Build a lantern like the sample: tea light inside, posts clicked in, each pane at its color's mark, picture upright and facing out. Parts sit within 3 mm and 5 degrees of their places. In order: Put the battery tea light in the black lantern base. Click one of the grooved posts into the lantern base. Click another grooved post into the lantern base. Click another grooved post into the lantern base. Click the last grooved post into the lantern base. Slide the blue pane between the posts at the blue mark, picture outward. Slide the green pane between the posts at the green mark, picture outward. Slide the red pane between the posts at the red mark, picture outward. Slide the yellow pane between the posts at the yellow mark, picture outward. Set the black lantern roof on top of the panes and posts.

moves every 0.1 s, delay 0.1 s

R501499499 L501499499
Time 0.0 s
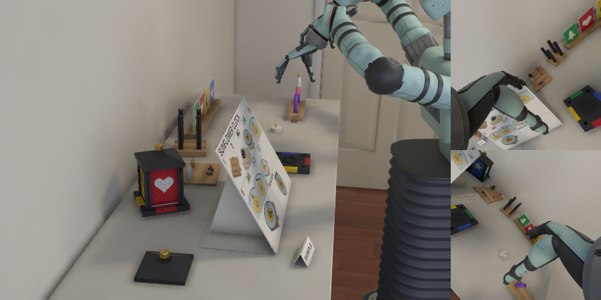C523 R579623771500600500400500501080t513490603i518589604m503590605e648590829 L552630691500600500600500499081t513510603i518411604m503410605e599608623

R498505501t500506501i500494501m500494500
R492516504t500511501i500489501m500488500
R487528507t500511501i500488501m500488500
R482536509t500511500i500490500m500489500
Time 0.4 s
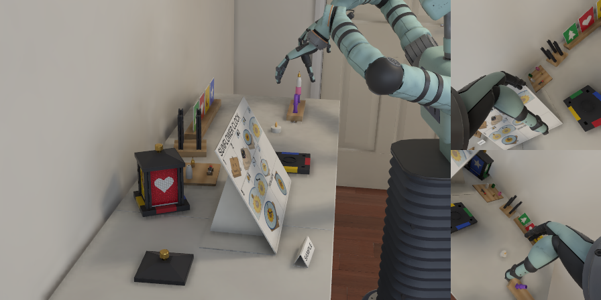C523 R576629772500600500400500501071t513497605i518580606m503581605e648591829 L552630691500600500600500499081t513510603i518411604m503410605e599608623

R480541510t500512501i500493501m500497500
R479543510t500501500i500499500m500498500
R478544511t500504500i500499500m500498500 L502498499
R478544511t501518498i500489499m500493499e482508497
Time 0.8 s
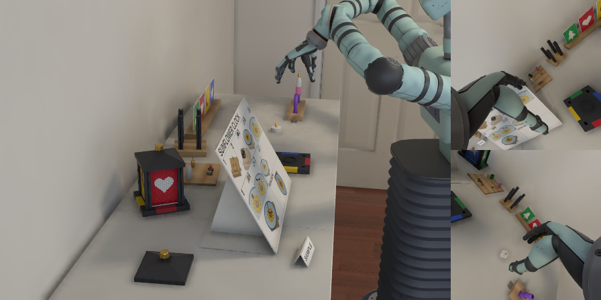C523 R567648777501600500400501501055t513506605i518573606m503575605e643595830 L552630691500600500600500499081t513510603i518411604m503410605e599608623

R479545511t500500499i500500499m500498500e480508495
R478545511t500506500i500495500m500496500e478509494
R478544510t499490500i500505500m500502500e476513494
R479544510e476515494
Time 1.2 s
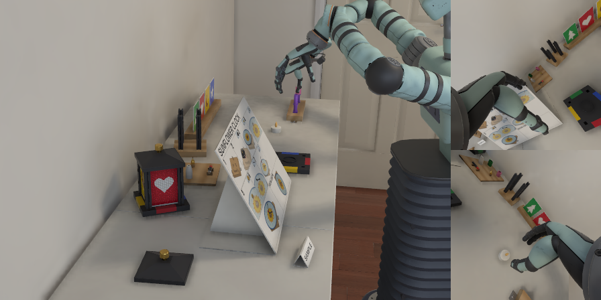C523 R556668782501600500400501501044t513513605i518569606m503571605e635599829 L552630691500600500600500499081t513510603i518411604m503410605e599608623

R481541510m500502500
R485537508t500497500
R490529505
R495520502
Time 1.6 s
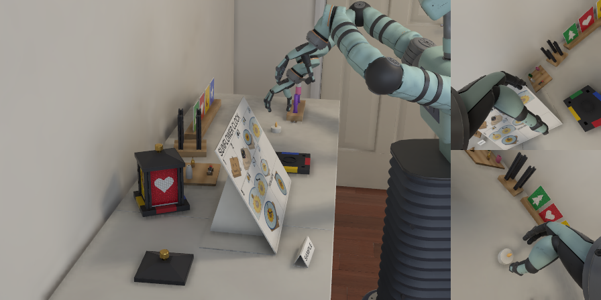C523 R548688786501600500400501501054t512506605i518572605m503573605e624607826 L552630691500600500600500499081t513510603i518411604m503410605e599608623

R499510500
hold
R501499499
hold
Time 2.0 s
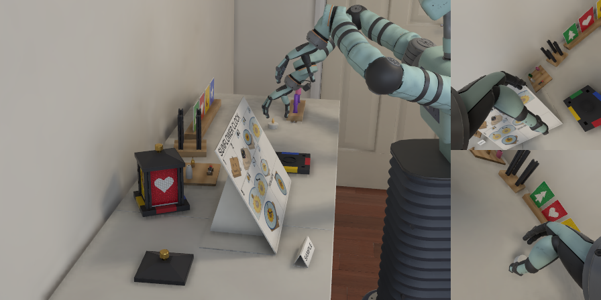C523 R548691786500600500400500501054t512506605i518572605m503573605e623609825 L552630691500600500600500499081t513510603i518411604m503410605e599608623

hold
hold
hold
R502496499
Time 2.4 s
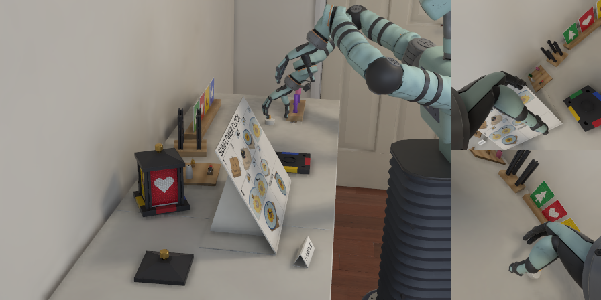C523 R548691786500600500400500501054t512506605i518572605m503573605e623609825 L552630691500600500600500499081t513510603i518411604m503410605e599608623

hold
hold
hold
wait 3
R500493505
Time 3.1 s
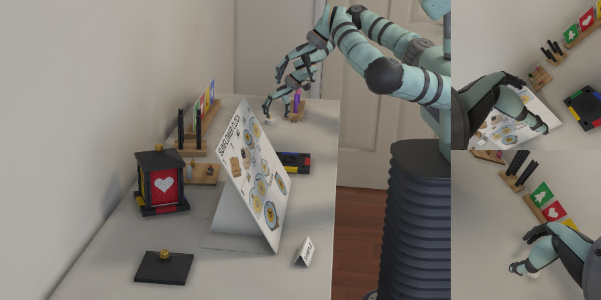C523 R548690786500600500400500501054t512506605i518572605m503573605e623609826 L552630691500600500600500499081t513510603i518411604m503410605e599608623

R498488514
R496488525
R494492534
R493499536
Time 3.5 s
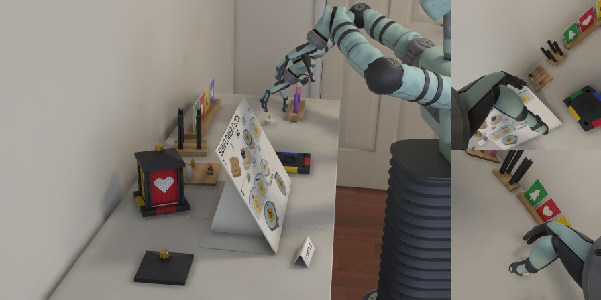C523 R546687794500600500400500501054t512506605i518572605m503573605e626608827 L552630691500600500600500499081t513510603i518411604m503410605e599608623

R494505532
R496508521
R499508510
R500504503
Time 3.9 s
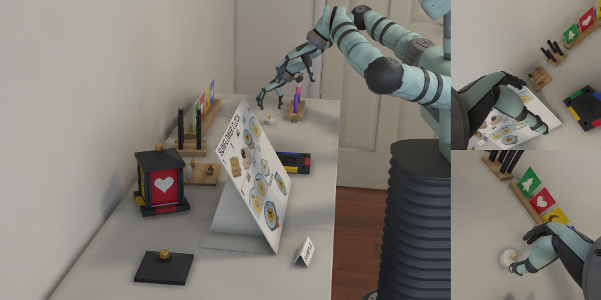C523 R543690806500600500400500501054t512506605i518572605m503573605e628610829 L552630691500600500600500499081t513510603i518411604m503410605e599608623

hold
hold
hold
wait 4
R502504500
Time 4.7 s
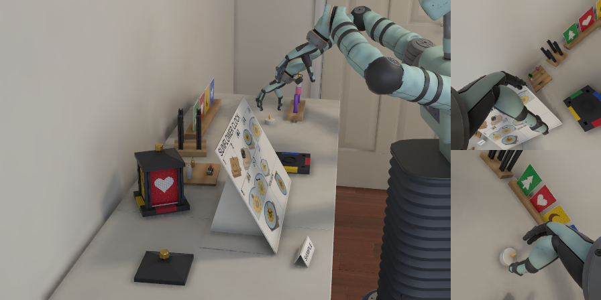C523 R543691807500600500400500501054t512506605i518572605m503573605e628611830 L552630691500600500600500499081t513510603i518411604m503410605e599608623

R502511501500500501500
R501518500
R501523500e487511495
R501520500
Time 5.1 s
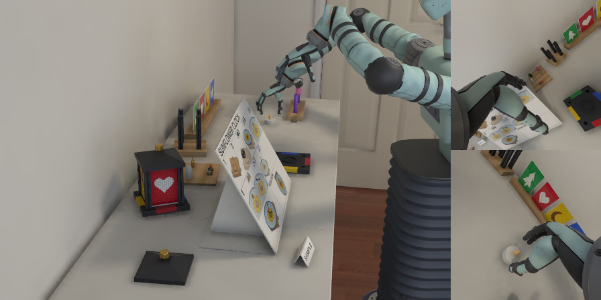C523 R543696807499600500400499501054t512506605i518572605m503573605e626613829 L552630691500600500600500499081t513510603i518411604m503410605e599608623

R501513499
R502506498
hold
hold
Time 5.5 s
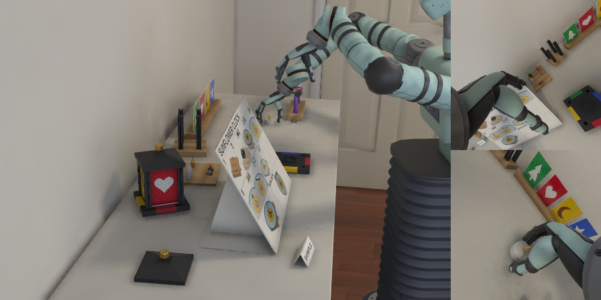C523 R543703807500600500400500501054t512506605i518572605m503573605e624616829 L552630691500600500600500499081t513510603i518411604m503410605e599608623

hold
R501499499t500503500i500498500m500497500
Rt500505500i500495500m500495500
Rm500495500
Rt500504500i500495500m500495500
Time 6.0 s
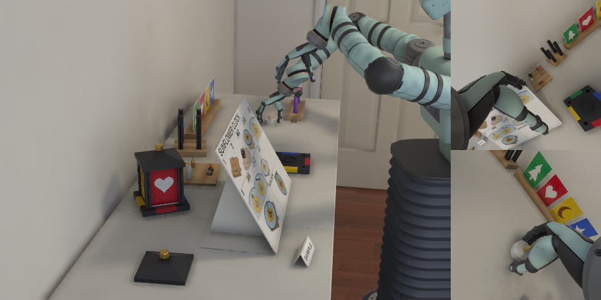C523 R543703807499600500400500501050t512508605i518570605m503570605e624616829 L552630691500600500600500499081t513510603i518411604m503410605e599608623

Rt500504500i500495500m500495500
Rt500504500i500495500m500495500
Rt500504500i500495500m500495500
Rt500504500i500494500m500495500
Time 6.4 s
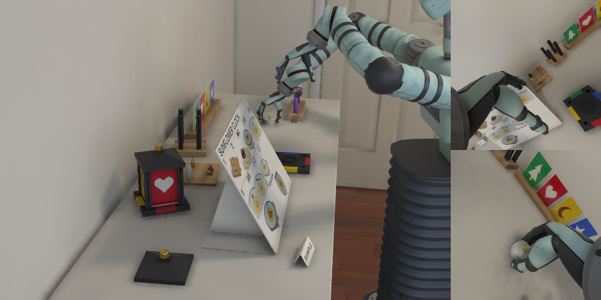C523 R543703807499600500400499501039t512513605i518564605m504564605e624616829 L552630691500600500600500499081t513510603i518411604m503410605e599608623

Rt500504500i500494500m500495500
Rt500499500i500499500m500495500
Rt500503500i500498500m500500499
Rt501508499i500495499m500500499
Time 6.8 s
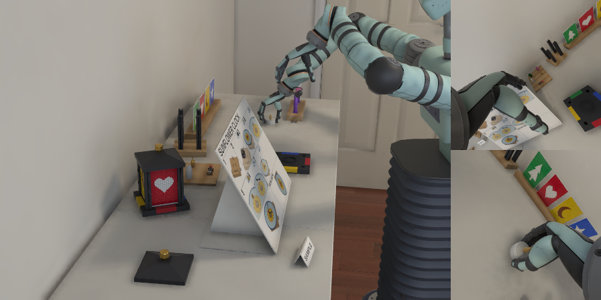C523 R543703807499600500400499501033t512514605i518560606m504559605e624616829 L552630691500600500600500499081t513510603i518411604m503410605e599608623

Rt501512498i500493498m500499499
hold
R501497499t501511498i499492498m500496499
R501494499
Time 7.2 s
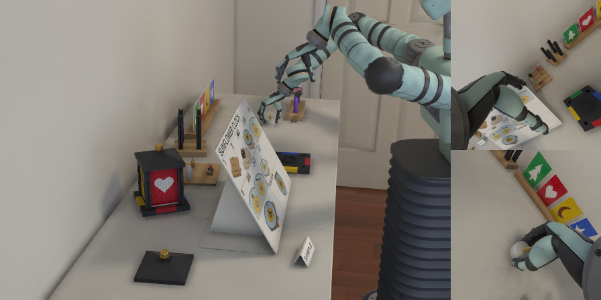C523 R543703807499600500400499501032t513516605i518560605m503560605e624616829 L552630691500600500600500499081t513510603i518411604m503410605e599608623

R501489499
R502483499
R502479499t500511498i500491498
R501478499
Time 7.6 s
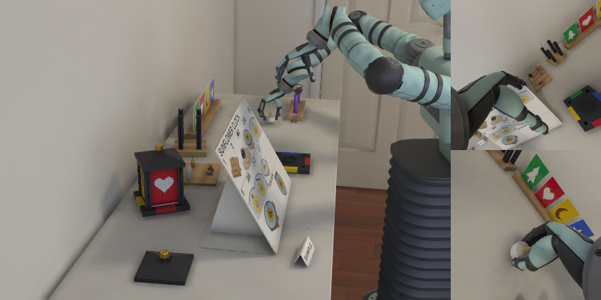C523 R543699808499600500400499501031t513516605i517560605m503560605e625614829 L552630691500600500600500499081t513510603i518411604m503410605e599608623

R501479499t500512498
R501487498
hold
R501498499
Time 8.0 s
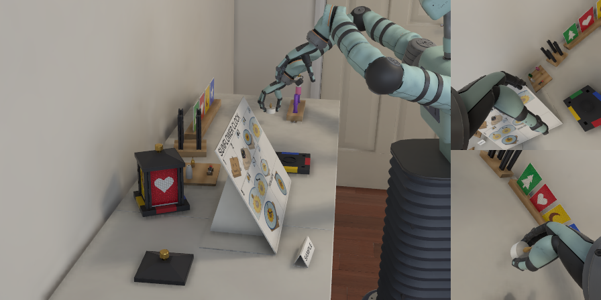C523 R543692808499600500400499501031t512516604i518560605m503560605e628611829 L552630691500600500600500499081t513510603i518411604m503410605e599608623

hold
R501497499
R501491499
R502484499
R502481499
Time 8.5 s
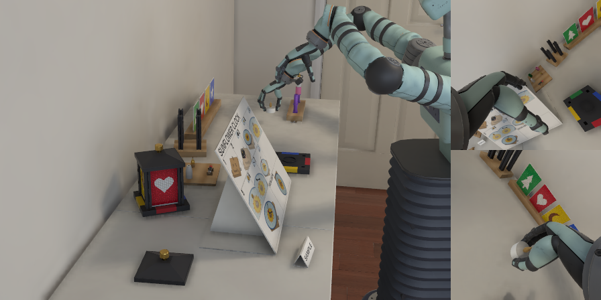C523 R543690808499600500400499501031t512516605i518560605m503560605e628610830 L552630691500600500600500499081t513510603i518411604m503410605e599608623

R501482498
R501489499
R501495499
hold
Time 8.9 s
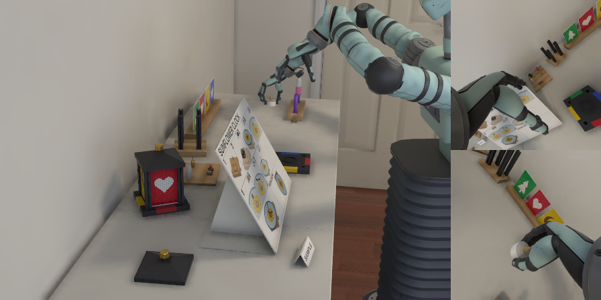C523 R543684807499600500400499501031t512516604i518560605m503560605e630608830 L552629691500600500600500499081t513510603i518411604m503410605e599608623

hold
B502498504
B507492517
B513485534
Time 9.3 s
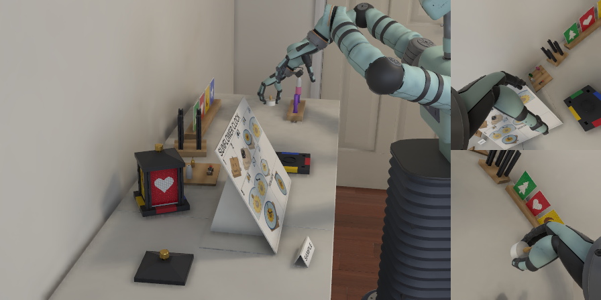C523 R541684805499600500400499499031t512516605i518560605m503560605e626608830 L552629689500600500600500502081t513510603i518411604m503410605e600608623

B519478548
B524474558
B527472564
B527472564
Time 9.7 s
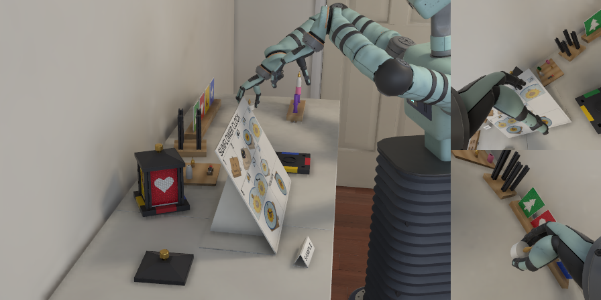C523 R519684793500600500401500484031t512516604i518560605m503560605e605608830 L547630680500600500599500516081t513510603i518411604m503410605e604608621

B523474557
B518479546
B512486531
B506494514
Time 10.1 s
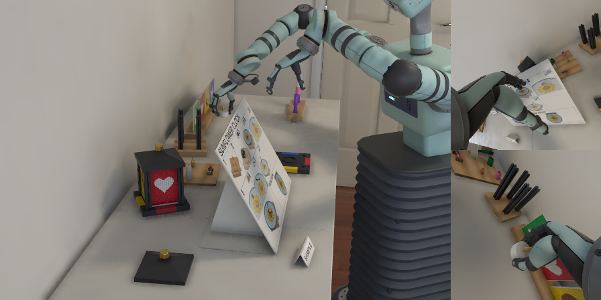C523 R497685776500600500405500468031t512516604i518560605m503560605e575608825 L543630668501600500595500532081t513510603i518411604m503410605e610608618

hold
hold
hold
Rt502512498
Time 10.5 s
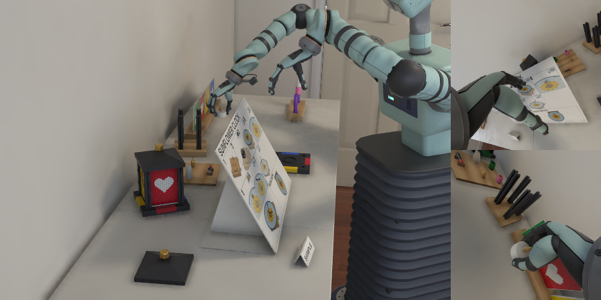C523 R497684773499600500405499467031t512516604i518560605m503560605e571608824 L544629666500600500594500533081t513510603i518411604m503410605e611607618

hold
hold
hold
hold
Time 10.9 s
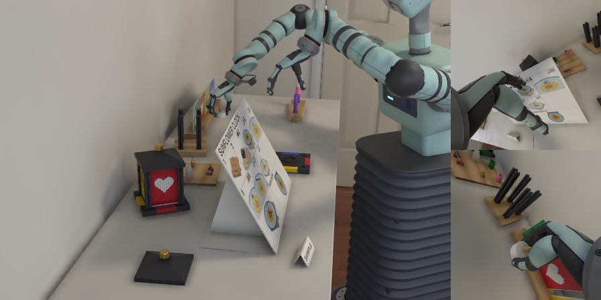C523 R496685774500600499405500467031t513516605i518560605m503560605e571608824 L543630667500600500594500533081t513510603i518411604m503410605e611608618

hold
R509498490500504500500 L502487499
R518499480500509500500 L501474500
R526499471500513501500 L501463499
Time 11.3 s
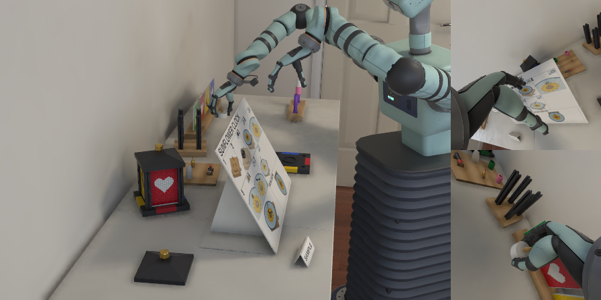C523 R499684771500600500404500472031t513516605i518560605m503560605e571608824 L543626667500600500594500533081t513510603i518411604m503410605e611606619

R531498465501515501500 L502456499
R533498462501516500500 L503453499
R534499461500517500500 L502455499
R534499460500517500500 L502461500
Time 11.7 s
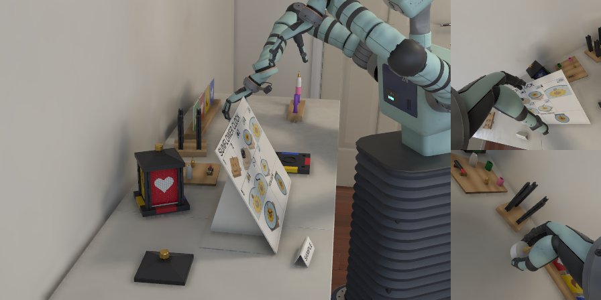C523 R512685756499600501400499494031t513516605i518560605m503560605e567606818 L544607667501600500594499533081t513510603i518411604m503410605e612596624

R534499461501517500500 L502470500
R534499462501517500500e482493449 L502483499
R534499461500517500500e485493446 L502494499e496502503
R534499461500517500500 L502498499
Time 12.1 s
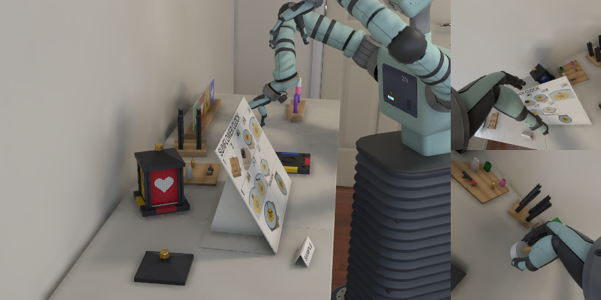C523 R526685739498600501402498521031t513516605i518560605m503560605e559603800 L544597667501600500594499533081t513510603i518411604m503410605e613589629

R534499461501517500500
R534499461501518500500
R534500462501517500500
R531503466500515499500
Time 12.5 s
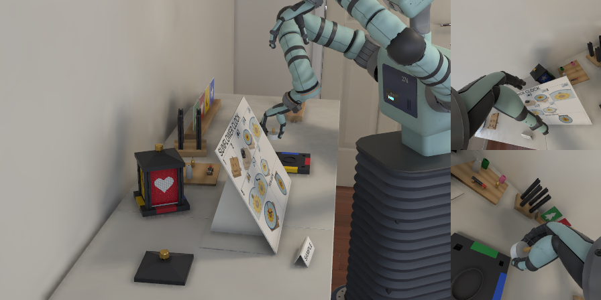C523 R541685722498600503411497546031t513516605i518560605m503560605e556601775 L544597666500600500594500533081t513510603i518411604m503410605e612590629

R526508471500513499500
R519514480500509500500t500512498
R512518488500506500500
R506518494
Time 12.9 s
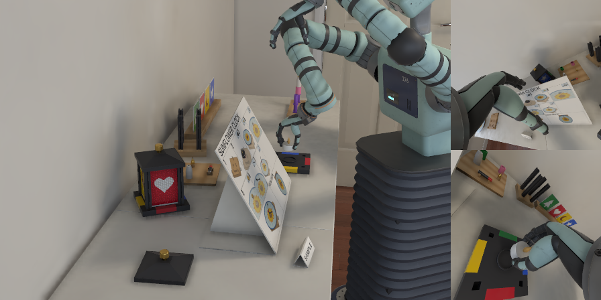C523 R551690710499600504421497561031t513516605i518560605m503560605e557606756 L544597666500600500594500533081t513510603i518411604m503410605e612590629

R502514499
R501508501
hold
hold
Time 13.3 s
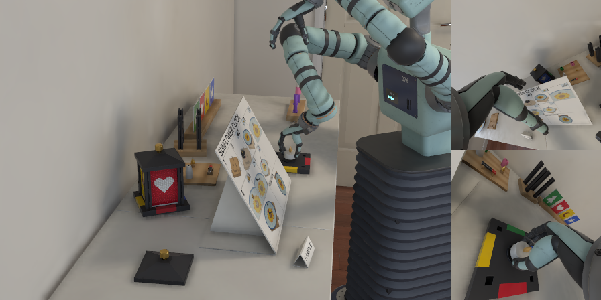C523 R552696709499600504421497562031t512516605i518560605m503560605e557611752 L544597666500600500594500533081t513510603i518411604m503410605e612590629

R500498501
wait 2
R500499502 L501498501
L502497502
L502497502
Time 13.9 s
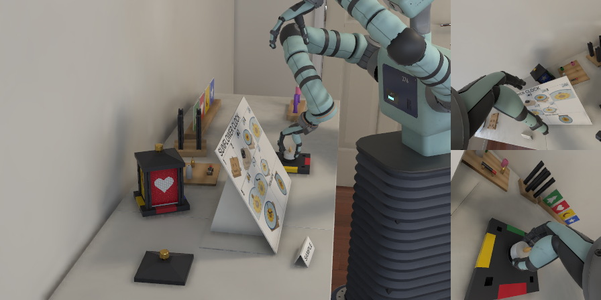C523 R552696709499600504421497562031t512516605i518560605m503560605e557611753 L544597666500600500594500533081t513510603i518411604m503410605e612590629

hold
hold
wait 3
R501499501501501501500
hold
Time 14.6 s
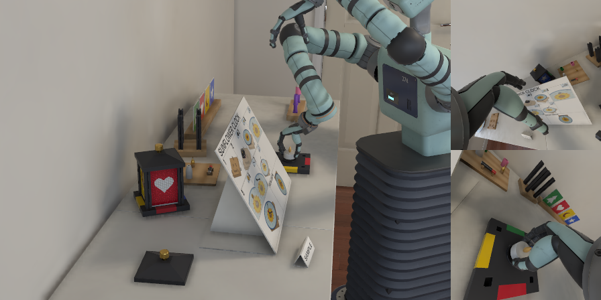C523 R552696710499600504421497562031t512516605i518560605m503560605e557611753 L544597667500600500594500533081t513510603i518411604m503410605e612590629

R501500500
R501502500
R501503501
R501503501
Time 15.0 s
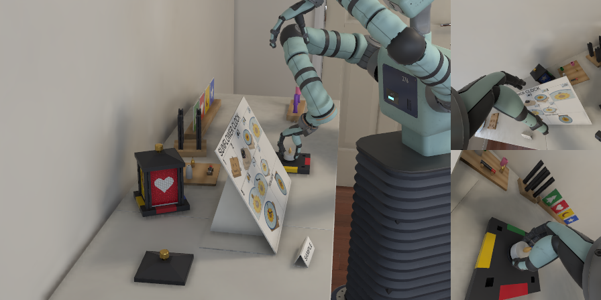C523 R552697710499600505422496562031t512516605i518560605m503560605e557612752 L544597666500600500594500533081t513510603i518411604m503410605e612590629

R501502501
R501501501
R501501501
hold
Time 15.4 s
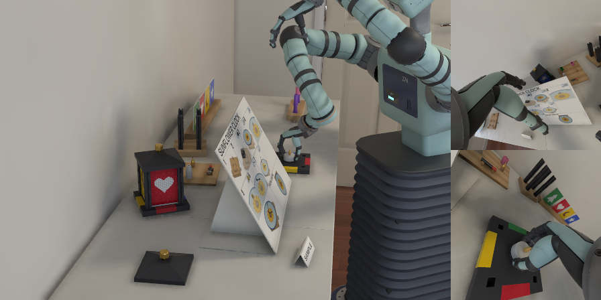C523 R552699710499600505422496562031t512516605i518560605m503560605e557613751 L544597667500600500594500533081t513510603i518411604m503410605e612590629

R501500500
hold
hold
Rt501509499i499493499m500498500
Rt500503500i500498500m500499500
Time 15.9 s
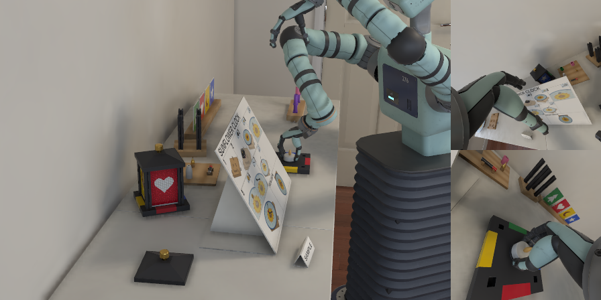C523 R552699710499600505422496562031t512516604i518560605m503560605e557613751 L544597667500600500594500533081t513510603i518411604m503410605e612590629

Rt500499500i500501500m500501500
Rt500499500i500501500m500501500
Rt500498500i500502500m500502500
Rt500498500i500502500m500503500
Rt500494500i500507500m500507500
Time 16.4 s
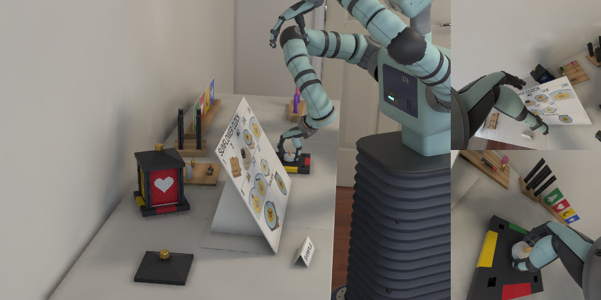C523 R552699710499600505422496562035t512514605i518562606m503561605e557613751 L544597667500600500594500533081t513510603i518411604m503410605e612590629

Rt501489500i500511500m500514501
Rt501492500i500509500
Rt501497500m500506500
R501498501
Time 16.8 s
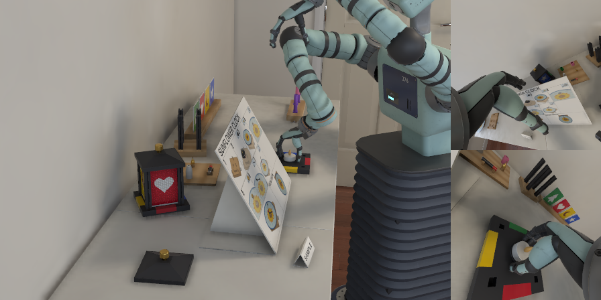C523 R552699710499600505422496562054t512505605i518571606m503573606e557614751 L544597666500600500594500533081t513510603i518411604m503410605e612590629

Rm500499500
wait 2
R500491501
R501484501
R501479501
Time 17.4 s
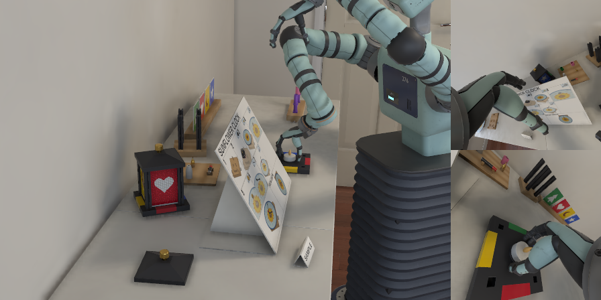C523 R552698710499600505422496562054t513506605i518573606m503573605e557612752 L544597666500600500594500533081t513510603i518411604m503410605e612590629

R501477500e502489504
R501479500
R501482501
R501489501
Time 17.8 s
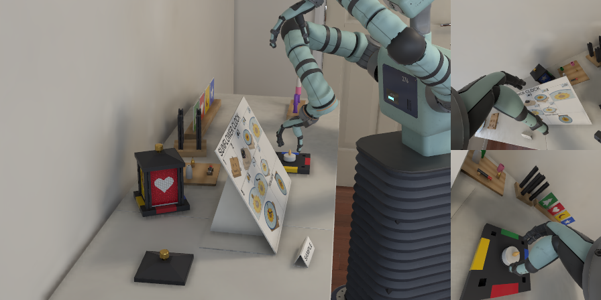C523 R552689710498600504422496562054t513506605i518573606m503573605e558607754 L544597667500600500594500533081t513510603i518411604m503410605e612590629

hold
hold
hold
Ri500501500m500499500
Rt500496500i499505500m500489497
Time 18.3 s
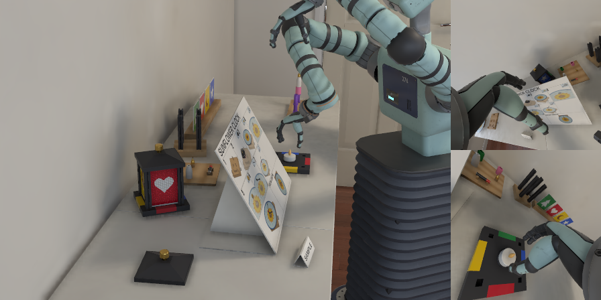C523 R552686710499600505422496562054t513506605i518573606m503573605e558605754 L544597667500600500594500533081t513510603i518411604m503410605e612590629

Rt500491500i497511500m501471483
Rt500486499i496514499m502467467
Rt500487498i496511498m502476465
hold
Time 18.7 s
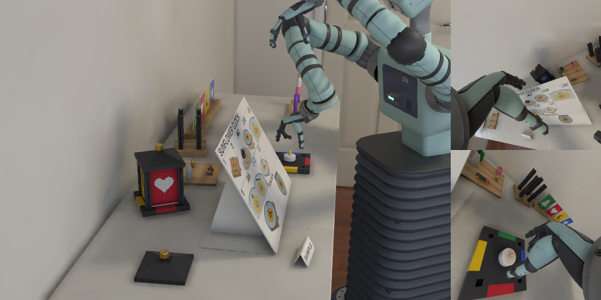C523 R552686710499600505422496562056t513495604i515586605m504541582e558605754 L544597667500600500594500533081t513510603i518411604m503410605e612590629

hold
Rm500499495
Rm500500496
R495496503500498500500t500511502i500495502
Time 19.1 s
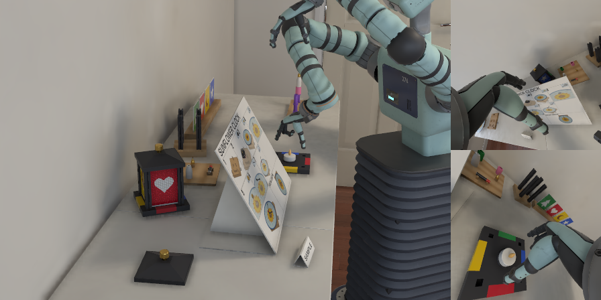C523 R552686710499600505422496562060t513489603i513589604m505536565e558605754 L544597667500600500594500533081t513510603i518411604m503410605e612590629

R484491506500495500500t500517502i500489502
R472486510500492500500t500516501i500489501
R463482513499490500500t500512500i500488500
R457481515499488500500t500510500i500490500
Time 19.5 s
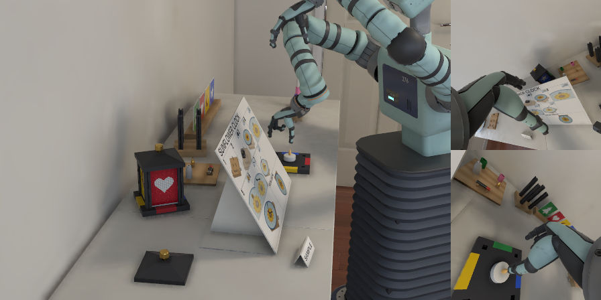C523 R543682712499600505417496555039t513505605i513578606m505536563e558602759 L544597666500600500594500533081t513510603i518411604m503410605e612590629

R453480516499487500500t500509500i500489500
R451480516499487500500i500489500
R451481517499486500500t500503500i500491500
R452481517499486500500t500502500
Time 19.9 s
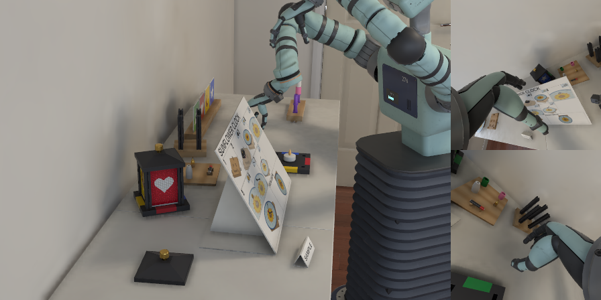C523 R521674719499600503407498538023t513514605i513565606m505536563e557599774 L544597667500600500594500533081t513510603i518411604m503410605e612590629

R452480516499486500500t500503500
R451481516499486500500t500501500i500497500
R450483516499487500500t500505499i500494499m500500498
R453488515499487501500t500502500i499500500m500500499
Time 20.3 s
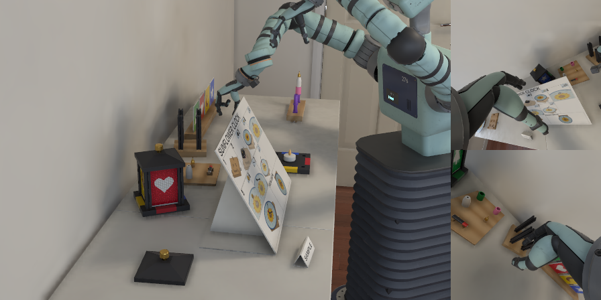C523 R499667726500600502401500517019t513516605i513560606m505536563e557600785 L544597667500600500594500533081t513510603i518411604m503410605e612590629

R457493514499488501500i500502500
R465498511499490500500i500503500m500500501
R476502507499493500500
R487503504500496501500
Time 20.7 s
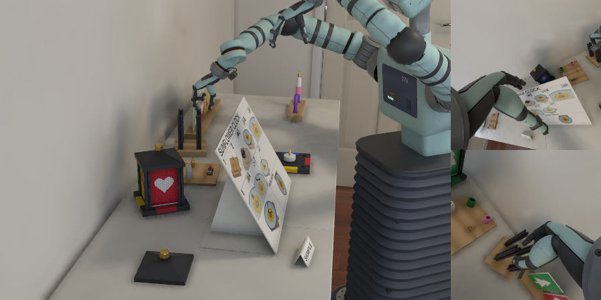C523 R481665732501600501400501501017t513518605i513560605m505536562e555606787 L544597667500600500594500533081t513510603i518411604m503410605e612590629

hold
hold
hold
hold
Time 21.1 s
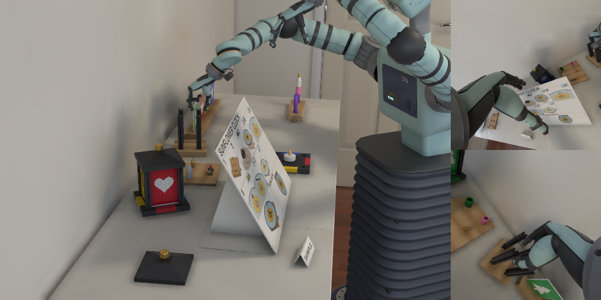C523 R479666732500600501400500498018t513518605i513560605m505536562e554608786 L544597667500600500594500533081t513510603i518411604m503410605e612590629

hold
hold
R502498499
R502498498
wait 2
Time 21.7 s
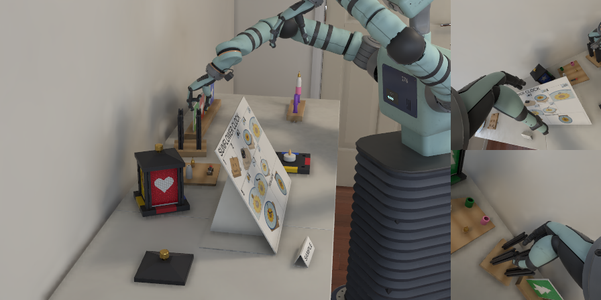C523 R479666732500600501400500498018t513518605i513560605m505536562e554608786 L544597667500600500594500533081t513510603i518411604m503410605e612590629

hold
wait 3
R502504501499499500500
R502510501
R501514501
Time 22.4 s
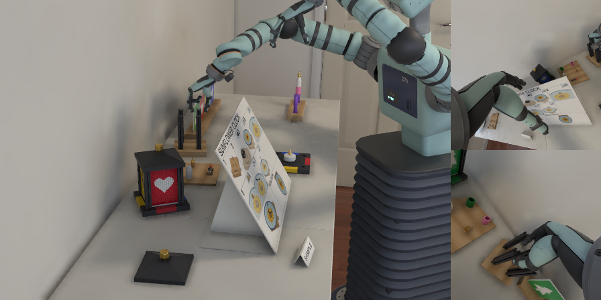C523 R479668732500600500400500498018t513518605i513561605m505536562e554610787 L544597667500600500594500533081t513510603i518411604m503410605e612590629

R501517501
R501514500
R502510500
R502504500
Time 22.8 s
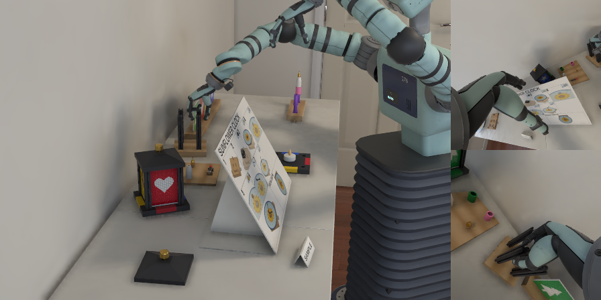C523 R479674732500600500400500498018t513518605i513561605m505536562e553612787 L544597667500600500594500533081t513510603i518411604m503410605e612590629

hold
hold
Rt500504500i500498500
Rt500506500i500495500
Rt500506500
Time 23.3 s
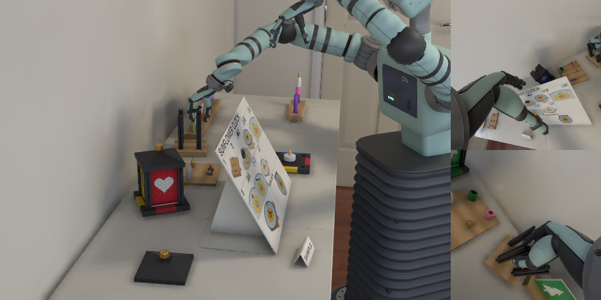C523 R479675732500600500400500498015t513520605i513560605m505536562e553613787 L544597667500600500594500533081t513510603i518411604m503410605e612590629

Rt500505500i500495500
Rt500505500i500495500
Rt500505500i500495500
Rt499505500i500495500
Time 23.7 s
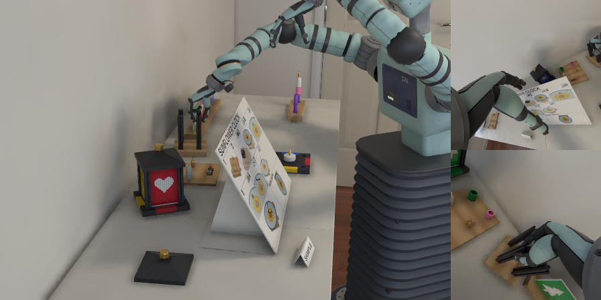C523 R479675732500600500400500498006t513526605i513554605m505536562e553613787 L544597667500600500594500533081t513510603i518411604m503410605e612590629

Rt500501499i500498499
Rt500506498i501494498m500500499
Rt501510496i502490496m500500497
Rt501513496i502488496
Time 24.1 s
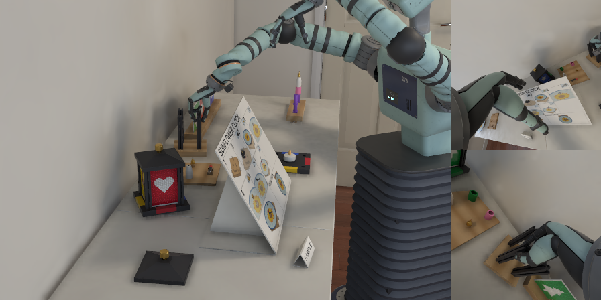C523 R479675732500600500400500498004t513528604i513552605m505536561e553613787 L544597667500600500594500533081t513510603i518411604m503410605e612590629

R502495500m500500497
R502490500m500500497
R501486500
R501484500m500500497
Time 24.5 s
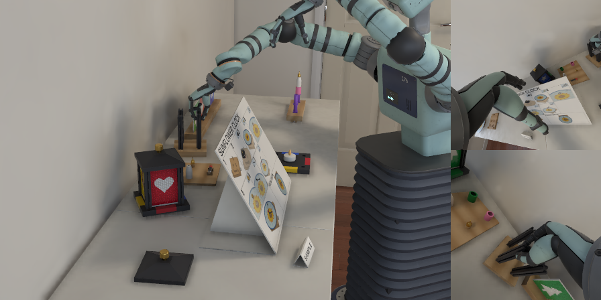C523 R479673732500600500400500498003t513528604i513551605m506537558e553612787 L544597667500600500594500533081t513510603i518411604m503410605e612590629

R502483500
R502483500
R501488500m500500498
hold
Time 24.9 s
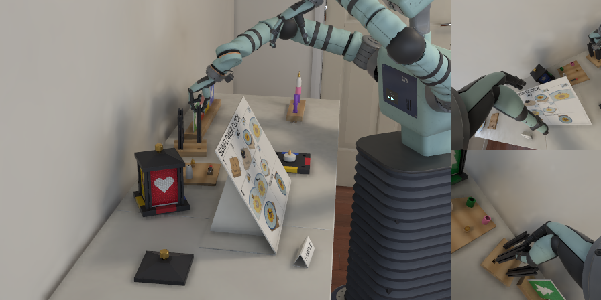C523 R479667732500600500400500498003t513528604i513551605m506537556e554609787 L544597667500600500594500533081t513510603i518411604m503410605e612590629

hold
Rt502511496m500501498
R503497500
R506491499
R510484496500501500500
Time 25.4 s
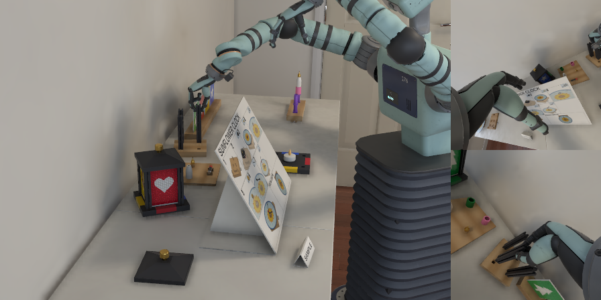C523 R479666732500600500400500498003t513528604i513552605m506537553e554609787 L544597667500600500594500533081t513510603i518411604m503410605e612590629

R520483492500502500500
R530485488500502500500
R539489483500502500500
R546494480500503500500
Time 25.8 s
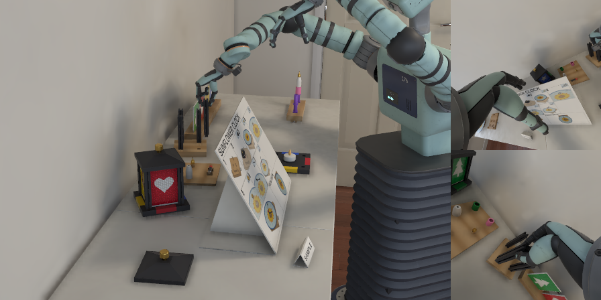C523 R487660729499600500400499500003t514528604i513551605m506538553e556603788 L544597667500600500594500533081t513510603i518411604m503410605e612590629

R549497479500503499500
R550497479500503499500
R551497479500503499500
R550498479500504499500
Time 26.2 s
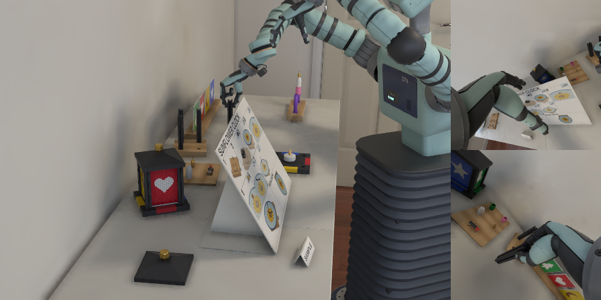C523 R507659720499600500400499504003t514528604i513551605m506538553e559596787 L544597667500600500594500533081t513510603i518411604m503410605e612590629

R550498478501504499500
R551497478501503499500
R550497478500503500500
R550498479500503500500e504494473
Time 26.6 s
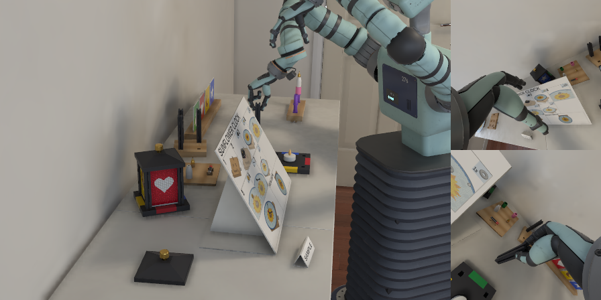C523 R529658711499600500400499509003t514528604i513551605m506538553e562590780 L544597667500600500594500533081t513510603i518411604m503410605e612590629

R550499479500503499500
R549501479500503499500
R543507482500503499500
R536513485500502499500
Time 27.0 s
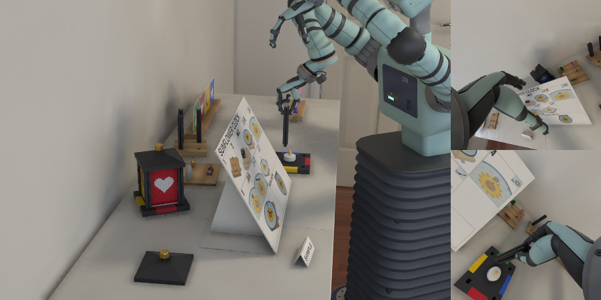C523 R550659702499600500401499514003t514528604i513551605m506538553e564587767 L544597667500600500594500533081t513510603i518411604m503410605e612590629

R525519490500501499500
R515523495500501499500
R507522498
R503517500500500500500
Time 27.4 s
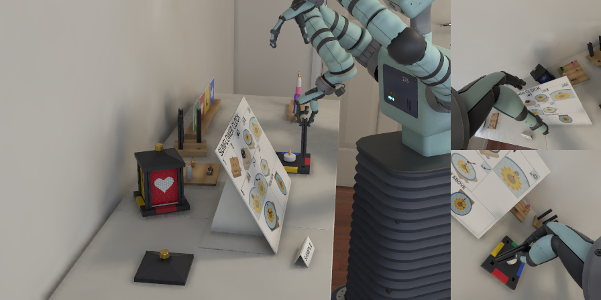C523 R562667697500600500401500517003t514528604i513551605m506538553e565590756 L544597666500600500594500533081t513510603i518411604m503410605e612590629

R501508501
hold
hold
hold
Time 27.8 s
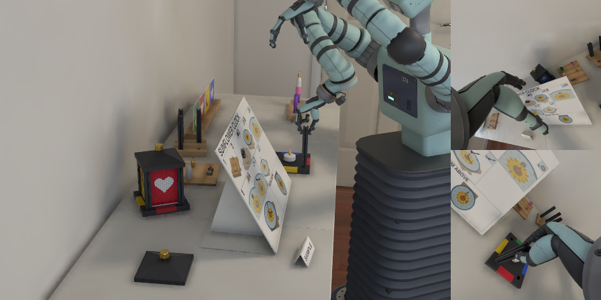C523 R562672697500600501401500517003t514528604i513551605m506538553e564593754 L544597667500600500594500533081t513510603i518411604m503410605e612590629

hold
hold
R500499502
R500498502
hold
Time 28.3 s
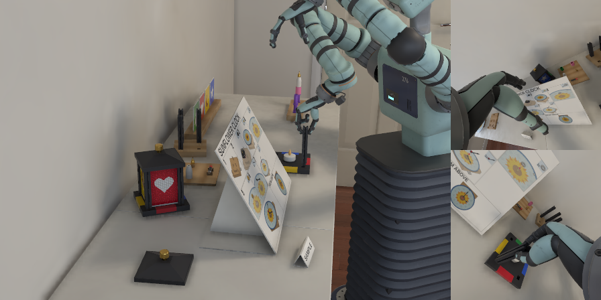C523 R562672697500600501401500517003t514528604i513552605m506538553e564593754 L544597666500600500594500533081t513510603i518411604m503410605e612590629

hold
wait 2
Rt500511497
hold
hold
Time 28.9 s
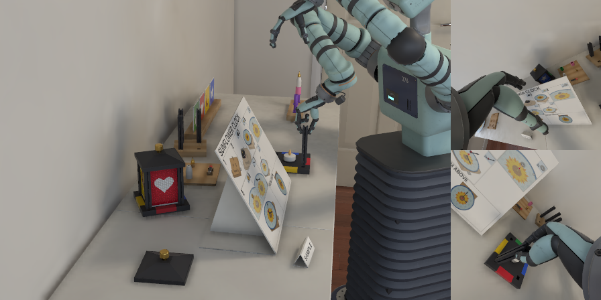C523 R562672697500600500401500517004t513528604i513551605m506538553e564593755 L544597666500600500594500533081t513510603i518411604m503410605e612590629

R501499501500499501500
R501499501501497502500
R501500501
R501502501
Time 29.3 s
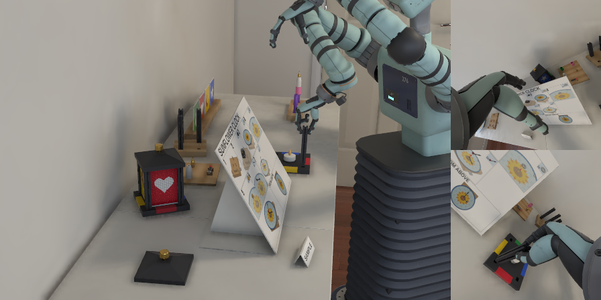C523 R562672697498600501401498514004t513528604i513551605m506538553e564592754 L544597667500600500594500533081t513510603i518411604m503410605e612590629

R501503501
R501504501
R501504501
R501504501
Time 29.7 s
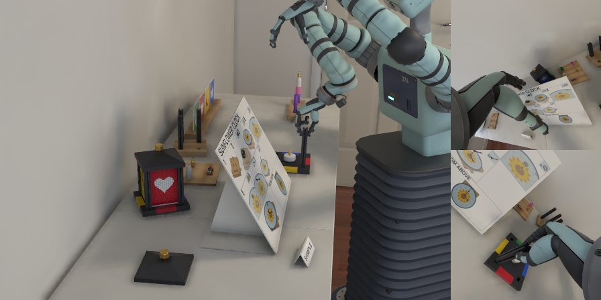C523 R562674697498600501401498514003t513528604i513551605m506538553e564593754 L544597667500600500594500533081t513510603i518411604m503410605e612590629

R501505501
R500505501
R499505501500500500500
hold
hold
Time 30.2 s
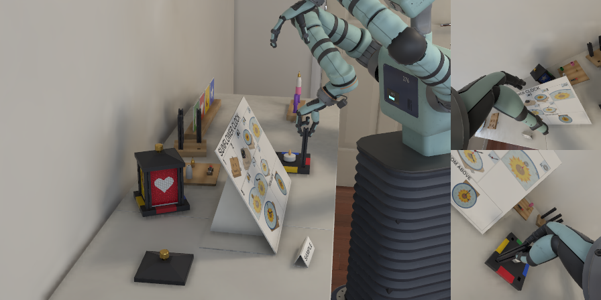C523 R562674697498600501401498514003t512528604i513551605m506538553e564594753 L544597667500600500594500533081t513510603i518411604m503410605e612590629

hold
R500501501
R500498501
R500495501
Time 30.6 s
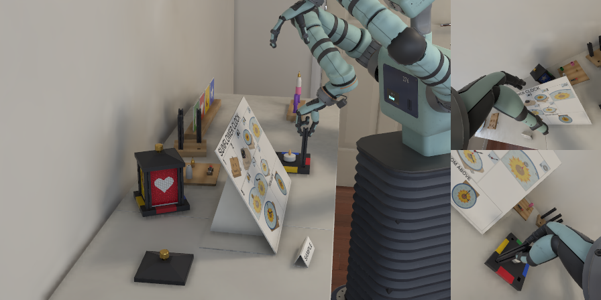C523 R562674697498600501401498514003t512528604i513551605m506538553e564594753 L544597667500600500594500533081t513510603i518411604m503410605e612590629

R501493501
R502493501t503512496
hold
hold
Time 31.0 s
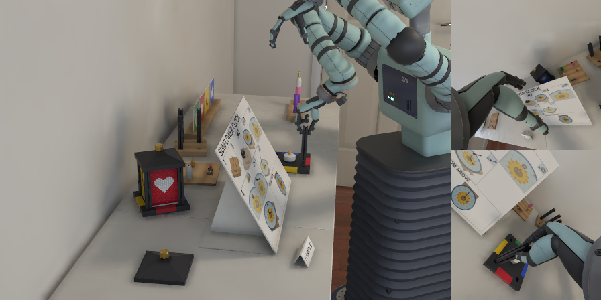C523 R562672697498600501401498514003t514528604i513551605m506538553e565592754 L544597667500600500594500533081t513510603i518411604m503410605e612590629

hold
hold
hold
R501499501
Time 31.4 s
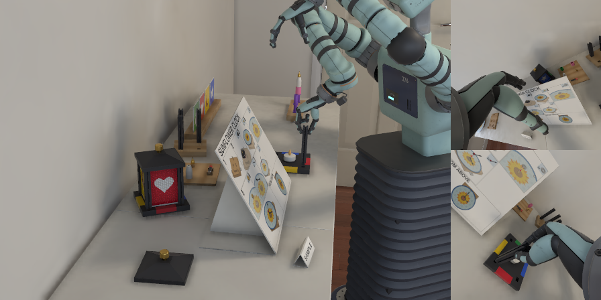C523 R562672697498600501401498514003t514528604i513551605m506538553e564592754 L544597666500600500594500533081t513510603i518411604m503410605e612590629

hold
Rt500511496
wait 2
R500499501499499500500
R501499502498499500500
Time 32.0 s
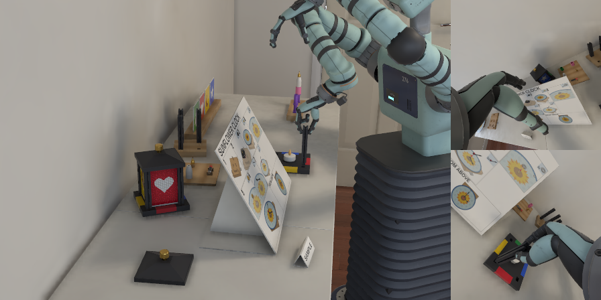C523 R562672697498600501401498514003t513528604i513551605m506538553e564592754 L544597667500600500594500533081t513510603i518411604m503410605e612590629

R501500502
R500502501
R501503501
R501504501500499500500
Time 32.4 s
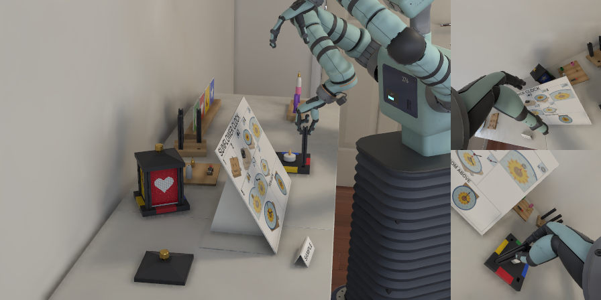C523 R562673697498600499401498513003t513528604i513551605m506538553e564593755 L544597667500600500594500533081t513510603i518411604m503410605e612590629

R501504500
R501504501
R500505501
R500505501
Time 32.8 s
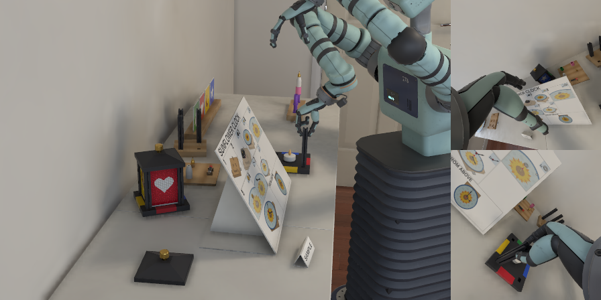C523 R562674697498600499401498512003t513529604i513551605m506538553e563594755 L544597667500600500594500533081t513510603i518411604m503410605e612590629

hold
R500505502
hold
hold
R501501502
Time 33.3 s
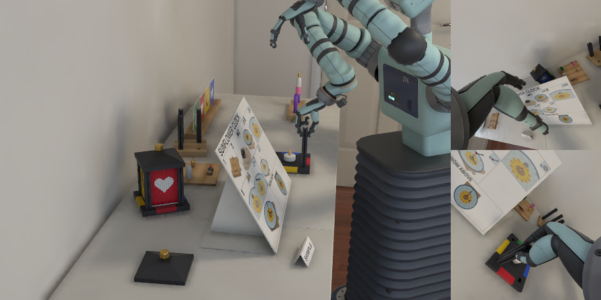C523 R562674697498600499401498512003t513529604i513551605m506538553e563594755 L544597666500600500594500533081t513510603i518411604m503410605e612590629

R501498501
R500495501
R501493501
R502494501
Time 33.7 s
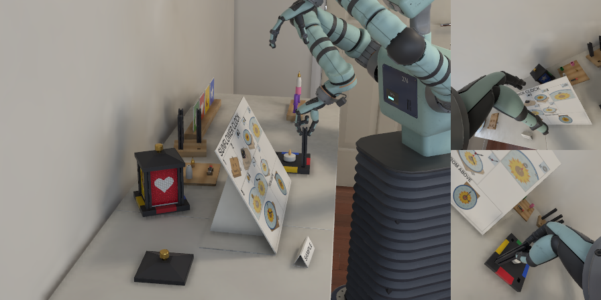C523 R562673697498600500401498513003t513528604i513551605m506538553e564593755 L543597666500600500594500533081t513510603i518411604m503410605e612590629

R502496501
hold
hold
hold
hold
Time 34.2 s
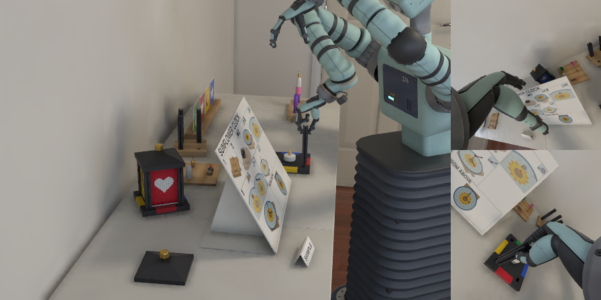C523 R562672697498600499401498512003t513528604i513551605m506538553e564592755 L544597667500600500594500533081t513510603i518411604m503410605e612590629

hold
hold
R501499500499502501500
R501499500498504503500
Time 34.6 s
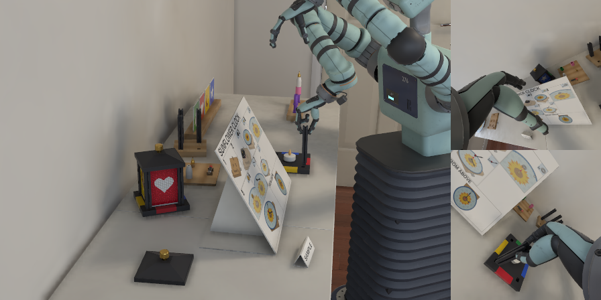C523 R562672697498600499401498513003t513528604i513551605m506538553e564592755 L544597667500600500594500533081t513510603i518411604m503410605e612590629

R500500500
R501502501
R501503501
R501504501
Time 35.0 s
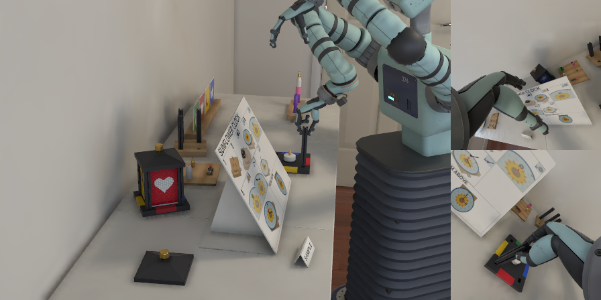C523 R562673697496600498401496516003t513528604i513551605m506538553e564593754 L544597666500600500594500533081t513510603i518411604m503410605e612590629

R501504501
R501504501
hold
R501501501
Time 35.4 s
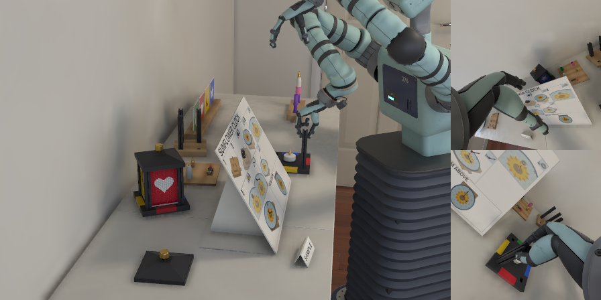C523 R562676697496600498401496516003t513528604i513551605m506538553e564594753 L544597667500600500594500533081t513510603i518411604m503410605e612590629

Re497506500
hold
hold
hold
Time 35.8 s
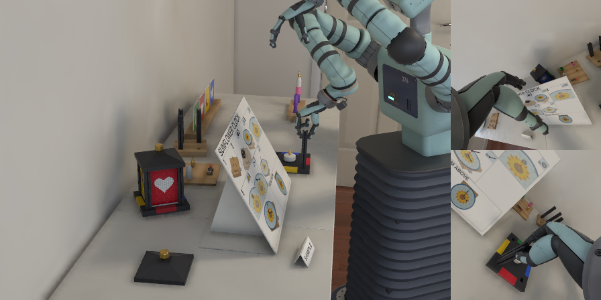C523 R562676697496600498401496516003t513528604i513551605m506538553e563595753 L544597667500600500594500533081t513510603i518411604m503410605e612590629

Rt502518494i503482493
R500499500t503524490i504476489
R500500500
R501500501t503524489
hold
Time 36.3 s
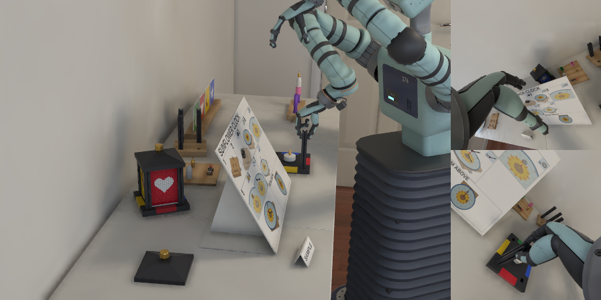C523 R562676697496600498401496516002t513529604i514551605m506538553e563595753 L544597667500600500594500533081t513510603i518411604m503410605e612590629

Ri503476488
hold
hold
R501501501
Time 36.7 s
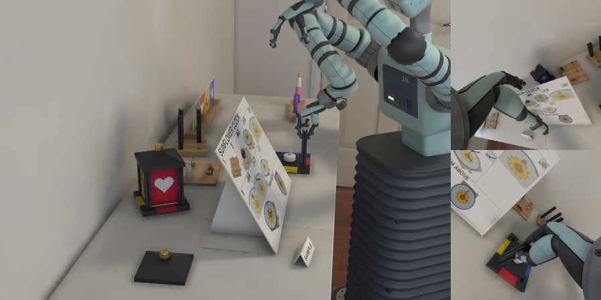C523 R562676697496600498401496516002t513529604i514551605m506538553e563595753 L544597667500600500594500533081t513510603i518411604m503410605e612590629

R501503501
R501505501
R500507501
R500509501
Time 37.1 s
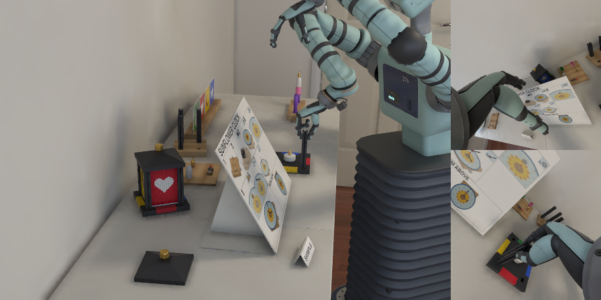C523 R562676697495600498401496516002t513530604i514551605m506538553e563595753 L544597667500600500594500533081t513510603i518411604m503410605e612590629

R500511501
R500513501
R500514501
R500515501
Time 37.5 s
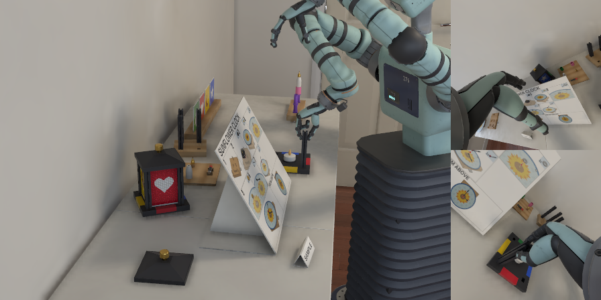C523 R562677697495600497401495516002t513530603i514551604m506538553e563596753 L544596667500600500594500533081t513510603i518411604m503410605e612590629

R499516501
R499515501
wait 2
R500507501
R500501501
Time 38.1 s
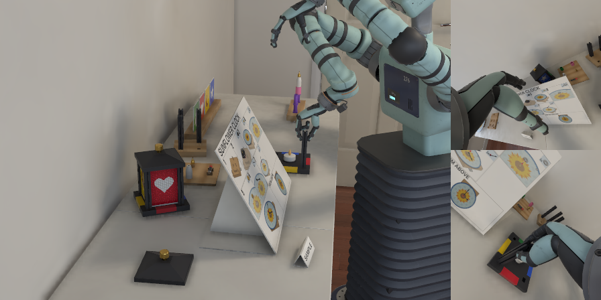C523 R562678697495600497401495516001t513530603i514551604m506538552e563597752 L544597667500600500594500533081t513510603i518411604m503410605e612590629

R500499500
R500497500
R501497500
R501496501 L502498501
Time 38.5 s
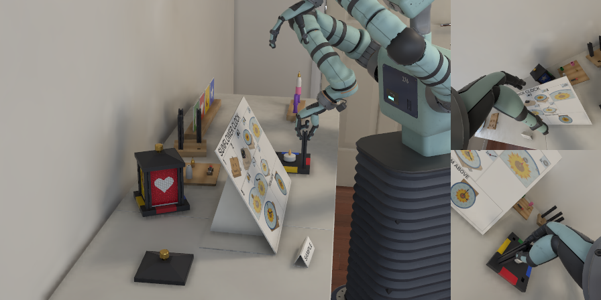C523 R562677697496600498401496516002t513529603i514551604m506538553e563596753 L544597666500600500594500533081t513510603i518411604m503410605e612590629

hold
hold
hold
hold
R501500500t501513496i501487496
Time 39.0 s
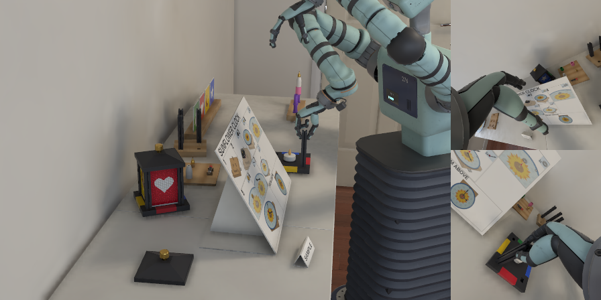C523 R562677697496600498401496516002t513529603i514551605m506538553e563595753 L544597667500600500594500533081t513510603i518411604m503410605e612590629

R501502500t501500500i500499500
Rt500499500i500501500
Rt501499500i501502500
Rt500498500i500502500
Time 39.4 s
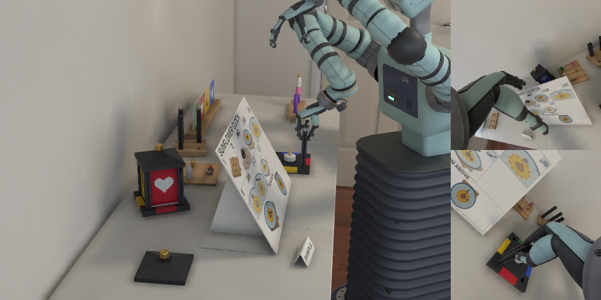C523 R562677697496600498401496516005t513528604i514552605m506538553e563596753 L544597666500600500594500533081t513510603i518411604m503410605e612590629

Rt500498500i500502500
Rt500491500i500507500m500499504
Rt499491500i499506500m500500505
Rt499493500m500500505
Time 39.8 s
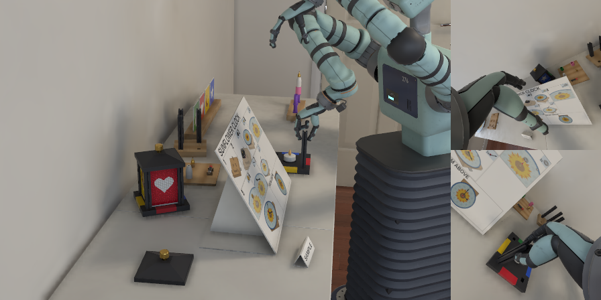C523 R562677697496600498401496516009t513524604i514556605m506537553e563596753 L544597666500600500594500533081t513510603i518411604m503410605e612590629

Rm500500505
R501497501m500500504
R501489501m500499504
R500479501
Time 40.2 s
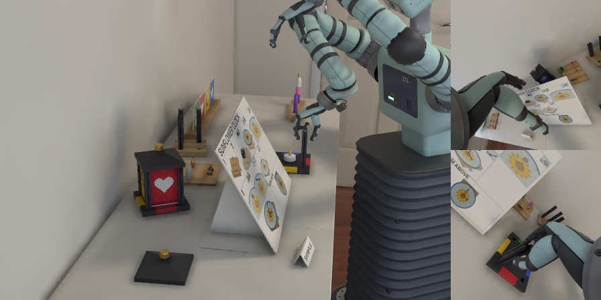C523 R562677697496600498401496516018t513518604i513560605m506537560e563596753 L544597667500600500594500533081t513510603i518411604m503410605e612590629

R496472504
R490469508
R479475514500499500500
R469483520501498499500
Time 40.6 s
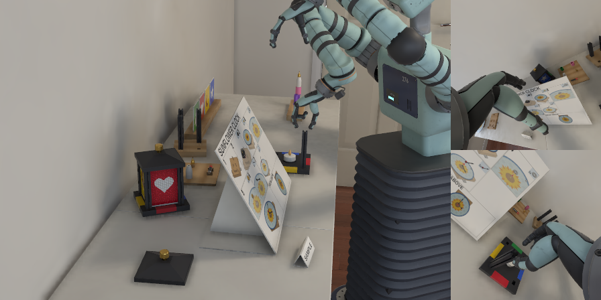C523 R559666698496600498401496516018t512518604i513560605m506536562e565589759 L544597666500600500594500533081t513510603i518411604m503410605e612590629

R460491526501497499500
R455496529500497500500
R454498530500497500500
R454498530501497500500
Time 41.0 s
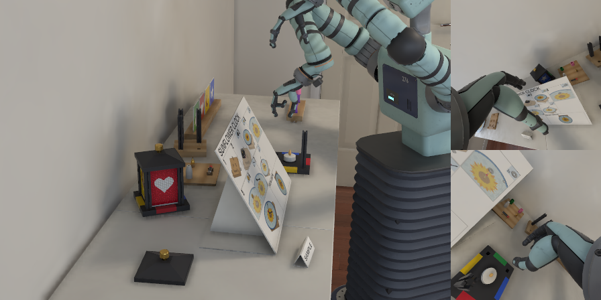C523 R542662709497600498401497512018t512518604i513560605m506536562e562589775 L544597667500600500594500533081t513510603i518411604m503410605e612590629

R453498529501497500500
R454498528500497500500
R454499529500497500500
R454499529500497500500
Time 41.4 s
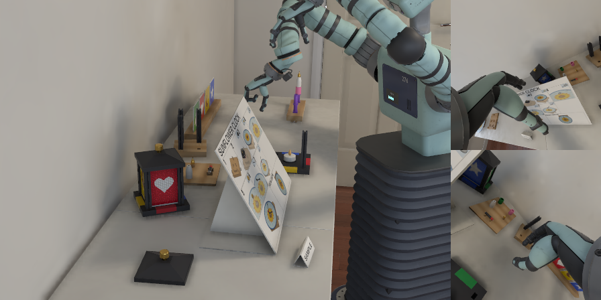C523 R521662721499600499400499507018t512518604i513560605m506536562e561593790 L544597667500600500594500533081t513510603i518411604m503410605e612590629

R453498529500496501500
R454498529501497501500
R454498529501497500500
R455499527500497500500
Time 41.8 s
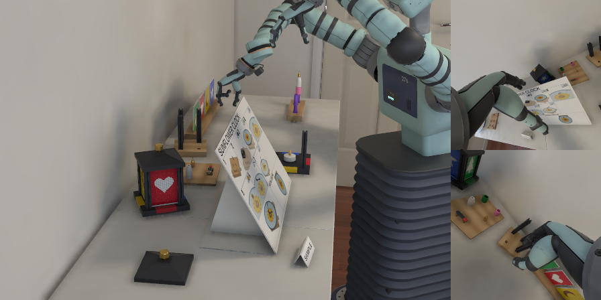C523 R500662735499600500400499502018t512518604i513560605m506536562e560599798 L544597667500600500594500533081t513510603i518411604m503410605e612590629

R461502523500497501500
R469505519500498501500
R479507512500499500500
R488507506500499500500
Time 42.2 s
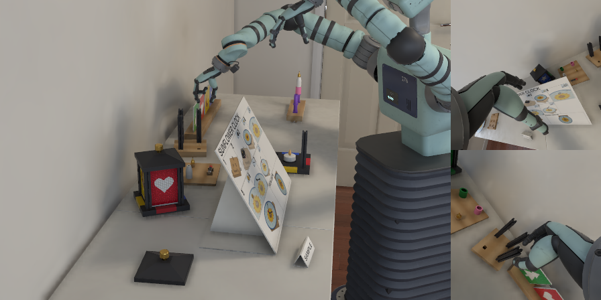C523 R482663746500600500400500498018t512518604i513560605m506536562e558605799 L543597667500600500594500533081t513510603i518411604m503410605e612590629

R496503502
R501499500500500501500
hold
hold
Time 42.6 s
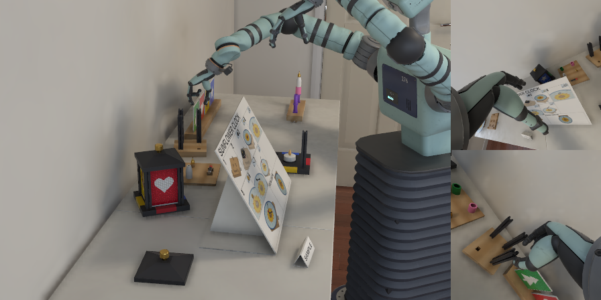C523 R479666747500600500400500497018t512518604i513560605m506536562e557607798 L544597667500600500594500533081t513510603i518411604m503410605e612590629

hold
hold
R502499499
R502498498
hold
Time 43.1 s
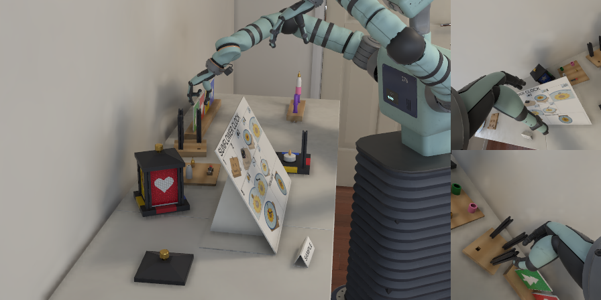C523 R479666747500600500400500497018t512518604i513560605m506536562e557607798 L544597667500600500594500533081t513510603i518411604m503410605e612590629

R502498499
hold
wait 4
R501503500
R501509501
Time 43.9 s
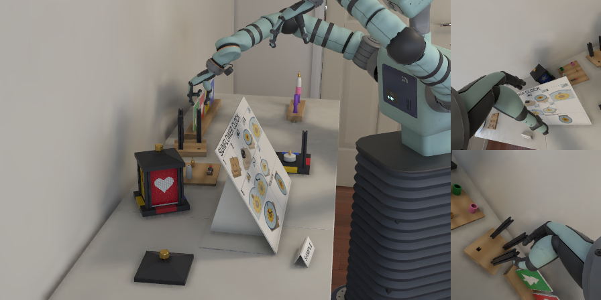C523 R479666747500600500400500497018t512518604i513560605m506536562e557607798 L544597667500600500594500533081t513510603i518411604m503410605e612590629

R501514501
R502517500
R502514500
R502509500
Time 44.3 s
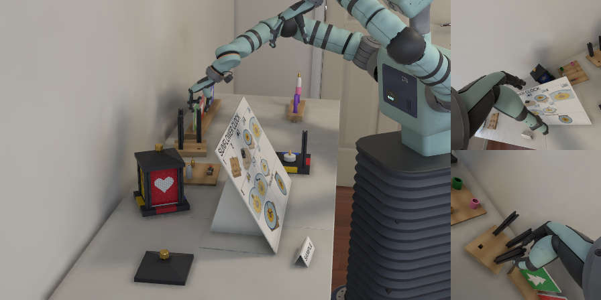C523 R479673747500600500400500497018t512518604i513560605m506536562e556610798 L544597667500600500594500533081t513510603i518411604m503410605e612590629

R501503499
hold
R502498500
hold
Rt500502500i500498500
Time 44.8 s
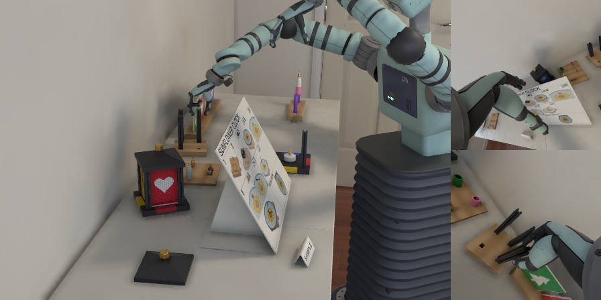C523 R479675747500600500400500497018t512518604i513560605m506536562e556611798 L544597667500600500594500533081t513510603i518411604m503410605e612590629

Rt500504500i500496500
Ri500496500
Rt500503500i500496500
Rt500503500i500496500
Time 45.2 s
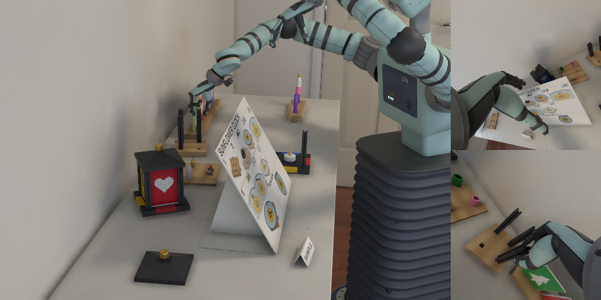C523 R479675747500600500400500497013t513521604i513557605m506536562e556611798 L544597667500600500594500533081t513510603i518411604m503410605e612590629

Ri500496500
Rt500503500i500495500
Rt500503500i500495500
Rt500503500i500495500
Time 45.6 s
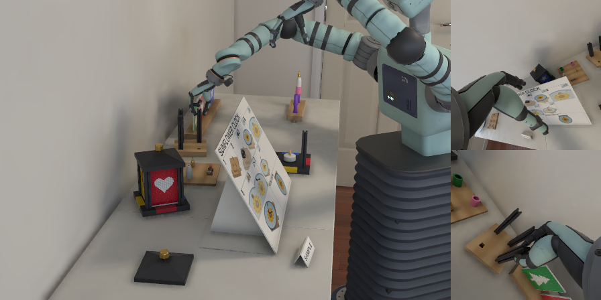C523 R479675747500600500400500497008t513524604i513552605m506536562e556611798 L544597667500600500594500533081t513510603i518411604m503410605e612590629

Rt500503500i501495500
Ri500496499
Rt500507498i501492497m500500498
Rt501512496i502489495m500500497
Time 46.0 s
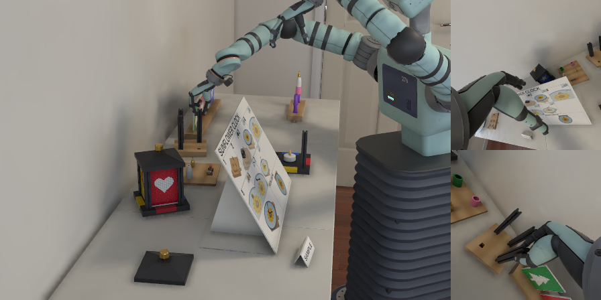C523 R479675747500600500400500497006t513524604i513549606m506536562e556611798 L544597667500600500594500533081t513510603i518411604m503410605e612590629

R501496500
R501491500t501513496i502489496m500500497
R502486499t501512497m500500497
R502483499
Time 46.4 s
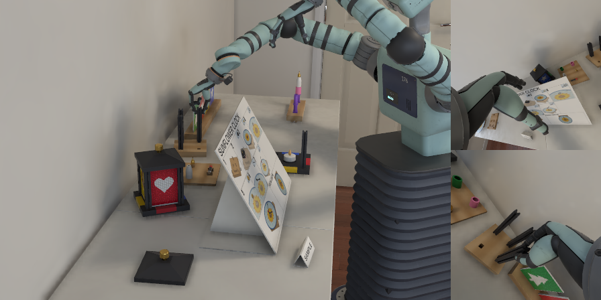C523 R479673747500600500400500497004t513526604i513549605m506536559e556611798 L543597667500600500594500533081t513510603i518411604m503410605e612590629

R502482500i502488496m500500497
R502484500
R502489500
Rm500500498
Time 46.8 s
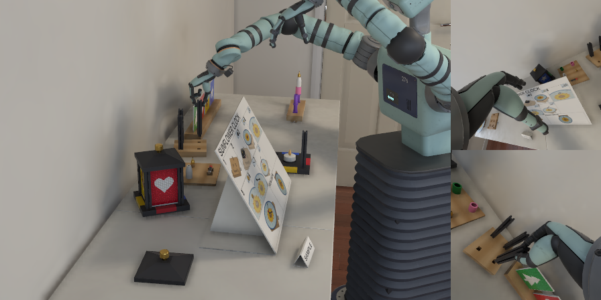C523 R479667747500600500400500497004t513526604i514549605m506536556e557608798 L544597667500600500594500533081t513510603i518411604m503410605e612590629

R501498500
hold
R502497499t502512497m500501499
R506491498500502500500
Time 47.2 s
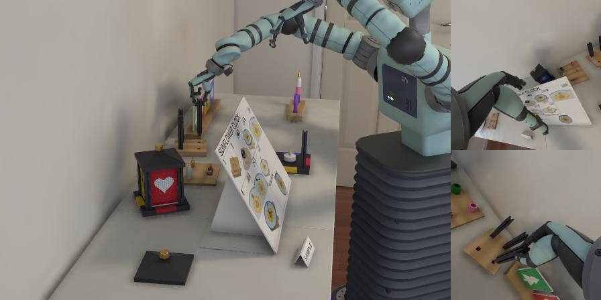C523 R479666747500600500400500497004t513526604i514549605m506536554e557607798 L543597667500600500594500533081t513510603i518411604m503410605e612590629

R511484497500505500500
R521483494500512500500
R531486490500518500500
R541491486501523500500
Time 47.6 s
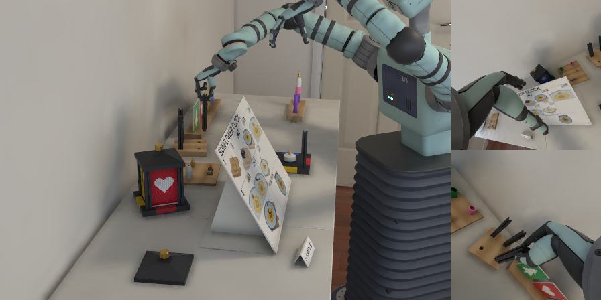C523 R485661745500600500400500510005t513526604i514549605m506537553e558603798 L544597667500600500594500533081t513510603i518411604m503410605e612590629

R548495483501528499500
R551497483500530499500
R552498483500531500500
R553499483501531499500
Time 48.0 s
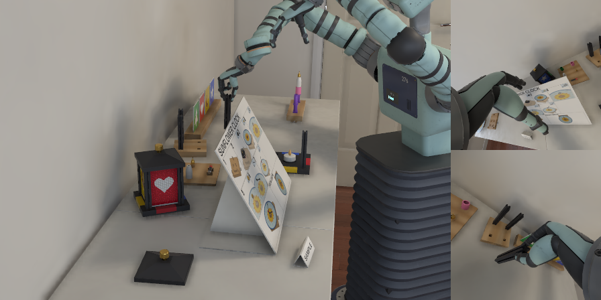C523 R505660739499600499413500549005t513526604i514549605m506537553e561595792 L544597667500600500594500533081t513510603i518411604m503410605e612590629

R553499483501530499500
R553499483501530499500
R553499483500531498500
R552499483500531498500
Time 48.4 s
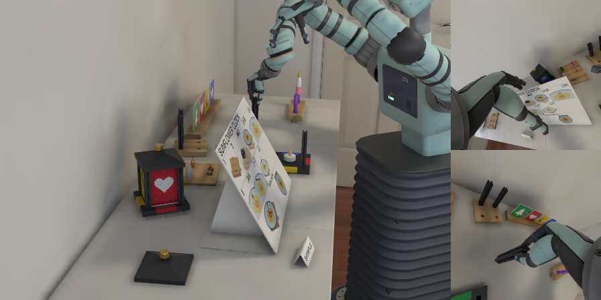C523 R531660731500600500449500586005t513526604i514549605m506537553e562589777 L544597667500600500594500533081t513510603i518411604m503410605e612590629

R552499483500531499500
R552499483500531499500
R551500483500530499500
R547504485500527498500
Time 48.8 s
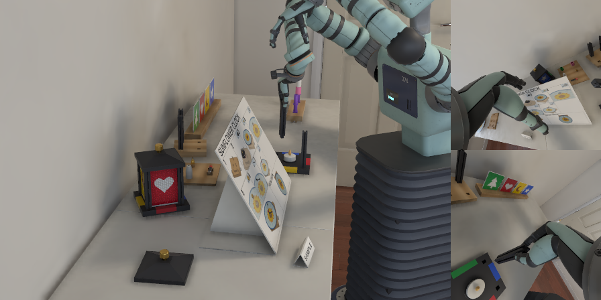C523 R550660724499600500487500599005t513526604i514549605m506537553e562590769 L544597667500600500594500533081t513510603i518411604m503410605e612590629

R539510488500523498500
R528517492500516499500e487528493
R518522495500510499500e488528494
R509521498499505499500
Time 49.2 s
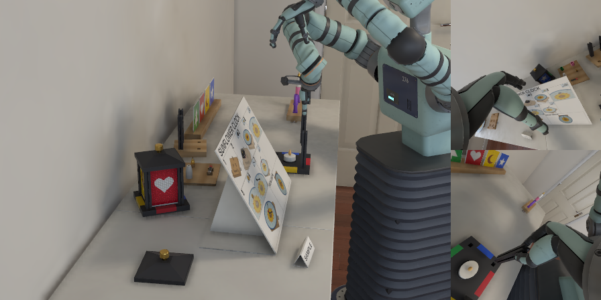C523 R564666719500600500516500599005t513526604i514549605m506537553e559598764 L544597666500600500594500533081t513510603i518411604m503410605e612590629

R504517500
R502509501
hold
hold
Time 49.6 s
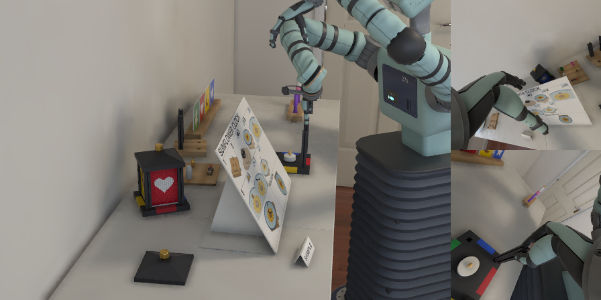C523 R566672719501600499519500598005t513526604i514549605m506537553e556605763 L544597667500600500594500533081t513510603i518411604m503410605e612590629

hold
hold
R500499501
hold
hold
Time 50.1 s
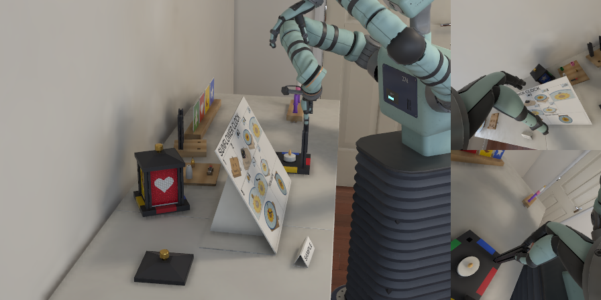C523 R565672719501600499519501598005t513526604i514549605m506537553e556605763 L544597667500600500594500533081t513510603i518411604m503410605e612590629

R501499501
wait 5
R501498501500499500500
R501498502
R501500501499499500500
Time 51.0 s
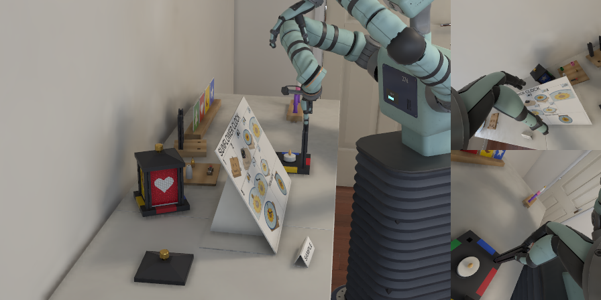C523 R565672719501600499518501598005t513526604i514549605m506537553e556605763 L544597667500600500594500533081t513510603i518411604m503410605e612590629

R501502501
R501503501
R501504501
R501504501
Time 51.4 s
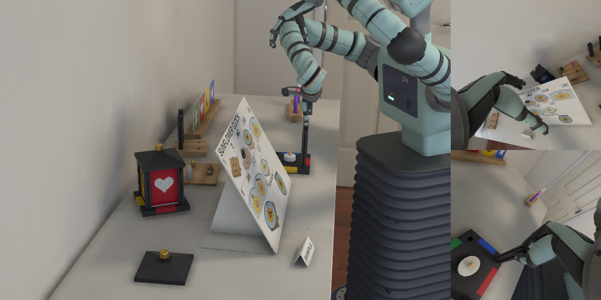C523 R565674719501600498517501598005t513526604i514549605m506537553e555606764 L544597667500600500594500533081t513510603i518411604m503410605e612590629

R501503501
R501502500
R501501500
hold
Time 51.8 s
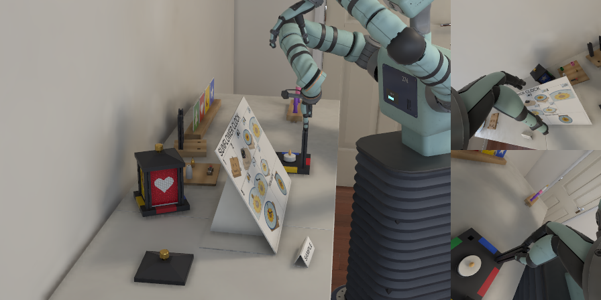C523 R565675719501600499517501598005t513526604i514549605m506537553e555607763 L544597667500600500594500533081t513510603i518411604m503410605e612590629

R501500501
Rt503512496m500500499
hold
Rt503515495i502486495
Rt503523491i504478490m500500501
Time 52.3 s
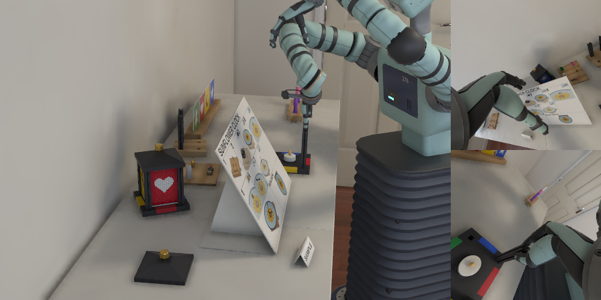C523 R565675720501600498517501598004t514526604i514549605m506537553e555607763 L544597667500600500594500533081t513510603i518411604m503410605e612590629

Rt503525489i505475488
Rt503526489m499500500
R501501500
Ri505475487
R501500501
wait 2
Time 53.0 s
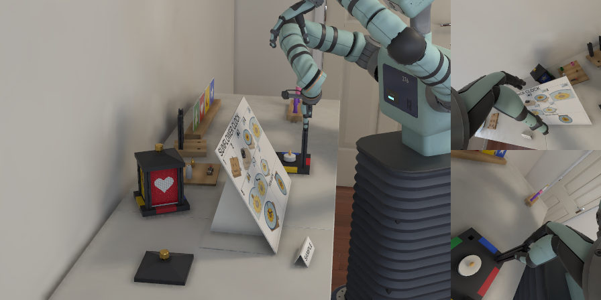C523 R565675719501600499517501598003t514527604i513548605m505537553e555607763 L544597667500600500594500533081t513510603i518411604m503410605e612590629

R501500501500499500500
R501501501500497500500
R501502500
R501504500
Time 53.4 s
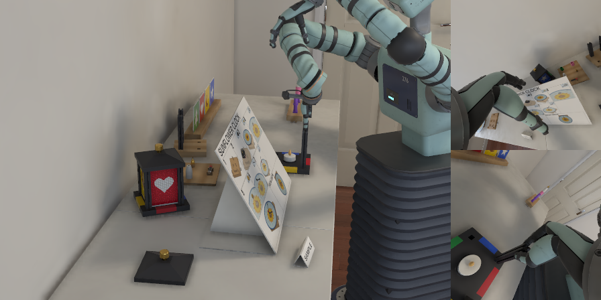C523 R565675720501600499515501599003t515527604i513548605m505537553e555607763 L544597667500600500594500533081t513510603i518411604m503410605e612590629

R500506501
R500508501
R500510501t501525489i505474487
R500511501
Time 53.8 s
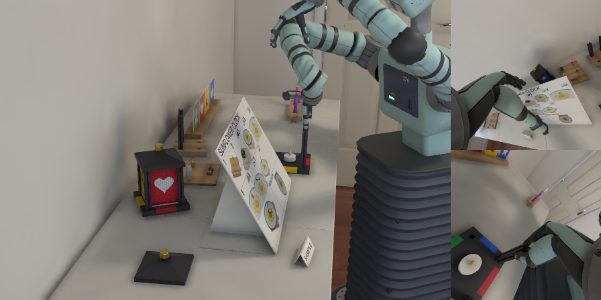C523 R566676719501600498515502599003t515527604i514548605m505537553e555607763 L544597667500600500594500533081t513510603i518411604m503410605e612590629

R500513501
R500514501
R500516501
R500516501
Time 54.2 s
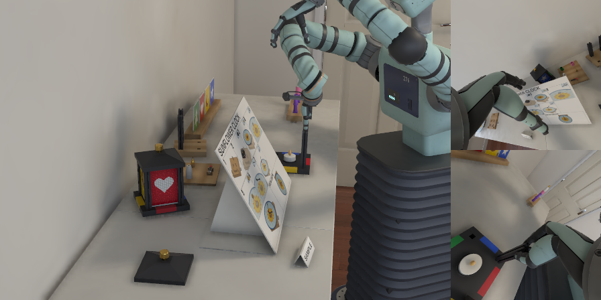C523 R566677719500600498515502599003t514527604i514548605m505537553e555608763 L544597667500600500594500533081t513510603i518411604m503410605e612590629

hold
hold
R500514501
R500515501
R500515501
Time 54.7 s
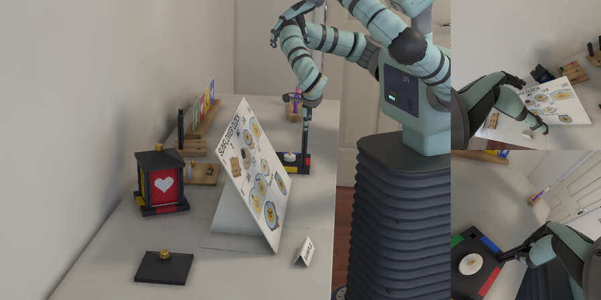C523 R566678719500600498515502599003t514527604i513548605m505537553e555609763 L544597667500600500594500533081t513510603i518411604m503410605e612590629

hold
hold
R500507501
R500502500
R500499500
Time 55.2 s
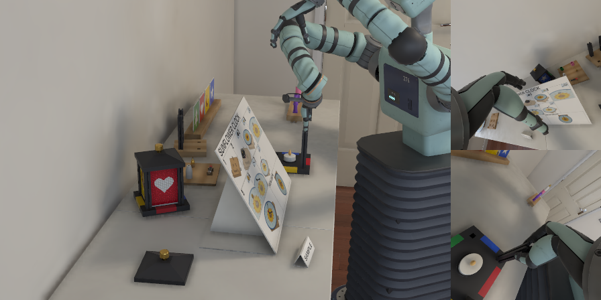C523 R565678720500600498515502599003t514526604i513547605m505538552e555608763 L544597667500600500594500533081t513510603i518411604m503410605e612590629

R501497501
R501497501
R501496501
hold
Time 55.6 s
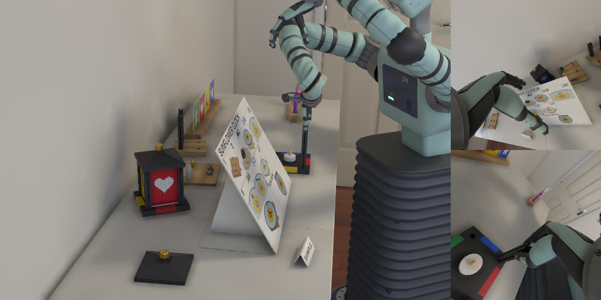C523 R565677719501600499515501599003t514527604i513548605m505537553e555608763 L544597667500600500594500533081t513510603i518411604m503410605e612590629

hold
hold
R502497501
R502496501
hold
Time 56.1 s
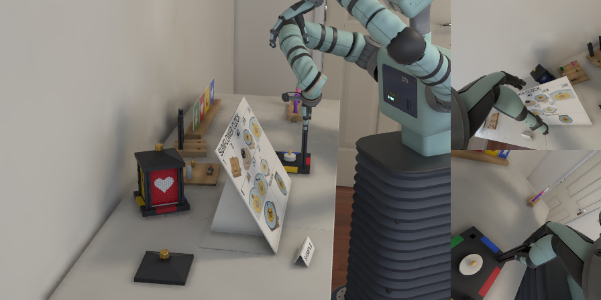C523 R565677720501600499515501599004t514526604i513548605m505537553e555607763 L544597667500600500594500533081t513510603i518411604m503410605e612590629

hold
R501498500
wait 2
R501501501t502520493i504480491
R501504501t500507498i501493497
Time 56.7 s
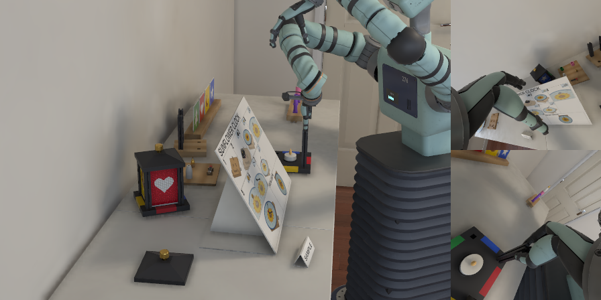C523 R565677720501600499515501599004t514526604i513548605m505537553e555607763 L544597667500600500594500533081t513510603i518411604m503410605e612590629

Rt500499500i500501500
Rt500499500i500501500
Rt500498500i500501500
Rt500498500i500502500
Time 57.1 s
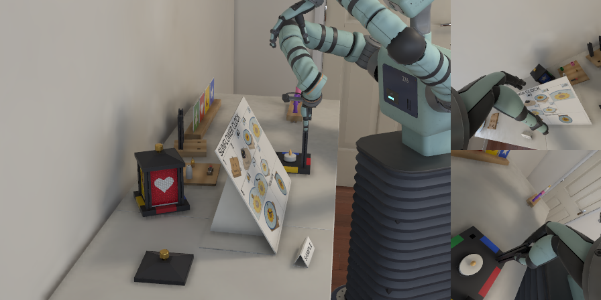C523 R565678720501600499515501599007t514524604i513550606m505537553e555608763 L544597667500600500594500533081t513510603i518411604m503410605e612590629

Rt500494500i500507500m500500501
Rt500492500i500512499m500500502
Rt499495500i499510499m500499506
Ri499505500m500500505
R501498500m500500505
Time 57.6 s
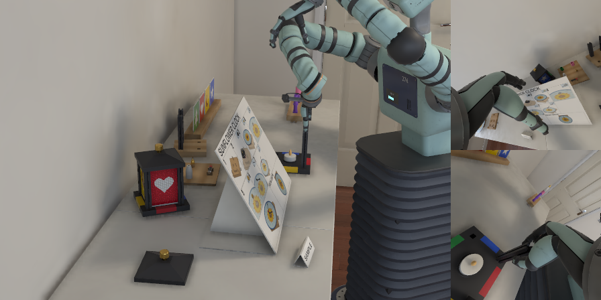C523 R565678720501600499515501599018t514518604i513560605m505537555e555608763 L544597667500600500594500533081t513510603i518411604m503410605e612590629

R501490500i500499500m500500504
R499480501500499500500m500500504
R493475502500496501500
R485475503500492501500m500500502
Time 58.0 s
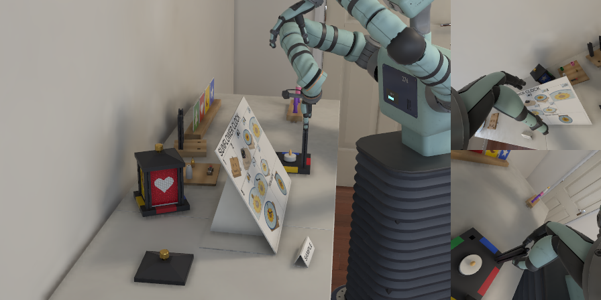C523 R565673719501600499514501599019t513517604i512561605m505536560e556605763 L544597666500600500594500533081t513510603i518411604m503410605e612590629

R473481505500486502500
R461488506500481503500
R453493506500477504500
R449496507500474504500
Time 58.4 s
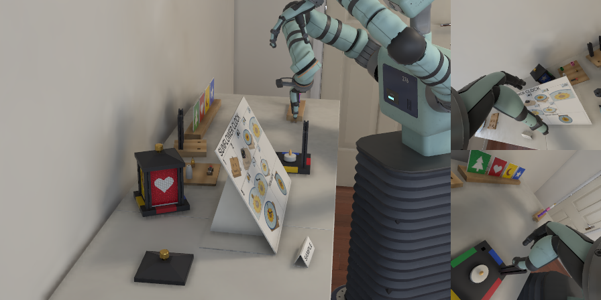C523 R553666721499600498494502600019t513517604i513561605m505536562e560595765 L544597667500600500594500533081t513510603i518411604m503410605e612590629

R447498508500473504500
R447498508499473504500
R447497508498473504500
R447498509498473504500e493511522
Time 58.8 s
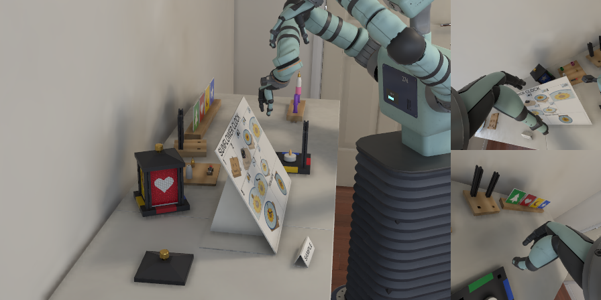C523 R530665724496600497456501590019t513517604i513561605m505536562e560593770 L544597667500600500594500533081t513510603i518411604m503410605e612590629

R447499509498473504500
R446498508497473504500
R446498508497474504500
R446498508496473503500
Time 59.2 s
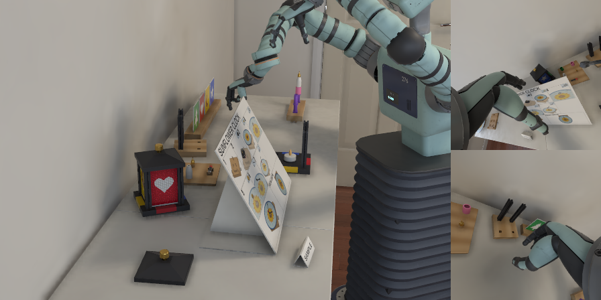C523 R506664727494599491424501565019t513517604i513561605m505536562e558597780 L544597667500600500594500533081t513510603i518411604m503410605e612590629

R447498507496473503500
R447498508496474503500
R449500508496475502500
R453502507496477502500
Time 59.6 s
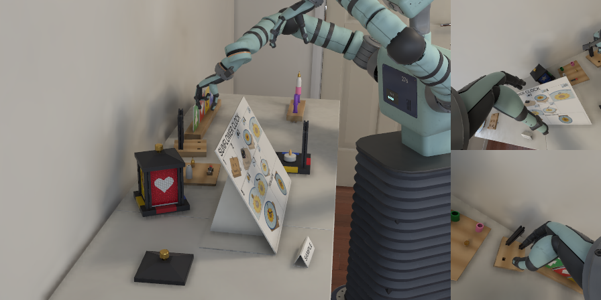C523 R482664730497599485405501531019t513517604i513561605m505536562e555606786 L544597667500600500594500533081t513510603i518411604m503410605e612590629

R464504505497482503500
R475504504498487502500
R488502502498493501500
R497500500
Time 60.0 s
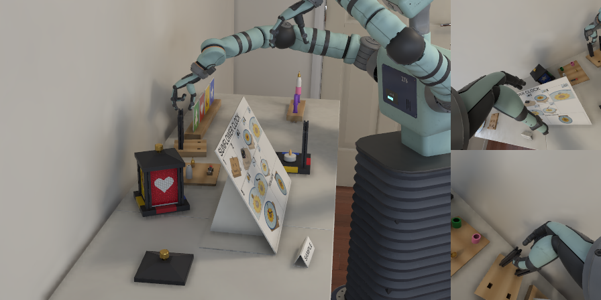C523 R465665732500598481400501503018t513517604i513561605m505536562e551617782 L543597667500600500594500533081t513510603i518411604m503410605e612590629

R501499500
hold
R502499500500500501500
hold
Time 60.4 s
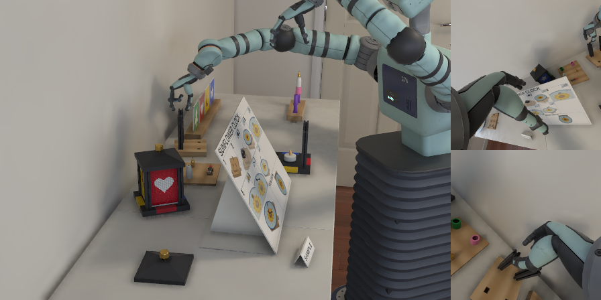C523 R464666732500598479400500501018t513517604i513561605m505536562e551619781 L544597667500600500594500533081t513510603i518411604m503410605e612590629

hold
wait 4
R503498500
R504498499
hold
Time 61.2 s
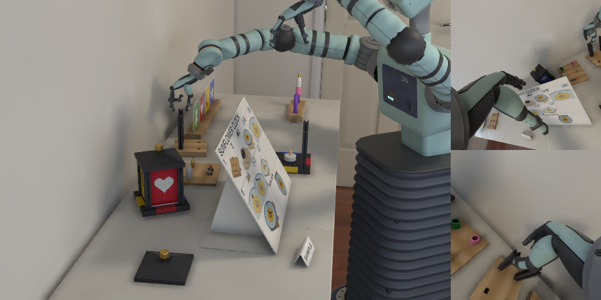C523 R464666732500598480400500501018t513517604i513561605m505536562e551619782 L544597667500600500594500533081t513510603i518411604m503410605e612590629

hold
hold
R502498500
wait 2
R502504500
R502510501
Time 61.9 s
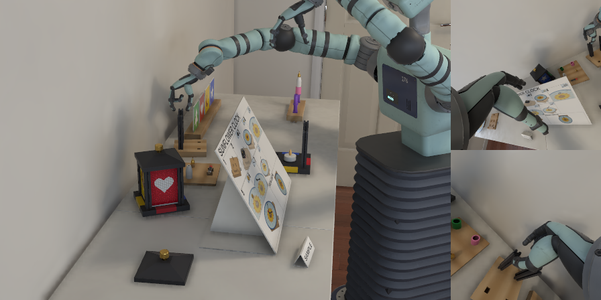C523 R464666732499598479400500501018t513517604i513561605m505536562e551618782 L544597667500600500594500533081t513510603i518411604m503410605e612590629

R502514501
R502516500
R502513500
R502508500
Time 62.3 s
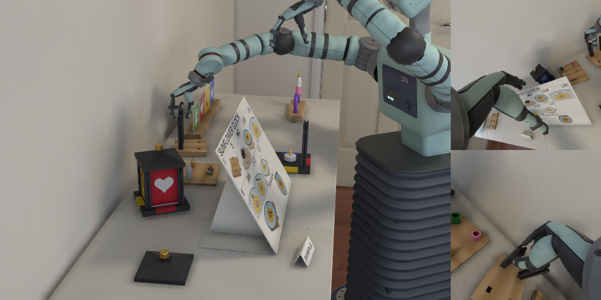C523 R464673732500598480400500501018t513517604i513561605m505536562e551622782 L544597667500600500594500533081t513510603i518411604m503410605e612590629

R502504500
hold
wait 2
Rt500504500i500496500
hold
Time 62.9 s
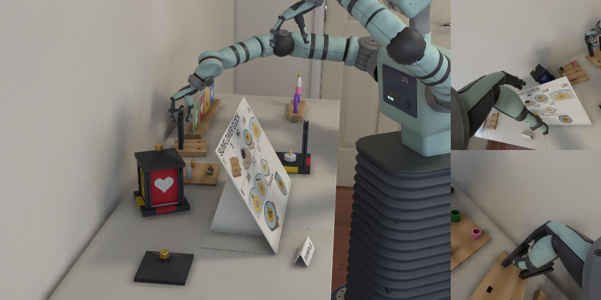C523 R464675732500598480400500501018t513517604i513561605m505536562e550623782 L544597667500600500594500533081t513510603i518411604m503410605e612590629

Rt500504500i500496500
Rt500503500i500496500
Rt500503500i500496500
Rt500503500i500496500
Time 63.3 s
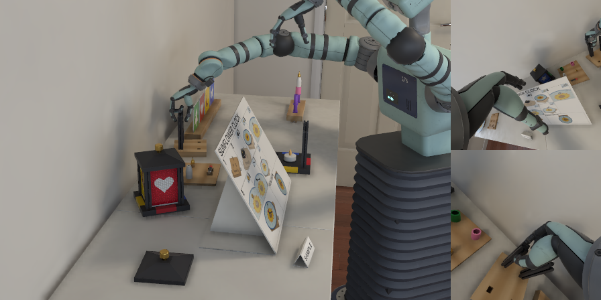C523 R464675732500598480400500501012t513522604i513556605m505536562e550623782 L544597667500600500594500533081t513510603i518411604m503410605e612590629

Rt499503500i500496500
Rt499503500i500496500
Rt500503500i501496500
Rt500503500i500495500
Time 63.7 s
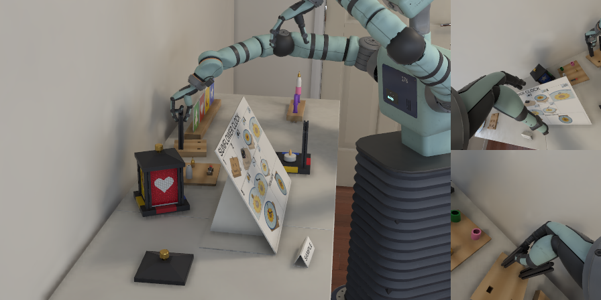C523 R464675732500598480400500501006t512525604i513552605m505536562e550623782 L544597667500600500594500533081t513510603i518411604m503410605e612590629

Rt500502499i500497499
Rt501506498i501493497m500500499
Rt501511497i502490496m500500497
Rt501512496
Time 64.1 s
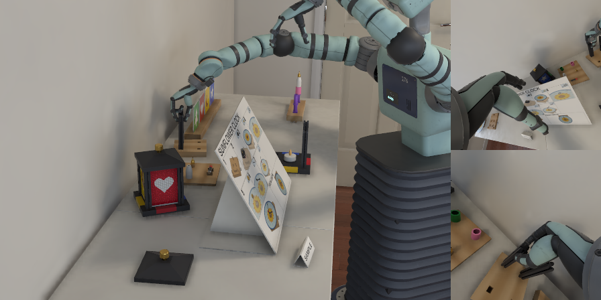C523 R464675732500598480400500501005t513525604i513550605m505537562e550623782 L544597667500600500594500533081t513510603i518411604m503410605e612590629

R502496500t501512497i501490497m500500497
R502493500i501490497m500500497
R503489500
R503485500i502489496m500500497
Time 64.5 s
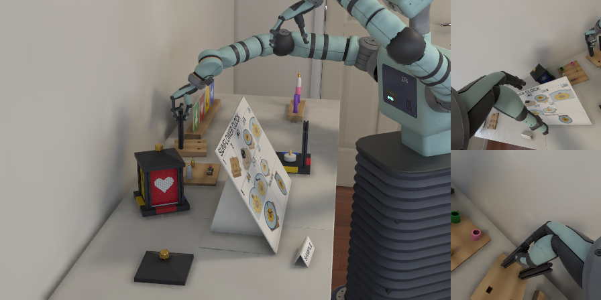C523 R464674732500598479400500501004t513527604i513550605m505537558e551623782 L544597667500600500594500533081t513510603i518411604m503410605e612590629

R502483500
R502482500
R502486500m500500498
R502492500
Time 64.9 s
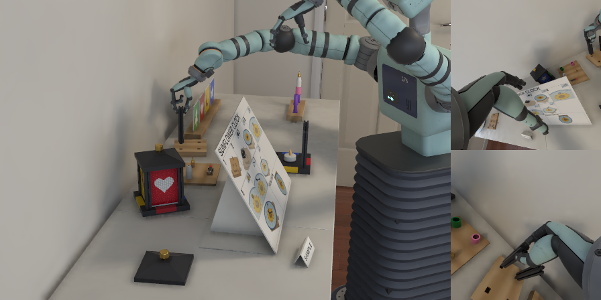C523 R464667732500598479400500501004t513527604i513550605m505537555e551619782 L544597667500600500594500533081t513510603i518411604m503410605e612590629

hold
Rm500501498
hold
R504494500
R508487498
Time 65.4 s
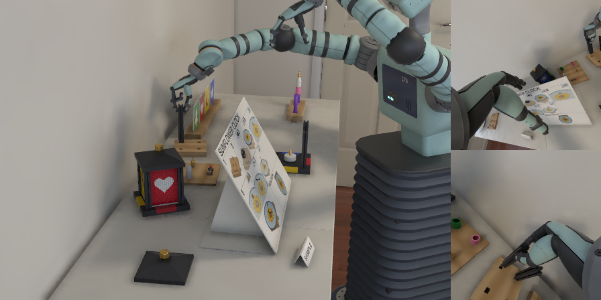C523 R464666732500598480400500501004t513527604i513550605m505538553e551619782 L544597667500600500594500533081t513510603i518411604m503410605e612590629

R516483494500501500500
R527484489500502500500
R537488485500503499500
R546493482500503499500
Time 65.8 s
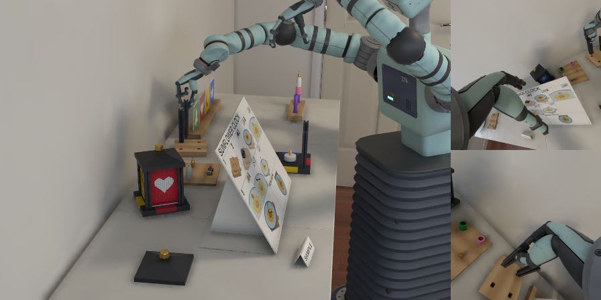C523 R471661729499598479400499503005t513527604i513550605m505538553e553613786 L544597667500600500594500533081t513510603i518411604m503410605e612590629

R550497480500503499500
R551499479500503499500
R552499478500504499500
R552499478500504499500
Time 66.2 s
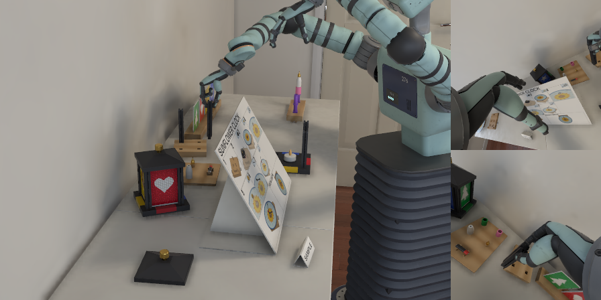C523 R491660721498598479400500507005t513527604i513550605m505538553e556604791 L544597667500600500594500533081t513510603i518411604m503410605e612590629

R552498478500503499500
R552498478501503499500
R552499478501503499500
R552499478500503499500
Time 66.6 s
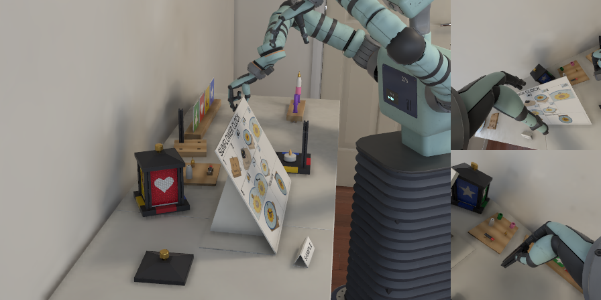C523 R513659712497598479401500513005t513527604i513550605m505538553e558598788 L544597667500600500594500533081t513510603i518411604m503410605e612590629

R549502480500504498500
R543507482
R533513486501502499500
R522519491
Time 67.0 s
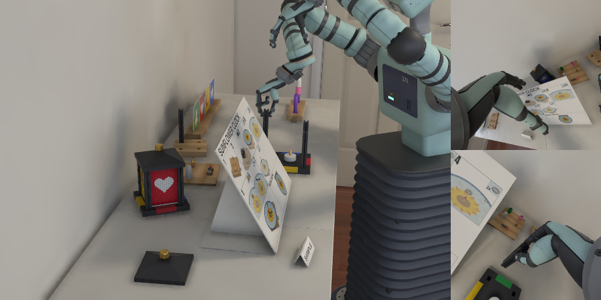C523 R534661703497598480402501518005t513527604i513550605m505538553e560594779 L544597667500600500594500533081t513510603i518411604m503410605e612590629

R513521495
R506519499
R502513501
R501505501
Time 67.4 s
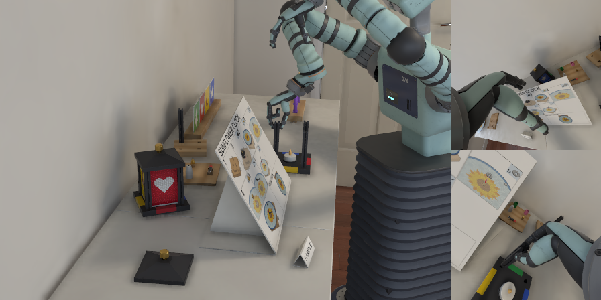C523 R540670700497598480402501519005t513527604i513550605m505538553e558597773 L544597666500600500594500533081t513510603i518411604m503410605e612590629

hold
hold
hold
hold
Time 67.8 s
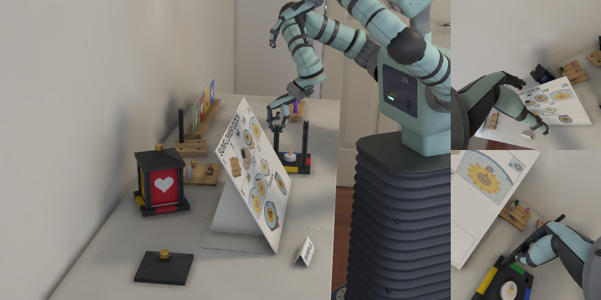C523 R540672700498598480402501519005t513527604i513550605m505538553e558598772 L544597667500600500594500533081t513510603i518411604m503410605e612590629

R500498500
R499499501
hold
hold
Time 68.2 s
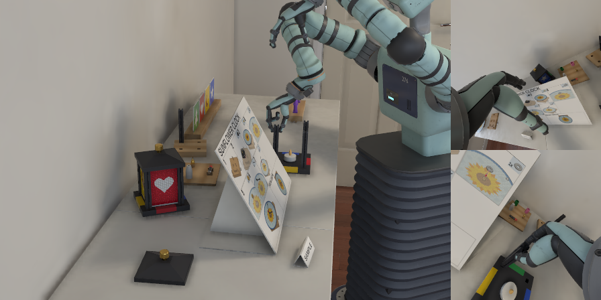C523 R540672701498598480402501519005t513527604i513550605m505538553e558598772 L544597667500600500594500533081t513510603i518411604m503410605e612590629

R501498500
hold
Rt502511496i501490496
hold
hold
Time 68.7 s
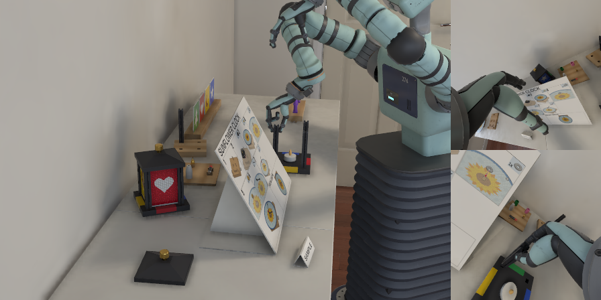C523 R540672700498598480402501519005t513527604i513550605m505538553e558598772 L544597667500600500594500533081t513510603i518411604m503410605e612590629

hold
R501498501499501500500
R501498501499502500500
R501499501
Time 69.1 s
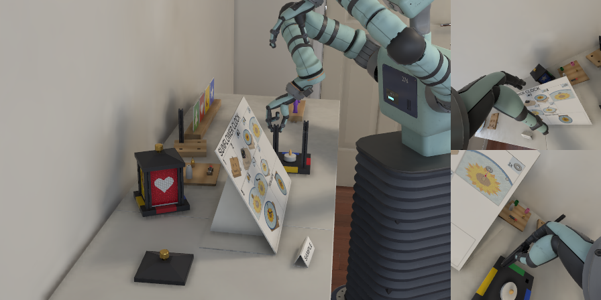C523 R540672700498598480402502520004t513527604i513550605m505538553e558598773 L544597667500600500594500533081t513510603i518411604m503410605e612590629

R501501500
R501503500
R501504500
R501504500
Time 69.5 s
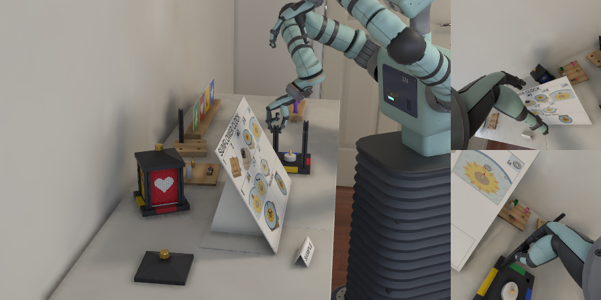C523 R539673700497598480402502521004t513527604i513550605m505538553e557599772 L544597667500600500594500533081t513510603i518411604m503410605e612590629

R501504501
R501504501
R501505501
hold
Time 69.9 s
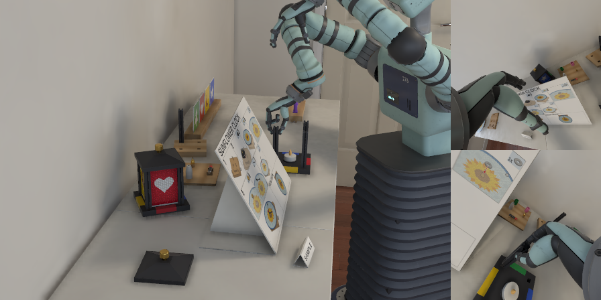C523 R540674701497598479402501521004t514527603i513550605m505538553e557599772 L544597667500600500594500533081t513510603i518411604m503410605e612590629

hold
R501501500
R501497500
R501494500
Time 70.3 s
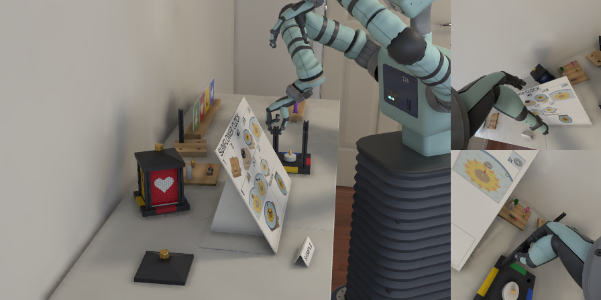C523 R540674700497598479402502521004t514527603i513550605m505538553e557599772 L544597667500600500594500533081t513510603i518411604m503410605e612590629

R501492501
R502493501t500510498i502489497
hold
hold
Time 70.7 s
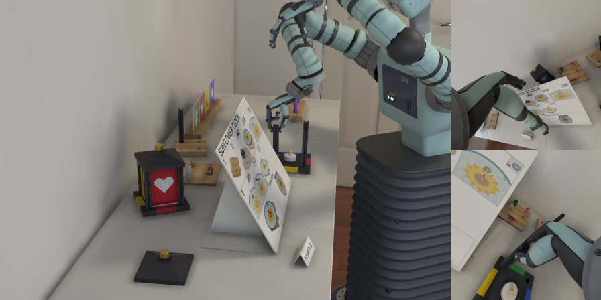C523 R540672700497598480402502521004t513527604i513550605m505538552e558598772 L544597667500600500594500533081t513510603i518411604m503410605e612590629

hold
hold
hold
hold
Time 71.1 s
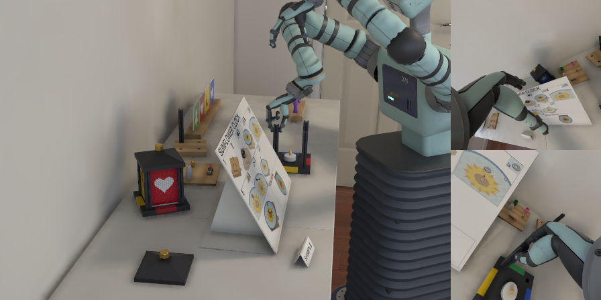C523 R540672700497598480402502521004t513527604i514550605m505538552e558598772 L544597667500600500594500533081t513510603i518411604m503410605e612590629

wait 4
R501499501500499501500
R501499501499499501500
R501500501
R501502501
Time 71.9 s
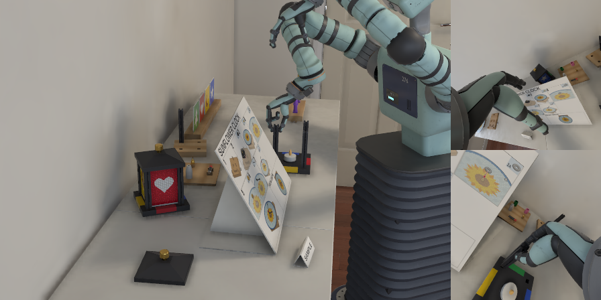C523 R540672701497598479402501520004t513527604i514550605m505538552e558598773 L544597667500600500594500533081t513510603i518411604m503410605e612590629

R501503500
R501504500
R501504500
R501503500
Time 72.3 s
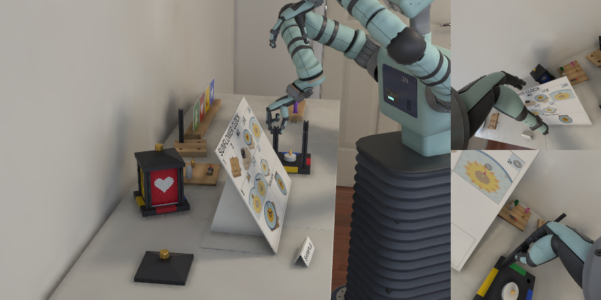C523 R540674701497598479402501520004t513527604i514550605m505538552e557599772 L544597667500600500594500533081t513510603i518411604m503410605e612590629

R501502501
R501501501
hold
hold
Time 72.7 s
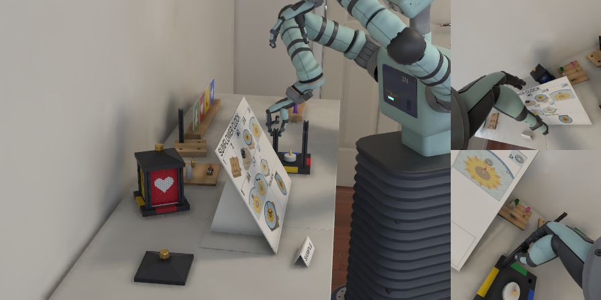C523 R539675701497598479402501520004t513527604i514550605m505538552e557600772 L544597667500600500594500533081t513510603i518411604m503410605e612590629

hold
Rt502518493i503483493m500500501
R501500501t503524489i504477488
Rt503524489i504476488
Rt503525489i503475487
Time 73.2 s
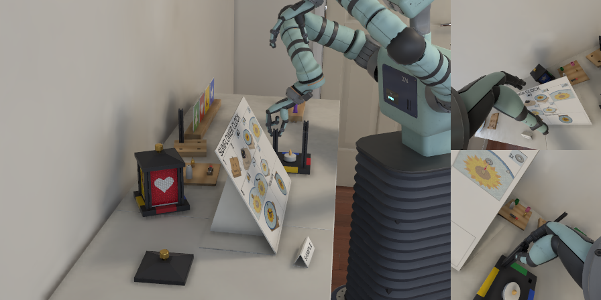C523 R539676701497598479402501520003t513528604i515550605m505538553e557600772 L544597667500600500594500533081t513510603i518411604m503410605e612590629

R501500500i504476488m500500499
hold
hold
R501501501
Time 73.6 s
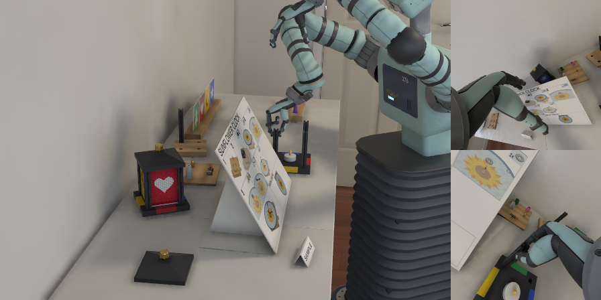C523 R540676701497598479402501520003t513528604i513549605m505538552e557600772 L544597667500600500594500533081t513510603i518411604m503410605e612590629

R501503501
R501505501
R501507500
R501509500
R500511501
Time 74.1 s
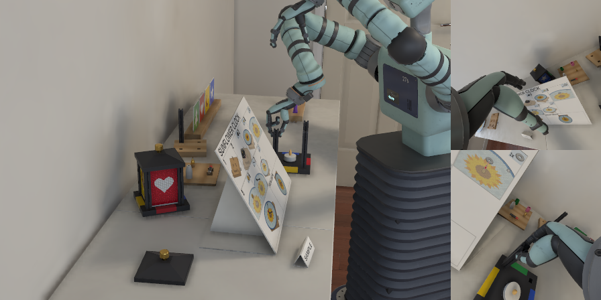C523 R540676701496598478402501520003t513528604i513549605m505538552e556601772 L544597667500600500594500533081t513510603i518411604m503410605e612590629

R500513501501500500500
R500514501
R500515501
R500516501
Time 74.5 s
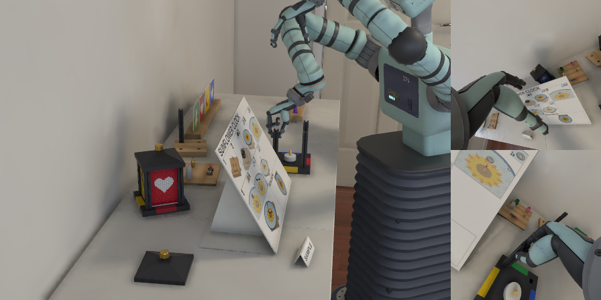C523 R540677701495597478402500519003t514528604i513549605m505538552e556601771 L544597667500600500594500533081t513510603i518411604m503410605e612590629

hold
hold
hold
hold
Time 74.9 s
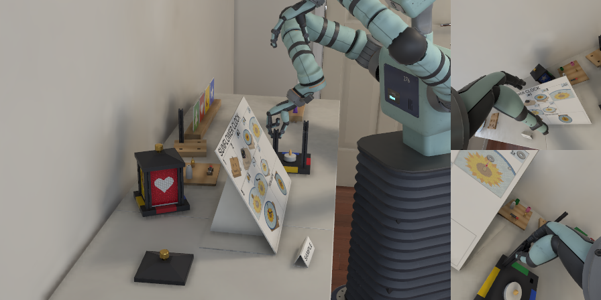C523 R540677701495597478402500519003t514528603i513549605m505538552e556602771 L544597667500600500594500533081t513510603i518411604m503410605e612590629

R500508501
R500501501
R500499500
R501497500
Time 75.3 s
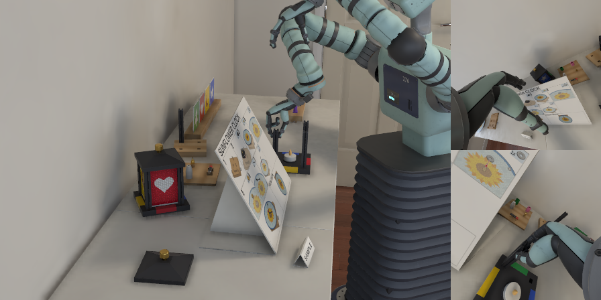C523 R539677701496598479402500519003t513528604i513549605m505538552e556601772 L544597666500600500594500533081t513510603i518411604m503410605e612590629

R502496501
R501496501
hold
hold
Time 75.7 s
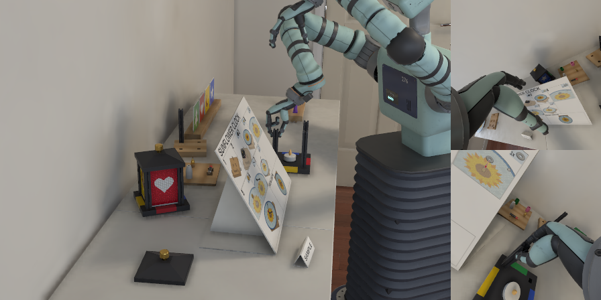C523 R539676701496598479402500520003t513528604i513549605m505538552e557600772 L544597667500600500594500533081t513510603i518411604m503410605e612590629

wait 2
R501497500
R501496500
R501496500
hold
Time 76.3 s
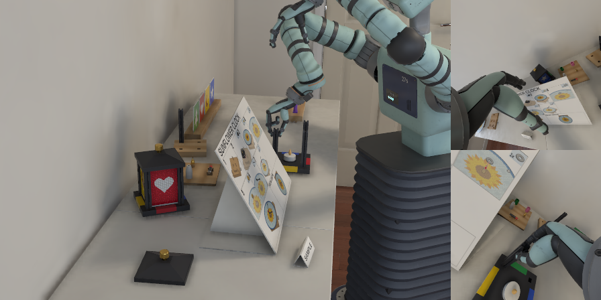C523 R540676701496598479402500520003t513528604i513549605m505538552e557600772 L544597667500600500594500533081t513510603i518411604m503410605e612590629

hold
R501501501t502519493i503481492
R501503501t501507498i501493498
R501502501t499499500i499500500
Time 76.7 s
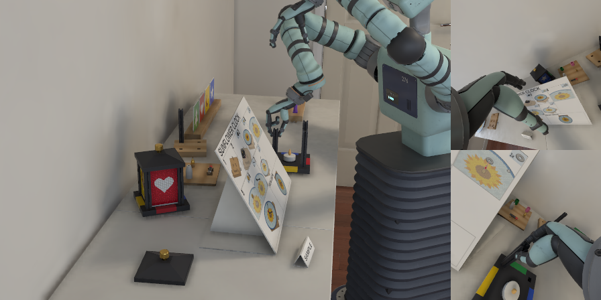C523 R539676701496598479402500520003t515528604i517550605m505538552e557600772 L544597667500600500594500533081t513510603i518411604m503410605e612590629

Rt498499500i497501500
R502500501t498498500i498501500
Rt499498499i499502499
Rt499494500i499505499m500500501
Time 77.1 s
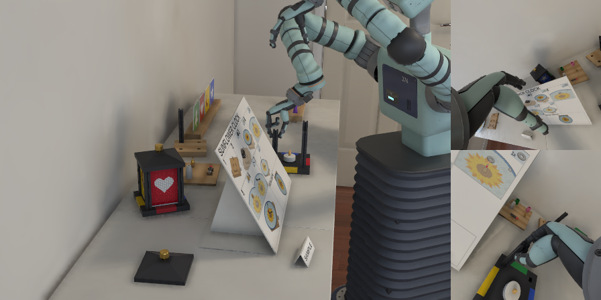C523 R540677700496598479402500520007t514525604i513552606m505538552e557600771 L544597666500600500594500533081t513510603i518411604m503410605e612590629

Rt499493500i499509499m500500502
Rm500499506
Ri500504501m500500505
R501497501m500500505
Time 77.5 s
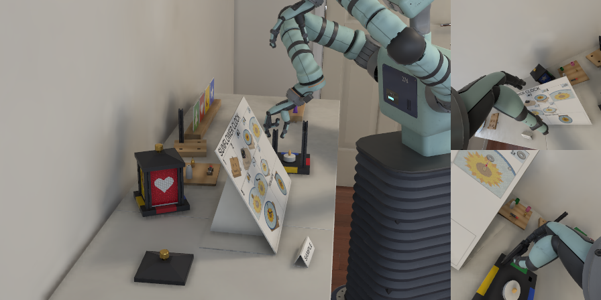C523 R540677701496598479402500520017t512519604i512561605m505537556e556601771 L544597667500600500594500533081t513510603i518411604m503410605e612590629

R501488501m500500505
R500478501m500500502
R494472505500499500500m500500502
R487471509501499500500m500500501
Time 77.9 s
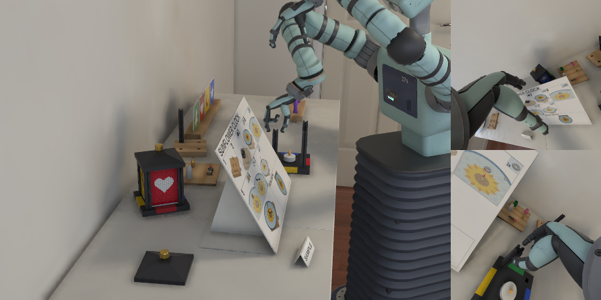C523 R539671701496598479402500519018t512518604i513561606m505537561e558598773 L544597667500600500594500533081t513510603i518411604m503410605e612590629

R476477515502498500500
R465485522503497500500m500500501
R458492527504496499500
R454497529504496499500
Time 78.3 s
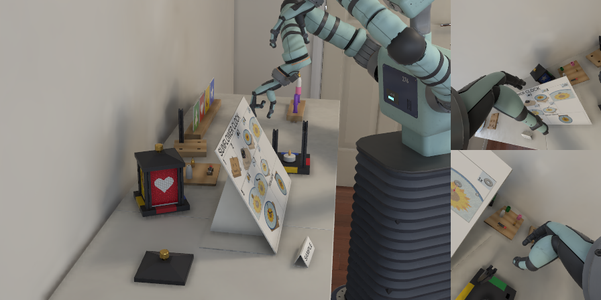C523 R527662709498598483401500516018t512518604i513561606m505537562e559595782 L544597667500600500594500533081t513510603i518411604m503410605e612590629

R452498530504496500500
R452497530504496501500
R453498530504496501500
R453498529504496501500
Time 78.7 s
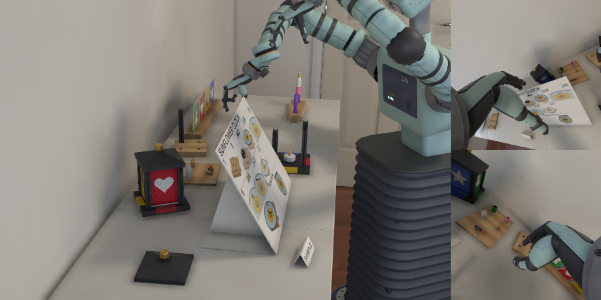C523 R505662722500599489400501509018t512518604i513561606m505537562e559598791 L544597667500600500594500533081t513510603i518411604m503410605e612590629

R453498529504496501500
R453499530504496501500
R453499529504497501500
R454499528504497501500
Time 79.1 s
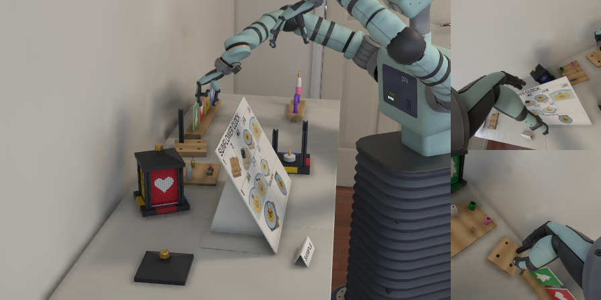C523 R483662735500600495400500503018t512518604i513561606m505537562e557604793 L544597667500600500594500533081t513510603i518411604m503410605e612590629

R460501524503496501500
R467505520503497501500
R478507514
R488507507501499501500
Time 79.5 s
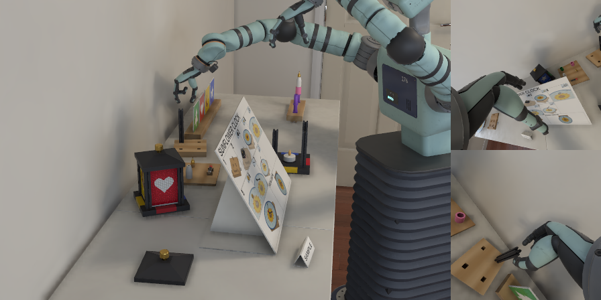C523 R466664746501600500400501498018t512518604i513561606m505537562e553612787 L543597667500600500594500533081t513510603i518411604m503410605e612590629

R496504502
hold
hold
hold
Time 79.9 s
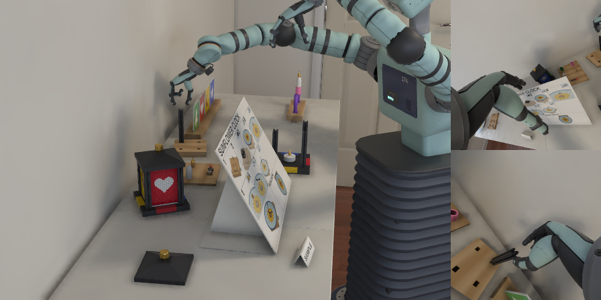C523 R464666747500600500400500498018t512518604i513561606m505537562e552615785 L544597667500600500594500533081t513510603i518411604m503410605e612590629

hold
R503499499
hold
R503498499
hold
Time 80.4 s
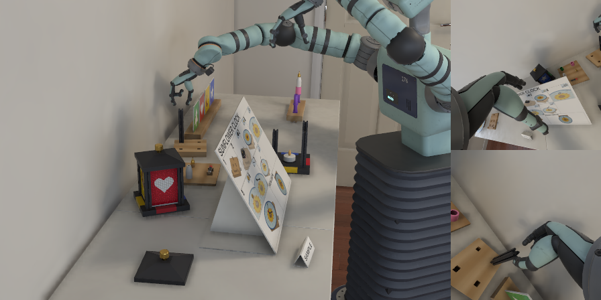C523 R464666747500600500400500498018t512518604i513561606m505537562e552615785 L544597667500600500594500533081t513510603i518411604m503410605e612590629

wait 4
R502498500
hold
hold
R502503500
R501509501
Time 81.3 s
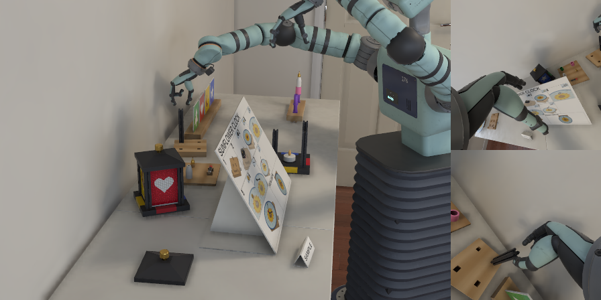C523 R464666747500600500400500498018t512518604i513561606m505537562e552615785 L544597667500600500594500533081t513510603i518411604m503410605e612590629

R501514501
R501517500
R502514499
R502509500
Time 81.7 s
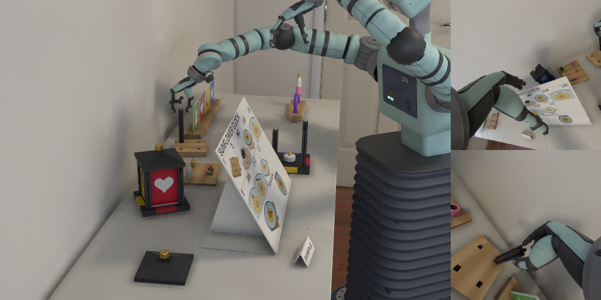C523 R464673747500600500400500498018t512518604i513561606m505537562e551618785 L544597667500600500594500533081t513510603i518411604m503410605e612590629

R502504500
hold
hold
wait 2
Rt501502501i500496500
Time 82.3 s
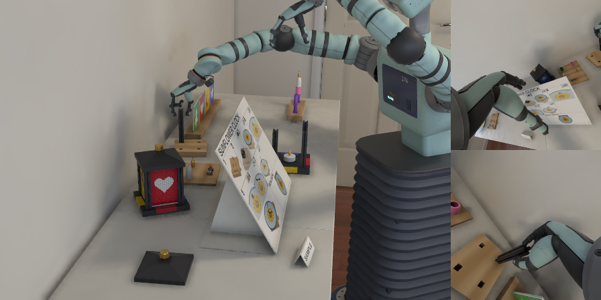C523 R464675747500600500400500498018t512518604i513561606m505537562e551619785 L544597667500600500594500533081t513510603i518411604m503410605e612590629

Rt500504501i500494500
Ri500493499
Rt500505500i500493500
Rt500506500i500494500
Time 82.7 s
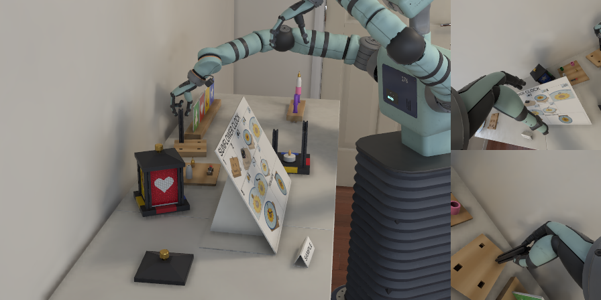C523 R464675747500600500400500498012t512521605i513555605m505537562e551619785 L544597667500600500594500533081t513510603i518411604m503410605e612590629

Ri500495500
Rt500505500i501494500
Rt500503499i500496499
Rt501508497i502492497m500500499
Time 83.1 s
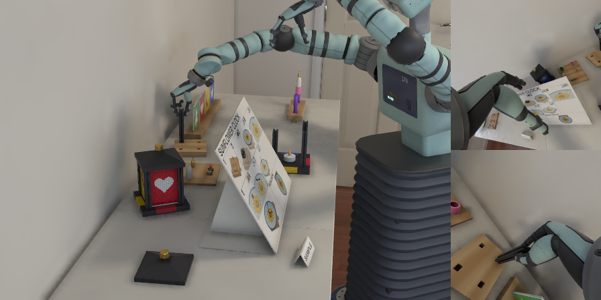C523 R464675747500600500400500498006t513525605i513551606m505537562e551619785 L544597667500600500594500533081t513510603i518411604m503410605e612590629

Rt501512496i502488495m500500497
R502497500t501513496i502488495
R503494500t501513496i502488496m500500497
R503491500m500500497
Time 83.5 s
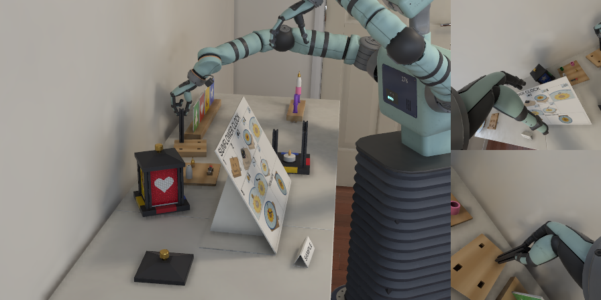C523 R464675747500600500400500498004t513526604i513549605m505537559e551619785 L543597667500600500594500533081t513510603i518411604m503410605e612590629

R502487500
R502484500m500500497
R502482499
R502483499
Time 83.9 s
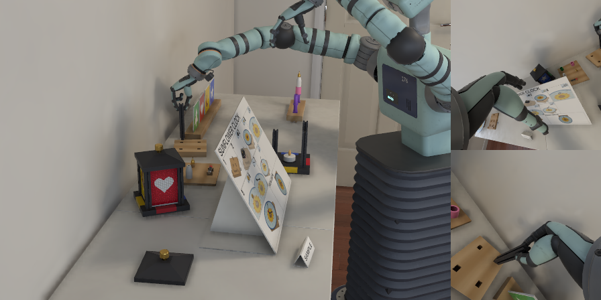C523 R464670747500600500400500498004t513527604i514549606m505537556e552617785 L544597667500600500594500533081t513510603i518411604m503410605e612590629

R502489500m500500498
hold
R502498500
Rt502512496m500501498
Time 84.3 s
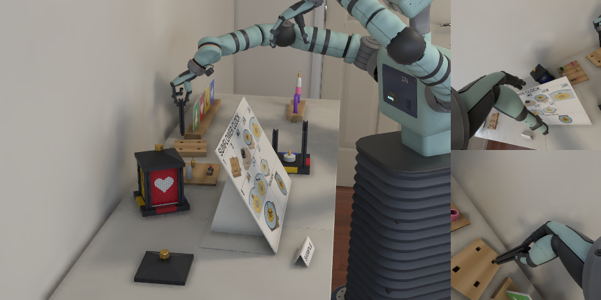C523 R464666747500600500400500498004t512527604i514549606m505537554e552615785 L544597667500600500594500533081t513510603i518411604m503410605e612590629

R503497500
R507491498
R512484497500501500500
R522482494500502500500
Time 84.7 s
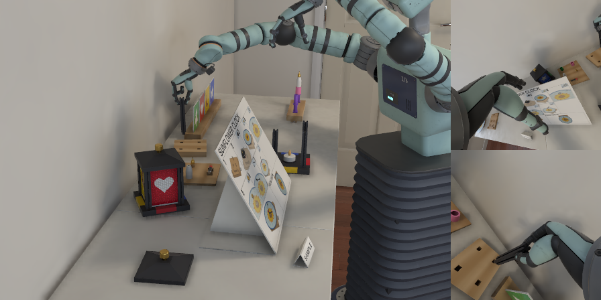C523 R465664746500600500400500498004t513527604i514550606m505538552e552614786 L543597667500600500594500533081t513510603i518411604m503410605e612590629

R534486490500503500500
R544491486500503500500
R550496484501504500500
R553498483501504500500
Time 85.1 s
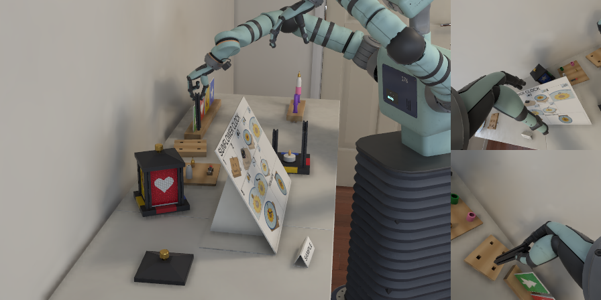C523 R480660742499600500400499502004t513527604i514550606m505538552e556605793 L544597667500600500594500533081t513510603i518411604m503410605e612590629

R554498482500504500500
R554499483500504499500
R554499483500505499500
R554499483500505499500
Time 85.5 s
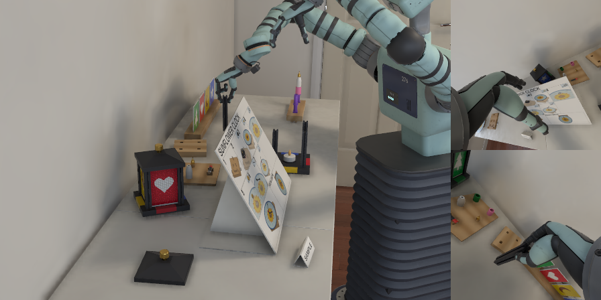C523 R506660734498600500401498510004t513527604i514550606m505538552e562595797 L544597667500600500594500533081t513510603i518411604m503410605e612590629

R554499483501504499500
R553498482501504499500
R552499482500504500500
R548504484500504500500t503512497i501487495
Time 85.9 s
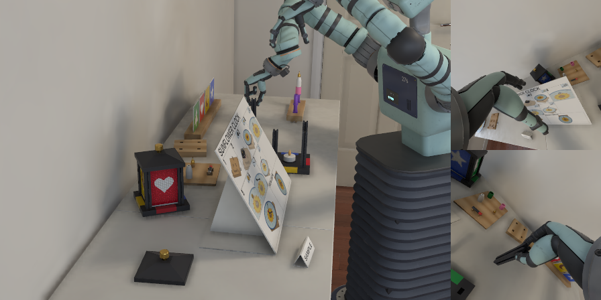C523 R526660727498600501401497515004t513527604i514550606m505538552e563591794 L544597667500600500594500533081t513510603i518411604m503410605e612590629

R541510487501504499500
R529516491
R518521494500501499500
R509520497
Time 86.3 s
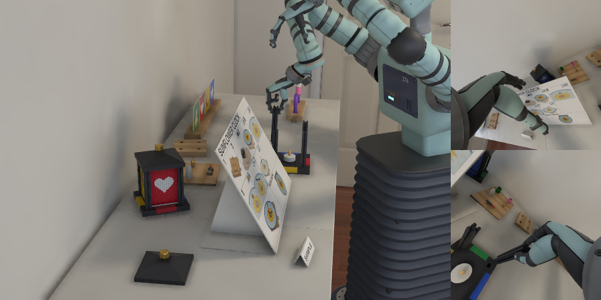C523 R541666722498600502402497520005t515526605i513549605m505538552e563589785 L544597667500600500594500533081t513510603i518411604m503410605e612590629

R504517500
R502509501
hold
Rt500512496
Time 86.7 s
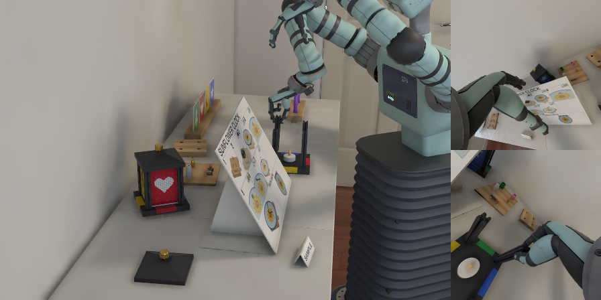C523 R543672722498600501402498520005t515526605i513549605m505538552e560592782 L544597667500600500594500533081t513510603i518411604m503410605e612590629

hold
hold
hold
R500499501
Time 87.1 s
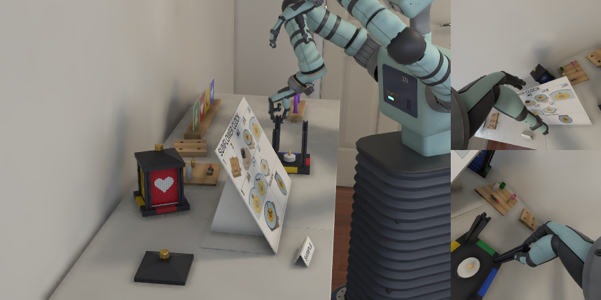C523 R543672722498600501402498520005t514526604i513549605m505538552e560592782 L544597667500600500594500533081t513510603i518411604m503410605e612590629

R500499501
hold
hold
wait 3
R500498501500498500500
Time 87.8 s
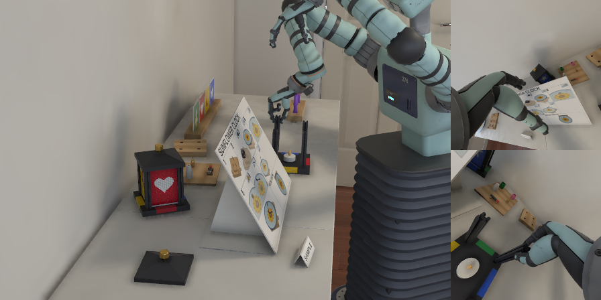C523 R542672722498600501402498520005t514526604i513549605m505538552e560593782 L544597667500600500594500533081t513510603i518411604m503410605e612590629

R500498501500495500500
R500498500499494499500
R501498500499495499500t499512496
hold
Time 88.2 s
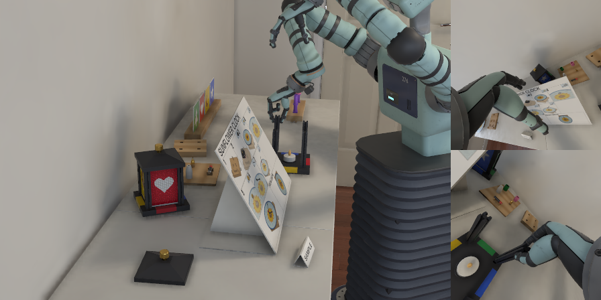C523 R542672722499600501401499513005t514526604i513549605m505538552e560593784 L544597667500600500594500533081t513510603i518411604m503410605e612590629

R501498500500499500500
hold
hold
hold
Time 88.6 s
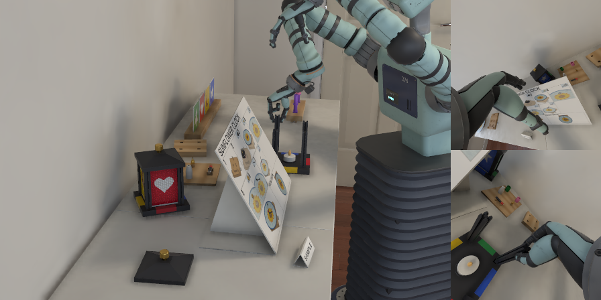C523 R542672722499600501401499511005t512526604i513549605m505538552e560593785 L544597667500600500594500533081t513510603i518411604m503410605e612590629

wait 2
R501499500499502501500
R501499500499504501500
R501500500500504501500
R501501500
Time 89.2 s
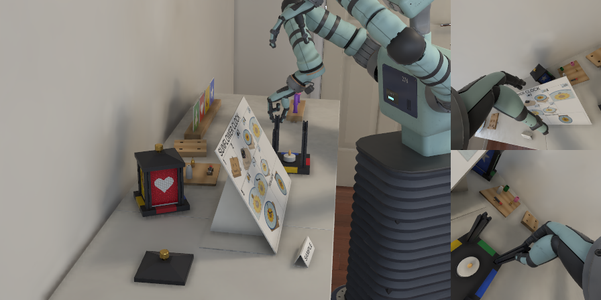C523 R542672722499600500401499515005t512526604i513549605m505538552e560593784 L544597667500600500594500533081t513510603i518411604m503410605e612590629

R501503500500500500500
R501504501
R501504501
R501503500t502512496
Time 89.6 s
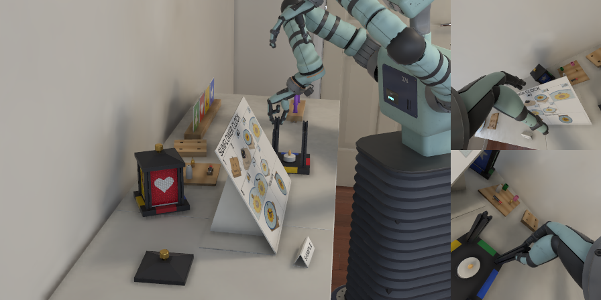C523 R542674722498600500401498516005t512526604i513549605m505538552e560594783 L544597667500600500594500533081t513510603i518411604m503410605e612590629

R501502500
R501501500
hold
hold
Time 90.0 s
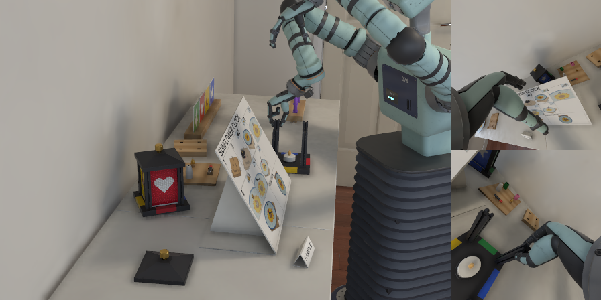C523 R542675722498600500401498516005t513526604i513549605m505538552e559595783 L544597667500600500594500533081t513510603i518411604m503410605e612590629

hold
R501499500t502519494i503481492m500499501
Rt503525489i505475487
R501499501t503526489
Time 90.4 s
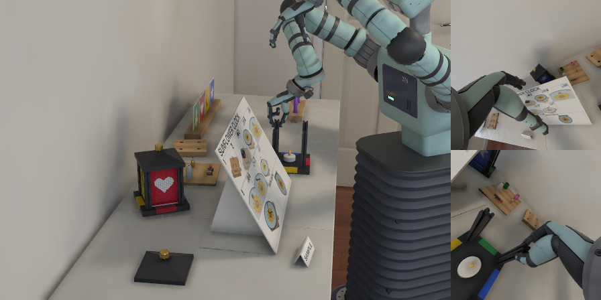C523 R542676722498600500401498516004t514527604i517549606m505538553e559595783 L544597667500600500594500533081t513510603i518411604m503410605e612590629

Ri500474486
R501499500m500501499
hold
hold
R501499500500501500500
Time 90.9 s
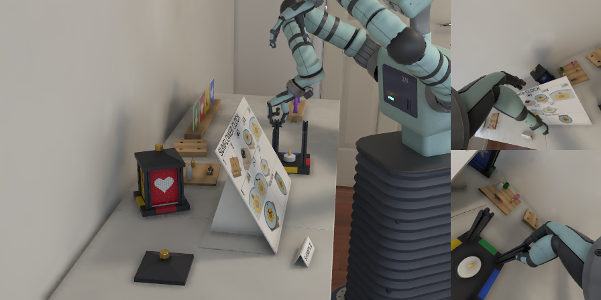C523 R542676722498600500401498516003t512527604i514549605m505538552e559595783 L544597667500600500594500533081t513510603i518411604m503410605e612590629

R501500500500502500500
R501501501
R501503501t505525489i504475487
R501505501
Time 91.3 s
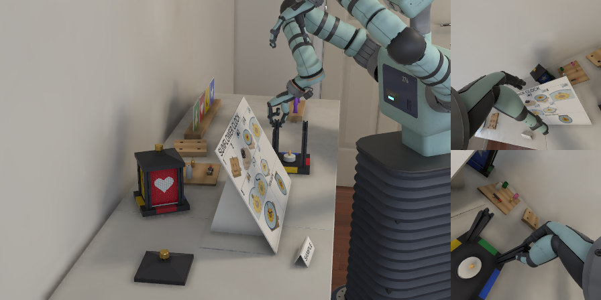C523 R542676722498600500402498518003t512527604i514549605m505538552e559595782 L544597667500600500594500533081t513510603i518411604m503410605e612590629

R501507501
R501509501
R500510501
R500512501t504525489
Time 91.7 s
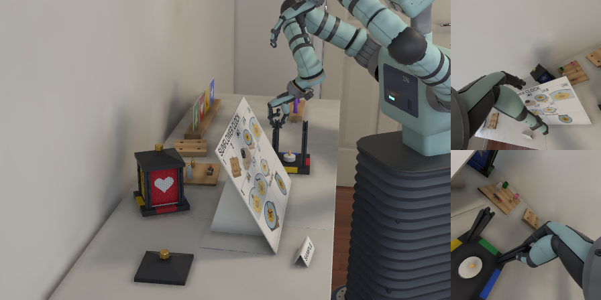C523 R542677722498600499402498517003t512528604i513549605m506538552e559596782 L544597667500600500594500533081t513510603i518411604m503410605e612590629

R500514501
R500515501
R500515501
R500515501
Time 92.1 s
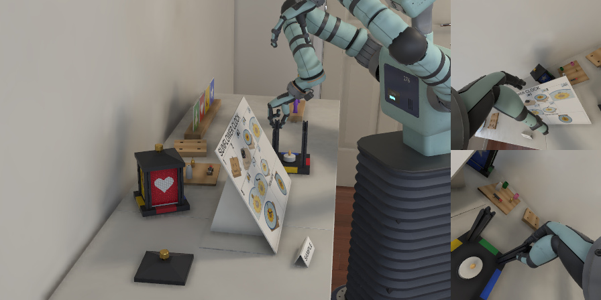C523 R542677722497600499402498518003t511528603i513549605m506538552e558596782 L545597667500600500594500533081t513510603i518411604m503410605e612590629

hold
hold
hold
R500507501
R500502501
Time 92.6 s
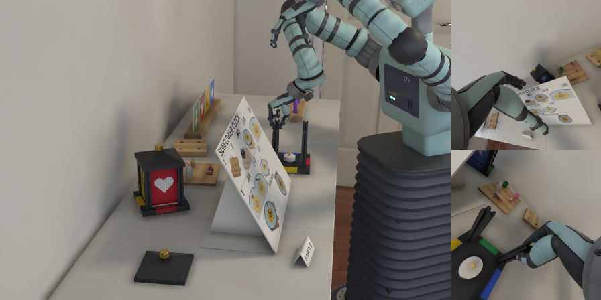C523 R542677722498600499402498518003t511528603i513548605m506538552e558596782 L544597667500600500594500533081t513510603i518411604m503410605e612591629

R501499501
R501497501
R501497501
R502496501
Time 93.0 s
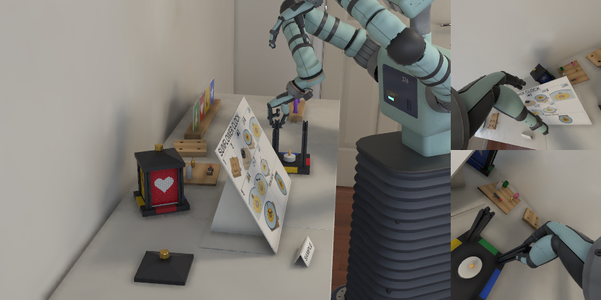C523 R542677722499600500402499518004t512527604i513548605m506538552e559595782 L543597666500600500594500533081t513510603i518411604m503410605e612590629

hold
hold
hold
hold
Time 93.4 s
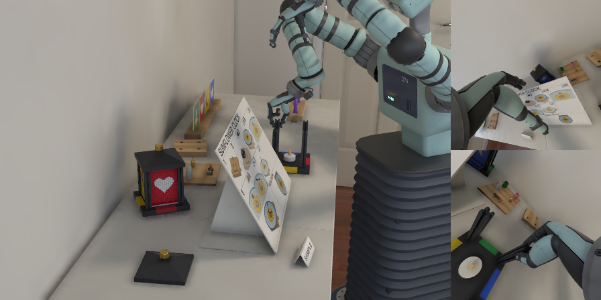C523 R542676722498600500402498518004t512527604i513548605m506538552e559595782 L544597667500600500594500533081t513510603i518411604m503410605e612590629

R500496500
hold
R501496501
hold
hold
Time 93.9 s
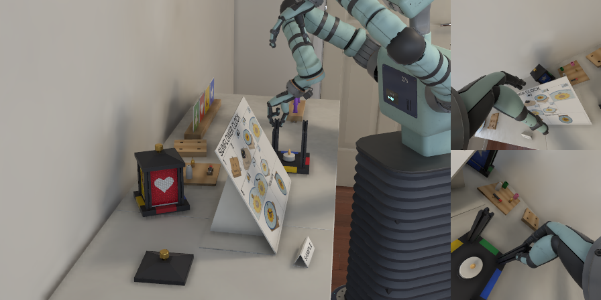C523 R542676722498600500402498518004t512527604i513548605m506538552e559595782 L544597667500600500594500533081t513510603i518411604m503410605e612590629

R501498500
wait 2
R502501500t503520493i504481492
R502504500t501507498i501493498
Rt500499500i500500499
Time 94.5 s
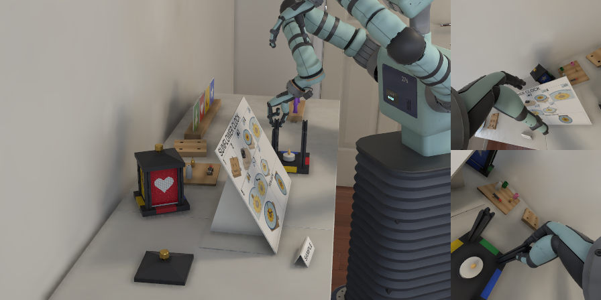C523 R542676722498600500402498518004t511527604i513549605m506538552e559595782 L544597667500600500594500533081t513510603i518411604m503410605e612590629

Rt501498500i500500499
Rt501498500i500501500
R501500500t501497500i500501500
Rt501494500i500505500m500500501
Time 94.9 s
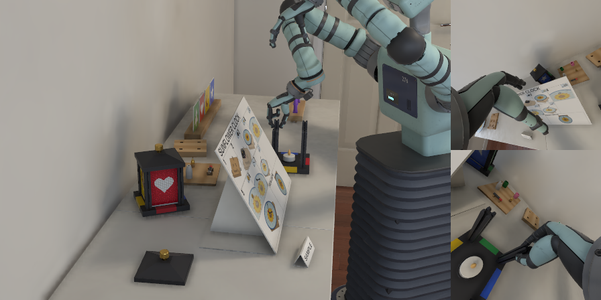C523 R542677722498600500402498518007t511525604i513552605m506538552e559595782 L544597667500600500594500533081t513510603i518411604m503410605e612590629

Rt501492500i500510499m500497503
Rt501495501i500509500m500497505
Ri500505500m500500506
R501497500m500501506
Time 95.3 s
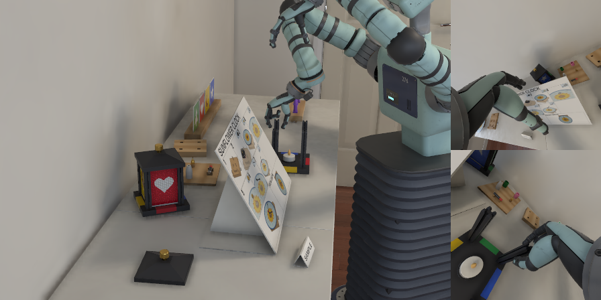C523 R542677722498600500402498518017t513518604i513561605m506536556e559596782 L544597667500600500594500533081t513510603i518411604m503410605e612590629

R501490500m500501505
R501482500
R501475501
R502472501
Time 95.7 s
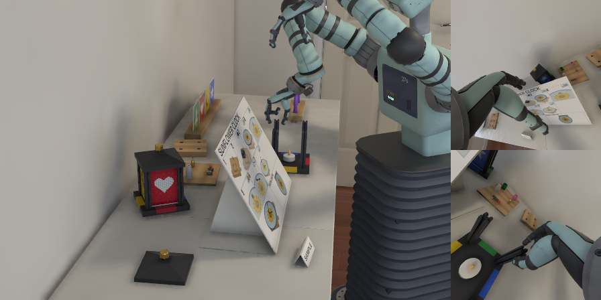C523 R542672722499600500402499518018t513518605i513561605m506537562e560593783 L544597667500600500594500533081t513510603i518411604m503410605e612590629

R502474500
R501479500
R500488500
hold
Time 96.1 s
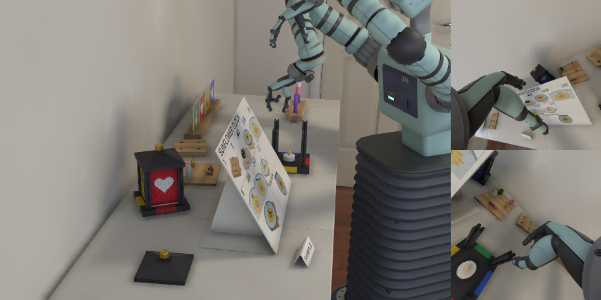C523 R542662722498600500402498517018t513518605i513561605m506537562e564588786 L544597667500600500594500533081t513510603i518411604m503410605e612590629

hold
hold
R502498500 L502497500
R502492500e501496500 L503492501e506489501
R502483501500500501500e504487500 L504484501e512475503
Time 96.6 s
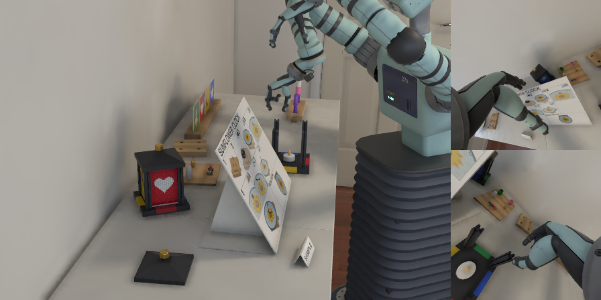C523 R542662722498600500402499518018t513518605i513561605m506537562e564588786 L544597667500600500594500533081t513510603i518411604m503410605e612590629

R503476501e506479500 L505475501500500501500e513469505
R503473501e507477500 L504472502e510469507
R502474501e506477500 L502474501e507472508
R500478500e505479499 L500478500e505476506
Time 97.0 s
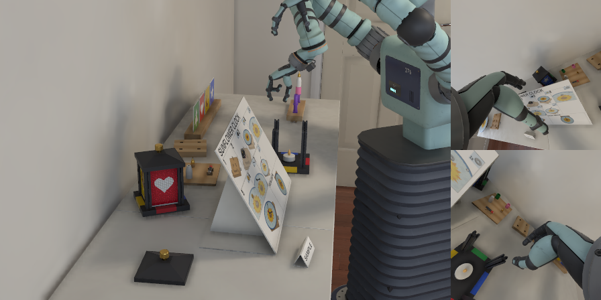C523 R542652722497600500402498518018t513518605i513561605m506537562e567579787 L545587667500600500594500533081t513510603i518411604m503410605e618577631

R499481499e504480498 L498481499e504479505
R499483499e503482498 L498484499e503480504
R500487500e502483497 L499488499500500500500e502482502
R501495500e500491497 Le500491500
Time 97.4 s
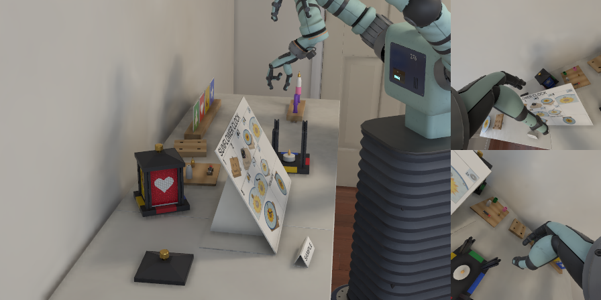C523 R542644722498600500402498518018t513518605i513561605m506537562e569570786 L544578667500600500594500533081t513510603i518411604m503410605e621566634

Re499499498 L501499500
hold
hold
hold
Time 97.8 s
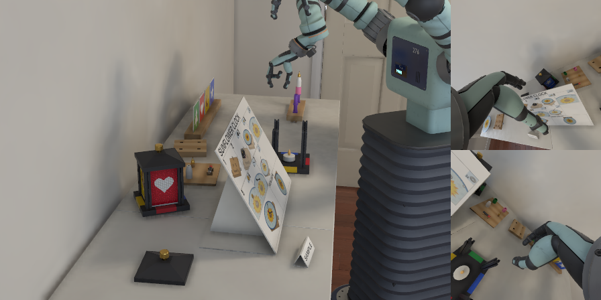C523 R542643722498600500402498518018t513518605i513561605m506537562e569567785 L544578667500600500594500533081t513510603i518411604m503410605e621564634

hold
Rt500497500i500504501m499500504 L503497501500500500500
Rt500488501i501513502m499502518
R501498500500500499500t500479500i502521500m498519535
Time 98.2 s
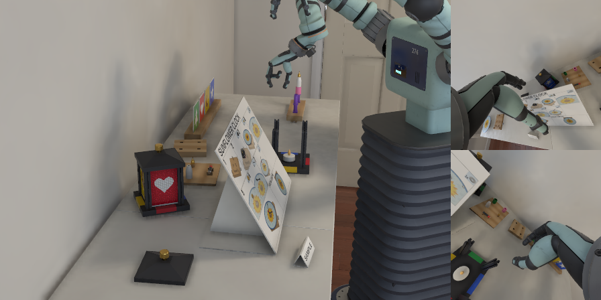C523 R542643722498600500402498518019t513518605i513562605m505537563e569567786 L544578667500600500594500533081t513510603i518411604m503410605e621564634

Rt500476498i502522498m498546538
Rt500482497i504516497m499546525
Rm500532509
Rt500495499m500517500
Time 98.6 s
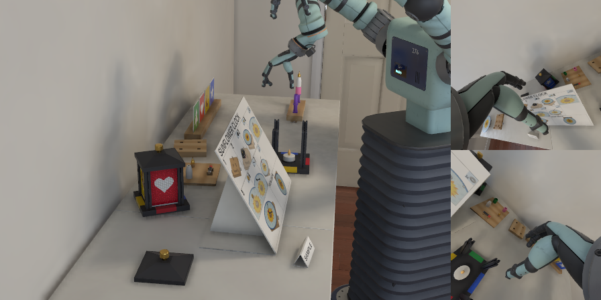C523 R542643722499600500402499518072t513494604i515586605m503573605e569567786 L543578667500600500594500533081t513510603i518411604m503410605e621564634

Ri501501500m500508499
hold
hold
hold
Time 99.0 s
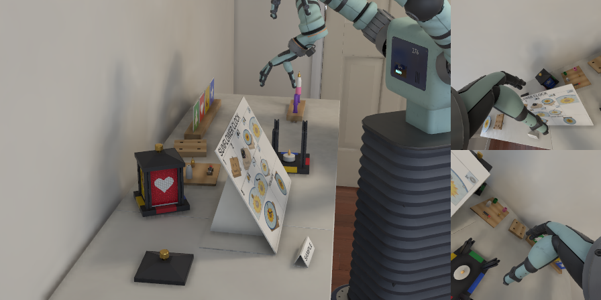C523 R542643722499600500402499518080t512489603i518589604m503589605e569567786 L544577667500600500594500533081t513510603i518411604m503410605e621564634

R496501513t500506501i500495501m500498500
R490504527502500500500t500512501i500490501m500492500
R485507539503500500500t500516501i500486501m500487500
R482509547503501500500t500514500i500488500m500487500
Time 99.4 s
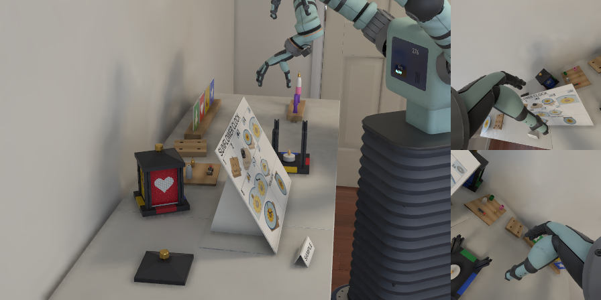C523 R539644730499600502402498517073t513497604i518582605m503585605e570568791 L544578666500600500594500533081t513510603i518411604m503410605e621564634

R480509551503501500500t500513500i500488500m500488500
R479509551504500500500t500513500i500489500m500488500
R480510551504500500500t500514500i500488500m500488500
R480510552504501500500t500512500i500488500m500488500
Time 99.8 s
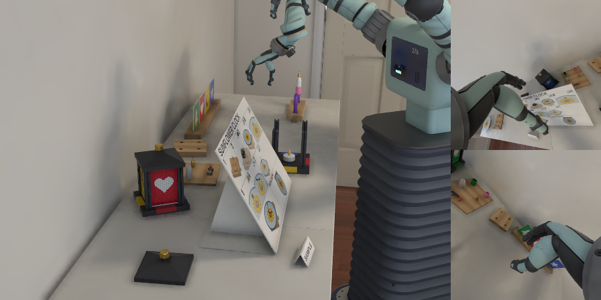C523 R529649752499600507402498518042t513513604i518567605m503569605e573572807 L543577667500600500594500533081t513510603i518411604m503410605e621564634

R479510552504501500500t500503500i500495500m500489500
R479509551504501500500t500502500i500494500m500495500
R480509551504500500500i500499500
R480510551504500500500t501506499i500494499m500499500
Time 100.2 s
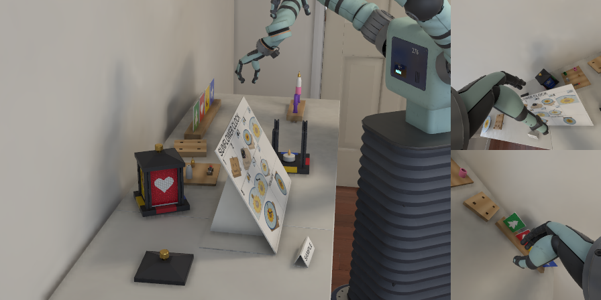C523 R519654775500599512402498519025t513520604i518558606m503558605e578578822 L543577667500600500594500533081t513510603i518411604m503410605e621564634

R480510551504501500500t500501500i500499500m500498500
R480509551504501500500t500505499i500496499
R480509551504500500500t501513496i500491497m500495498e506514513
R479509551504500500500t500502500i500498500m500499500e504517512
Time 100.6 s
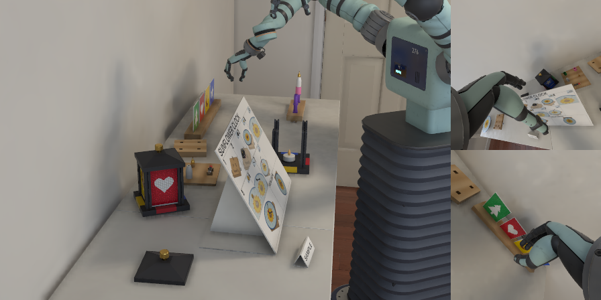C523 R510660798501598517402498519018t513524604i518554605m503556605e583583830 L543577667500600500594500533081t513510603i518411604m503410605e621564634

R479509551504500500500t500496501i500504501e501513507
R480509550504500501500 L502499499
R480509550504500501500
R479509550504501500500
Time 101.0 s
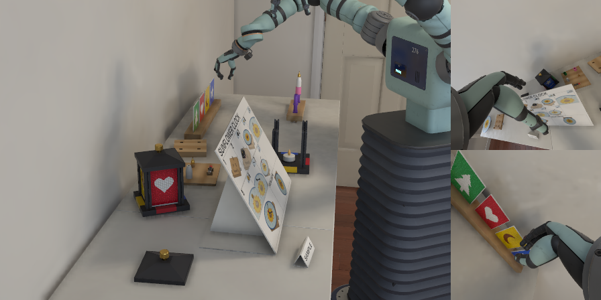C523 R500665822502597523402498519018t513524604i518555605m503555605e584589834 L544577667500600500594500533081t513510603i518411604m503410605e621564634

R480509548504501500500
R481508545504500501500
R484506538503500501500
R487504529502500501500
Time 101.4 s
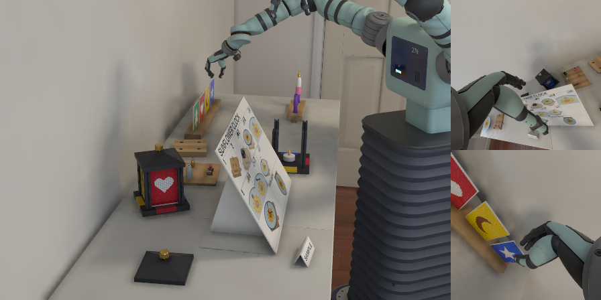C523 R491669843503596528402497519020t513523604i518556605m503555605e580594833 L543578667500600500594500533081t513510603i518411604m503410605e621564634

R493502515
hold
hold
hold
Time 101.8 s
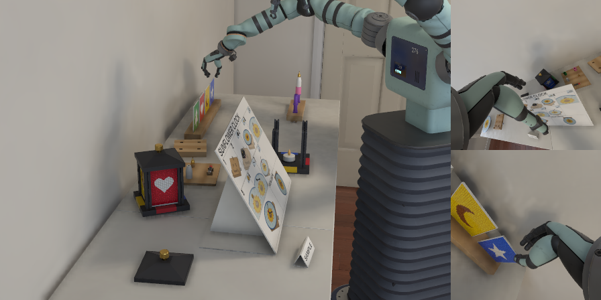C523 R488671850502596529402497519020t513523604i518556605m503555605e578598831 L543577667500600500594500533081t513510603i518411604m503410605e621564633

hold
hold
hold
R502498498
hold
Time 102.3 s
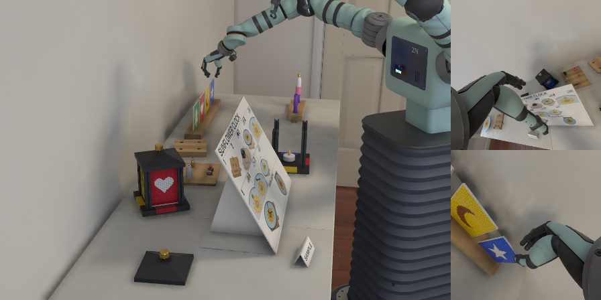C523 R488671849502596529402496519020t513523604i518556605m503555605e578598831 L543577667500600500594500533081t513510603i518411604m503410605e621564634

hold
R502497499
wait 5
R501502500
R501507500501500500500
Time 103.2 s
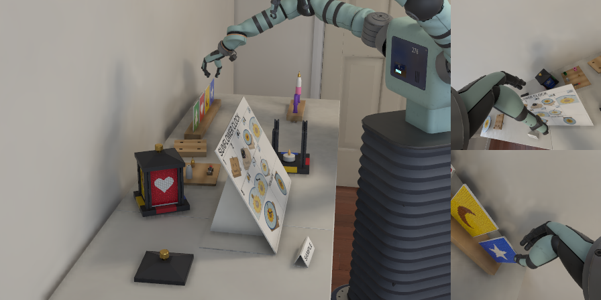C523 R488671849502596529402496519020t513523604i518556605m503555605e577598831 L544577667500600500594500533081t513510603i518411604m503410605e621564634

R501513500
R501516499
R502514499
R502509500
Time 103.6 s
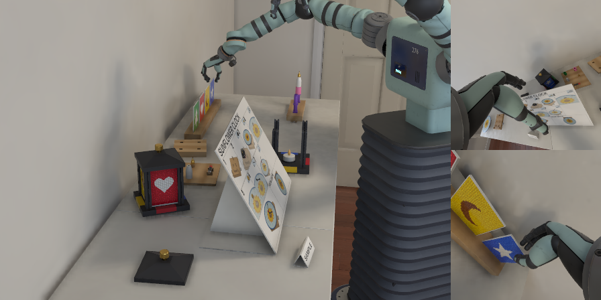C523 R488677849502595530402497519020t513523604i518556605m503555605e576601830 L543577667500600500594500533081t513510603i518411604m503410605e621564634

R502504499
hold
hold
hold
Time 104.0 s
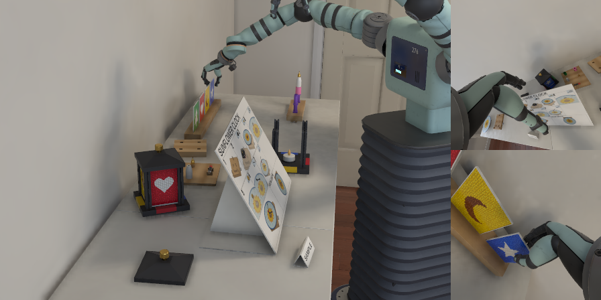C523 R488680849502595530402496519020t513523604i518556605m503555605e575602829 L544577667500600500594500533081t513510603i518411604m503410605e621564633

hold
Rt500505500i500495500m500495500
hold
Ri500495500m500495500
Rt500504500i500495500m500495500
Rt500504500i500495500m500495500
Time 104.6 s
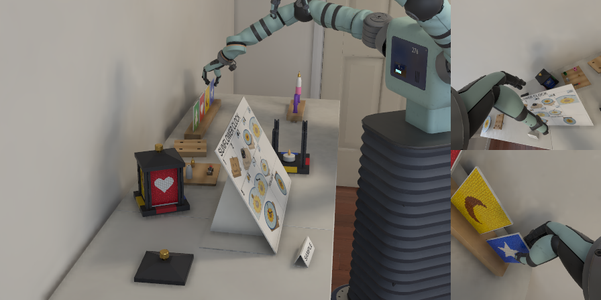C523 R488680849502595530402496519011t513527604i518551605m503551605e575602829 L543577667500600500594500533081t513510603i518411604m503410605e621564634

Ri500495500m500495500
Rt500504500i500494500m500495500
Rt500504500i500495500m500495500
Rt500503500m500500499
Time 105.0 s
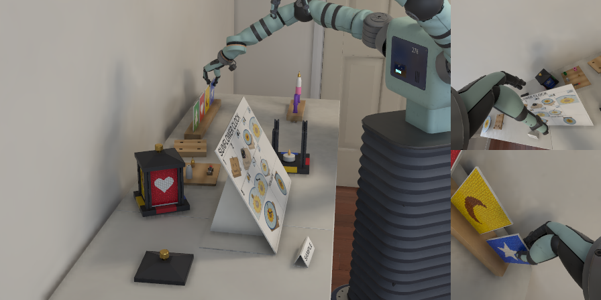C523 R488680849502595530402496519002t513531604i518546606m503545606e575602829 L543577667500600500594500533081t513510603i518411604m503410605e621564634

Rt500504498i500497498m500498498
Rt501510496i499494497m501497498
Rt501513495i499492496m501495498
R502495499
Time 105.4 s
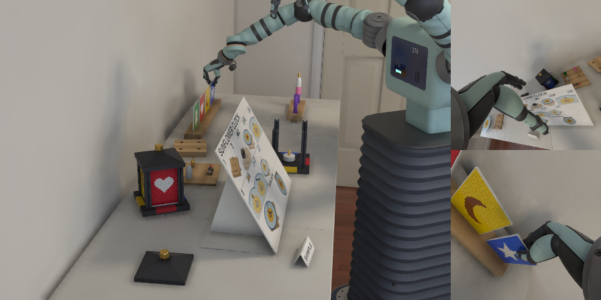C523 R488680849502595530402496519000t513532604i518544605m503544605e575602829 L544577667500600500594500533081t513510603i518411604m503410605e621564634

R502491499
R502486499
R502481499i499492497
R502479500
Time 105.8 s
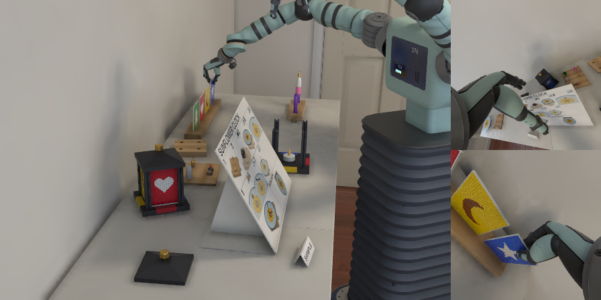C523 R488677849502595530402496519000t513533604i518543605m504544605e576601830 L543577667500600500594500533081t513510603i518411604m503410605e621564633

R501479499
R501484499
R502491499
hold
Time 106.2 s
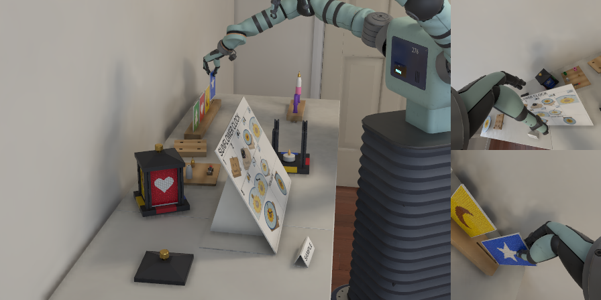C523 R488670849502595530402496519000t513533604i517544605m504544605e578598831 L544577667500600500594500533081t513510603i518411604m503410605e621564633

hold
R502487498
R503474497500499500500e504487500
R505464494500498500500e507483502
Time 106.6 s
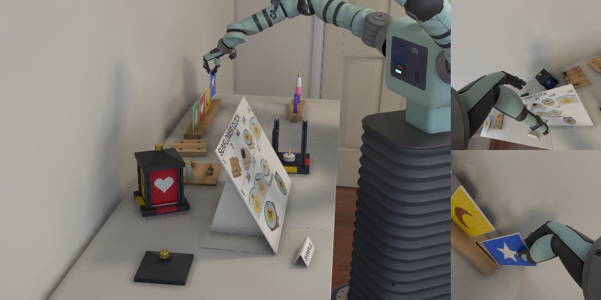C523 R488667849502595530402496519000t513533604i517544605m504544605e578596831 L543578667500600500594500533081t513510603i518411604m503410605e621564634

R507458489500496500500
R511461481500493500500
R515469474500491500500
R519479466500488500500
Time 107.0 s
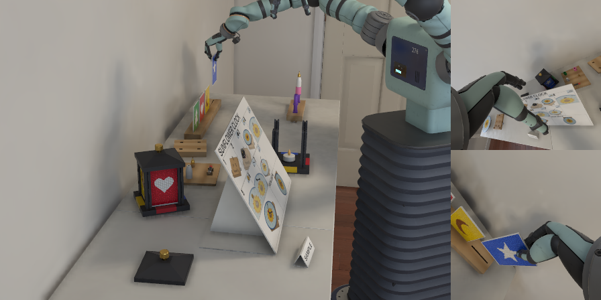C523 R490652844500595530401496513000t513533604i517544605m504544605e585589835 L544577667500600500594500533081t513510603i518411604m503410605e621564633

R522488459500485500500
R524493455500484499500
R525496453500483499500
R526497453499483500500
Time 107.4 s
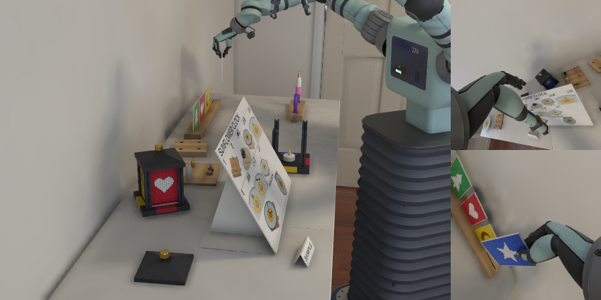C523 R499646828494595530400496492000t513533604i517544605m504544605e593587840 L544577667500600500594500533081t513510603i518411604m503410605e621564634

R526497453499483499500
R526497453500482499500
R526496452500482500500
R526497452499483499500
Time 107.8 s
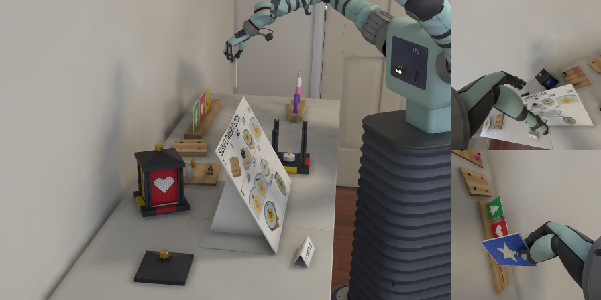C523 R509645808486595528406496466000t513533604i517544605m504544605e598587843 L544577667500600500594500533081t513510603i518411604m503410605e621564634

R525497452499482499500
R525497453499482499500
R526497453499483499500
R526497452500483500500e490491491
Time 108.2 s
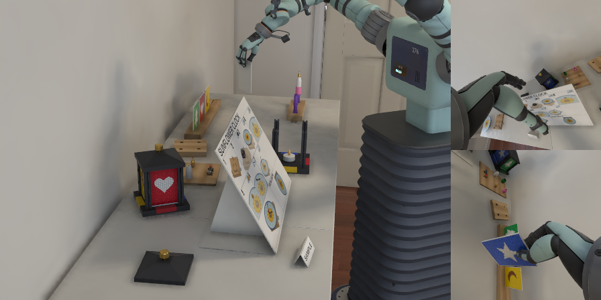C523 R520644787480595523418496443000t513533604i517544605m504544605e598587843 L544577667500600500594500533081t513510603i518411604m503410605e621564634

R525497452500482500500
R525497453499482499500
R526498453499482499500
R526497453500482500500
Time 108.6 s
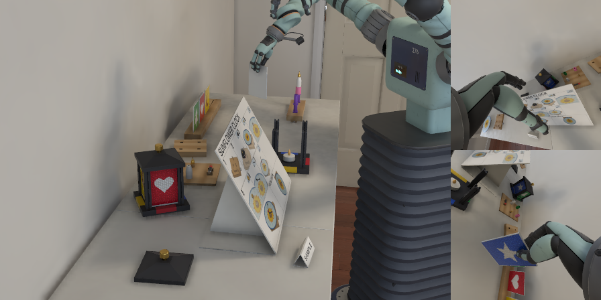C523 R530643766475595517436497423000t513533604i517544605m504544605e593583838 L544577667500600500594500533081t513510603i518411604m503410605e621564634

R525497453500483500500
R525497453499483499500
R526497452499482499500e479488473
R525497453499482500500e479488470
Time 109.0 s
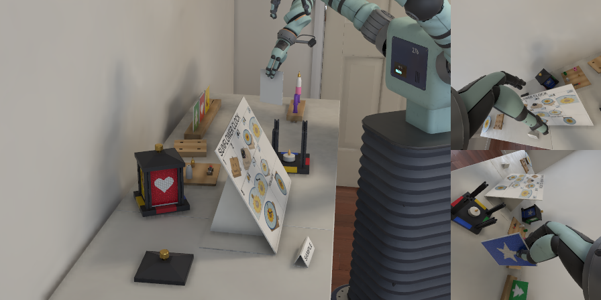C523 R541642746471595510458497409000t513533604i517544605m504544605e585579830 L544577667500600500594500533081t513510603i518411604m503410605e621564634

R524498455500483500500e479491469
R522501460500485499500e481494470
R518503467499488499500
R512504478499492500500
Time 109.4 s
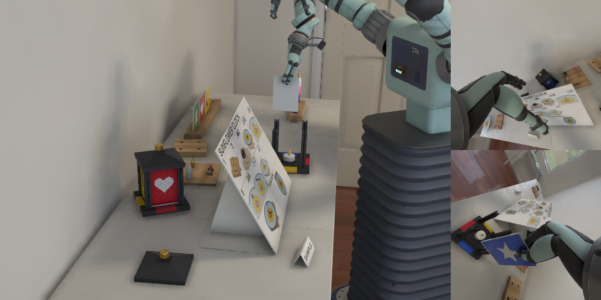C523 R550642727470595503482497402000t513533604i517544605m504544605e576575817 L544578667500600500594500533081t513510603i518411604m503410605e621564634

R508505488499495500500
R504504496
R502501499
hold
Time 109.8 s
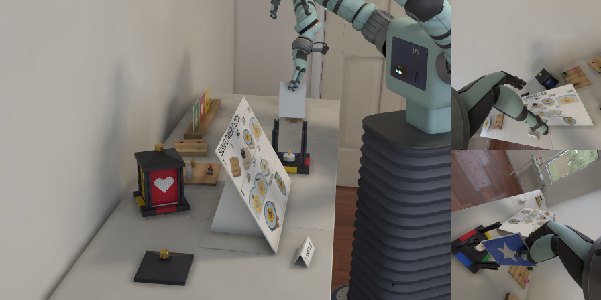C523 R554644720470595500490497401000t513533604i517544605m504544605e573575812 L544578667500600500594500533081t513510603i518411604m503410605e621564634

hold
hold
hold
hold
R501498501
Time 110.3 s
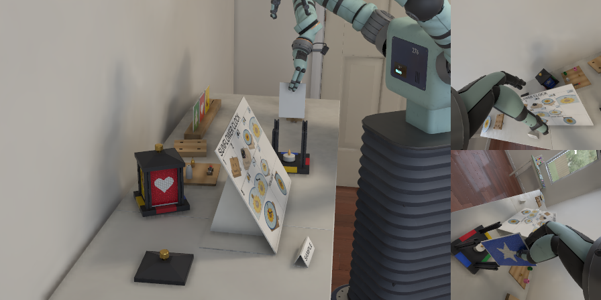C523 R554644720470595500490496401000t513533604i517544605m504544605e573576811 L544577667500600500594500533081t513510603i518411604m503410605e621564634

hold
hold
R501499500
hold
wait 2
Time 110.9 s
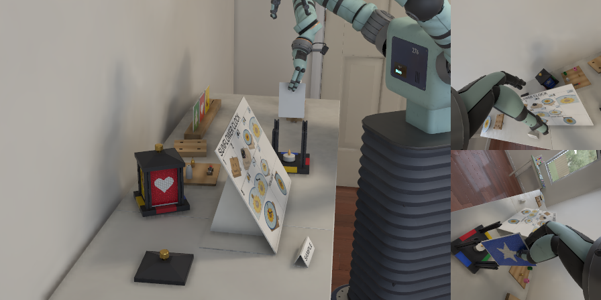C523 R554645720470595500490496401000t513533604i517544605m504544605e573576812 L544577667500600500594500533081t513510603i518411604m503410605e621564634

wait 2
R502499500500499501500
R502500501499498501500
R502501501
R502502500
R502504499
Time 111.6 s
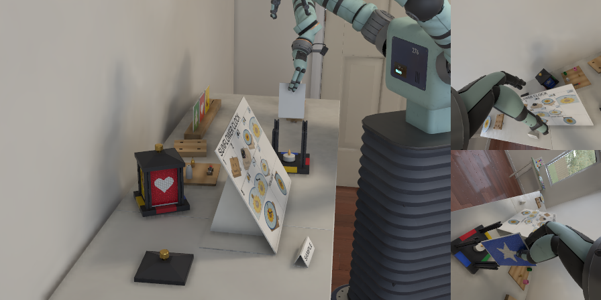C523 R554645721469595498492495400000t513533604i517544605m504544605e573576813 L544577667500600500594500533081t513510603i518411604m503410605e621564634

R501505500
R501505500
R502505500
R502505500
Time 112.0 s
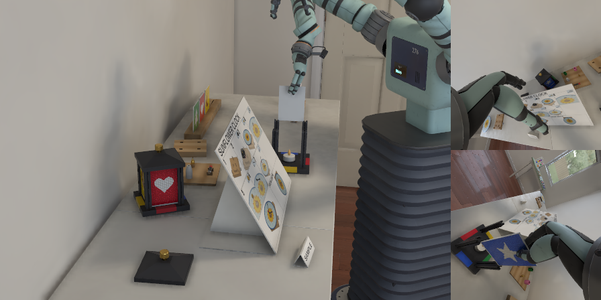C523 R554648721469595498492495400000t513533604i517544605m504544605e572578812 L544577667500600500594500533081t513510603i518411604m503410605e621564634

R501503500
R501501499
hold
hold
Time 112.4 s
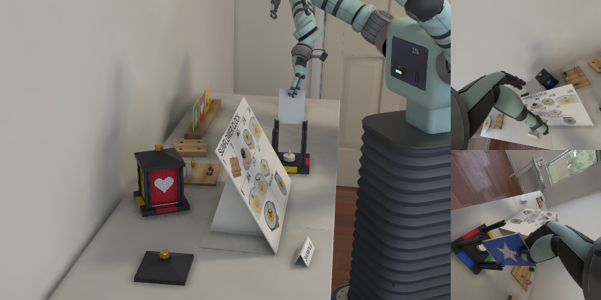C523 R554650721469595498492495400000t513533604i517544605m504544605e571579812 L544577667500600500594500533081t513510603i518411604m503410605e621564634

hold
R502508500
R502518500
R501525500
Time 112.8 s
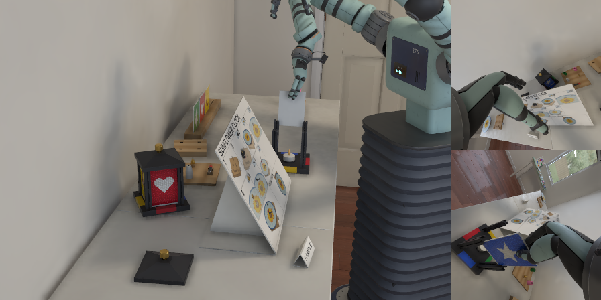C523 R554654720469595498492496400000t513533604i517544605m504544605e569582811 L544577667500600500594500533081t513510603i518411604m503410605e621564634

R501530500
R501533500
R502532501t501513495
R502529501
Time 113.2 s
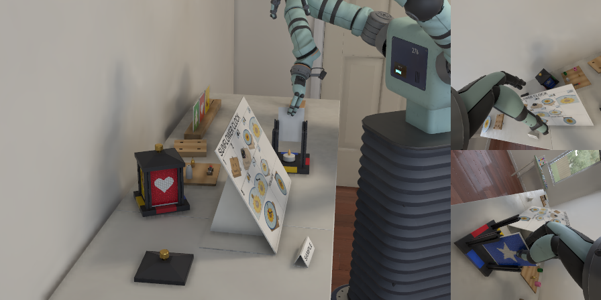C523 R554669721470595498492496400000t513533604i517544605m504544605e564593809 L543578667500600500594500533081t513510603i518411604m503410605e621564634

R502524500
R502517500
R501510500
R501504500
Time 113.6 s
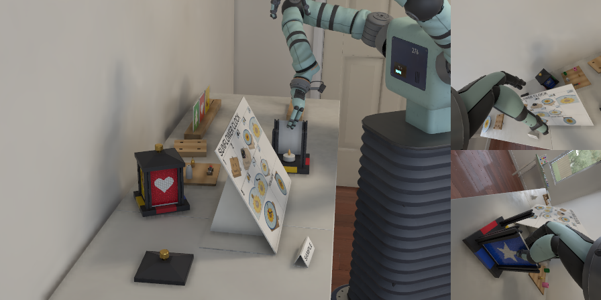C523 R554677721469595498492495400000t513533604i517544605m504544605e563599809 L543577667500600500594500533081t513510603i518411604m503410605e621564634

hold
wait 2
Rt502509497i500493497m500497499
Rt501503499i500498499m500499500
Rt500499500i500501500m500501500
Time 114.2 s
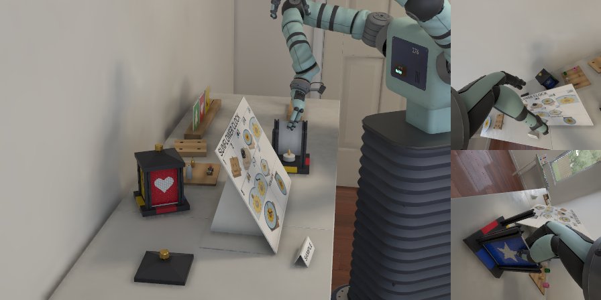C523 R554677721469595498492495400000t513533604i517544605m504544605e563600809 L544577667500600500594500533081t513510603i518411604m503410605e621564634

Rt500499500i500501500m500501500
R501500500t500498500i500502500m500502500
Rt500498500i500502500m500503500
Rt500494500i499507500m500507500
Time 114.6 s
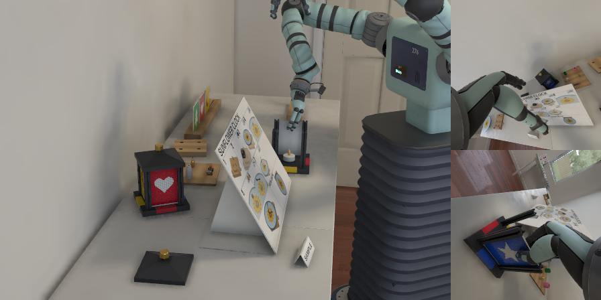C523 R554678721469595498492495400002t512531604i517546606m504546605e562600808 L544578667500600500594500533081t513510603i518411604m503410605e621564634

Rt500492500i500510500m500509500
Rt500494500
hold
Ri501501500
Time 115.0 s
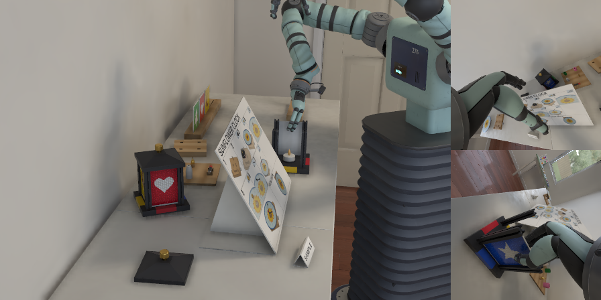C523 R554678721469595498492495400018t512524604i517555605m504554605e562600808 L544577667500600500594500533081t513510603i518411604m503410605e621564634

hold
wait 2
R501488500
R499477501500501500500
R493473506500505499500
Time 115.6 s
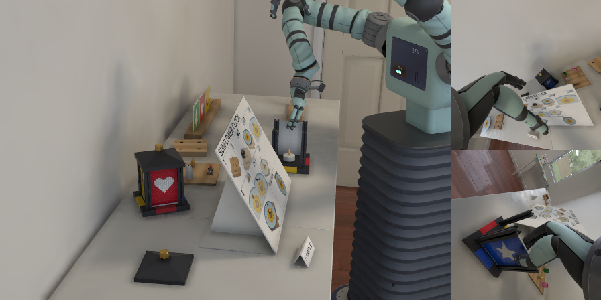C523 R554674721469595498492495400019t512523604i518555605m504555605e563599809 L543578667500600500594500533081t513510603i518411604m503410605e621564634

R485473511500510498500e510476508
R474479518500517497500
R464487525499522496500
R457494530498526496500
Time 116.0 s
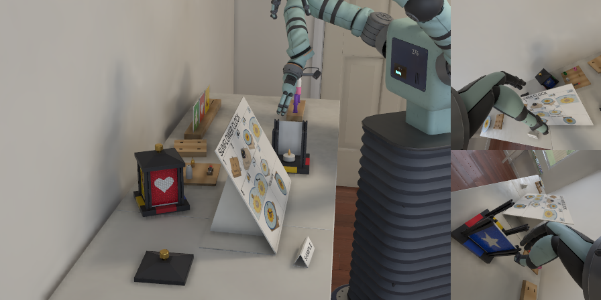C523 R544665727473596503472496404019t512523604i518555605m504555605e567590813 L544577667500600500594500533081t513510603i518411604m503410605e621564634

R455499532498528495500
R454501533498529495500
R453501533498529496500
R453502533497529497500
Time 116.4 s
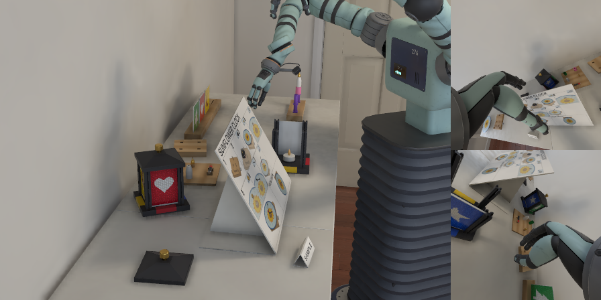C523 R524665742484598509435496424019t512523604i518555605m504555605e570590818 L543577667500600500594500533081t513510603i518411604m503410605e621564634

R454502532497528497500
R454502533496528497500
R453501534496529498500
R454502534496529499500e490507487
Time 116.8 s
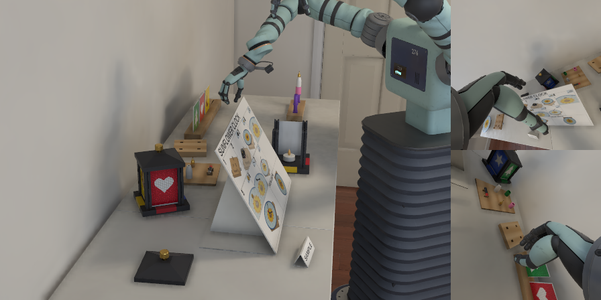C523 R501667758495600507407498464019t512523604i518555605m504555605e568594817 L544577667500600500594500533081t513510603i518411604m503410605e621564634

R455502532496528500500
R457503531496527500500
R461505528496525500500
R469505522497520501500
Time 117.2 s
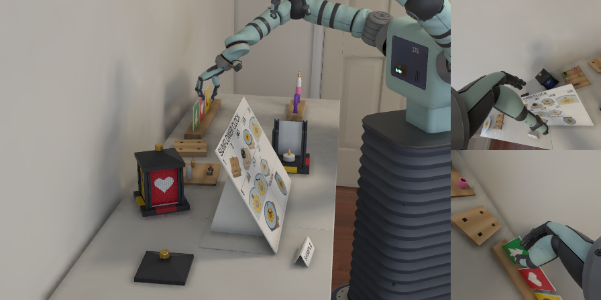C523 R484668770499600502400499499019t512523604i518555605m504555605e565597812 L544577667500600500594500533081t513510603i518411604m503410605e621564634

R479506516498514501500
R490503508499508501500
hold
R501498499
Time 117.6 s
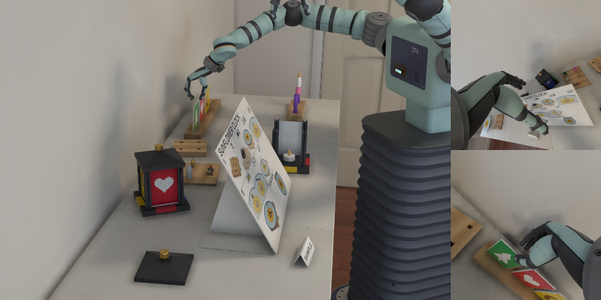C523 R475670776499600499402499518019t512523604i518555605m504555605e562602807 L543578667500600500594500533081t513510603i518411604m503410605e621564634

hold
hold
hold
hold
hold
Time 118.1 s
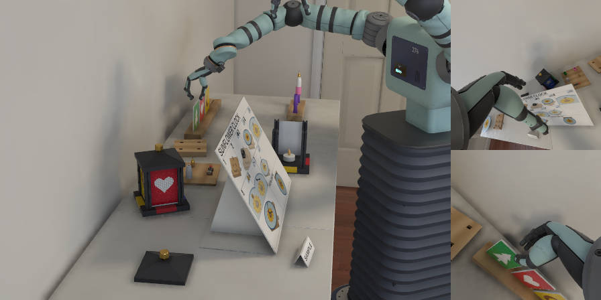C523 R475670776498600499402498518019t512523604i518555605m504555605e561602807 L544577667500600500594500533081t513510603i518411604m503410605e621564634

hold
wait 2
R502497499
hold
hold
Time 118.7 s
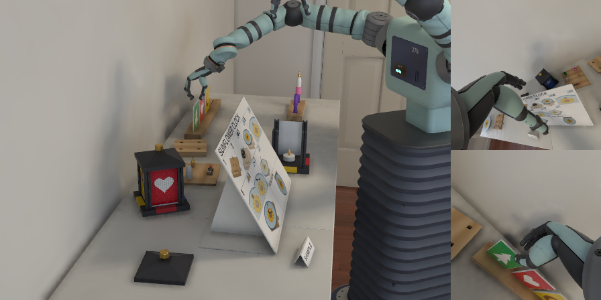C523 R475670776498600499402498517019t512523604i518555605m504555605e562602807 L544577667500600500594500533081t513510603i518411604m503410605e621564634

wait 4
R502503499
R502509498501499500500
R501514499
R501517499
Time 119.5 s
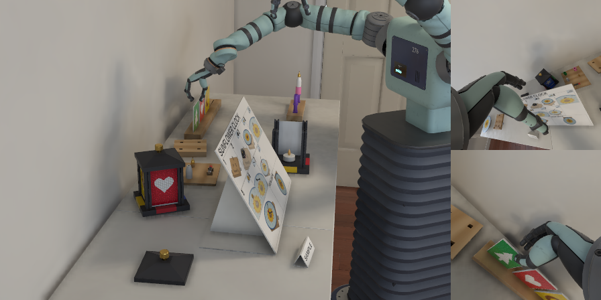C523 R475672776498600500401498517019t512523604i518555605m504555605e561603806 L544577667500600500594500533081t513510603i518411604m503410605e621564634

R502514499
R502509500
hold
R502499499
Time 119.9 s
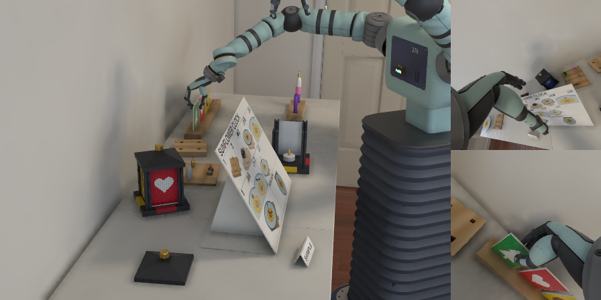C523 R475680776498600500401498517019t512523604i518555605m504555605e560607805 L543578667500600500594500533081t513510603i518411604m503410605e621564634

hold
hold
Rt500502501i500497500m500497500
Rt500504501i500494500m500495500
Rt500505500m500495500
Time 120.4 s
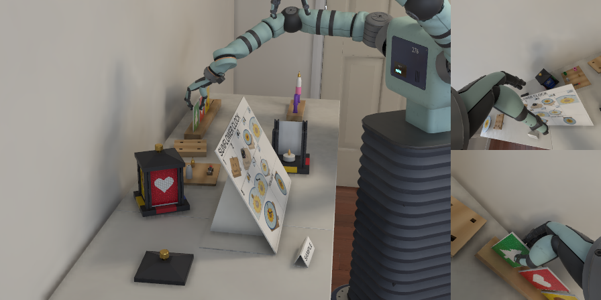C523 R475680776498600500401498517017t512524605i518554606m504554605e560607805 L544577667500600500594500533081t513510603i518411604m503410605e621564634

Rt500506500i500494500m500495500
Rt500506500i500494500m500495500
Rt500505500i500494500m500495500
Rt500506500i500494500m500494500
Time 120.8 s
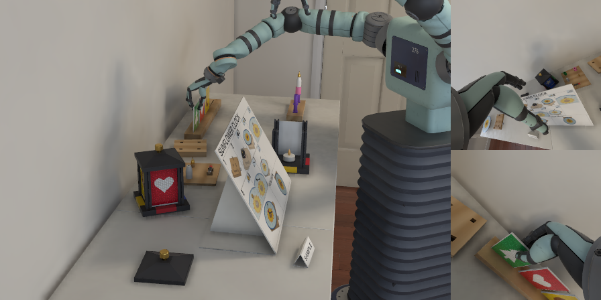C523 R475680776498600500401498517004t513530605i518547606m504548606e560607805 L544577667500600500594500533081t513510603i518411604m503410605e621564634

Ri500496499m500498499
Rt501506498i499495498
Rt501511495i499493497m500498498
Rt502514494i499491496m500496498
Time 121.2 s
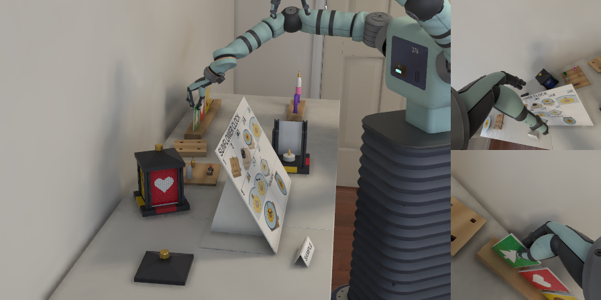C523 R475680776498600500401498517000t513533605i518545606m504546605e560607805 L543577667500600500594500533081t513510603i518411604m503410605e621564634

R502494499
R502489499t501514495i499490496m500495498
R502484500
R502480500
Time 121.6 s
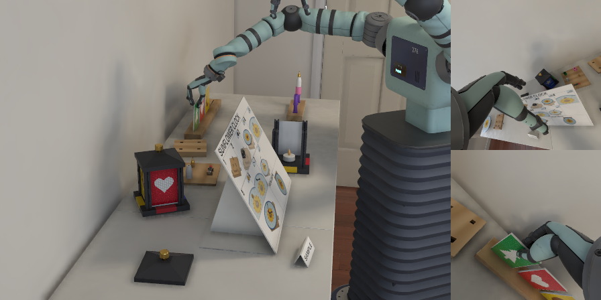C523 R475677776498600500401498517000t513534604i518544606m504545605e561606805 L543577667500600500594500533081t513510603i518411604m503410605e621564634

R501478500
R501480499
R502488499
hold
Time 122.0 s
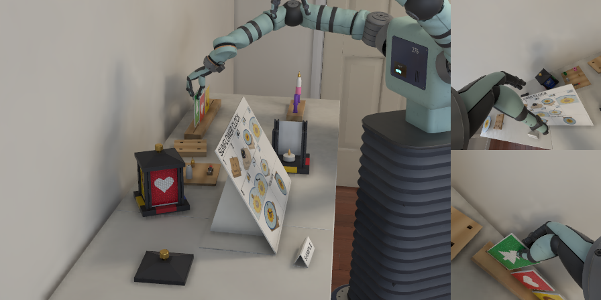C523 R475669776498600500401498517000t512534604i518544606m504545605e561602806 L544577667500600500594500533081t513510603i518411604m503410605e621564634

hold
hold
hold
R504490498500503500500
R507482495500507500500
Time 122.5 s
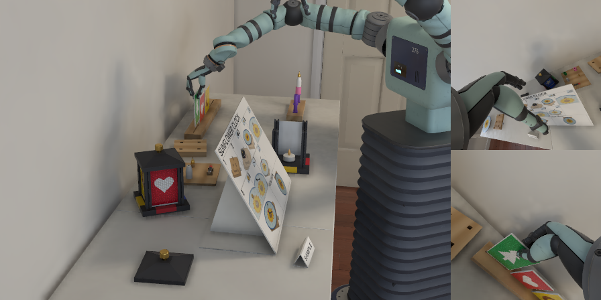C523 R475669776498600500401498517000t512534604i518544606m504545605e562602807 L543578667500600500594500533081t513510603i518411604m503410605e621564634

R511480489500513500500
R516482485501520500500
R521485480501526500500
R523488477500530500500
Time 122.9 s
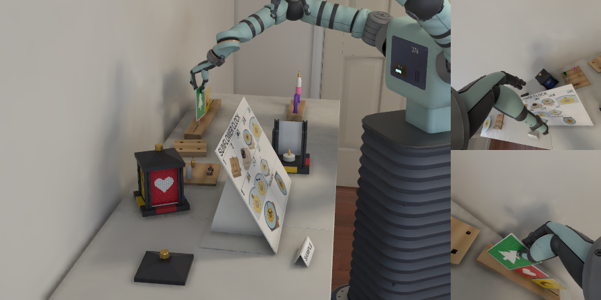C523 R479662772498600501407498536000t512534604i518544606m504545605e562596804 L544577667500600500594500533081t513510603i518411604m503410605e621564634

R525490476500532500500
R525490476501533499500
R525490476501533499500
R526490475501533499500
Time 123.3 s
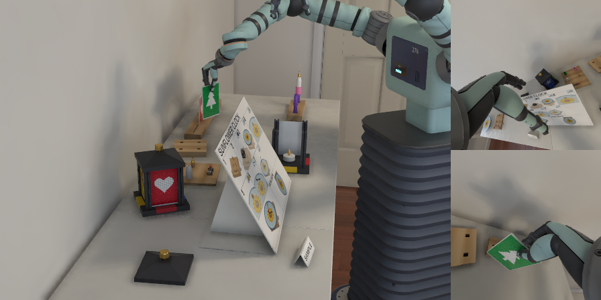C523 R489658762499600501433498574000t512534604i518544606m504545605e560590792 L543578667500600500594500533081t513510603i518411604m503410605e621564634

R526490475501532499500
R525490476500532500500
R525490477500533500500
R525490477500533499500
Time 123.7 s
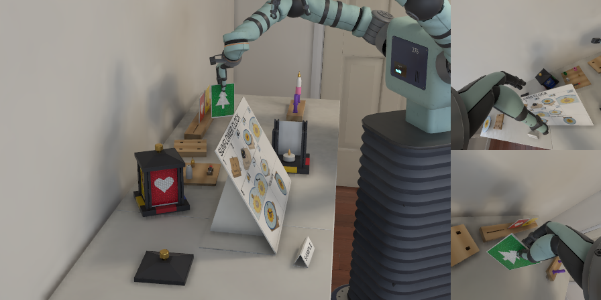C523 R500655752499600502476498597000t512534604i518544606m504545605e559589776 L544577667500600500594500533081t513510603i518411604m503410605e621563634

R525490476500532499500
R525490476500532499500
R526490477500532499500
R526491477500532500500
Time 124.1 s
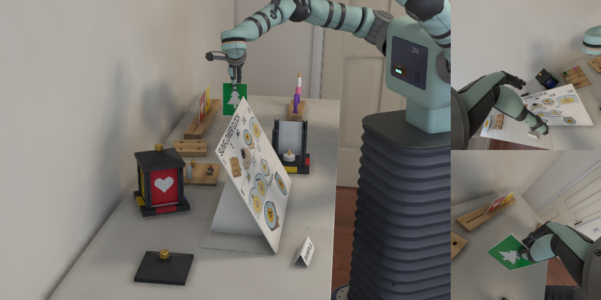C523 R510651741501600502525498597000t512534604i518544606m504545605e561590763 L544578667500600500594500533081t513510603i518411604m503410605e621563634

R525491477500533500500
R525491478500533499500
R526491478500532499500
R526491479500532499500
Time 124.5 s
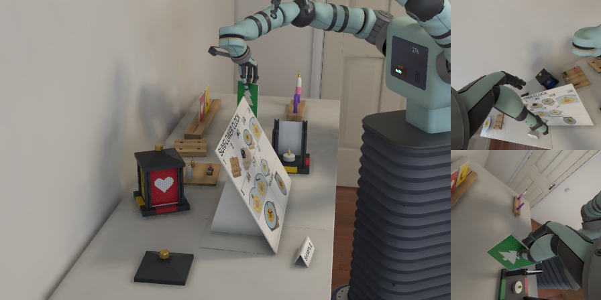C523 R520647731502600502568498573000t512534604i518544606m504545605e562592754 L544577667500600500594500533081t513510603i518411604m503410605e621563634

R526491479500532499500
R527492480500532500500
R527492480499532500500
R525492480499532500500e491513528
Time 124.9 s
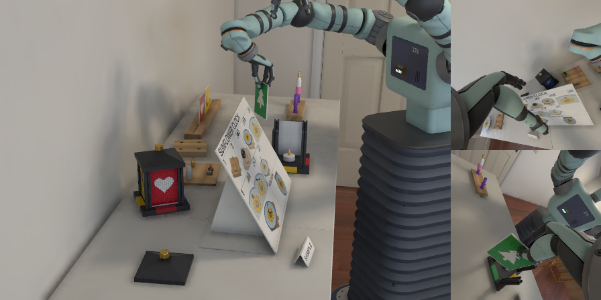C523 R531644721502600502594497533000t512534604i518544606m504545605e561593759 L544578666500600500594500533081t513510603i518411604m503410605e621563634

R521495482499528499500e494513522
R517499485499522499500
R512503490499515500500
R508506495499509500500
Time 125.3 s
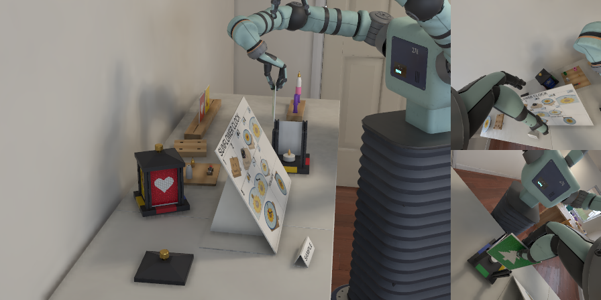C523 R539642713503600500600497492000t512534604i518544606m504545605e558598769 L544577667500600500594500533081t513510603i518411604m503410605e621564634

R504504498
hold
R502499500
hold
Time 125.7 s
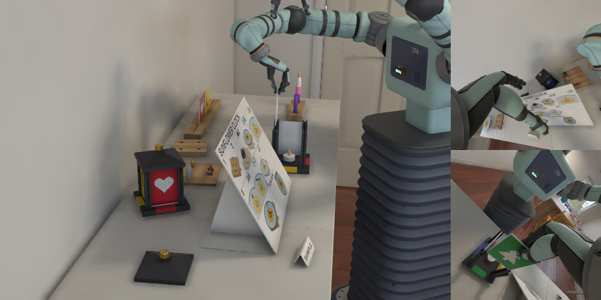C523 R541644711503600499599497485000t512534604i518544606m504545605e557601772 L544577667500600500594500533081t513510603i518411604m503410605e621564634

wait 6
R502499501
hold
hold
hold
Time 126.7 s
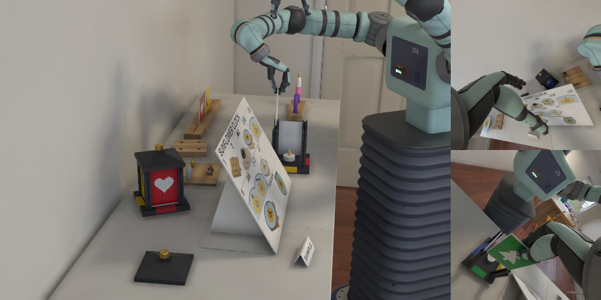C523 R541644711503600499599497485000t512534604i518544606m504545605e557601772 L544577667500600500594500533081t513510603i518411604m503410605e621564634

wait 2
R501499501500501499500
R500500501
R500502501
R501503501
R501503501
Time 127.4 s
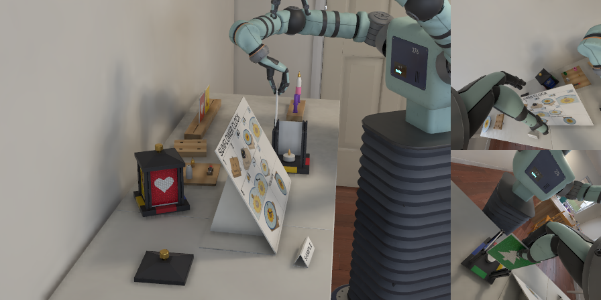C523 R541645711504600499599496484000t512534604i518544606m504545605e557602772 L544577667500600500594500533081t513510603i518411604m503410605e621564634

R502504500
R502505500
R502505500
R502505501
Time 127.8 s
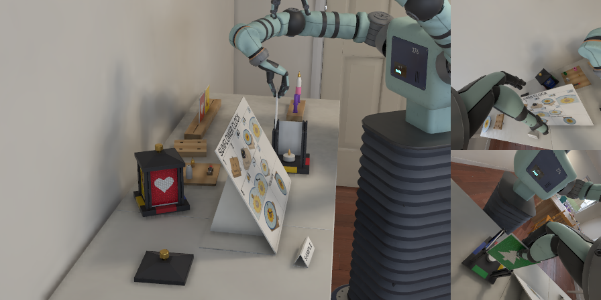C523 R541647711504600499599496484000t512534604i518544606m504545605e557603772 L544577667500600500594500533081t513510603i518411604m503410605e621564634

R502504501
hold
hold
hold
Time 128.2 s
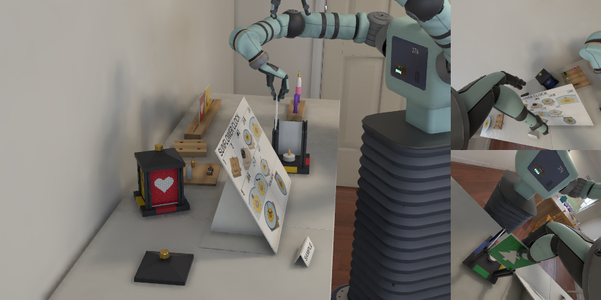C523 R541650712504600499599496484000t512534604i518544606m504545605e556605772 L544577667500600500594500533081t513510603i518411604m503410605e621564634

R501508500
R501518500
R502526500
R502530500
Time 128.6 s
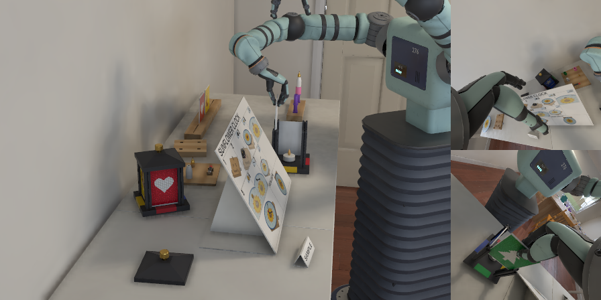C523 R541655711504600499599496484000t512534604i518544606m504545605e556607772 L544577667500600500594500533081t513510603i518411604m503410605e621564634

R501532500
R501532500
R502529501
R502524501
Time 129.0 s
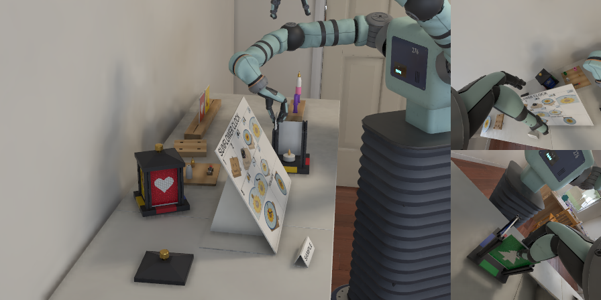C523 R541670711504600499599496484000t512534604i518544606m504545605e556615771 L544578667500600500594500533081t513510603i518411604m503410605e621564634

R502517500500499500500
R502511500
hold
R502501501
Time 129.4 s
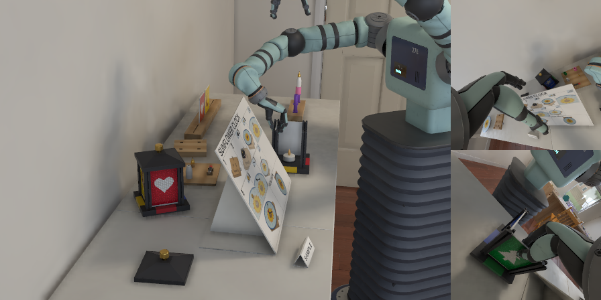C523 R541677711505600499599495485000t512534605i518544605m504545605e557620769 L544577667500600500594500533081t513510603i518411604m503410605e621564634

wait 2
Rt502511496i499493497m500497499
Rt501504499i500498499m500499500
Rt500499500i500501500m500501500
Rt500499500i500501500m500501500
R501500500t500498500i500502500m500502500
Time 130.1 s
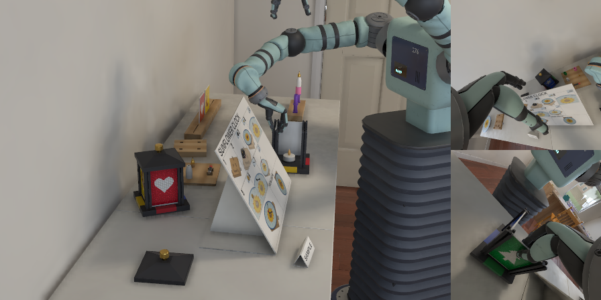C523 R541677711504600499599496485000t512532605i518544605m504545605e557620769 L544578667500600500594500533081t513510603i518411604m503410605e621564634

Rt500498500i500503500m500503500
Rt500495500i500507500m500506500
Rt500492500i500510500m500508500
Ri500508500m500507500
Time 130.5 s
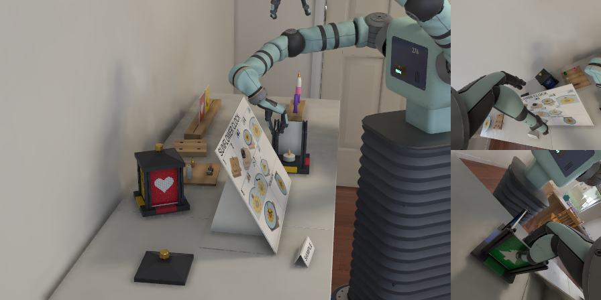C523 R541678711504600499599496485006t512529605i518548605m503548605e557620769 L544578667500600500594500533081t513510603i518411604m503410605e621564634

Rt501496500
hold
hold
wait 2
R501488501
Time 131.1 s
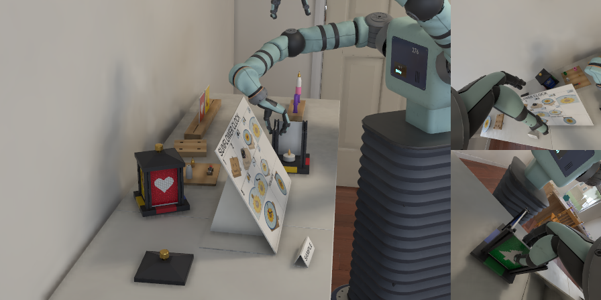C523 R541678711504600499599496485020t513523605i518556605m503555605e557620769 L544577667500600500594500533081t513510603i518411604m503410605e621564634

R501478502500499500500
R498473507500494500500
R494474513500488500500
R488480519500481500500
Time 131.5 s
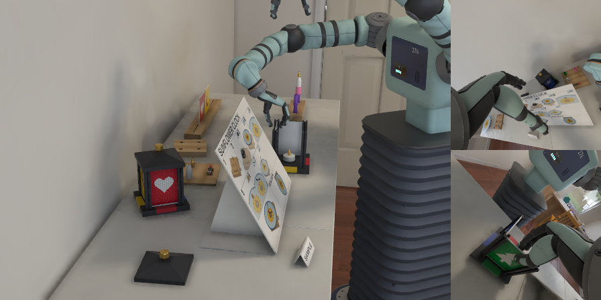C523 R540670712504600499599496489020t513523605i518556605m503555605e557615770 L544577667500600500594500533081t513510603i518411604m503410605e621564634

R484486525500475500500
R482492529500471500500
R481497532500468501500
R480499533500467501500
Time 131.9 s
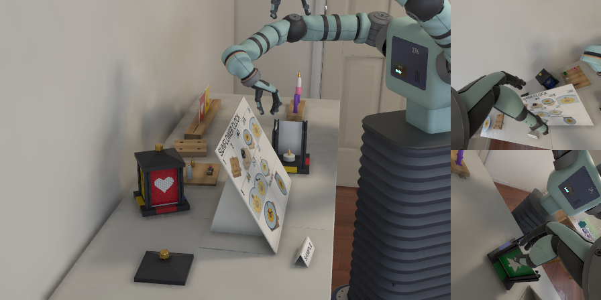C523 R533664723505600500597496524020t513523605i518556605m503555605e557606765 L544577667500600500594500533081t513510603i518411604m503410605e621564634

R480500534501467501500
R480501534501467501500
R480501534500467501500
R480501533500467501500
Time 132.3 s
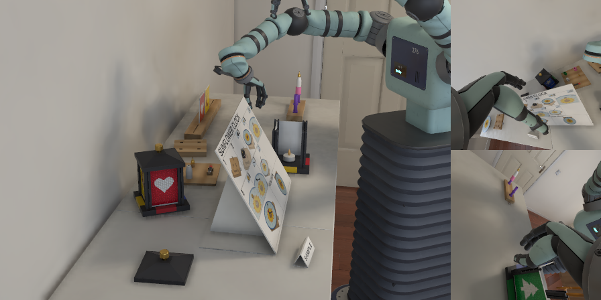C523 R522665739503600502570497572020t513523605i518556605m503555605e558599766 L544577667500600500594500533081t513510603i518411604m503410605e621564634

R480501533501467501500
R480500533501467501500
R480500533500467500500
R480500533500467500500
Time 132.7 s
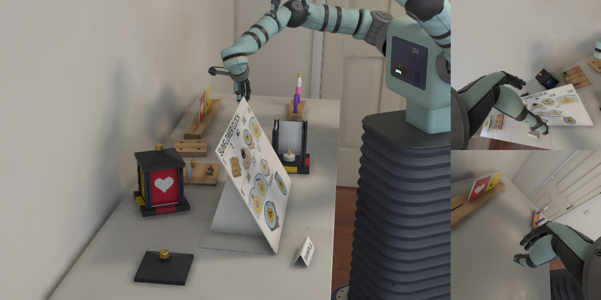C523 R512666753502600503526497596020t513523605i518556605m503555605e558594775 L544577667500600500594500533081t513510603i518411604m503410605e621564634

R480501533500468501500
R480501532500468501500e503497535
R480500532500468501500
R479500533499468501500
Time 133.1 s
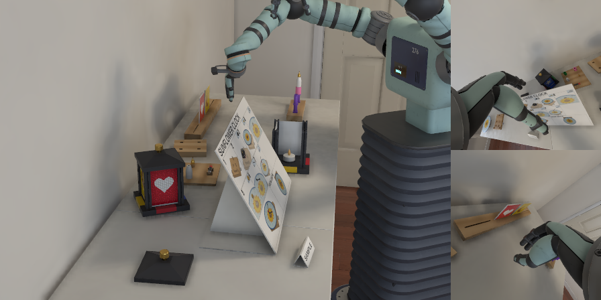C523 R504666766501600503483497599020t513523605i518556605m503555605e559592786 L544577667500600500594500533081t513510603i518411604m503410605e621564634

R479500532499468501500
R480500532500468500500
R480500532500468500500
R480500532499468501500
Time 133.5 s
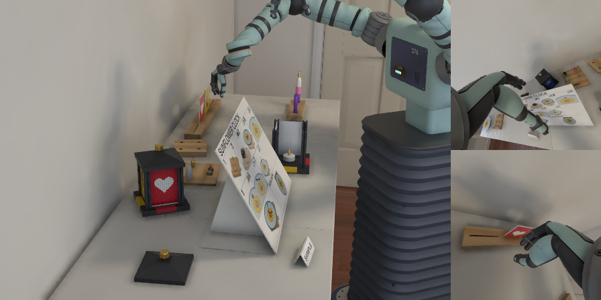C523 R494667780499600502438498579020t513523605i518556605m503555605e562591803 L544577667500600500594500533081t513510603i518411604m503410605e621564634

R480500532499468501500
R481501531499469501500
R483503528499472501500
R486503522499478501500
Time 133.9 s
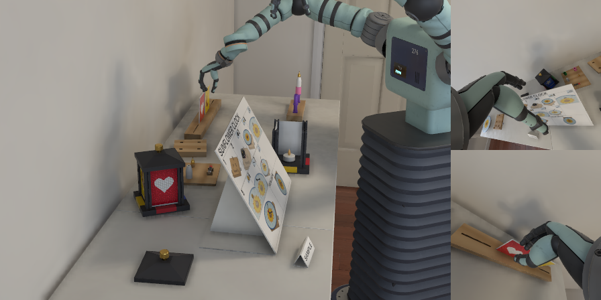C523 R485668794499600501408498540020t513523605i518556605m503555605e568595817 L544577667500600500594500533081t513510603i518411604m503410605e621564634

R490503515500485501500
R495501508500492501500
hold
hold
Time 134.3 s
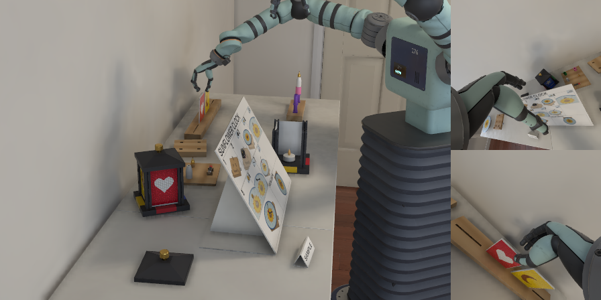C523 R480670801498600501401498516020t513523605i518556605m503555605e569599821 L543577667500600500594500533081t513510603i518411604m503410605e621564634

hold
hold
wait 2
R502498498
hold
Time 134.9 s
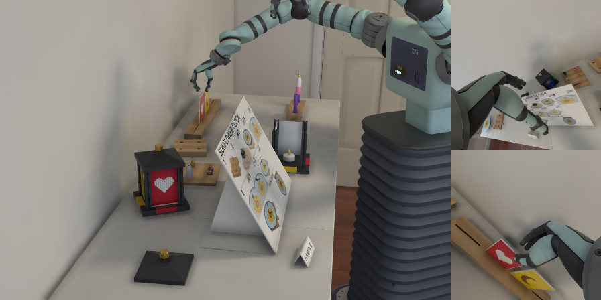C523 R480670801498600500401498516020t513523605i518556605m503555605e569599821 L543577667500600500594500533081t513510603i518411604m503410605e621564634

hold
hold
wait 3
R500502499
R500508499
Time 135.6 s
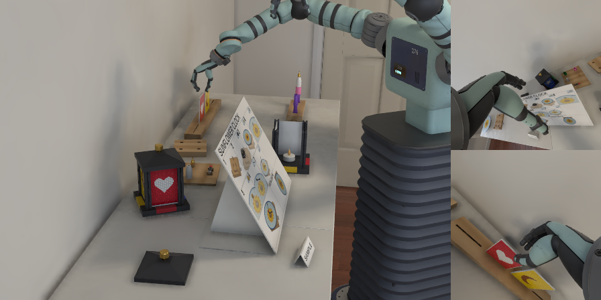C523 R480670801498600500401498516020t513523605i518556605m503555605e569599821 L543577667500600500594500533081t513510603i518411604m503410605e621564634

R501514499
R501517498
R501515499
R502509499
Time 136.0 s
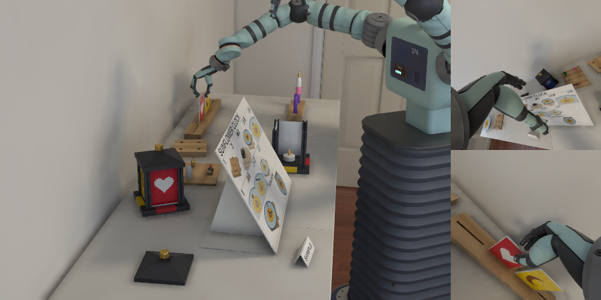C523 R479678801498600500401498516020t513523605i518556605m503555605e567603819 L543577667500600500594500533081t513510603i518411604m503410605e621564634

R502504499
R502499499
hold
hold
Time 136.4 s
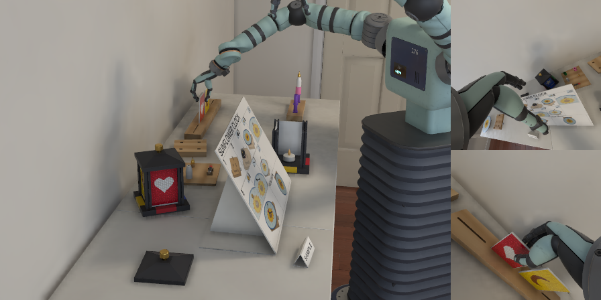C523 R479680801498600500401498516020t513523605i518556605m503555605e567604819 L543577667500600500594500533081t513510603i518411604m503410605e621564634

Rt500504500i500497500m500497500
Rt500507500i500495500m500495500
Ri500494500m500495500
Rt500506500i500494500m500495500
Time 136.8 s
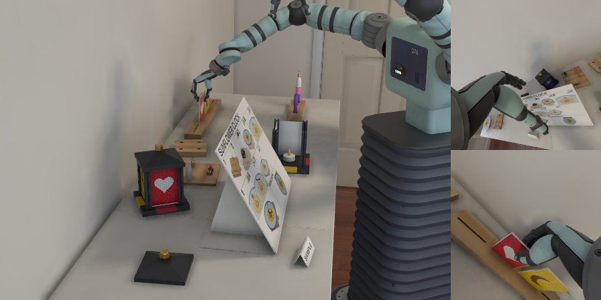C523 R479680801498600500401498516012t513527605i518553606m503552605e567604819 L543577667500600500594500533081t513510603i518411604m503410605e621564634

Rt500506500i500494500m500495500
Rt500506500i500494500m500495500
Rt500506500i500494500m500495500
Rt500502500i500496500m500495500
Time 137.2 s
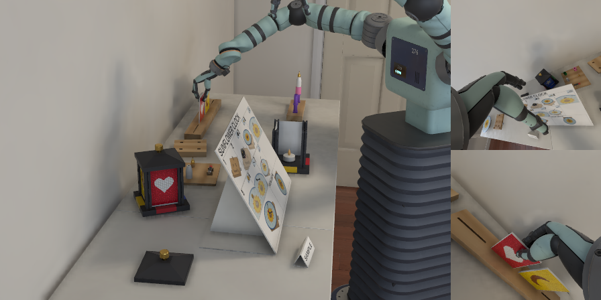C523 R479680801498600500401498516001t513533606i518546606m503546606e567604819 L544577667500600500594500533081t513510603i518411604m503410605e621564634

Rt500507497i499496498m500499499
Rt501512495i499493497m500498498
Rt502517492i499491495m500497497
R501494499t502515494
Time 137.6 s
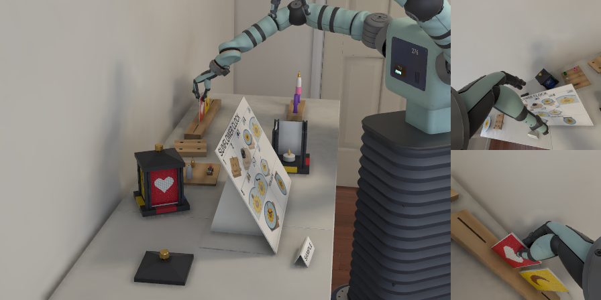C523 R479680801498600500401498516000t513534605i518545606m503546605e567604819 L543577667500600500594500533081t513510603i518411604m503410605e621564634

R502489499
R502484499t501514495
R502480500
R502478500
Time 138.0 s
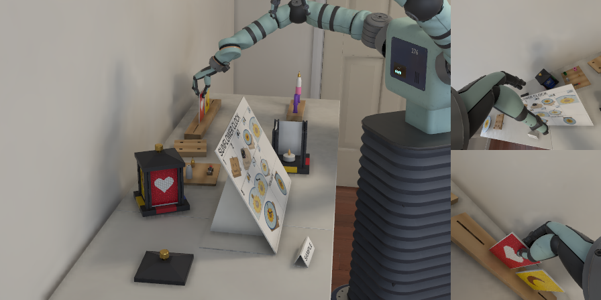C523 R479675801498600500401498516000t513535604i518545605m503546605e568602819 L543577667500600500594500533081t513510603i518411604m503410605e621564634

R502480500
R501487499
hold
hold
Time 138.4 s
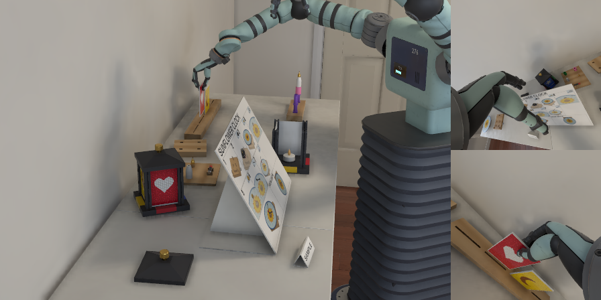C523 R479669801498600500401498516000t513535605i518545605m503546605e569599821 L544577667500600500594500533081t513510603i518411604m503410605e621564634

hold
R506490496
R510482491
R517479482
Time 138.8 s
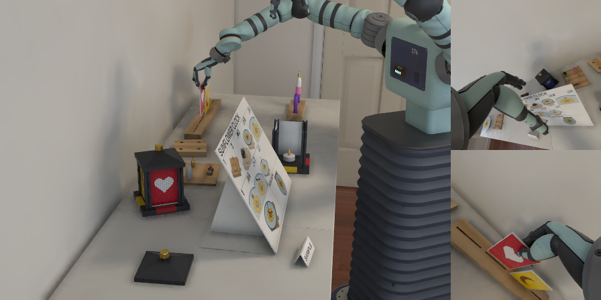C523 R480667800497600500401498516000t513535605i518545605m503546605e570598821 L543578667500600500594500533081t513510603i518411604m503410605e621564634

R524479474
R530482467
R535484463500500499500
R536485461e503485497
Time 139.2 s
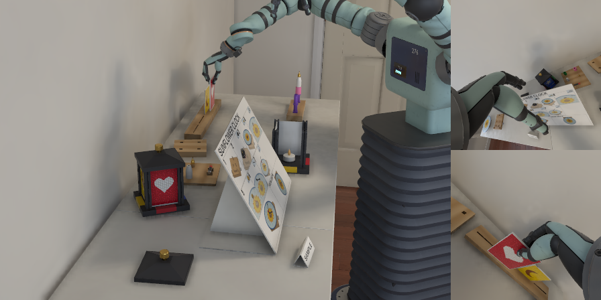C523 R491659788497600500401497516000t513535605i518545605m503546605e573591824 L544577667500600500594500533081t513510603i518411604m503410605e621564634

R536486460
R537486460
R537486460
R536486460500499499500
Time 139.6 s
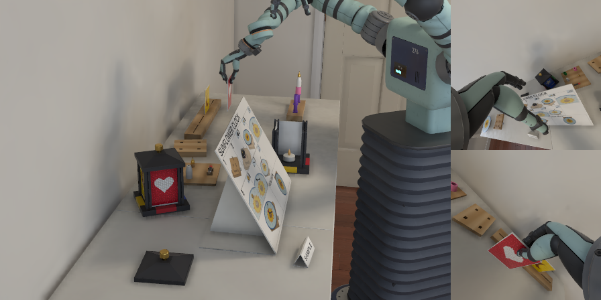C523 R507654771497600500401497516000t513535605i518545605m503546605e575585823 L544578667500600500594500533081t513510603i518411604m503410605e621564634

R537486460
R537486460
R536486460
R536485460
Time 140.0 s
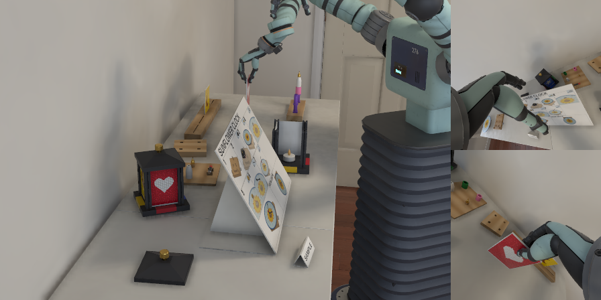C523 R524647752498600500401497516000t513535605i518545605m503546605e573579814 L544577667500600500594500533081t513510603i518411604m503410605e621564634

R537486460
R537487460500499499500e493484466
R536488461
R536491461
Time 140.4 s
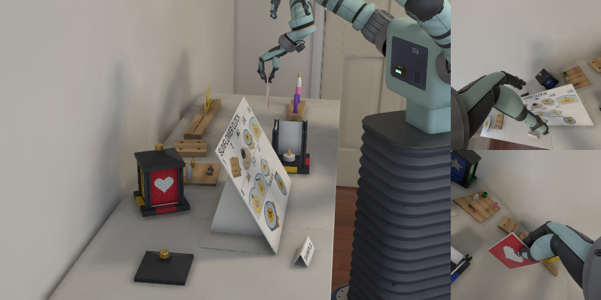C523 R538643736498600500401498515000t513535605i518545605m503546605e570573804 L544577667500600500594500533081t513510603i518411604m503410605e621564634

R537494461
R537495461
R536497462
R531501466
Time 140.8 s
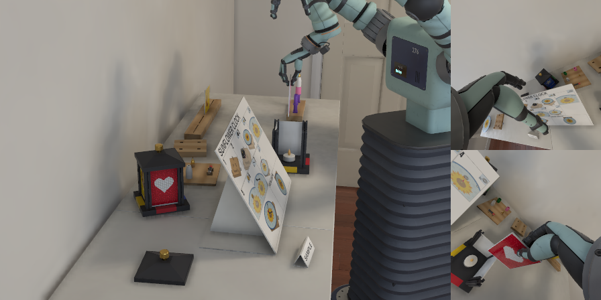C523 R553641719498600501401498515000t513535605i518545605m503546605e569568786 L544578667500600500594500533081t513510603i518411604m503410605e621564634

R525504473500499499500
R517506483
R510507491
R505504497
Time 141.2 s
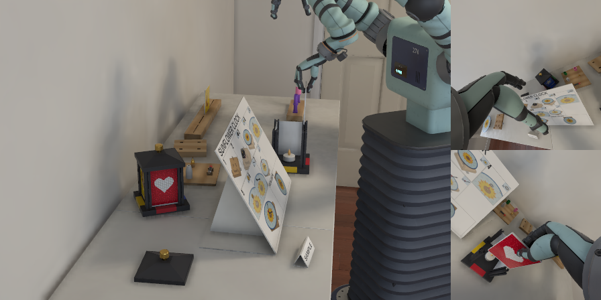C523 R563643709499600501401499514000t513535605i518545605m503546605e569568771 L544578666500600500594500533081t513510603i518411604m503410605e621564634

hold
hold
hold
hold
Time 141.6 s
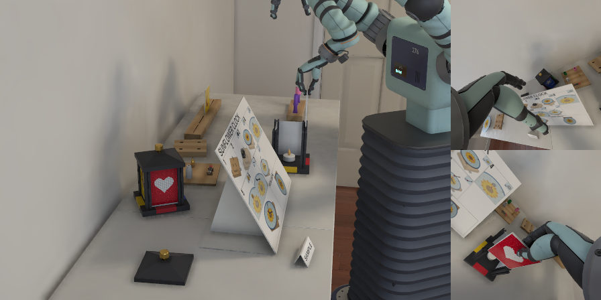C523 R563644708499600501401499514000t513535605i518545605m503546605e569569769 L544578667500600500594500533081t513510603i518411604m503410605e621564634

hold
R500499501
hold
hold
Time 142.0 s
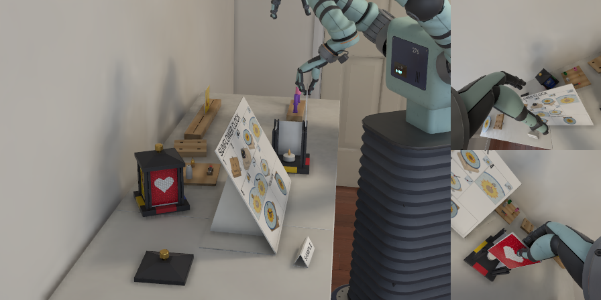C523 R563644708499600501401499514000t513535605i518545605m503546605e569569769 L544578667500600500594500533081t513510603i518411604m503410605e621564634

hold
R501498501
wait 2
R500500500
R500501500500501501500
R501502501
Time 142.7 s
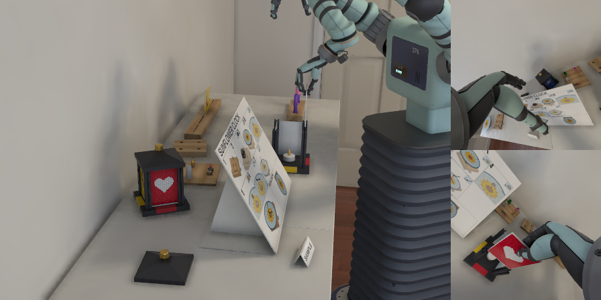C523 R563645708499600501401499514000t513535605i518545605m503546605e569569770 L544577667500600500594500533081t513510603i518411604m503410605e621564634

R501502501
R501503500
R501505500
R501505501
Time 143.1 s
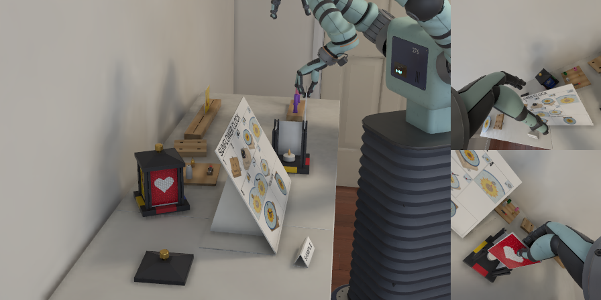C523 R563646708498600501401498515000t513535605i518545605m503546605e568570768 L544577667500600500594500533081t513510603i518411604m503410605e621564634

R501505501m501495498
R501505501
R501504501
R501502500
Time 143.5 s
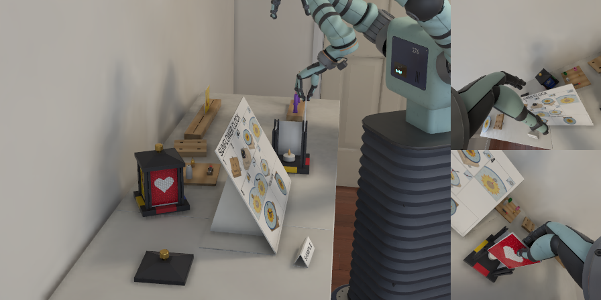C523 R563649708498600501401498515000t513535605i518545605m504546605e567571768 L544578667500600500594500533081t513510603i518411604m503410605e621564634

hold
hold
hold
R501507501
R501518501
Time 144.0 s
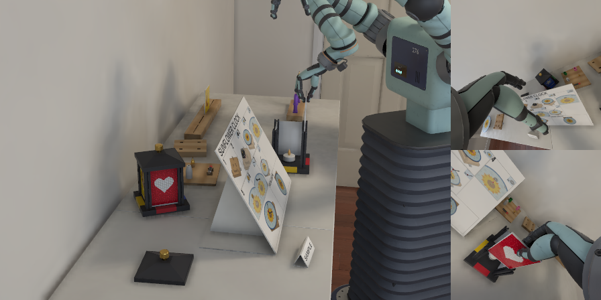C523 R563650708498600501401498515000t513535605i518545605m504546605e567572767 L544577667500600500594500533081t513510603i518411604m503410605e621564634

R502526501501500500500
R501530500
R501532500
R502532501
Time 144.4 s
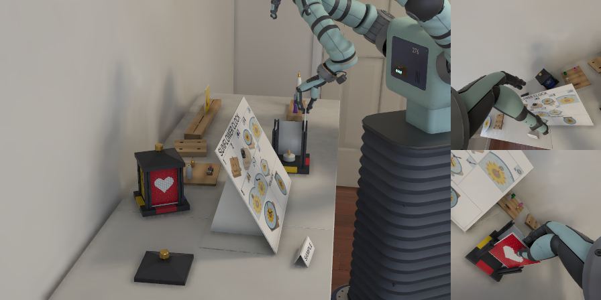C523 R563661708498600502401498515000t513535605i518545605m504546605e565578763 L544578667500600500594500533081t513510603i518411604m503410605e621564634

R502529501500500500500
R501524501
R501517501
R501510501
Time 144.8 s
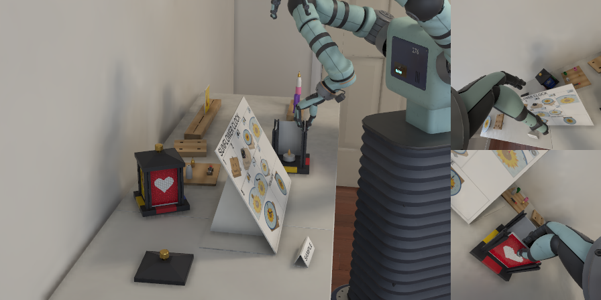C523 R563675708498600502401498515000t513535605i518545605m504546605e562588758 L544578666500600500594500533081t513510603i518411604m503410605e621564634

R501504501
hold
hold
hold
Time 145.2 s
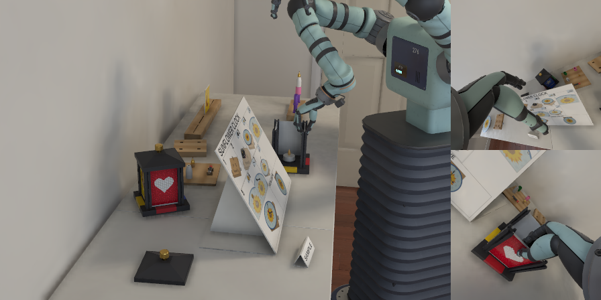C523 R563677708498600502401498515000t513535605i518545605m504546605e562589757 L544577667500600500594500533081t513510603i518411604m503410605e621564634

Rt501507498i499495499m500497499
Rt500501500i500501500m500499500
Rt500499500m500501500
Rt500499500i500502500m500502500
Rt500498500i500502500m500503500
Rt500497500i500503500m500503500
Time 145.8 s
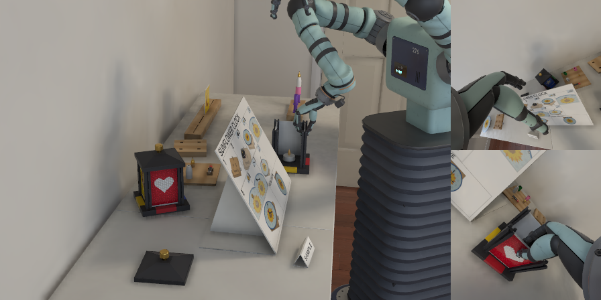C523 R563678708498600502401498515001t513533605i518547605m504547605e562589757 L544578666500600500594500533081t513510603i518411604m503410605e621564634

Rt500491500i500508500m500508500
Rt500491500
Rm500505500
hold
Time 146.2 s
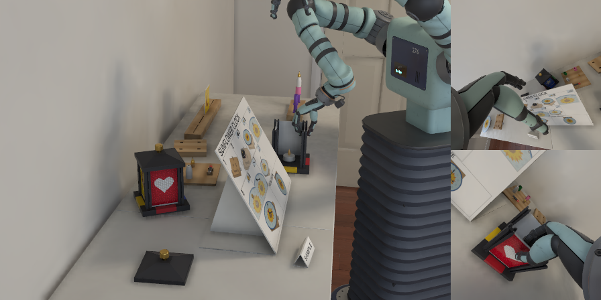C523 R563678708498600502401498515017t512525605i518554606m504555605e562589757 L544577667500600500594500533081t513510603i518411604m503410605e621564634

hold
hold
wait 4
R501488501e500495505
R500477502e501487510
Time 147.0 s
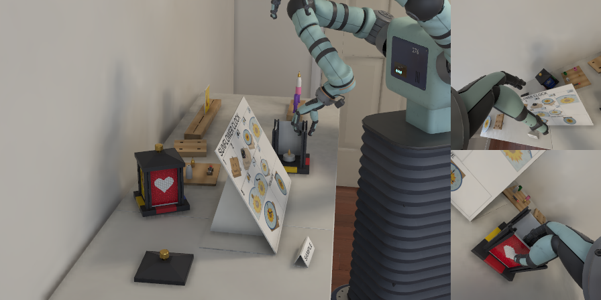C523 R563678708498600502401498515020t512523605i518556606m504556605e562589757 L544577666500600500594500533081t513510603i518411604m503410605e621564634

R497471507e502481516
R492470514e501481525
R485475525500501500500
R478484535
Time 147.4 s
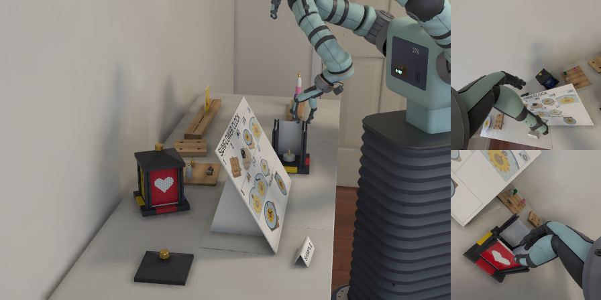C523 R561666711498600502401498515020t512523605i518556606m504556605e563582765 L544577666500600500594500533081t513510603i518411604m503410605e621564634

R472492543
R469498547
R469500549
R469500549
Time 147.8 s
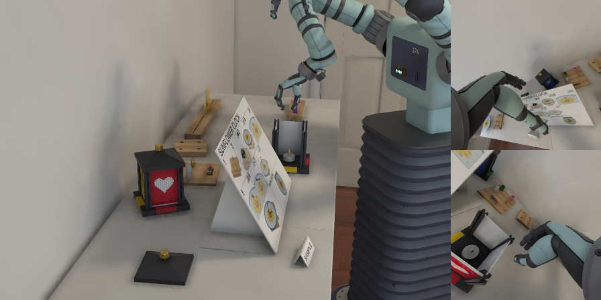C523 R549663729499600502401498516020t512523605i518556606m504556605e563579786 L544578667500600500594500533081t513510603i518411604m503410605e621564634

R469500548
R470501548
R470501548
R469500548499501501500
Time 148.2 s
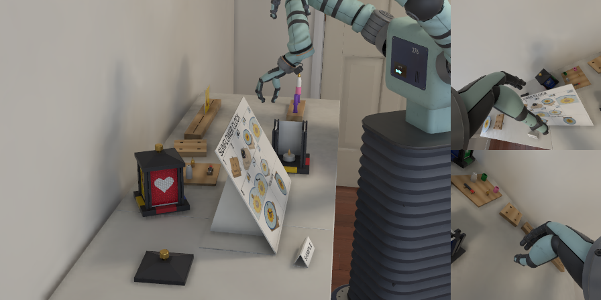C523 R535664750499600502401499516020t512523605i518556606m504556605e569581809 L544577667500600500594500533081t513510603i518411604m503410605e621564634

R469500548
R469500547
R469500547
R469500548
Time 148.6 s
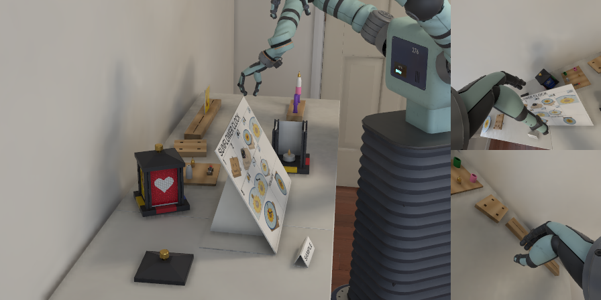C523 R520664772499600500401499516020t512523605i518556606m504556605e577584825 L544577667500600500594500533081t513510603i518411604m503410605e621564634

R469500547
R469500547
R470500547
R470500547
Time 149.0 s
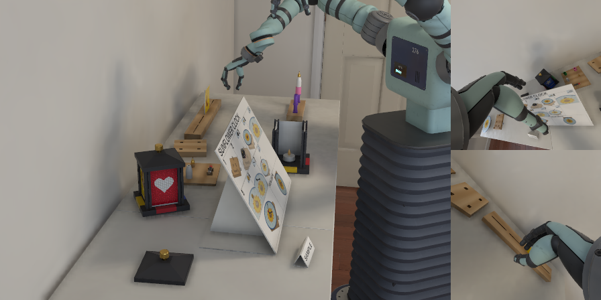C523 R506665793499600500401499516020t512523605i518556606m504556605e582588832 L544577667500600500594500533081t513510603i518411604m503410605e621564634

R469500547e494505496
R470500545500501501500
R473502539
R478505533
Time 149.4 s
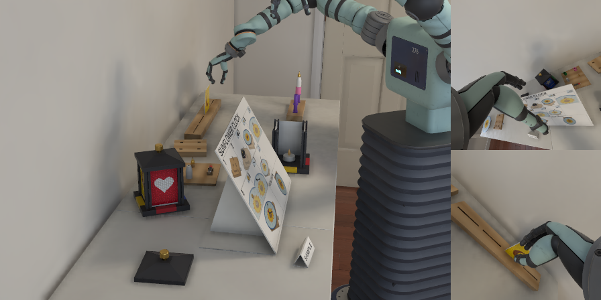C523 R492666814499600500401499517020t512523605i518556606m504556605e580591831 L544577667500600500594500533081t513510603i518411604m503410605e621564634

R485507522
R492508511
R498504504
hold
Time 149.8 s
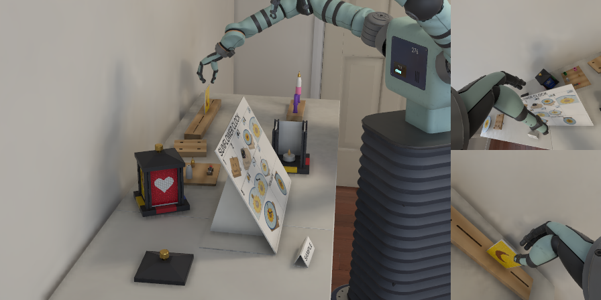C523 R484670826498600500402498517020t512523605i518556606m504556605e576596829 L543578667500600500594500533081t513510603i518411604m503410605e621564633

hold
R501498498499500500500
hold
R502499499500500500500
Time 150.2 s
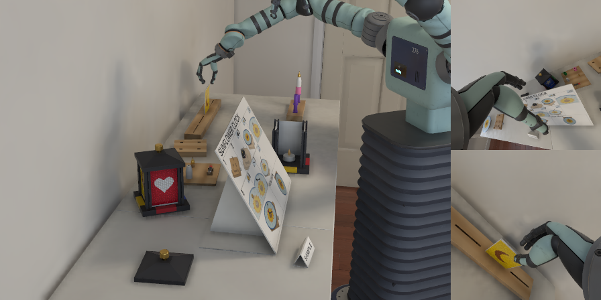C523 R484670826498600500402498517020t512523605i518556606m504556605e576597829 L544577667500600500594500533081t513510603i518411604m503410605e621564633

hold
hold
hold
hold
R502497498
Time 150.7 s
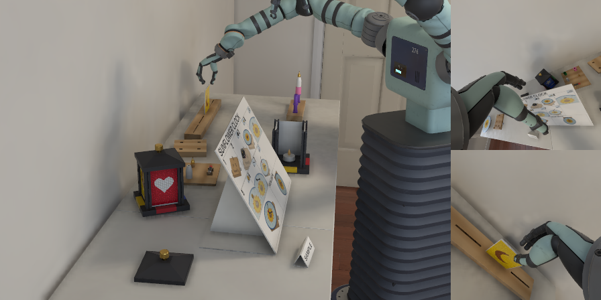C523 R484671826498600500401498517020t512523605i518556606m504556605e576597829 L544577667500600500594500533081t513510603i518411604m503410605e621564634

R503497498
hold
hold
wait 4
R500502498
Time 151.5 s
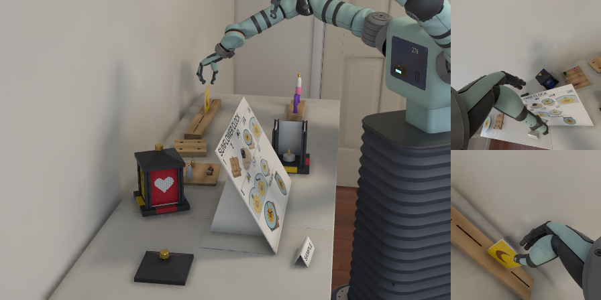C523 R484670825498600500401498517020t512523605i518556606m504556605e576597829 L544577667500600500594500533081t513510603i518411604m503410605e621564634

R499507498
R500513499501500500500
R502517499
R502515499
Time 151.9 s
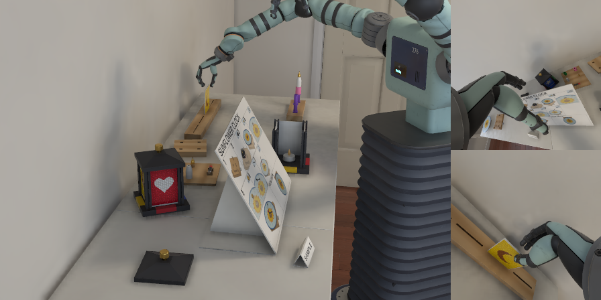C523 R484675825499600500401499517020t512523605i518556606m504556605e574600827 L544577667500600500594500533081t513510603i518411604m503410605e621564634

R502509499500500501500
R502504499
hold
hold
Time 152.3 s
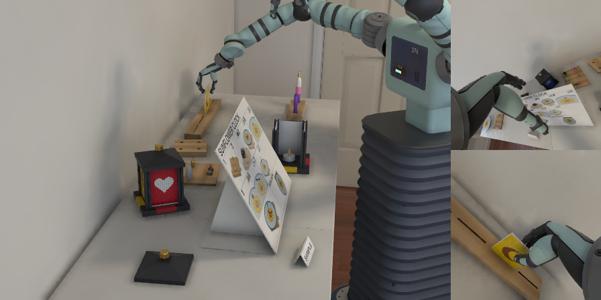C523 R484680825498600500401498517020t512523605i518556606m504556605e573601827 L543577667500600500594500533081t513510603i518411604m503410605e621564634

hold
Rt500507500i500494500m500495500
hold
Rt500507500i500493500m500495500
Rt500507500i500493500m500495500
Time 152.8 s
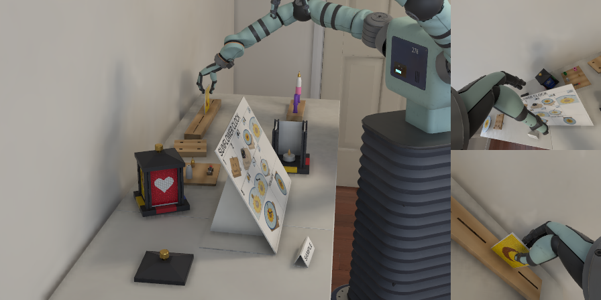C523 R484680825498600500401498517012t512527605i518552606m504552605e573601827 L543577667500600500594500533081t513510603i518411604m503410605e621564634

Rt500506500i500493500m500495500
Rt500506499i500493499m500495499
R502496499t500502499i500496499m500494500
R502492499t500503499m500497500
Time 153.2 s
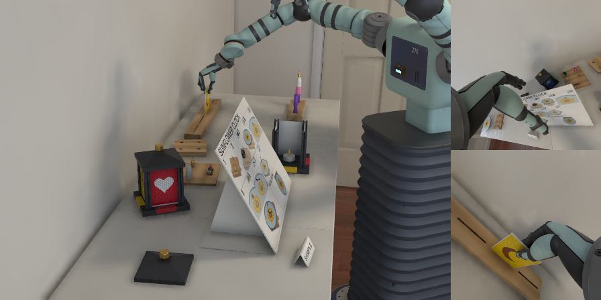C523 R484680825498600500401498517001t512533605i518546606m504547605e573601827 L544577667500600500594500533081t513510603i518411604m503410605e621564634

R502486499t501509497i499494498m500500499
R502481499t502515495i499491497m500499498
R502479500t502518494i499489496m500497498
R502479499m500496498
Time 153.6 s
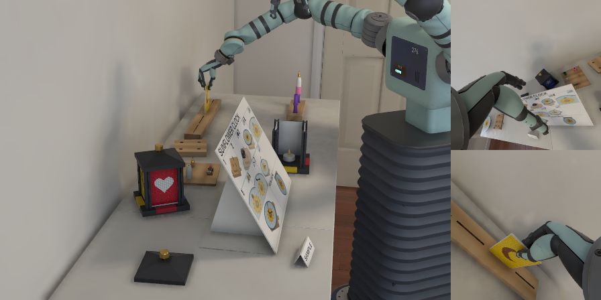C523 R484675825498600500401498517000t513534605i518545606m504546605e574599828 L543577667500600500594500533081t513510603i518411604m503410605e621564634

R502484499
R501491499m500495497
R501496499t502515494
hold
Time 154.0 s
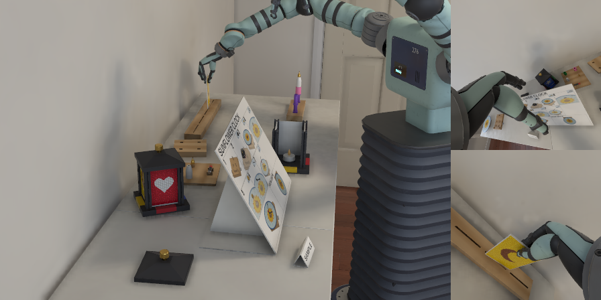C523 R484669825498600500401498517000t512535605i519544606m504547605e576597829 L544577667500600500594500533081t513510603i518411604m503410605e621564634

hold
R502485499
R502472499
R502462499
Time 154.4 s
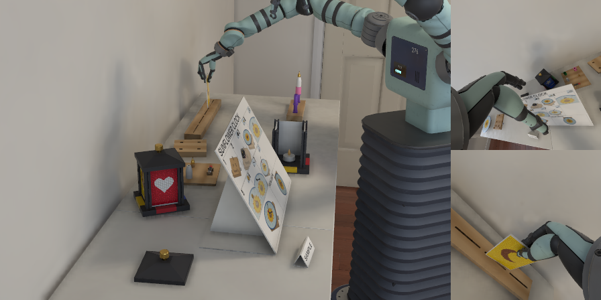C523 R484667825498600500401498517000t512535605i519544606m504547605e576596829 L543578667500600500594500533081t513510603i518411604m503410605e621564634

R502457500
R502461499e503486498
R501469499
R501481499
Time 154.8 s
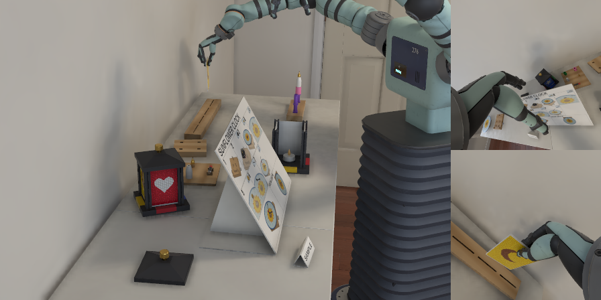C523 R484651825498600500401498517000t512535605i519544606m504547605e580590830 L544577667500600500594500533081t513510603i518411604m503410605e621564634

hold
hold
hold
Rt503515494i498488495 B500501499
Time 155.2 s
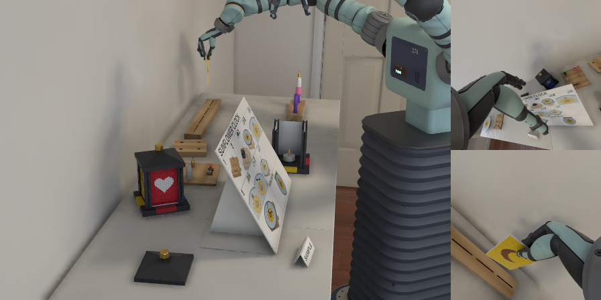C523 R484647825498600500401498517000t512535605i519544606m504547605e580588830 L543578667500600500594500533081t513510603i518411604m503410605e621564634

B502508491
B506520476
B510534461
B513545449
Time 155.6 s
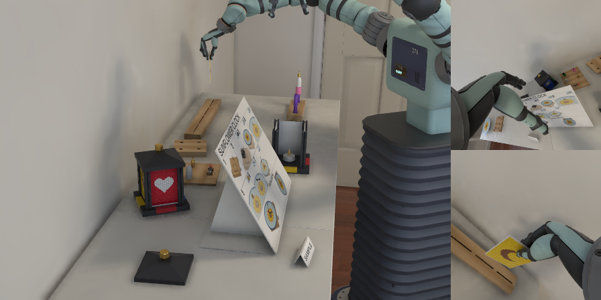C523 R487647829498600500402498520000t512534605i520543606m504547605e584588829 L542577669500600499596500530081t513510603i518411604m503410605e618564631

B515553440
B516555436
B516554438
B514548445
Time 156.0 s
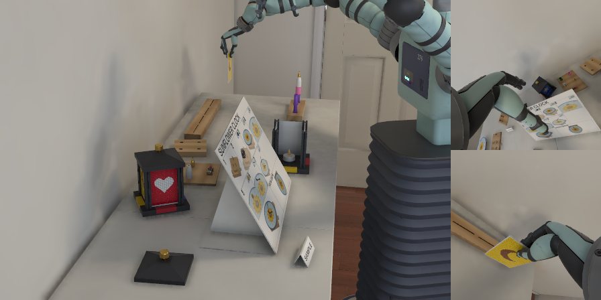C523 R508646832498600501407497537000t512534605i520543606m504547605e603588818 L534577664500600501599500513081t513510603i518411604m503410605e602564617

B511538456
B507525471
B503512486
B500509490
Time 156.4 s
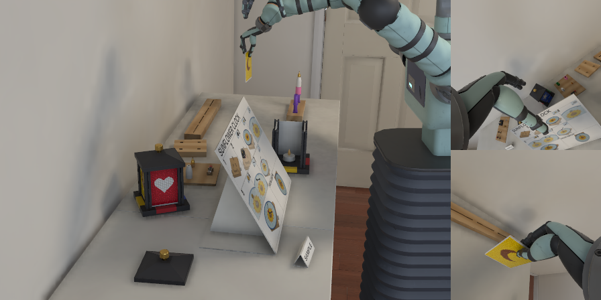C523 R523646834498600502413498549000t512534605i520543606m504547605e616588808 L526578665500600501600500499081t513510603i518411604m503410605e588564609

B498518480
B497533465
B496546452
B496554444
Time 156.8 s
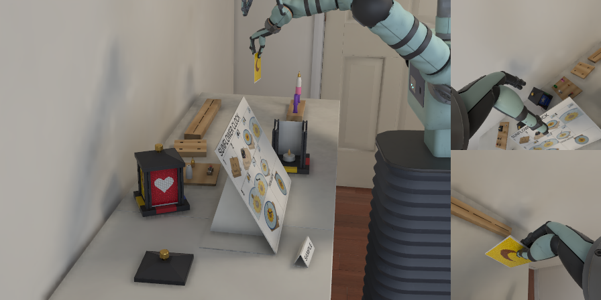C523 R535649839498600500417498555000t512534605i520543606m504547605e625588802 L526577671500600499600500492081t513510603i518411604m503410605e584564605

Rt504516494 B497558439
B497557440
B497551445
B497542454
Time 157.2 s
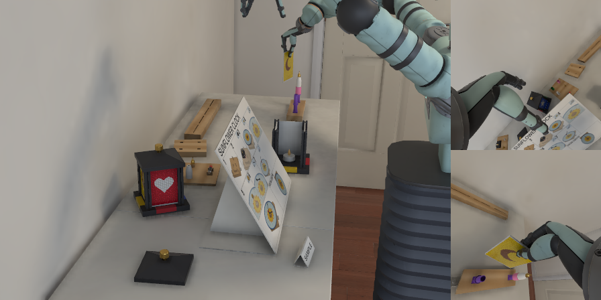C523 R564645829498600502428497569000t513534605i520543606m504546605e646588781 L525577664500600501597500475081t513510603i518411604m503410605e571564595

B498530468
B499516484
B498508491
B493513484
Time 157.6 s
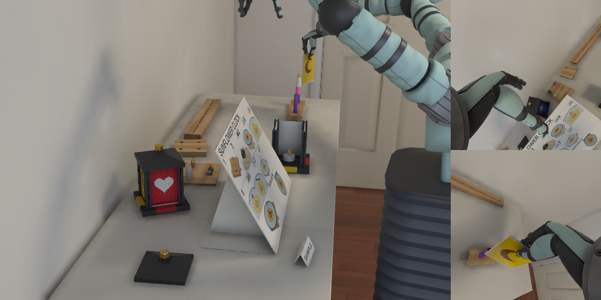C523 R580646825499600502435498576000t513534605i520543606m504546605e658588768 L524578665500600500594500465081t513510603i518411604m503410605e563564591

B487526469
B482539454
B479548444
B477552440
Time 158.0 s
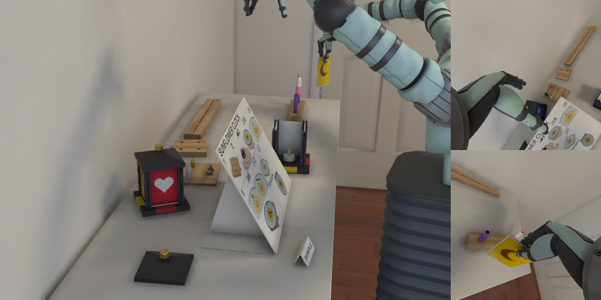C523 R598649824499600501442499582000t513534605i520543606m504546605e670588756 L529578670500600499590499457081t513510603i518411604m503410605e560564587

B477553439
B479548444
B482540453
B487529465
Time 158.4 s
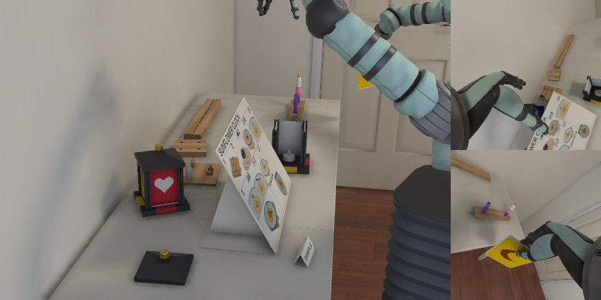C523 R632645802499600503458497591000t513534605i520543606m504546605e691588727 L536577662500600501581500441081t513510603i518411604m503410605e553564582

B493516481
hold
hold
hold
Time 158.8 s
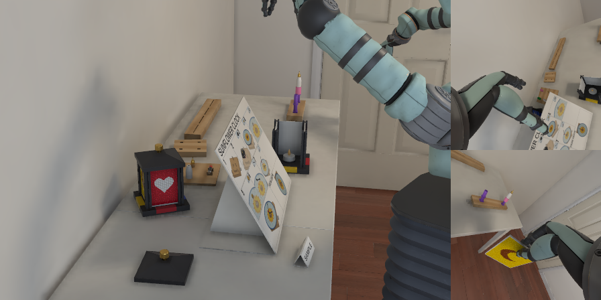C523 R644646795499600502464497593000t513534605i520543606m504546605e697588716 L538578662500600500577500436081t513510603i518411604m503410605e550564580

hold
hold
hold
hold
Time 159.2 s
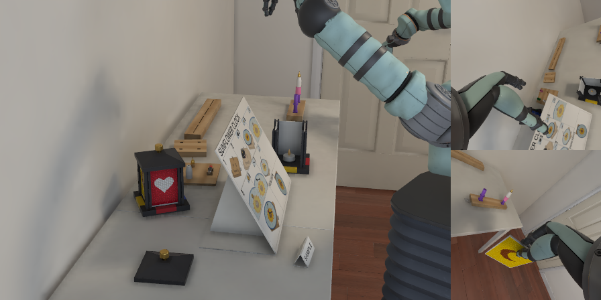C523 R644647797499600502464498593000t513534605i520543606m504546605e698588716 L539578664500600500577500436081t513510603i518411604m503410605e550564580

Rt505517493m500494497
hold
hold
R491497489500502500500 L493503487
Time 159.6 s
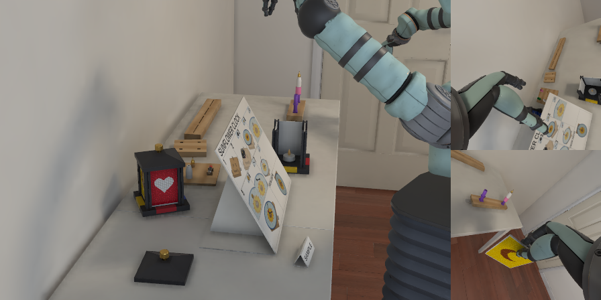C523 R644647796499600502464498593000t513534605i520543606m503546605e698588716 L539577663500600500577500436081t513510603i518411604m503410605e550564580

R481495477501504500500 L484508474
R472494467501505500500 L476512463
R466494462500506500500 L471514458
R464495461500507500500 L470516458
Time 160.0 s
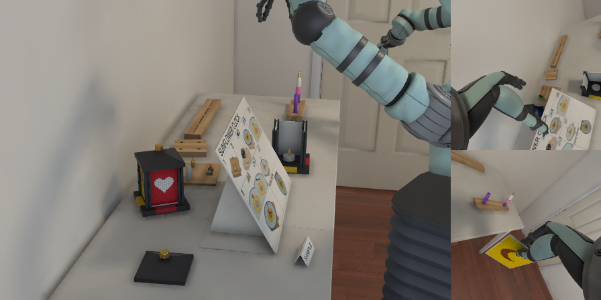C523 R637646788499600503469497595000t514534605i520543606m503546605e697585715 L533581655500600500577500436081t513510603i518411604m503410605e545567570

R463496461500507501500 L472516460
R463497461500507501500 L477513466
R464496461500507500500e471486498 L482510473
R464495461500507500500 L491505484
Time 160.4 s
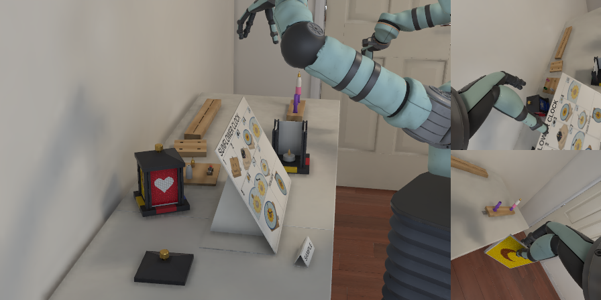C523 R620645771499600503479496598000t514534605i520543606m503546605e691581714 L520588638500600501577500436081t513510603i518411604m503410605e539574554

R463495460500507500500 L498500494
R463496460500507500500t503517494i496488495
R464496461500507500500
R464496461500507500500
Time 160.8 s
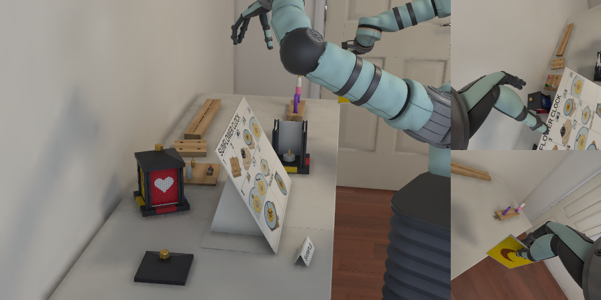C523 R604644754499600504490496599000t514534605i519544606m503546605e676575712 L518590634500600500577500436081t513510603i518411604m503410605e539575550

R463496460500507500500i500488495m501496498
R463496460500507500500
R463495460500506501500
R464496461501506501500
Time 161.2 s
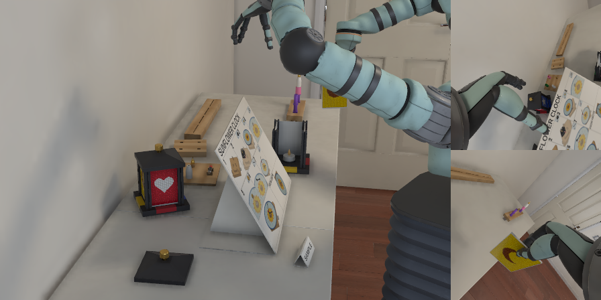C523 R587643737500600505501495600000t513534605i517545606m504545604e657573707 L518590634500600500577500436081t513510603i518411604m503410605e539575550

R464496461501507500500
R464497461500507500500
R464497461500507501500
R464497461501507501500
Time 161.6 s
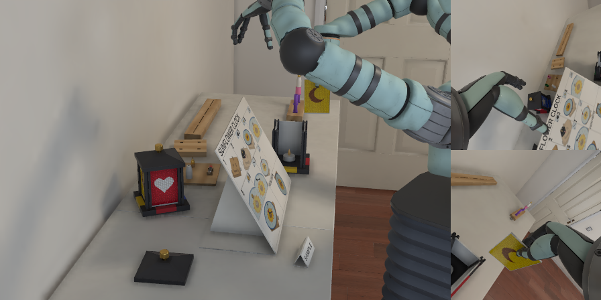C523 R571642720501600506512494599000t513534605i518545606m504545604e639573697 L518590634500600500577500436081t513510603i518411604m503410605e539575550

R465498463501506500500
R470501467500505500500t502516494m500497499
R477504473500505501500
R485506483
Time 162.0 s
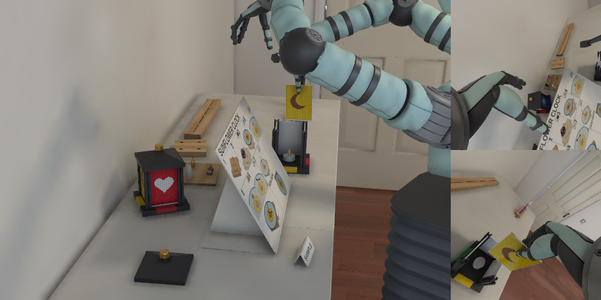C523 R555642704501600506521494597000t513534605i518545606m504545605e622578682 L517590634500600500577500436081t513510603i518411604m503410605e539575550

R493506491500501501500
R499504497500501500500
hold
hold
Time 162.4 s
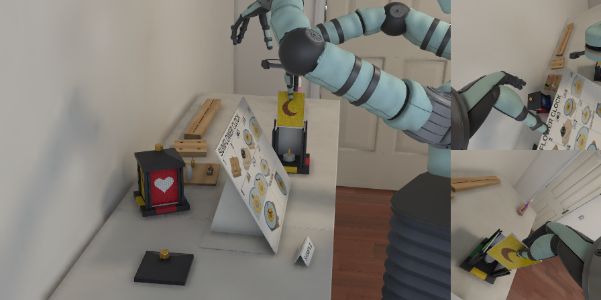C523 R550645698501600506525494597000t513534605i518544606m504546605e617583676 L518590634500600500577500436081t513510603i518411604m503410605e539575550

hold
hold
hold
R502498501
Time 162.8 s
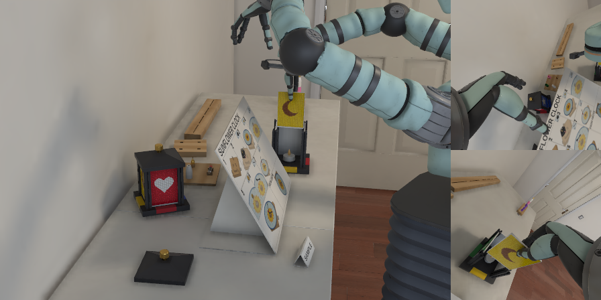C523 R550645698501600506525494597000t513534605i518544606m504546605e617583676 L518590634500600500577500436081t513510603i518411604m503410605e539575550

R503499503
hold
hold
hold
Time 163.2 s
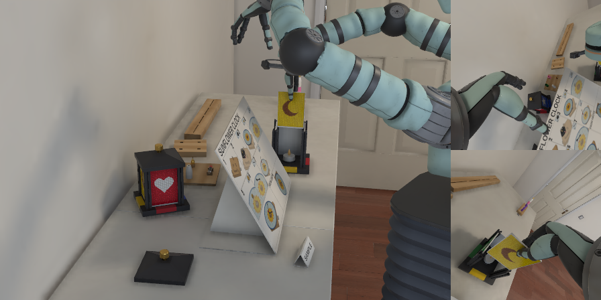C523 R550645699501600506525494597000t513534605i518544606m504546605e617583676 L518590634500600500577500436081t513510603i518411604m503410605e539575550

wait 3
R502498499499496501500
R502498498498492501500
R503499499498494501500
R503501500
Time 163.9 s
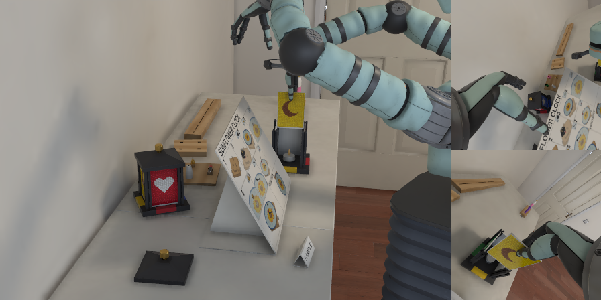C523 R550645698500600505518495598000t513534605i518544606m504546605e618582678 L518590634500600500577500436081t513510603i518411604m503410605e539575550

R502503500
R501505500
R501505500t501516494m500496498
R502505500
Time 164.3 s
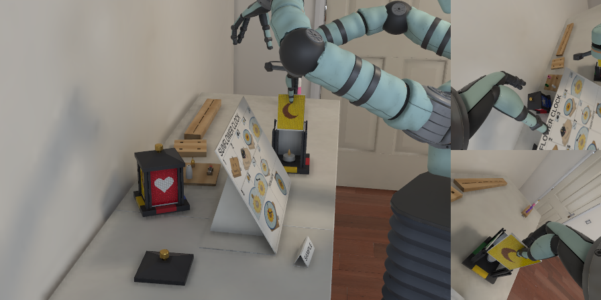C523 R550647698500600504517496598000t513534605i518544606m504546605e619582679 L518590634500600500577500436081t513510603i518411604m503410605e539575550

R502505500
R502504500
hold
R502499500
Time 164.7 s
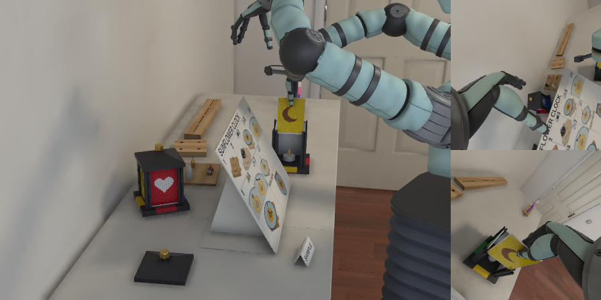C523 R550650698500600504517496598000t512534605i518544606m504546605e618584679 L518590634500600500577500436081t513510603i518411604m503410605e539575550

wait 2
R502508501
R502518501
R502526500
R501530500
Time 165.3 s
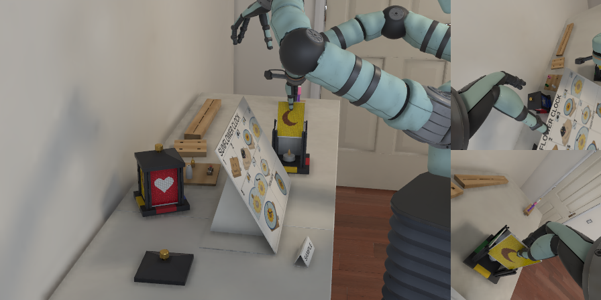C523 R550654699500600504517496598000t512534605i518544606m504546605e617586680 L518590634500600500577500436081t513510603i518411604m503410605e539575550

R501532500500501500500
R502532500
R502529500500500500500
R502524500
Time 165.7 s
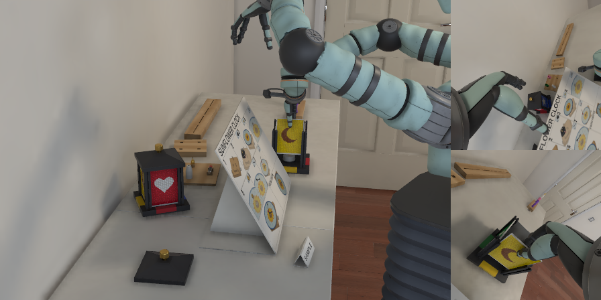C523 R550668699500600504518496598000t512534605i518544606m504546605e615596680 L518590634500600500577500436081t513510603i518411604m503410605e539575550

R502517500500500500500
R502510501
R502504500
hold
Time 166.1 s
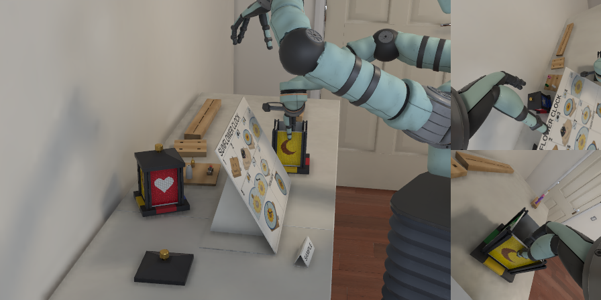C523 R550677699501600504518496598000t512534605i518544606m504546605e613602679 L518590634500600500577500436081t513510603i518411604m503410605e539575550

hold
hold
Rt501508497i500494498m500498499 L501499501
Rt501500500i500501500m500499500
Rt500499500m500501500
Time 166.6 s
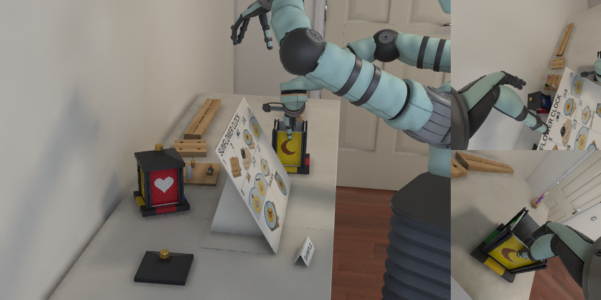C523 R550677699500600504518496598000t512534605i518544606m504546605e613602679 L518590634500600500577500436081t513510603i518411604m503410605e539575550

Rt500499500i499502500m500502500
Rt500498500i500502500m500503500
Rt500498500i500503500m500503500
R502498500t500491499i500508499m500508500
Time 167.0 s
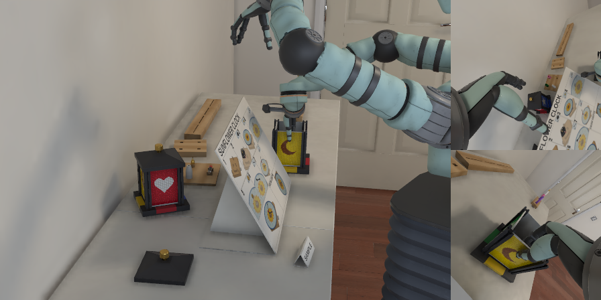C523 R550678699501600504518496598003t512531605i518547606m504548605e613602679 L517590634500600500577500436081t513510603i518411604m503410605e539575550

Rt500491499i500509499m500509500
Rm500506500
Rt500497500m500501500
Ri500501500
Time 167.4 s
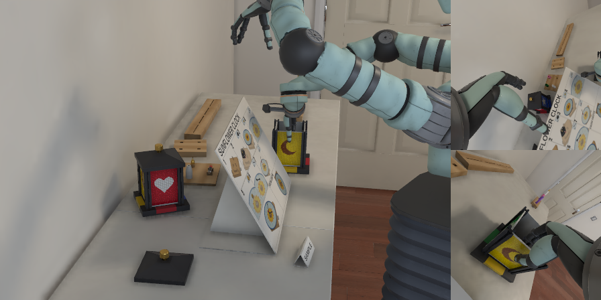C523 R550677699500600504518496598020t512523604i518555605m504556605e613602680 L518590634500600500577500436081t513510603i518411604m503410605e539575550

Rm500499500
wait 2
R502487500 L496506491500502500500t500495501i500505501m500506500
R502475500 L488515481500504500500t500489501i500511501m500511500
R503466501 L482522472500505500500t500489501i500512501m500512500
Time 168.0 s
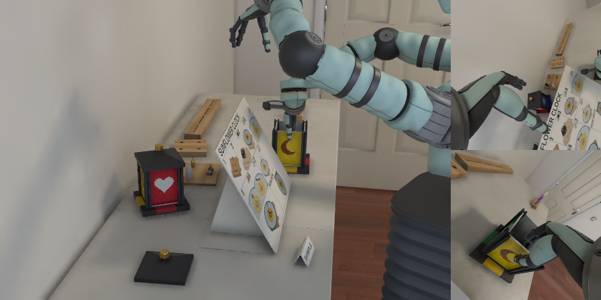C523 R550674699500600504518496598020t512523605i518556605m504555605e614600680 L516592631500600500575500434081t513508604i518414605m503414605e538576548

R507461503500499500500 L478527466500506500500t500488500i500511500m500512500
R515459508500497500500e518471516 L476530464500506500500t500489500i500511500m500512500
R523461515499495500500e525469522 L476530464500507500500t500488500i500511500m500512500
R533463522499493500500e534466526 L477530465500507500500t500498500i500503500m500505500
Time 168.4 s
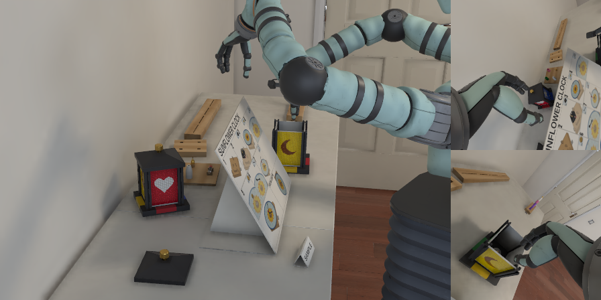C523 R554658701500600504515496599020t512523605i518556605m504555605e619588683 L505605616500600500569500428052t513493605i518429606m504429605e538585533

R539465526499491499500 L476531464499507501500t500488499i500506499m500503499
R542466527499491499500 L476531463499507501500t500499500i500503500m500502500
R543466528499491499500 L475531463500507500500t500496500i500505500m500504500
R543466528499490499500 L475532463500507500500t500492499i500506500m500503500
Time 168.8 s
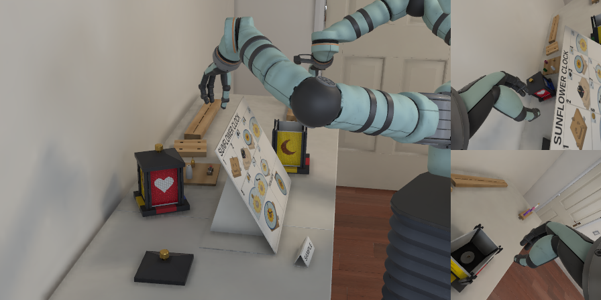C523 R570643712499600503502497600020t512523605i518556605m504555605e637573695 L494620600500600500561500420039t513486604i518435605m504434605e542591520

R542467528499490499500 L476533465500506500500t502475494i500516496m500508498
R543467528499491499500 L478536468500506500500t500497500i500503500m500502500
R543467528499491499500 L480539471499506501500t500507501i500495501m500500501
R542467528499490500500 L482542474499505501500
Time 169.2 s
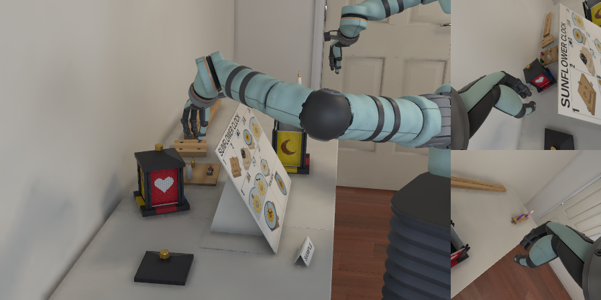C523 R589628724499600501487498599020t512523605i518556605m504555605e662565703 L483636585501600501553500415019t513474603i518445604m504439604e545595513

R542466528500491500500 L484545476500505500500
R541467527500491499500 L485546477500505500500
R539470525499491499500 L485547477499504501500
R533474521499493499500 L485547477499504501500
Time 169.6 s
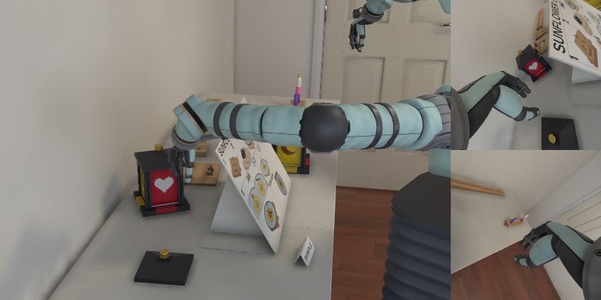C523 R606614736499600500472499596020t512523605i518556605m504555605e686564705 L475657574501600500546500411034t513484604i518437606m504438606e544601512

R525480516500495499500 L485546478500504501500e491523509
R514488509 L485545478500504501500
R505495503500499500500 L486542480500504501500
L490534484499503501500e493531511
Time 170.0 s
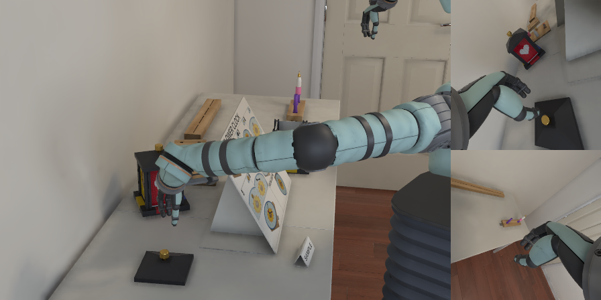C523 R615607742500600500466500594020t512523605i518556605m504555605e697566705 L468677564500600501541500409034t513484604i518437606m504438606e541611516

L493524489499502500500e497527510
R502499500 L497512494
L501502498500500501500
hold
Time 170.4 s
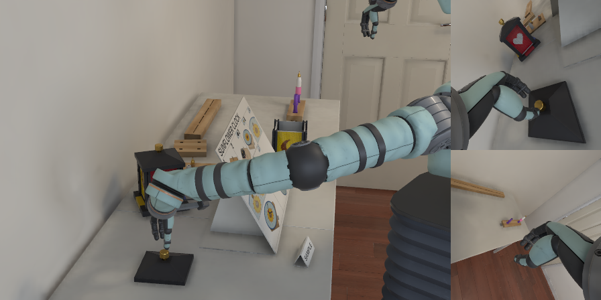C523 R615607742500600500466500594020t512523605i518556605m504555605e697566705 L465687560501600500538500408034t513484604i518437606m504438606e539622520

hold
hold
hold
R500499500
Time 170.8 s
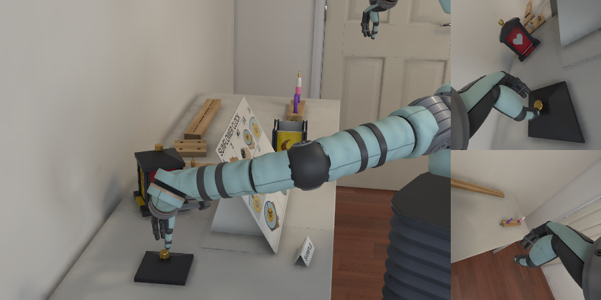C523 R615607742500600500466500594020t512523605i518556605m504555605e697566705 L465687560500600500538500408034t513484604i518437606m504438606e539622519

hold
R501499499
hold
hold
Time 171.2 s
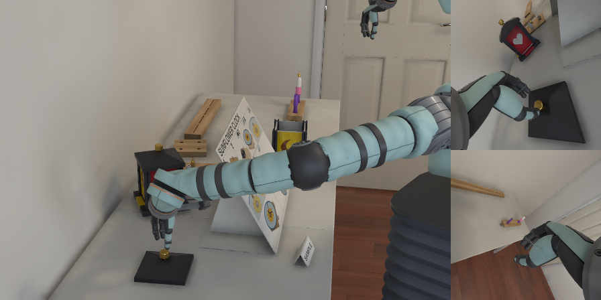C523 R614608742500600500466500594020t512523605i518556605m504555605e697566705 L465687560500600500538500408034t513484604i518437606m504438606e539622519

hold
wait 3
L501502499
L501506498
L501511499e500514504
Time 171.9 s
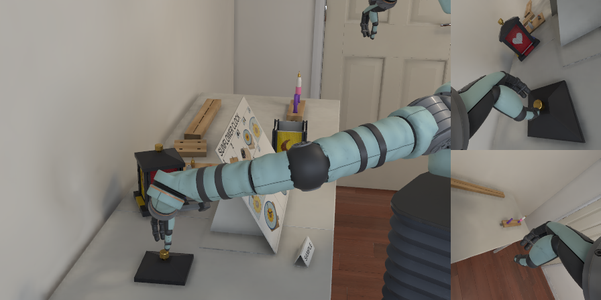C523 R615608742500600500466500594020t512523605i518556605m504555605e697566705 L465688560500600500538500408034t513484604i518437606m504438606e539623520

L501514499e500518505
L502513499e499515505
L502508500e499510504
L501503500
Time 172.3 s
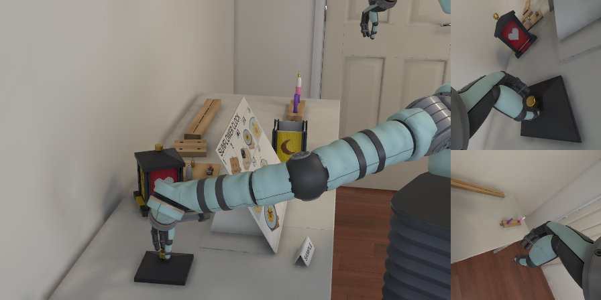C523 R614608742500600500466500594020t512523605i518556605m504555605e697566705 L465694560500600500538500408034t513484604i518437606m504438606e539629521

hold
L502498500
hold
hold
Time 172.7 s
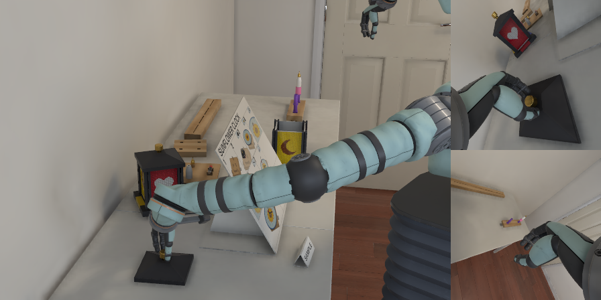C523 R614608742500600500466500594020t512523605i518556605m504555605e697566705 L465695560500600500538500408034t513484604i518437606m504438606e539630521

Lt500497500i500504500m500503500
Lt500495500i500506500m500506500
L501498500t500495500i500506500
Lt500495500i500506500m500506500
Lt500496500i500506500m500506500
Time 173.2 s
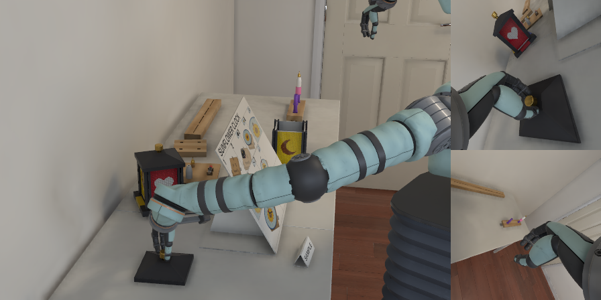C523 R614608742500600500466500594020t512523605i518556605m504555605e697566705 L465695560500600500538500408026t513480604i518442606m504442606e539630521

Lt500496500i500506500m500506500
Lt500496500i500507500m500506500
Lt500501500i500501500m500506500
Lt500497499i500504498m500501499
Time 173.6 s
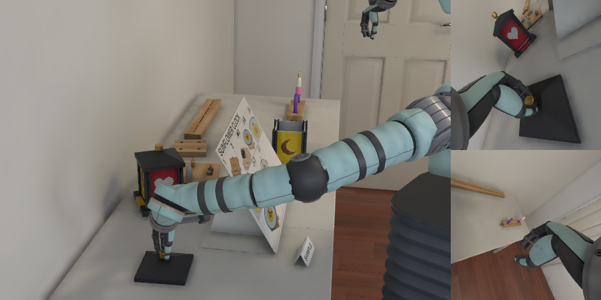C523 R614608742500600500466500594020t512523605i518556605m504555605e697566705 L465695560500600500538500408017t513478605i518448606m504449606e539630521

Lt500491497i500507497m500502498
Lt501485496i499509497m500502498
hold
Lm500503499
L502494500i500509497
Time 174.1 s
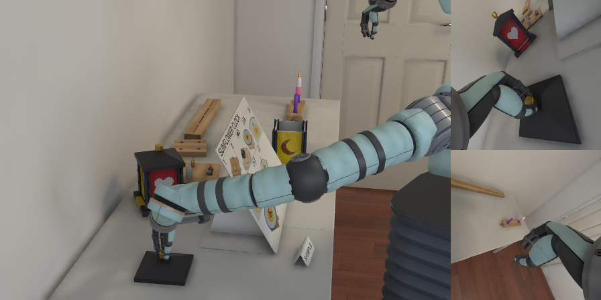C523 R614608742500600500466500594020t512523605i518556605m504555605e697566705 L465695560500600500538500408015t513477604i518449606m503450605e539630521

L501490500
L501484500i500510497m500504498
L502480500t501487496
L502479500t502486496
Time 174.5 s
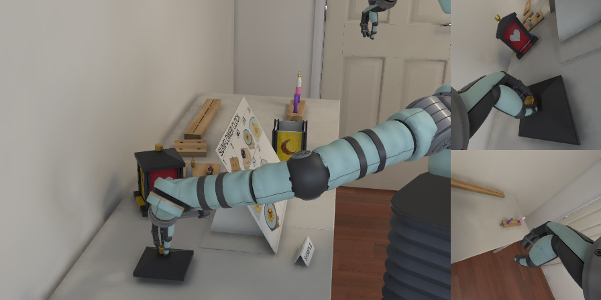C523 R614608742500600500466500594020t512523605i518556605m504555605e697566705 L465691560500600500538500408015t513477604i519449606m503450605e539628520

L502481500
L501487500
hold
hold
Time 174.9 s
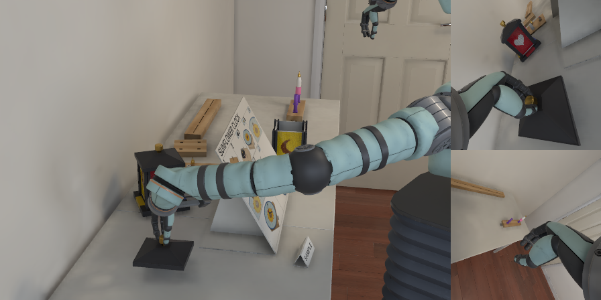C523 R615608742500600500466500594020t512523605i518556605m504555605e697566705 L465685560500600500538500408015t513476604i519449606m503450605e540624518

hold
L502486500
L503473501
L504461503
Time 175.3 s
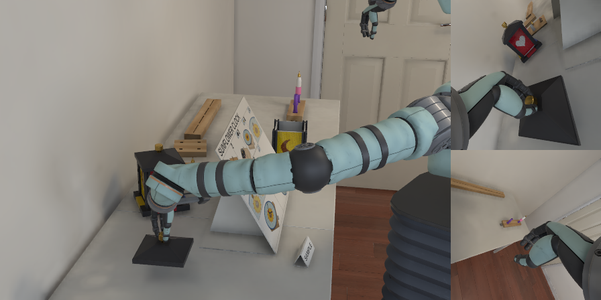C523 R614608742500600500466500594020t512523605i518556605m504555605e697566705 L465680560500600500538500408015t513476604i519449606m503450605e540621517

L505454505
L506449507i498511496
L507446509
L507444509
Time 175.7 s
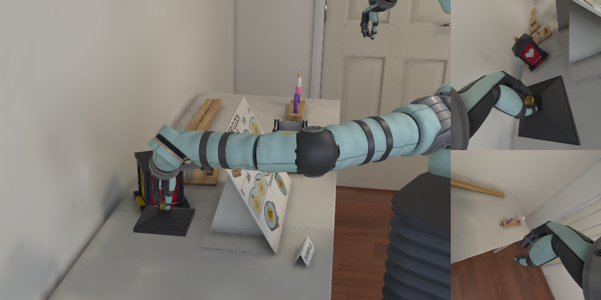C523 R614608742500600500466500594020t512523605i518556605m504555605e697566705 L467662562500600500538500408015t513476604i518449606m503450605e541613515

L507444509e500477503
L507445510
L508446511
L511452515
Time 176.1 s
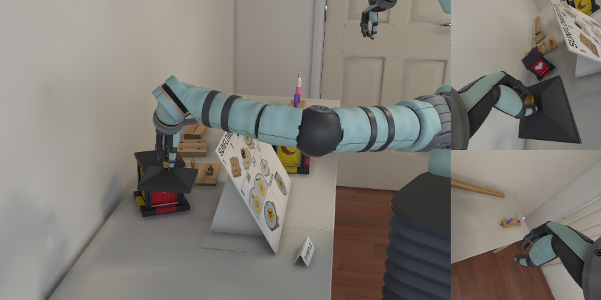C523 R614608742500600500466500594020t512523605i518556605m504555605e697566705 L470635567500600500538500408015t513477604i517449606m503450605e542602515

L514459522
L519470530
L523481538
L526490543
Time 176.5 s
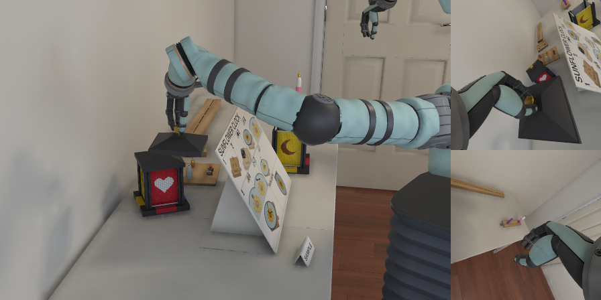C523 R614608742500600500466500594020t512523605i518556605m504555605e697566705 L476623578500600500539500408015t513477604i517449606m503450605e542598517

L528495546501500499500
L529497547
L529498546501500500500
L529499546501500500500
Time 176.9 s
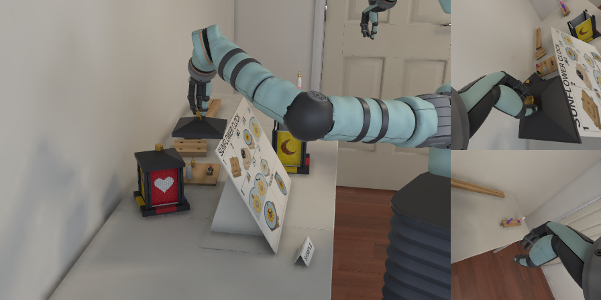C523 R614608742500600500466500594020t512523605i518556605m504555605e697566705 L487622598500600500539500408015t513477604i517449606m503450605e539598521

L529498547e490501523
L529498547e490500526
L529498547501500500500e490500529
L528498546
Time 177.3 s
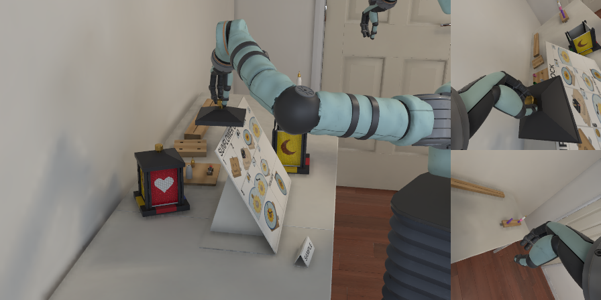C523 R614608742500600500466500594020t512523605i518556605m504555605e697566705 L501622622501600501539501408015t513477604i517449606m503450605e534599534

L528498546
L529498546
L529498546501500500500
L528498546
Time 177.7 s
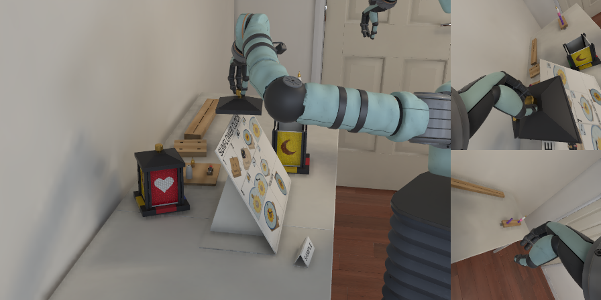C523 R615608742500600500466500594020t512523605i518556605m504555605e697566705 L511622640501600501539501408015t513477604i517449606m503450605e531598546

L528498546t500486496m501503499
L528498545501500500500
L528498545
L528499546
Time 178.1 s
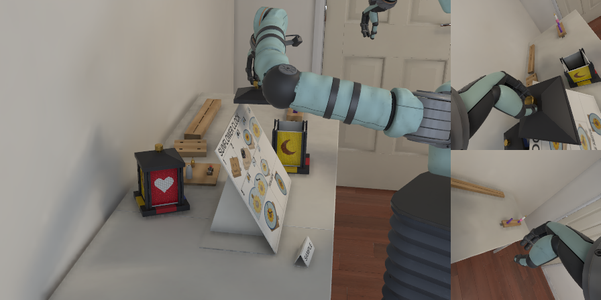C523 R615608743500600500466500594020t512523605i518556605m504555605e697566705 L523622661501600501539501408015t512476604i517449606m503450605e531597565

L528499546501499500500
L528499545
L528500545
L525506542
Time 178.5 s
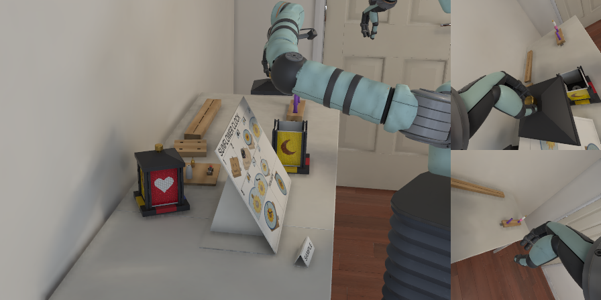C523 R615608743500600500466500594020t512523605i518556605m504555605e697566705 L536622682501600501540501408015t512476604i517449606m504450605e537596585

L523513538502500500500
L519524531
L516533526
L513541522
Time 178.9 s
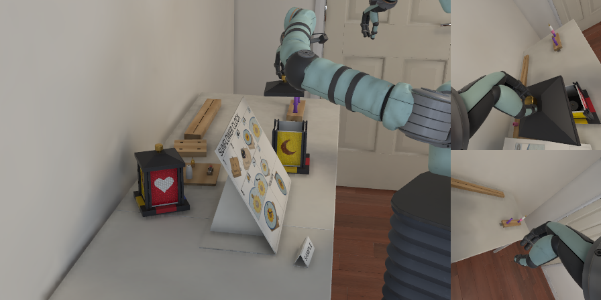C523 R615608743500600500466500594020t512523605i518556605m504555605e697566705 L545631699501600502540502408015t512476604i517449606m504450605e546599602

L511545519
L510544516
L508538513
L505529508
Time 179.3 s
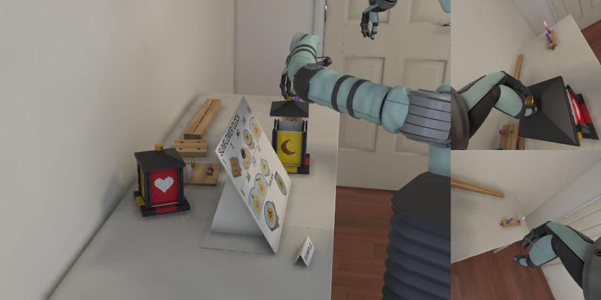C523 R615608743500600500466500594020t512523605i518556605m504555605e697566705 L551650708501600502540502408015t512476604i517449606m504450605e553609610

L502520503t502486496e507509507
L501510500
hold
hold
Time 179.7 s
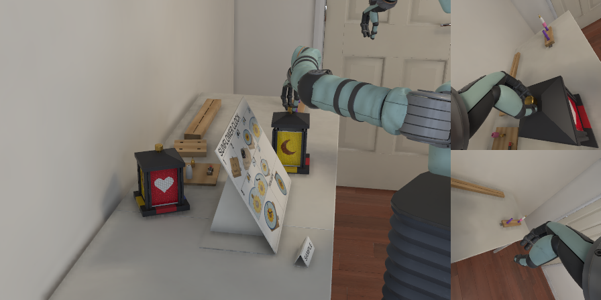C523 R615608743500600500466500594020t512523605i518556605m504555605e697566705 L552658711501600503540502408015t512476604i517449606m504450605e556613613

hold
hold
hold
L500497497
L499497496
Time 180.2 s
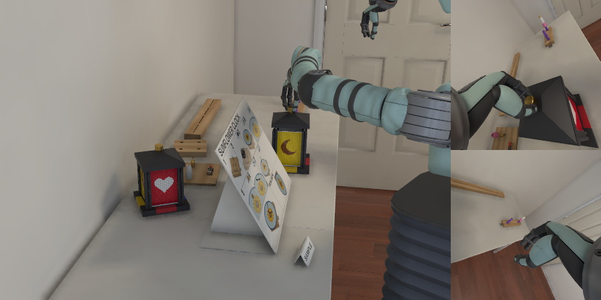C523 R615608743500600500466500594020t512523605i518556605m504555605e697566705 L552658710501600503540502408015t512476604i517449606m504450605e555613613

hold
hold
hold
hold
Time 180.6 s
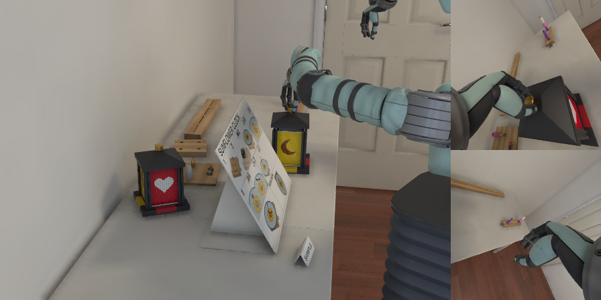C523 R615608743500600500466500594020t512523605i518556605m504555605e697566705 L551658710501600503540502408015t512476604i517449606m504450605e555613613

hold
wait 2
L501499498501501501500
L501502498t503486496
L500504498
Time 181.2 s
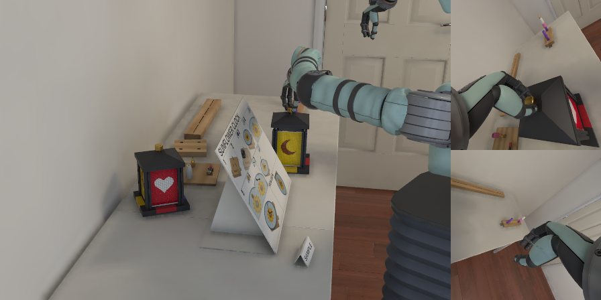C523 R615608743500600500466500594020t512523605i518556605m504555605e697566705 L552658710500600504539503408015t512476604i517449606m504450605e555614612

L500505498
L501505497
L501504497
L500503498
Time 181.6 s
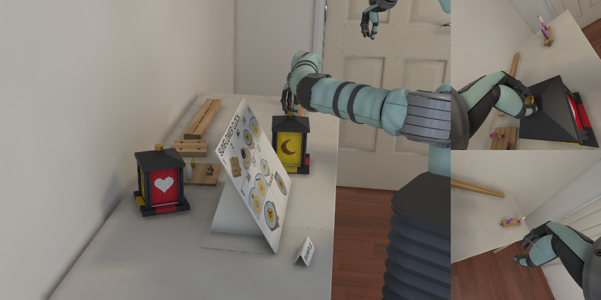C523 R615608743500600500466500594020t512523605i518556605m504555605e697566705 L552661710500600504539503408015t513477604i517449606m504450605e555615612

hold
L501500498
hold
hold
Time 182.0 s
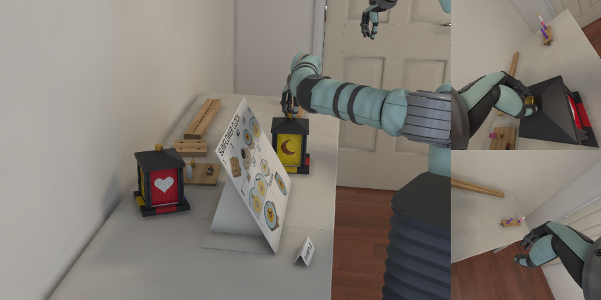C523 R615608743500600500466500594020t512523605i518556605m504555605e697566705 L552663710500600504539503408015t513477604i518449606m504450605e555616612

hold
Lt501493498i500506498m500501499
Lt501500500i500501500m500501500
Lt500501500i500499500m500499500
Lt500501500i500498500m500498500
L500499498t500502500i500498500m500497500
Lt500502500i500497500m500497500
Lt500508500i500490499m500490500
Lt500506500m500490500
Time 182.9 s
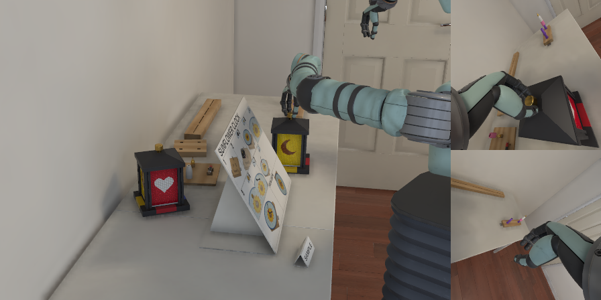C523 R615608743500600500466500594020t512523605i518556605m504555605e697566705 L551663710500600504539503408022t513480604i518445606m503446605e555616612

Lt500503500
Li500498500m500497500
hold
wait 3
L501488496
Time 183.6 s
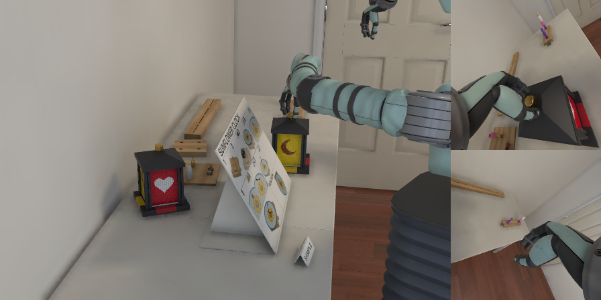C523 R615608743500600500466500594020t512523605i518556605m504555605e697566705 L551663710500600504539503408034t513484604i518437605m503437605e555616612

L503478492
L506474482499499500500
L510475471499498500500
L515478459499497500500
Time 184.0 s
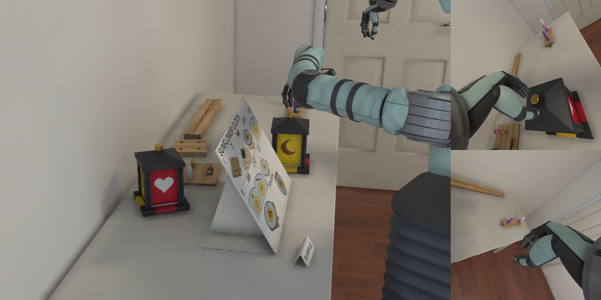C523 R615608743500600500466500594020t512523605i518556605m504555605e697566705 L553654705500600503540503408034t513484604i518437605m503437605e552612609

L518482450498497499500e476481469
L519486447498497499500
L519488448498497500500
L516489455498497500500
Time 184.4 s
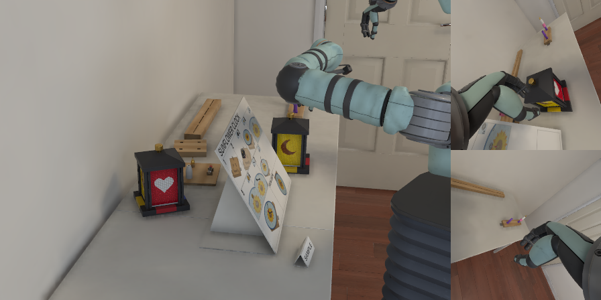C523 R615608742500600500466500594020t512523605i518556605m504555605e697566705 L561648684500600502544502410034t513484604i518437605m503437605e541604596

L513492465
L508496480498499499500
hold
L500498498
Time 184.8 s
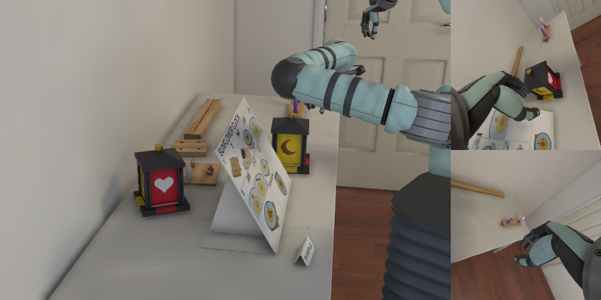C523 R615608742500600500466500594020t512523605i518556605m504555605e697566705 L566645672500600501547501412034t513484604i518437605m503437605e537599587

L500498499
hold
hold
hold
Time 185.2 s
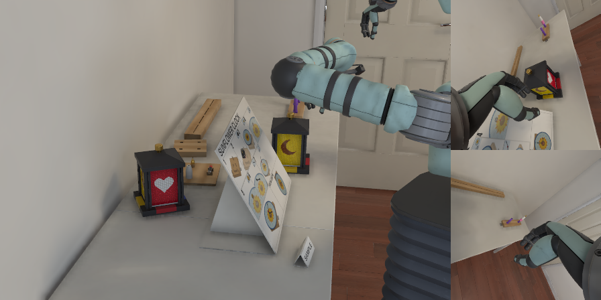C523 R615608743500600500466500594020t512523605i518556605m504555605e697566705 L566645673500600500547500412034t513484604i518437605m503437605e537599587

hold
hold
hold
hold
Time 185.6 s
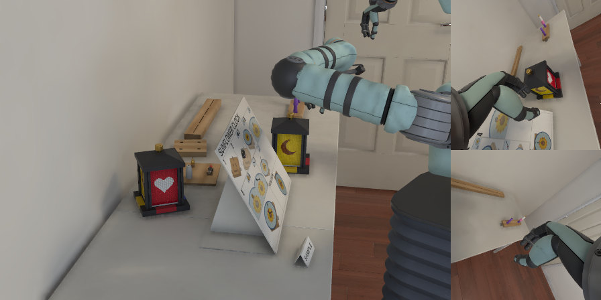C523 R615608743500600500466500594020t512523605i518556605m504555605e697566705 L566645673500600500547500412034t513484604i518437605m503437605e537599587

hold
hold
hold
hold
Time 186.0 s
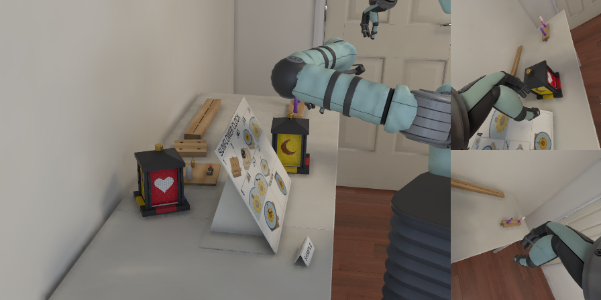C523 R615608743500600500466500594020t512523605i518556605m504555605e697566705 L566645673500600500547500412034t513484604i518437605m503437605e537599587

done
